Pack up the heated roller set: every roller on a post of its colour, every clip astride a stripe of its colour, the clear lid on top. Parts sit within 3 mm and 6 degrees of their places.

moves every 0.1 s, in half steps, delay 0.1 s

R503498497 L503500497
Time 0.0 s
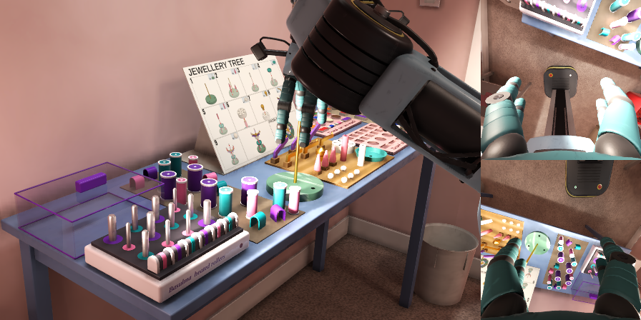C521 R559555521500600499466499406112t519434631i519566631m481566631r481434631e635502529 L526562460500600500534500594112t519566631i519434631m481434631r481566631e527521384

R501494498 L503494497
R501484498e497484500 L501484498e500486500
R501468498e497468500 L501468498e500470500
R501452496e497454500 L500452497e500454500
R501438496e497446497 L501438496e502448501
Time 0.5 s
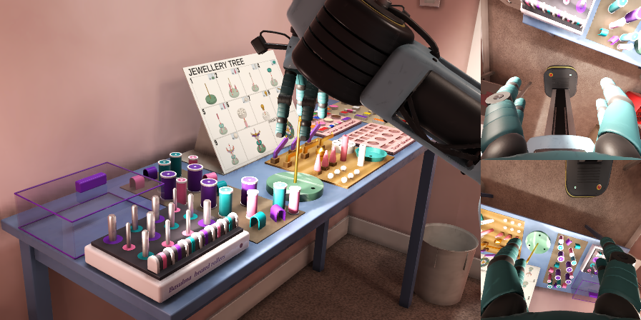C521 R558552521500600499466499406112t519434631i519566631m481566631r481434631e635500529 L526559460500600500534500594112t519566631i519434631m481434631r481566631e527518384

R503436497e497444497 L501436496e502446501
R503442497e497446497 L503442497e502448501
R503448497e497448500 L503448497e499450502
R500448497e497448500 L501448498e499450502
R500446497e497448500 L501446498e499448502
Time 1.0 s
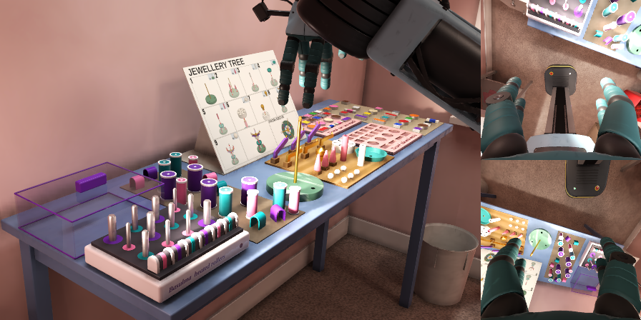C521 R559539521500600499466499406112t519434631i519566631m481566631r481434631e635488529 L526546460500600500534500594112t519566631i519434631m481434631r481566631e527507384

R501446496e497448500 L501448498e500448500
R503448497e497448500 L501450496e500450500
R503450497e497448500 L501452496e498450499
R503458497e497450503 L501458496e498452499
R503470497e497460503 L503470497e497464500
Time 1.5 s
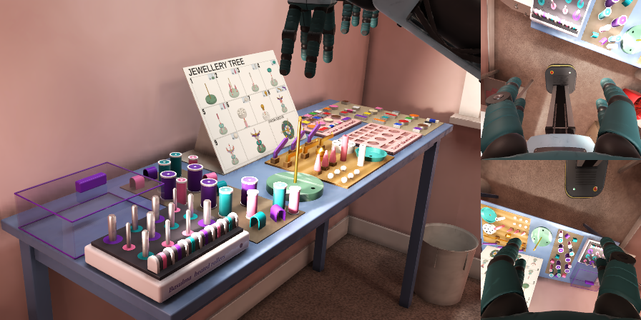C521 R559528521500600499466499406112t519434631i519566631m481566631r481434631e635477529 L526535460500600500534500594112t519566631i519434631m481434631r481566631e527495384

hold
L501494498
hold
hold
hold
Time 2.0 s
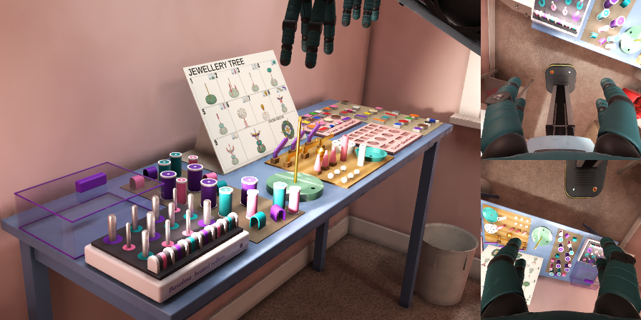C521 R559525521500600499466499406112t519434631i519566631m481566631r481434631e635472529 L526533460500600500534500594112t519566631i519434631m481434631r481566631e527491384

hold
B501499507
B503498519
B505497534
B508496546
B510495557
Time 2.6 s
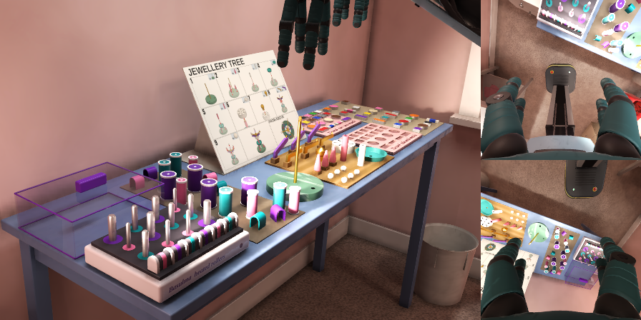C521 R551525517500600499473499404112t519434631i519566631m481566631r481434631e628472531 L523532454500600500527500596112t519566631i519434631m481434631r481566631e528491380

B511494565
B511493570
B512493572
B512494571
R503498497 B511495566
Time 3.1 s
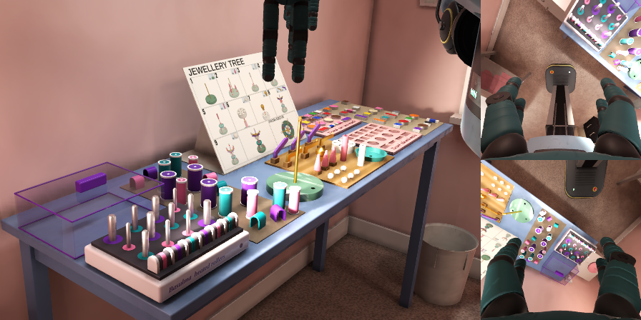C521 R524525501500600499498499400112t519434631i519566631m481566631r481434631e597472534 L513532433500600500502500600112t519566631i519434631m481434631r481566631e537491363

B509495558
B508495548
B506496536
B503498523
hold
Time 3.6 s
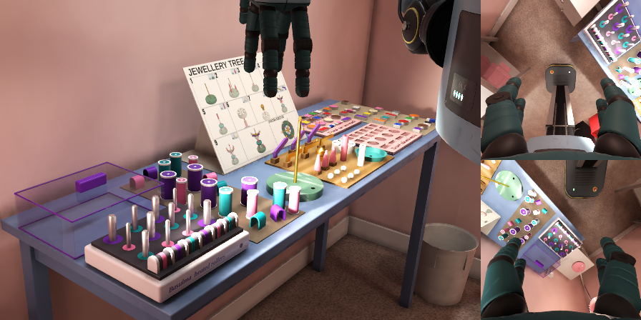C521 R508525485501600499517499401112t519434631i519566631m481566631r481434631e571472530 L510533416500600500483500599112t519566631i519434631m481434631r481566631e547491351

hold
hold
hold
hold
R501500498
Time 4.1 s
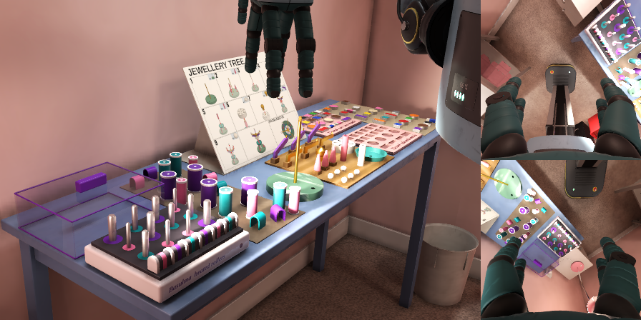C521 R508525484500600499518499402112t519434631i519566631m481566631r481434631e570472530 L510532415500600500483500598112t519566631i519434631m481434631r481566631e548491350

R500506506
R496522520500500494500e483520517
R489546541499502489500e467542535
R483578564497504482500e455570553
R481612584498506477500e452596566
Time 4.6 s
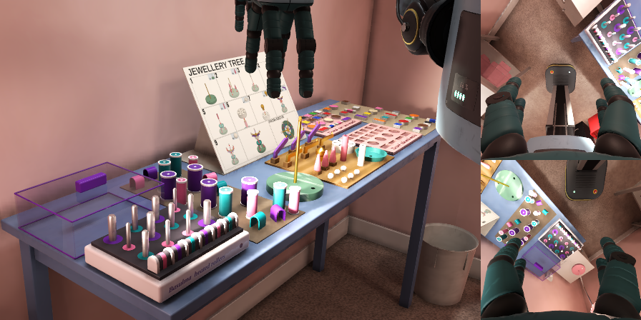C521 R506530489505600499517498402112t519434631i519566631m481566631r481434631e567475532 L510532415500600500483500598112t519566631i519434631m481434631r481566631e548491350

R491646600499510473500e456624573
R509674610502512467500e469646573
R536696612503516463500e487664568
R566708608505518460500e512668557
R595706599507520458500e536660544
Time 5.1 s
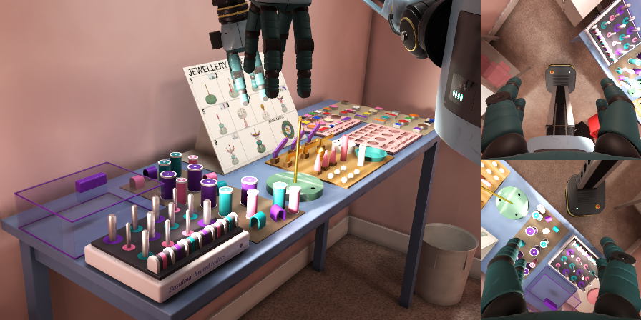C521 R507565511528596496508493401112t519434631i519566631m481566631r481434631e559503548 L510532415500600500483500598112t519566631i519434631m481434631r481566631e548491350

R616692583508518460500e554646530
R625664566508516462500e562622516
R619630548509514468500e560594506
R598592533508510475500e551564501
R564554517506506484500e533538499
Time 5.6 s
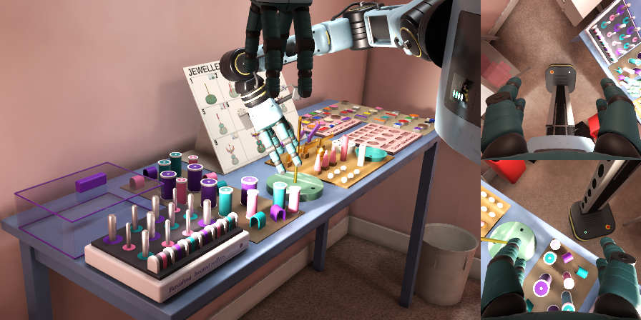C521 R531602527553585494493498400112t519434631i519566631m481566631r481434631e570534554 L510532415500600500483500598112t519566631i519434631m481434631r481566631e548491350

R533526507e514516499
Re503502500
hold
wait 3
R504496498
R505496497
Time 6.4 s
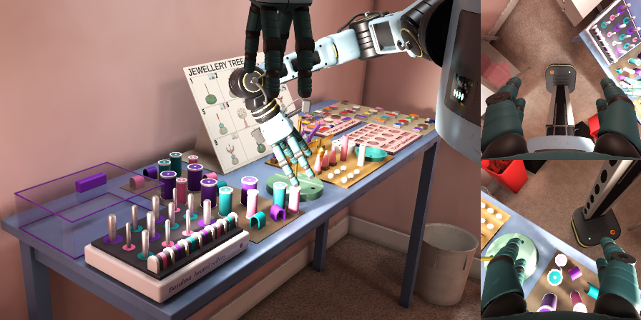C521 R537607529557582495491500400112t519434631i519566631m481566631r481434631e575539554 L510532415500600500483500598112t519566631i519434631m481434631r481566631e548491350

R505496497
hold
hold
Rt500501500i500499500m500499500r500501500
Rt500507501i500498500m500498500r500502500
Rt500519504i500486504m500486504r500514504
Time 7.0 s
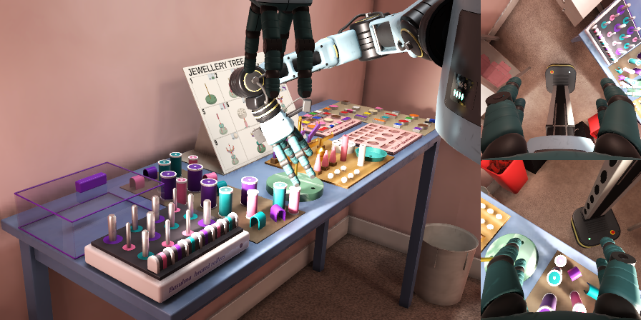C521 R537607529557582495491500400112t519435631i519565631m481565631r481435631e575539554 L510532415500600500483500598112t519566631i519434631m481434631r481566631e548491350

Rt500525504i500484504m500484504r500516504
Rt500523502i500484504m500484504r500516504
Rt500518499i500486502m500486502r500514502
Rt500513498i500489501m500489501r500511501
Rt500512496i500491500m500491500r500509500
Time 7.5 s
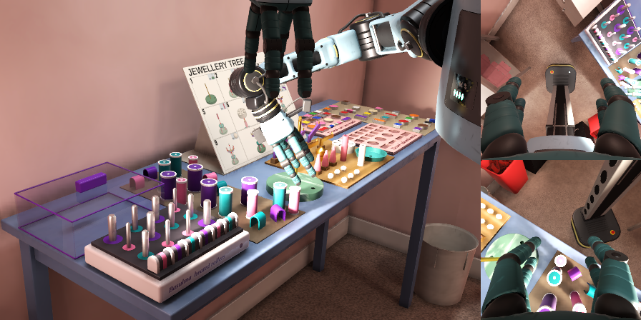C521 R537607529557582495491500400066t519465634i519547636m481547636r481453636e575539554 L510532415500600500483500598112t519566631i519434631m481434631r481566631e548491350

Rt500508497i500493500m500493500r500507500
Ri500494499m500494499r500506499
Ri500494499m500494499r500506499
Ri500494499m500494499r500506499
Ri500494499m500494499r500506499
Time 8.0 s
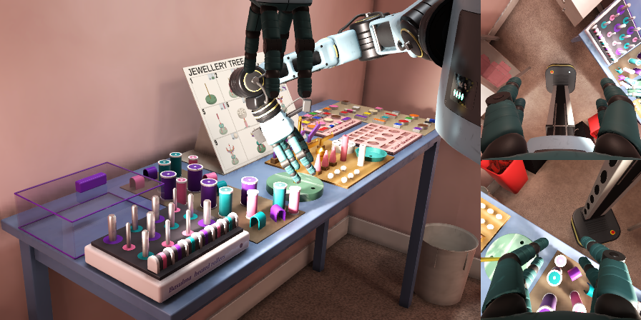C521 R537607529557582495491500400046t519475631i519537635m481537635r481463635e575539554 L510532415500600500483500598112t519566631i519434631m481434631r481566631e548491350

Ri500495498m500495498r500505498
Ri500491496m500491496r500509496
R504500498i500493497m500493497r500507497
R504504498e493488502
R504516498e487482502
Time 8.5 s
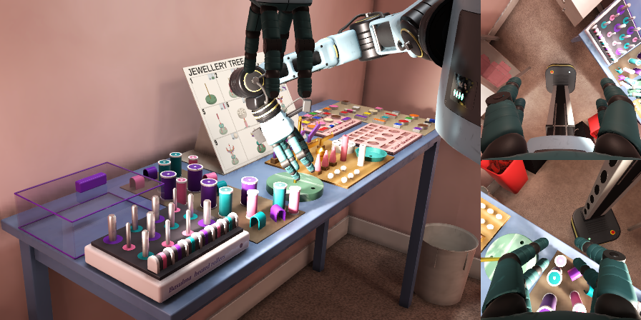C521 R537607529557582495491500400036t519475631i519527632m481527632r481473632e575539554 L510532415500600500483500598112t519566631i519434631m481434631r481566631e548491350

R503528497
R501540498
R503548500e469480497
R503546503e485510496
R502540501e500532494
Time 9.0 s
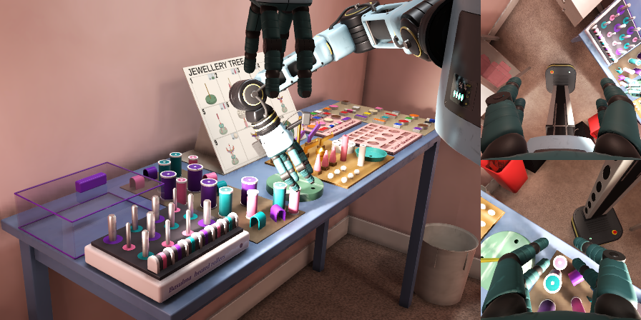C521 R537615529558582495491500400035t519475631i519526631m481526631r481474631e570534554 L510533415500600500483500598112t519566631i519434631m481434631r481566631e548491350

R503528500
R504518498
hold
hold
R501498498
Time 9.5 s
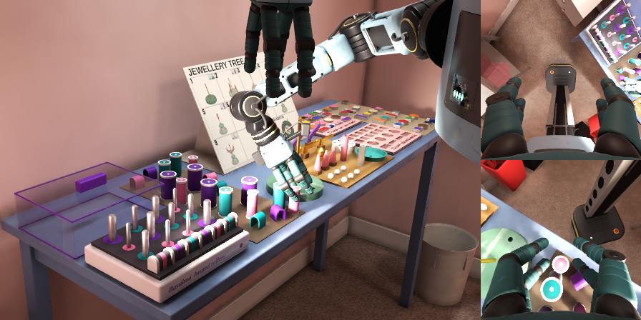C521 R537620529557582495491500400035t519475631i519526631m481526631r481474631e570539553 L510532415500600500483500598112t519566631i519434631m481434631r481566631e548491350

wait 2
Rm500492500r500508500
Rm500494502r500506502
Rm500494502r500506502
Rm500493501r500507501
Rm500490499r500510499
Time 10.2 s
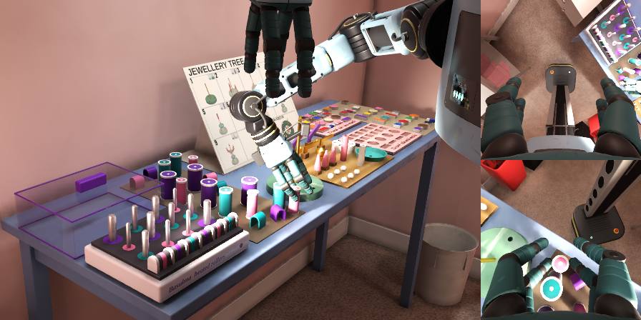C521 R537620529557582495491500400035t519475631i519526631m481520633r481480633e570539553 L510532415500600500483500598112t519566631i519434631m481434631r481566631e548491350

Rm500489498r500511498
Rm500489498r500511498
Rm500488497r500512497
hold
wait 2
Re489482501
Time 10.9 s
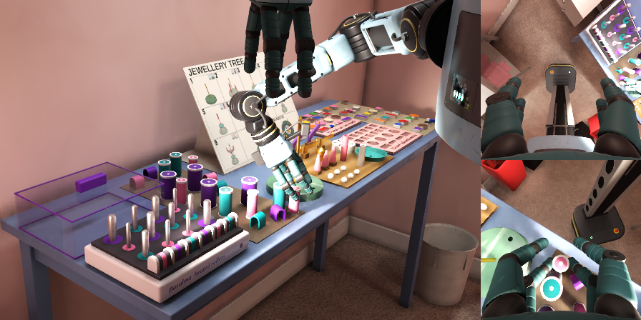C521 R537620529557582495491500400035t519475631i519526631m481516634r481484634e570539553 L510532415500600500483500598112t519566631i519434631m481434631r481566631e548491350

Re479472500
Re479468500
hold
Re487482500
R503498500500502500500
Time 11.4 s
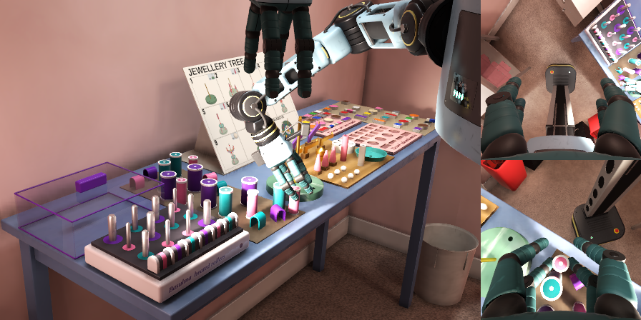C521 R537620528557582495492500400035t519475631i519526631m481516634r481484634e567534554 L510533415500600500483500598112t519566631i519434631m481434631r481566631e548491350

R504498501
Re494492500
hold
hold
Re494498500
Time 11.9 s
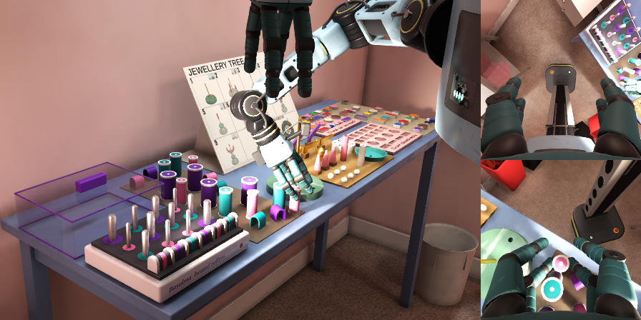C521 R537620529557582495491500400035t519475631i519526631m481516634r481484634e566532554 L510532415500600500483500598112t519566631i519434631m481434631r481566631e548491350

hold
Re494498500
hold
R503500497e496500502
Re494498500
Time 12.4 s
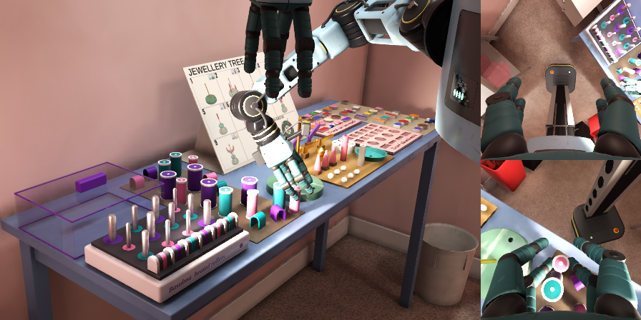C521 R537620529557582495491500400035t519475631i519526631m481516634r481484634e565531553 L510532415500600500483500598112t519566631i519434631m481434631r481566631e548491350

Re494498500
Re494498500
Re494500500
R503496497e497498500
R503488497e503496503 L505498494
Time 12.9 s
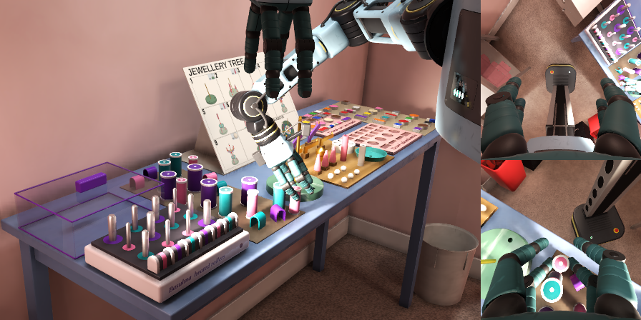C521 R537620529557582495491500400035t519475631i519526631m481516634r481484634e564530553 L510532415500600500483500598112t519566631i519434631m481434631r481566631e548491350

R503468497e512490505 L510498485
R501436498e525482508 L519498469
R501408498e533478510 L527500452
R500388497e546500510 L536500436e513506466
R491386492500494500500 L541498424e534506432
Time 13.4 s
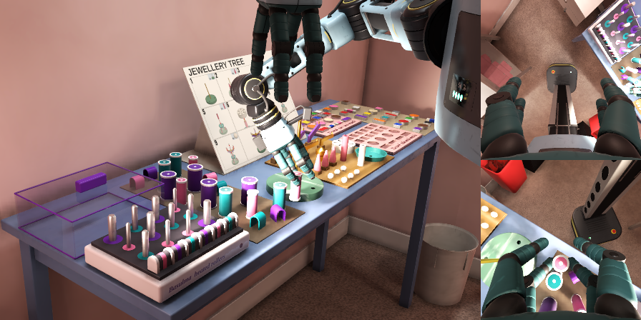C521 R537609529557582495491500400035t519475631i519526631m481516634r481484634e568527555 L513533410500600500483500599112t519566631i519434631m481434631r481566631e550491345

R472394487498486499500 L543498418
R452416480498476499500 L544500417
R430454475500468497500 L543502416
R414478469501460498500e395486469 L541500417
R405492467500456500500 L541500417
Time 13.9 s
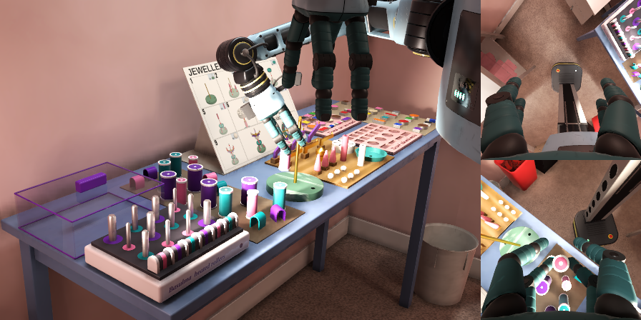C521 R528592526557582503506500400035t519475631i519526631m481516634r481484634e567527554 L522532392499600500483500598112t519566631i519434631m481434631r481566631e559494330

R403498465500454500500 L542500423
R403500465500454500500 L540500431
R402498464500452503500 L534498445
R401498466500452503500e407480427 L521500463e523510483
R398500466500452503500 L511500478e516508490
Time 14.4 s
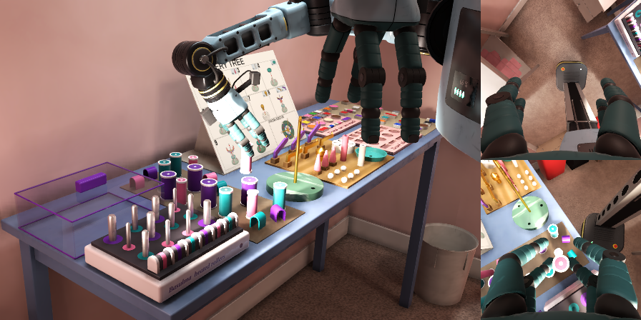C521 R506591519553582523540500408035t519475631i519526631m481516634r481484634e544525543 L529532378499600500483499598112t519566631i519434631m481434631r481566631e571498317

R397498467500454503500 L506500490
R399498467500454503500
R401498466500452503500
R405500467500454503500
R415500470502458501500
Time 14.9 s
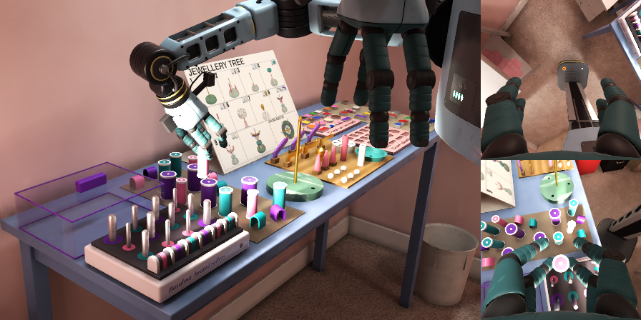C521 R483591512542582539569499427035t519475631i519526631m481516634r481484634e527523526 L530532376500600500483500598112t519566631i519434631m481434631r481566631e573499316

R431500476502466501500
R456500484500476503500
R475500492500486503500
R491502498
R497506500
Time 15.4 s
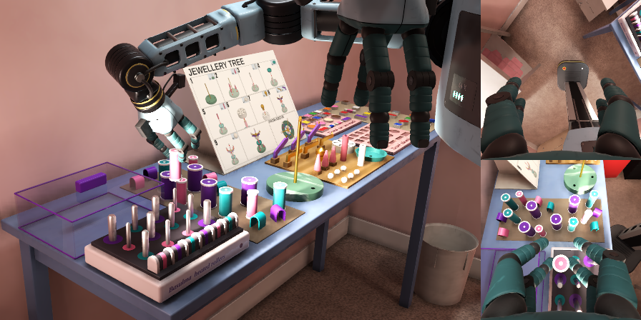C521 R471591508533582547581500442035t519475631i519526631m481516634r481484634e520524513 L530532376500600500483500598112t519566631i519434631m481434631r481566631e573499316

R502514501
R502518501
R503514500
hold
hold
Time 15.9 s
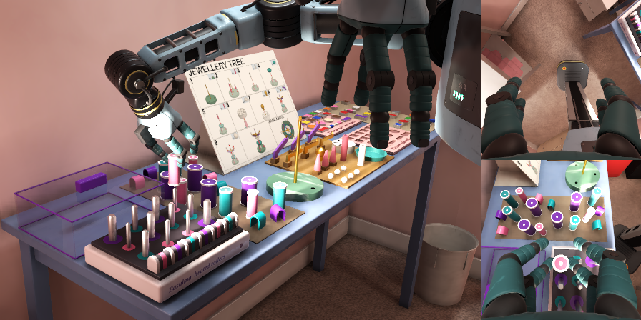C521 R471594508533582547582500442035t519475631i519526631m481516634r481484634e520526512 L530532376500600500483500598112t519566631i519434631m481434631r481566631e573499316

hold
hold
hold
hold
L504498501
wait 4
R503500500
R504502498
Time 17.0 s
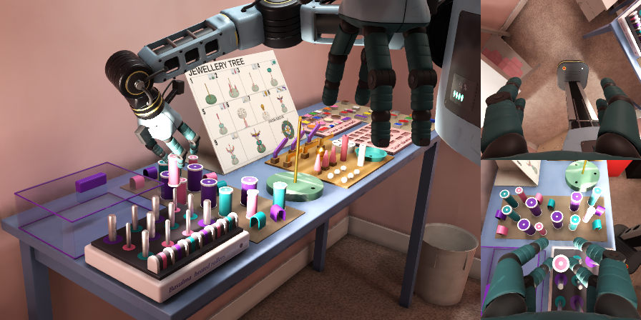C521 R471594508533582547582500442035t519475631i519526631m481516634r481484634e520526512 L530532376500600500483500598112t519566631i519434631m481434631r481566631e573498316

R504506498
R504510498
R503512500
R503512500
R503512500
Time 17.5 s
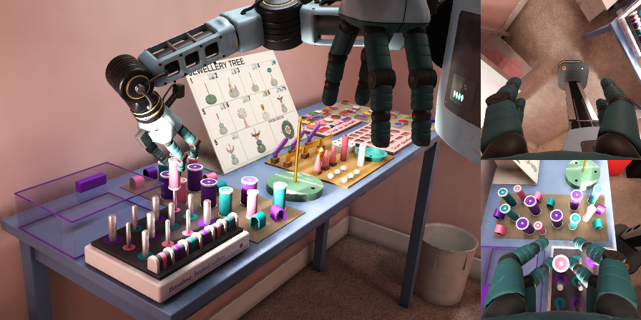C521 R471596508533582547582500442035t519475631i519526631m481516634r481484634e520527512 L530532376500600500483500598112t519566631i519434631m481434631r481566631e573498316

R503512500e498502490
R503512500
R503512500
R503512500
R503512500
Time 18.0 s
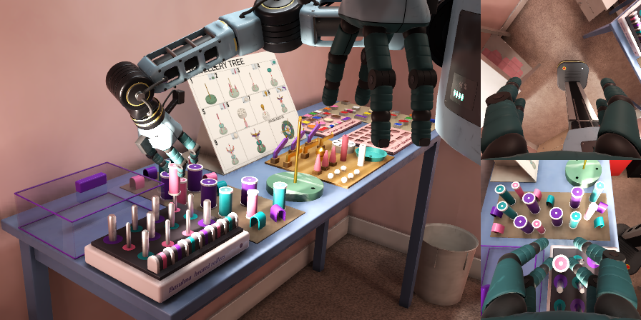C521 R471599507533582547582500442035t519475631i519526631m481516634r481484634e519528511 L530532376500600500483500598112t519566631i519434631m481434631r481566631e573498316

R503512500
R503512500
R503514500
R503514500
R503512500
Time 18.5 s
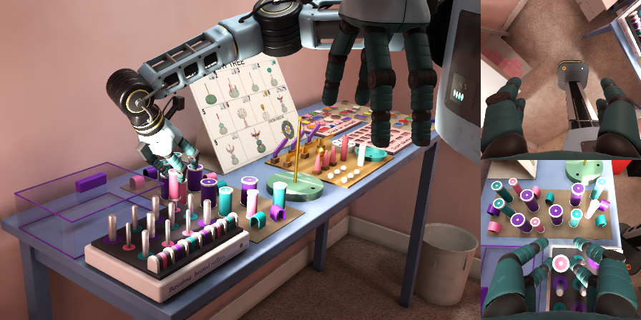C521 R471602507533582547582500442035t519475631i519526631m481516634r481484634e519529510 L530532376500600500483500598112t519566631i519434631m481434631r481566631e573498316

R503512500
R503512500
R503512500
R503512500
R502512501
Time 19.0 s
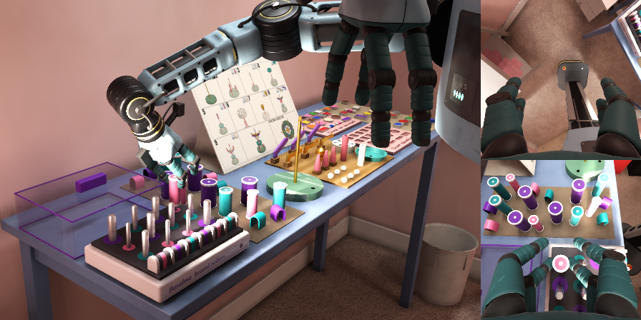C521 R471606507533582547582500442035t519475631i519526631m481516634r481484634e519531509 L530532376500600500483500598112t519566631i519434631m481434631r481566631e573498316

R502512501
R503512500
R503512500
R503510500
R503506500
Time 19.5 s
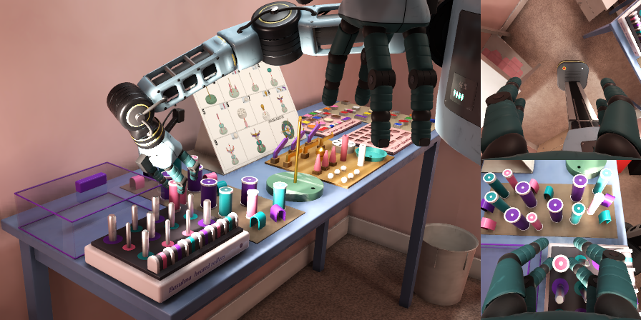C521 R471609507533582547582500442035t519475631i519526631m481516634r481484634e519533508 L530532376500600500483500598112t519566631i519434631m481434631r481566631e573498316

hold
R503498500
hold
hold
hold
hold
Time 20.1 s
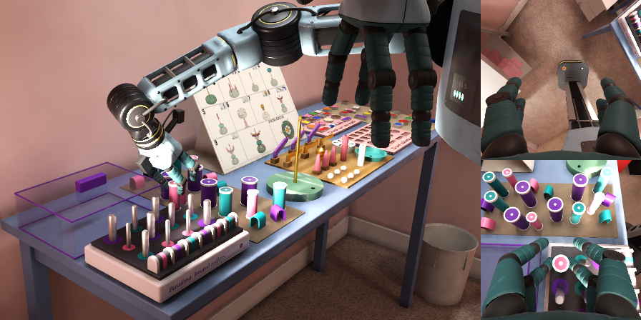C521 R471609507533582547582500442035t519475631i519526631m481516634r481484634e519533507 L530532376500600500483500598112t519566631i519434631m481434631r481566631e573498316

hold
Rm500508500r500492500
Rm500509500r500491500
hold
Rm500507499r500493499
Rm500502498r500498498
Rm500499498r500501498
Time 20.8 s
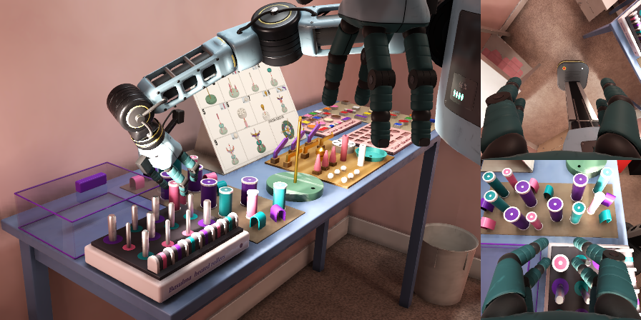C521 R471609507533582547582500442035t519475631i519526631m481525633r481475633e519533507 L530532376500600500483500598112t519566631i519434631m481434631r481566631e573498316

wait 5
R504500501
hold
hold
hold
R502486501
R504474501
R506466502
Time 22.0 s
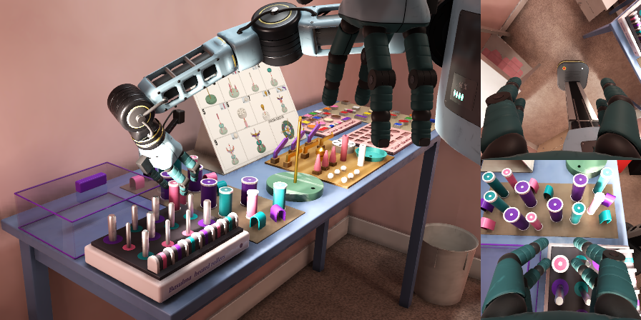C521 R471609508533582547582500442035t519475631i519526631m481524632r481476632e519533508 L530532376500600500483500598112t519566631i519434631m481434631r481566631e573498316

R515468504
R532478514500498500500
R555488525500496500500
R580496539498492499500
R600498548498492499500
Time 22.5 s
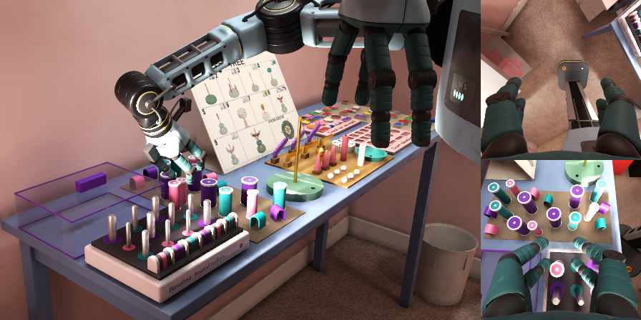C521 R475603510532582548583501444035t519475631i519526631m481524632r481476632e521528516 L530532376500600500483500598112t519566631i519434631m481434631r481566631e573498316

R614498554498490499500
R620498557498492499500
R621498555500492497500
R621500555500490497500
R621500555501490498500
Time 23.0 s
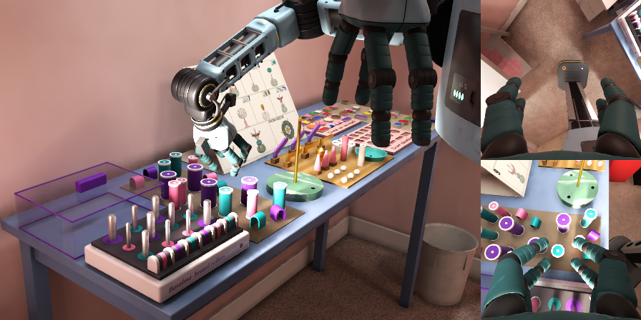C521 R498603522528582549586501450035t519475631i519526631m481524632r481476632e537525538 L531532376500600500483500598112t519566631i519434631m481434631r481566631e573498316

R618500556501490498500
R609500551501492498500
R593498542500494497500
R568500531500496497500
R544504519
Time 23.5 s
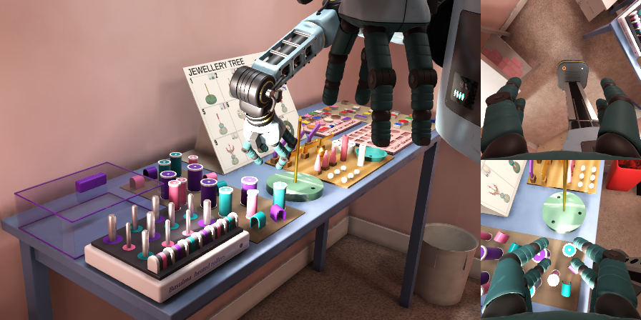C521 R522603533524582551590501456035t519475631i519526631m481524632r481476632e561527552 L531532376500600500483500598112t519566631i519434631m481434631r481566631e573498316

R523520509501498498500
R510538503
R504542501
R503534500
R501520498
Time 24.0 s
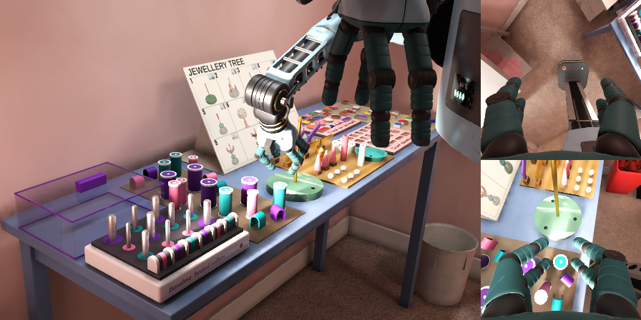C521 R528608536525582552591500458035t519475631i519526631m481524632r481476632e564528553 L530532376500600500483500598112t519566631i519434631m481434631r481566631e573498316

hold
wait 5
R501498498
hold
hold
R501500498t500497500i500503500m500505499r500495499
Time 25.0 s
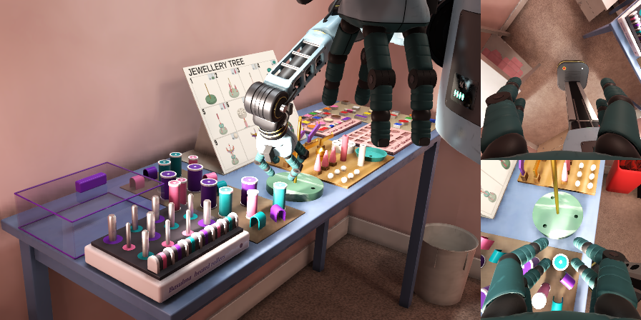C521 R527611536524582552591500458035t519475631i519526631m481524632r481476632e563528553 L530532376500600500483500598112t519566631i519434631m481434631r481566631e573498316

R501504498
R501512498t500497500
R501520498m500502500r500498500
R501528498
R502532501
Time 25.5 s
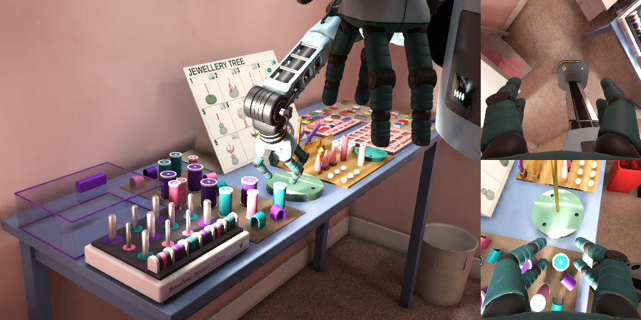C521 R527614536525582552591500458041t519472631i519529631m481529631r481471631e561528552 L530532376500600500483500598112t519566631i519434631m481434631r481566631e573498316

R502532501
R503528500
R503520500
R501512498
hold
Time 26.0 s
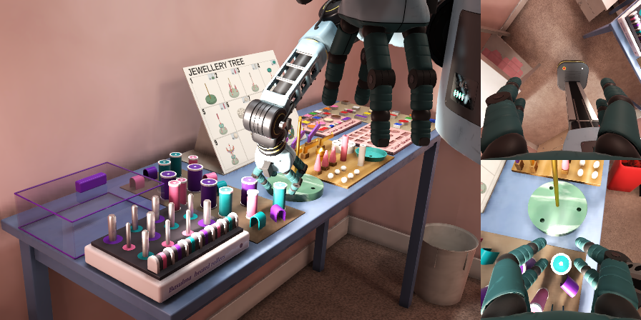C521 R527620536525582552591500458041t519471631i519529631m481529631r481471631e558529551 L530532376500600500483500598112t519566631i519434631m481434631r481566631e573498316

hold
hold
Rm500492500r500508500
Rm500494502r500506502
Rm500494502r500506502
Rm500493501r500507501
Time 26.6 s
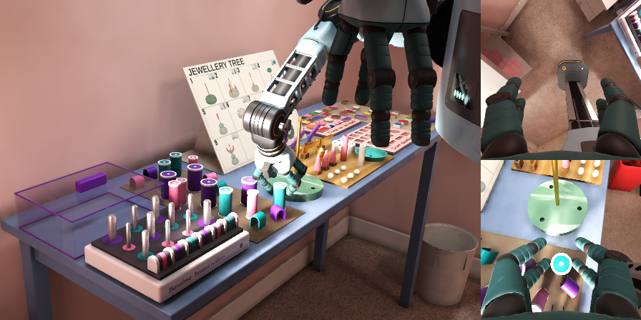C521 R527620536524582552591500458041t519471631i519529631m481524632r481476632e557530551 L530532376500600500483500598112t519566631i519434631m481434631r481566631e573498316

Rm500491500r500509500
Rm500490499r500510499
Rm500490499r500510499
Rm500489498r500511498
hold
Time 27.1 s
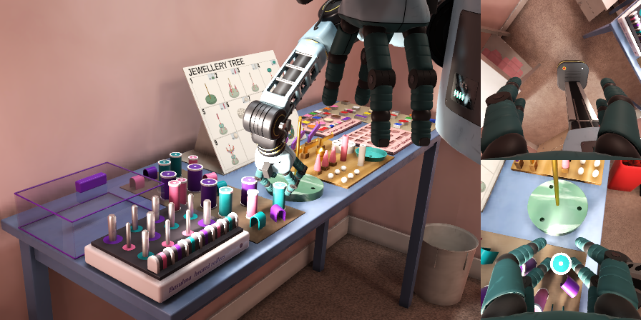C521 R527620536524582552591500458041t519471631i519529631m481520634r481480634e557530551 L530532376500600500483500598112t519566631i519434631m481434631r481566631e573498316

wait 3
R503492500
R503478500
R501450498
R497422495
R483400486502494501500
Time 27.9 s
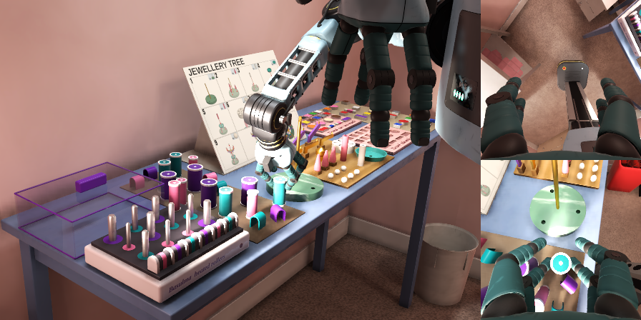C521 R527615536524582552591500458041t519471631i519529631m481519634r481480634e560529552 L530532376500600500483500598112t519566631i519434631m481434631r481566631e573498316

R465390476502490501500
R441396461500482500500
R422410447501476498500
R407440437501472498500
R398466432501470498500
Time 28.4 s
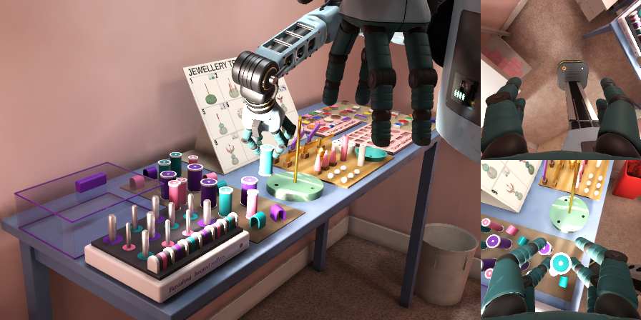C521 R516594529518582554595500468041t519471631i519529631m481519634r481480634e559526552 L530532376500600500483500598112t519566631i519434631m481434631r481566631e573498316

R395486429500468500500
R396494428499466502500
R396498428499466502500
R396498428500466503500
R395498429500468503500
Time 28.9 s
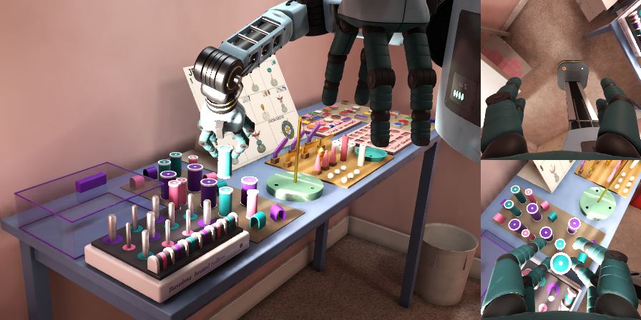C521 R492591513506582557600499492041t519471631i519529631m481519634r481480634e539524540 L530532376500600500483500598112t519566631i519434631m481434631r481566631e573498316

R395500429500466503500
R393500428499466502500
R396498428499466502500
R398498429499468502500
R401498432500468503500
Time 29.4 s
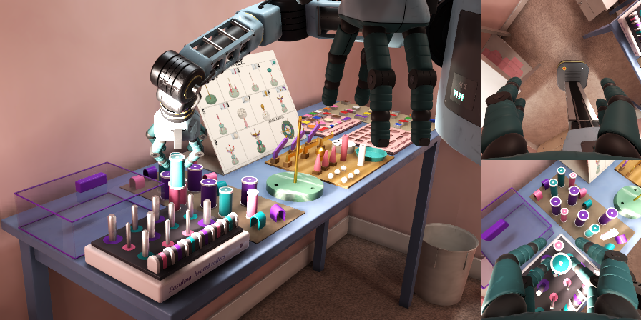C521 R469591498492582557599499516041t519471631i519529631m481519634r481480634e525525523 L530532376500600500483500598112t519566631i519434631m481434631r481566631e573498316

R411498441499472504500
R428498452499476504500
R453498468500482503500
R473500482
R490502494499494502500
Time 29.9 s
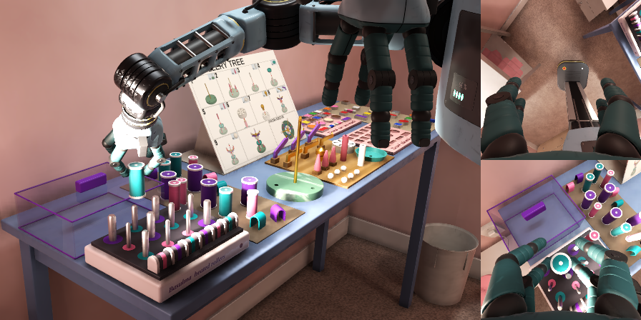C521 R452591486482582555595499532041t519471631i519529631m481519634r481480634e518526507 L530532376500600500483500598112t519566631i519434631m481434631r481566631e573498316

R496506499
R500512500
R502518501
R503514500
hold
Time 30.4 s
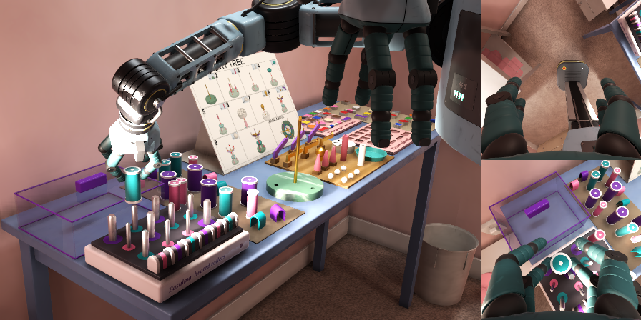C521 R451594486481582554594500534041t519471631i519529631m481519634r481480634e518527506 L530532376500600500483500598112t519566631i519434631m481434631r481566631e573498316

hold
hold
hold
hold
R503498503
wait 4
R503500503
R505504504
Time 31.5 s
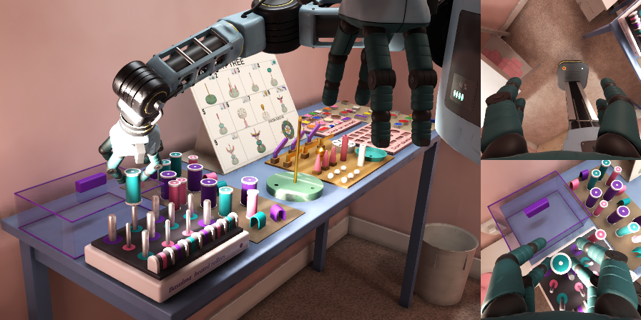C521 R451594486481582554594500534041t519471631i519529631m481519634r481480634e518528506 L530532376500600500483500598112t519566631i519434631m481434631r481566631e573498316

R505508504
R503510503
R503512500
R503512500
R503512500
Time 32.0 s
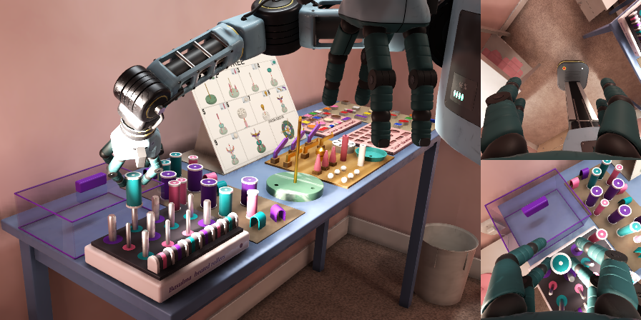C521 R452597486481582554594500534041t519471631i519529631m481519634r481480634e518529506 L530532376500600500483500598112t519566631i519434631m481434631r481566631e573498316

R502512501
R502512501
R503512500
R503512500
R503514500
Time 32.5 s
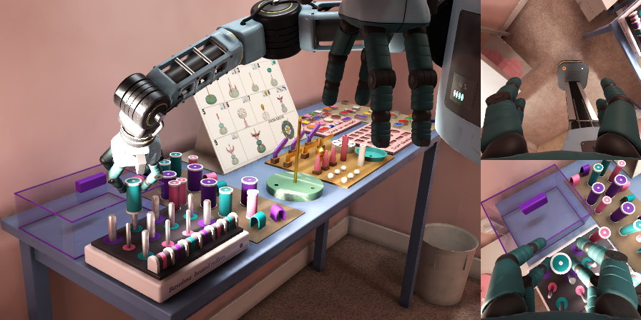C521 R451600486481582554594500534041t519471631i519529631m481519634r481480634e518530505 L530532376500600500483500598112t519566631i519434631m481434631r481566631e573498316

R503514500
R502512501
R503512503
R503512503
R503512500
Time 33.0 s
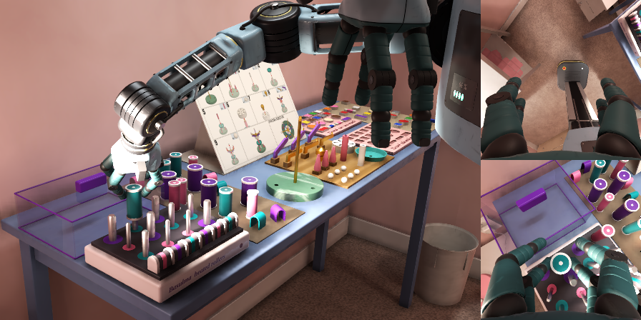C521 R452603486481582554594500534041t519471631i519529631m481519634r481480634e518532504 L530532376500600500483500598112t519566631i519434631m481434631r481566631e573498316

R503512500
R503512500
R503514500
R502514501
R502512501
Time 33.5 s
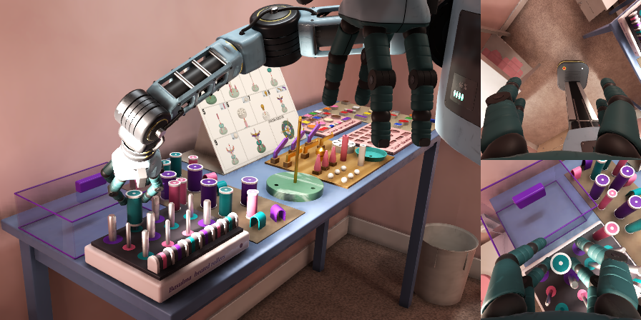C521 R452606486481582554594500534041t519471631i519529631m481519634r481480634e518533503 L530532376500600500483500598112t519566631i519434631m481434631r481566631e573498316

R502512501
R503512500
R504512501
R504510501
hold
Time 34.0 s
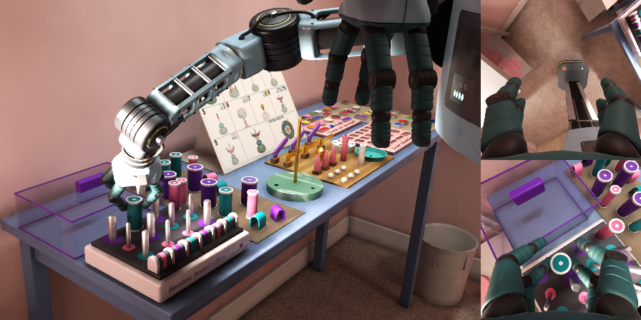C521 R452609486481582554594500534041t519471631i519529631m481519634r481480634e518535502 L530532376500600500483500598112t519566631i519434631m481434631r481566631e573498316

hold
R502498501
hold
hold
hold
hold
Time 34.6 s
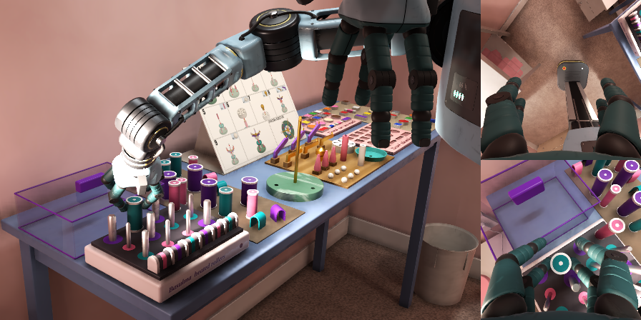C521 R452609486481582553594500534041t519471631i519529631m481519634r481480634e518535502 L530532376500600500483500598112t519566631i519434631m481434631r481566631e573498316

hold
Rm500509500r500491500
Rm500510500r500490500
hold
Rm500506499r500494499
Rm500501498r500499498
Rm500499498r500501498
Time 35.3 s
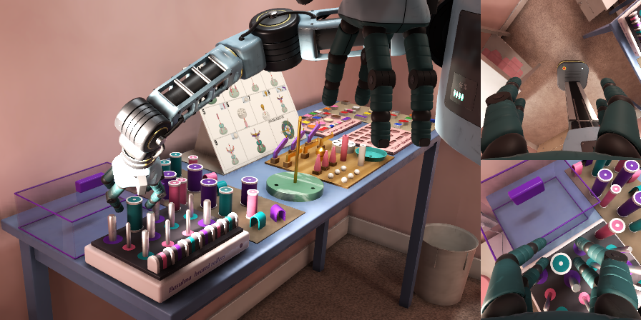C521 R452609486481582554594500534041t519471631i519529631m481528634r481471634e518535502 L530532376500600500483500598112t519566631i519434631m481434631r481566631e573498316

Rm500498498r500502498
hold
Rr500501499
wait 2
R502488501
R502476501
R504464501
R509462505
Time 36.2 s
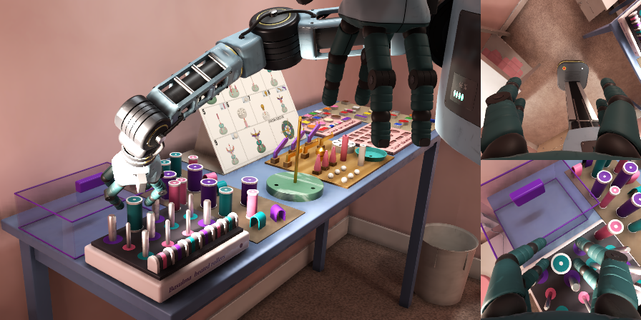C521 R451607486480582554594500534041t519471631i519529631m481527631r481473631e518534503 L530532376500600500483500598112t519566631i519434631m481434631r481566631e573498316

R522470514502502501500
R539484525500504500500
R563494540500506500500
R583498554500508500500
R599500566500510500500
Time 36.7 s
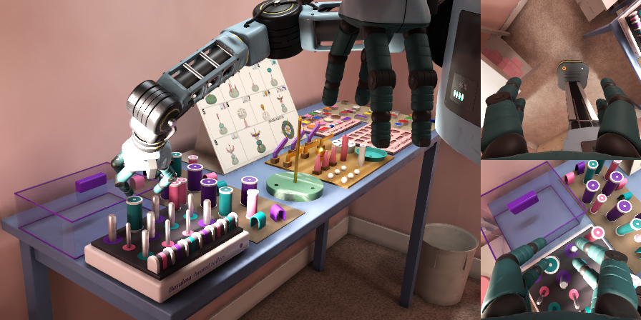C521 R457602490481582554594501533041t519471631i519529631m481527631r481473631e520530511 L530532376500600500483500598112t519566631i519434631m481434631r481566631e573498316

R606500569501510498500
R610500572500510497500
R610498572501510498500
R611500570501510498500
R611500570501510498500
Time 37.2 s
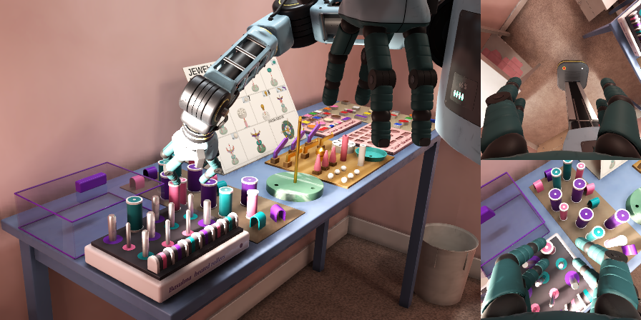C521 R479602505484582555596501527041t519471631i519529631m481527631r481473631e531528532 L530532376500600500483500598112t519566631i519434631m481434631r481566631e573498316

R609500569500512497500
R606500569500512497500
R596500563501510498500
R582500551501508498500
R558502536
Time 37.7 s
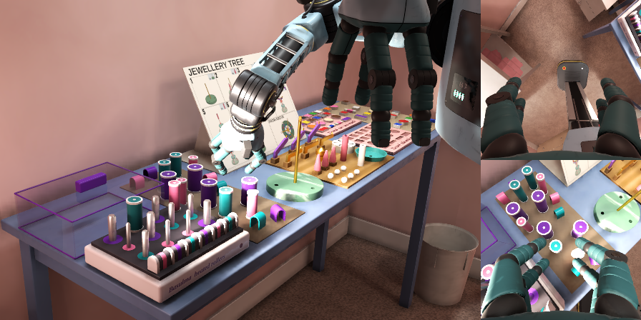C521 R502602520488582556598501520041t519471631i519529631m481527631r481473631e550528547 L530532376500600500483500598112t519566631i519434631m481434631r481566631e573498316

R536508523
R519526511
R509542505
R504544501
R503534500
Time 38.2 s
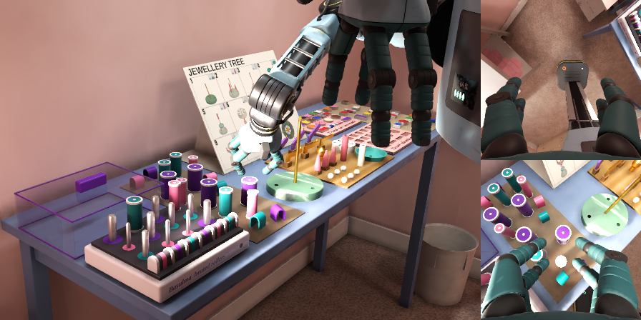C521 R510606525490582557598500518041t519471631i519529631m481527631r481473631e556529551 L530532376500600500483500598112t519566631i519434631m481434631r481566631e573498316

R501518498
R503508500
hold
hold
hold
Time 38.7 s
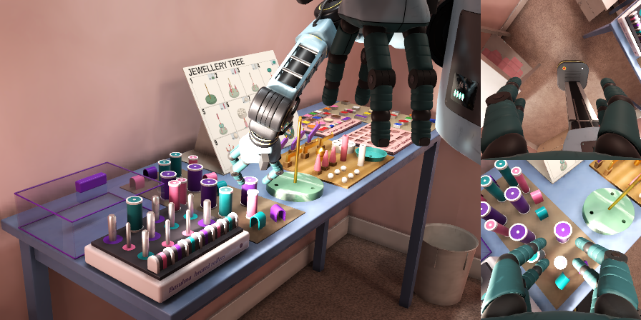C521 R510611525490582557598500517041t519471631i519529631m481527631r481473631e555530550 L530532376500600500483500598112t519566631i519434631m481434631r481566631e573498316

hold
R501498498
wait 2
R501506498t500502500i500497499m500496499r500503499
R501516498t500506499i500490498m500490498r500510498e485500493
R501532498t500502500i500496499m500496499r500504499e478500489
R501544498t500507499i500489498m500490498r500510498e475506486
R501542498t500499501i500503501m500505501r500495501
R503532500r500495501
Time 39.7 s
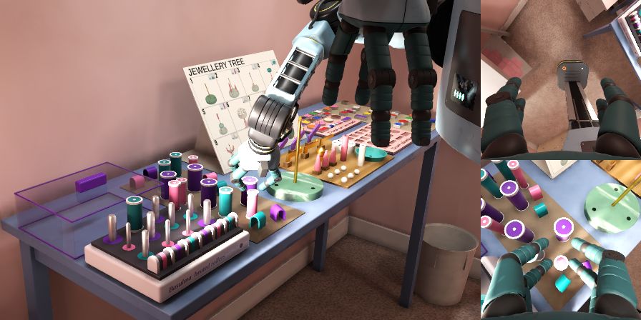C521 R510616525490582557598500517031t519475631i519523630m481520630r481479630e552530548 L530532376500600500483500598112t519566631i519434631m481434631r481566631e573498316

R503516500
R503506500
hold
hold
Rm500492500r500508500
Rm500494502r500506502
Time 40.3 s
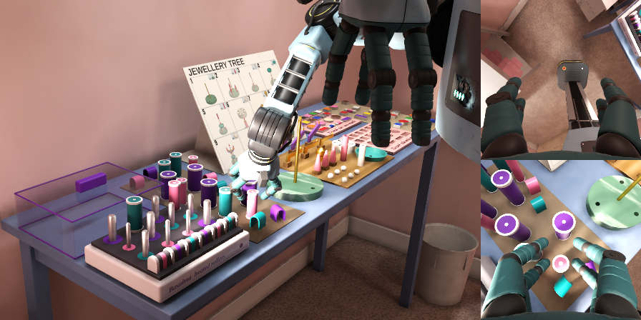C521 R510620525490582557598500517035t519474631i519526631m481525631r481475631e550532547 L530532376500600500483500598112t519566631i519434631m481434631r481566631e573498316

Rm500494502r500506502
Rm500493501r500507501
Rm500491499r500509499
Rm500490498r500510499
Rm500489498r500510498
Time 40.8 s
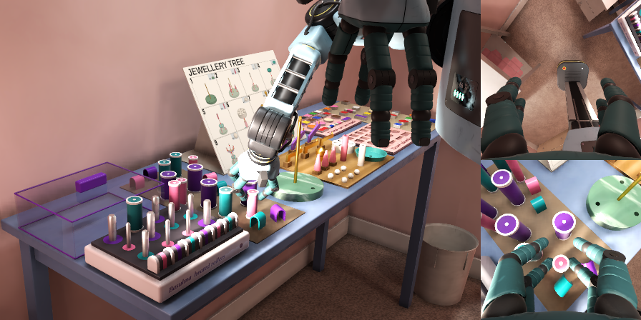C521 R510620525490582557598500517035t519474631i519526631m481518633r481482633e550532547 L530532376500600500483500598112t519566631i519434631m481434631r481566631e573498316

Rr500510498
hold
hold
R501496498r500510497
R500488497
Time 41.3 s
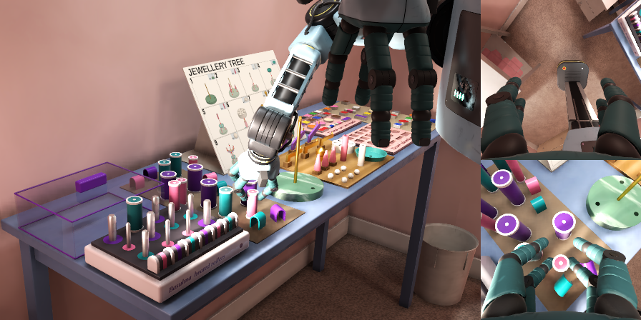C521 R510620525490582557598500517035t519474631i519526631m481517634r481483634e550532547 L530532376500600500483500598112t519566631i519434631m481434631r481566631e573498316

R494468492
R486446486500498500500
R472424471500494500500
R460412458500490500500
R446406443500488500500
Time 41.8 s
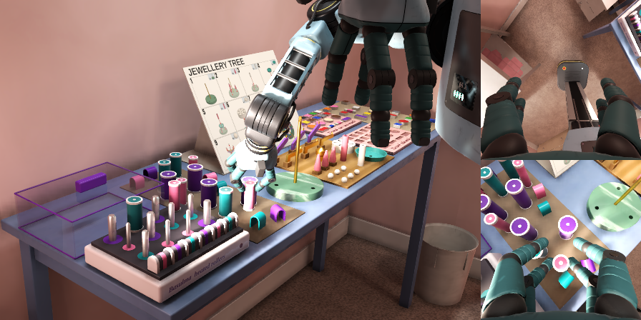C521 R507612523489582556598500519035t519474631i519526631m481517634r481483634e551530548 L530532376500600500483500598112t519566631i519434631m481434631r481566631e573498316

R435408434500486500500
R429420429502484501500
R427436428502484501500e434478452
R427458428500484500500e433480443
R427476428500484500500
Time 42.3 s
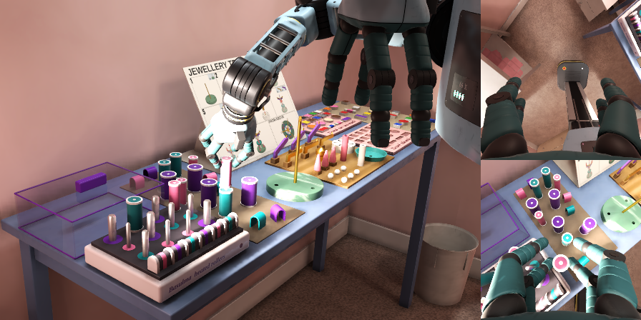C521 R493594509483582555596500529035t519474631i519526631m481517634r481483634e541526541 L530532376500600500483500598112t519566631i519434631m481434631r481566631e573498316

R429490426500484500500
R429498426499484502500
R429500426499484502500
R427500428499482502500
R427500428500482503500
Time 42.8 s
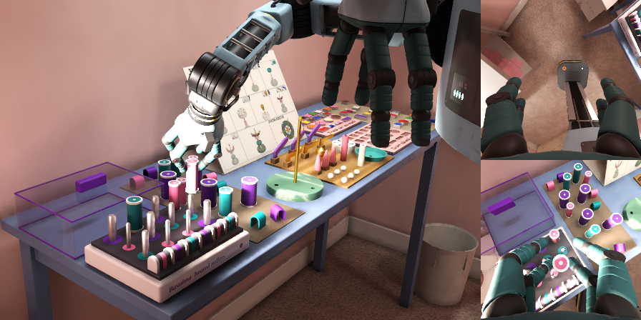C521 R476591493478582553592499540035t519474631i519526631m481517634r481483634e528524527 L530532376500600500483500598112t519566631i519434631m481434631r481566631e573498316

R427500428500482503500
R429498429499484502500
R430498431499484502500
R437500439499484502500
R446500446500486503500
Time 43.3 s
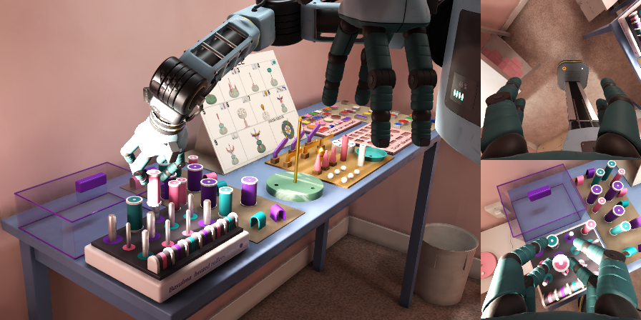C521 R460591477472582549586499551035t519474631i519526631m481517634r481483634e519525510 L530532376500600500483500598112t519566631i519434631m481434631r481566631e573498316

R460500461500490503500
R474500475500492503500
R486500488
hold
R500504500
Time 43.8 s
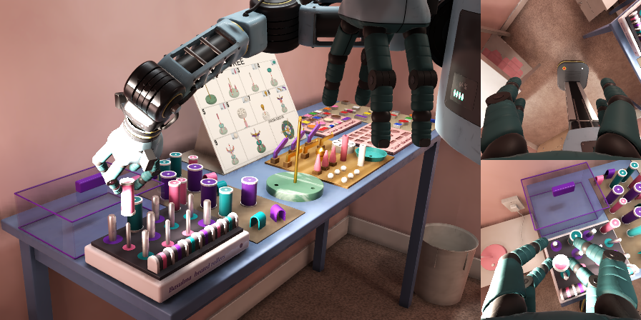C521 R451591468468582547582500557035t519474631i519526631m481517634r481483634e516527500 L530532376500600500483500598112t519566631i519434631m481434631r481566631e573498316

R502510501
R502514501
R502514501
R503510500
hold
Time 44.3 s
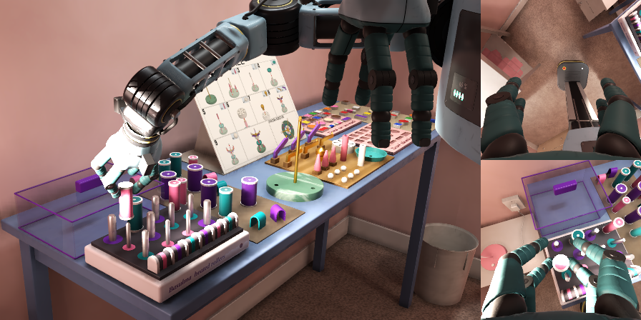C521 R451593468467582547582500557035t519474631i519526631m481517634r481483634e516528499 L530532376500600500483500598112t519566631i519434631m481434631r481566631e573498316

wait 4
R503500503
hold
hold
R503498503
hold
hold
hold
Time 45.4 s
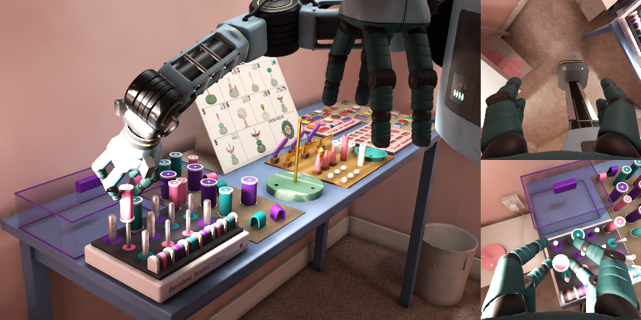C521 R451594468467582547582500557035t519474631i519526631m481517634r481483634e516528500 L530532376500600500483500598112t519566631i519434631m481434631r481566631e573498316

R502500501
R503502503
R503506503
R503508503
R502510501
R503512500
R503512500
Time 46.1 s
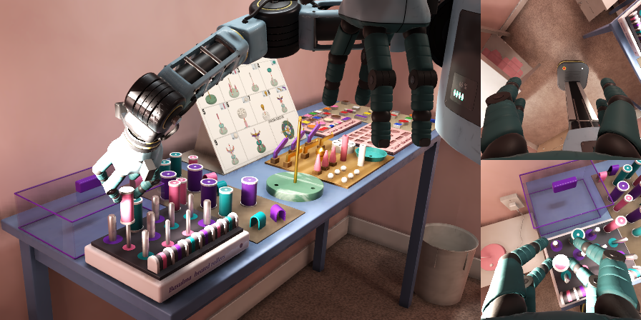C521 R451596468467582547582500557035t519474631i519526631m481517634r481483634e516529500 L530532376500600500483500598112t519566631i519434631m481434631r481566631e573498316

R503512500
R502512501
R502514501
R503514503
R504514501
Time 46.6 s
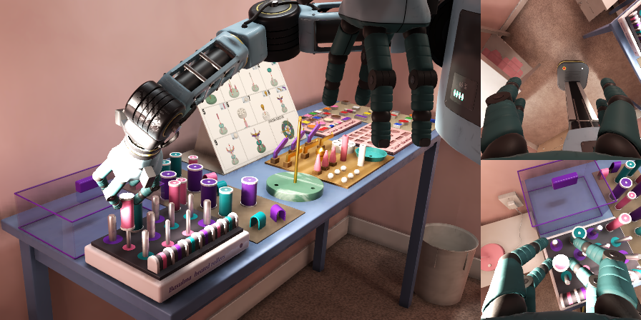C521 R451599468467582547582500557035t519474631i519526631m481517634r481483634e516530499 L530532376500600500483500598112t519566631i519434631m481434631r481566631e573498316

R503512500
R502512501
R502512501
R503512503
R502512501
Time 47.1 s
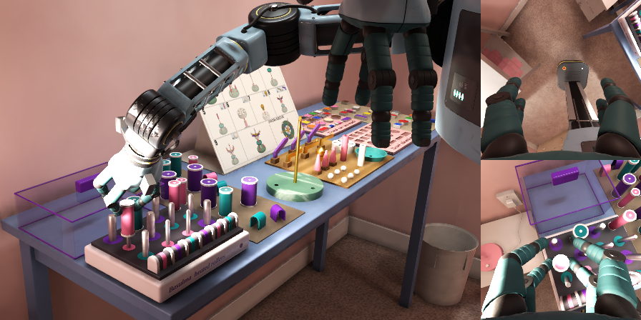C521 R451602468467582547582500557035t519474631i519526631m481517634r481483634e517532498 L530532376500600500483500598112t519566631i519434631m481434631r481566631e573498316

R502514501
R503514500
R503512500
R503512500
R502512501
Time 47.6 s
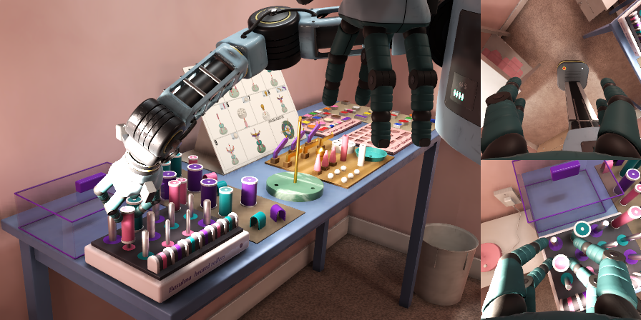C521 R451605468467582547582500557035t519474631i519526631m481517634r481483634e517534497 L530532376500600500483500598112t519566631i519434631m481434631r481566631e573498316

R503512503
R503512503
R503512500
R503512500
hold
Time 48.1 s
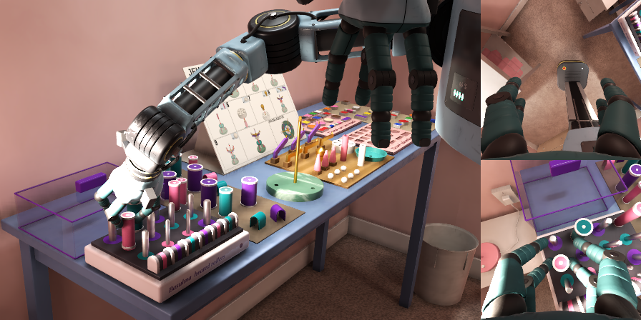C521 R451608468467582547582500557035t519474631i519526631m481517634r481483634e517535497 L530532376500600500483500598112t519566631i519434631m481434631r481566631e573498316

hold
R502498501
hold
hold
hold
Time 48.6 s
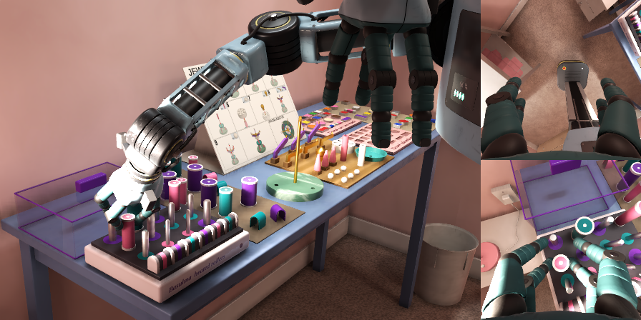C521 R451609468467582547582500557035t519474631i519526631m481517634r481483633e517535496 L530532376500600500483500598112t519566631i519434631m481434631r481566631e573498316

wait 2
Rm500506500r500492500
Rm500510500r500491500
hold
Rm500506499r500494499
Rm500501498r500499498
Rm500498498r500501498
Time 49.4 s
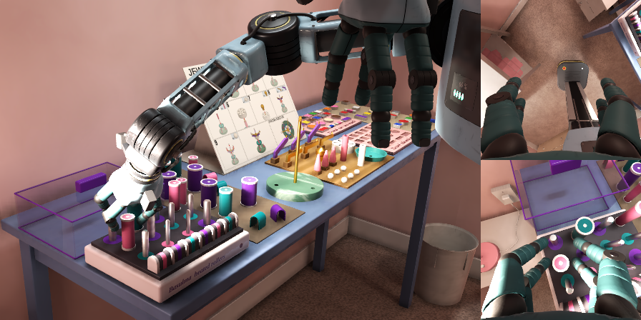C521 R451609468467582547582500557035t519474631i519526631m481526634r481475633e517535496 L530532376500600500483500598112t519566631i519434631m481434631r481566631e573498316

hold
Rm500499499
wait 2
R503488503
R503474503
R505464504
R506464508
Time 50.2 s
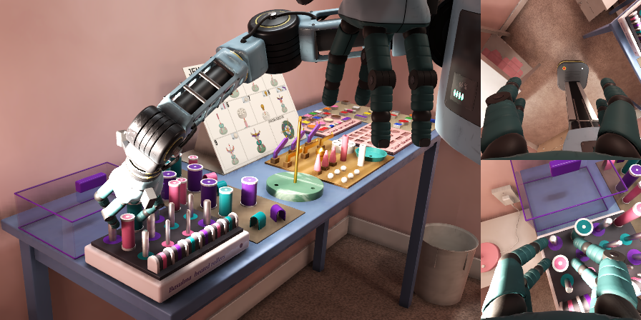C521 R451607468467582547582500557035t519474631i519526631m481524632r481476631e517535497 L530532376500600500483500598112t519566631i519434631m481434631r481566631e573498316

R515474526500496500500
R522486548500494500500
R538496576498490499500
R548498598498486499500
R557498612500484500500
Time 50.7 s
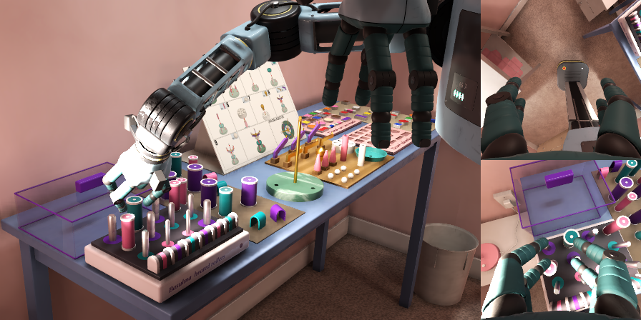C521 R454602475465582546580501560035t519474631i519526631m481524632r481476631e519531507 L530532376500600500483500598112t519566631i519434631m481434631r481566631e573498316

R561500617501482498500
R559500619501484498500
R561500620501484498500
R561500620501484498500
R561500620500482500500
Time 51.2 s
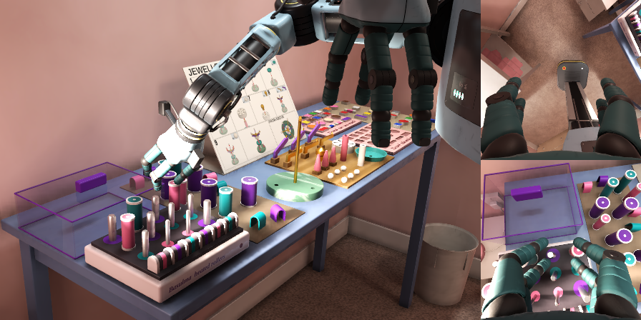C521 R466602500459582541571501570035t519474631i519526631m481524632r481476631e533528534 L530532376500600500483500598112t519566631i519434631m481434631r481566631e573498316

R559498619500482500500
R559498616500484500500
R554498606501486498500
R547500593501488498500
R535502567501490498500
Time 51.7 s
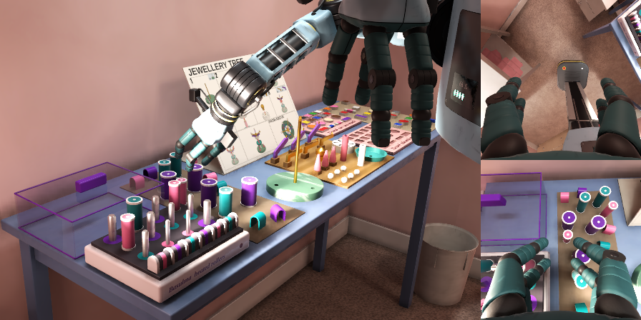C521 R478602526455582535562501579035t519474631i519526631m481524632r481476631e559527552 L531532376500600500483500598112t519566631i519434631m481434631r481566631e573498316

R523506543
R513522522500496500500
R506540508
R503544500
R503536500
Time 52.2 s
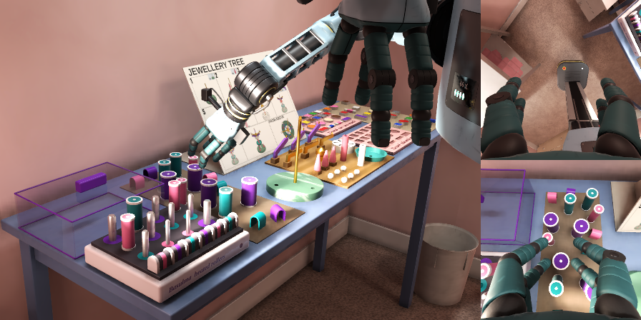C521 R483606536453582533557500582035t519474631i519526631m481524632r481476631e568528554 L530532376500600500483500598112t519566631i519434631m481434631r481566631e573498316

R503520500
hold
hold
hold
hold
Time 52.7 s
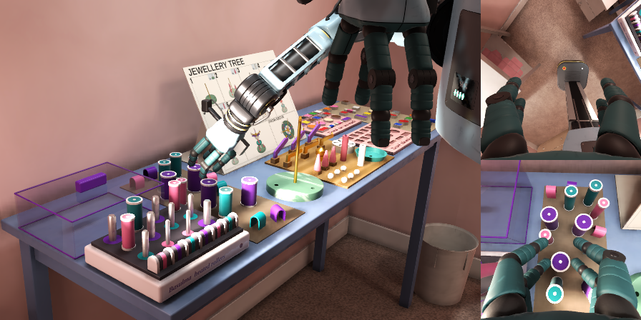C521 R483611536453582533557500582035t519474631i519526631m481524632r481476631e566528554 L530532376500600500483500598112t519566631i519434631m481434631r481566631e573498316

hold
R501498498
R500498497
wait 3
R501500498t500495499i500505500m500506499r500494499
R501502498t500493499i500506500m500508499r500492499
R501510498t500494500i500506500r500493500
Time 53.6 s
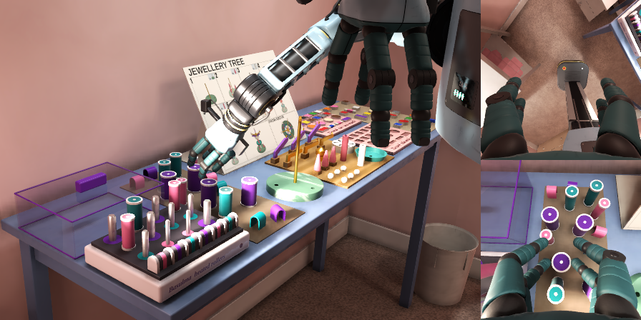C521 R483611536453582533557500582037t519474631i519526631m481525631r481475631e565528554 L530532376500600500483500598112t519566631i519434631m481434631r481566631e573498316

R503518497
R504528498m500502500
R503534500r500499500
R503534500
R501528498
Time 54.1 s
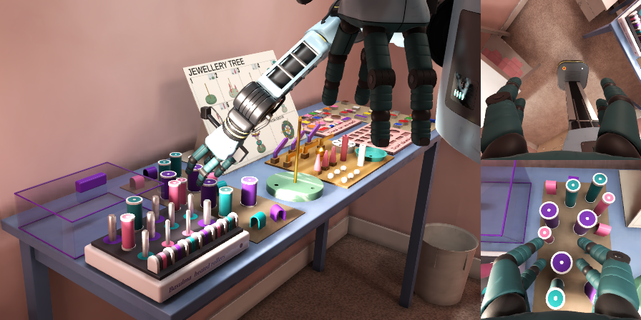C521 R483616536453582533557500582048t519467631i519532631m481532631r481468631e563529553 L530532376500600500483500598112t519566631i519434631m481434631r481566631e573498316

R501520498
hold
R504504498
hold
hold
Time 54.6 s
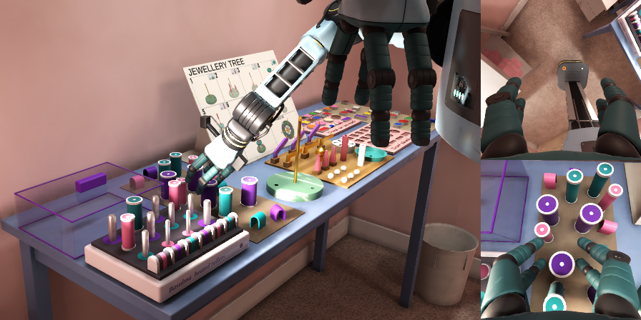C521 R483620535453582533557500582048t519467631i519532631m481532631r481468631e560530552 L530532376500600500483500598112t519566631i519434631m481434631r481566631e573498316

hold
Rm500492500r500508500
Rm500494502r500506502
Rm500494502r500506502
Rm500494502r500507501
Rm500492501r500509500
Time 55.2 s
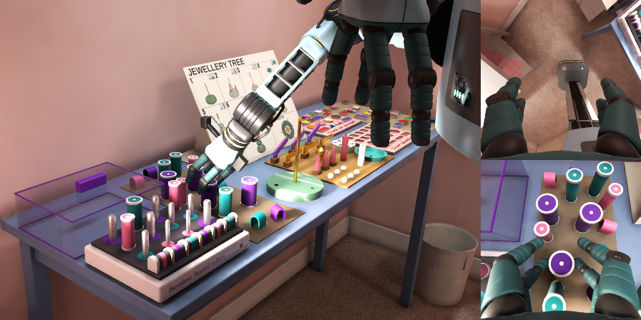C521 R483620535453582533557500582048t519467631i519532631m481527632r481473632e561530552 L530532376500600500483500598112t519566631i519434631m481434631r481566631e573498316

Rm500491500r500510500
Rm500490499r500510499
Rm500489498r500511499
Rr500511498
Rm500489498
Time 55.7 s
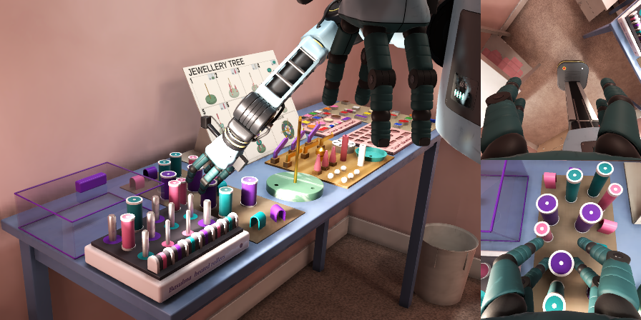C521 R483620535453582532557500582048t519467631i519532631m481524634r481477634e561530552 L530532376500600500483500598112t519566631i519434631m481434631r481566631e573498316

hold
hold
R500494500
R500484500
R500462497
R498438493502502501500
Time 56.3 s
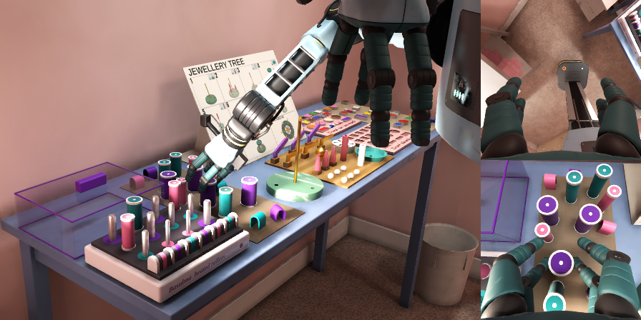C521 R483619535453582533557500582048t519467631i519532631m481524634r481477634e561530552 L530532376500600500483500598112t519566631i519434631m481434631r481566631e573498316

R490414481502504501500
R479402466500506500500
R466398447500508500500
R456404431500510500500e442482479 Le501500498
R446420418500514500500
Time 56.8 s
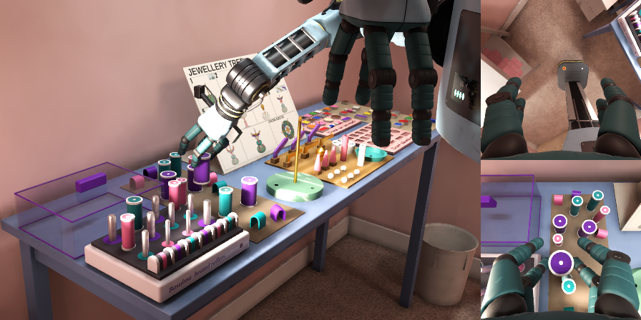C521 R479600529454582534561500580048t519467631i519532631m481524634r481477634e563527553 L531532376500600500483500598112t519566631i519434631m481434631r481566631e573498316

R440440413500514500500
R441464408500516500500
R441482408502514501500
R443494407502514501500
R440496407502514501500
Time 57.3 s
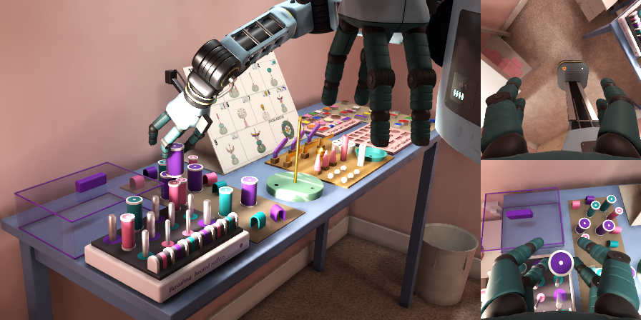C521 R466590510459582540569500572048t519468631i519532631m481524634r481477634e543523543 L530532376500600500483500598112t519566631i519434631m481434631r481566631e573498316

R441498406499514502500
R440498407499514502500
R441498408499514502500
R443498410499514502500
R447498414499514502500
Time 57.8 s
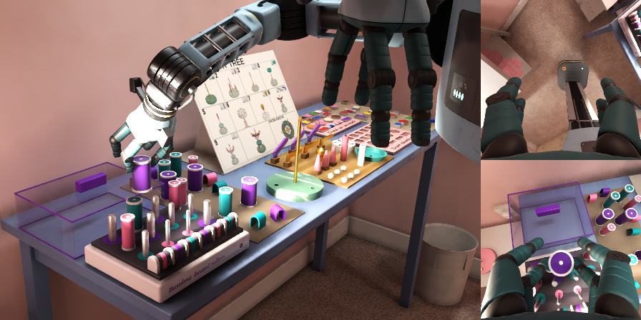C521 R452590490464582544577500564048t519467631i519532631m481524634r481477634e525524522 L530532376500600500483500598112t519566631i519434631m481434631r481566631e573498316

R453498423500512503500
R461498438500510503500
R472498455
R484498476500504500500
R492500491
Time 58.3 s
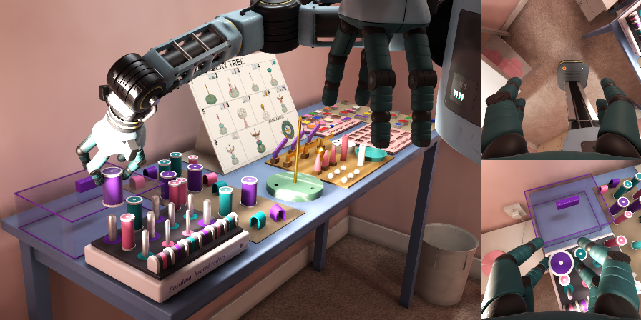C521 R443590475467582547582500557048t519467631i519532631m481524634r481477634e517527501 L530532376500600500483500598112t519566631i519434631m481434631r481566631e573498316

R498506499
R502514501
R503520503
R502520501
hold
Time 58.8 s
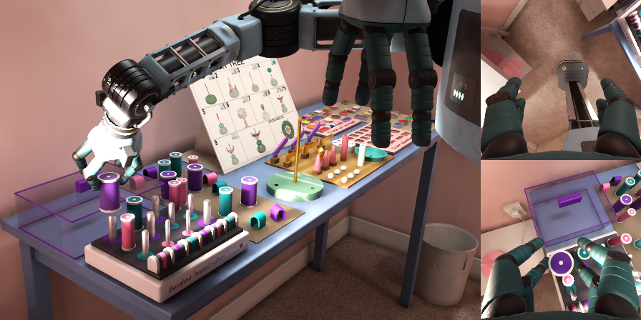C521 R442593475468582547582500557048t519467631i519532631m481524634r481477634e516528498 L530532376500600500483500598112t519566631i519434631m481434631r481566631e573498316

R503504500
R504500501
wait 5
R503498503
hold
hold
hold
hold
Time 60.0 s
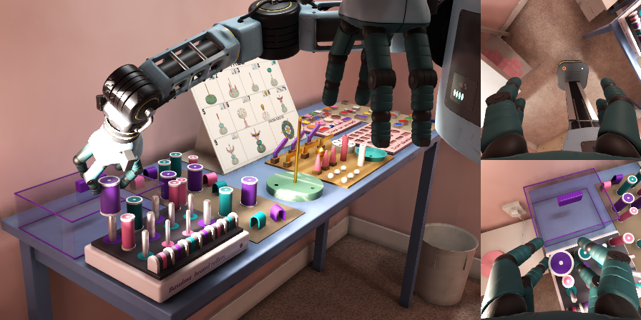C521 R442594475468582547582500557048t519467631i519532631m481524634r481477634e516529498 L530532376500600500483500598112t519566631i519434631m481434631r481566631e573498316

R503502503
R503504503
R503508503
R504510501
R503512500
R503512500
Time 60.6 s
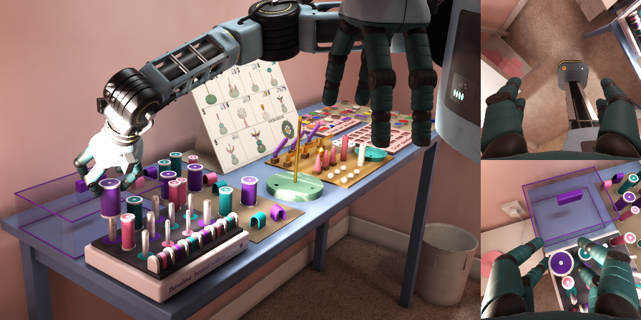C521 R442596475468582547582500557048t519467631i519532631m481524634r481477634e516530498 L530532376500600500483500598112t519566631i519434631m481434631r481566631e573498316

R502512501
R502512501
R503512503
R504512501
R503512500
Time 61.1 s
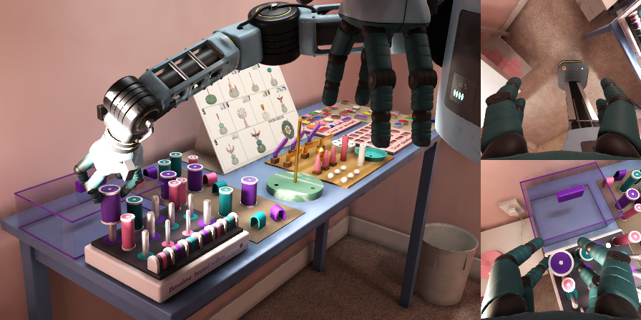C521 R442599475468582547582500557048t519467631i519532631m481524634r481477634e516531497 L530532376500600500483500598112t519566631i519434631m481434631r481566631e573498316

R503512500
R503512500
R503514500
R502514501
R503512503
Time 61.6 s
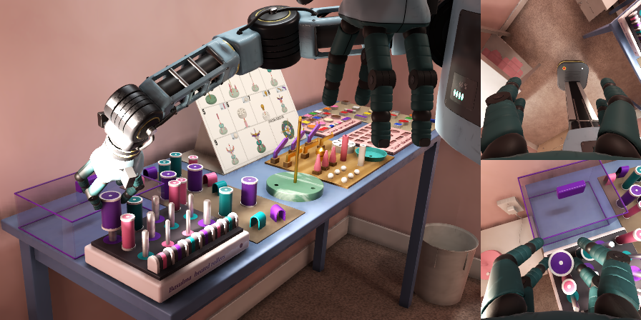C521 R442602475468582547582500557048t519467631i519532631m481524634r481477634e516533496 L530532376500600500483500598112t519566631i519434631m481434631r481566631e573498316

R503512503
R504512501
R503512500
R503512500
R502512501
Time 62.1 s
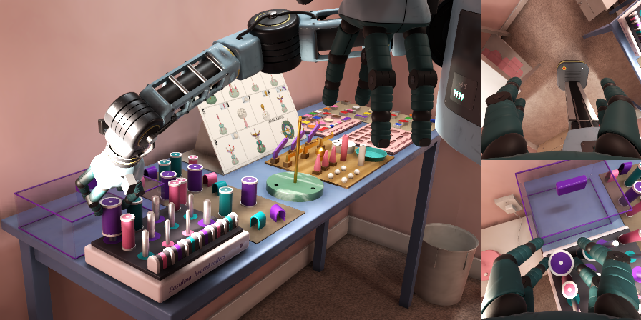C521 R442605475468582547582500557048t519467631i519532631m481524634r481477634e517535495 L530532376500600500483500598112t519566631i519434631m481434631r481566631e573498316

R502512501
R502512501
R504512501
R504512501
R503510503
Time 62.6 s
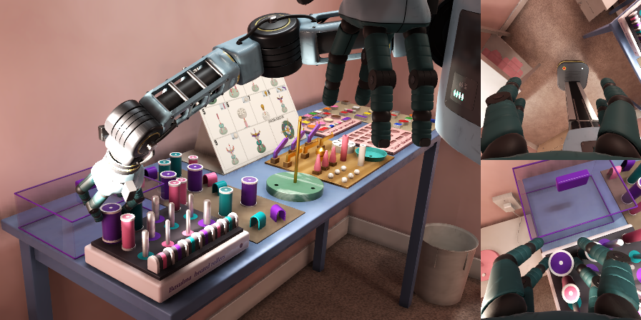C521 R442608475468582547582500557048t519467631i519532631m481524634r481477634e517536494 L530532376500600500483500598112t519566631i519434631m481434631r481566631e573498316

hold
R502498501
hold
hold
hold
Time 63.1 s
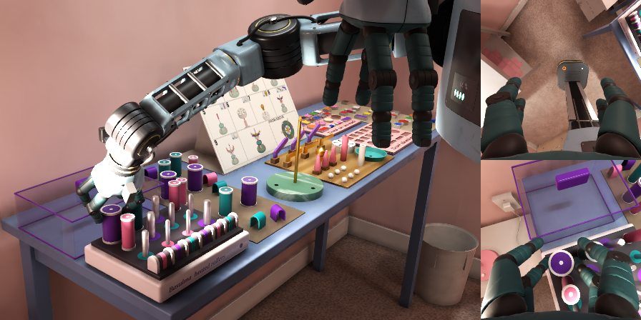C521 R442609475468582547582500557048t519467631i519532631m481524634r481477634e517537494 L530532376500600500483500598112t519566631i519434631m481434631r481566631e573498316

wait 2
Rm500494499r500506499
Rm500510500r500490500
Rm500511500r500489500
Rm500511500r500489500
Rm500506499r500494499
Rm500500498r500499498
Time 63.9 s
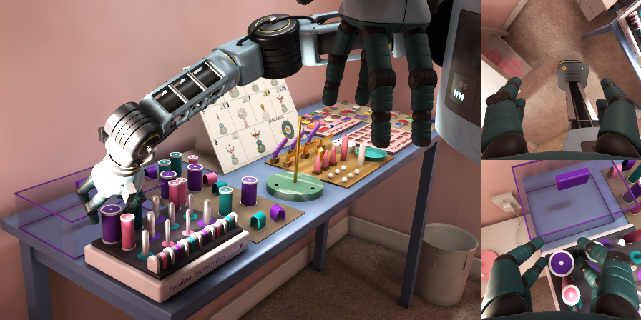C521 R442609475468582547582500557048t519467631i519532631m481533634r481468634e517537494 L530532376500600500483500598112t519566631i519434631m481434631r481566631e573498316

Rm500499498
Rm500498498r500502498
Rm500498498r500502498
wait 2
R503486500
R504474501
R506466502
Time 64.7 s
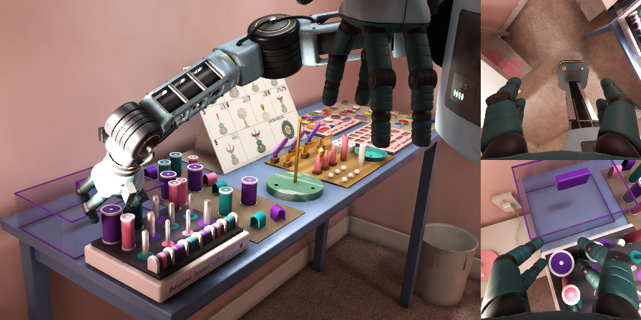C521 R442608475468582547582500557048t519468631i519532631m481531631r481469631e517536494 L530532376500600500483500598112t519566631i519434631m481434631r481566631e573498316

R510464506499504502500
R524474512497510503500
R543486523496518505500
R564496536495528506500
R582498546492538509500
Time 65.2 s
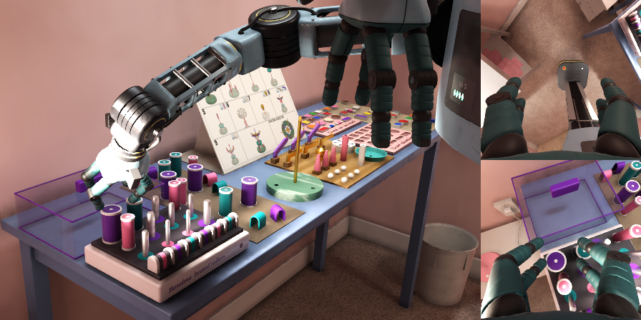C521 R446602477468582548585502553048t519468631i519532631m481531631r481469631e517533500 L530532376500600500483500598112t519566631i519434631m481434631r481566631e573498316

R592500552492544509500
R599500553492546509500
R601500554494546510500
R602500553494546510500
R602500553495546512500
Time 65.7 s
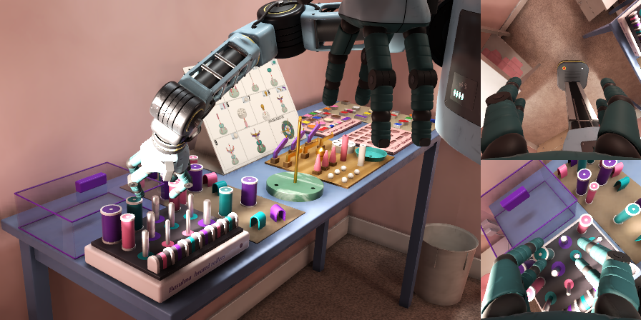C521 R465602487477583551596511525048t519468631i519532631m481531631r481469631e522532517 L530532376500600500483500598112t519566631i519434631m481434631r481566631e573498316

R601500551495546512500
R601500551498548512500
R601500551498548512500
R602500550500546513500
R602500550500546513500e547496550
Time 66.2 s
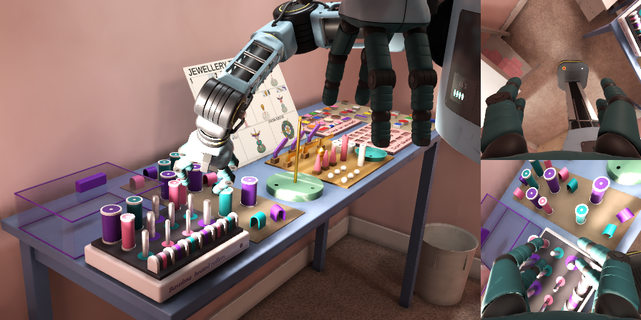C521 R487603499487583554597521491048t519467631i519532631m481531631r481469631e531532531 L530532376500600500483500598112t519566631i519434631m481434631r481566631e573498316

R600500548501546511500
R599502547501546511500
R592500544504542511500
R583504539502538510500
R562514529502528507500
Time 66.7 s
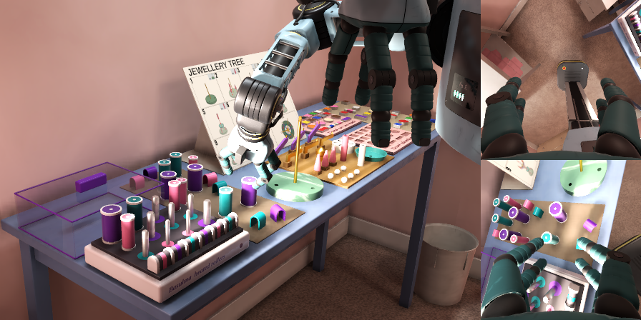C521 R508603509497582557586531460048t519467631i519532631m481531631r481469631e543532542 L530532376500600500483500598112t519566631i519434631m481434631r481566631e573498316

R541530519502520504500
R522554508
R510570503
R503564500
R503546500500500500500
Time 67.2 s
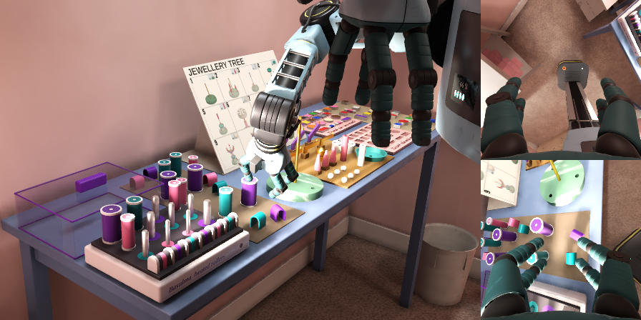C521 R517611513502581558579534449048t519467631i519532631m481531631r481469631e546534544 L530532376500600500483500598112t519566631i519434631m481434631r481566631e573498316

hold
R503508500
hold
hold
hold
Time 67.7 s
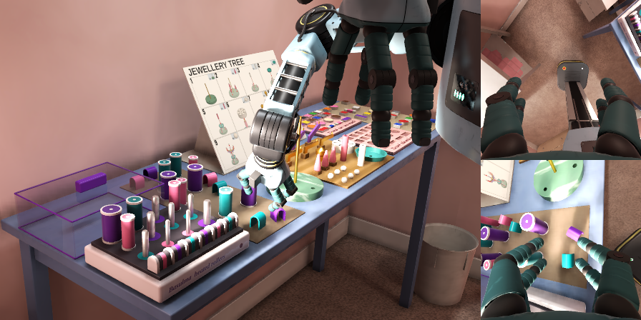C521 R517617513502581558579534449048t519467631i519532631m481531631r481469631e545536543 L530532376500600500483500598112t519566631i519434631m481434631r481566631e573498316

hold
R501500498t500505500i500495500m500495500r500505500
R500504497500502500500
R501514498t500505500
R501524498t500503499i500496499m500496499r500504499
R503534500t500508498i500488497m500488497r500512497
R500540500t500503499i500496499m500496499r500504499
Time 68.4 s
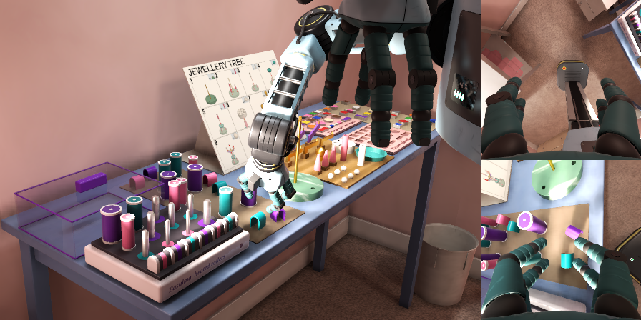C521 R517619513503581558579534448038t519473631i519527631m481527631r481474631e544537542 L530532376500600500483500598112t519566631i519434631m481434631r481566631e573498316

R502540501t500500501i500501501m500501501r500498501e486510486
R503534500t500497501
R503524500
R501514498
hold
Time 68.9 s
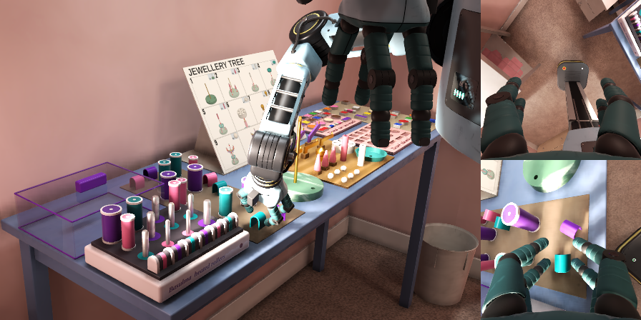C521 R516627513503581558579534448035t519474631i519525631m481525631r481475631e541540539 L530532376500600500483500598112t519566631i519434631m481434631r481566631e573498316

Rm500501500
hold
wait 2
Rm500492500r500508500
Rm500494502r500506502
Rm500494501r500507501
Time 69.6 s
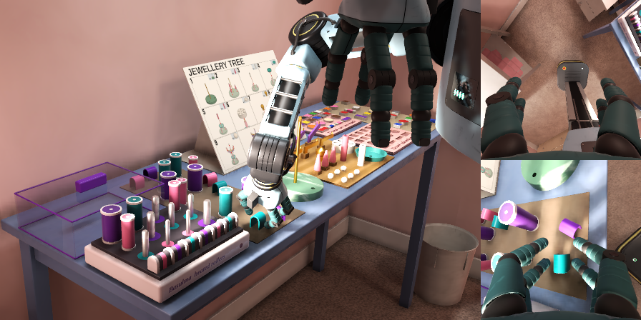C521 R516628513503581558579534448036t519474631i519526631m481523631r481477631e541540539 L530532376500600500483500598112t519566631i519434631m481434631r481566631e573498316

Rm500493501r500508501
Rm500491499r500510499
Rm500491499r500510499
Rm500490499r500511498
Rm500489498r500511497
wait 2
R502494501r500512497
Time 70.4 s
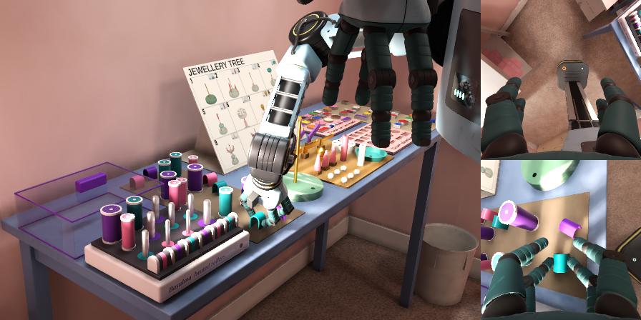C521 R516628513503581558579534448036t519474631i519526631m481518634r481482634e541540539 L530532376500600500483500598112t519566631i519434631m481434631r481566631e573498316

R501482498
R498456493
R490430484499502502500
R477410465496502505500
R464404446493502505500
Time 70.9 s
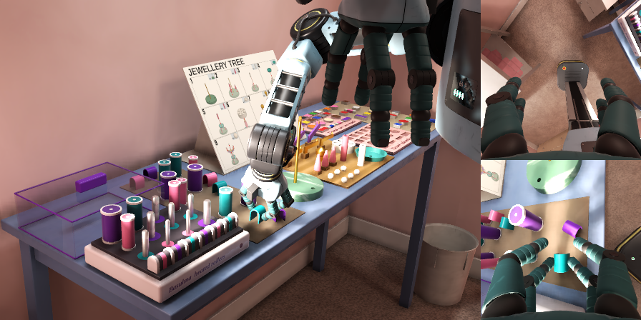C521 R516622512503582558578534448036t519474631i519526631m481518634r481483634e542538540 L530532376500600500483500598112t519566631i519434631m481434631r481566631e573498316

R451414427492504506500
R441434415490504505500
R436460406489506507500
R434482405488504508500e441502434
R435494403489504509500e441502427
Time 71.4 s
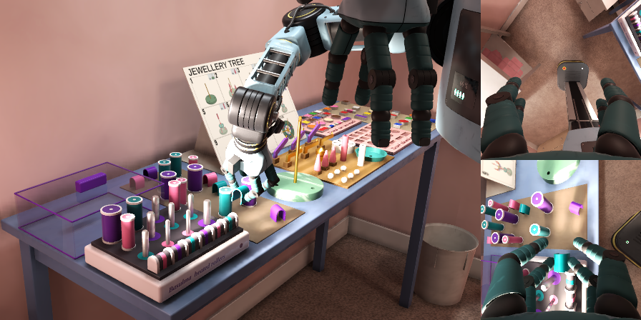C521 R505606497501585552575534444036t519474631i519526631m481518634r481483634e535535534 L530532376500600500483500598112t519566631i519434631m481434631r481566631e573498316

R437500404489504509500
R438500406489504509500
R440500413489504509500
R451500427491504508500
R461500444491502508500
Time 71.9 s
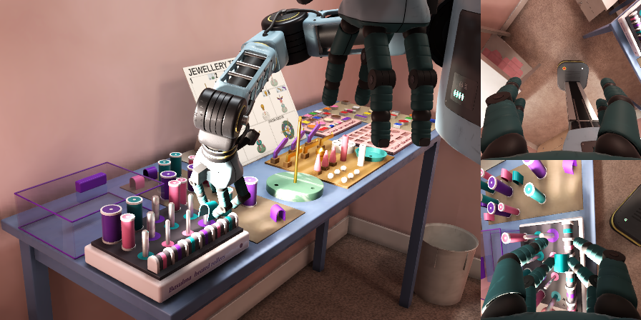C521 R491605476498589546571534438036t519474631i519526631m481518634r481484634e524536518 L530532376500600500483500598112t519566631i519434631m481434631r481566631e573498316

R477500465
R489500482
hold
R500500497
R501506498
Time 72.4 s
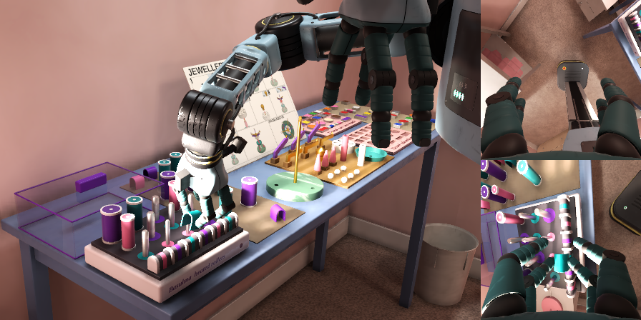C521 R485605468495590543570533436036t519474631i519526631m481518634r481484634e521537512 L530532376500600500483500598112t519566631i519434631m481434631r481566631e573498316

R503512500
R502516501
R502514501
R502510501
R503504503
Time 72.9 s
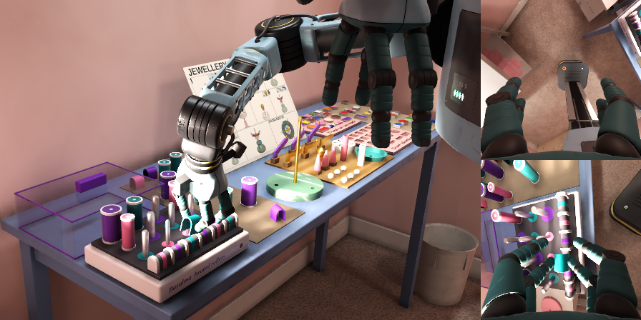C521 R485608468495590542570533436036t519474631i519526631m481518634r481484634e521538511 L530532376500600500483500598112t519566631i519434631m481434631r481566631e573498316

hold
hold
hold
hold
R500500500500502500500
R500504500
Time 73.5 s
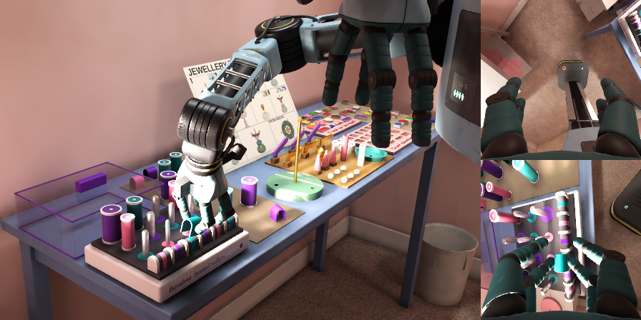C521 R485608468495590542570533436036t519474631i519526631m481518634r481484634e521538511 L530532376500600500483500598112t519566631i519434631m481434631r481566631e573498316

R500508500
R502510501
R503512500
R503510500
R502508501
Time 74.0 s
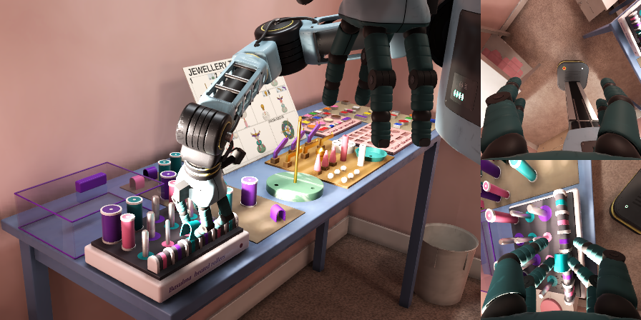C521 R485611468496590542569533436036t519474631i519526631m481518634r481484634e521539510 L530532376500600500483500598112t519566631i519434631m481434631r481566631e573498316

R503504503501500498500
R503502503504500495500
R501502498511500491500
R497502495517500486500
R495504493521500484500
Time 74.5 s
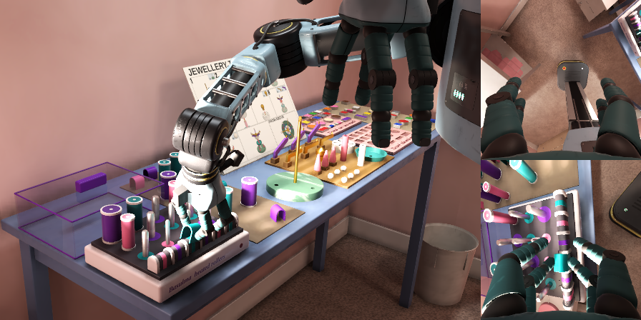C521 R485612468499589546570533437036t519474631i519526631m481518634r481484634e520540509 L531532376500600500483500598112t519566631i519434631m481434631r481566631e573498316

R496508492521500484500
R498510493518500489500
R498512496512500492500
R500512497
R500512500
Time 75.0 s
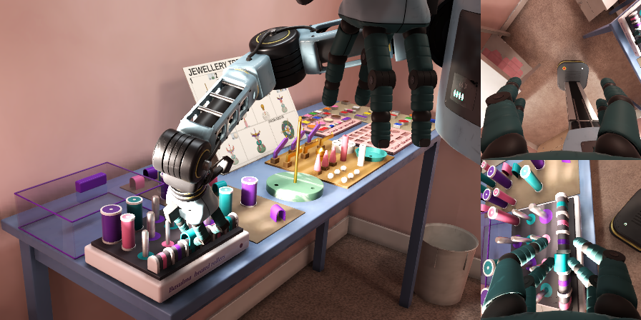C521 R484614466508582557574534441036t519474631i519526631m481518634r481484634e518542497 L530532376500600500483500598112t519566631i519434631m481434631r481566631e573498316

R502512501
R502512501
R502512501
hold
hold
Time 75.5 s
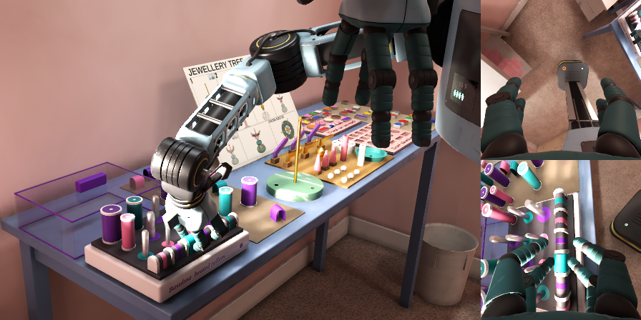C521 R484616466508581557574534442036t519474631i519526631m481518634r481483634e519544495 L530532376500600500483500598112t519566631i519434631m481434631r481566631e573498316

hold
hold
Rm500507500r500493500
Rm500510500r500491500
Rr500491500
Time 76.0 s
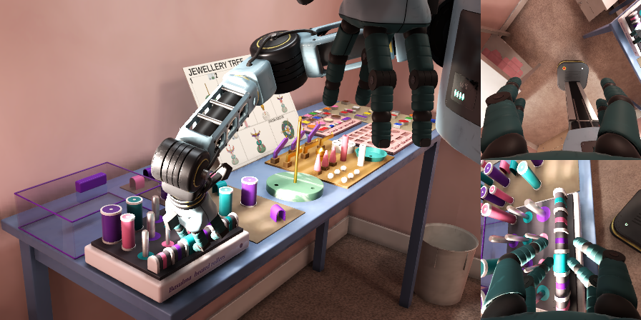C521 R484616466508582557574534442036t519474631i519526631m481519634r481481634e519544495 L531532376500600500483500598112t519566631i519434631m481434631r481566631e573498316

Rr500494499
Rm500503499r500500499
Rm500500498r500502498
Rm500498498
Rr500501498
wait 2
R503490500m500500499
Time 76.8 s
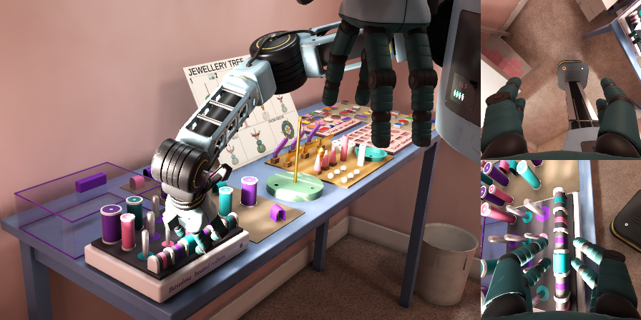C521 R484617466508582557574534442036t519474631i519526631m481524632r481476632e519544495 L530532376500600500483500598112t519566631i519434631m481434631r481566631e573498316

R503476500
R503456503
R504444508500498500500e491458513
R509452523500494497500e495456530
R516468543500490494500
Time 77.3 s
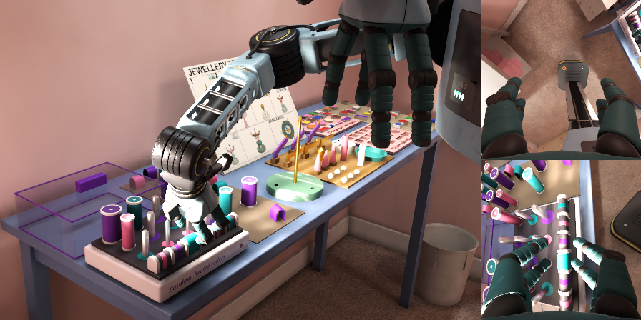C521 R484611467507582557574534442036t519474631i519526631m481524631r481476632e518540497 L530532376500600500483500598112t519566631i519434631m481434631r481566631e573498316

R526484572498482490500
R533492594496476486500
R539498612494472485500
R541498619496468483500
R543498620497468485500
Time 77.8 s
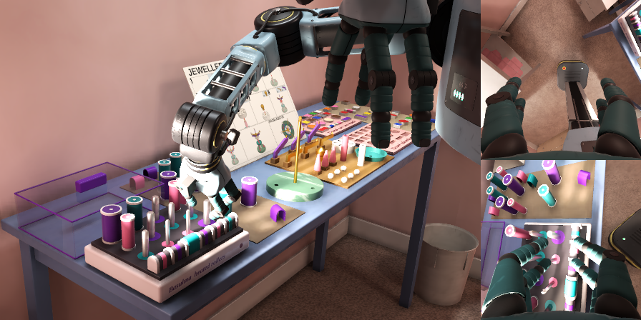C521 R489607482505582556584528453036t519474631i519526631m481524631r481476632e521534514 L530532376500600500483500598112t519566631i519434631m481434631r481566631e573498316

R543498620499468483500
R544498618500468482500
R543498620501466483500
R544498618501466483500
R544498618501466483500
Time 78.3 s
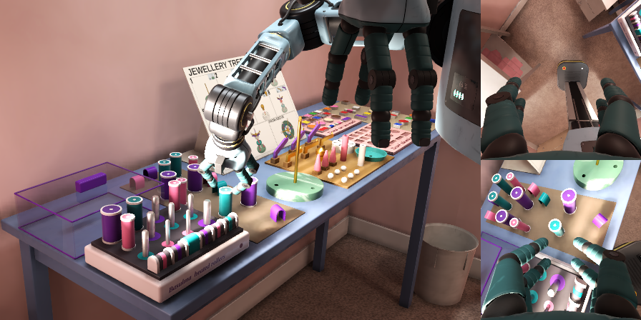C521 R497606508501583555596516475036t519474631i519526631m481524631r481476632e536530537 L530532376500600500483500598112t519566631i519434631m481434631r481566631e573498316

R542498617503468484500
R541498613503468484500
R538498600504470485500
R531498584505474488500
R522498558504482493500
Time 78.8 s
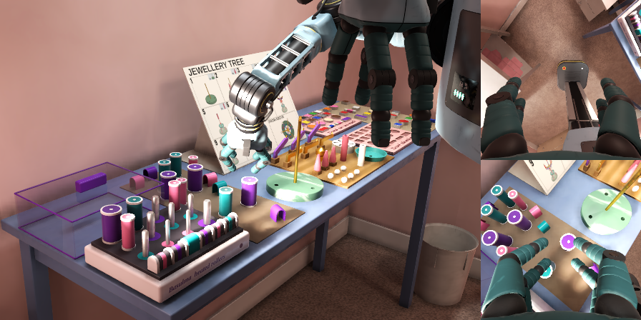C521 R506606534497583556600504500036t519474631i519526631m481524631r481476632e558528551 L530532376500600500483500598112t519566631i519434631m481434631r481566631e573498316

R514498536504490495500
R507504516
R505512504
R503520500
R503522500
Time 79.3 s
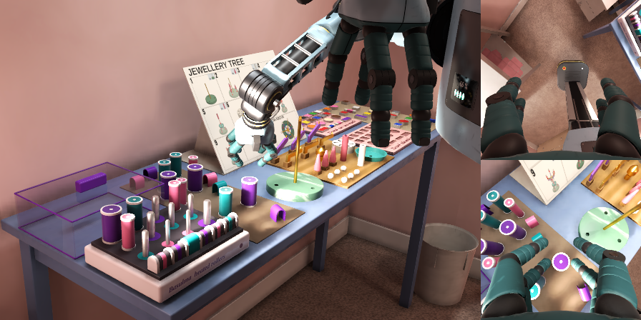C521 R508607542495582557600500508036t519474631i519526631m481524631r481476632e565528554 L530532376500600500483500598112t519566631i519434631m481434631r481566631e573498316

R501516498
R501508498
hold
hold
hold
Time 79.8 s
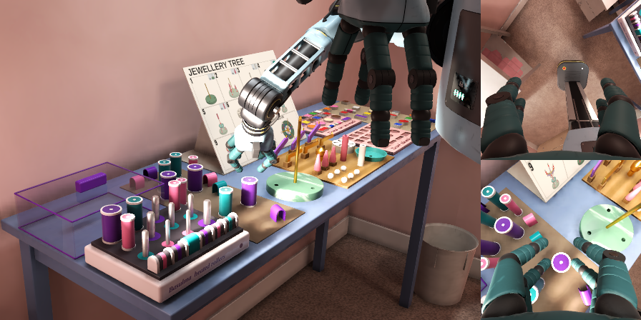C521 R508611542495582557600500508036t519474631i519526631m481524631r481476632e563528553 L530532376500600500483500598112t519566631i519434631m481434631r481566631e573498316

hold
hold
R503498497
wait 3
R501500498t500495500i500505500m500507500r500493500
R501504498t500494500i500506500m500508500r500492500
R501512498
R503520500t500497500
R503528500
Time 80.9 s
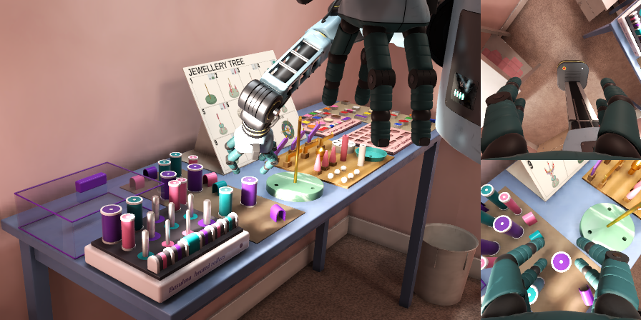C521 R508612542495582557600500508046t519469631i519531631m481531631r481469631e563529553 L530532376500600500483500598112t519566631i519434631m481434631r481566631e573498316

R503534497
R501532498
R501528498
R503520500
hold
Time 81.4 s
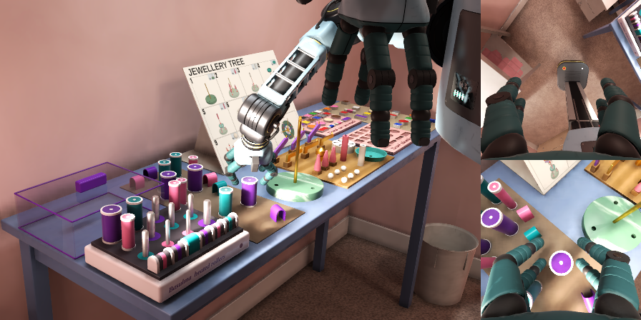C521 R508619542495582557600500508047t519468631i519532631m481532631r481468631e559530551 L530532376500600500483500598112t519566631i519434631m481434631r481566631e573498316

hold
R501500498
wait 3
Rm500491501r500510500
Rm500494502r500507502
Rm500494502r500507502
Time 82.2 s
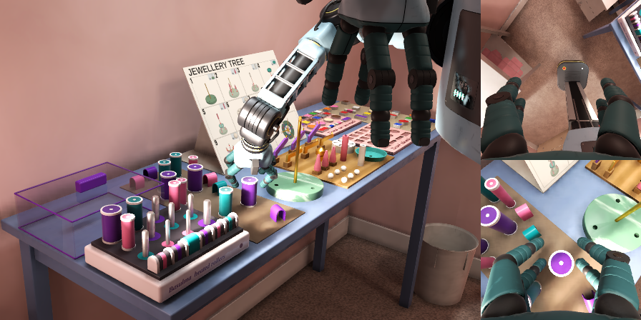C521 R508620542495582557600500508047t519468631i519532631m481531631r481469632e558530551 L530532376500600500483500598112t519566631i519434631m481434631r481566631e573498316

Rm500493501r500508501
Rm500491500r500510500
Rm500491500r500511499
Rm500490499r500511498
Rm500489499
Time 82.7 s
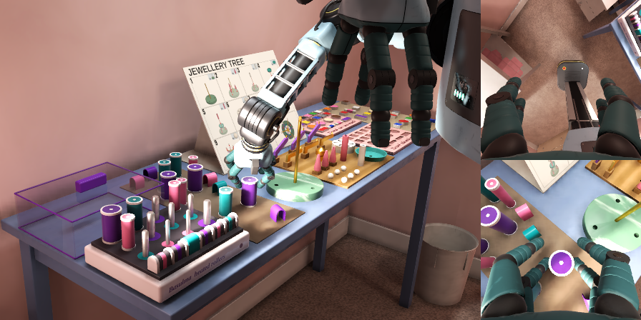C521 R508620542495582557600500508047t519468631i519532631m481525634r481477634e558530551 L530532376500600500483500598112t519566631i519434631m481434631r481566631e573498316

R503500500
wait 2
R503496500
R503488500
R500468497
R494448492
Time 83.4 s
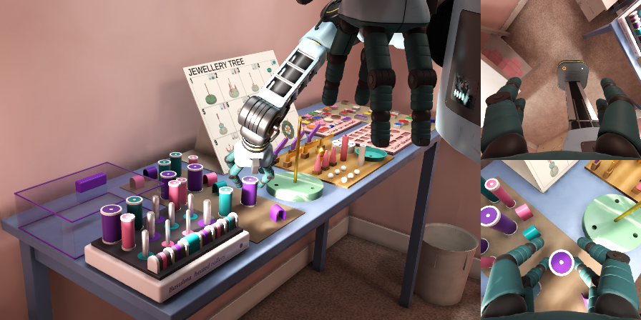C521 R509619542495582557600500508047t519468631i519532631m481524635r481477634e559530551 L530532376500600500483500598112t519566631i519434631m481434631r481566631e573498316

R481428482500502500500
R471414470500504500500
R455408457500508500500
R443408447500510500500e443484478
R434416439501512498500
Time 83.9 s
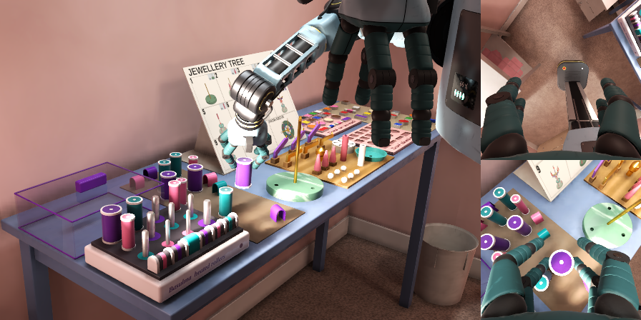C521 R504604537496582557600500506047t519468631i519532631m481524635r481477634e559528552 L531532376500600500483500598112t519566631i519434631m481434631r481566631e573498316

R431428433501512498500
R429450429501512498500
R429470429500510500500
R429486429500510500500
R428494431500510500500
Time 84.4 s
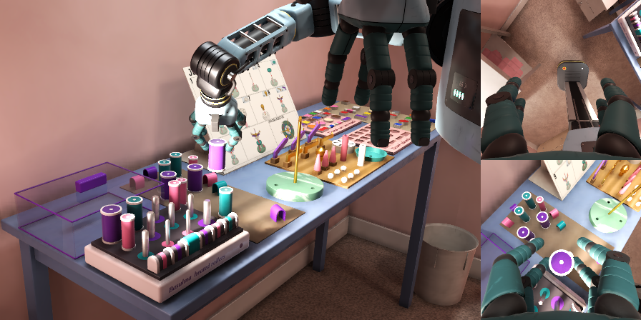C521 R489591523503582557600499497047t519468631i519532631m481524635r481477634e542525542 L530532376500600500483500598112t519566631i519434631m481434631r481566631e573498316

R428498431499512502500
R428498431500512503500
R432498432500510503500e437502410
R432498435502510501500
R439498443500508500500
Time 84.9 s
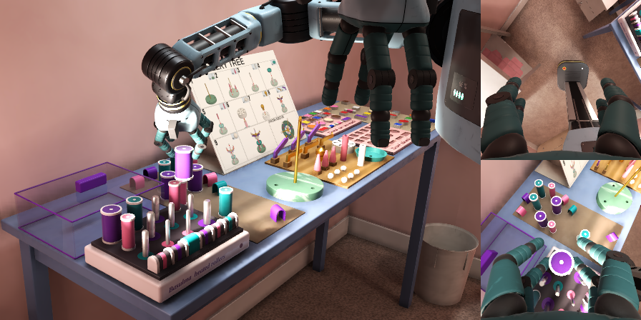C521 R473590508508582557599498488047t519468631i519532631m481524635r481477634e526526524 L530532376500600500483500598112t519566631i519434631m481434631r481566631e573498316

R448498450499508502500
R464498465
R478500476500504503500
R489500488
hold
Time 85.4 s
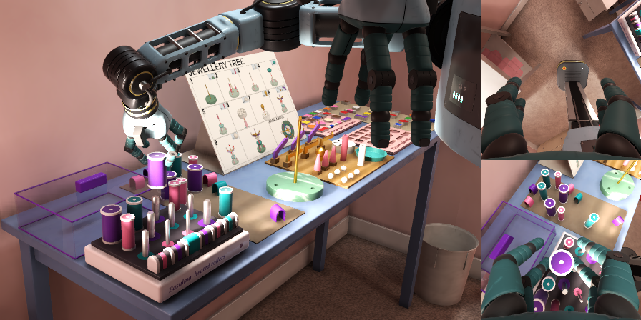C521 R462590497511582556598498483047t519468631i519532631m481524635r481477634e518528508 L530532376500600500483500598112t519566631i519434631m481434631r481566631e573499316

R500508500
R502516501
R502520501
R503518500
hold
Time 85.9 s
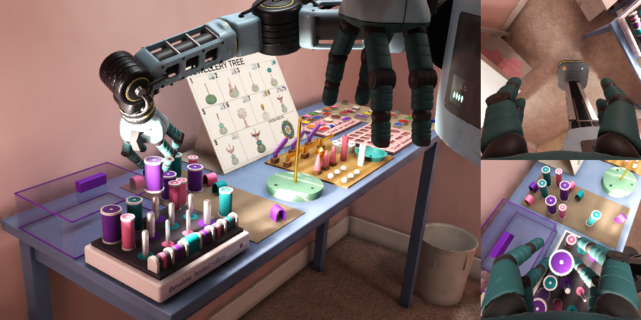C521 R461592497511582557598499482047t519468631i519532631m481524635r481477634e518529506 L530532376500600500483500598112t519566631i519434631m481434631r481566631e573499316

R504504501
hold
hold
hold
hold
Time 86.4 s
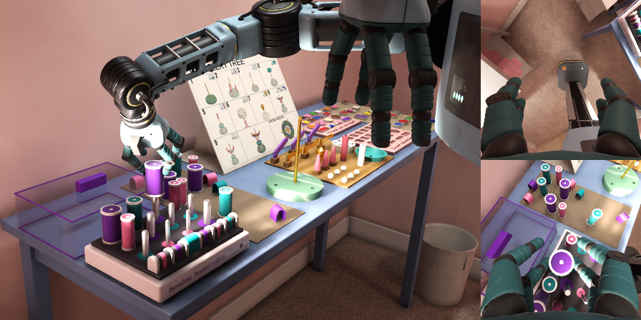C521 R461594497511582557598499482047t519468631i519532631m481524635r481477634e518530506 L530532376500600500483500598112t519566631i519434631m481434631r481566631e573499316

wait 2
R503502500
R503504500
R503508500
R503510500
R503512500
R503514500
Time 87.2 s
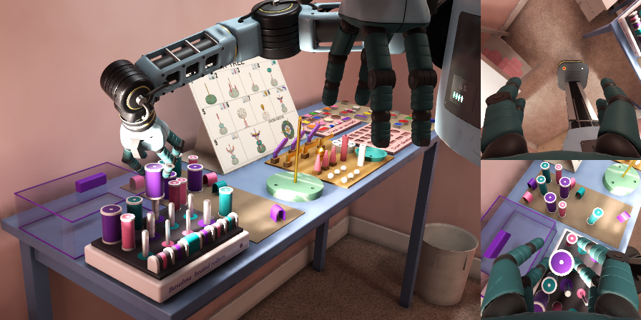C521 R461596497511582557598499482047t519468631i519532631m481524635r481477634e518530506 L530532376500600500483500598112t519566631i519434631m481434631r481566631e573499316

R503514500
R503512500
R502512501
R502512501
R503512500
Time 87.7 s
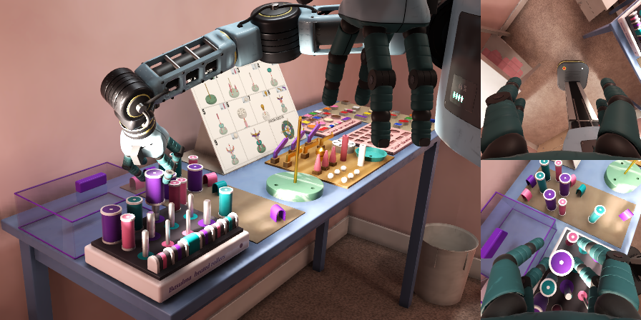C521 R461599497511582557598499482047t519468631i519532631m481524635r481477634e518532505 L530532376500600500483500598112t519566631i519434631m481434631r481566631e573499316

R503512500
R503512500
R503512503
R503512503
R503512500
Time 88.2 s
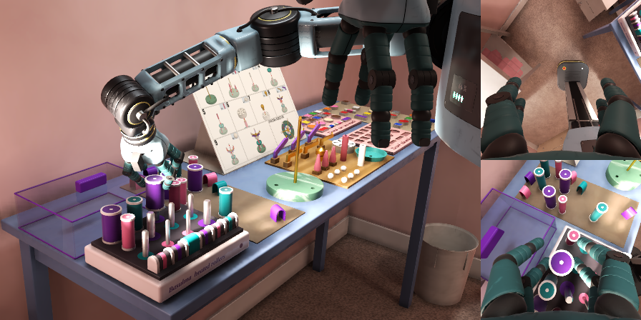C521 R461602497511582557598499482047t519468631i519532631m481524635r481477634e518534504 L530532376500600500483500598112t519566631i519434631m481434631r481566631e573499316

R503512500
R503514500
R503514500
R503514500
R503512500
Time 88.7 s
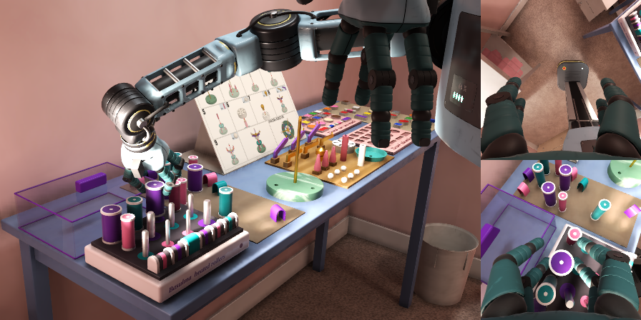C521 R461605497511582557598499482047t519468631i519532631m481524635r481477634e518535503 L530532376500600500483500598112t519566631i519434631m481434631r481566631e573499316

R503512500
R502512501
R502512501
R503510500
R503506500
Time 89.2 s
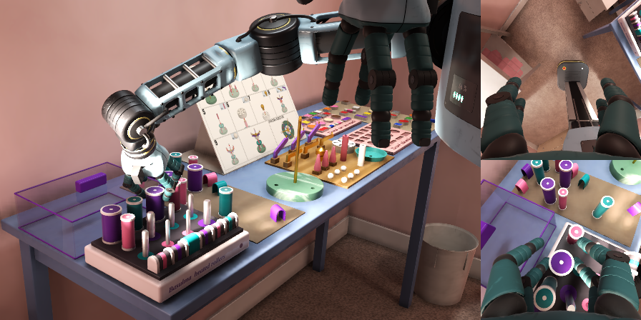C521 R461608497511582557598499482047t519468631i519532631m481524635r481477634e518537502 L530532376500600500483500598112t519566631i519434631m481434631r481566631e573499316

hold
R503498500
hold
hold
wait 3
Rm500509500r500489500
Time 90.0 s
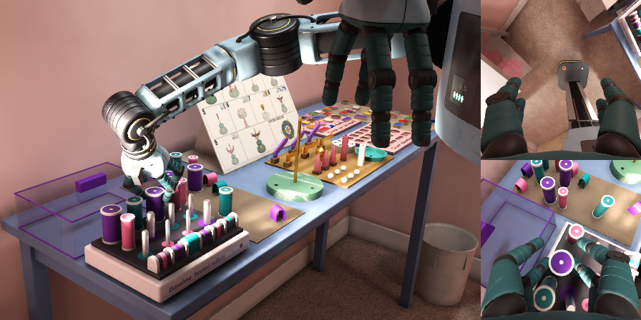C521 R461608497511582556598499482047t519468631i519532631m481524635r481477634e518537502 L530532376500600500483500598112t519566631i519434631m481434631r481566631e573499316

Rm500511500
Rm500512500r500489500
Rm500507499r500493499
Rm500501498r500499498
Rm500500498
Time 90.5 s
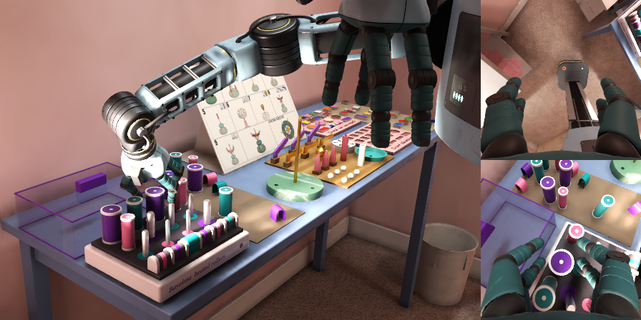C521 R461609497511582556598499482047t519468631i519532631m481535634r481466634e518537502 L530532376500600500483500598112t519566631i519434631m481434631r481566631e573499316

Rm500498498r500502498
Rm500497498r500502499
Rr500501499
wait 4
R503500503
hold
hold
R504498501
hold
hold
R502486501
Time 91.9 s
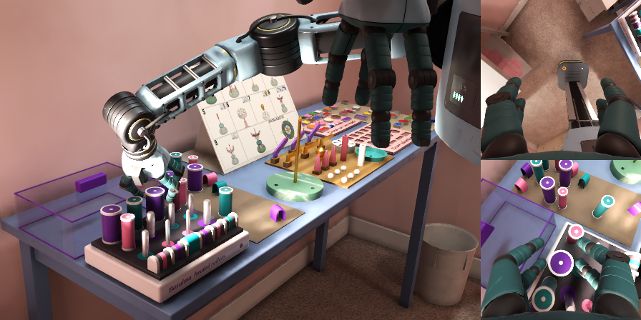C521 R461609497511582556598499482047t519468631i519532631m481531631r481468631e518537502 L530532376500600500483500598112t519566631i519434631m481434631r481566631e573499316

R502474501
R505466507500498500500
R507464516500494500500
R512472539500486500500
R517486564500476500500
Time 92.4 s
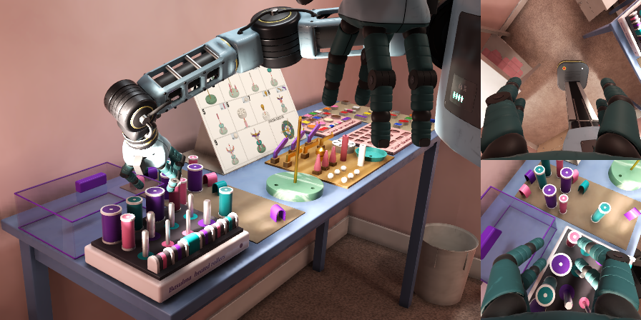C521 R461603499510582557599499485047t519468631i519532631m481531631r481468631e518534505 L530532376500600500483500598112t519566631i519434631m481434631r481566631e573499316

R523494590500468500500
R530498610500462500500
R533498619500458500500
R534500623500456500500
R533498625500454500500
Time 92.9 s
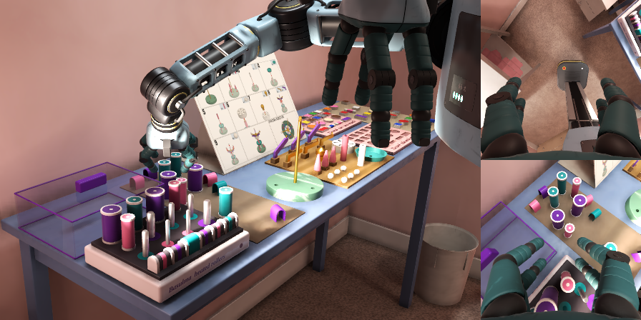C521 R466602520494582557599499511047t519468631i519532631m481531631r481468631e527530526 L530532376500600500483500598112t519566631i519434631m481434631r481566631e573499316

R531498624500454500500
R533498622500454500500
R533498619500456500500
R530498610500460500500
R526498593500466500500
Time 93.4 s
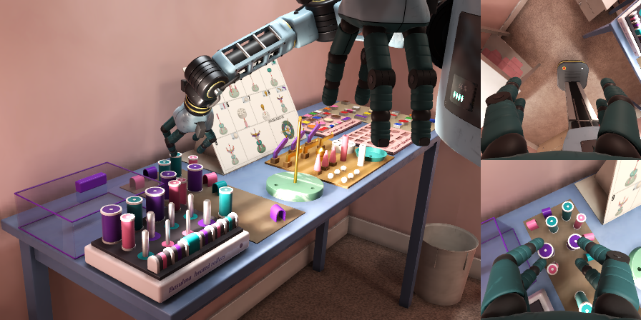C521 R472602547475582551590500544047t519468631i519532631m481531631r481468631e548528546 L530532376500600500483500598112t519566631i519434631m481434631r481566631e573499316

R520500566502476501500
R513506540502484501500
R507524519
R503540505
R502542501
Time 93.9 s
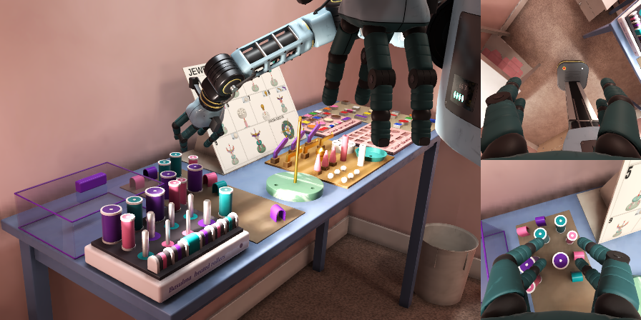C521 R475605559467582547582500557047t519468631i519532631m481531631r481468631e560528552 L530532376500600500483500598112t519566631i519434631m481434631r481566631e573499316

R501534498
R503520500
R504508498
hold
hold
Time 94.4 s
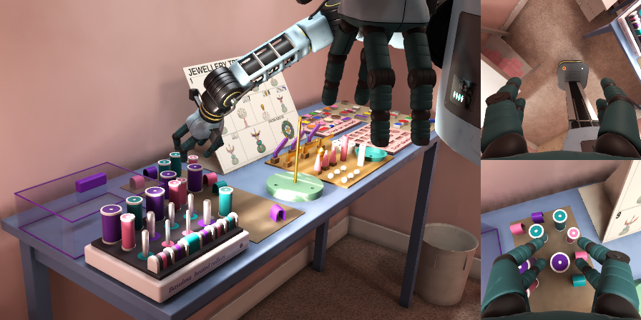C521 R475611559467582547582500557047t519468631i519532631m481531631r481468631e558529551 L530532376500600500483500598112t519566631i519434631m481434631r481566631e573499316

hold
hold
hold
hold
R500496497
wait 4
R501506498m500501500r500499500
R501514498
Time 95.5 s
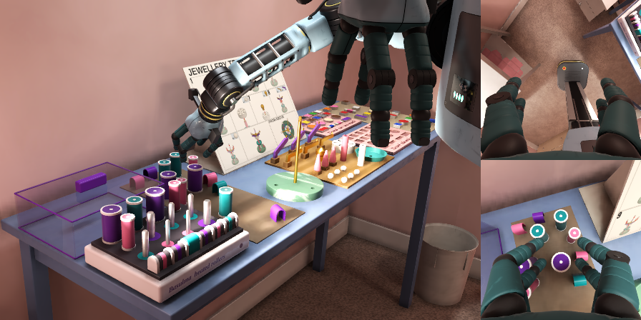C521 R474611559467582547582500557047t519468631i519532631m481531631r481468631e558529551 L530532376500600500483500598112t519566631i519434631m481434631r481566631e573499316

R501532498
R501546498
R503544497
R501532498
hold
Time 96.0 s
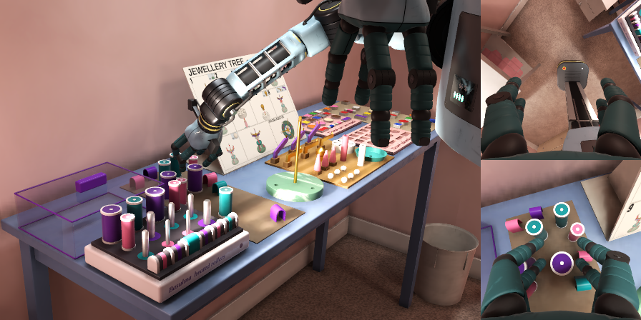C521 R474618558468582547582500557047t519468631i519532631m481532631r481468631e554531549 L530532376500600500483500598112t519566631i519434631m481434631r481566631e573499316

hold
R504500498
hold
hold
Rm500492500r500508500
Rm500493502r500507502
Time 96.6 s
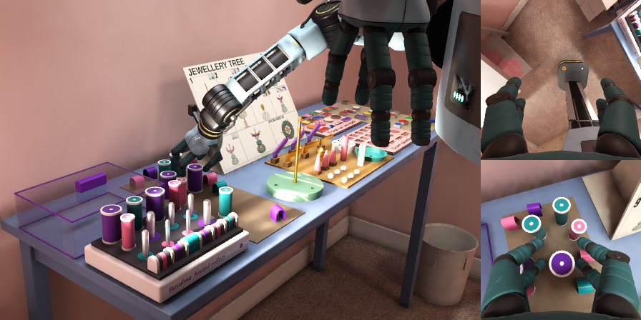C521 R474620558467582547582500557047t519468631i519532631m481531631r481468631e553531549 L530532376500600500483500598112t519566631i519434631m481434631r481566631e573499316

Rm500493502r500507502
Rm500493501r500507501
Rm500491500r500509500
Rm500490499r500510499
Rm500489499r500510499
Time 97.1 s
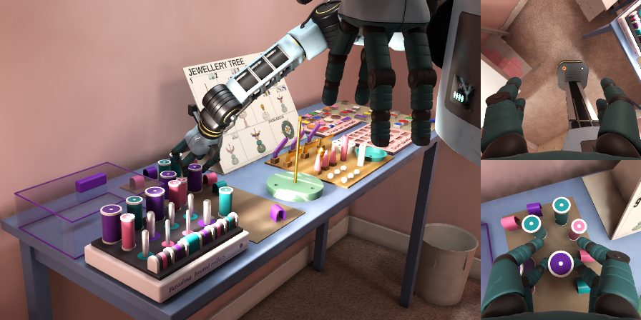C521 R474620558467582547582500557047t519468631i519532631m481523633r481477633e553531549 L530532376500600500483500598112t519566631i519434631m481434631r481566631e573499316

Rm500489498r500511498
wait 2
R501494498
R501486496
R499466489499498502500
R498444477499496502500
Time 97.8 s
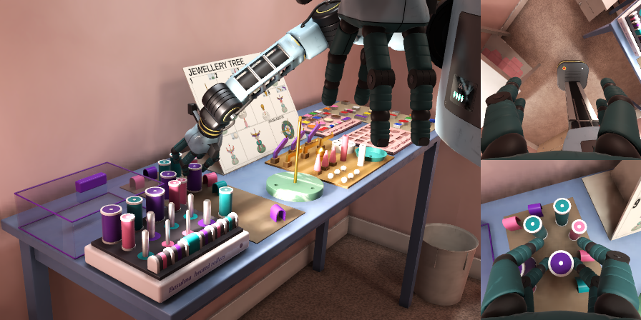C521 R474619558467582547582500557047t519468631i519532631m481523634r481477634e554531549 L530532376500600500483500598112t519566631i519434631m481434631r481566631e573499316

R494424458499492502500
R491410440500488500500
R486406420500484500500
R485406409500484500500e493482499
R482416401500482500500e480482493
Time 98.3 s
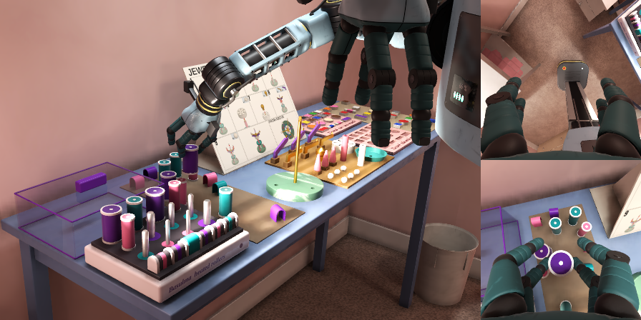C521 R472602547463582544577501564047t519468631i519532631m481523634r481477634e558528551 L530532376500600500483500598112t519566631i519434631m481434631r481566631e573499316

R480430397500482500500e468484488
R481454395500480500500e460488482
R483474396499480502500e453492478
R482488398499480502500e451492471
R483496396499480502500
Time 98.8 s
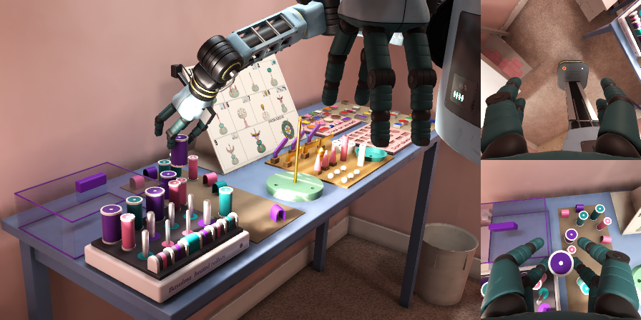C521 R467590524457582538567501574047t519468631i519532631m481523634r481477634e552525548 L530532376500600500483500598112t519566631i519434631m481434631r481566631e573498316

R483498396499480502500
R483498396497480500500
R483498396497480500500
R482498398497482500500
R483498399499482502500
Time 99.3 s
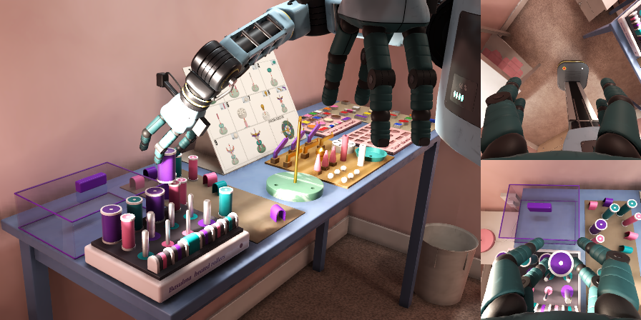C521 R463590501452582531556502583047t519468631i519532631m481523634r481477634e540524541 L530532376500600500483500598112t519566631i519434631m481434631r481566631e573498316

R483498402499482502500e452494449
R487498410500482500500
R488498422500484500500
R491498443499488502500
R495498462497492500500
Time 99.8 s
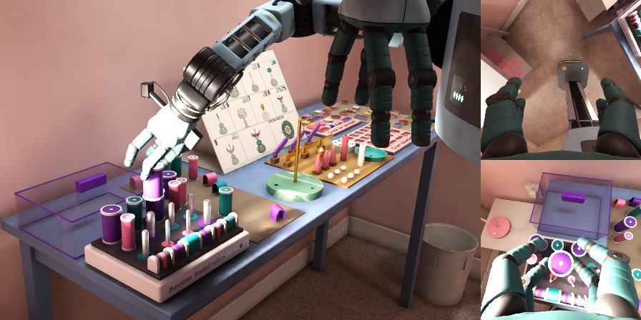C521 R459590482448582524545502589047t519468631i519532631m481523634r481477634e530524530 L530532376500600500483500598112t519566631i519434631m481434631r481566631e573499316

R498498480
R501500490
R503508497
R503514500
R503518500
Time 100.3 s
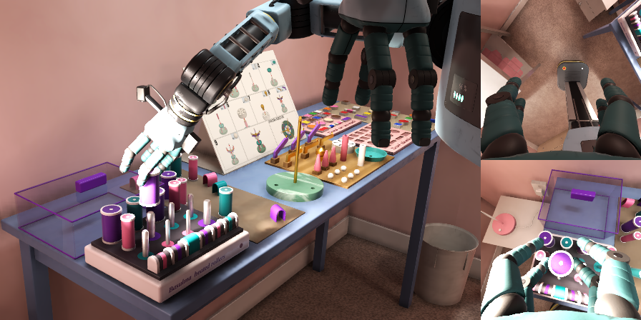C521 R459591478448582522542503591047t519468631i519532631m481523634r481478634e528524528 L530532376500600500483500598112t519566631i519434631m481434631r481566631e573499316

R502518501
hold
hold
R503500500
hold
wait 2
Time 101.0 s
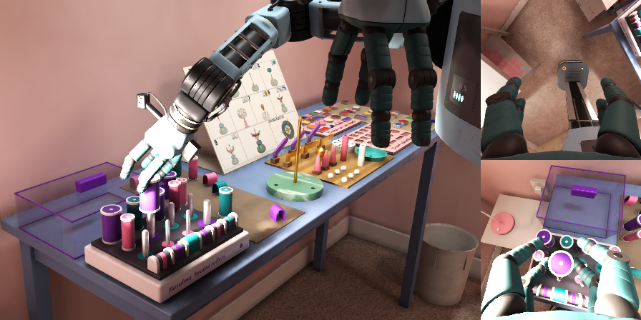C521 R459594478448582522542503591047t519468631i519532631m481523634r481478634e528525527 L530532376500600500483500598112t519566631i519434631m481434631r481566631e573499316

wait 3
R503500503
R503502503502500501500
R503506503
R503508500
R503512500
R503512500
R503512500
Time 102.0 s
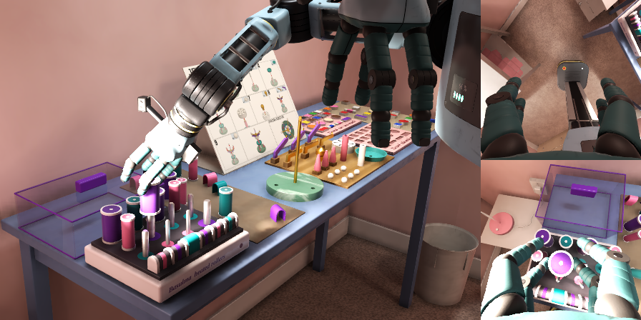C521 R459596478447582522542503590047t519468631i519532631m481523634r481478634e528526527 L530532376500600500483500598112t519566631i519434631m481434631r481566631e573499316

R503512500
R503512500
R503514500
R503514500
R502514501
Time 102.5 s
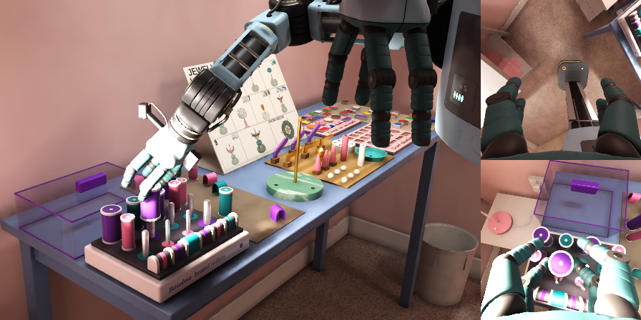C521 R459599478447582522542503591047t519468631i519532631m481523634r481478634e527527526 L530532376500600500483500598112t519566631i519434631m481434631r481566631e573499316

R502512501
R500512500
R501512498
R503512500
R503512500
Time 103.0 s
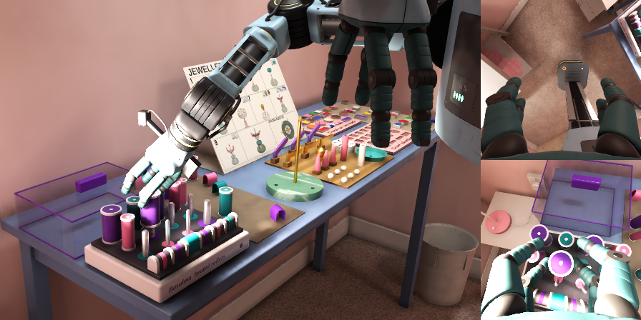C521 R459602478447582523542502590047t519468631i519532631m481523634r481478634e527529526 L530532376500600500483500598112t519566631i519434631m481434631r481566631e573499316

R503512500
R503512500
R503512500
R503512500
R501512498
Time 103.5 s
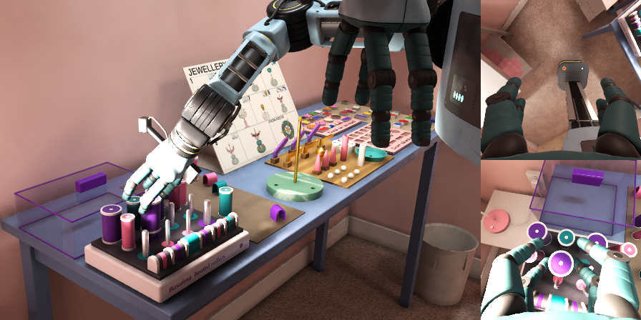C521 R459605478447582522542502590047t519468631i519532631m481523634r481478634e527530525 L530532376500600500483500598112t519566631i519434631m481434631r481566631e573499316

R501514498
R503514500
R503512500
R502510501
hold
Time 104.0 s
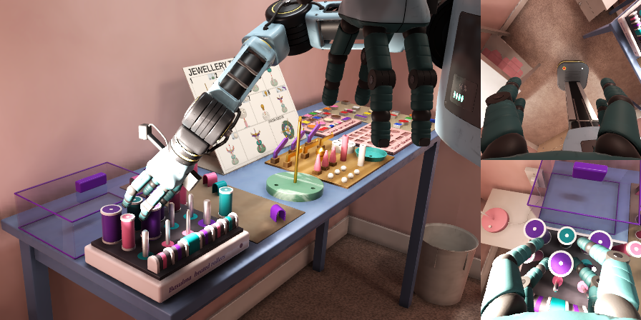C521 R459608478447582523542502591047t519468631i519532631m481523634r481478634e526531524 L530532376500600500483500598112t519566631i519434631m481434631r481566631e573499316

hold
hold
hold
Rm500511500r500489500
hold
Rm500511500r500489500
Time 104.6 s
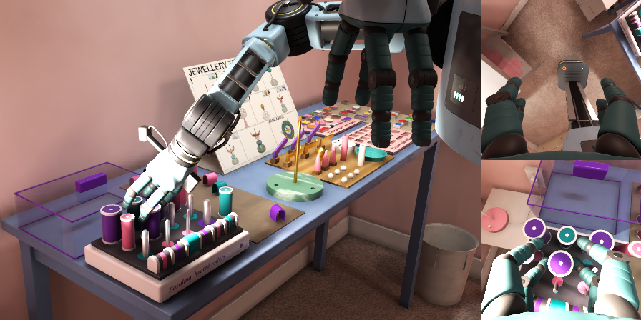C521 R459609478447582522542503591047t519468631i519532631m481525634r481475634e526532524 L530532376500600500483500598112t519566631i519434631m481434631r481566631e573499316

Rm500507499r500493499
Rm500501498r500499498
hold
Rm500498498r500502498
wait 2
R503488500
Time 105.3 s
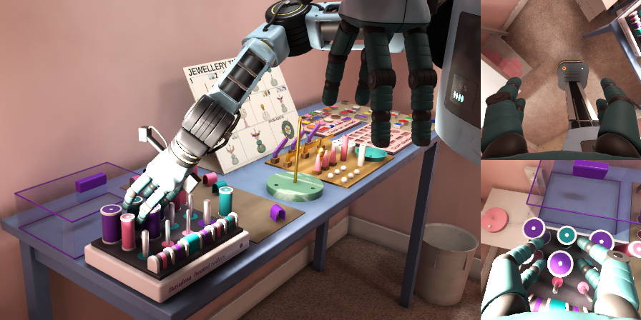C521 R459609478447582522542503591047t519468631i519532631m481531632r481468631e526532524 L530532376500600500483500598112t519566631i519434631m481434631r481566631e573499316

R503474500e500484503
R504462501e502476507
R509458505501502498500e504476508
R525468516503508497500
R545482530507514495500
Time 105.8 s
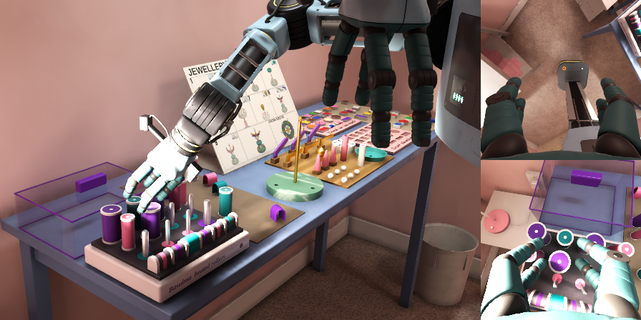C521 R460603479448582523543502590047t519468631i519532631m481531631r481469631e527529526 L530532376500600500483500598112t519566631i519434631m481434631r481566631e573499316

R569494548509522492500
R590498561512528489500
R602500571512534486500
R610500575513536485500
R611502576513538482500
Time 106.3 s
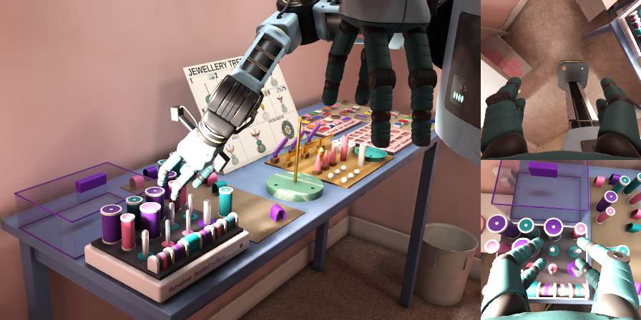C521 R476602491459583537559493581047t519468631i519532631m481531631r481469631e532528533 L530532376500600500483500598112t519566631i519434631m481434631r481566631e573499316

R611502579513538482500
R611502579513538482500
R611500579511538481500e547496540
R611500579510538479500
R610500578508538481500
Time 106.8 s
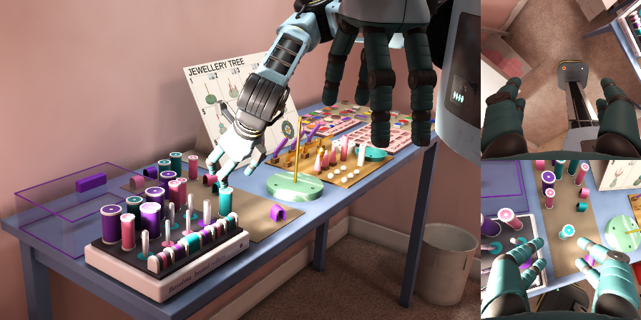C521 R500602508482583552576479561048t519468631i519532631m481531631r481469631e542528542 L530532376500600500483500598112t519566631i519434631m481434631r481566631e573499316

R602500571507536482500
R590504564506532484500
R568516547506522487500
R547532532505514491500
R525556516502508494500
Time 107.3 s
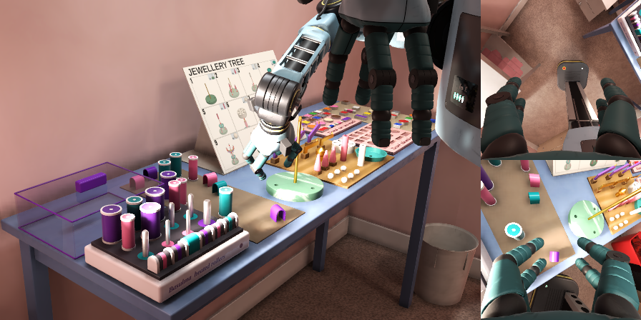C521 R520604522503582557585467542048t519468631i519532631m481531631r481469631e555529550 L531532376500600500483500598112t519566631i519434631m481434631r481566631e573499316

R510572506
R504564501
R503544500
R503522500
hold
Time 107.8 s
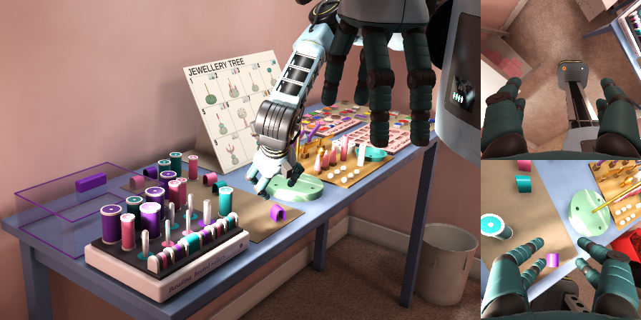C521 R522616524507581558585465539048t519468631i519532631m481531631r481469631e552531548 L530532376500600500483500598112t519566631i519434631m481434631r481566631e573499316

hold
hold
R504502498t500505500i500495500m500495500r500505500
R504504498500502500500
R504514498t500505500i500495500r500505500
R503524500i500495499m500495499r500505499
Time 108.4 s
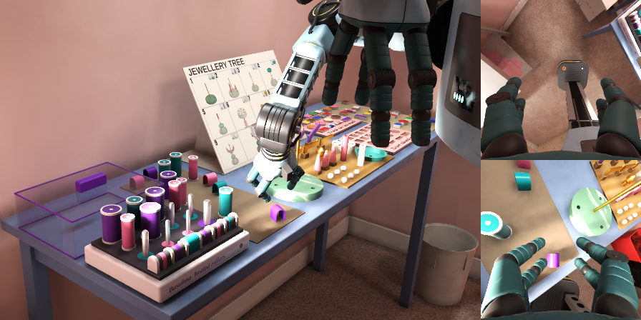C521 R522617524507581558585466539042t519471631i519529631m481529632r481471631e552532548 L530532376500600500483500598112t519566631i519434631m481434631r481566631e573499316

R501534498t500508498i500488497m500487497r500513497
R501540498t500501500i500499500m500499500r500501500
R501540498e478506486
R503534500
R502524501
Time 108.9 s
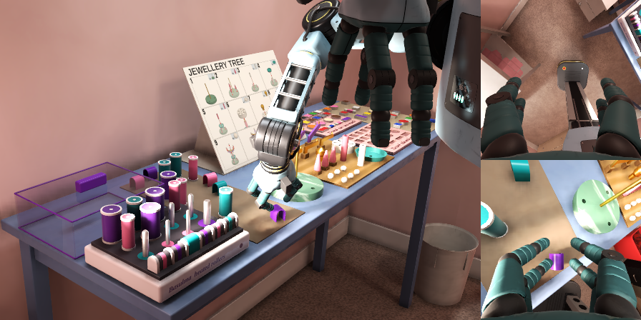C521 R522624523507581558586465538031t519475631i519523630m481523631r481478631e548534546 L530532376500600500483500598112t519566631i519434631m481434631r481566631e573499316

R503514500r500498500
hold
hold
hold
Rm500491500r500508500
Rm500493501r500506502
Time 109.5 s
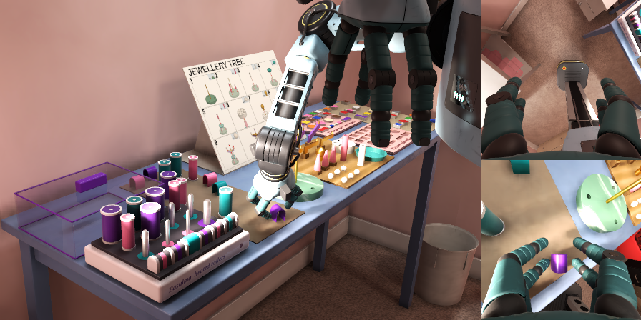C521 R522628523507581558586465538035t519474631i519525631m481525631r481474631e546535544 L530532376500600500483500598112t519566631i519434631m481434631r481566631e573499316

Rm500493501r500506502
Rm500492500r500507501
Rm500491499r500509499
Rm500491499r500510499
Rm500491499r500511498
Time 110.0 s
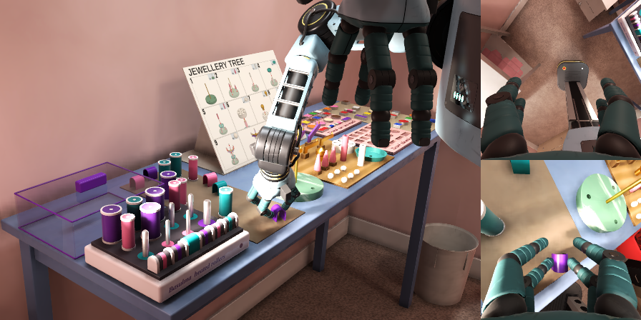C521 R522628523507581558586466538035t519474631i519525631m481517633r481482633e546535544 L530532376500600500483500598112t519566631i519434631m481434631r481566631e573499316

Rm500490499
Rm500489498
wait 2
R500492500
R497478495499496502500
R490448487499488502500
R484420476497478500500
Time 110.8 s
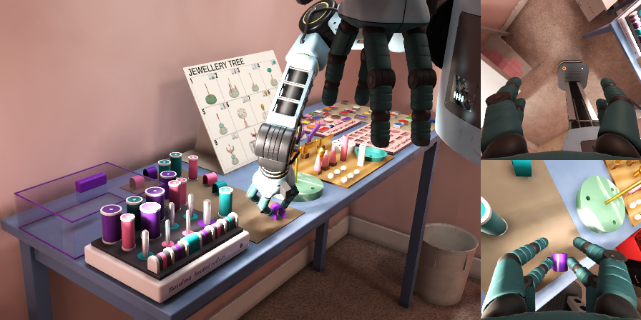C521 R522625523506582557585466540035t519474631i519525631m481516634r481481634e547534545 L530532376500600500483500598112t519566631i519434631m481434631r481566631e573499316

R474400465498470499500
R469398456497464497500
R465418452497460497500
R463446451497456497500
R463472448498456496500
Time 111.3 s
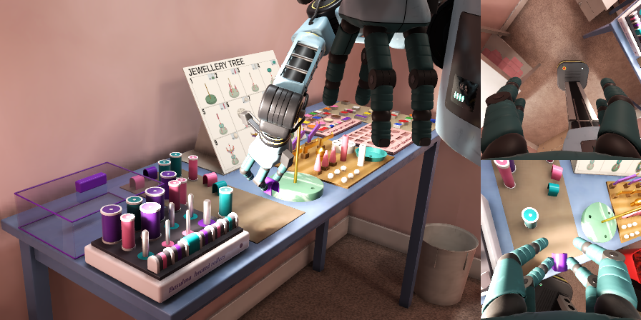C521 R515607515493583555573467560035t519474631i519525631m481516634r481482634e550530547 L531532376500600500483500598112t519566631i519434631m481434631r481566631e573499316

R465488449498456496500
R463496448497456497500e466490479
R465500449497456497500
R465500449497456497500
R466500450497456497500
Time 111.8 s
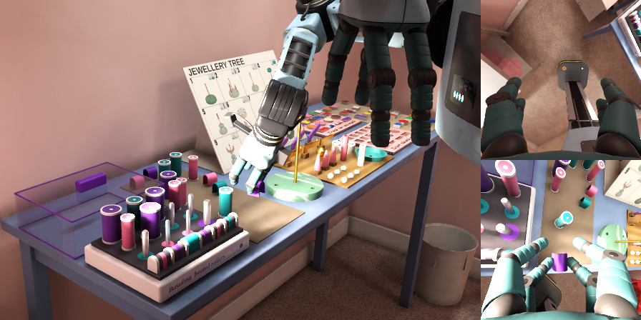C521 R506605503478584549548466581035t519474631i519525631m481516634r481482634e543528543 L530532376500600500483500598112t519566631i519434631m481434631r481566631e573498316

R466498447497456497500
R466498447498456496500
R466498447498456496500
R467500449498456496500
R467500449498456496500
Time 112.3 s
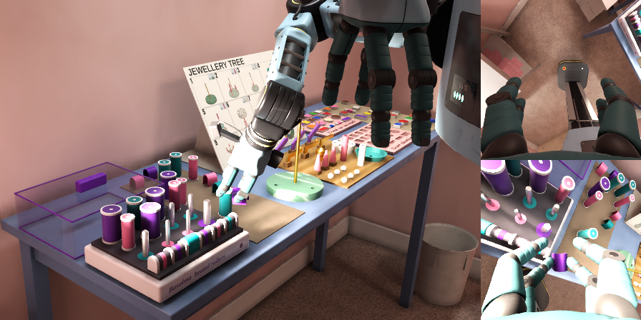C521 R498605492466586538517466592035t519474631i519526631m481516634r481482634e538527538 L530532376500600500483500598112t519566631i519434631m481434631r481566631e573499316

R469500450498456496500
R467498449498456496500
R466498450498458496500
R467498449500456494500
R469500450500456494500
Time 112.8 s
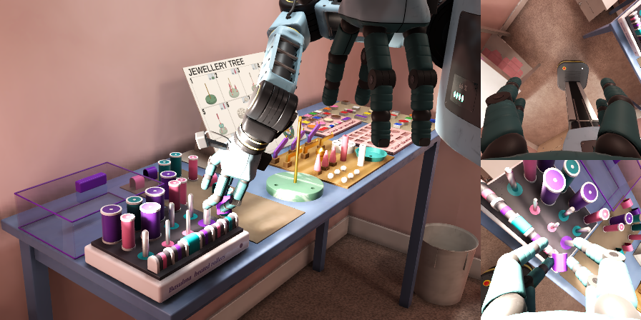C521 R490605480459588525485466593035t519474631i519526631m481516634r481482634e533527534 L530532376500600500483500598112t519566631i519434631m481434631r481566631e573498316

R469500450501456496500e480490478
R469498450500456497500e481490476
R469498450500456497500e482492474
R470498449500456497500e484496479
R470500451501458496500e482496474
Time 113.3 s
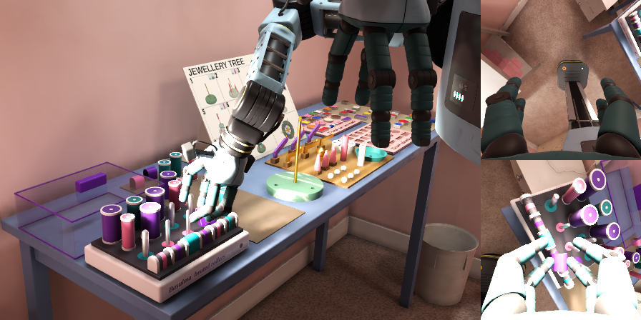C521 R483605469456589512454466582035t519474631i519526631m481516634r481482634e529525529 L530532376500600500483500598112t519566631i519434631m481434631r481566631e573498316

R470498451503456497500e482494474
R470498451503456497500e482496474
R472498453503458497500e484496473
R475500458501462498500e484498473
R477500465501468498500
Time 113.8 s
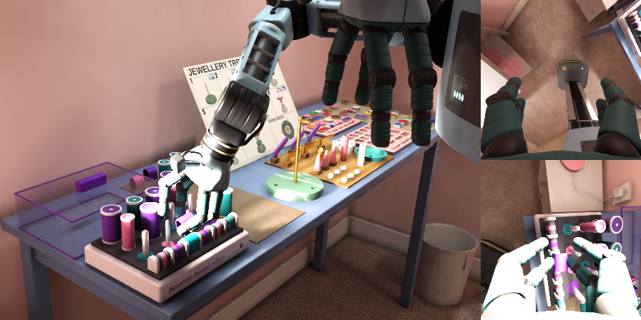C521 R476605457457590500429467562035t519474631i519526631m481516634r481482634e525524524 L530532376500600500483500598112t519566631i519434631m481434631r481566631e573498316

R484498476500476500500
R492498485500484500500
R498498493
hold
R500504500
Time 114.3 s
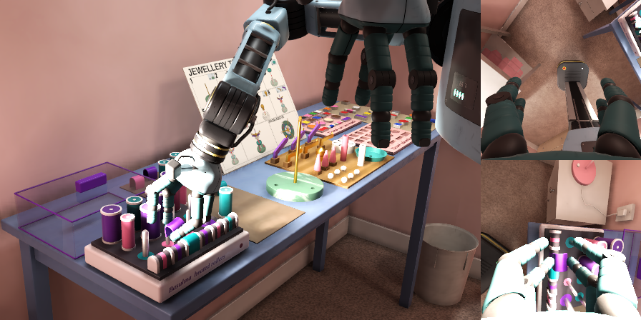C521 R473605453458591494421467551035t519474631i519526631m481516634r481482634e524523521 L530532376500600500483500598112t519566631i519434631m481434631r481566631e573498316

R502510501
R502516501
R503516500
hold
R503504500
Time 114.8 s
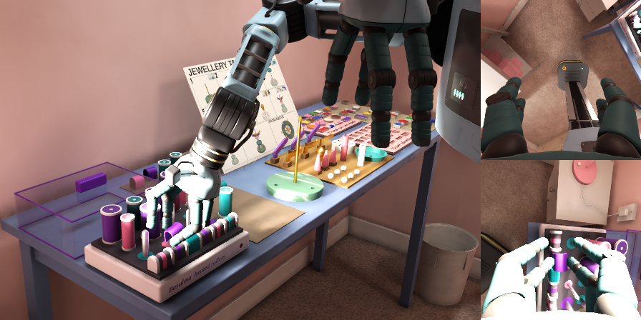C521 R473608453458591494421467551035t519474631i519526631m481516634r481482634e523524520 L530532376500600500483500598112t519566631i519434631m481434631r481566631e573498316

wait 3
R502500501
R503502503
R502504504
R503508503
R503510503
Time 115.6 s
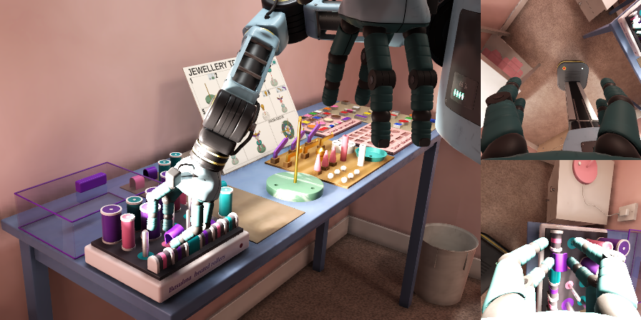C521 R473609453458591494421467551035t519474631i519526631m481516634r481482634e523525520 L530532376500600500483500598112t519566631i519434631m481434631r481566631e573498316

R502512501
R502510501
R501508498499500502500
R501504498496500502500
R503502500493500505500
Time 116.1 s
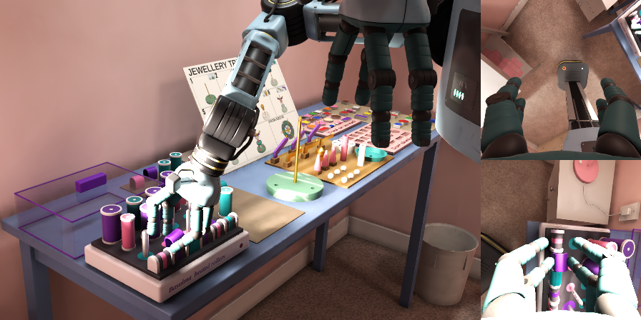C521 R473611453458590494421467551035t519474631i519526631m481516634r481482634e523526520 L530532376500600500483500598112t519566631i519434631m481434631r481566631e573498316

R505500504485500511500
R508502509480500517500
R509506511477500517500
R509510511480500514500
R506510508485500511500
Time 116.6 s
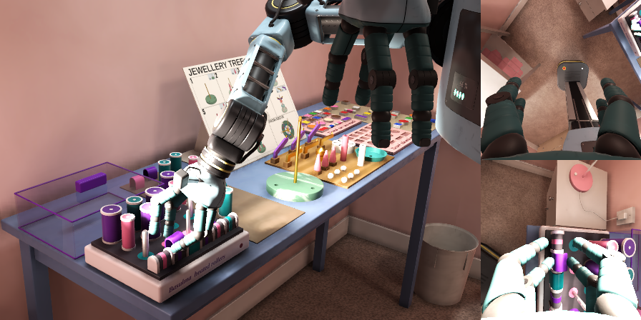C521 R474612454451586484424466555035t519474631i519526631m481516634r481482634e527529525 L531532376500600500483500598112t519566631i519434631m481434631r481566631e573498316

R506512505
R504512501496500505500
R504514501
R502512501
R502514501
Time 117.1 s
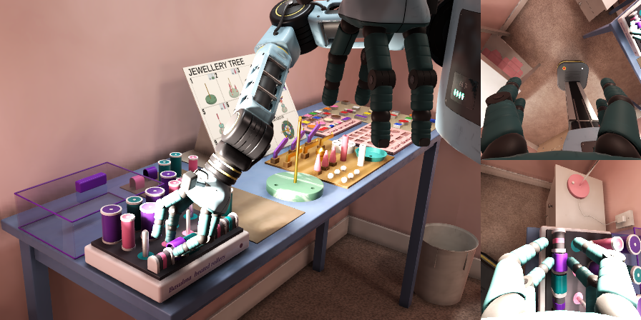C521 R475614455446581479426466558035t519474631i519526631m481516634r481482634e529532529 L530532376500600500483500598112t519566631i519434631m481434631r481566631e573498316

hold
R503504500
hold
hold
Rm500506500r500494500
Rm500510500r500490500
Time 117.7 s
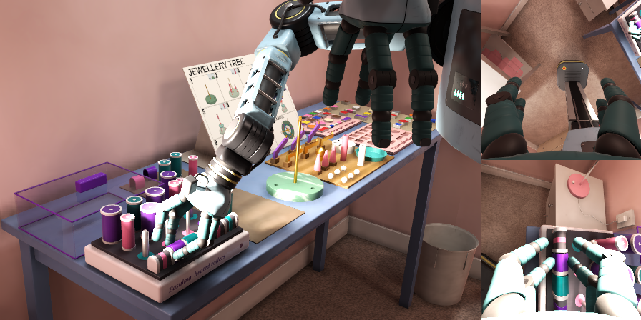C521 R475616455446581479426466557035t519474631i519526631m481517635r481483634e529533528 L531532376500600500483500598112t519566631i519434631m481434631r481566631e573498316

hold
Rm500507499
Rm500501498r500499499
Rr500502498
Rm500498498
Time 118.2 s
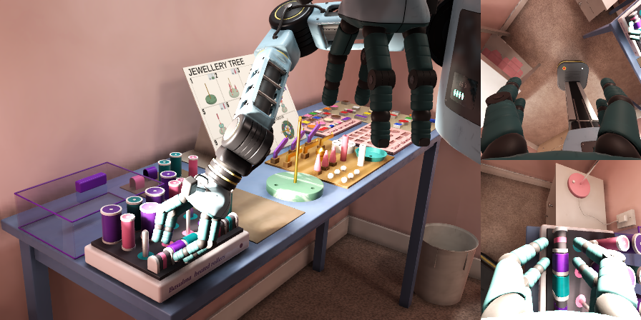C521 R475616455446581478426466557035t519474631i519526631m481526633r481475633e529533528 L530532376500600500483500598112t519566631i519434631m481434631r481566631e573498316

Rm500498498
hold
Rr500500499
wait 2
R503490500
R502474501
R500446503
R499424507500504500500e509458518
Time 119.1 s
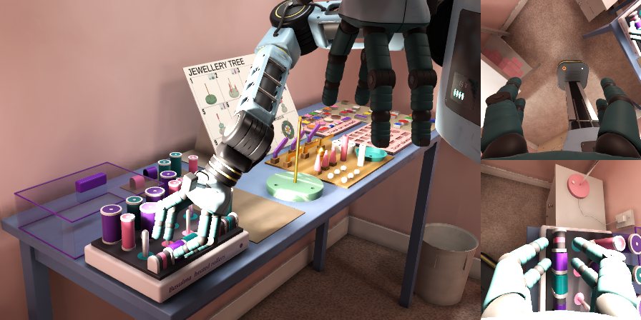C521 R475614455446581478426466558035t519474631i519526631m481524631r481476631e529532529 L530532376500600500483500598112t519566631i519434631m481434631r481566631e573498316

R496426523498510499500
R492442543497518497500
R486466572494528495500
R481482594491534495500
R479494608491540495500
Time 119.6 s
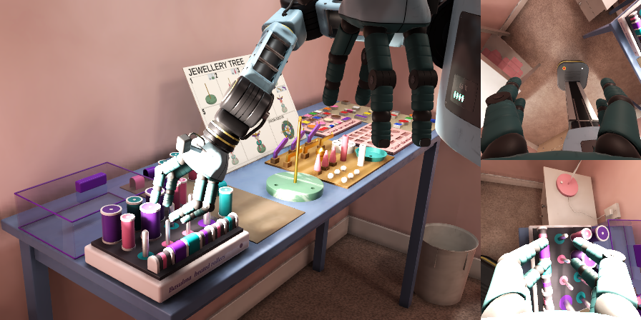C521 R472601464445582483433469567035t519474631i519526631m481524631r481476631e534526535 L530532376500600500483500598112t519566631i519434631m481434631r481566631e573499316

R477498614491544495500
R478500615490546497500
R479498618490544497500
R480498617491544498500
R479498618490544499500
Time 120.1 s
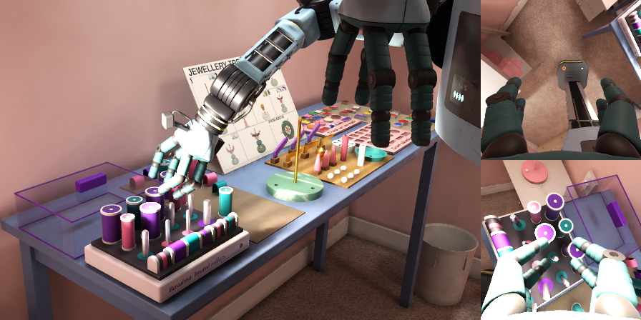C521 R467601489445583494457477587035t519474631i519526631m481524631r481476631e545526544 L530532376500600500483500598112t519566631i519434631m481434631r481566631e573499316

R480498617490546499500
R480498617489546501500
R481498618490546502500
R481498618490544502500
R483498619490544502500
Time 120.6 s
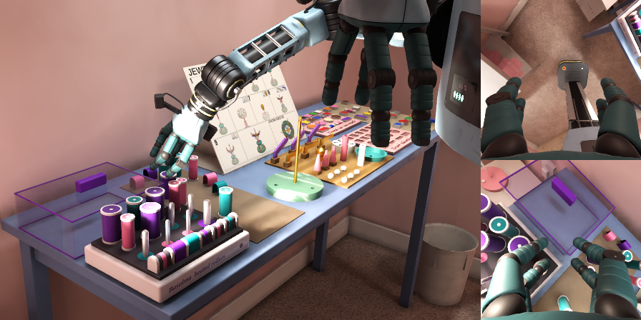C521 R462601515445583506489485598035t519474631i519526631m481524631r481476631e553527549 L530532376500600500483500598112t519566631i519434631m481434631r481566631e573499316

R481496618490544502500e509496505
R484498618492546504500e503494505
R484498618490546505500
R483496616492546506500
R484496615492544506500
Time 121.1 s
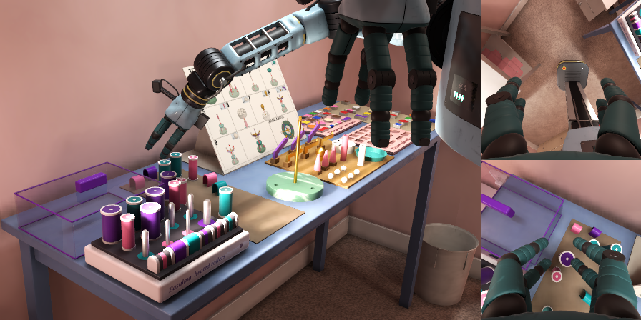C521 R457601542447583518523494597035t519474631i519526631m481524631r481476631e556527550 L530532376500600500483500598112t519566631i519434631m481434631r481566631e573499316

R487496605495540506500
R489498590495536506500
R493500564496526505500
R496506541499518504500
R499526520
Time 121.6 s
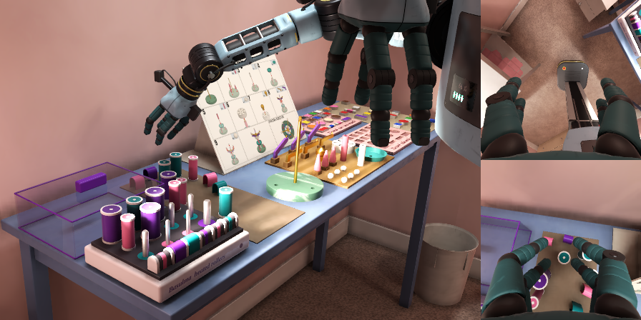C521 R454601562450582527548500588035t519474631i519526631m481524631r481476631e554527549 L530532376500600500483500598112t519566631i519434631m481434631r481566631e573499316

R500546506
R503548500
R503538497
R504520498
hold
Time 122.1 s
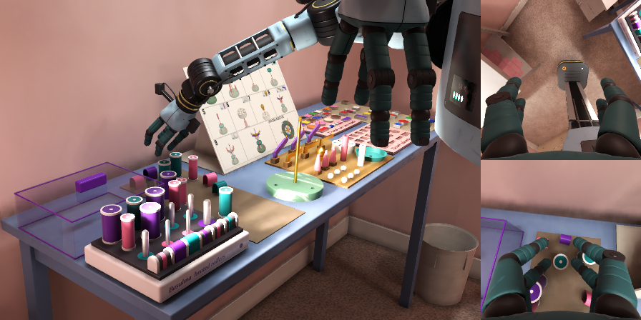C521 R454610564450582529550500587035t519474631i519526631m481524631r481476631e550529548 L530532376500600500483500598112t519566631i519434631m481434631r481566631e573499316

R503500497
hold
R501498498
R501498498t500497500i500503500m500505500r500495500
R501500498
R501502498
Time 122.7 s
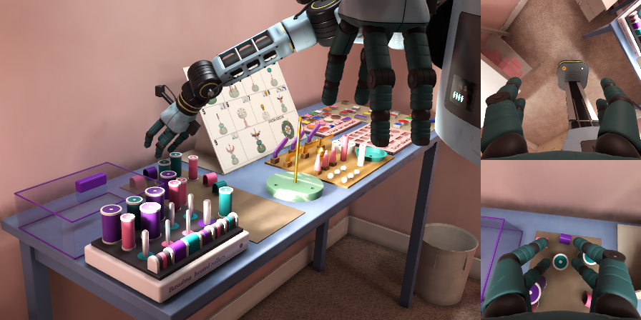C521 R454611564450582529550500587037t519473631i519526631m481525631r481474631e550530547 L530532376500600500483500598112t519566631i519434631m481434631r481566631e573499316

R501510498
R503518497
R503526497
R503532500
R501532498
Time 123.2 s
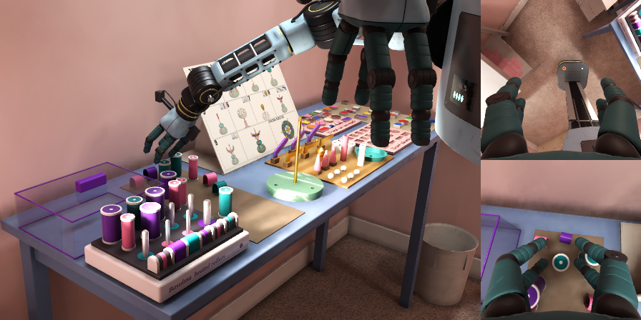C521 R454615564450582529550500587041t519471631i519528631m481529631r481471631e549531546 L530532376500600500483500598112t519566631i519434631m481434631r481566631e573499316

R503528500e482506487
R503518497
R503510497
hold
hold
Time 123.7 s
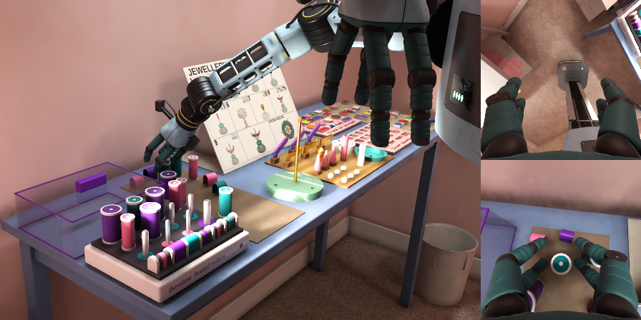C521 R454620564450582529550500587041t519471631i519528631m481529631r481471631e546532544 L530532376500600500483500598112t519566631i519434631m481434631r481566631e573498316

R503498500
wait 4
R503496497
hold
hold
hold
Rm500493500r500508500
Rm500494502r500506502
Rm500494502r500506502
Rm500493501r500507501
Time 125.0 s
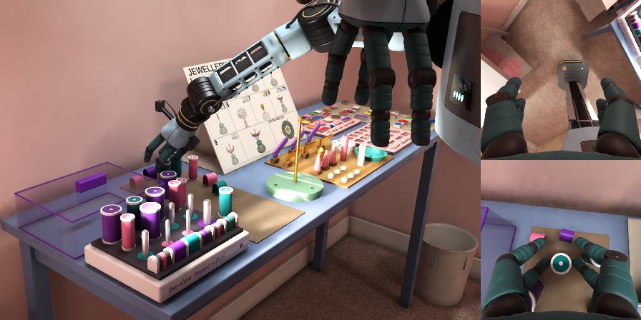C521 R454620564450582529550500587041t519471631i519528631m481525632r481476631e546532544 L530532376500600500483500598112t519566631i519434631m481434631r481566631e573499316

Rm500491500r500509500
Rm500490499r500510499
Rm500489498r500510499
Rm500489498r500511498
hold
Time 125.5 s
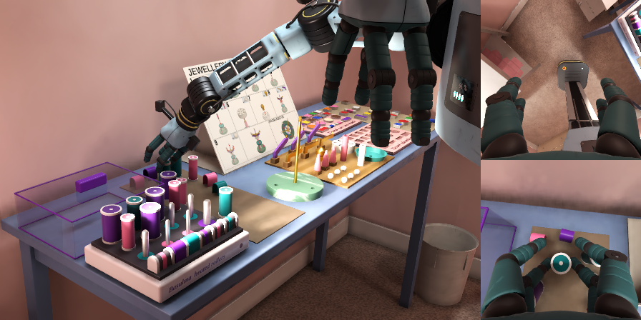C521 R454620564450582529550500587041t519471631i519528631m481520634r481480633e546532544 L530532376500600500483500598112t519566631i519434631m481434631r481566631e573499316

hold
R501492498
R503482497
R502460494
R505438488
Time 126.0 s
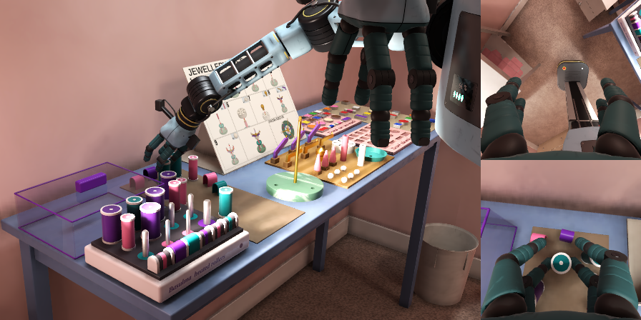C521 R454619563450582529550500587041t519471631i519528631m481520634r481481634e546532545 L530532376500600500483500598112t519566631i519434631m481434631r481566631e573499316

R506416471500498500500
R512404452500496500500
R513398429500494500500
R515402411500494500500
R517420399500494500500
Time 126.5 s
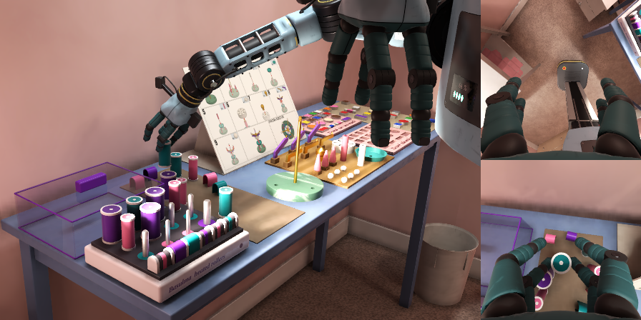C521 R455602556450582528549500587041t519471631i519528631m481520634r481481634e554527549 L530532376500600500483500598112t519566631i519434631m481434631r481566631e573499316

R518440392500494500500
R519464388498492499500
R519482388498492499500
R522494388498492499500
R522498388500492500500e469490484 Le499500502
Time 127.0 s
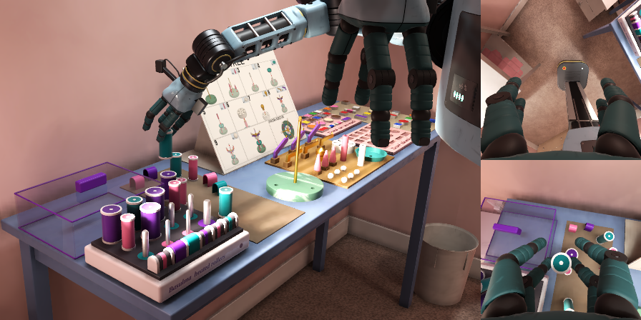C521 R459590534448582525544500590041t519471631i519528631m481520634r481481634e556526550 L530532376500600500483500598112t519566631i519434631m481434631r481566631e573499316

R521498389500492500500
R521498389500492500500
R519498391500492500500
R519500391498492499500
R519498398
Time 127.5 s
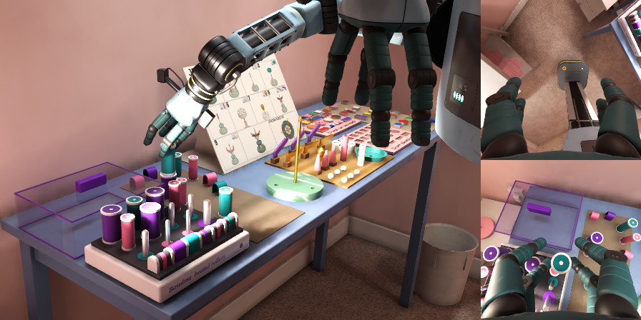C521 R463590509447582522539500592041t519471631i519528631m481520634r481481634e548524546 L530532376500600500483500598112t519566631i519434631m481434631r481566631e573498316

R519498406498494499500
R515498426
R511498447500496500500
R506498468
R506500484
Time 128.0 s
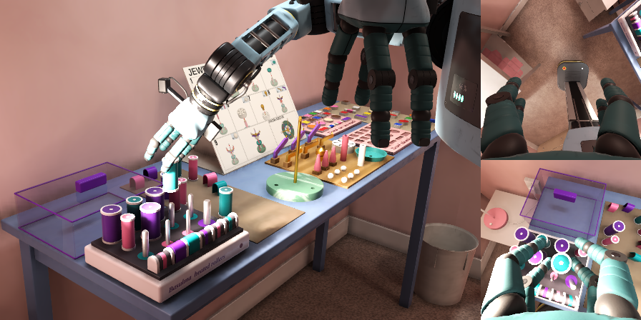C521 R466590491447582520535500594041t519471631i519528631m481520634r481481634e539524540 L530532376500600500483500598112t519566631i519434631m481434631r481566631e573498316

R504506493e495494496
R504514498
R503518500
R502520501
hold
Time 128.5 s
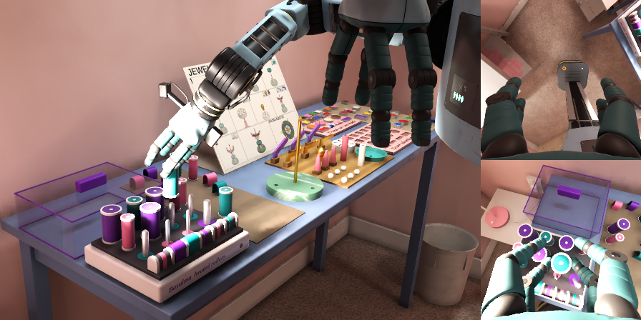C521 R467592489446582520535500594041t519471631i519528631m481520634r481481634e538524538 L530532376500600500483500598112t519566631i519434631m481434631r481566631e573499316

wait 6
R502500501
hold
hold
hold
hold
R503500497
R503502497503498500500
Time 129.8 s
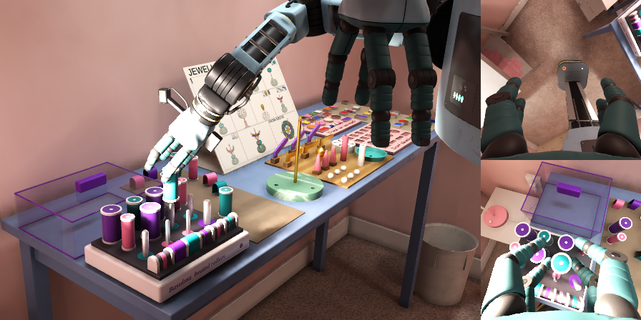C521 R467594489446582520535500594041t519471631i519528631m481520634r481481634e538524538 L530532376500600500483500598112t519566631i519434631m481434631r481566631e573499316

R503506497
R503510500
R503512500
R503514500
R503512500
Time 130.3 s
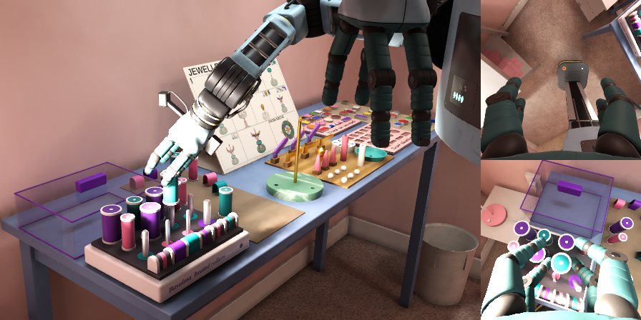C521 R467596489446582520534499594041t519471631i519528631m481520634r481481634e537525538 L530532376500600500483500598112t519566631i519434631m481434631r481566631e573499316

R503512500
R503512500
R503512500
R503512500
R501514498
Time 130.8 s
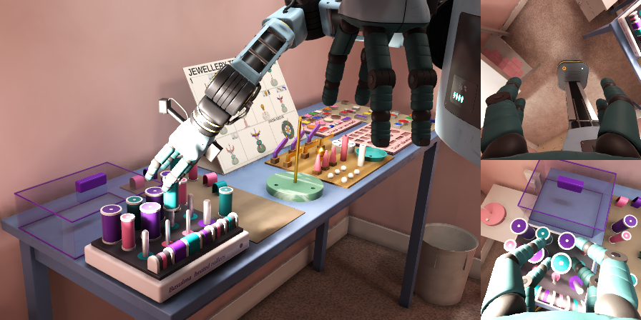C521 R467599489446582520534499594041t519471631i519528631m481520634r481481634e536526537 L530532376500600500483500598112t519566631i519434631m481434631r481566631e573499316

R501514498
R503512500
R503512500
R502512501
R502512501
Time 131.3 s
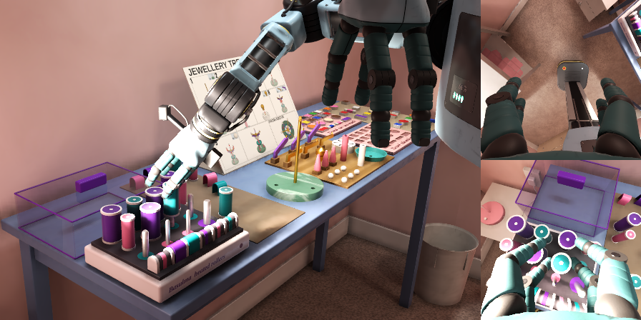C521 R467602489446582520534499594041t519471631i519528631m481520634r481481634e536527536 L530532376500600500483500598112t519566631i519434631m481434631r481566631e573499316

R503512500
R503512500
R503514500
R503514500
R503512500
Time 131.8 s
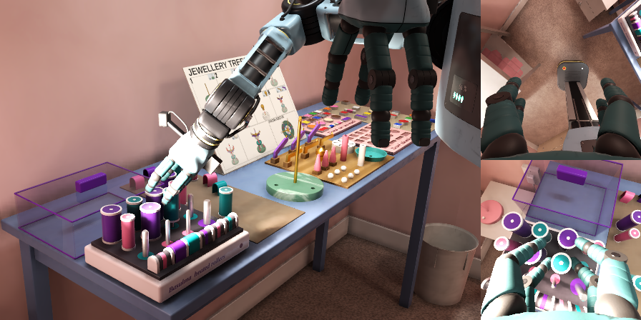C521 R467605489446582520534499594041t519471631i519528631m481520634r481481634e535528536 L530532376500600500483500598112t519566631i519434631m481434631r481566631e573499316

R503512500
R503512500
R501512498
R501508498
hold
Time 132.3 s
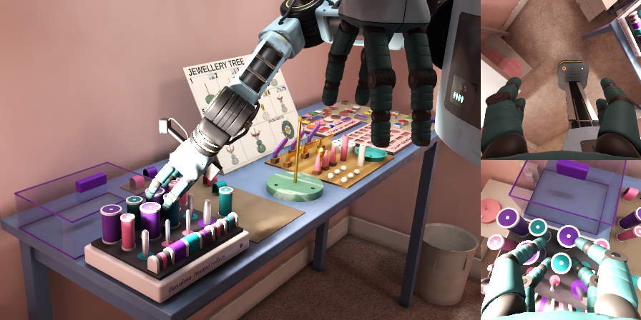C521 R467608489446582520534499594041t519471631i519528631m481520634r481481634e534529535 L530532376500600500483500598112t519566631i519434631m481434631r481566631e573499316

hold
R502502501m500507500r500491500
Rm500510500r500490500
Rm500510500
Rm500506499r500494499
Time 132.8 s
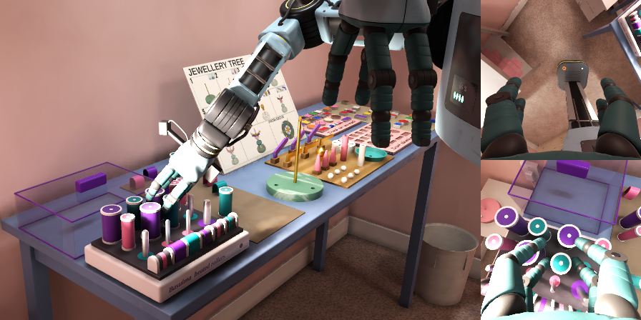C521 R467609489447582520534499594041t519471631i519528631m481526634r481475634e534530535 L530532376500600500483500598112t519566631i519434631m481434631r481566631e573499316

Rm500500498r500499498
Rr500501498
Rm500498498
Rr500501499
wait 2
R503486500
R503472500
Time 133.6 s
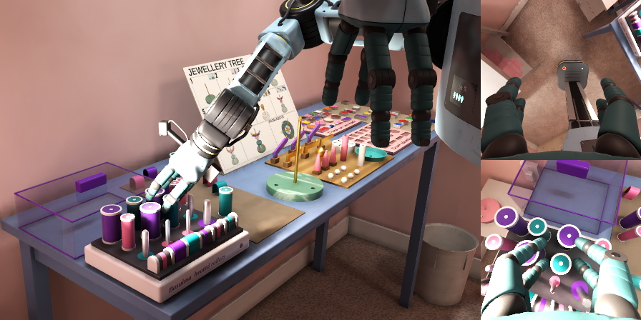C521 R467609489446582520534499594041t519471631i519528631m481527632r481473632e534530535 L530532376500600500483500598112t519566631i519434631m481434631r481566631e573499316

R502460501
R502458507500502500500
R501470524e512484513
R498484548500504500500
R495494580500508500500
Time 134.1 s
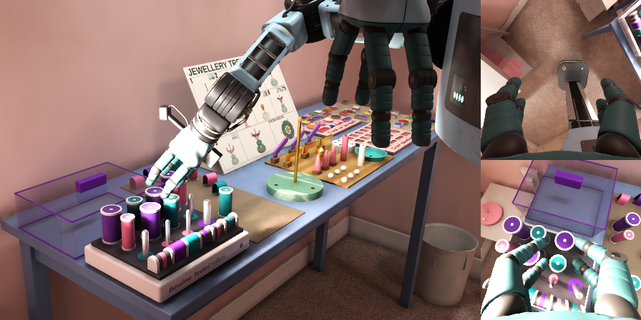C521 R467602491447582521535499594041t519471631i519528631m481527632r481473631e536527537 L530532376500600500483500598112t519566631i519434631m481434631r481566631e573499316

R494498605500510500500
R492498624500510500500
R492498633500512500500
R493498635500512500500
R493500635499512502500
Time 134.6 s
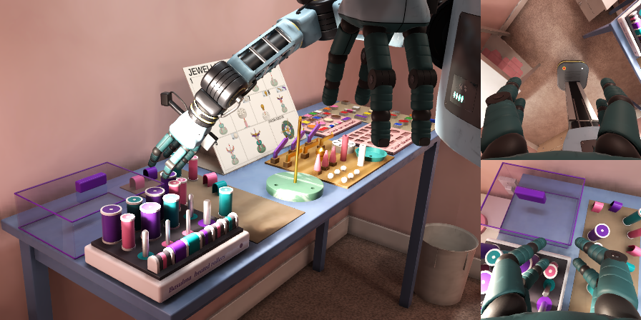C521 R465602516449582524541499591041t519471631i519528631m481527632r481473631e547527546 L530532376500600500483500598112t519566631i519434631m481434631r481566631e573499316

R493498635500512503500
R493498635502512501500
R493498635502512501500
R493498635502512501500
R493498635502512501500
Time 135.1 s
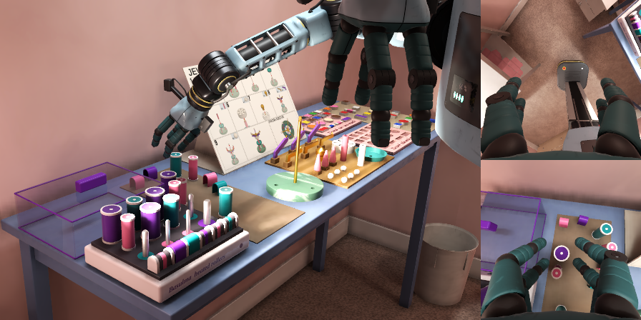C521 R462602546451582528549500587041t519471631i519528631m481527632r481473631e557528551 L530532376500600500483500598112t519566631i519434631m481434631r481566631e573499316

R492496633502512501500
R495496624500510500500
R496496610500510500500e484496497
R497498581
R497502553502506501500
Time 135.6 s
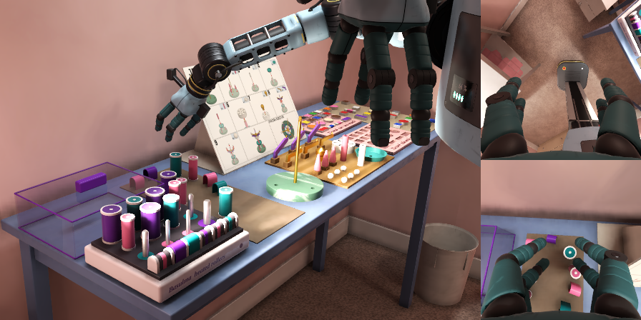C521 R460602573453583531556500583041t519471631i519528631m481527632r481473631e558528551 L530532376500600500483500598112t519566631i519434631m481434631r481566631e573499316

R499522526
R501538508502502501500
R502544501
R501536498
R503522497
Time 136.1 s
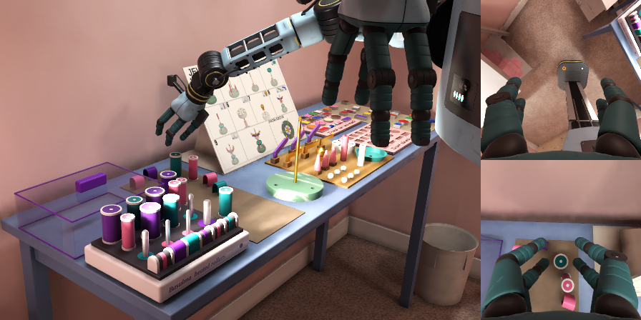C521 R460608578453582533557500582041t519471631i519528631m481527632r481473631e554529549 L530532376500600500483500598112t519566631i519434631m481434631r481566631e573498316

hold
hold
hold
hold
R501504498m500502499r500498499
R501514498
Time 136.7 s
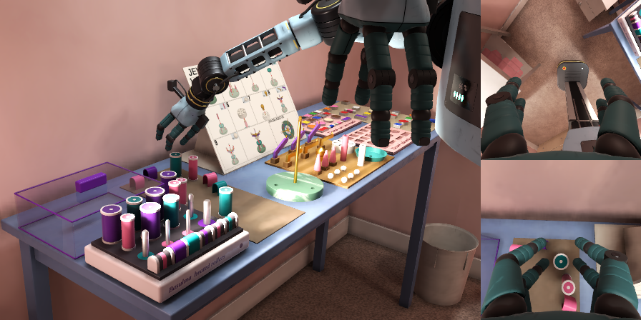C521 R460611578453582533557500582041t519471631i519528631m481527632r481473631e553529549 L530532376500600500483500598112t519566631i519434631m481434631r481566631e573498316

R501532498r500498500
R501544498
R503542500
R503530497
R504516498
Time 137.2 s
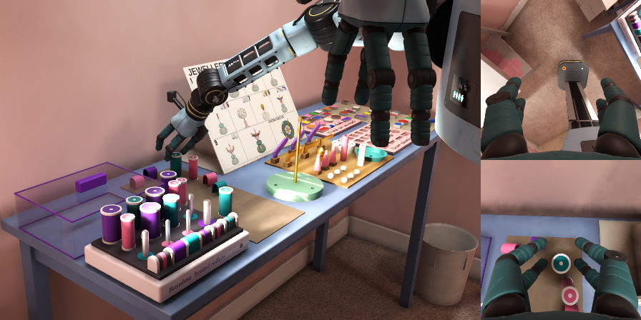C521 R459618578453582533557500582041t519471631i519528631m481529631r481471631e550532547 L530532376500600500483500598112t519566631i519434631m481434631r481566631e573498316

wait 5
R503496497
hold
hold
hold
Rm500492500r500508500
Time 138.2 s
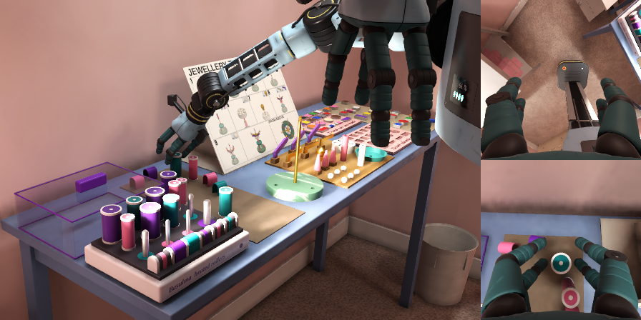C521 R460620578453582533557500582041t519471631i519528631m481529631r481471631e549533546 L530532376500600500483500598112t519566631i519434631m481434631r481566631e573498316

Rm500494502r500506502
Rm500494502r500506502
Rm500494502r500507501
Rm500492500r500509499
Rm500491500r500510499
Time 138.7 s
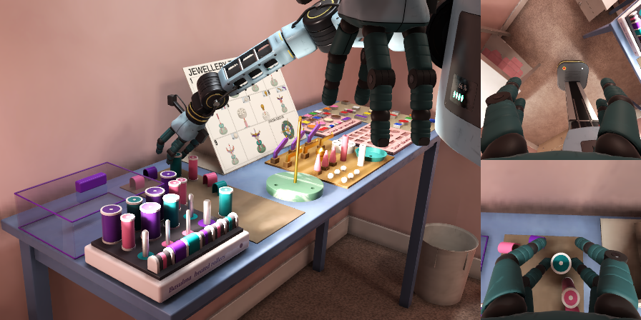C521 R460620578453582533557500582041t519471631i519528631m481522633r481479633e549533546 L530532376500600500483500598112t519566631i519434631m481434631r481566631e573498316

Rm500490499r500510499
Rm500489498r500511498
R501498498r500511498
hold
Rr500511497
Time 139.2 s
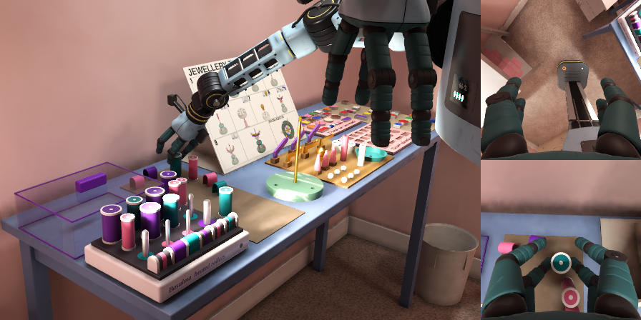C521 R460620578453582533557500582041t519471631i519528631m481520634r481481634e549533546 L530532376500600500483500598112t519566631i519434631m481434631r481566631e573498316

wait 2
R503494497
R502486491
R506468481500498500500
R508448465
R514428446500496500500
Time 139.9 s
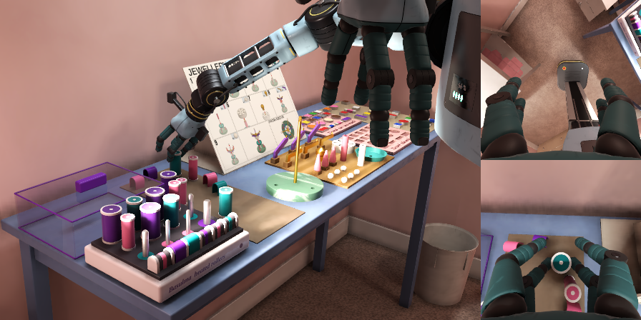C521 R460617576453582533557500582041t519471631i519528631m481520634r481481634e550532547 L530532376500600500483500598112t519566631i519434631m481434631r481566631e573498316

R515416429
R519408416499494502500
R519406406500494500500
R520414402500494500500
R522426400500494500500
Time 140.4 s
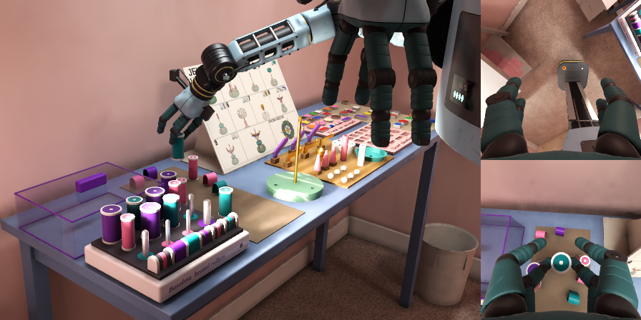C521 R463599560452582531554500584041t519471631i519528631m481520634r481481634e561527552 L530532376500600500483500598112t519566631i519434631m481434631r481566631e573498316

R522448400500494500500
R520468399500494500500
R520484399498494499500
R522494400498492499500
R522498400
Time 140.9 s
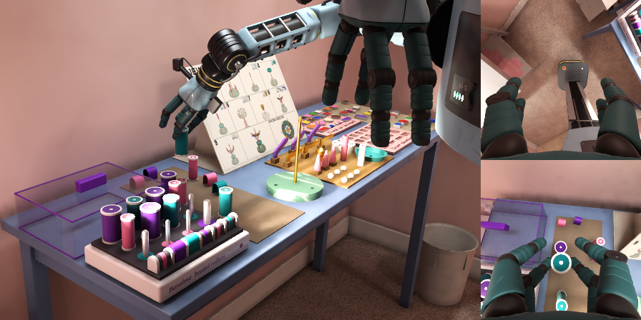C521 R468590538450582529550500586041t519471631i519528631m481520634r481481634e563527553 L530532376500600500483500598112t519566631i519434631m481434631r481566631e573498316

R522498400500492500500
R522498400500494500500e465492486 Le499500502
R522500400500494500500
R520498402500494500500
R521498407498494499500
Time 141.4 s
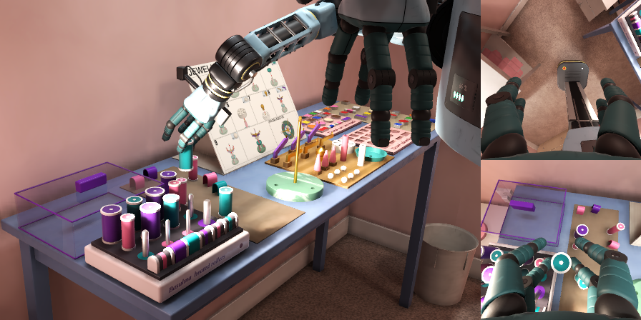C521 R472590517449582527546500589041t519471631i519528631m481520634r481481634e557526551 L530532376500600500483500598112t519566631i519434631m481434631r481566631e573498316

R519498419498494499500
R516498432
R511500449500496500500
R510500467
R506498481
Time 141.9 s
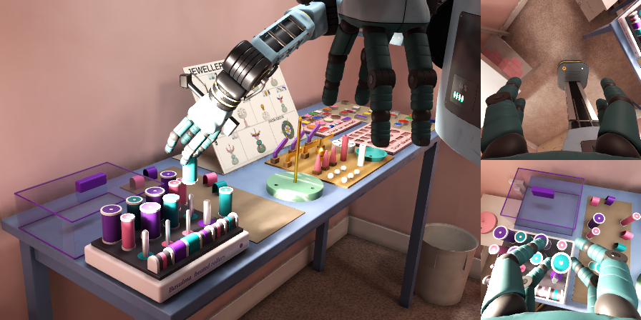C521 R475590501448582525543500590041t519471631i519528631m481520634r481481634e549525547 L530532376500600500483500598112t519566631i519434631m481434631r481566631e573498316

R504500493
R503508497
R503516500
R503518500
R503518500
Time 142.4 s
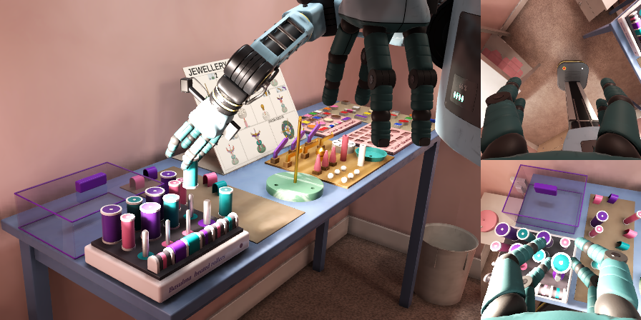C521 R475592500448582525543500590041t519471631i519528631m481520634r481481634e547525546 L530532376500600500483500598112t519566631i519434631m481434631r481566631e573498316

hold
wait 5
R502500501
hold
hold
hold
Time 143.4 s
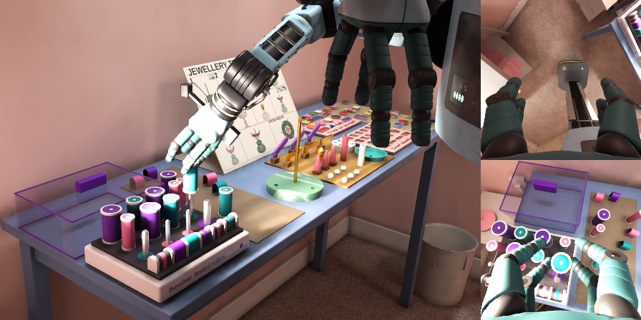C521 R475594500448582525543500590041t519471631i519528631m481520634r481481634e547526546 L530532376500600500483500598112t519566631i519434631m481434631r481566631e573498316

hold
R502500501
R502502501
R502506501
R503510500
R503512500e494498498
R503512500e494496498
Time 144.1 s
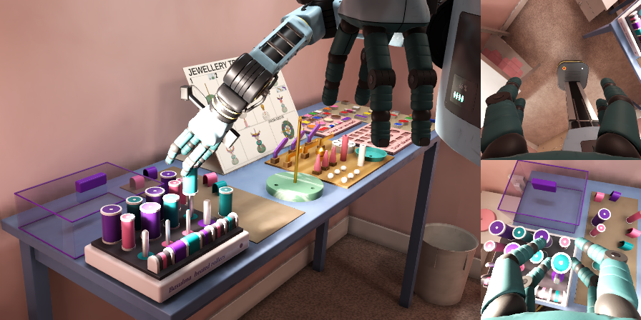C521 R475595500448582525543500590041t519471631i519528631m481520634r481481634e547526546 L530532376500600500483500598112t519566631i519434631m481434631r481566631e573498316

R503512500
R501512498
R501512498
R503512500
R503512500
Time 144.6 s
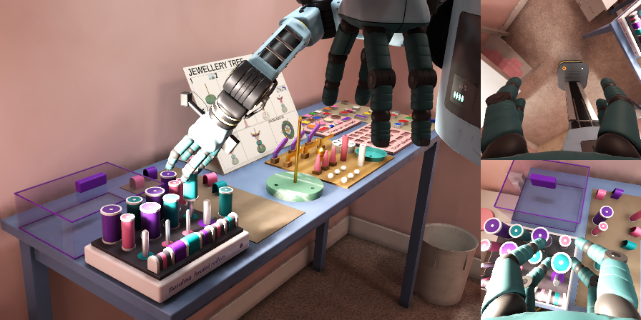C521 R475598500448582525543500590041t519471631i519528631m481520634r481481634e546526545 L530532376500600500483500598112t519566631i519434631m481434631r481566631e573498316

R503514500
R503514500
R503514500
R503512500
R503512500
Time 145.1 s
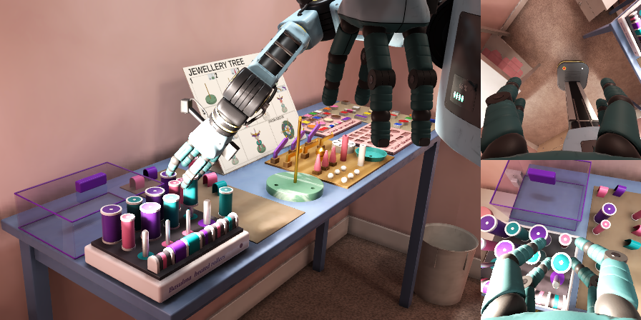C521 R475602500448582525543500590041t519471631i519528631m481520634r481481634e545527544 L530532376500600500483500598112t519566631i519434631m481434631r481566631e573498316

R503512500
R503512500
R503512500
R501512498
R501514498
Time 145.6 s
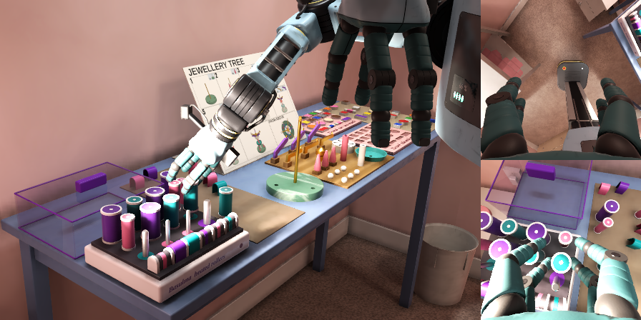C521 R475605500448582525543500590041t519471631i519528631m481520634r481481634e544528544 L530532376500600500483500598112t519566631i519434631m481434631r481566631e573498316

R503514500
R503514500
R503512500
R502512501
hold
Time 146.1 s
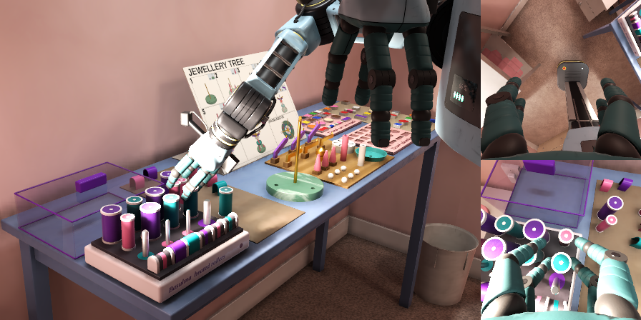C521 R475608500448582525543500590041t519471631i519528631m481520634r481481634e543529543 L530532376500600500483500598112t519566631i519434631m481434631r481566631e573498316

hold
hold
hold
Rm500509500r500491500
Rm500510500r500490500
hold
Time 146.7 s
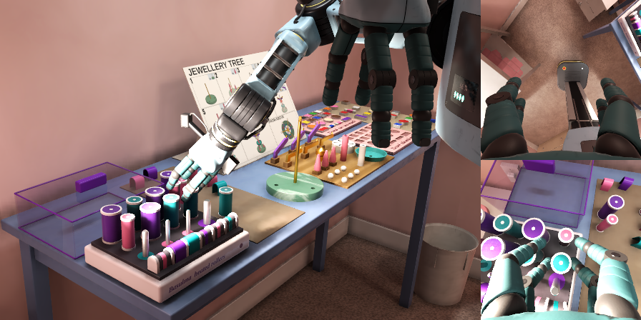C521 R475609500448582525543500590041t519471631i519528631m481522634r481479634e543529543 L530532376500600500483500598112t519566631i519434631m481434631r481566631e573498316

R501500498m500506499r500493499
Rm500501498r500499498
Rm500498498r500501498
Rr500502498
hold
Rm500499499
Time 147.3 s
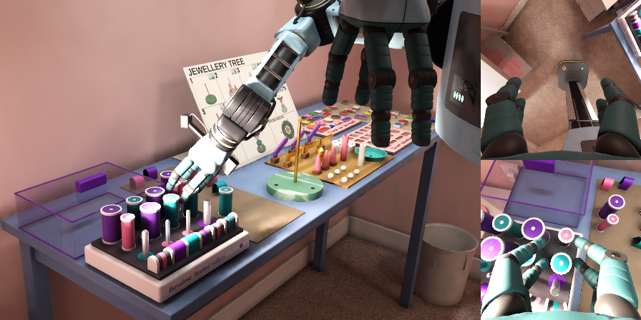C521 R475609500448582525543500590041t519471631i519528631m481527632r481473631e543529543 L530532376500600500483500598112t519566631i519434631m481434631r481566631e573498316

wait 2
R503486500
R503474500
R502462501
R502460507
R500470521500502500500
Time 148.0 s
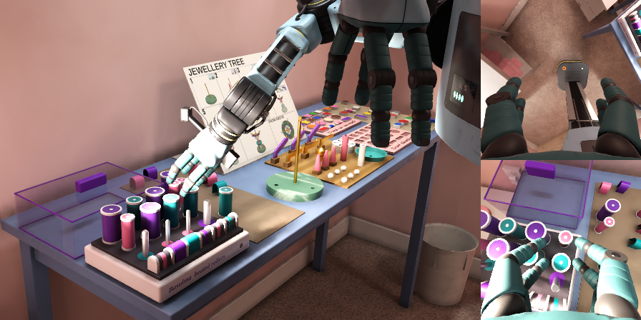C521 R475604500448582525543500590041t519471631i519528631m481526631r481473631e544528544 L530532376500600500483500598112t519566631i519434631m481434631r481566631e573498316

R499484544500504500500
R498494574500508500500
R497498600500510500500
R496498620500512500500
R496498628500512500500
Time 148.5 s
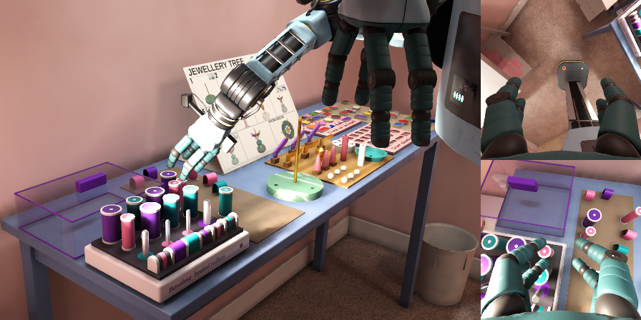C521 R474602514449582527547500588041t519471631i519528631m481526631r481473631e552528548 L530532376500600500483500598112t519566631i519434631m481434631r481566631e573498316

R495498632500514500500
R495498632502514501500
R495498632502514501500
R497498634502514501500
R495498632502514501500
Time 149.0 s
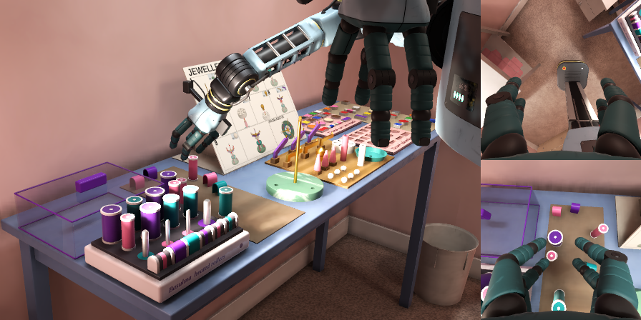C521 R473602543452582531555500583041t519471631i519528631m481526631r481473631e564528553 L530532376500600500483500598112t519566631i519434631m481434631r481566631e573498316

R497498631502514501500
R497496618502512501500
R499496604502512501500
R499498575
R500504547500506500500
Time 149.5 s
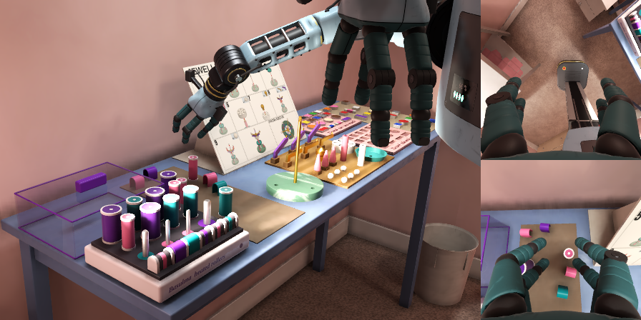C521 R471602570455582536563500578041t519471631i519528631m481526631r481473631e567528554 L530532376500600500483500598112t519566631i519434631m481434631r481566631e573498316

R500522521
R502540507
R503544500
R501536498
hold
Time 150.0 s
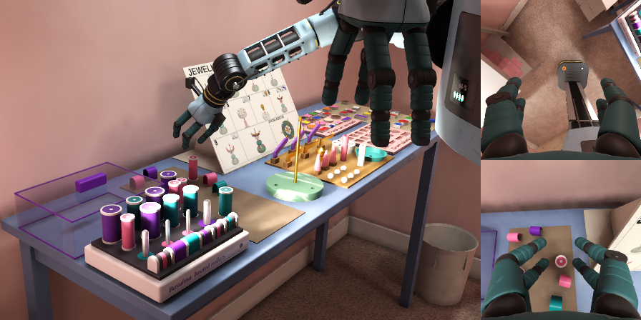C521 R471609574456582536564500577041t519471631i519528631m481526631r481473631e564528554 L530532376500600500483500598112t519566631i519434631m481434631r481566631e573498316

hold
R504500498
hold
hold
R501506498r500501500
R503516500t500504500i500494499m500494499r500507499
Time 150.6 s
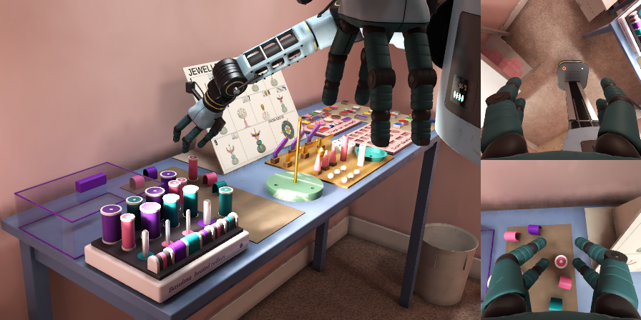C521 R471610574456582536564500577041t519471631i519528631m481526631r481473631e563529553 L530532376500600500483500598112t519566631i519434631m481434631r481566631e573498316

R504532498t500503500i500497500m500499500r500501500
R504544498t500505499i500492498m500492498r500508498
R501542498502500501500t500501500i500500501m500502500r500498500
R501532498
Ri500503501m500504501
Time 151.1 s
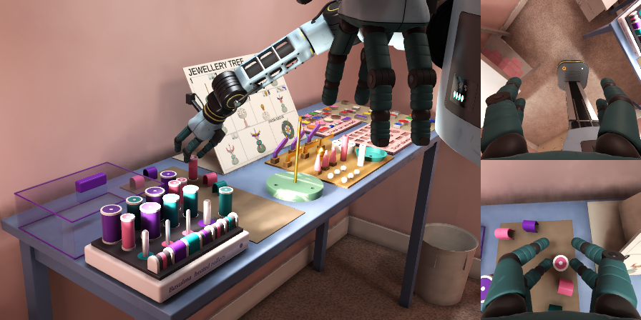C521 R471618574456582537564500577032t519475631i519523631m481522630r481478630e560530552 L530532376500600500483500598112t519566631i519434631m481434631r481566631e573498316

Rt500499500
hold
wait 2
Rm500493500r500508500
Rm500494502r500506502
Rm500494502r500506502
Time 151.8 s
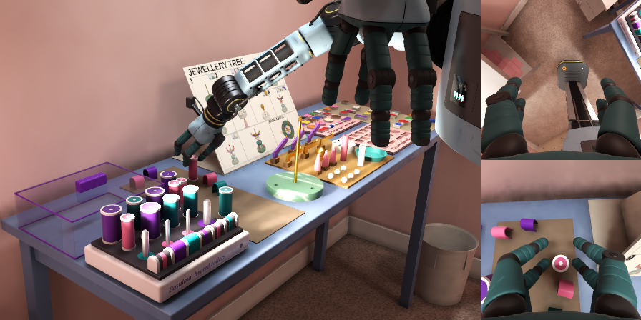C521 R471620574456582537564500577035t519474631i519526631m481525631r481476631e559531551 L530532376500600500483500598112t519566631i519434631m481434631r481566631e573498316

Rm500493501r500507501
Rm500491499r500509499
Rm500490499r500510499
Rm500489498r500511498
hold
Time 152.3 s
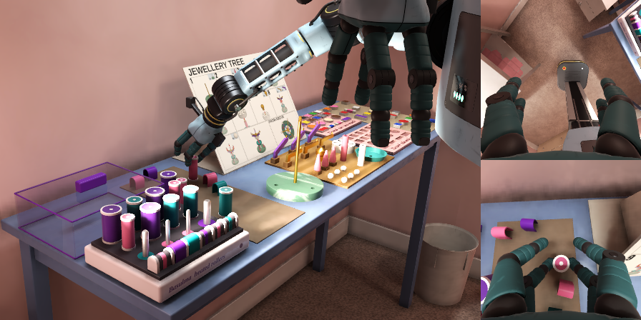C521 R471620574456582537564500577035t519474631i519526631m481517633r481483633e559531551 L530532376500600500483500598112t519566631i519434631m481434631r481566631e573498316

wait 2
R501494496
R502486491
R501466477
R501446462
R499424442
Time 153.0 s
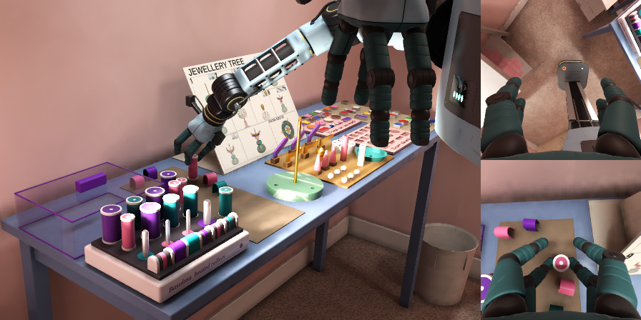C521 R471618573456582537564500577035t519474631i519526631m481517634r481484634e560530552 L530532376500600500483500598112t519566631i519434631m481434631r481566631e573498316

R498412425
R497404411
R498406401
R496416397
R496430394
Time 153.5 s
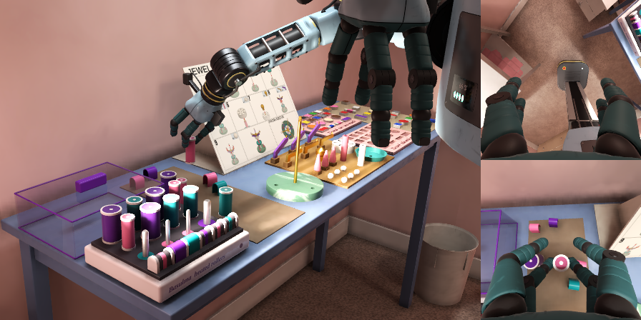C521 R471600557456582537564500577035t519474631i519526631m481517634r481484634e565528554 L530532376500600500483500598112t519566631i519434631m481434631r481566631e573498316

R496454394
R497474395
R498488394
R498496394e443498478
R497498395e440498472
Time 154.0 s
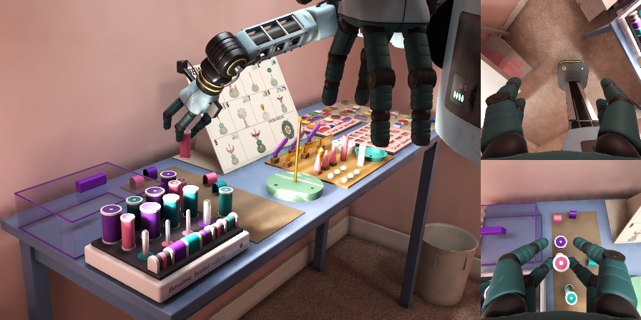C521 R470590534456582537564500577035t519474631i519526631m481517634r481484634e559527552 L530532376500600500483500598112t519566631i519434631m481434631r481566631e573498316

R497498395e439498470
R499498397e436498464
R497498395
R497498395
R499500397
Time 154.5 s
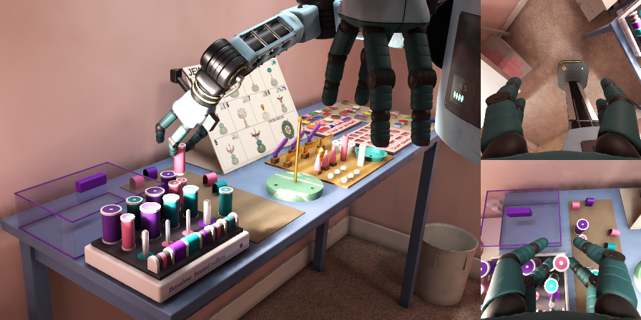C521 R469590512456582537564500577035t519474631i519526631m481517634r481484634e545527545 L530532376500600500483500598112t519566631i519434631m481434631r481566631e573498316

R499500397
R499498397
R499498397
R499498399
R498498409e454502437
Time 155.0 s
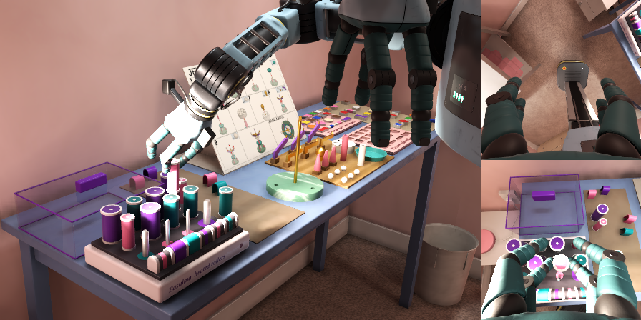C521 R468590489456582537564500576035t519474631i519526631m481517634r481484634e532528532 L530532376500600500483500598112t519566631i519434631m481434631r481566631e573498316

R499498423e461500441
R499498442e472496455
R501498462e482500469
R501498480
R502500491
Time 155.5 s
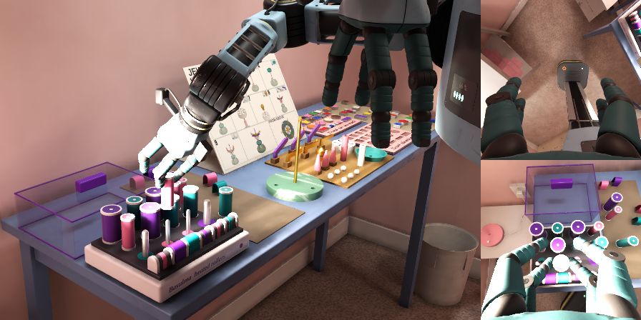C521 R468590473456582537564500577035t519474631i519526631m481517634r481484634e524528521 L530532376500600500483500598112t519566631i519434631m481434631r481566631e573498316

R501508498
R503516500
R502518501
R503516500
R503510500
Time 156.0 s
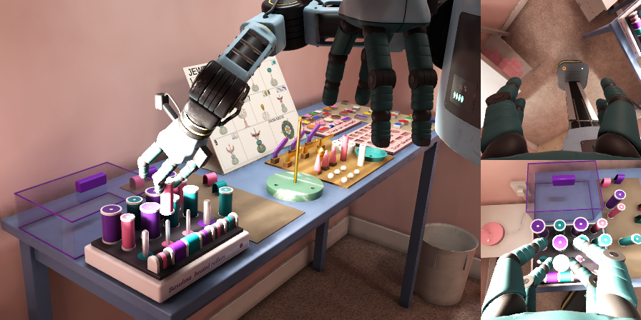C521 R468592472456582537564500577035t519474631i519526631m481517634r481484634e523529519 L530532376500600500483500598112t519566631i519434631m481434631r481566631e573499316

R503506500
hold
hold
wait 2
R503500500
R503502500
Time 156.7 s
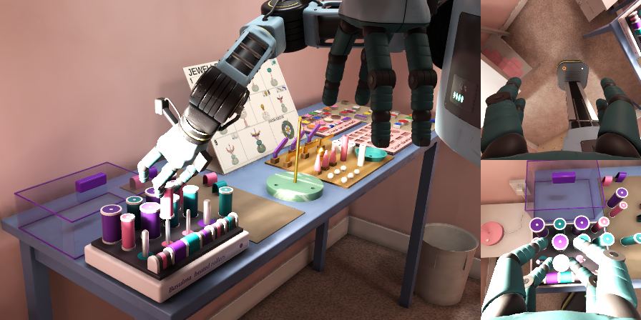C521 R468594472456582537564500577035t519474631i519526631m481517634r481484634e523530519 L530532376500600500483500598112t519566631i519434631m481434631r481566631e573499316

R503506500
R502510501
R502512501
R503514503
R504512501
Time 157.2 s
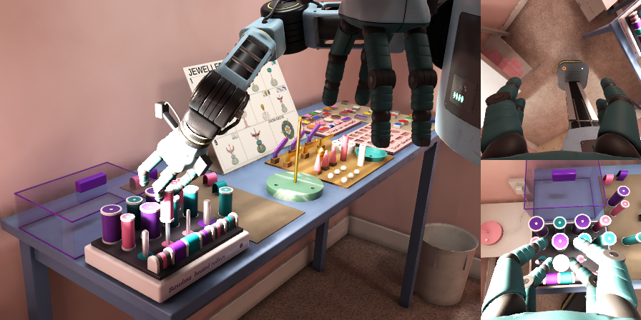C521 R468596472456582537564500577035t519474631i519526631m481517634r481484634e523531519 L530532376500600500483500598112t519566631i519434631m481434631r481566631e573499316

R503512500
R503512500
R502514501
R502514501
R502512501
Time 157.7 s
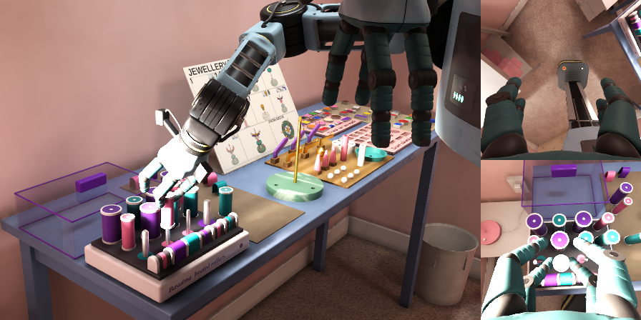C521 R468599472456582537564500577035t519474631i519526631m481517634r481484634e523532518 L530532376500600500483500598112t519566631i519434631m481434631r481566631e573499316

R503512500
R503512500
R503512500
R503512500
R503514500
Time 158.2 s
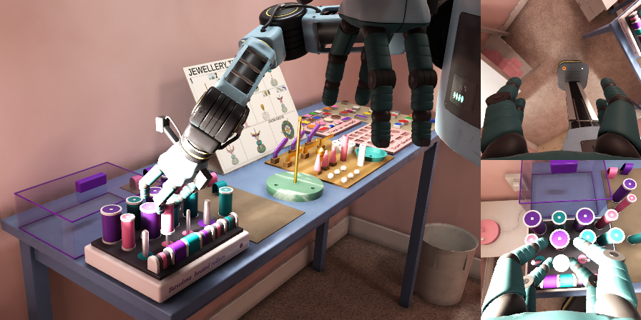C521 R468602472456582537564500577035t519474631i519526631m481517634r481484634e523533518 L530532376500600500483500598112t519566631i519434631m481434631r481566631e573499316

R502514501
R502514501
R502512501
R503512500
R503512500
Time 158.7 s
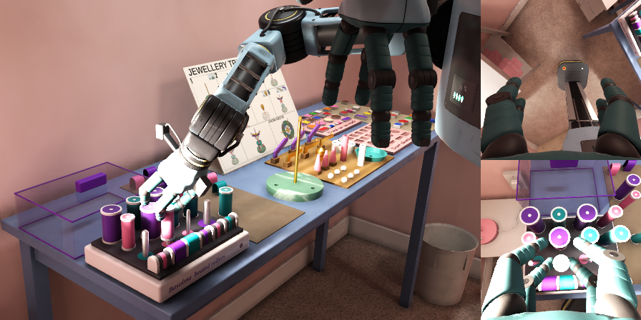C521 R468605472456582537564500577035t519474631i519526631m481517634r481484634e523535517 L530532376500600500483500598112t519566631i519434631m481434631r481566631e573499316

R503512500
R502512501
R502512501
R502510501
hold
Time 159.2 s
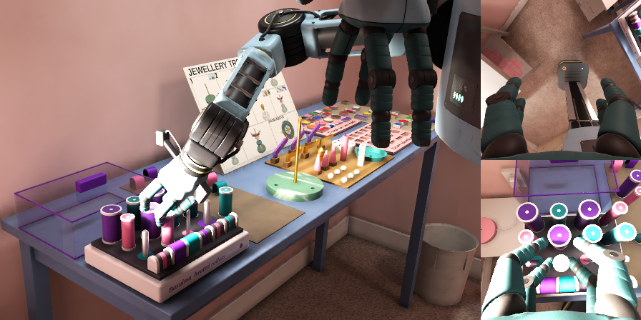C521 R468608472456582537564500577035t519474631i519526631m481517634r481484634e523536517 L530532376500600500483500598112t519566631i519434631m481434631r481566631e573499316

hold
R502498501
hold
hold
hold
hold
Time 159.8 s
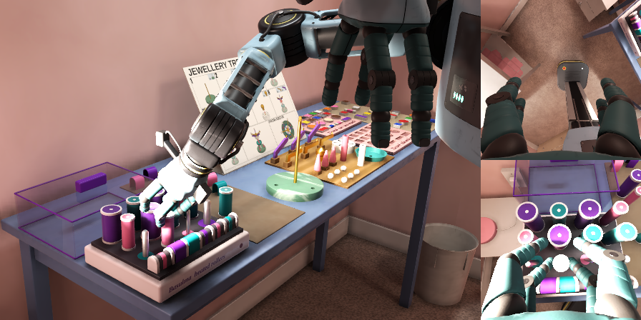C521 R468608472456582537564500577035t519474631i519526631m481517634r481484634e523536517 L530532376500600500483500598112t519566631i519434631m481434631r481566631e573499316

hold
Rm500502500r500498500
Rm500509500r500491500
hold
Rm500508499r500492499
R503500500m500503499r500497499
Rm500500498r500500498
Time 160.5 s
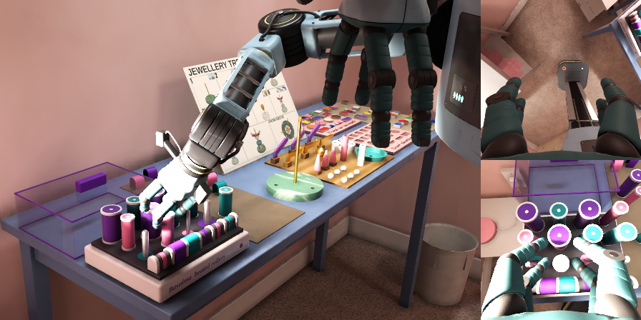C521 R468608472456582537564500577035t519474631i519526631m481525633r481475633e523536517 L530532376500600500483500598112t519566631i519434631m481434631r481566631e573499316

hold
hold
Rm500499499r500500499
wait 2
R502486501
R502474501
R503462503499502502500
R505460507499504502500
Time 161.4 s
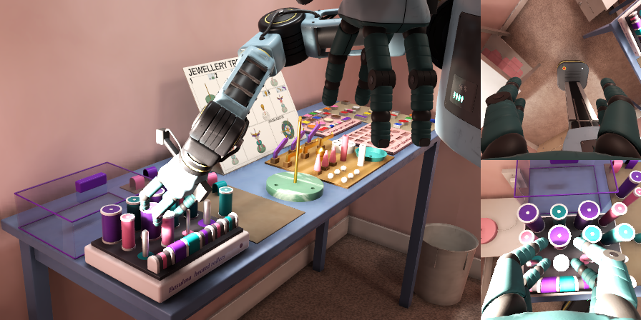C521 R468607472456582537564500577035t519474631i519526631m481524631r481476631e523535517 L530532376500600500483500598112t519566631i519434631m481434631r481566631e573499316

R507470519497512500500
R511484536496520502500
R517494554495530503500
R522498566493538505500
R524500573493542505500
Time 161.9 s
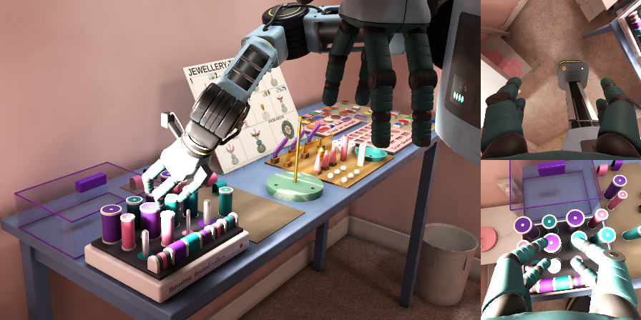C521 R469601477459582539572503569035t519474631i519526631m481524631r481476631e525533522 L530532376500600500483500598112t519566631i519434631m481434631r481566631e573499316

R525500576495544506500
R525498576495544506500
R526498577495546506500
R526500577495546506500
R526500577496546507500
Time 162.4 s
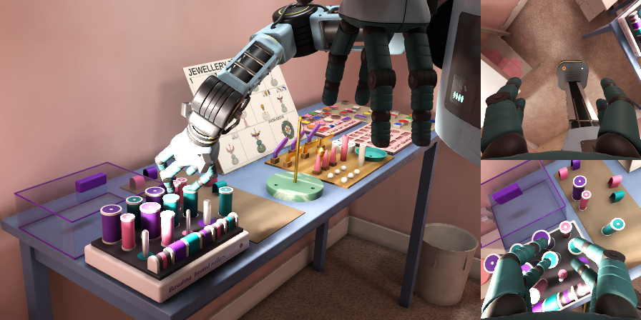C521 R475601494470583547590509542035t519474631i519526631m481524631r481476631e531534530 L530532376500600500483500598112t519566631i519434631m481434631r481566631e573499316

R526498574498544509500
R527498573498544509500
R527500573498544509500
R529500574498546509500
R526498574498544509500
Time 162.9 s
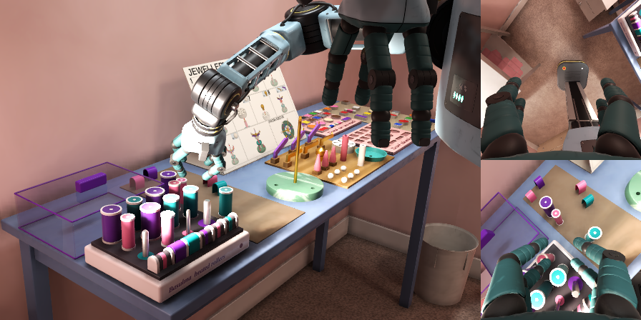C521 R480602510482583553598516509035t519474631i519526631m481524631r481476631e538533538 L530532376500600500483500598112t519566631i519434631m481434631r481566631e573499316

R527498573499544510500
R526500572499544510500
R527500570499546510500
R526498572501544508500
R526498572502544510500
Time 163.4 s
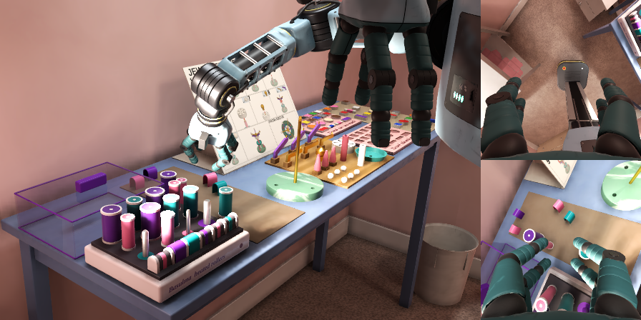C521 R486602527494583555594523476035t519474631i519526631m481524631r481476631e545533544 L530532376500600500483500598112t519566631i519434631m481434631r481566631e573499316

R526498572504544508500
R526500569504544508500
R526498569504544508500
R525498566505544510500
R522498561505540510500
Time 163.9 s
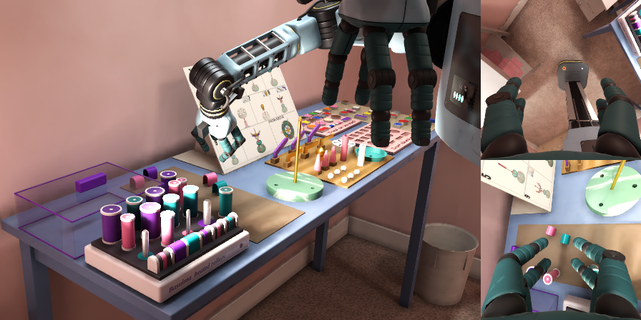C521 R491602542508582556579529446035t519474631i519526631m481524631r481476631e550532547 L530532376500600500483500598112t519566631i519434631m481434631r481566631e573499316

R519502552505534507500
R516516537503524505500
R510536522503516503500
R507558511502508501500e481510489
R503570503
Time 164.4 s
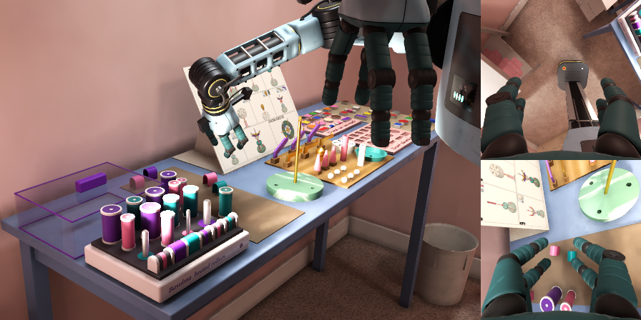C521 R495605553517581555563534430035t519474631i519526631m481524631r481476631e552532548 L530532376500600500483500598112t519566631i519434631m481434631r481566631e573499316

R502560501
R503542500
R503520500
R503508497
hold
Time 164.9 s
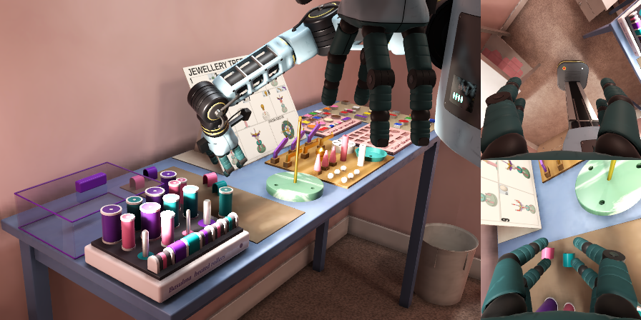C521 R495616554518581555562534429035t519474631i519526631m481524631r481476631e549535546 L530532376500600500483500598112t519566631i519434631m481434631r481566631e573499316

hold
hold
R503502500m500502500r500498500
R503508500500502500500
R503522500
R501536498
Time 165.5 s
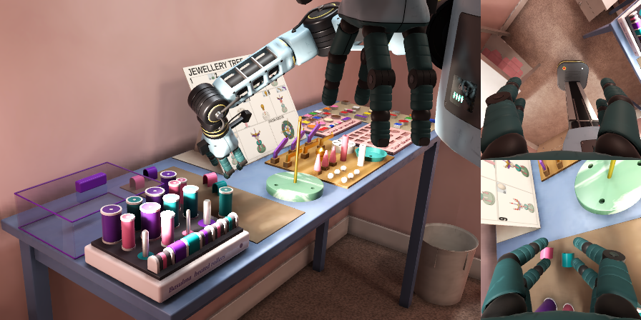C521 R495617554518581555562534429035t519474631i519526631m481525631r481475631e548535546 L530532376500600500483500598112t519566631i519434631m481434631r481566631e573499316

R501544498
R503546497
R501534498
R503522500
R501510498
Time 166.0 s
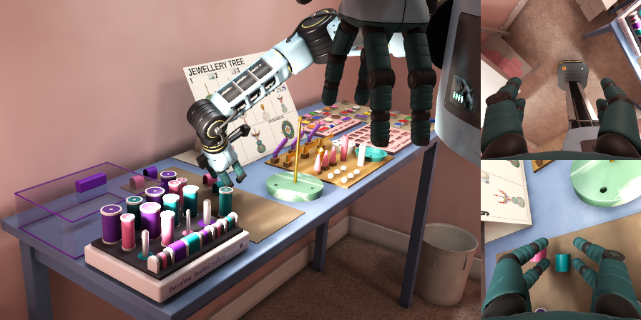C521 R495626554519581555561534429035t519474631i519526631m481526631r481474631e545539543 L530532376500600500483500598112t519566631i519434631m481434631r481566631e573499316

hold
hold
hold
Rm500493500r500508500
Rm500494502r500506502
Rm500493502r500506502
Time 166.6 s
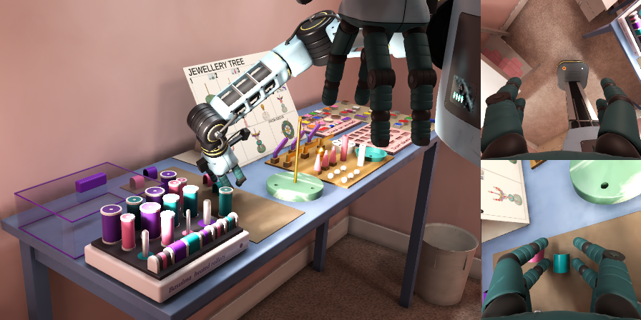C521 R495628554519581555561534429035t519474631i519526631m481523631r481477631e545539543 L530532376500600500483500598112t519566631i519434631m481434631r481566631e573499316

Rm500492501r500508501
Rm500490499r500510499
Rm500489498r500511498
Rm500488497r500512497
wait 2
R503494497
R502486491
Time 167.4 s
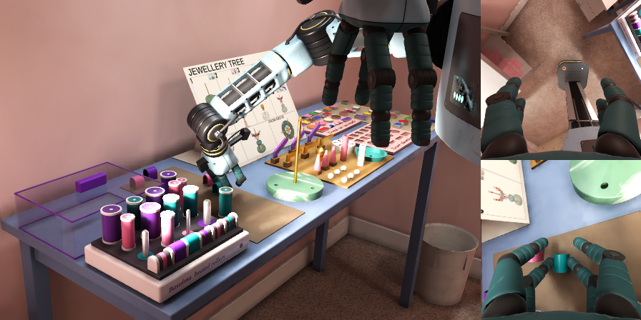C521 R495628553519581555561534429035t519474631i519526631m481517634r481482634e545539543 L530532376500600500483500598112t519566631i519434631m481434631r481566631e573499316

R505466478499498502500
R505444463497496503500
R509424442496494505500
R511414425495494506500
R511414410494492508500
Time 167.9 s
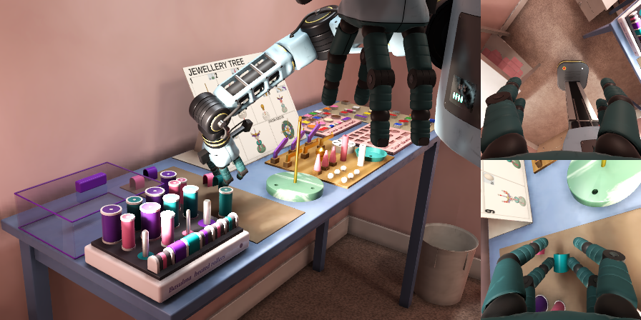C521 R496620548516582554562534430035t519474631i519526631m481517634r481483634e548536545 L530532376500600500483500598112t519566631i519434631m481434631r481566631e573499316

R512422403494490508500
R512444400492490506500
R513466398493490505500
R513486398493490505500e469498481
R513496395492490506500e464506475
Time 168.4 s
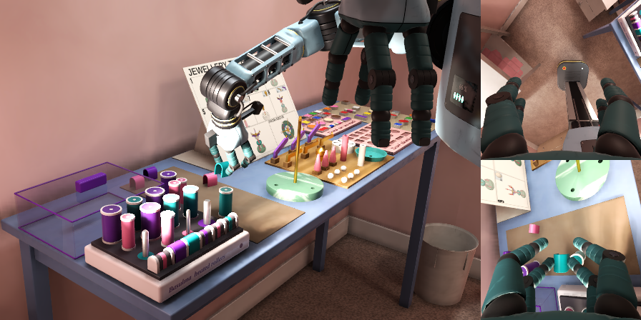C521 R498605527507586551565535433035t519474631i519526631m481517634r481483634e549533546 L530532376500600500483500598112t519566631i519434631m481434631r481566631e573499316

R511498397492490506500e462506473
R513500398492490506500
R513500401492490506500
R513500404492490506500
R511500413492490506500
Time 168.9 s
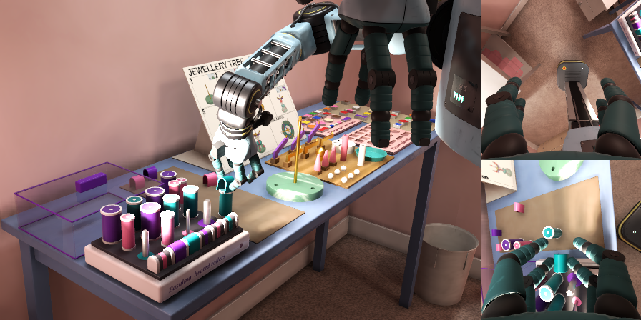C521 R500605505499588547569535436035t519474631i519526631m481517634r481483634e541534541 L530532376500600500483500598112t519566631i519434631m481434631r481566631e573499316

R510500427493492505500
R508500447495494503500
R506500465
R503500481
hold
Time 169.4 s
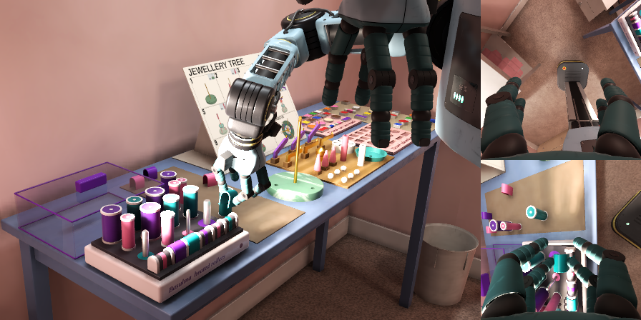C521 R501605490494590543571534439035t519474631i519526631m481517634r481483634e535537535 L530532376500600500483500598112t519566631i519434631m481434631r481566631e573499316

R501500498499500502500
hold
R503506500
R502512501
R502516501
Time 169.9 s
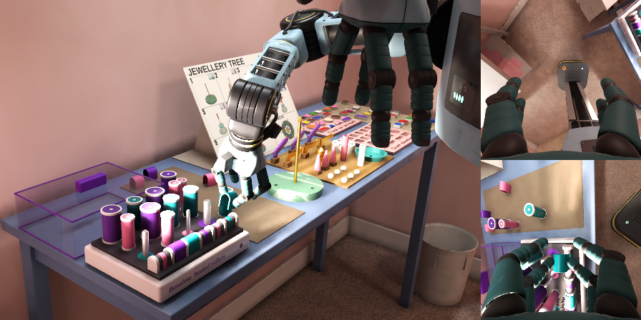C521 R501605489493590543571534439035t519474631i519526631m481517634r481483634e535537534 L530532376500600500483500598112t519566631i519434631m481434631r481566631e573499316

R503514500
R503508500
hold
hold
hold
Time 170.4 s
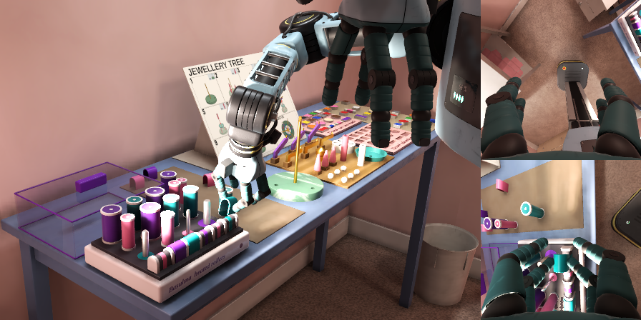C521 R501608489493590543571534439035t519474631i519526631m481517634r481483634e535538534 L530532376500600500483500598112t519566631i519434631m481434631r481566631e573499316

hold
R501502498
R501506498498502499500
R501510498
R503510500
R502512501
R503510503
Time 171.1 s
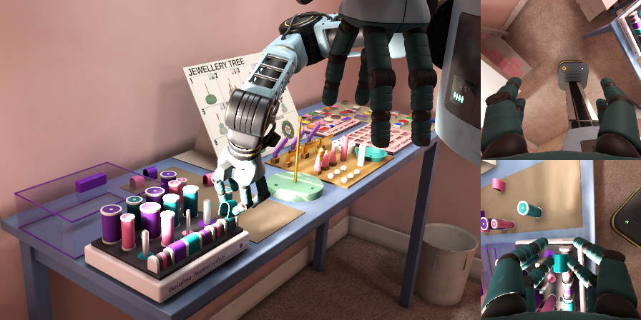C521 R501610489494591542571533438035t519474631i519526631m481517634r481483634e534539533 L530532376500600500483500598112t519566631i519434631m481434631r481566631e573499316

R503508503503500500500
R503504500504500498500
R503502500507500495500
R500500497513500490500
R497502495520500486500
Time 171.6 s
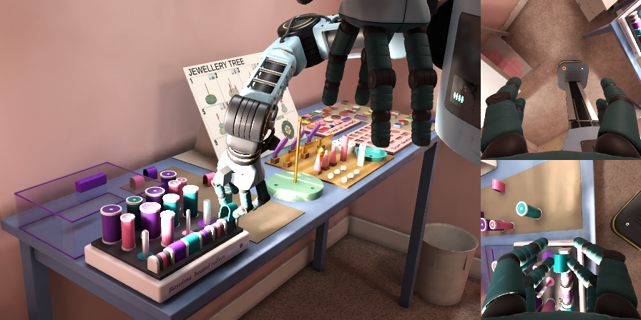C521 R502611489496589545571534439035t519474631i519526631m481517634r481483634e534540532 L530532376500600500483500598112t519566631i519434631m481434631r481566631e573499316

R495504490521500484500
R495508490520500486500
R498510493515500489500
R500512494509500492500
R500512497
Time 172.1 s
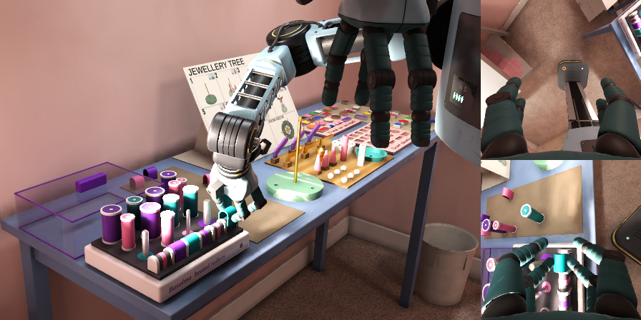C521 R500613488505582557575534443035t519474631i519526631m481517634r481483634e528542524 L530532376500600500483500598112t519566631i519434631m481434631r481566631e573499316

R500512500
R502512501
R502514501
R503512500
R503506500
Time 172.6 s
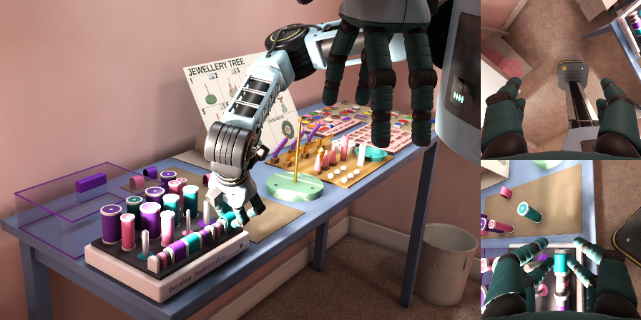C521 R500616488506581558575534444035t519474631i519526631m481517634r481483634e527544521 L530532376500600500483500598112t519566631i519434631m481434631r481566631e573499316

hold
hold
Rm500509500r500492500
Rr500491500
Rm500508499
Rm500506499r500495499
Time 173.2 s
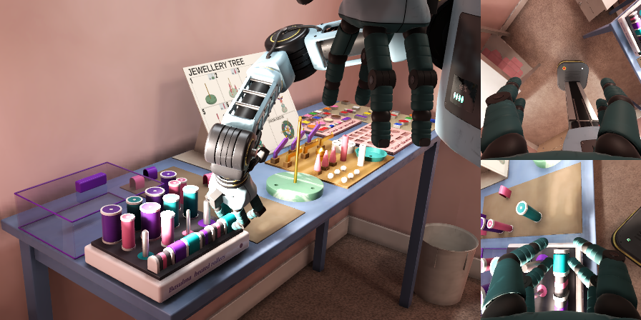C521 R500616488506582558575534444035t519474631i519526631m481521634r481478634e527544521 L530532376500600500483500598112t519566631i519434631m481434631r481566631e573499316

Rm500501498r500500498
Rm500499499
Rm500498499
Rm500499499r500501499
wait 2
R502488501
R502476501e496484502
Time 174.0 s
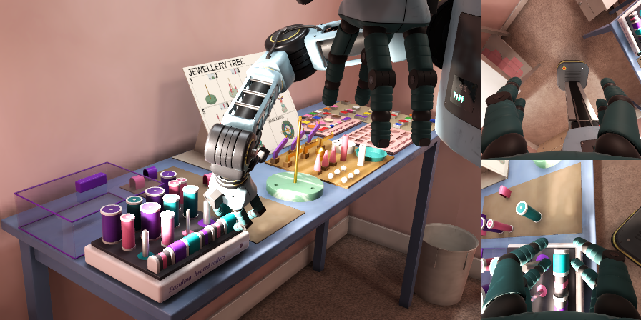C521 R500616488506581558575534444035t519474631i519526631m481524631r481476631e527544521 L530532376500600500483500598112t519566631i519434631m481434631r481566631e573499316

R502460501e493472502
R499452504e493464505
R499462517500502500500e500468513
R497478537500504500500
R494492566500508500500
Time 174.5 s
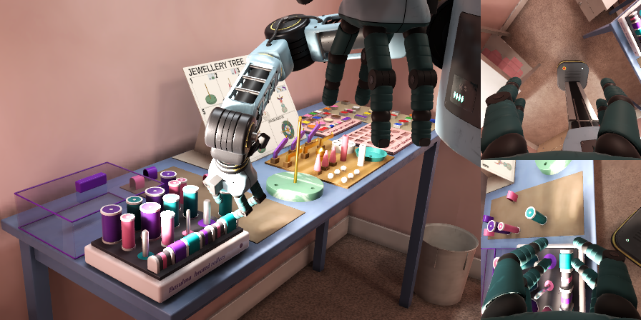C521 R500609489506582558575534444035t519474631i519526631m481524631r481476631e527539523 L530532376500600500483500598112t519566631i519434631m481434631r481566631e573499316

R488496592500510500500
R485498610500512500500
R484498620500512500500
R483498625503514500500
R483498625503514500500
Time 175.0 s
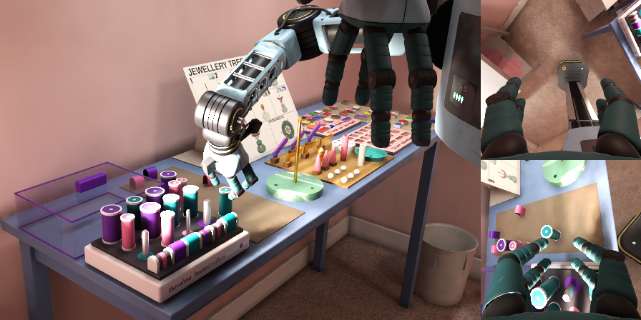C521 R497608508510582556571534438035t519474631i519526631m481524631r481476631e534535534 L530532376500600500483500598112t519566631i519434631m481434631r481566631e573499316

R483498625502514501500
R485498626502512501500
R485498626502512501500
R485498626502512501500
R483498625502514501500
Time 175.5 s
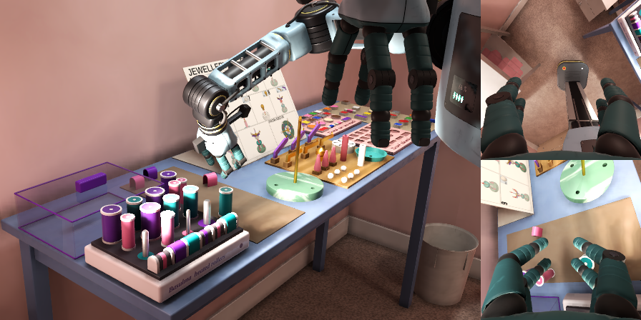C521 R493608536517581556564534431035t519474631i519526631m481524631r481476631e544533543 L530532376500600500483500598112t519566631i519434631m481434631r481566631e573499316

R483498619502514501500
R486498609502512501500
R488498592502508501500
R491500566502506501500
R495504540
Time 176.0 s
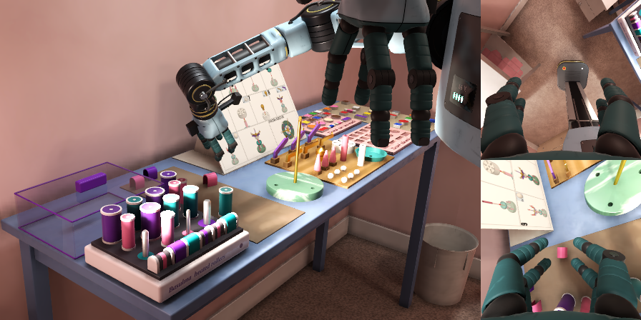C521 R489608561522581554557534425035t519474631i519526631m481524631r481476631e547533545 L530532376500600500483500598112t519566631i519434631m481434631r481566631e573499316

R499522517
R499538504
R501542498
R501534498
hold
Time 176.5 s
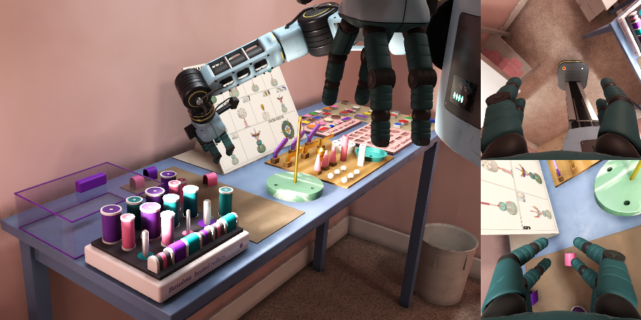C521 R488614566523581554556534425035t519474631i519526631m481524631r481476631e545535543 L530532376500600500483500598112t519566631i519434631m481434631r481566631e573499316

R503506497
R503500497
hold
hold
R503502497500502500500m500502500r500498500
R503508497500504500500
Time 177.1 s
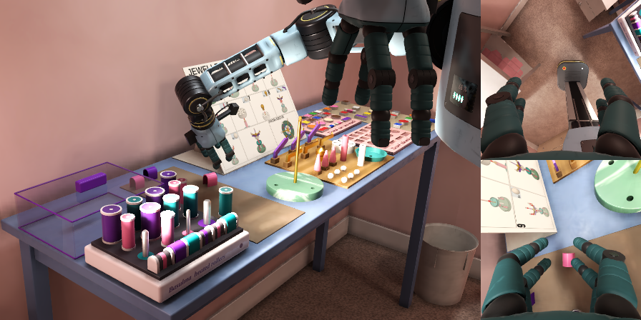C521 R488616566522581554556534425035t519474631i519526631m481524631r481476631e544536543 L530532376500600500483500598112t519566631i519434631m481434631r481566631e573499316

R503522497
R504536498
R504546498
R503548497
R501536498
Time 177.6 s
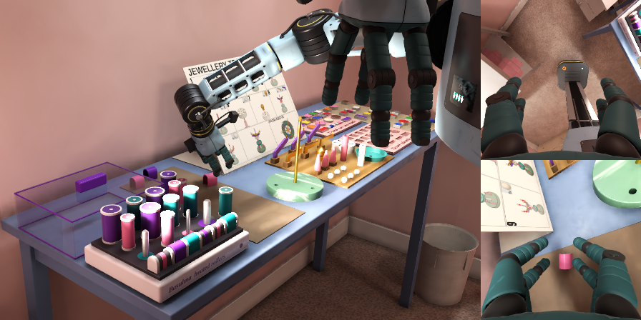C521 R489622566524581553555534424035t519474631i519526631m481526631r481474631e542539541 L530532376500600500483500598112t519566631i519434631m481434631r481566631e573499316

R501522498
hold
R503502500
hold
hold
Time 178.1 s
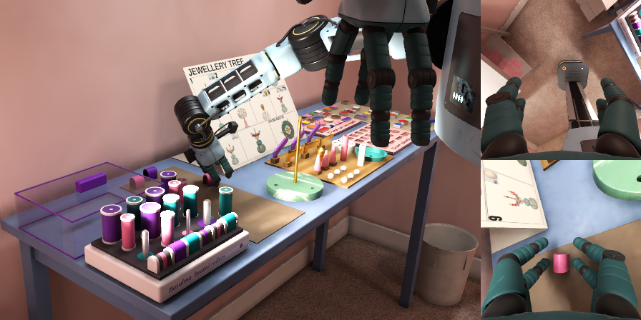C521 R489628566523581553555534424035t519474631i519526631m481526631r481474631e541541539 L530532376500600500483500598112t519566631i519434631m481434631r481566631e573499316

hold
Rm500492500r500508500
Rm500494502r500507502
Rm500494502
Rm500493501r500508501
Rm500490499r500510499
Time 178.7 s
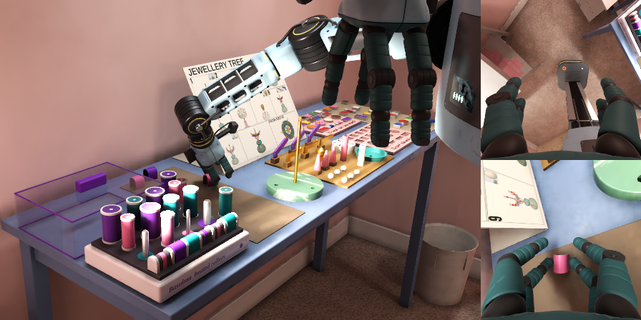C521 R489628566523581553555534424035t519474631i519526631m481520633r481480633e541541539 L530532376500600500483500598112t519566631i519434631m481434631r481566631e573499316

Rm500489498r500511498
Rm500488498r500513497
Rm500489497
Rr500512496
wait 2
R502494494
R503486490e499486502
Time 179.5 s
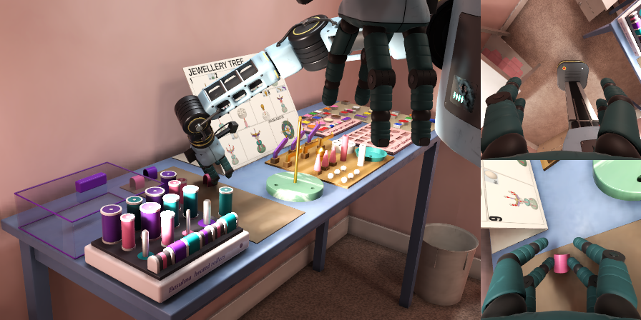C521 R489628566523581553555534424035t519474631i519526631m481517634r481483634e541541539 L530532376500600500483500598112t519566631i519434631m481434631r481566631e573499316

R504466477499498502500
R505444463497496503500
R508422441496494505500
R509410424496492505500
R511406410496492505500
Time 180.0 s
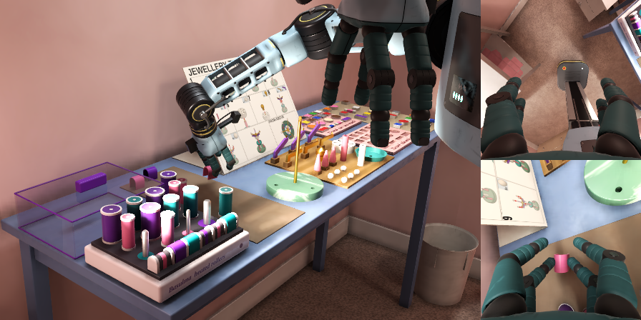C521 R489618558520583553556534425035t519474631i519526631m481518634r481484633e544536542 L530532376500600500483500598112t519566631i519434631m481434631r481566631e573499316

R510410401496490505500
R510428398496490505500
R511448397493490505500
R513470395493490505500
R511486394493490505500
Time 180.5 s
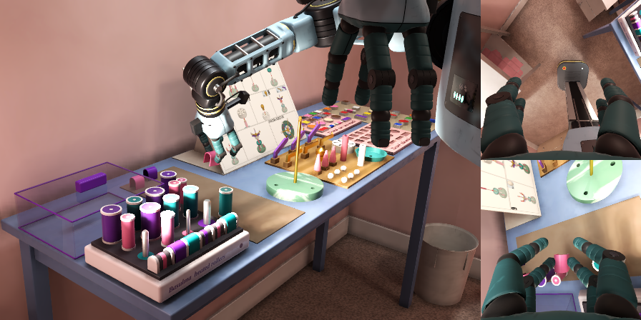C521 R491602537512585551561534428035t519474631i519526631m481518634r481484633e548531546 L530532376500600500483500598112t519566631i519434631m481434631r481566631e573499316

R511494394493490505500
R510498396493490505500
R511500397493490505500e462504470
R511500397493490505500e462500470
R511500397493488505500
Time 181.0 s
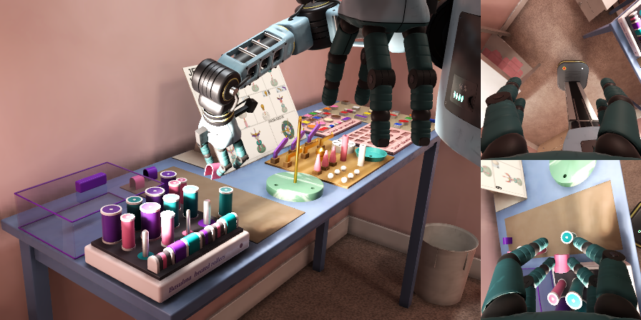C521 R493601514505587548565534432035t519474631i519526631m481518634r481484633e542532542 L530532376500600500483500598112t519566631i519434631m481434631r481566631e573498316

R511500397495488506500
R511500397493490505500
R512500400493490505500
R510500411493490505500
R508500426495492503500
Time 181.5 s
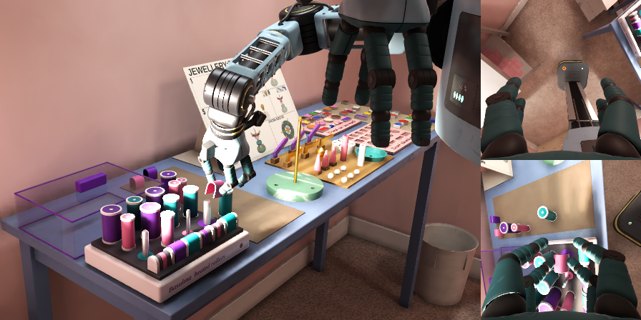C521 R495601492497589545569534436035t519474631i519526631m481518634r481484633e534533534 L530532376500600500483500598112t519566631i519434631m481434631r481566631e573498316

R507500446495494503500
R505500463
hold
R502502491
R501510498
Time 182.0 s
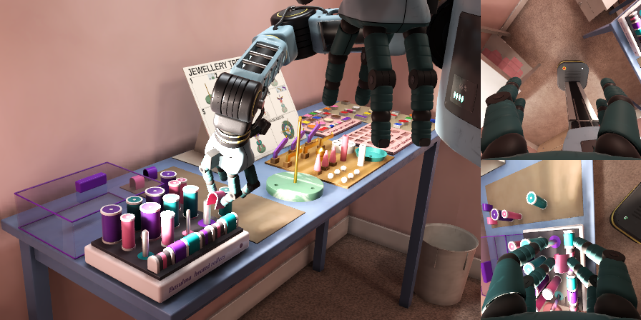C521 R496601482494590542570534438035t519474631i519526631m481518634r481484633e529535528 L530532376500600500483500598112t519566631i519434631m481434631r481566631e573498316

R503518500
R502526501
R502530501
R502526501
R503518500
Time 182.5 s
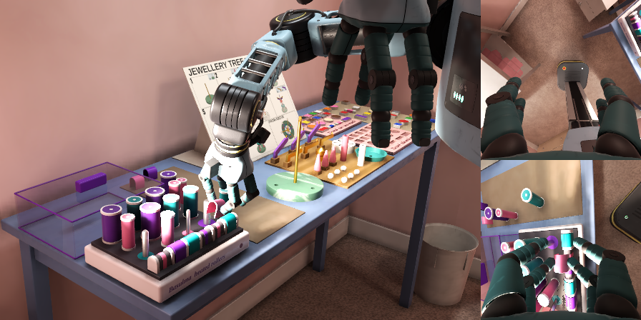C521 R496606482494590542570534437035t519474631i519526631m481518634r481484633e529537527 L530532376500600500483500598112t519566631i519434631m481434631r481566631e573498316

R503508500
hold
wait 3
R500502500
R500506500
R503510500
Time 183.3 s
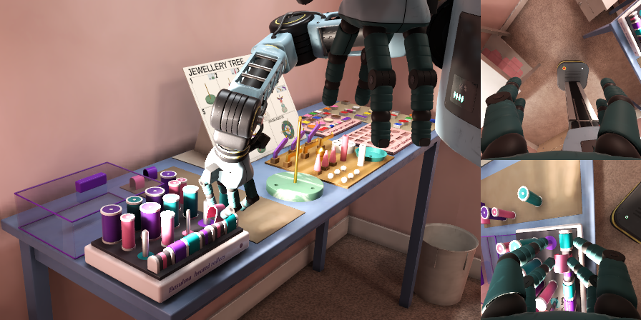C521 R496608482494590542570534437035t519474631i519526631m481518634r481484633e529538527 L530532376500600500483500598112t519566631i519434631m481434631r481566631e573498316

R503512500
R503512500
R502510501
R503506503501500498500
R503502503504500498500
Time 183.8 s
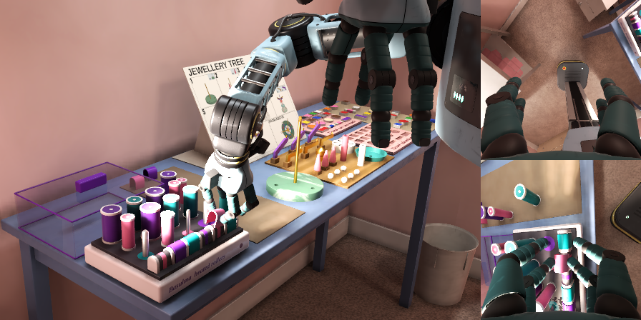C521 R496611482494590542570534437035t519474631i519526631m481518634r481484633e529539526 L530532376500600500483500598112t519566631i519434631m481434631r481566631e573498316

R503502500507500495500
R500502497513500490500
R495502493519500484500
R494504492521500484500
R494508492520500486500
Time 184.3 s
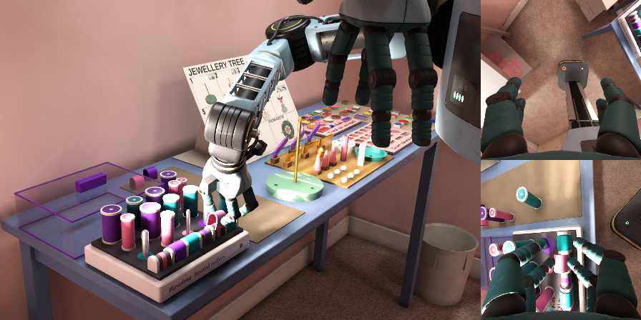C521 R496611482499587549572534440035t519474631i519526631m481518634r481484633e526540522 L531532376500600500483500598112t519566631i519434631m481434631r481566631e573498316

R497510495516500490500
R498512496511500493500
R501512498
R502514501
R502514501
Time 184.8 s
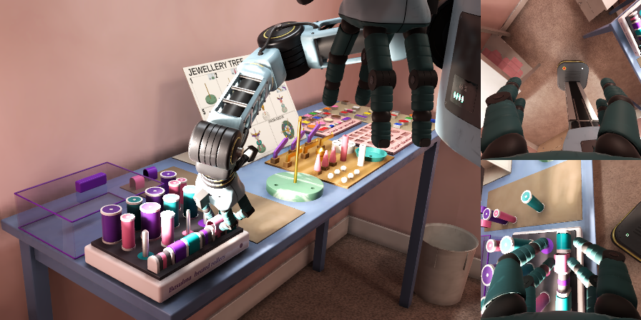C521 R495613481506581558575534444035t519474631i519526631m481518634r481484633e523542514 L530532376500600500483500598112t519566631i519434631m481434631r481566631e573498316

R502514501
R502510501
R502506501
hold
hold
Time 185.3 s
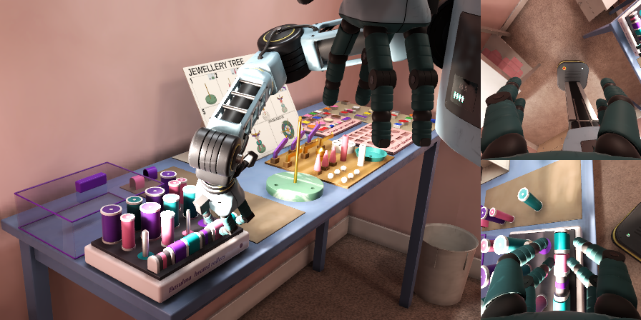C521 R495616481506581558575534444035t519474631i519526631m481517633r481483633e523543513 L531532376500600500483500598112t519566631i519434631m481434631r481566631e573498316

Rm500507500r500493500
Rm500509500r500491500
hold
Rm500507500r500493499
Rm500502499r500499499
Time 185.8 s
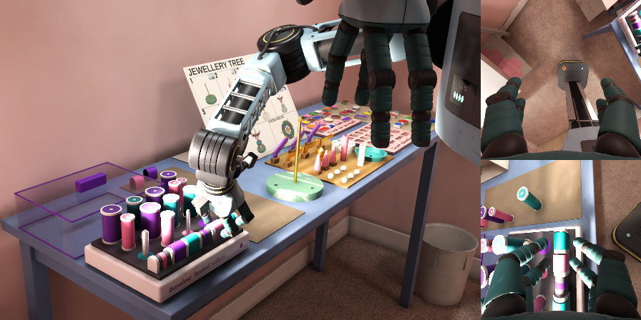C521 R495616481506581558575534444035t519474631i519526631m481523633r481476634e523544513 L530532376500600500483500598112t519566631i519434631m481434631r481566631e573499316

Rm500499498r500501498
hold
hold
Rr500501499
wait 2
R503488500
R502472501e496482502
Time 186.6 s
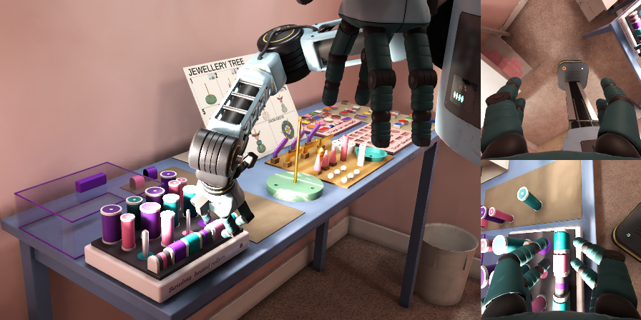C521 R495616481506581558575534444035t519474631i519526631m481524631r481476631e523543513 L530532376500600500483500598112t519566631i519434631m481434631r481566631e573498316

R500450503e492460506
R499436510e491440511
R495446530500502500500e499442523
R493464554e510458535
R486484585498504499500e523472551
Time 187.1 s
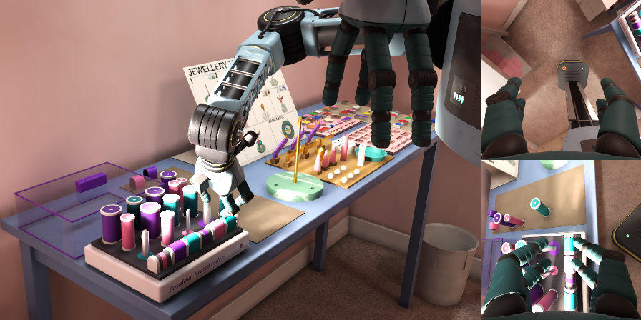C521 R494606484506581558575535443035t519474631i519526631m481524631r481476631e522535516 L530532376500600500483500598112t519566631i519434631m481434631r481566631e573499316

R481494609500506500500e535484564
R478498625500506500500e541488566
R478498631501506498500
R478498634500506500500
R478498634502508501500
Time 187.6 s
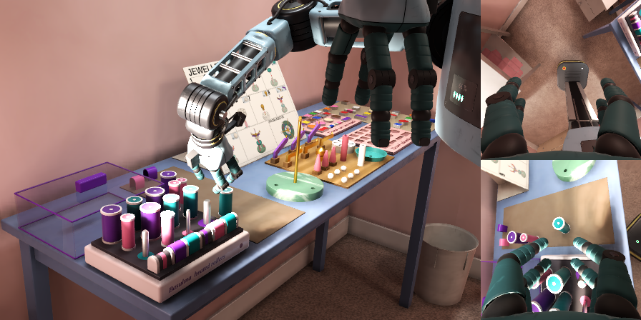C521 R489605508509582557573534440035t519474631i519526631m481524631r481476631e530530529 L530532376500600500483500598112t519566631i519434631m481434631r481566631e573498316

R478498634502506501500
R477498632502506501500
R477498632503506500500
R477500632502506501500
R477504632502506501500
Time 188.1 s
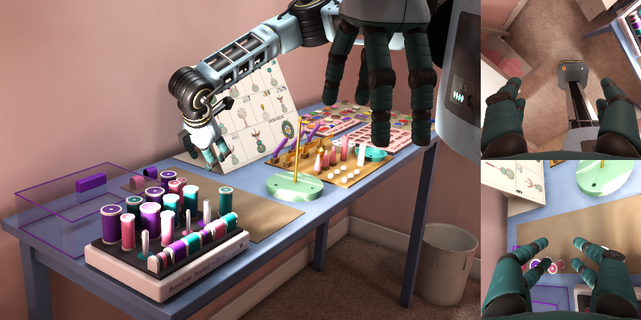C521 R484605537512582556569534436035t519474631i519526631m481524631r481476631e539529539 L530532376500600500483500598112t519566631i519434631m481434631r481566631e573498316

R478514628502506501500
R481536615
R484554596502504501500
R488554566
R493542539
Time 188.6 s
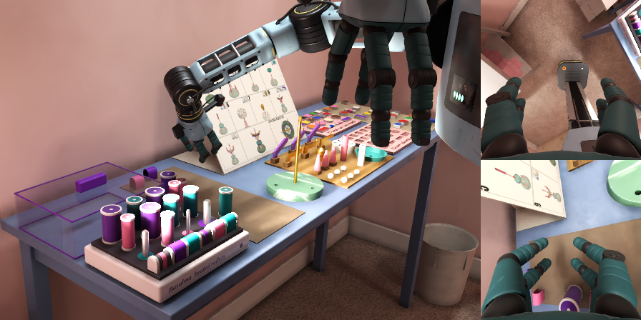C521 R479612563515582556566533433035t519474631i519526631m481524631r481476631e540532540 L530532376500600500483500598112t519566631i519434631m481434631r481566631e573498316

R497524516
hold
hold
hold
hold
hold
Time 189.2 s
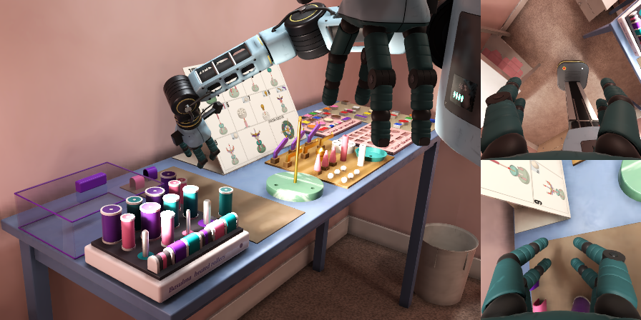C521 R478617566515581556566534433035t519474631i519526631m481524631r481476631e538535538 L530532376500600500483500598112t519566631i519434631m481434631r481566631e573498316

hold
R503498497
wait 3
B503499500
B513494500
B526489500
B537484500
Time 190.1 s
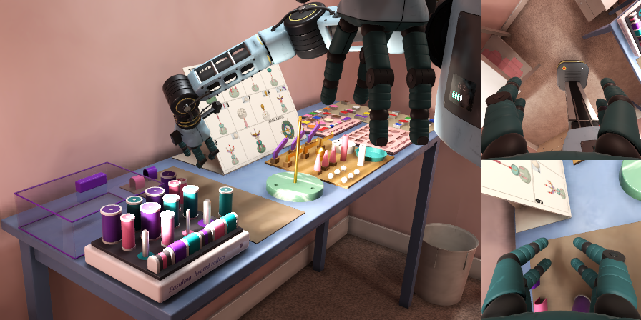C521 R477616566514581556566534433035t519474631i519526631m481524631r481476631e535535538 L529532376500600500483500598112t519566631i519434631m481434631r481566631e571498317

B542482500
B542482500
B537484500
B527488500
B513494500
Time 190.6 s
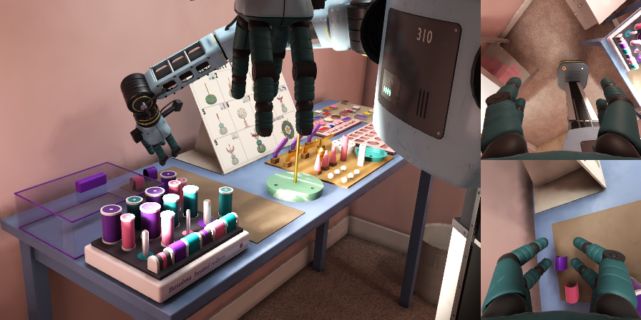C521 R452617572515581556567534433035t519474631i519526631m481524631r481476631e513535543 L504533382501600500483500598112t519566631i519434631m481434631r481566631e548498322

hold
hold
hold
hold
hold
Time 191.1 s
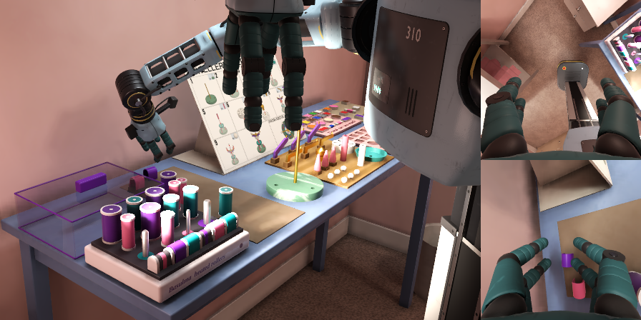C521 R451616573514582556566534433035t519474631i519526631m481524631r481476631e510535545 L504532383500600500483500598112t519566631i519434631m481434631r481566631e545498323

hold
hold
hold
hold
hold
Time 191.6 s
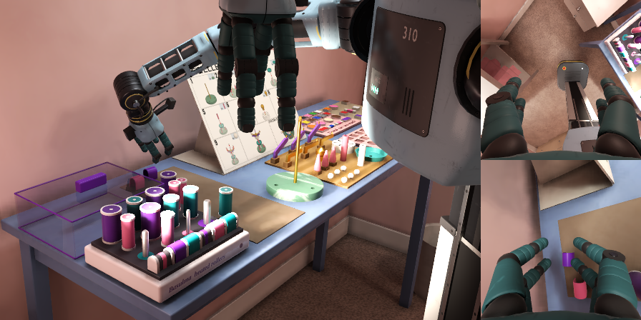C521 R450617573515582556566534433035t519474631i519526631m481524631r481476631e510535545 L502532383500600500483500598112t519566631i519434631m481434631r481566631e545498323

hold
hold
R503502500m500502500r500498500
R503508500500498500500
R503522500r500498500
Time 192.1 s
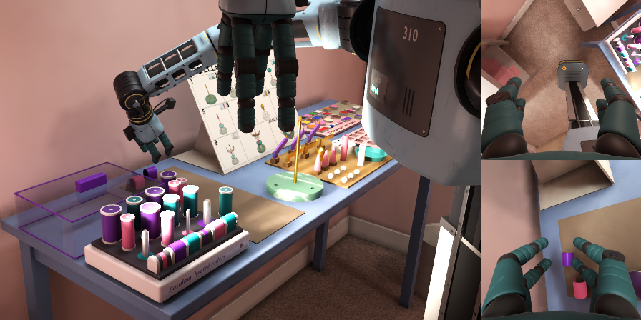C521 R450617573515582556566534433035t519474631i519526631m481524631r481476631e510535544 L502532383500600500483500598112t519566631i519434631m481434631r481566631e545498323

R503536500
R501544498
R501546498
R503536497
R504522498
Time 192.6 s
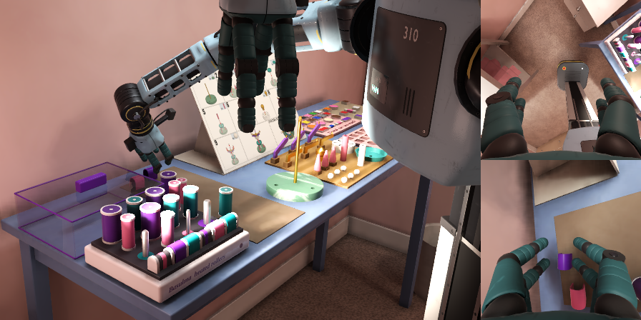C521 R450625573514582556567534434035t519474631i519526631m481526631r481474631e507539541 L502532383500600500483500598112t519566631i519434631m481434631r481566631e545498323

hold
hold
hold
R501498498m500493500r500508500
Rm500493502r500506502
Rr500506502
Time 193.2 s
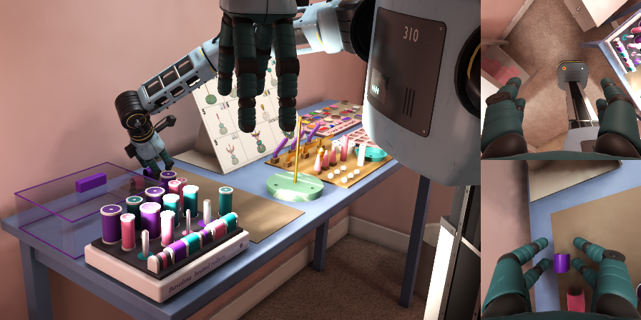C521 R450628573514582556567534434035t519474631i519526631m481525631r481475631e507541540 L502532383500600500483500598112t519566631i519434631m481434631r481566631e545498323

Rm500492501r500507501
Rm500490499r500509499
Rm500489498r500510498
Rm500488497r500511498
hold
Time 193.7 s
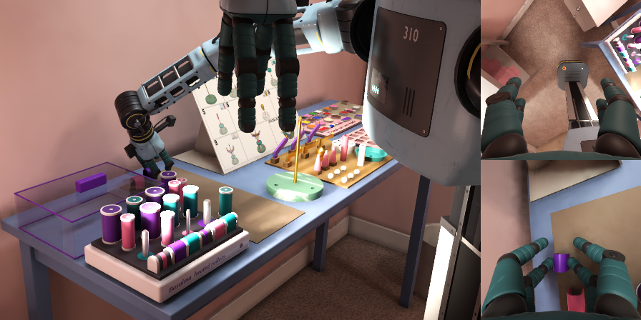C521 R450628573514582556567534434035t519474631i519526631m481517633r481482633e507541540 L502532383500600500483500598112t519566631i519434631m481434631r481566631e545498323

hold
R504494498r500511497
R506486492
R510468482
R514448468499498502500
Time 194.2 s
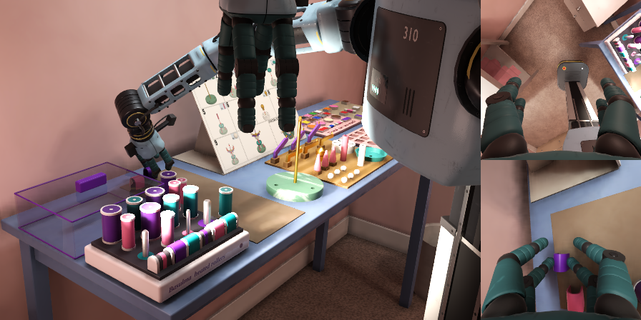C521 R450626572514582556567534434035t519474631i519526631m481517634r481482634e507541540 L502532383500600500483500598112t519566631i519434631m481434631r481566631e545498323

R523428448497498503500
R531414432497498503500
R537406419496498505500
R537406410496498505500
R539414407495498503500
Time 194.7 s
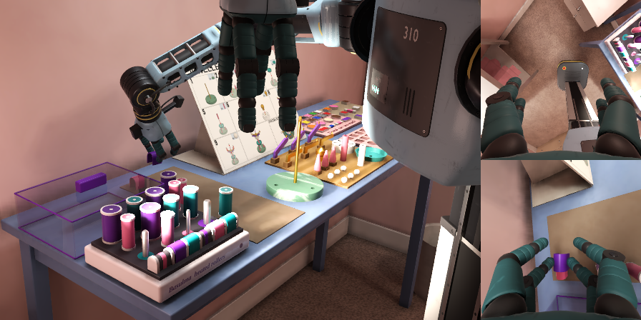C521 R455610560510583555567535435035t519474631i519526631m481517634r481482634e515532549 L502532383500600500483500598112t519566631i519434631m481434631r481566631e545498323

R540426406496496502500
R540446406496496502500
R540466406496496502500
R542484404495498503500
R542494404495498503500e481494489
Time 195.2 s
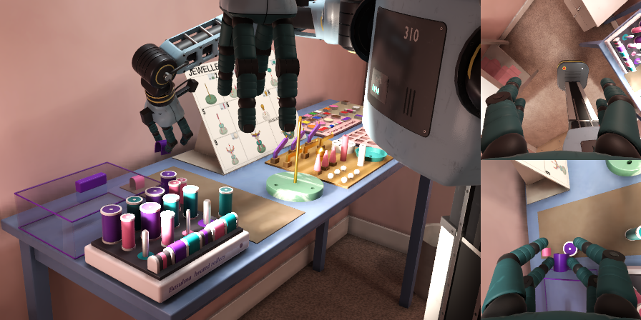C521 R464597539506585553568535436035t519474631i519526631m481517634r481482634e520528553 L502532383500600500483500598112t519566631i519434631m481434631r481566631e545498323

R540500403495498503500
R539500405493496502500
R540500406493496502500
R540500406495496503500
R542500404495498503500
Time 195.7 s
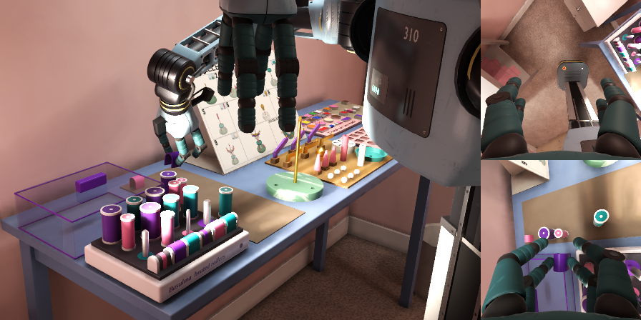C521 R472597519502587550569535437035t519474631i519526631m481517634r481482634e516528551 L502532383500600500483500598112t519566631i519434631m481434631r481566631e545499323

R542502404495498503500
R540500403495496503500
R540500406495496503500
R540500406493496502500
R540500406493496502500e453506447
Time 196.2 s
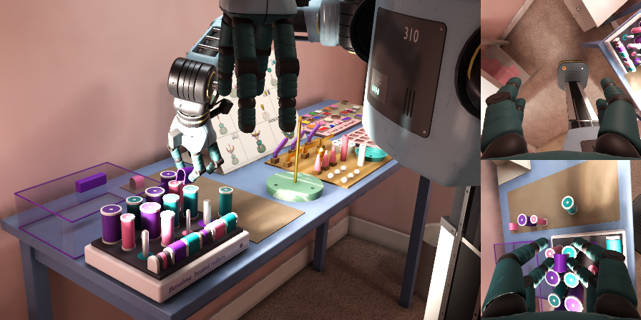C521 R480597498498588547570535437035t519474631i519526631m481517634r481482634e508530543 L502532383500600500483500598112t519566631i519434631m481434631r481566631e545498323

R541500409495496503500
R538500415495498503500
R533502423495498503500
R527500437e469502450
R519500456496498502500e477492462
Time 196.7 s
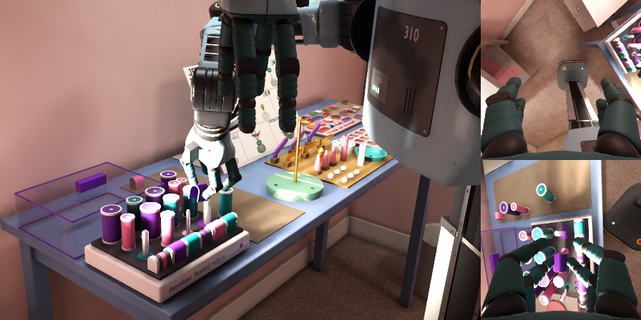C521 R488598479495590544570534438035t519474631i519526631m481517634r481482634e498532531 L502532383500600500483500598112t519566631i519434631m481434631r481566631e545498323

R512502473e484484473
R508508488
R504516495
R503528500
R502538501
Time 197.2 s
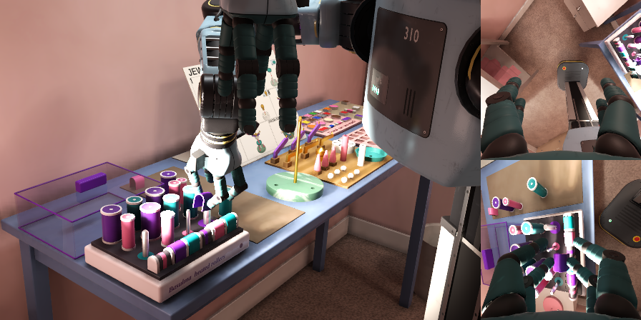C521 R490600474494590543571534438035t519474631i519526631m481517634r481482634e495531525 L502532383500600500483500598112t519566631i519434631m481434631r481566631e545499323

R502540501
R503536500
R502526501
R502516501
hold
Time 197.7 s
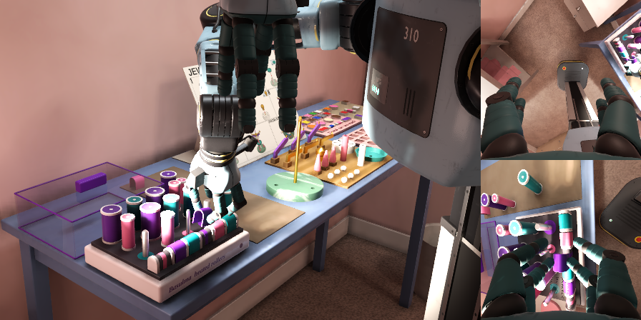C521 R490607475494590543571534438035t519474631i519526631m481517634r481482634e494534524 L502532383500600500483500598112t519566631i519434631m481434631r481566631e545498323

hold
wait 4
R503500503
hold
hold
hold
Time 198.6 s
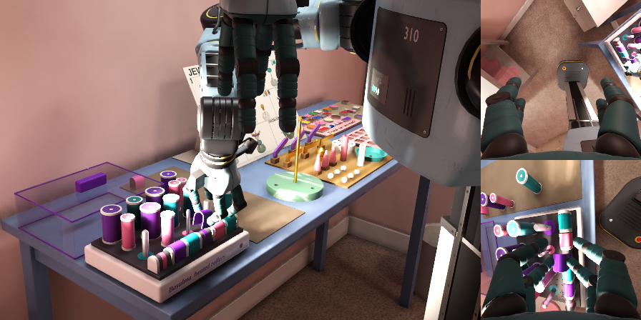C521 R490608475494590542571534438035t519474631i519526631m481517634r481482634e495535524 L502532383500600500483500598112t519566631i519434631m481434631r481566631e545498323

hold
R503500503
R503502503
R503508503
R503510503
R502512501
R503512500
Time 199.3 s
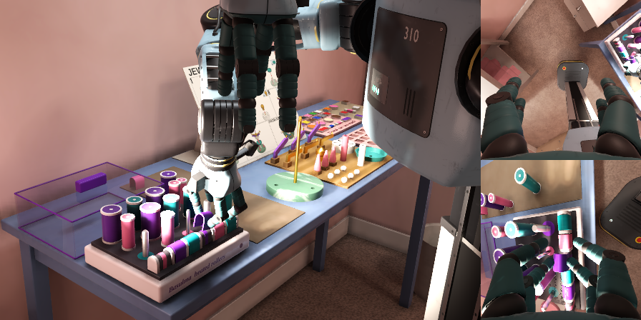C521 R490609475494590542571534438035t519474631i519526631m481517634r481482634e495535525 L502532383500600500483500598112t519566631i519434631m481434631r481566631e545498323

R503510500501500498500
R503506503
R503502503504500498500
R502502501508500494500
R498502496516500487500
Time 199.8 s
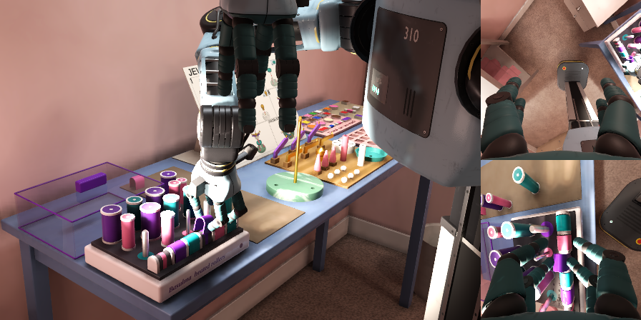C521 R491611475495590544571534438035t519474631i519526631m481517634r481482634e495536524 L502532383500600500483500598112t519566631i519434631m481434631r481566631e545498323

R495504493521500484500
R495508490523500483500e480504443
R495510493517500486500e483498449
R498510496512500492500e487494460
R500512497507500495500e491492474
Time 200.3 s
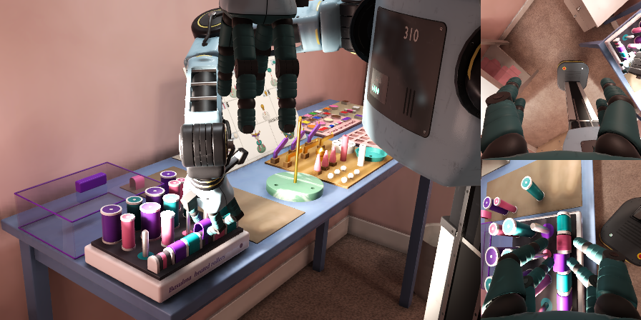C521 R489612474505583556575534443035t519474631i519526631m481517634r481482634e491537515 L502532382500600500483500598112t519566631i519434631m481434631r481566631e545498323

R500512500e496502483
R500512500e498502490
R502514501e500504494
R502514501e500504494
Re501508498
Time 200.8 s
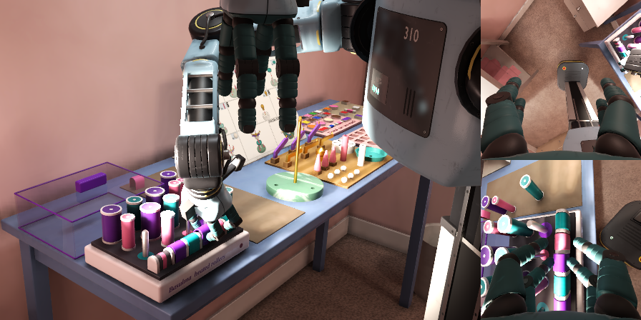C521 R489615474506581558575534444035t519474631i519526631m481517634r481482634e490537511 L502532383500600500483500598112t519566631i519434631m481434631r481566631e545498323

hold
hold
hold
Rm500509500r500492500
Rr500491500
Rr500491500
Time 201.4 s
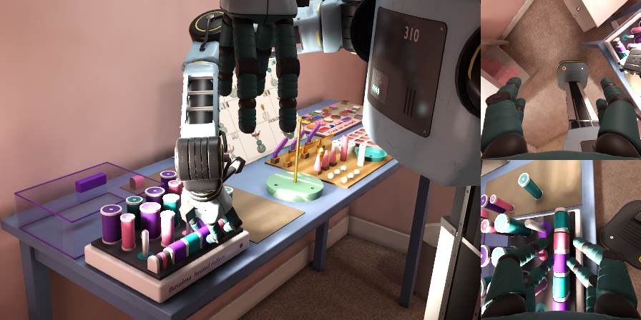C521 R489616474506581558575534444035t519474631i519526631m481517634r481482634e490538511 L502532383500600500483500598112t519566631i519434631m481434631r481566631e545498323

Rm500506499r500495499
Rm500501498r500500498
Rm500499498r500502498
hold
Rr500501499
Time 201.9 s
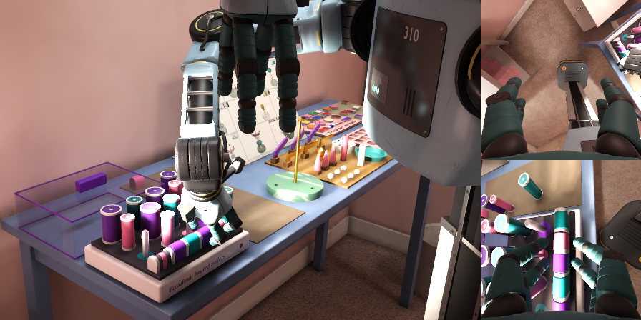C521 R489616474506581558575534444035t519474631i519526631m481524632r481476632e490538511 L502532383500600500483500598112t519566631i519434631m481434631r481566631e545498323

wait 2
R502490501
R502476501
R502448501500498500500e496466507
R500428506500496500500e495442512
R497426513498490499500e499438520
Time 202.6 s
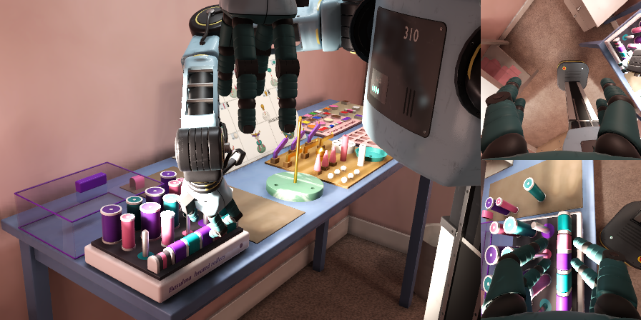C521 R489611474506581558576534444035t519474631i519526631m481524632r481476631e490536512 L502532383500600500483500598112t519566631i519434631m481434631r481566631e545498323

R492440522498482496500
R486464532498470493500
R479482543496462492500
R476494547496458492500
R476498547498458490500
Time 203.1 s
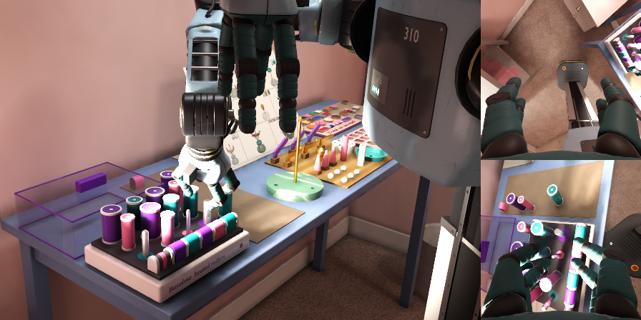C521 R486601480498583556586530459035t519474631i519526631m481524632r481476631e491526518 L502532383500600500483500598112t519566631i519434631m481434631r481566631e545499323

R476500547498456490500
R476500547498456490500
R474498546498456490500
R474498546499456492500
R474498546499454492500
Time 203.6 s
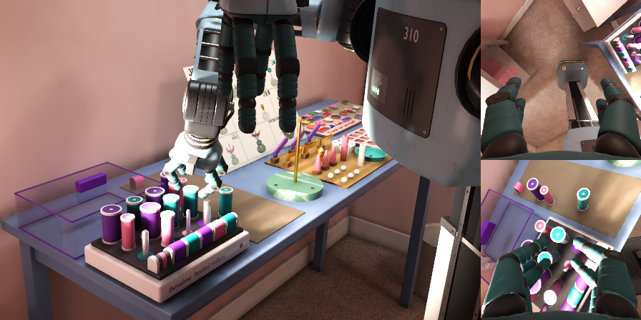C521 R479601490486585552597522490035t519474631i519526631m481524632r481476631e497523529 L502532383500600500483500598112t519566631i519434631m481434631r481566631e545499323

R474498546501454490500
R474498546502456491500
R474498543502456491500
R475500542502456491500e542504546
R475498542503456490500e546516547
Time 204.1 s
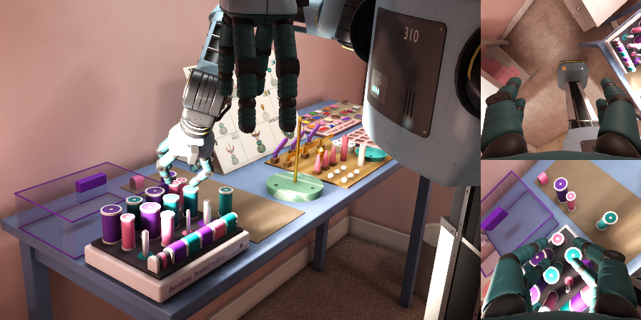C521 R473601500476586545596515523035t519474631i519526631m481524632r481476631e505521540 L502532383500600500483500598112t519566631i519434631m481434631r481566631e545499323

R474498543505456491500e549520547
R474498543506454492500
R474498543506454492500
R475498542506454492500
R476498540506456492500e548510533
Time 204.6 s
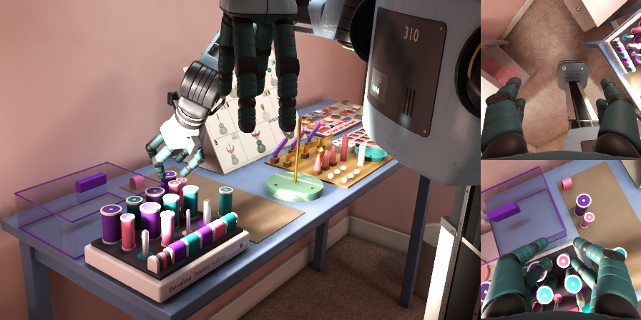C521 R466601509468586539584507554035t519474631i519526631m481524632r481476631e515524550 L502532383500600500483500598112t519566631i519434631m481434631r481566631e545498323

R476500540506456492500e548512530
R475498539507456495500
R475498539507456495500
R476498540510456495500
R478498539510454495500
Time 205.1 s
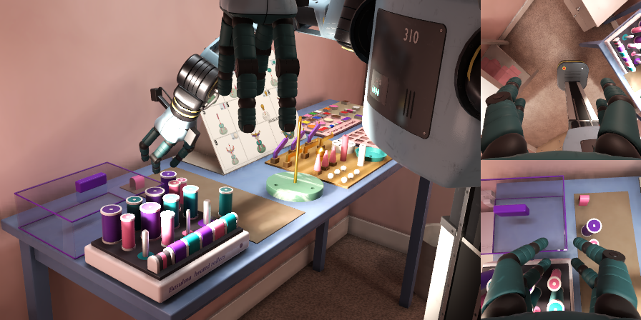C521 R460601518461587531561500579035t519474631i519526631m481524632r481476631e526526556 L502532383500600500483500598112t519566631i519434631m481434631r481566631e545499323

R478498539510454495500
R478498539508456496500
R478500539510456498500
R478500539510456498500
R479498537510454498500
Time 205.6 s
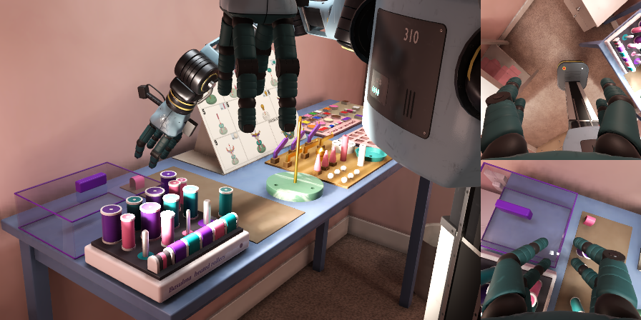C521 R455601526455586522531492595035t519474631i519526631m481524632r481476631e534527560 L502532383500600500483500598112t519566631i519434631m481434631r481566631e545499323

R479498537510456498500
R482498537510456501500
R482498537510456501500
R482498537512454502500
R480498539512454502500
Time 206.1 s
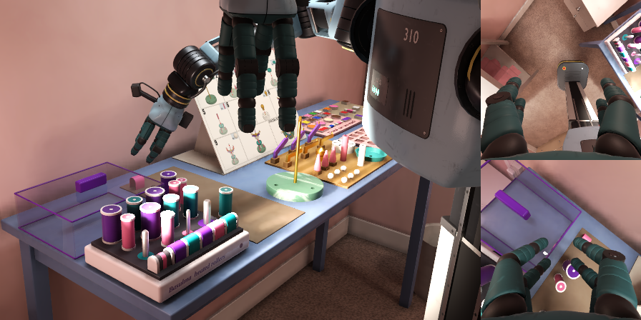C521 R450601534450586512498485599035t519474631i519526631m481524632r481476631e541529562 L502532383500600500483500598112t519566631i519434631m481434631r481566631e545499323

R482498537510456503500
R483500538510456503500
R485500537510456503500
R483498538510454503500
R483498538510454503500
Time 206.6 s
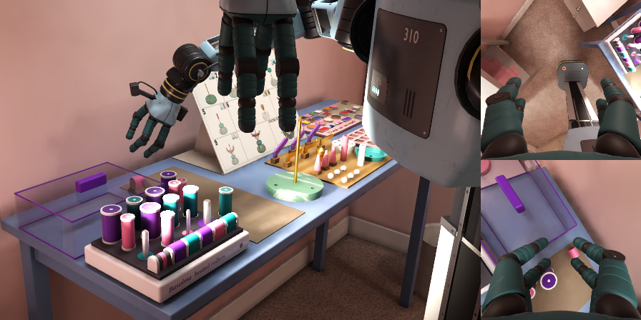C521 R445601542446584501465477591035t519474631i519526631m481524632r481476631e544529562 L502532383500600500483500598112t519566631i519434631m481434631r481566631e545499323

R483498538509456505500
R485498540509456505500
R485498540509456508500
R486498535509460508500
R490502531508466506500
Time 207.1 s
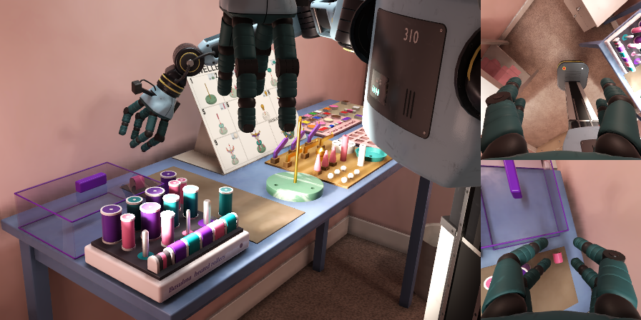C521 R441601551445583488439470573035t519474631i519526631m481524632r481476631e544529562 L502532383500600500483500598112t519566631i519434631m481434631r481566631e545499323

R492518522505474504500
R496536515503484503500
R499558507
R503572503
R503562500
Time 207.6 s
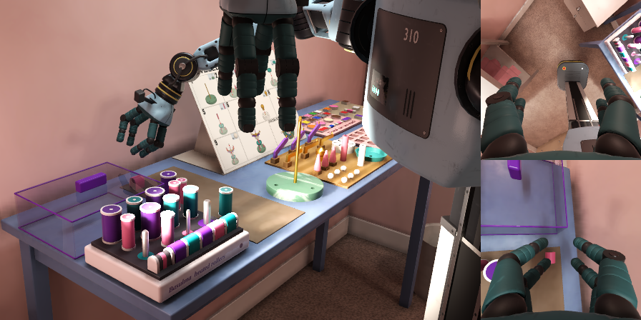C521 R439609554445582482429467562035t519474631i519526631m481524632r481476631e539529561 L502532383500600500483500598112t519566631i519434631m481434631r481566631e545499323

R504542498502500501500
R503520500
hold
hold
R503498497
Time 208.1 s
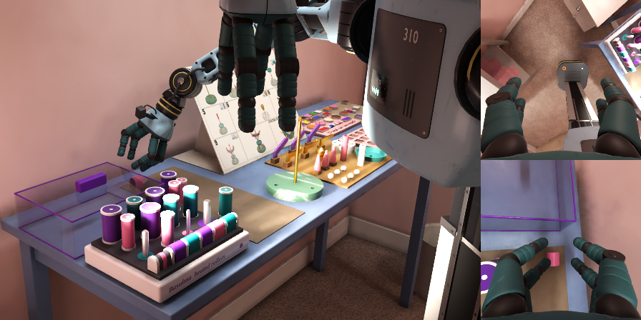C521 R439616555445581482429466562035t519474631i519526631m481524632r481476631e534530560 L502532383500600500483500598112t519566631i519434631m481434631r481566631e545499323

hold
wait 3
R503498497
R504496495
hold
R503496497
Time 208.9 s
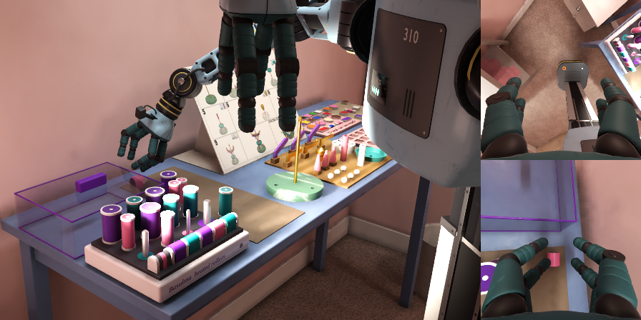C521 R439616554445581482429466562035t519474631i519526631m481524632r481476631e534530560 L502532383500600500483500598112t519566631i519434631m481434631r481566631e545499323

hold
hold
R501502498500498500500m500502500r500498500
R503508497
R501524498
R501536498
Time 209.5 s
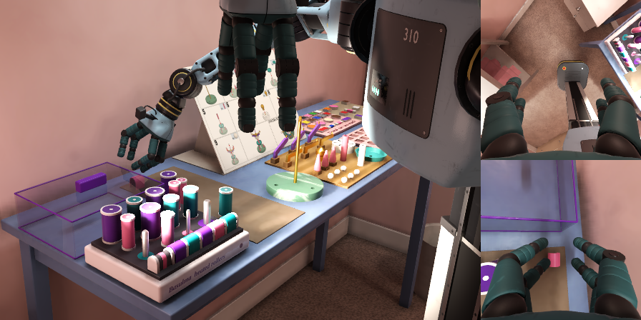C521 R439617554445581482429466562035t519474631i519526631m481525632r481475631e534530560 L502532383500600500483500598112t519566631i519434631m481434631r481566631e545499323

R501546498
R501546498e478524486
R503536500e494532492
R506524500e503530497
R504510501e501516498
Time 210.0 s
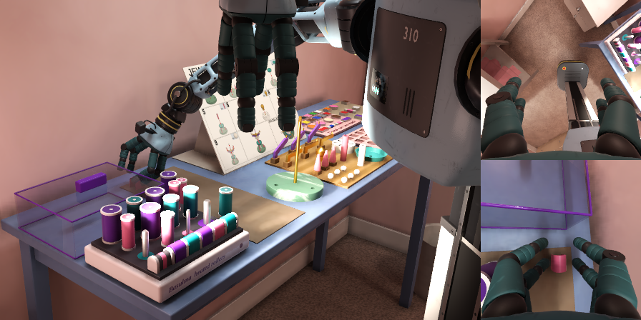C521 R439626554445582481429466561035t519474631i519526631m481526632r481474632e529533557 L502532383500600500483500598112t519566631i519434631m481434631r481566631e545498323

Re498506499
hold
hold
Rm500492500r500508500
Rm500493501r500507501
Rm500493501r500507501
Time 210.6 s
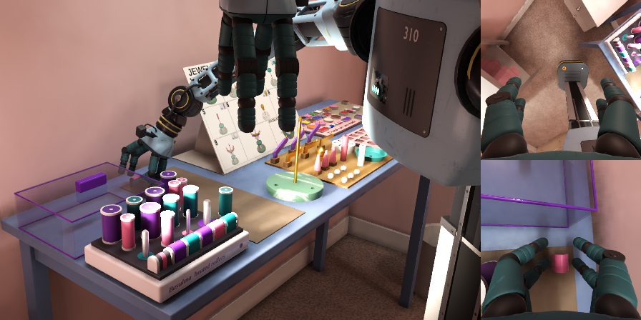C521 R439628554445581481429466562035t519474631i519526631m481525632r481475632e530535557 L502532383500600500483500598112t519566631i519434631m481434631r481566631e545499323

Rm500492500r500508500
Rm500491499r500509499
Rm500490499r500509499
Rm500490498r500509499
Rm500489498r500510499
hold
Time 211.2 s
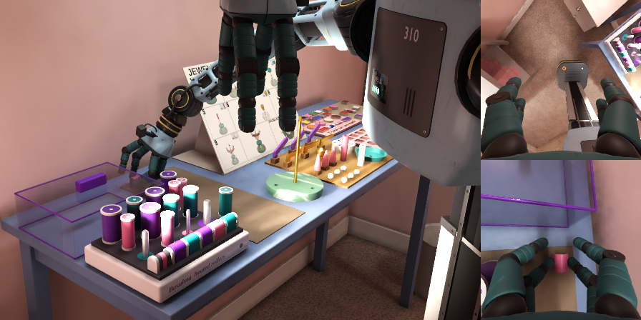C521 R439627554445581481429466562035t519474631i519526631m481517634r481483634e530535557 L502532383500600500483500598112t519566631i519434631m481434631r481566631e545499323

hold
R501492498r500510497
R500482497
R501456496
R504430493
R507406482
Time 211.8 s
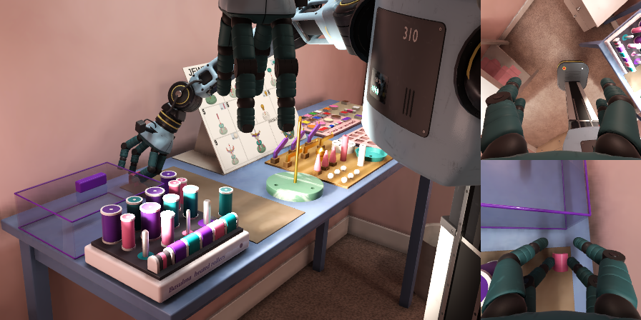C521 R439623554445582482429466562035t519474631i519526631m481517634r481483634e531534558 L502532383500600500483500598112t519566631i519434631m481434631r481566631e545499323

R511394465501498498500
R516392440
R522400419503498497500
R524422400504498495500
R528446390505498497500
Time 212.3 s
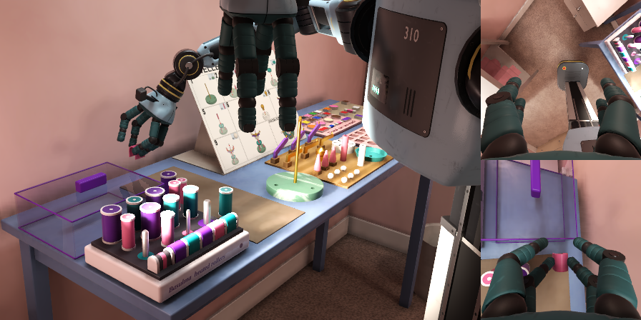C521 R442602543446583482428466560035t519474631i519526631m481517634r481483634e541527562 L502532383500600500483500598112t519566631i519434631m481434631r481566631e545499323

R530472384505498497500
R530488381504498495500
R530496381504498495500
R530498381504498495500
R533500381504498495500
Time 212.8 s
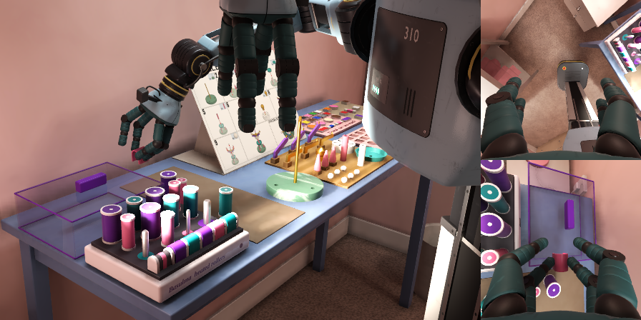C521 R449597518449585485426466558035t519474631i519526631m481517634r481483634e541526562 L502532383500600500483500598112t519566631i519434631m481434631r481566631e545499323

R531500382504498495500
R531500382504498495500
R531500382504498495500
R531498382504498495500e423522464
R531498382504498495500
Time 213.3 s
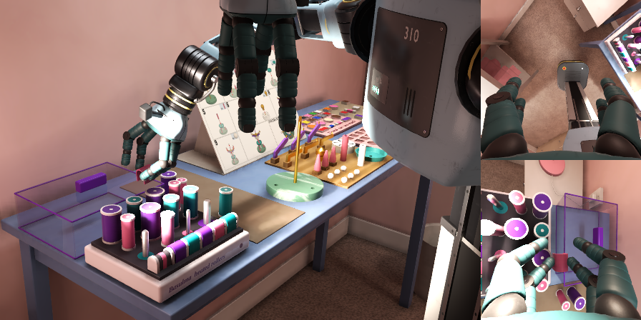C521 R455597493453587488424467556035t519474631i519526631m481517634r481483634e530530558 L502532383500600500483500598112t519566631i519434631m481434631r481566631e545498323

R530498384505498494500
R533500384507498495500
R533500384507498495500
R532500385505498497500
R530500387505498497500
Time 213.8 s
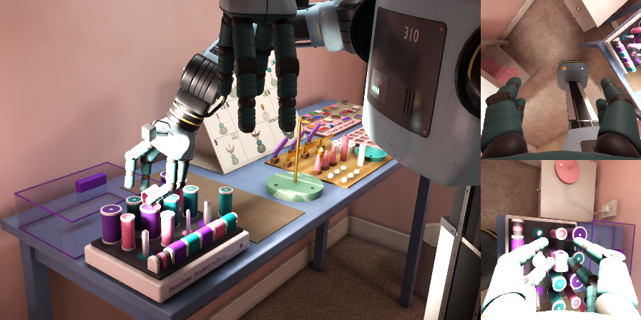C521 R462597467456589491422467553035t519474631i519526631m481517634r481483634e512536546 L502532383500600500483500598112t519566631i519434631m481434631r481566631e545498323

R530500394
R525498411503498497500
R521498432
R512502458
R508508478
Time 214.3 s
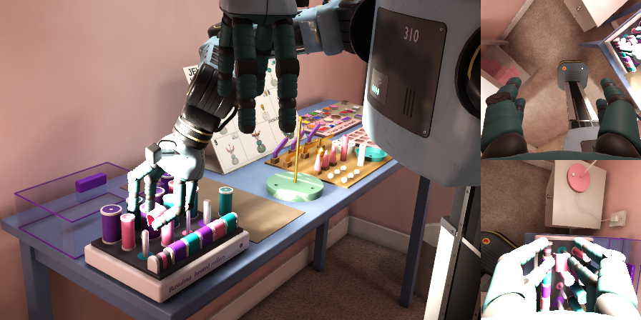C521 R467598447458590494421467552035t519474631i519526631m481517634r481483634e498541528 L502532382500600500483500598112t519566631i519434631m481434631r481566631e545498323

R504520493500500500500
R504532498
R502542501
R502544501
R502536501
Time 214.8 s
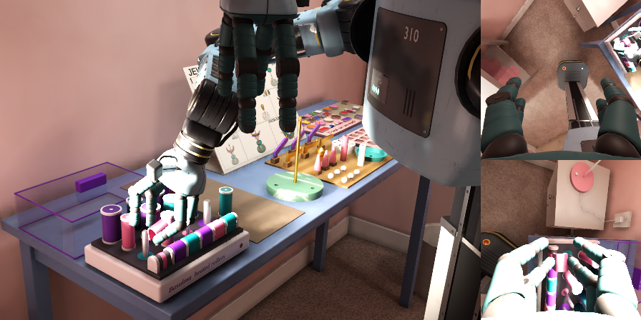C521 R468604446458591494421467552035t519474631i519526631m481517634r481483634e497544525 L502532383500600500483500598112t519566631i519434631m481434631r481566631e545498323

R503522500
R502510501
hold
R502500501
hold
hold
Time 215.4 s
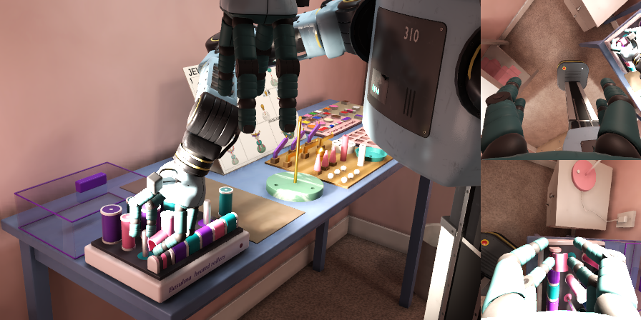C521 R468608446458590494421467552035t519474631i519526631m481517634r481483634e498546525 L502532383500600500483500598112t519566631i519434631m481434631r481566631e545498323

hold
hold
R502500504
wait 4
R503500503
R503502503
R506506502
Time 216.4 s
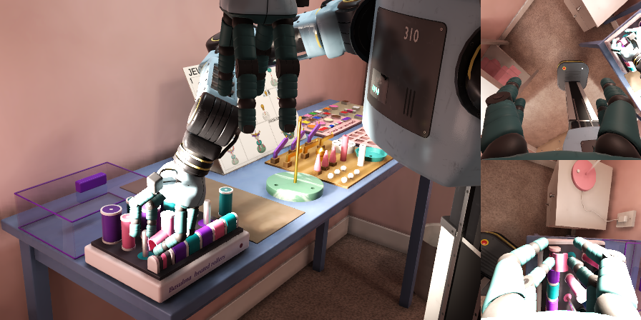C521 R468608446458590494421467552035t519474631i519526631m481517634r481483634e498546525 L502532383500600500483500598112t519566631i519434631m481434631r481566631e545498323

R504508501
R503512503
R502512501
R502510501
R501506498
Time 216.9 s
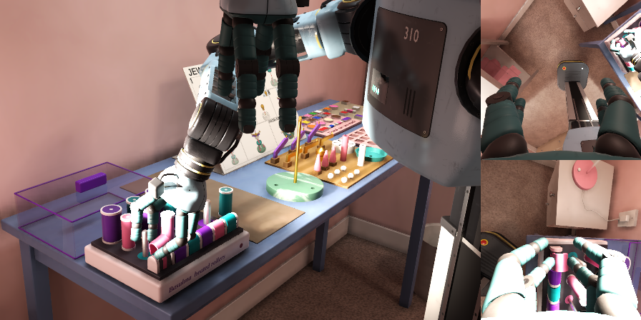C521 R468610446458590494421467552035t519474631i519526631m481517634r481483634e498547525 L502532383500600500483500598112t519566631i519434631m481434631r481566631e545498323

R501504498497498503500
R503502500493498505500
R505502504487500510500
R506502508481500516500
R508506512479500519500
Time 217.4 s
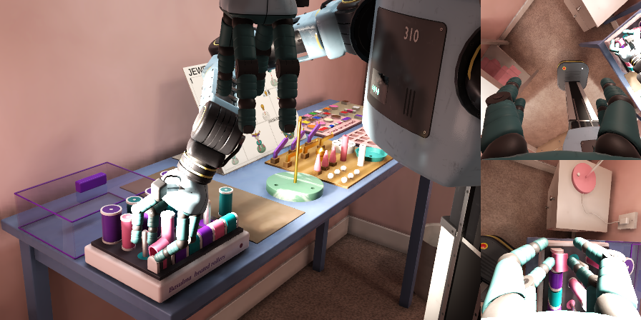C521 R468611446455588489422467553035t519474631i519526631m481517634r481483634e499548527 L502532383500600500483500598112t519566631i519434631m481434631r481566631e545498323

R509508511480500517500
R506510508485500511500
R506512505489500507500
R503514503
R503514503
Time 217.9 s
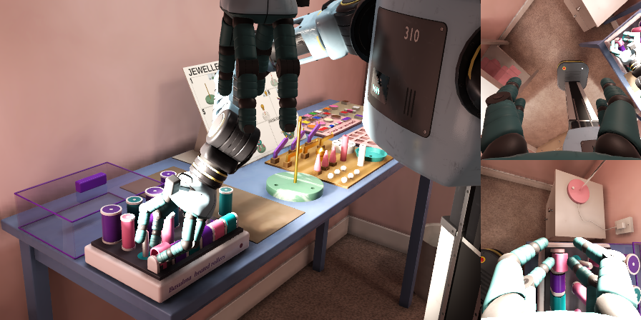C521 R469613448447582479425466557035t519474631i519526631m481517634r481482634e505550533 L502532383500600500483500598112t519566631i519434631m481434631r481566631e545498323

R502514501
R502512501
R503510500
hold
hold
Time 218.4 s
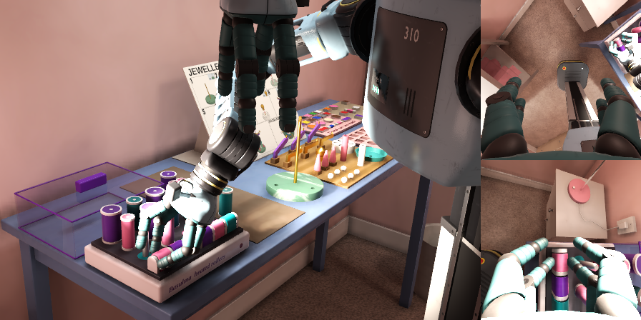C521 R469616448446581478425466557035t519474631i519526631m481517634r481483634e505551533 L502532383500600500483500598112t519566631i519434631m481434631r481566631e545498323

R502502501m500494498r500505498
Rm500508500r500492500
Rm500509500r500490500
Rm500509500r500490500
Rm500505499r500495499
Rm500500498r500500498
Rr500502498
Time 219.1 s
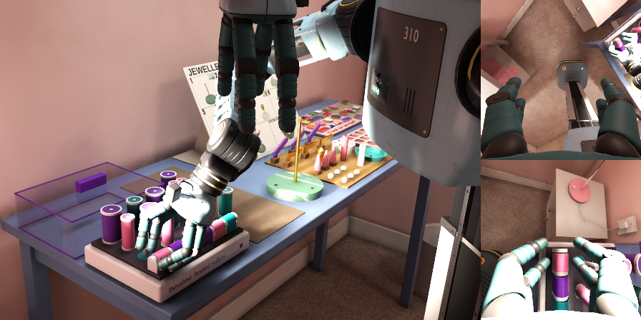C521 R469616448446582478425466557035t519474631i519526631m481526634r481474634e505551533 L502532383500600500483500598112t519566631i519434631m481434631r481566631e545498323

Rm500498498r500502498
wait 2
R502490501
R502476501e494484500
R502448501
R502426507500502500500
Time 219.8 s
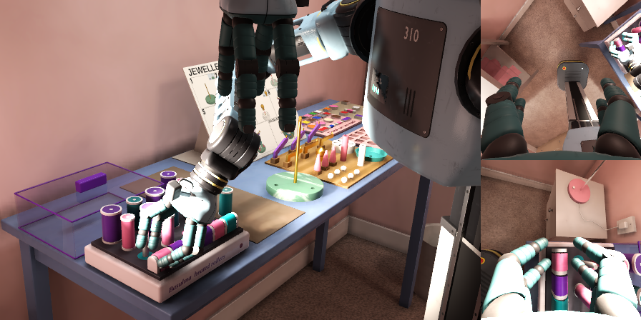C521 R469615448446581478425466557035t519474631i519526631m481524632r481476631e505550534 L502532383500600500483500598112t519566631i519434631m481434631r481566631e545498323

R499424526498508499500
R494436547497516497500
R489460578494526495500
R488480600491534495500
R486492619488538495500
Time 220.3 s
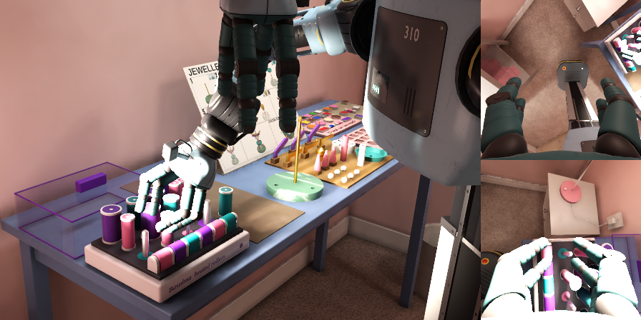C521 R468601455446582481430469564035t519474631i519526631m481524632r481476631e508543541 L502532383500600500483500598112t519566631i519434631m481434631r481566631e545498323

R486496627488540495500
R487498630488542495500
R487498630488542495500
R488498632487544497500
R488498632487544497500
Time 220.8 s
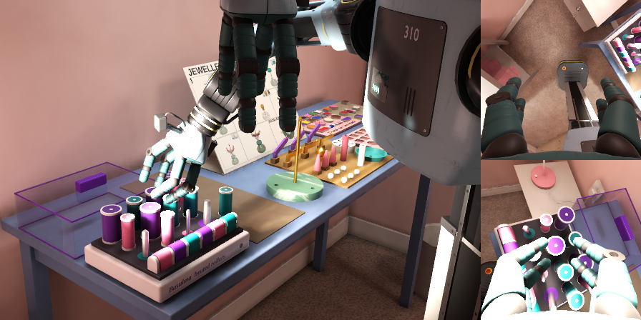C521 R464600482445583489451478584035t519474631i519526631m481524632r481476631e525534555 L502532383500600500483500598112t519566631i519434631m481434631r481566631e545498323

R488498632487542500500
R488498632487542500500
R490498633487542500500
R490498633486544501500e561472512
R491498631487544502500e553480508
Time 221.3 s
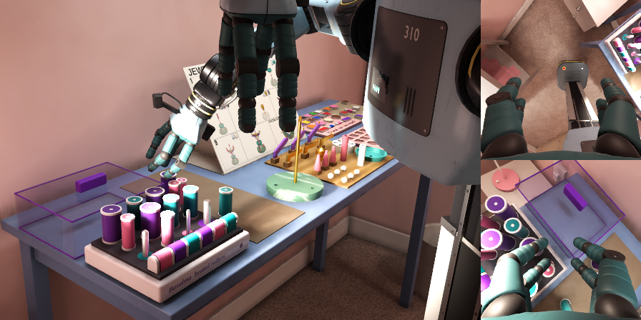C521 R461600512444583499481489597035t519474631i519526631m481524632r481476631e543525562 L502532383500600500483500598112t519566631i519434631m481434631r481566631e545498323

R491496628489542504500
R493496617489538504500
R494498600490532505500
R499504570495524503500
R501512543496516502500
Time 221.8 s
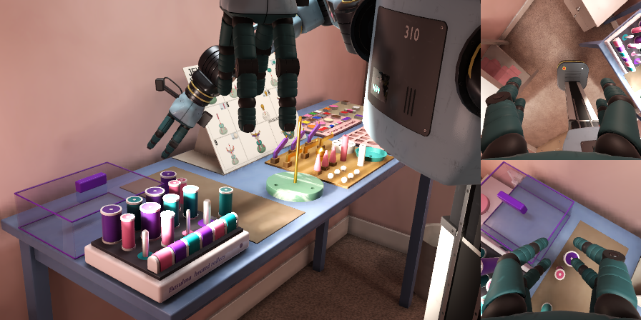C521 R459600539444582507510499599035t519474631i519526631m481524632r481476631e553521563 L502532383500600500483500598112t519566631i519434631m481434631r481566631e545498323

R502532520
R501550508
R502550501
R503538500
R503520497
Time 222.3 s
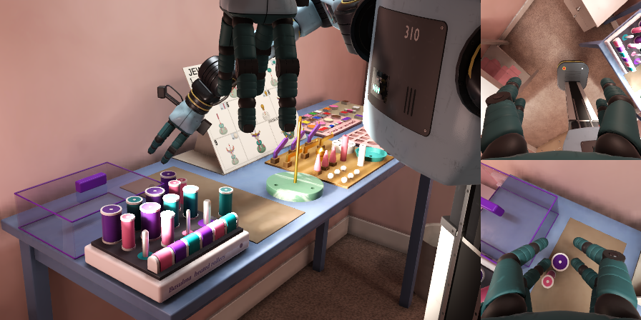C521 R458608545444582509517501598035t519474631i519526631m481524632r481476631e550522563 L502532383500600500483500598112t519566631i519434631m481434631r481566631e545498323

hold
R503500497
hold
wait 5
R501500496t500494501i500506500m500508500r500492500
R501502496
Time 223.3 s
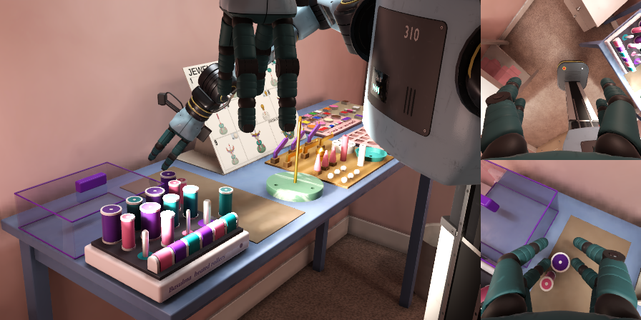C521 R458610544444582510517500598036t519474631i519526631m481524632r481476631e549523563 L502532383500600500483500598112t519566631i519434631m481434631r481566631e545498323

R501510496t500494500i500506500
R503518497
R501528498
R503534500
R503534500
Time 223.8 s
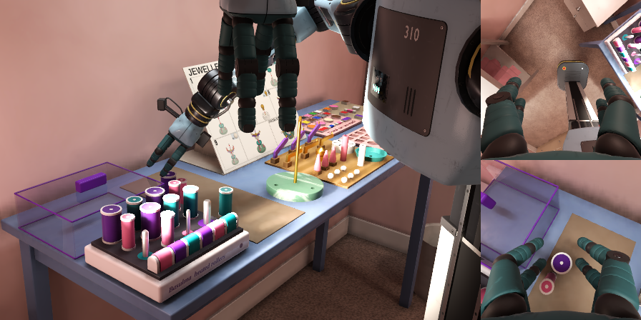C521 R458614544444582510517501598048t519467631i519532631m481531632r481468631e547524563 L502532383500600500483500598112t519566631i519434631m481434631r481566631e545498323

R503530500
R503520500
R503510500
hold
R501500498
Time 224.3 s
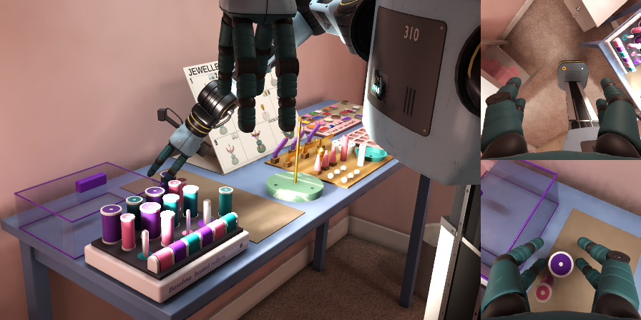C521 R458620544444582510517500598048t519467631i519532631m481532632r481468631e544526562 L502532383500600500483500598112t519566631i519434631m481434631r481566631e545498323

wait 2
Rm500490500r500509501
Rm500493502r500506502
Rm500493502r500507502
Rm500492501r500508501
Rm500490500r500510500
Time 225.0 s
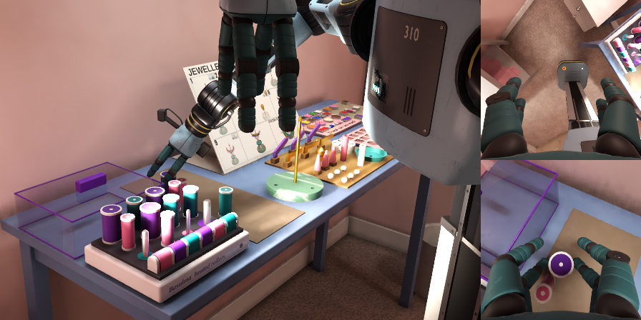C521 R458620544444582510517500598048t519467631i519532631m481525633r481474633e544526562 L502532383500600500483500598112t519566631i519434631m481434631r481566631e545498323

Rm500489499r500511499
Rm500489498r500512498
Rr500511498
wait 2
R503490500
R503476497
R503444497
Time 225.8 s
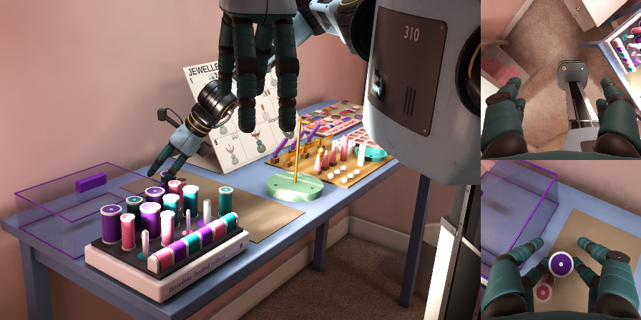C521 R458619544444582510517500598048t519467631i519532631m481523634r481477634e544526562 L502532383500600500483500598112t519566631i519434631m481434631r481566631e545498323

R505416494502502501500
R509392487502510501500
R514384475500518500500e543482502
R520394461500528500500
R527412450500536500500
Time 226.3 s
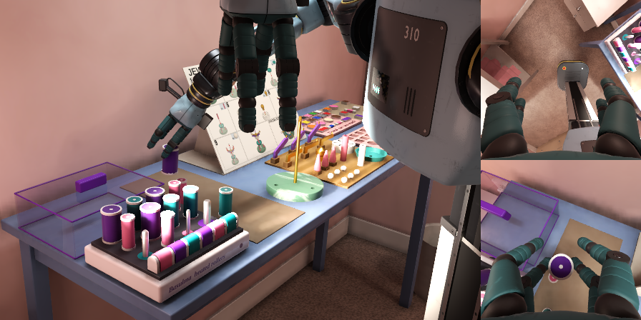C521 R460599542444582514524500597049t519467631i519532631m481522634r481478634e552521563 L502532383500600500483500598112t519566631i519434631m481434631r481566631e545498323

R531442442500542500500
R532468441500546500500
R532488438500546500500
R532496438500548500500
R533498436500548500500
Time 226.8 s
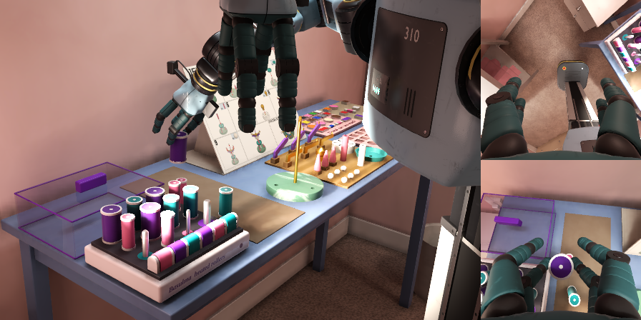C521 R466590530452582530553500585049t519467631i519532631m481522634r481478634e549523563 L502532383500600500483500598112t519566631i519434631m481434631r481566631e545499323

R535500438502548501500
R535500438502546501500
R535500438500546500500
R534500435500548500500
R534500435500548500500e406530450
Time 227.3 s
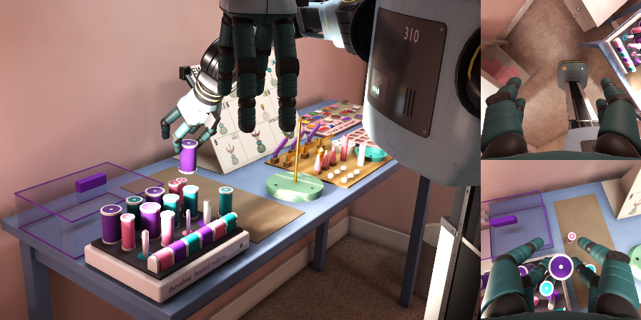C521 R474590517465582545579500561049t519467631i519532631m481522634r481478634e532530559 L502532383500600500483500598112t519566631i519434631m481434631r481566631e545499323

R534500435500548500500
R534500435500548500500
R536500436500546500500e418500439
R535500438501546498500e420478437
R530496446501540498500e433470443
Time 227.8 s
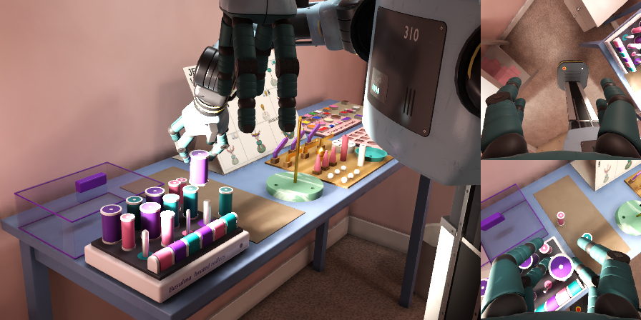C521 R482590503483582554595500530049t519467631i519532631m481522634r481478634e513535548 L502532383500600500483500598112t519566631i519434631m481434631r481566631e545498323

R528496455501536498500e449478452
R519498469500524500500e468484467
R511500481500516500500e478486476
R508506491e489490491
R505510497e492490491
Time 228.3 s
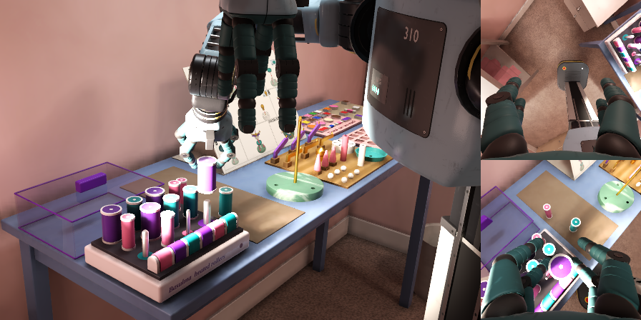C521 R486590495495582558600500510049t519467631i519532631m481522634r481478634e503530538 L502532383500600500483500599112t519566631i519434631m481434631r481566631e545498323

R503518500e495494496
R501520498e495498496
R503516500e497498497
R503508500
hold
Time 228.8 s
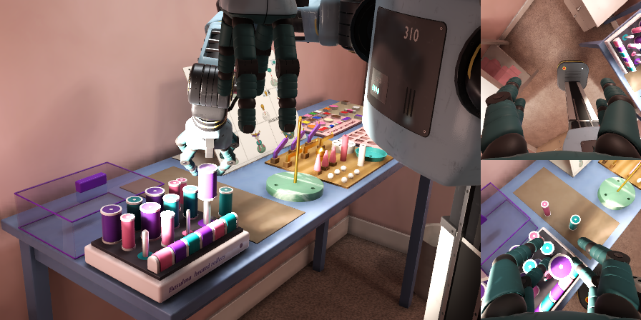C521 R486593495495582558600499509049t519467631i519532631m481522634r481478634e502529537 L502532383500600500483500598112t519566631i519434631m481434631r481566631e545498323

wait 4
R502500501
hold
hold
R502500504497500500500
R502502507
R501506508496500499500e507490511
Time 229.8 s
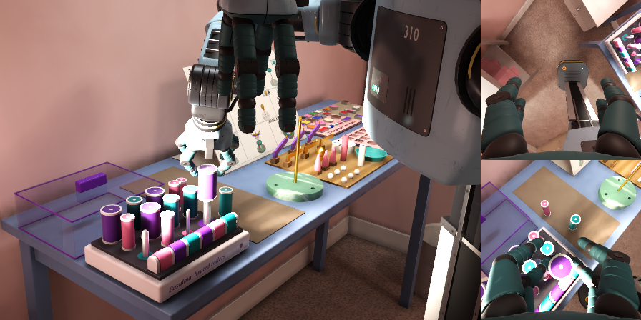C521 R486594496495582557600499509049t519467631i519532631m481522634r481478634e502529537 L502532383500600500483500598112t519566631i519434631m481434631r481566631e545498323

R502510504497500500500e500488503
R502510501
R503512500
R502512501
R502514501
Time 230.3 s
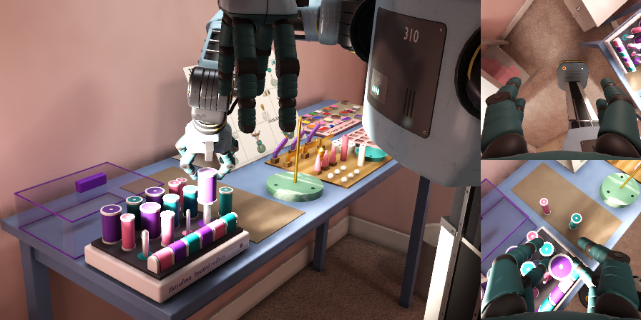C521 R486596496495583556600500509049t519467631i519532631m481522634r481478634e502528538 L502532383500600500483500598112t519566631i519434631m481434631r481566631e545499323

R502514501
R503514500
R503512500
R503512500
R503512500
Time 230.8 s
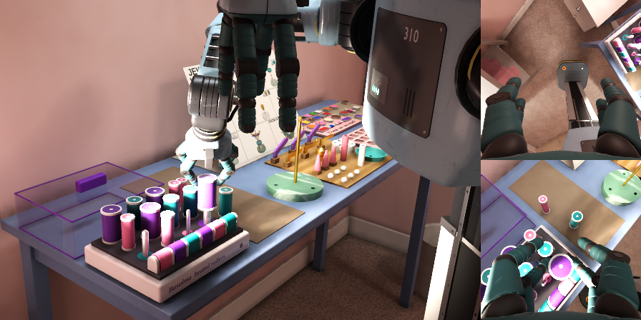C521 R486599496495583556600500509049t519467631i519532631m481522634r481478634e502529537 L502532383500600500483500598112t519566631i519434631m481434631r481566631e545499323

R503514500
R502514501
R502514501
R503512500
R503512500
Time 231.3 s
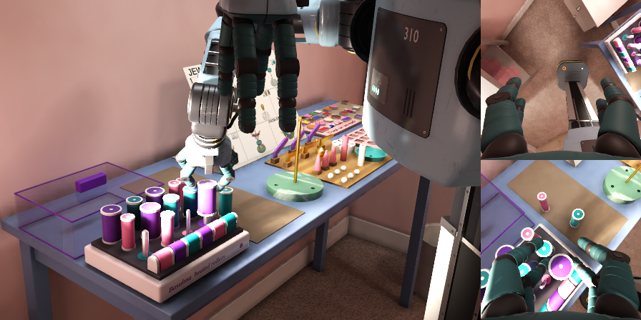C521 R486603496495583556600500509049t519467631i519532631m481522634r481478634e502530537 L502532383500600500483500598112t519566631i519434631m481434631r481566631e545499323

R501512498
R500514500
R502514501
R502512501
R503512500
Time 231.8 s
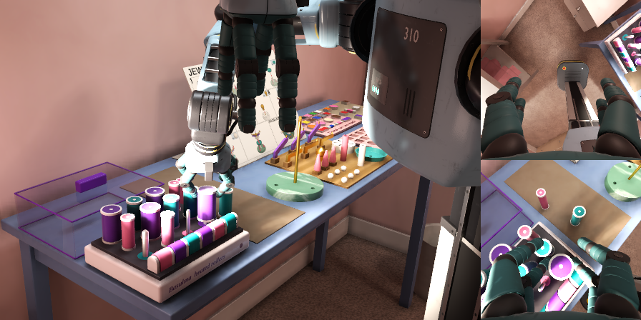C521 R486606496495583556600500509049t519467631i519532631m481522634r481478634e501532536 L502532383500600500483500598112t519566631i519434631m481434631r481566631e545499323

R503514500
R503514500
R502512501
hold
hold
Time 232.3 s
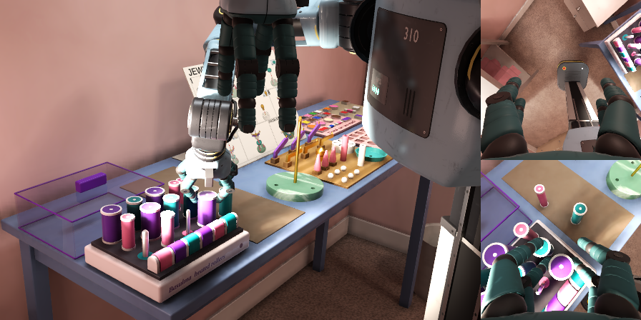C521 R486608496495583556600500509049t519467631i519532631m481522634r481478634e501533535 L502532383500600500483500598112t519566631i519434631m481434631r481566631e545499323

R502498501
hold
hold
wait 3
Rm500511500r500489500
hold
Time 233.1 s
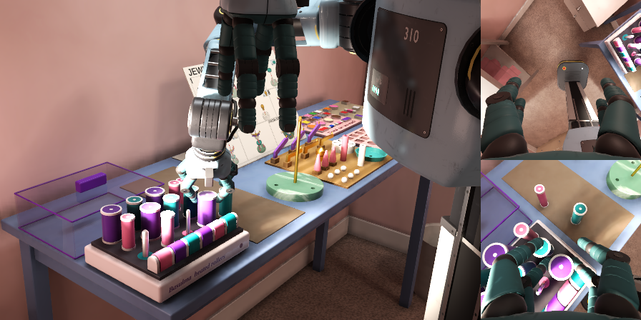C521 R486608496495583556600500509049t519467631i519532631m481522634r481478634e501533535 L502532383500600500483500598112t519566631i519434631m481434631r481566631e545499323

Rm500511500r500489500
Rm500507499r500493499
Rm500501498r500498498
Rr500500498
Rm500498498r500502498
hold
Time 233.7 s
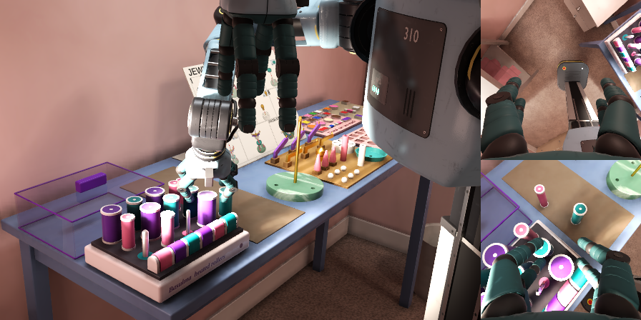C521 R486608496495583556600500509049t519467631i519532631m481532632r481468632e501533535 L502532383500600500483500598112t519566631i519434631m481434631r481566631e545499323

hold
R501490498
R501478498
R502466501
R499462507500502500500
R495470522500504500500
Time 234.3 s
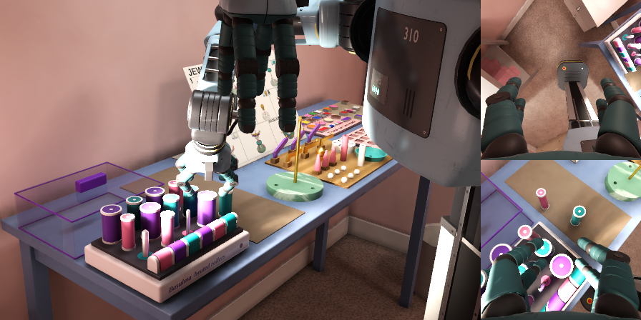C521 R486605496495583556600500509049t519467631i519532631m481531631r481469631e501532536 L502532383500600500483500598112t519566631i519434631m481434631r481566631e545499323

R488484539500508500500
R477494564500512500500
R469498586503516500500
R463500605503518500500
R461500614503520500500
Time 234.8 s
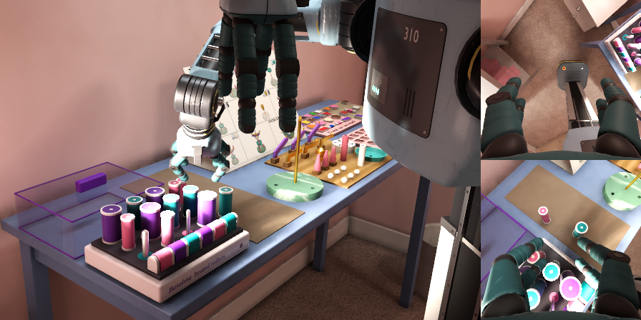C521 R481602509500583556600499501049t519467631i519532631m481531631r481469631e508530543 L502532383500600500483500598112t519566631i519434631m481434631r481566631e545499323

R460498615502520501500
R460498613503518503500
R464498601503516503500
R471498583502514501500
R481502557502510501500
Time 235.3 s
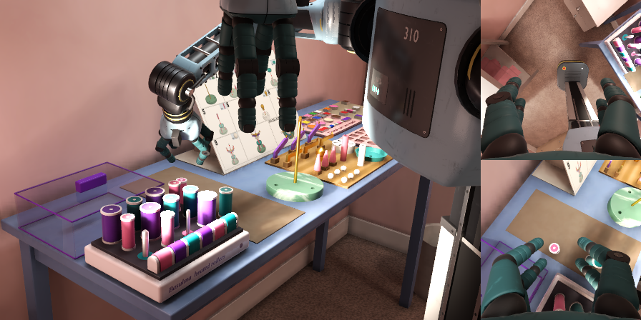C521 R473602532508582556599499486049t519467631i519532631m481531631r481469631e518528552 L502532383500600500483500598112t519566631i519434631m481434631r481566631e545499323

R489508535502506501500
R497526516
R500540506e485506490
R500542500e483506489
R501534498e485504490
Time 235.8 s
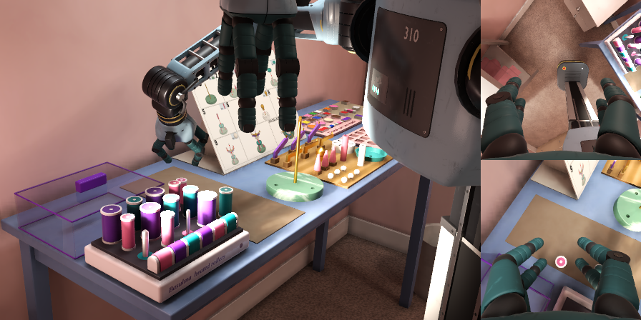C521 R470607539510582556598500483049t519467631i519532631m481531631r481469631e519529552 L502532383500600500483500598112t519566631i519434631m481434631r481566631e545499323

R501520498
hold
hold
hold
R503500500t500505500i500495500m500495500r500505500
R503504500
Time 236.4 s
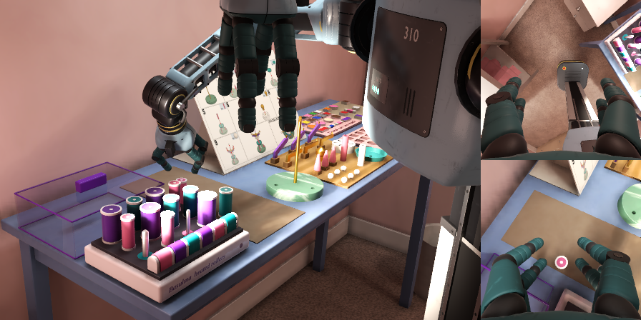C521 R470610539510582556599500483049t519467631i519532631m481531631r481469631e517530551 L502532383500600500483500598112t519566631i519434631m481434631r481566631e545498323

R503510500t500505500i500495500
R503518497t500502500i500496499m500496499r500504499
R501528498t500508498i500488497m500487497r500513497
R501534498t500503500i500495499m500495499r500505499
R503534500t500507499i500489498m500490498r500510498
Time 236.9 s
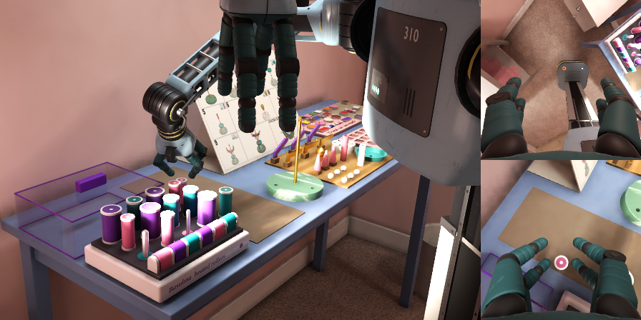C521 R470614539510582556598500483031t519475630i519523630m481522630r481479630e516531550 L502532383500600500483500598112t519566631i519434631m481434631r481566631e545498323

R503528500t500498501i500504501m500506501r500494501
R503518500
R501512498m500508502r500491502
R501504498i500504501m500504501r500496501
Rt500499500
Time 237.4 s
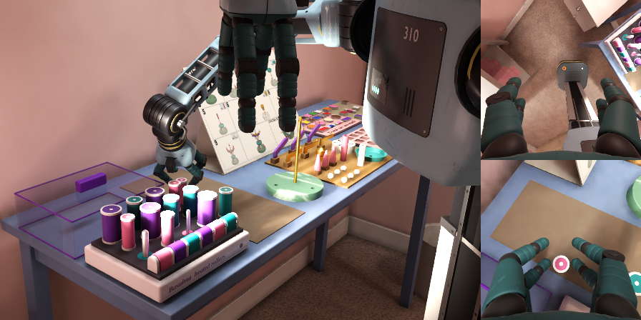C521 R470620538510582556599500483033t519475631i519524630m481525631r481475631e515533549 L502532383500600500483500598112t519566631i519434631m481434631r481566631e545498323

R503498500
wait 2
Rm500493501r500507501
hold
Rm500493501r500507501
Rm500492500r500508500
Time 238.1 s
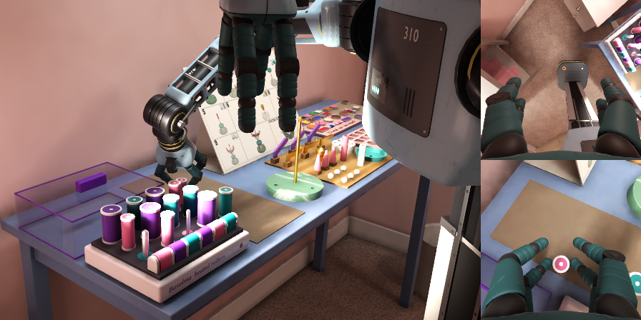C521 R470620539510582556599500483035t519474631i519526631m481521632r481479632e515533549 L502532383500600500483500598112t519566631i519434631m481434631r481566631e545498323

Rm500491499r500509499
Rm500490499r500510499
Rm500490499r500510499
Rm500490498r500511498
Rm500489497
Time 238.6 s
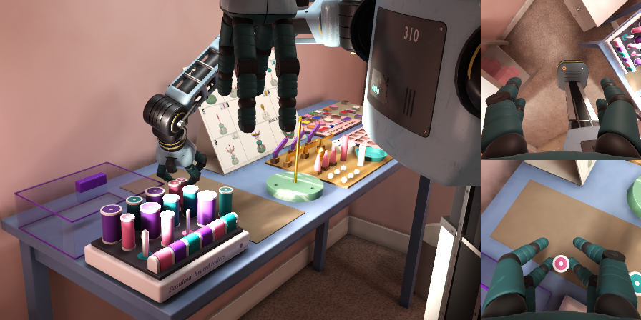C521 R470620538510582556599500483035t519474631i519526631m481517634r481483634e515533549 L502532383500600500483500598112t519566631i519434631m481434631r481566631e545498323

hold
hold
R503494500
R503484500
R503462497
R502438491
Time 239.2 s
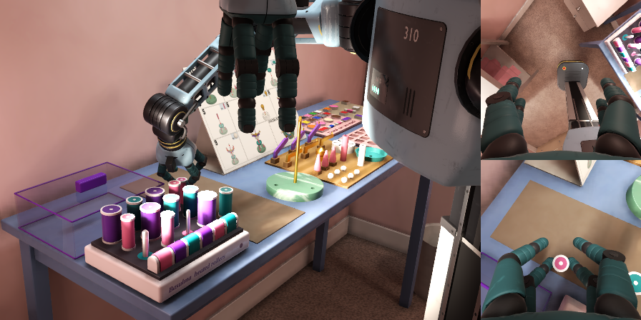C521 R470619539510582556598500483035t519474631i519526631m481517634r481483634e515532549 L502532383500600500483500598112t519566631i519434631m481434631r481566631e545498323

R504416477
R508404460
R512400437501498498500
R513402417501496498500
R515420402e460478474
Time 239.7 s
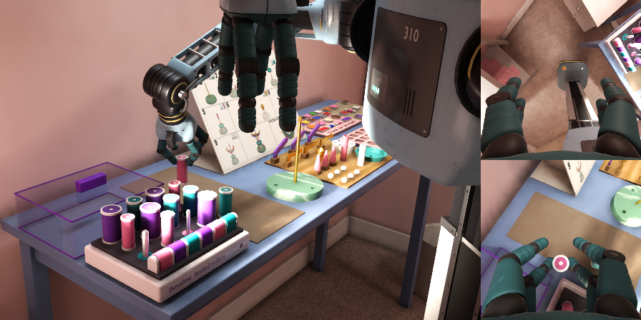C521 R471602532509582556599500483035t519474631i519526631m481517634r481483634e518528551 L502532383500600500483500598112t519566631i519434631m481434631r481566631e545498323

R517440394501496498500e447482460
R518466389500494500500e439486448
R518484386500494500500e434478436 Le500500500
R519494388e431468426
R518498389500496500500e434470417
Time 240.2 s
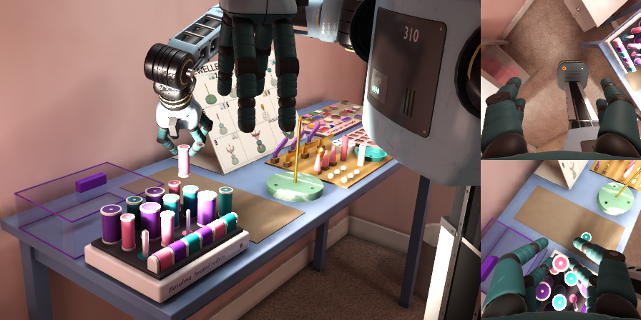C521 R474590510507582557599500488035t519474631i519526631m481517634r481483634e507524543 L502532383500600500483500598112t519566631i519434631m481434631r481566631e545498323

R518498395498496499500e440470413
R516500404498496499500e451478422
R513500422e463484435
R511500444498498499500e475486450
R507500467e484486463
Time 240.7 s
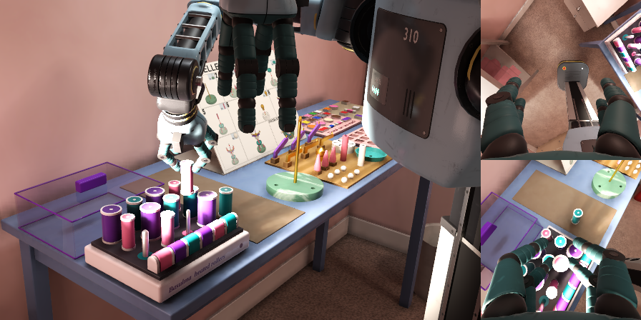C521 R478590489505582557600500491035t519474631i519526631m481517634r481483634e495519526 L502532383500600500483500599112t519566631i519434631m481434631r481566631e545498323

R506502484e493484481
R502508494
R501514498
R502518501
R502520501
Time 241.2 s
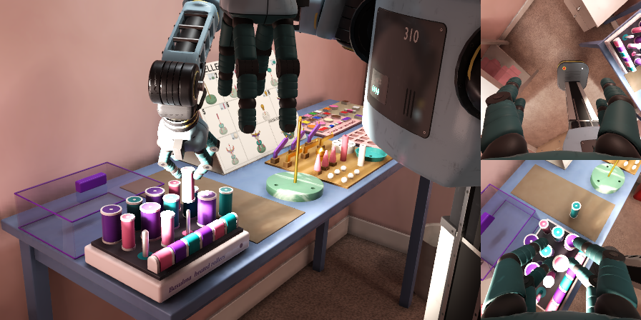C521 R478591484506582557600499491035t519474631i519526631m481517634r481483634e493517521 L502532383500600500483500598112t519566631i519434631m481434631r481566631e545498323

hold
hold
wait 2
R503500500
R502502501
R502504501
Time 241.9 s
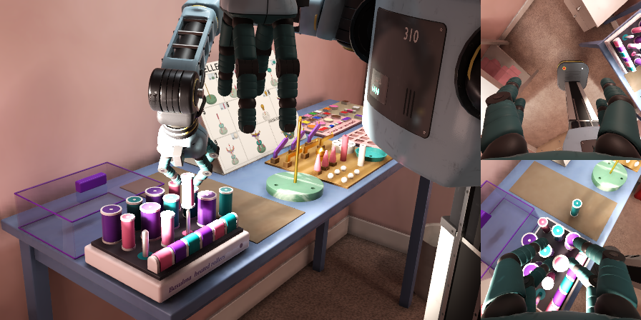C521 R478594484505582557600500491035t519474631i519526631m481517634r481483634e493518521 L502532383500600500483500598112t519566631i519434631m481434631r481566631e545498323

R503508503
R504510501
R503512500
R502512501
R502512501
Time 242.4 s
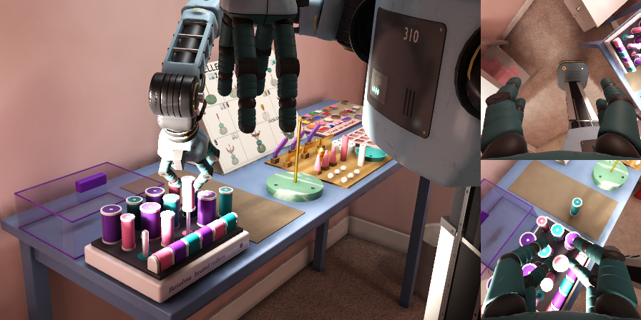C521 R479596484506582557600499491035t519474631i519526631m481517634r481483634e493519521 L502532383500600500483500598112t519566631i519434631m481434631r481566631e545498323

R502514501
R502514501
R503514500
R503512500
R503512500
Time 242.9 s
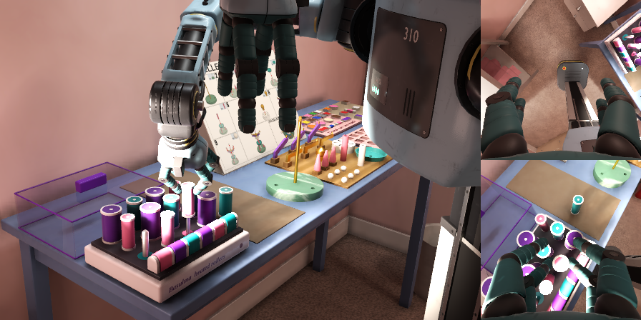C521 R478599484506582557600499491035t519474631i519526631m481517634r481483634e492520520 L502532383500600500483500598112t519566631i519434631m481434631r481566631e545498323

R502512501
R502514501
R502514501
R502514501
R503512500
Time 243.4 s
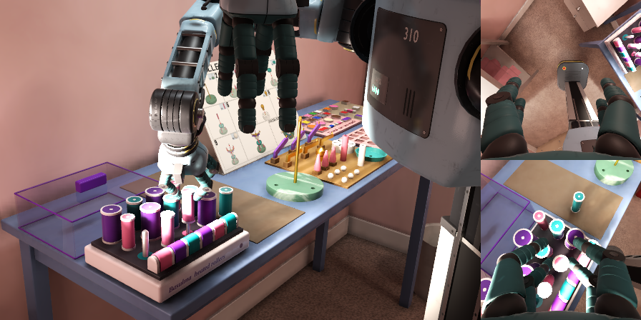C521 R478602484506582557600499491035t519474631i519526631m481517634r481483634e492522519 L502532383500600500483500598112t519566631i519434631m481434631r481566631e545498323

R503512500
R503512500
R502514501
R502514501
R502514501
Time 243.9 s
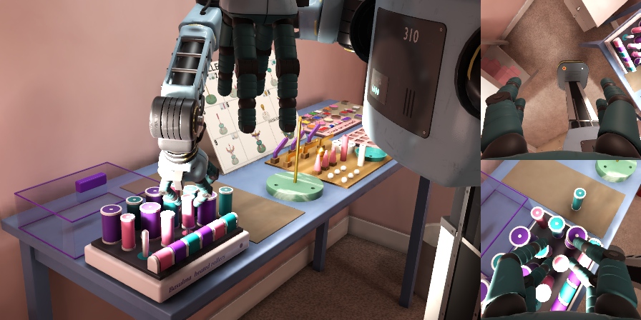C521 R478605484506582557600499491035t519474631i519526631m481517634r481483634e491523519 L502532383500600500483500598112t519566631i519434631m481434631r481566631e545498323

R502512501
R502512501
R503512500
R503510500
hold
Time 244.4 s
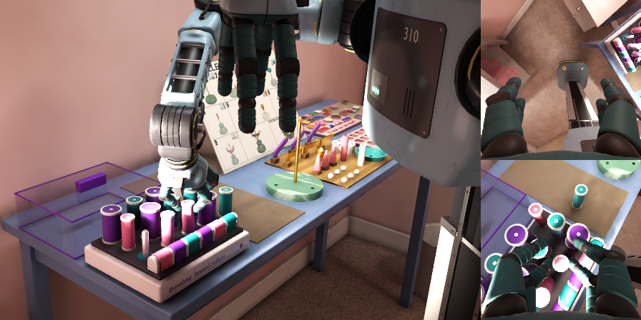C521 R478608484506582557600499491035t519474631i519526631m481517634r481483634e491525518 L502532383500600500483500598112t519566631i519434631m481434631r481566631e545498323

hold
R502498501
hold
hold
R502500501
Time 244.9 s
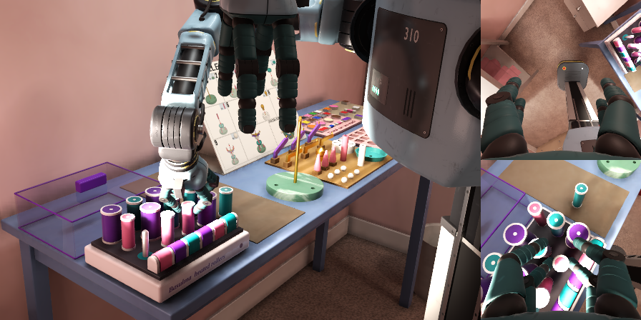C521 R478608484505582557600500491035t519474631i519526631m481517634r481483634e491525518 L502532383500600500483500598112t519566631i519434631m481434631r481566631e545498323

hold
hold
Rm500509500r500491500
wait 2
R502500501502500501500m500506499r500494499
Rm500501498r500499498
Rm500499498
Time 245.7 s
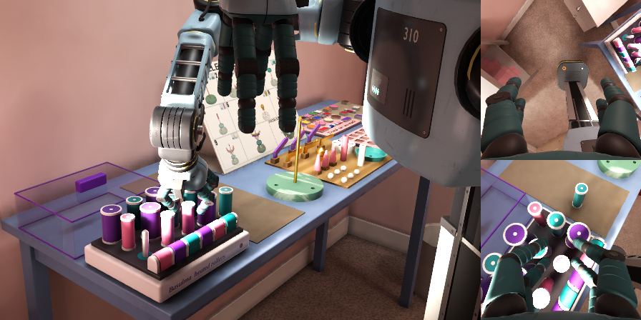C521 R478608484505582557600500491035t519474631i519526631m481525634r481475634e491525518 L502532383500600500483500598112t519566631i519434631m481434631r481566631e545498323

Rr500502498
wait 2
R503488500
R503476500
R503466503
R505462510
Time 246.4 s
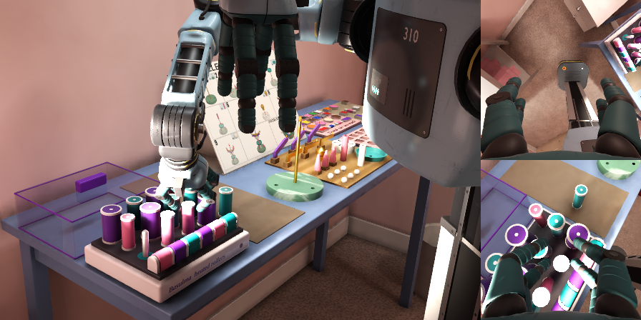C521 R479607484505582557600500491035t519474631i519526631m481524632r481476631e491524518 L502532383500600500483500598112t519566631i519434631m481434631r481566631e545498323

R512472526500502500500
R519484545
R531494571500504500500
R540498592500506500500
R547500605500506500500
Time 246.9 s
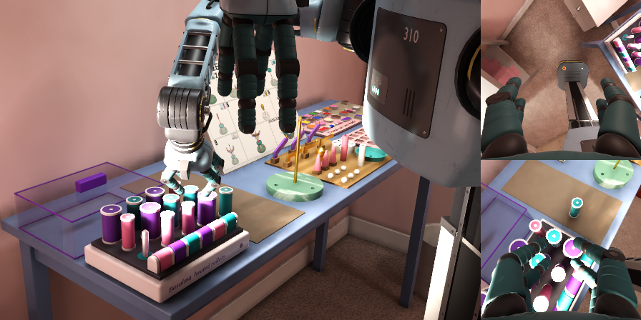C521 R481602491505582557600500490035t519474631i519526631m481524632r481476631e495521526 L502532382500600500483500598112t519566631i519434631m481434631r481566631e545498323

R549500612500506500500
R549500612501508498500
R549500610501508498500
R543500597e597524577
R536500581503504500500e590528561
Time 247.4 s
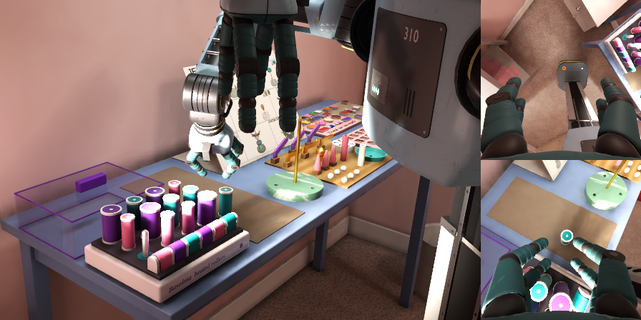C521 R491602515508582556599500485035t519474631i519526631m481524632r481476631e512522548 L502532383500600500483500598112t519566631i519434631m481434631r481566631e545499323

R526502556503504500500e565522537
R516508534e537514518
R508526515
R503542505
R503542500
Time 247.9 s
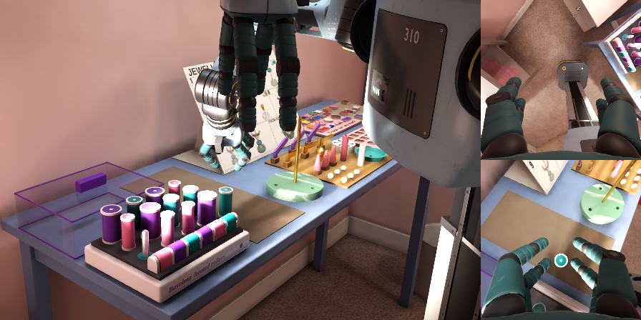C521 R496604527510582556598500482035t519474631i519526631m481524632r481476631e525527556 L502532383500600500483500598112t519566631i519434631m481434631r481566631e545499323

R503532500e491516492
R503518500e497514497
Re500506500
hold
hold
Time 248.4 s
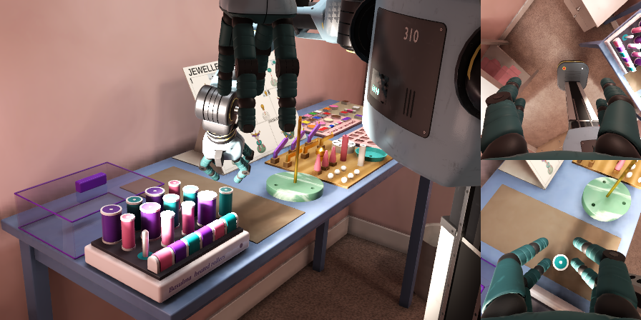C521 R496610527510582557598500482035t519474631i519526631m481524632r481476631e523529555 L502532383500600500483500598112t519566631i519434631m481434631r481566631e545498323

hold
R501502498t500497500i500503500m500505500r500495500
R501504498
R503512500
R503520500
R502528501
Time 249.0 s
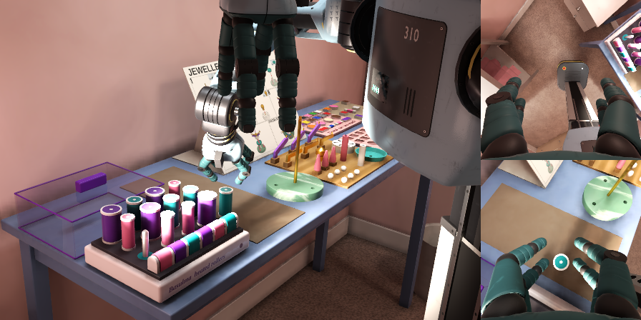C521 R496611527510582557598500482040t519472631i519528631m481528632r481472631e523529555 L502532383500600500483500598112t519566631i519434631m481434631r481566631e545498323

R500534500
R501534498
R501528498e492518494
R503520500e495512496
Re500506500
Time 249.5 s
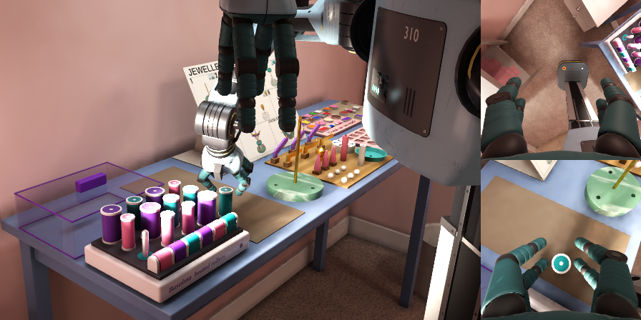C521 R496618527510582557598500482041t519471631i519528631m481529632r481472631e520531553 L502532383500600500483500598112t519566631i519434631m481434631r481566631e545498323

R502504501
hold
R501500498
hold
hold
Rm500492499r500507499
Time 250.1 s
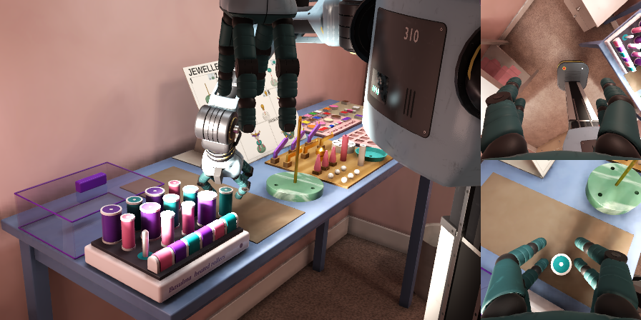C521 R496620527510582557598500482041t519471631i519528631m481529632r481471631e520532553 L502532383500600500483500598112t519566631i519434631m481434631r481566631e545498323

Rm500493501r500507501
Rm500493501
Rm500493501r500506501
Rm500492500r500508500
Rm500491500r500509500
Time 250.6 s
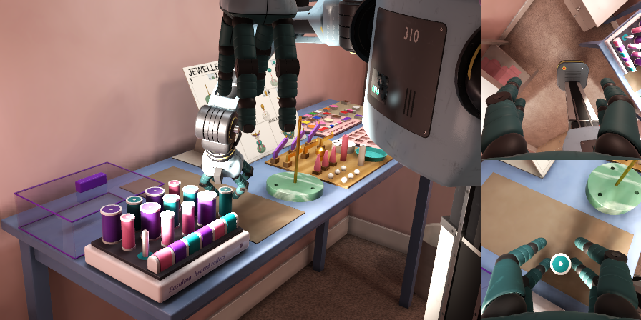C521 R496620527510582557598500482041t519471631i519528631m481521633r481479632e520532553 L502532383500600500483500598112t519566631i519434631m481434631r481566631e545498323

Rm500491499
Rm500490499r500509500
Rm500489498r500510499
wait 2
R502494501
R502484501
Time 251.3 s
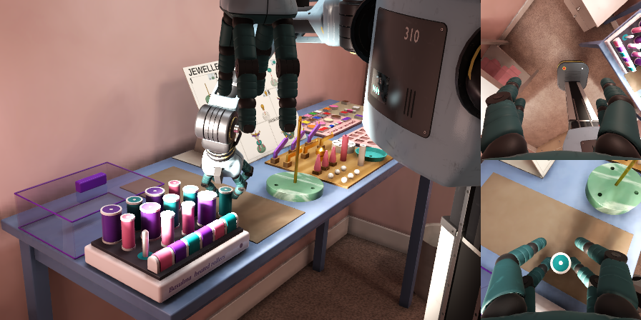C521 R496620527510582556598500482041t519471631i519528631m481519634r481480635e520532553 L502532383500600500483500598112t519566631i519434631m481434631r481566631e545498323

R501462498
R500438494500498500500
R494416485500494500500
R488404471500488500500
R476400451500482500500
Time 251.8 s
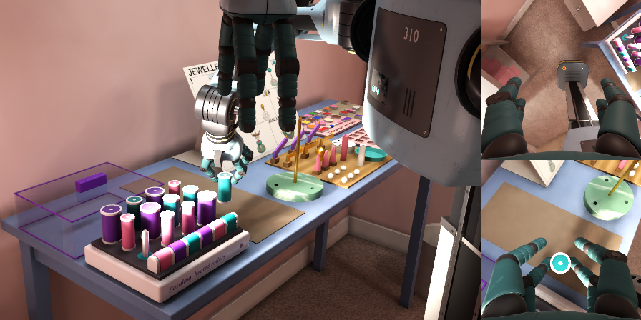C521 R495608526509582556599500485041t519471631i519528631m481519634r481480635e523530555 L502532383500600500483500598112t519566631i519434631m481434631r481566631e545498323

R463404432502474501500
R455420417503468500500
R451442406501464498500e417476443
R448466401501462498500e415480430
R446484399500462500500e419482426
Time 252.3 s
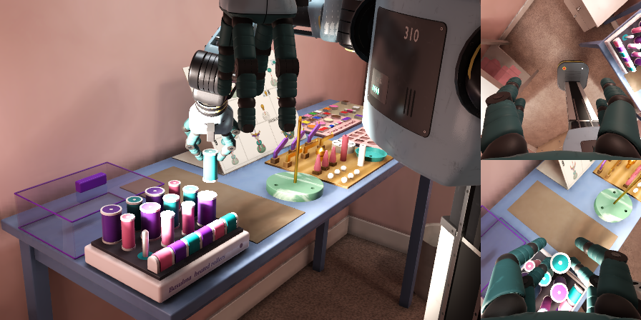C521 R486591510497582557600500506041t519471631i519528631m481519634r481480635e514526549 L502532383500600500483500598112t519566631i519434631m481434631r481566631e545498323

R448494401499462502500e425478415
R449498399499462502500e432472413
R449498399499460502500e442480417
R448498401499460502500e451490416
R448500401497460500500
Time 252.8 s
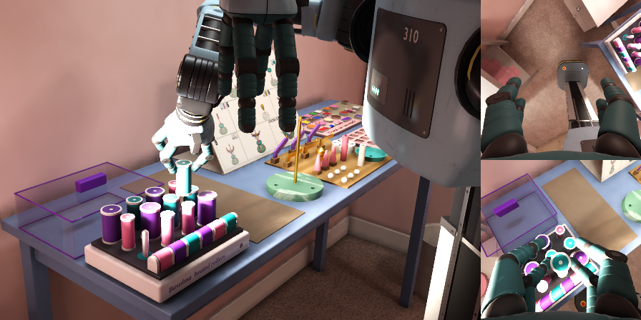C521 R474590488480582554594500534041t519471631i519528631m481519634r481480635e498521531 L502532383500600500483500598112t519566631i519434631m481434631r481566631e545498323

R448500401499462502500
R451500406499464502500
R456500416499466502500
R465500433497472500500
R475498450497480500500
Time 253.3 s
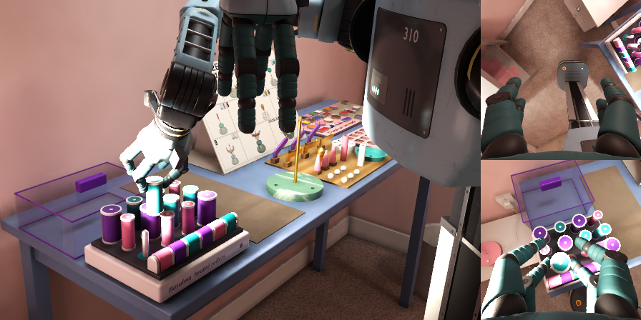C521 R463590467467582547581500558041t519471631i519528631m481519634r481480635e490520514 L502532383500600500483500598112t519566631i519434631m481434631r481566631e545498323

R485498471499488502500
R493500486499492502500
R498508496
R500514500
R502520501
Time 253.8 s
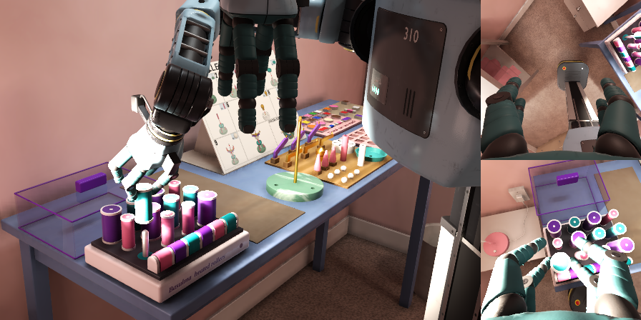C521 R460591461463582544576500564041t519471631i519528631m481519634r481480635e489521510 L502532383500600500483500598112t519566631i519434631m481434631r481566631e545498323

R502520501
R503514503
hold
hold
hold
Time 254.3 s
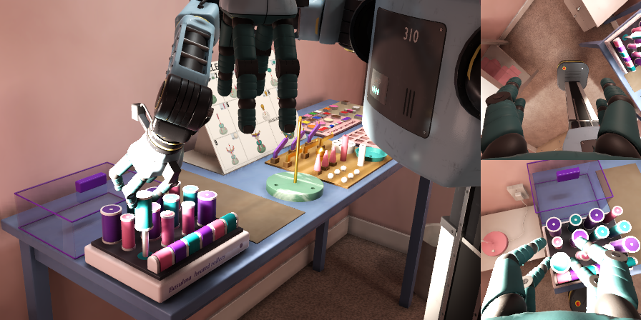C521 R460594461463582544576500564041t519471631i519528631m481519634r481480635e489522509 L502532383500600500483500598112t519566631i519434631m481434631r481566631e545498323

hold
R504500501
R504504501499500502500
R504508501
R504510501
R503512503
R503512503
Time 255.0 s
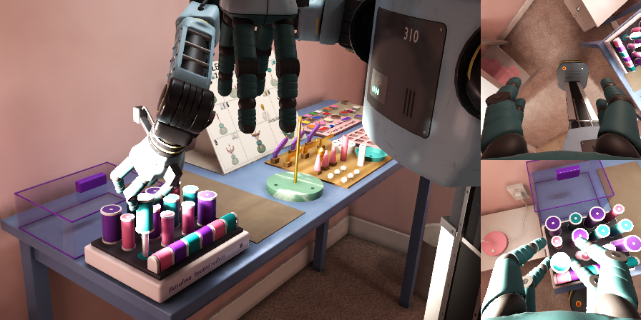C521 R460595462462582543576501565041t519471631i519528631m481519634r481480635e489523509 L502532383500600500483500598112t519566631i519434631m481434631r481566631e545498323

R502514501
R503514500
R503514500
R502512501
R502512501
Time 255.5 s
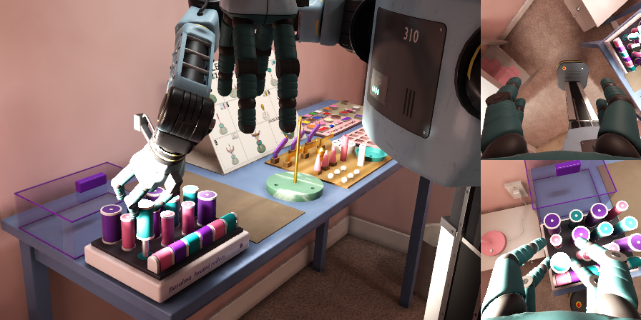C521 R460599462462582543576501564041t519471631i519528631m481519634r481480635e489525509 L502532383500600500483500598112t519566631i519434631m481434631r481566631e545498323

R502512501
R502514501
R502514501
R504514501
R503512500
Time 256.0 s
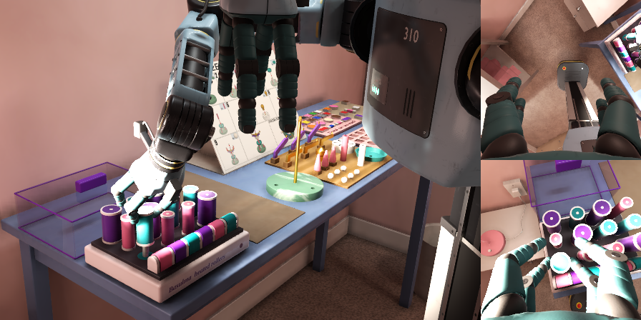C521 R460602462462582543576501564041t519471631i519528631m481519634r481480635e488526508 L502532383500600500483500598112t519566631i519434631m481434631r481566631e545498323

R502512501
R502512501
R502512501
R502514501
R502514501
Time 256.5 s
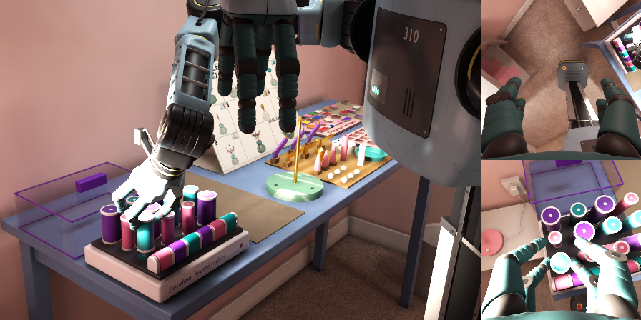C521 R460605462462582543576501564041t519471631i519528631m481519634r481480635e488528507 L502532383500600500483500598112t519566631i519434631m481434631r481566631e545498323

R503514503
R502512501
R502512501
R502512501
R503510500
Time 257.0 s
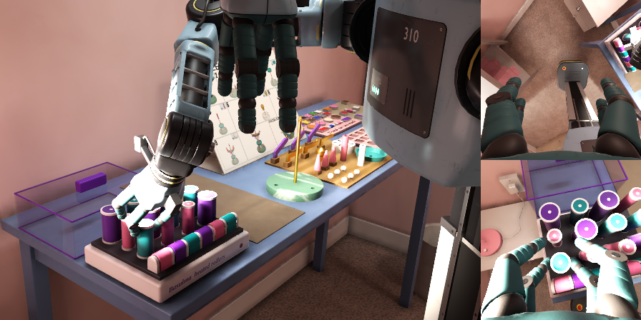C521 R460608462462582543576501564041t519471631i519528631m481519634r481480635e488529507 L502532383500600500483500598112t519566631i519434631m481434631r481566631e545498323

hold
R502498501
hold
R502500501
hold
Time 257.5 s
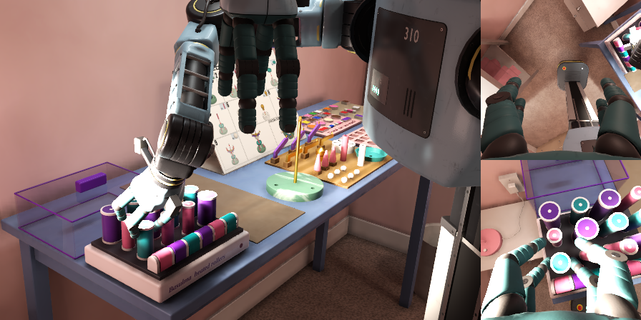C521 R460608462462582543576501564041t519471631i519528631m481519634r481480635e488530507 L502532383500600500483500598112t519566631i519434631m481434631r481566631e545498323

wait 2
Rm500495499r500505499
Rm500510500r500492500
Rr500490500
Rr500490500
Rm500505499r500495499
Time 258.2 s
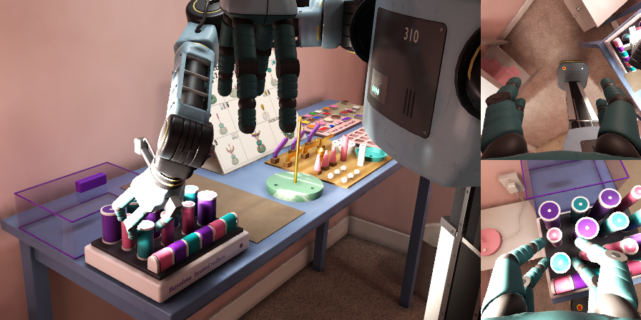C521 R460608461462582543576501564041t519471631i519528631m481526634r481474635e488530507 L502532383500600500483500598112t519566631i519434631m481434631r481566631e545498323

Rm500501498r500499498
Rr500500498
Rm500499498r500501498
Rm500499498r500502498
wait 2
R503486503
R503472503500502500500
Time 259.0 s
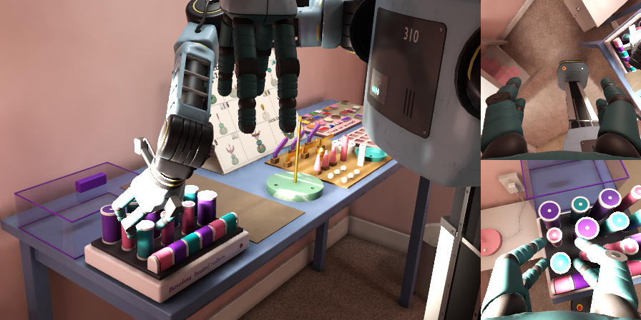C521 R460608462462582543576501564041t519471631i519528631m481527631r481473632e488530507 L502532383500600500483500598112t519566631i519434631m481434631r481566631e545498323

R498450506500504500500
R492436512498510499500
R484444525494518498500
R475464539491528495500
R466484550488536492500
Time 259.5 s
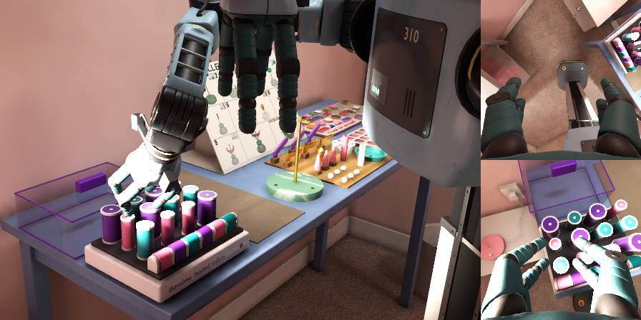C521 R458598464466583544581502559041t519471631i519528631m481527631r481473632e489525510 L502532382500600500483500598112t519566631i519434631m481434631r481566631e545498323

R461494556487540491500
R460498560485542493500
R461500561484544494500
R462500560484544494500
R462502560483544496500
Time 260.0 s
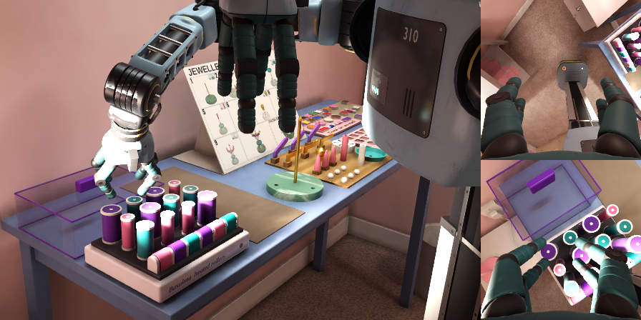C521 R450597476485590542595501531041t519471631i519528631m481527631r481473632e491526518 L502532383500600500483500598112t519566631i519434631m481434631r481566631e545498323

R462500560483544496500
R462500560483544499500
R462500560483544501500
R464502558483544501500
R464502558483542501500
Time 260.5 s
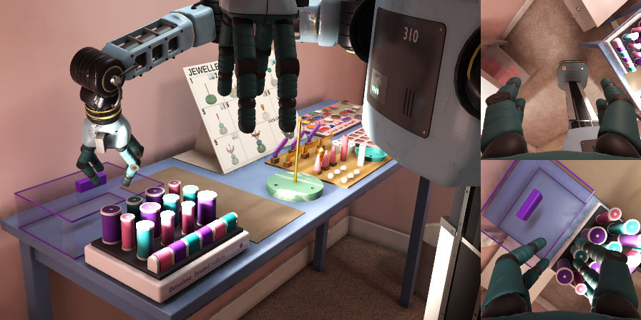C521 R441598489500595532600501497041t519471631i519528631m481527631r481473632e494527524 L502532383500600500483500598112t519566631i519434631m481434631r481566631e545498323

R464502558483542504500
R465500557483544504500
R465500557484544507500
R463500556484544507500
R465500554485542508500
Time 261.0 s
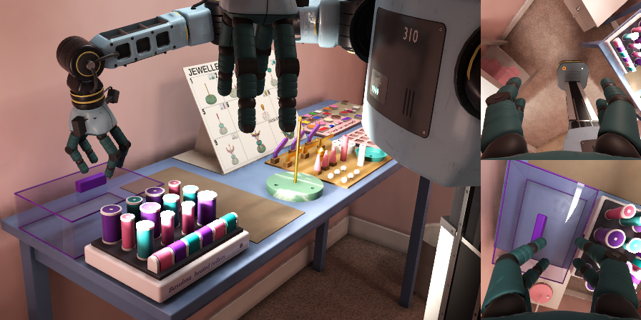C521 R433598501507598518594500465041t519471631i519528631m481527631r481473632e496529527 L502532383500600500483500598112t519566631i519434631m481434631r481566631e545498323

R469502549485540508500
R474500543488536508500
R481500531492528506500
R488500521495518506500
hold
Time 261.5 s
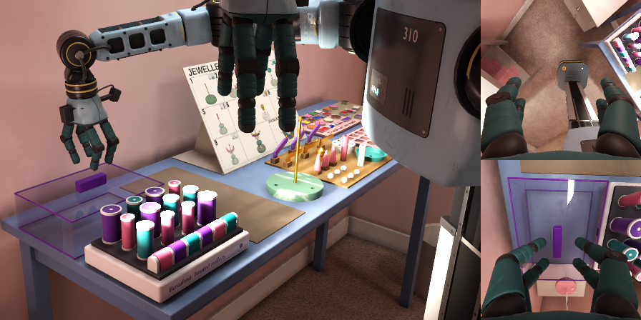C521 R426599510505600506581500441041t519471631i519528631m481527631r481473632e496531529 L502532383500600500483500598112t519566631i519434631m481434631r481566631e545498323

R499504504
R502512501
R503518500
R503514500
hold
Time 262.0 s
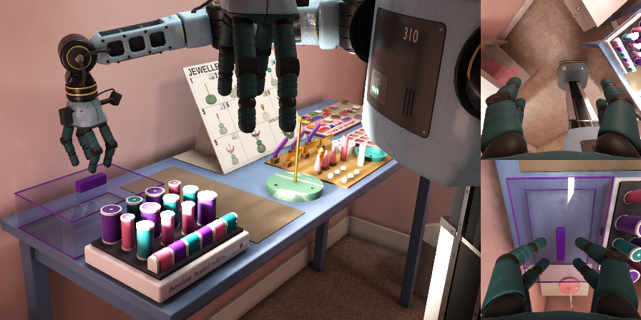C521 R425601511504600505579500439041t519471631i519528631m481527631r481473632e496532528 L502532383500600500483500598112t519566631i519434631m481434631r481566631e545498323

hold
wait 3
R501502498t500502500i500496500m500496500r500504499
R500508497t500506499i500491498m500491498r500509497
R500520497t500502500i500497500m500497500r500503499
R500532497i500501500m500502500r500497500
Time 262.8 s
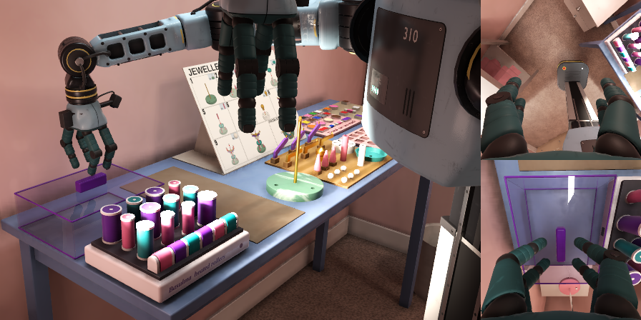C521 R425602511504600506579500439036t519473631i519526631m481524631r481476631e496532528 L502532383500600500483500598112t519566631i519434631m481434631r481566631e545498323

R501540498r500495501
R503542500
R503532500500500500500
R503520500
hold
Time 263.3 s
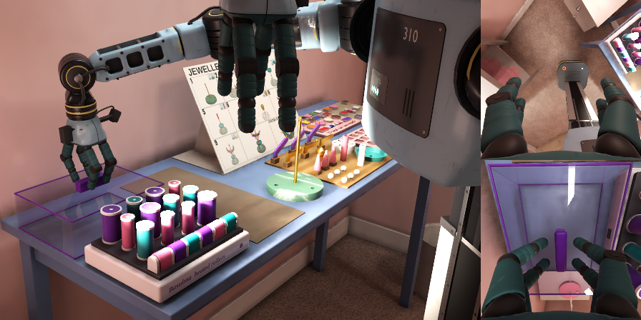C521 R425610511504600505579500439036t519474631i519526631m481526631r481474631e495536525 L502532383500600500483500598112t519566631i519434631m481434631r481566631e545498323

hold
hold
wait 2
Rt500505500i500496500m500496500r500504500
hold
Ri500496500m500496500r500504500
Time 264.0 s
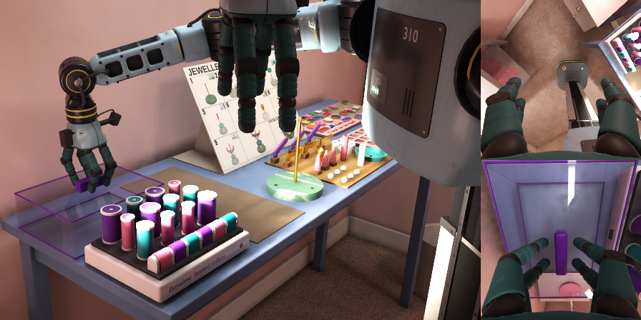C521 R425612511504600505579500439033t519476631i519525631m481525631r481475631e495537525 L502532383500600500483500598112t519566631i519434631m481434631r481566631e545498323

Rt500505500i500496500m500496500r500504500
Rt500505500i500496500m500496500r500504500
Ri500496500m500496500r500504500
Rt500505500i500496500m500496500r500504500
Rt500505500i500496500m500496500r500504500
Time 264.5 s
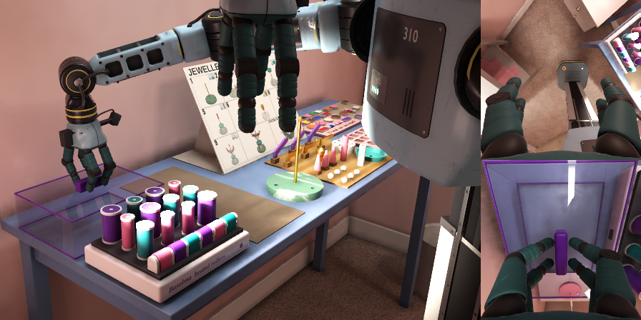C521 R425612511504600505579500439020t519483631i519519631m481519631r481481631e495537525 L502532383500600500483500598112t519566631i519434631m481434631r481566631e545498323

Ri500496500m500496500r500504500
Rt500499500i500496500m500496500r500504500
Ri500501500m500501500r500504500
Rt500502500i500499500m500499500r500501500
Rt500509497i500490496m500490496r500509496
Rt500514494i500481492m500481492r500518492
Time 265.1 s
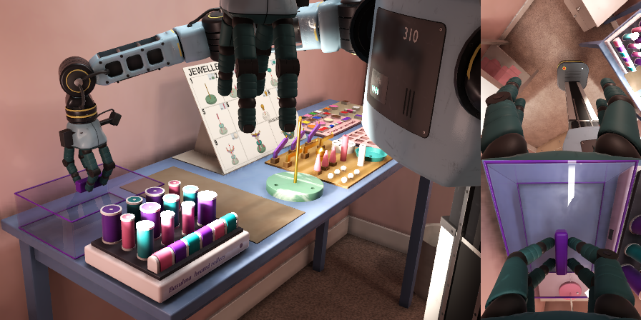C521 R425612511504600505579500439016t519485631i519517631m481517631r481485631e495537525 L502532383500600500483500598112t519566631i519434631m481434631r481566631e545498323

Rt500517492i500475488m500475488r500523488
Rr500522489
hold
Ri500477489
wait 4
R504496498
hold
hold
hold
R504488498
R504474498
R503446500
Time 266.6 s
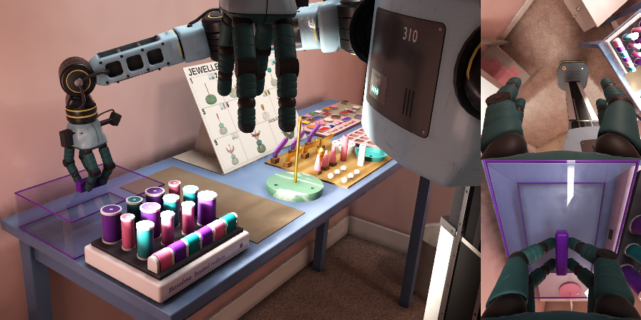C521 R425612511504600505579500439012t519487630i519515630m481515631r481487630e495536525 L502532383500600500483500598112t519566631i519434631m481434631r481566631e545498323

R503418500
R504394498
R507384498e506448515
R516382490
R527388481
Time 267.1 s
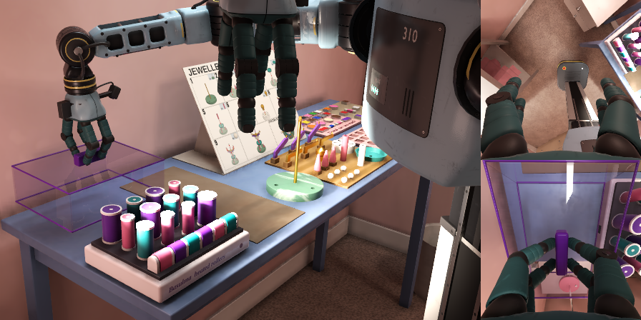C521 R425595511504600506579500439012t519487630i519515630m481515631r481487630e497529529 L502532383500600500483500598112t519566631i519434631m481434631r481566631e545498323

R549412463
R571440450
R590466437
R599484429
R606494425
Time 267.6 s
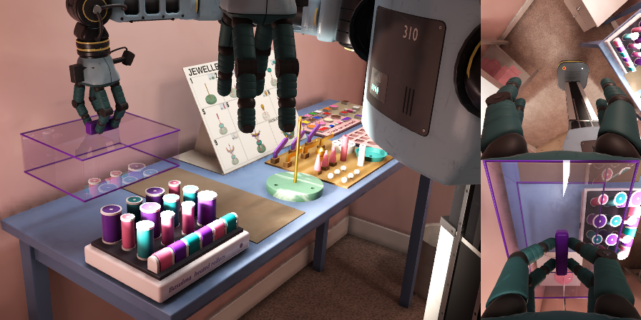C521 R436578503503600506579501439012t519487630i519515630m481515631r481487630e502522537 L502532383500600500483500598112t519566631i519434631m481434631r481566631e545498323

R607498423
R606498425498498499500
R603498428
R592498434
R578498445e497494495
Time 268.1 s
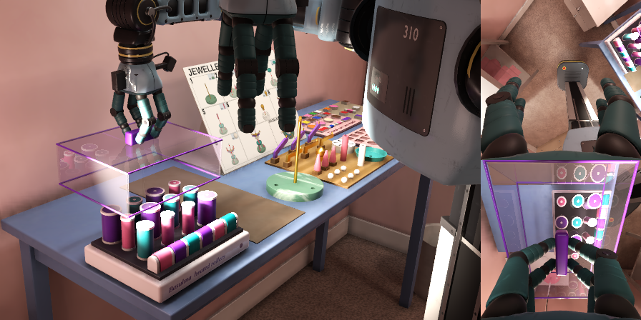C521 R458577487503600506580501440012t519487630i519515630m481515631r481487630e507522542 L502532383500600500483500598112t519566631i519434631m481434631r481566631e545498323

R556500461
R535498477
R518498489
hold
R504504498
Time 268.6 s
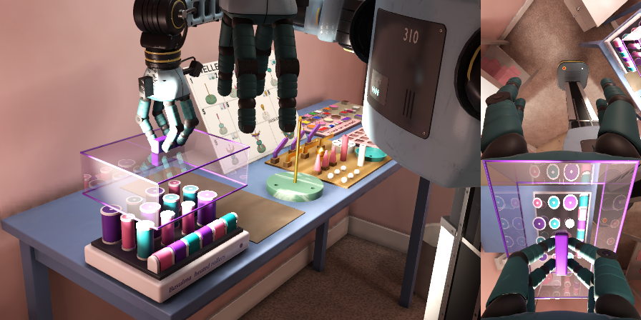C521 R469577479503600506580501440012t519487630i519515630m481515631r481487630e507521542 L502532383500600500483500599112t519566631i519434631m481434631r481566631e545499323

R504510498
R503514500t500514493i500476488r500521490
R503514500
hold
hold
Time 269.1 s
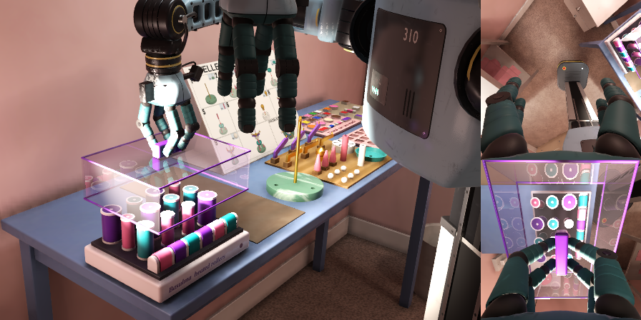C521 R470579479504600506580500440012t519487630i519515630m481515631r481487630e507522542 L502532383500600500483500598112t519566631i519434631m481434631r481566631e545499323

hold
R503498500
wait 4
R503500500
hold
hold
hold
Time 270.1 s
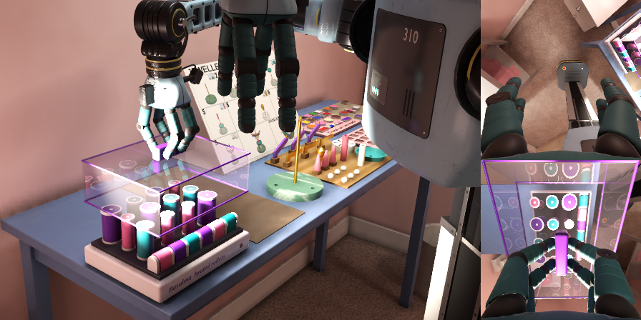C521 R470580479504600506580500440012t519487630i519515630m481515631r481487630e507522542 L502532383500600500483500598112t519566631i519434631m481434631r481566631e545499323

R501500498
R503506497
R503522497
R501538498
R503554500
R503566500500500500500
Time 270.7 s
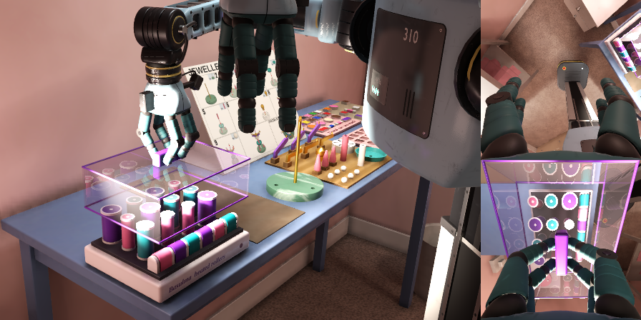C521 R470584479504600506580500440012t519487630i519515630m481515631r481487630e506524542 L502532383500600500483500598112t519566631i519434631m481434631r481566631e545499323

R503564500
R503556500
R503538500
R503522500
Rt500514494m500476488
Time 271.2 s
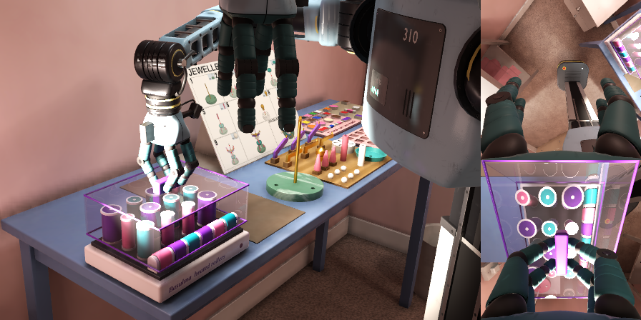C521 R470597479504600506580500440012t519487630i519515630m481515631r481487630e505528541 L502532383500600500483500598112t519566631i519434631m481434631r481566631e545499323

hold
R503498500
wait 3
R503500500
R501504498
R501508498
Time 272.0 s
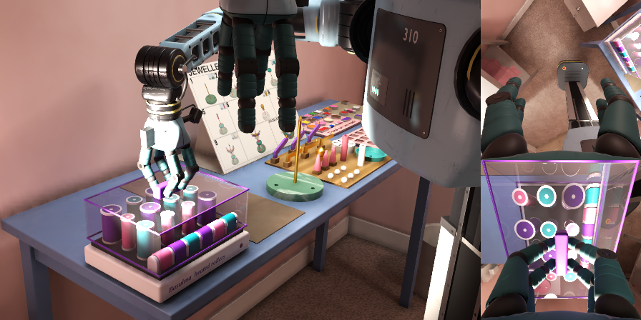C521 R470599479504600505580500440012t519487630i519515630m481515631r481487630e505529541 L502532383500600500483500598112t519566631i519434631m481434631r481566631e545499323

R503510500
R503510500
R502510501
hold
R503502500
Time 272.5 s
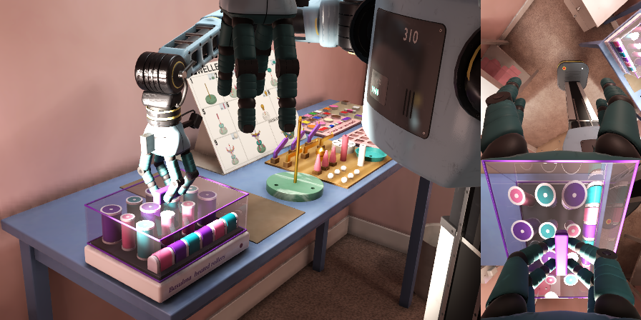C521 R470602479504600506580500440012t519487630i519515630m481515631r481487630e505530541 L502532383500600500483500598112t519566631i519434631m481434631r481566631e545499323

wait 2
Rt500511496i500480491m500480491r500517493
Rt500492500i500504499m500504499r500496499
Rt500493499
Rt500495498r500496499
Rt500492499i500505499m500505499r500496499
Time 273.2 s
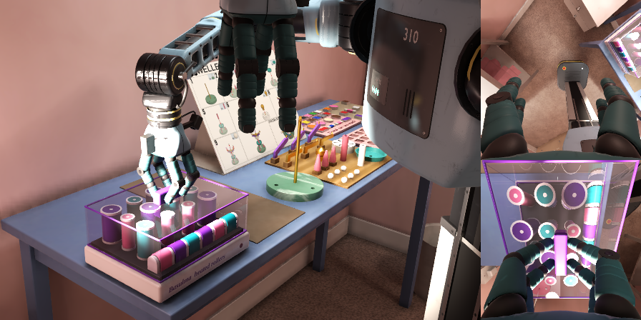C521 R470602479504600505580500440020t519481630i519518630m481517630r481483630e505530541 L502532383500600500483500598112t519566631i519434631m481434631r481566631e545499323

Rt500495501i500507501m500507501r500494500
Ri500507501m500507501r500492501
Rt500498502i500505502
hold
Ri500501501m500501501r500498501
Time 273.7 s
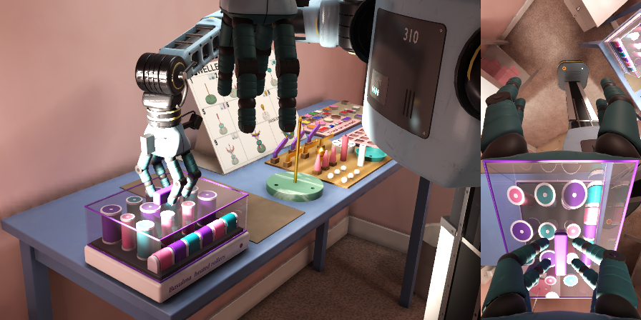C521 R470602479504600506580500440034t519475631i519525631m481525630r481476630e505530541 L502532383500600500483500598112t519566631i519434631m481434631r481566631e545499323

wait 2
R502490501t500488500i500512500m500512500r500488500
R503476500t500476500i500524500m500524500r500476500
R507446498t500465500i500535500m500535500r500466500
R515420494t500469500i500532500m500532500r500468500e503470505
R536408489i500522499m500522499e506466508
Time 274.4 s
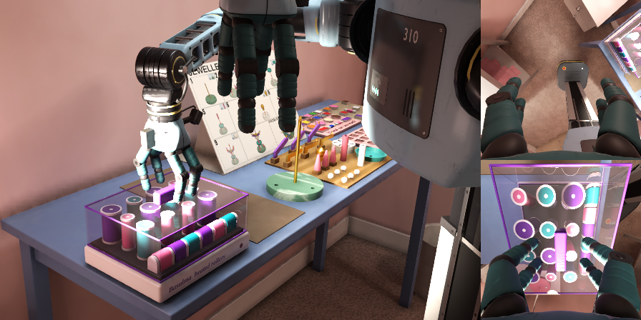C521 R470598479504600505580500440074t519454632i519544632m481544632r481456632e505529541 L502532383500600500483500598112t519566631i519434631m481434631r481566631e545499323

R557414483t500492499e509468508
R573440478
R578466477
R561486481
R542496488
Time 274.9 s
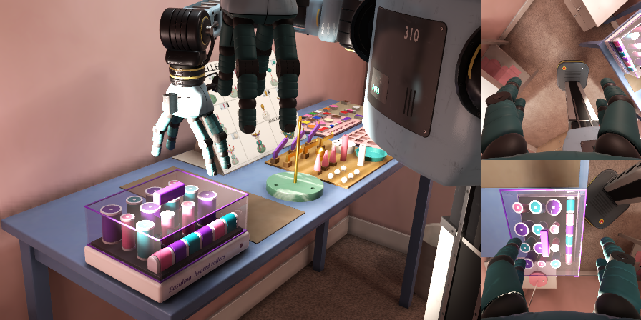C521 R481582475503600506580501440112t519434631i519566631m481566631r481434631e507523543 L502532383500600500483500598112t519566631i519434631m481434631r481566631e545498323

hold
R510500498
hold
hold
hold
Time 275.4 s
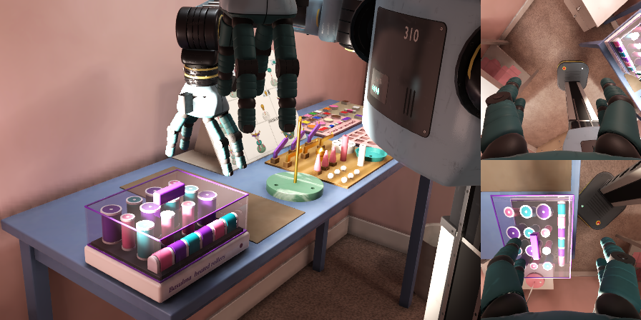C521 R486582473504600506580500440112t519434631i519566631m481566631r481434631e508523543 L502532383500600500483500598112t519566631i519434631m481434631r481566631e545498323

hold
hold
hold
hold
hold
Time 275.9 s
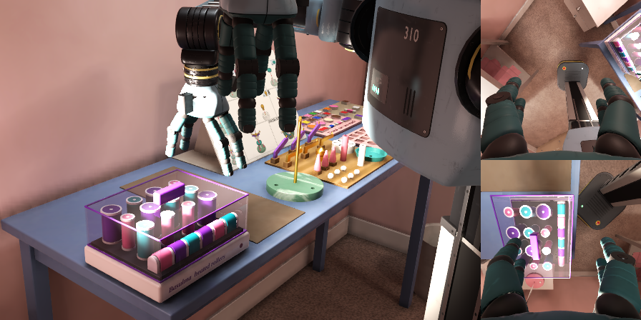C521 R486582473504600506580500440112t519434631i519566631m481566631r481434631e507523543 L502532383500600500483500598112t519566631i519434631m481434631r481566631e545498323

done
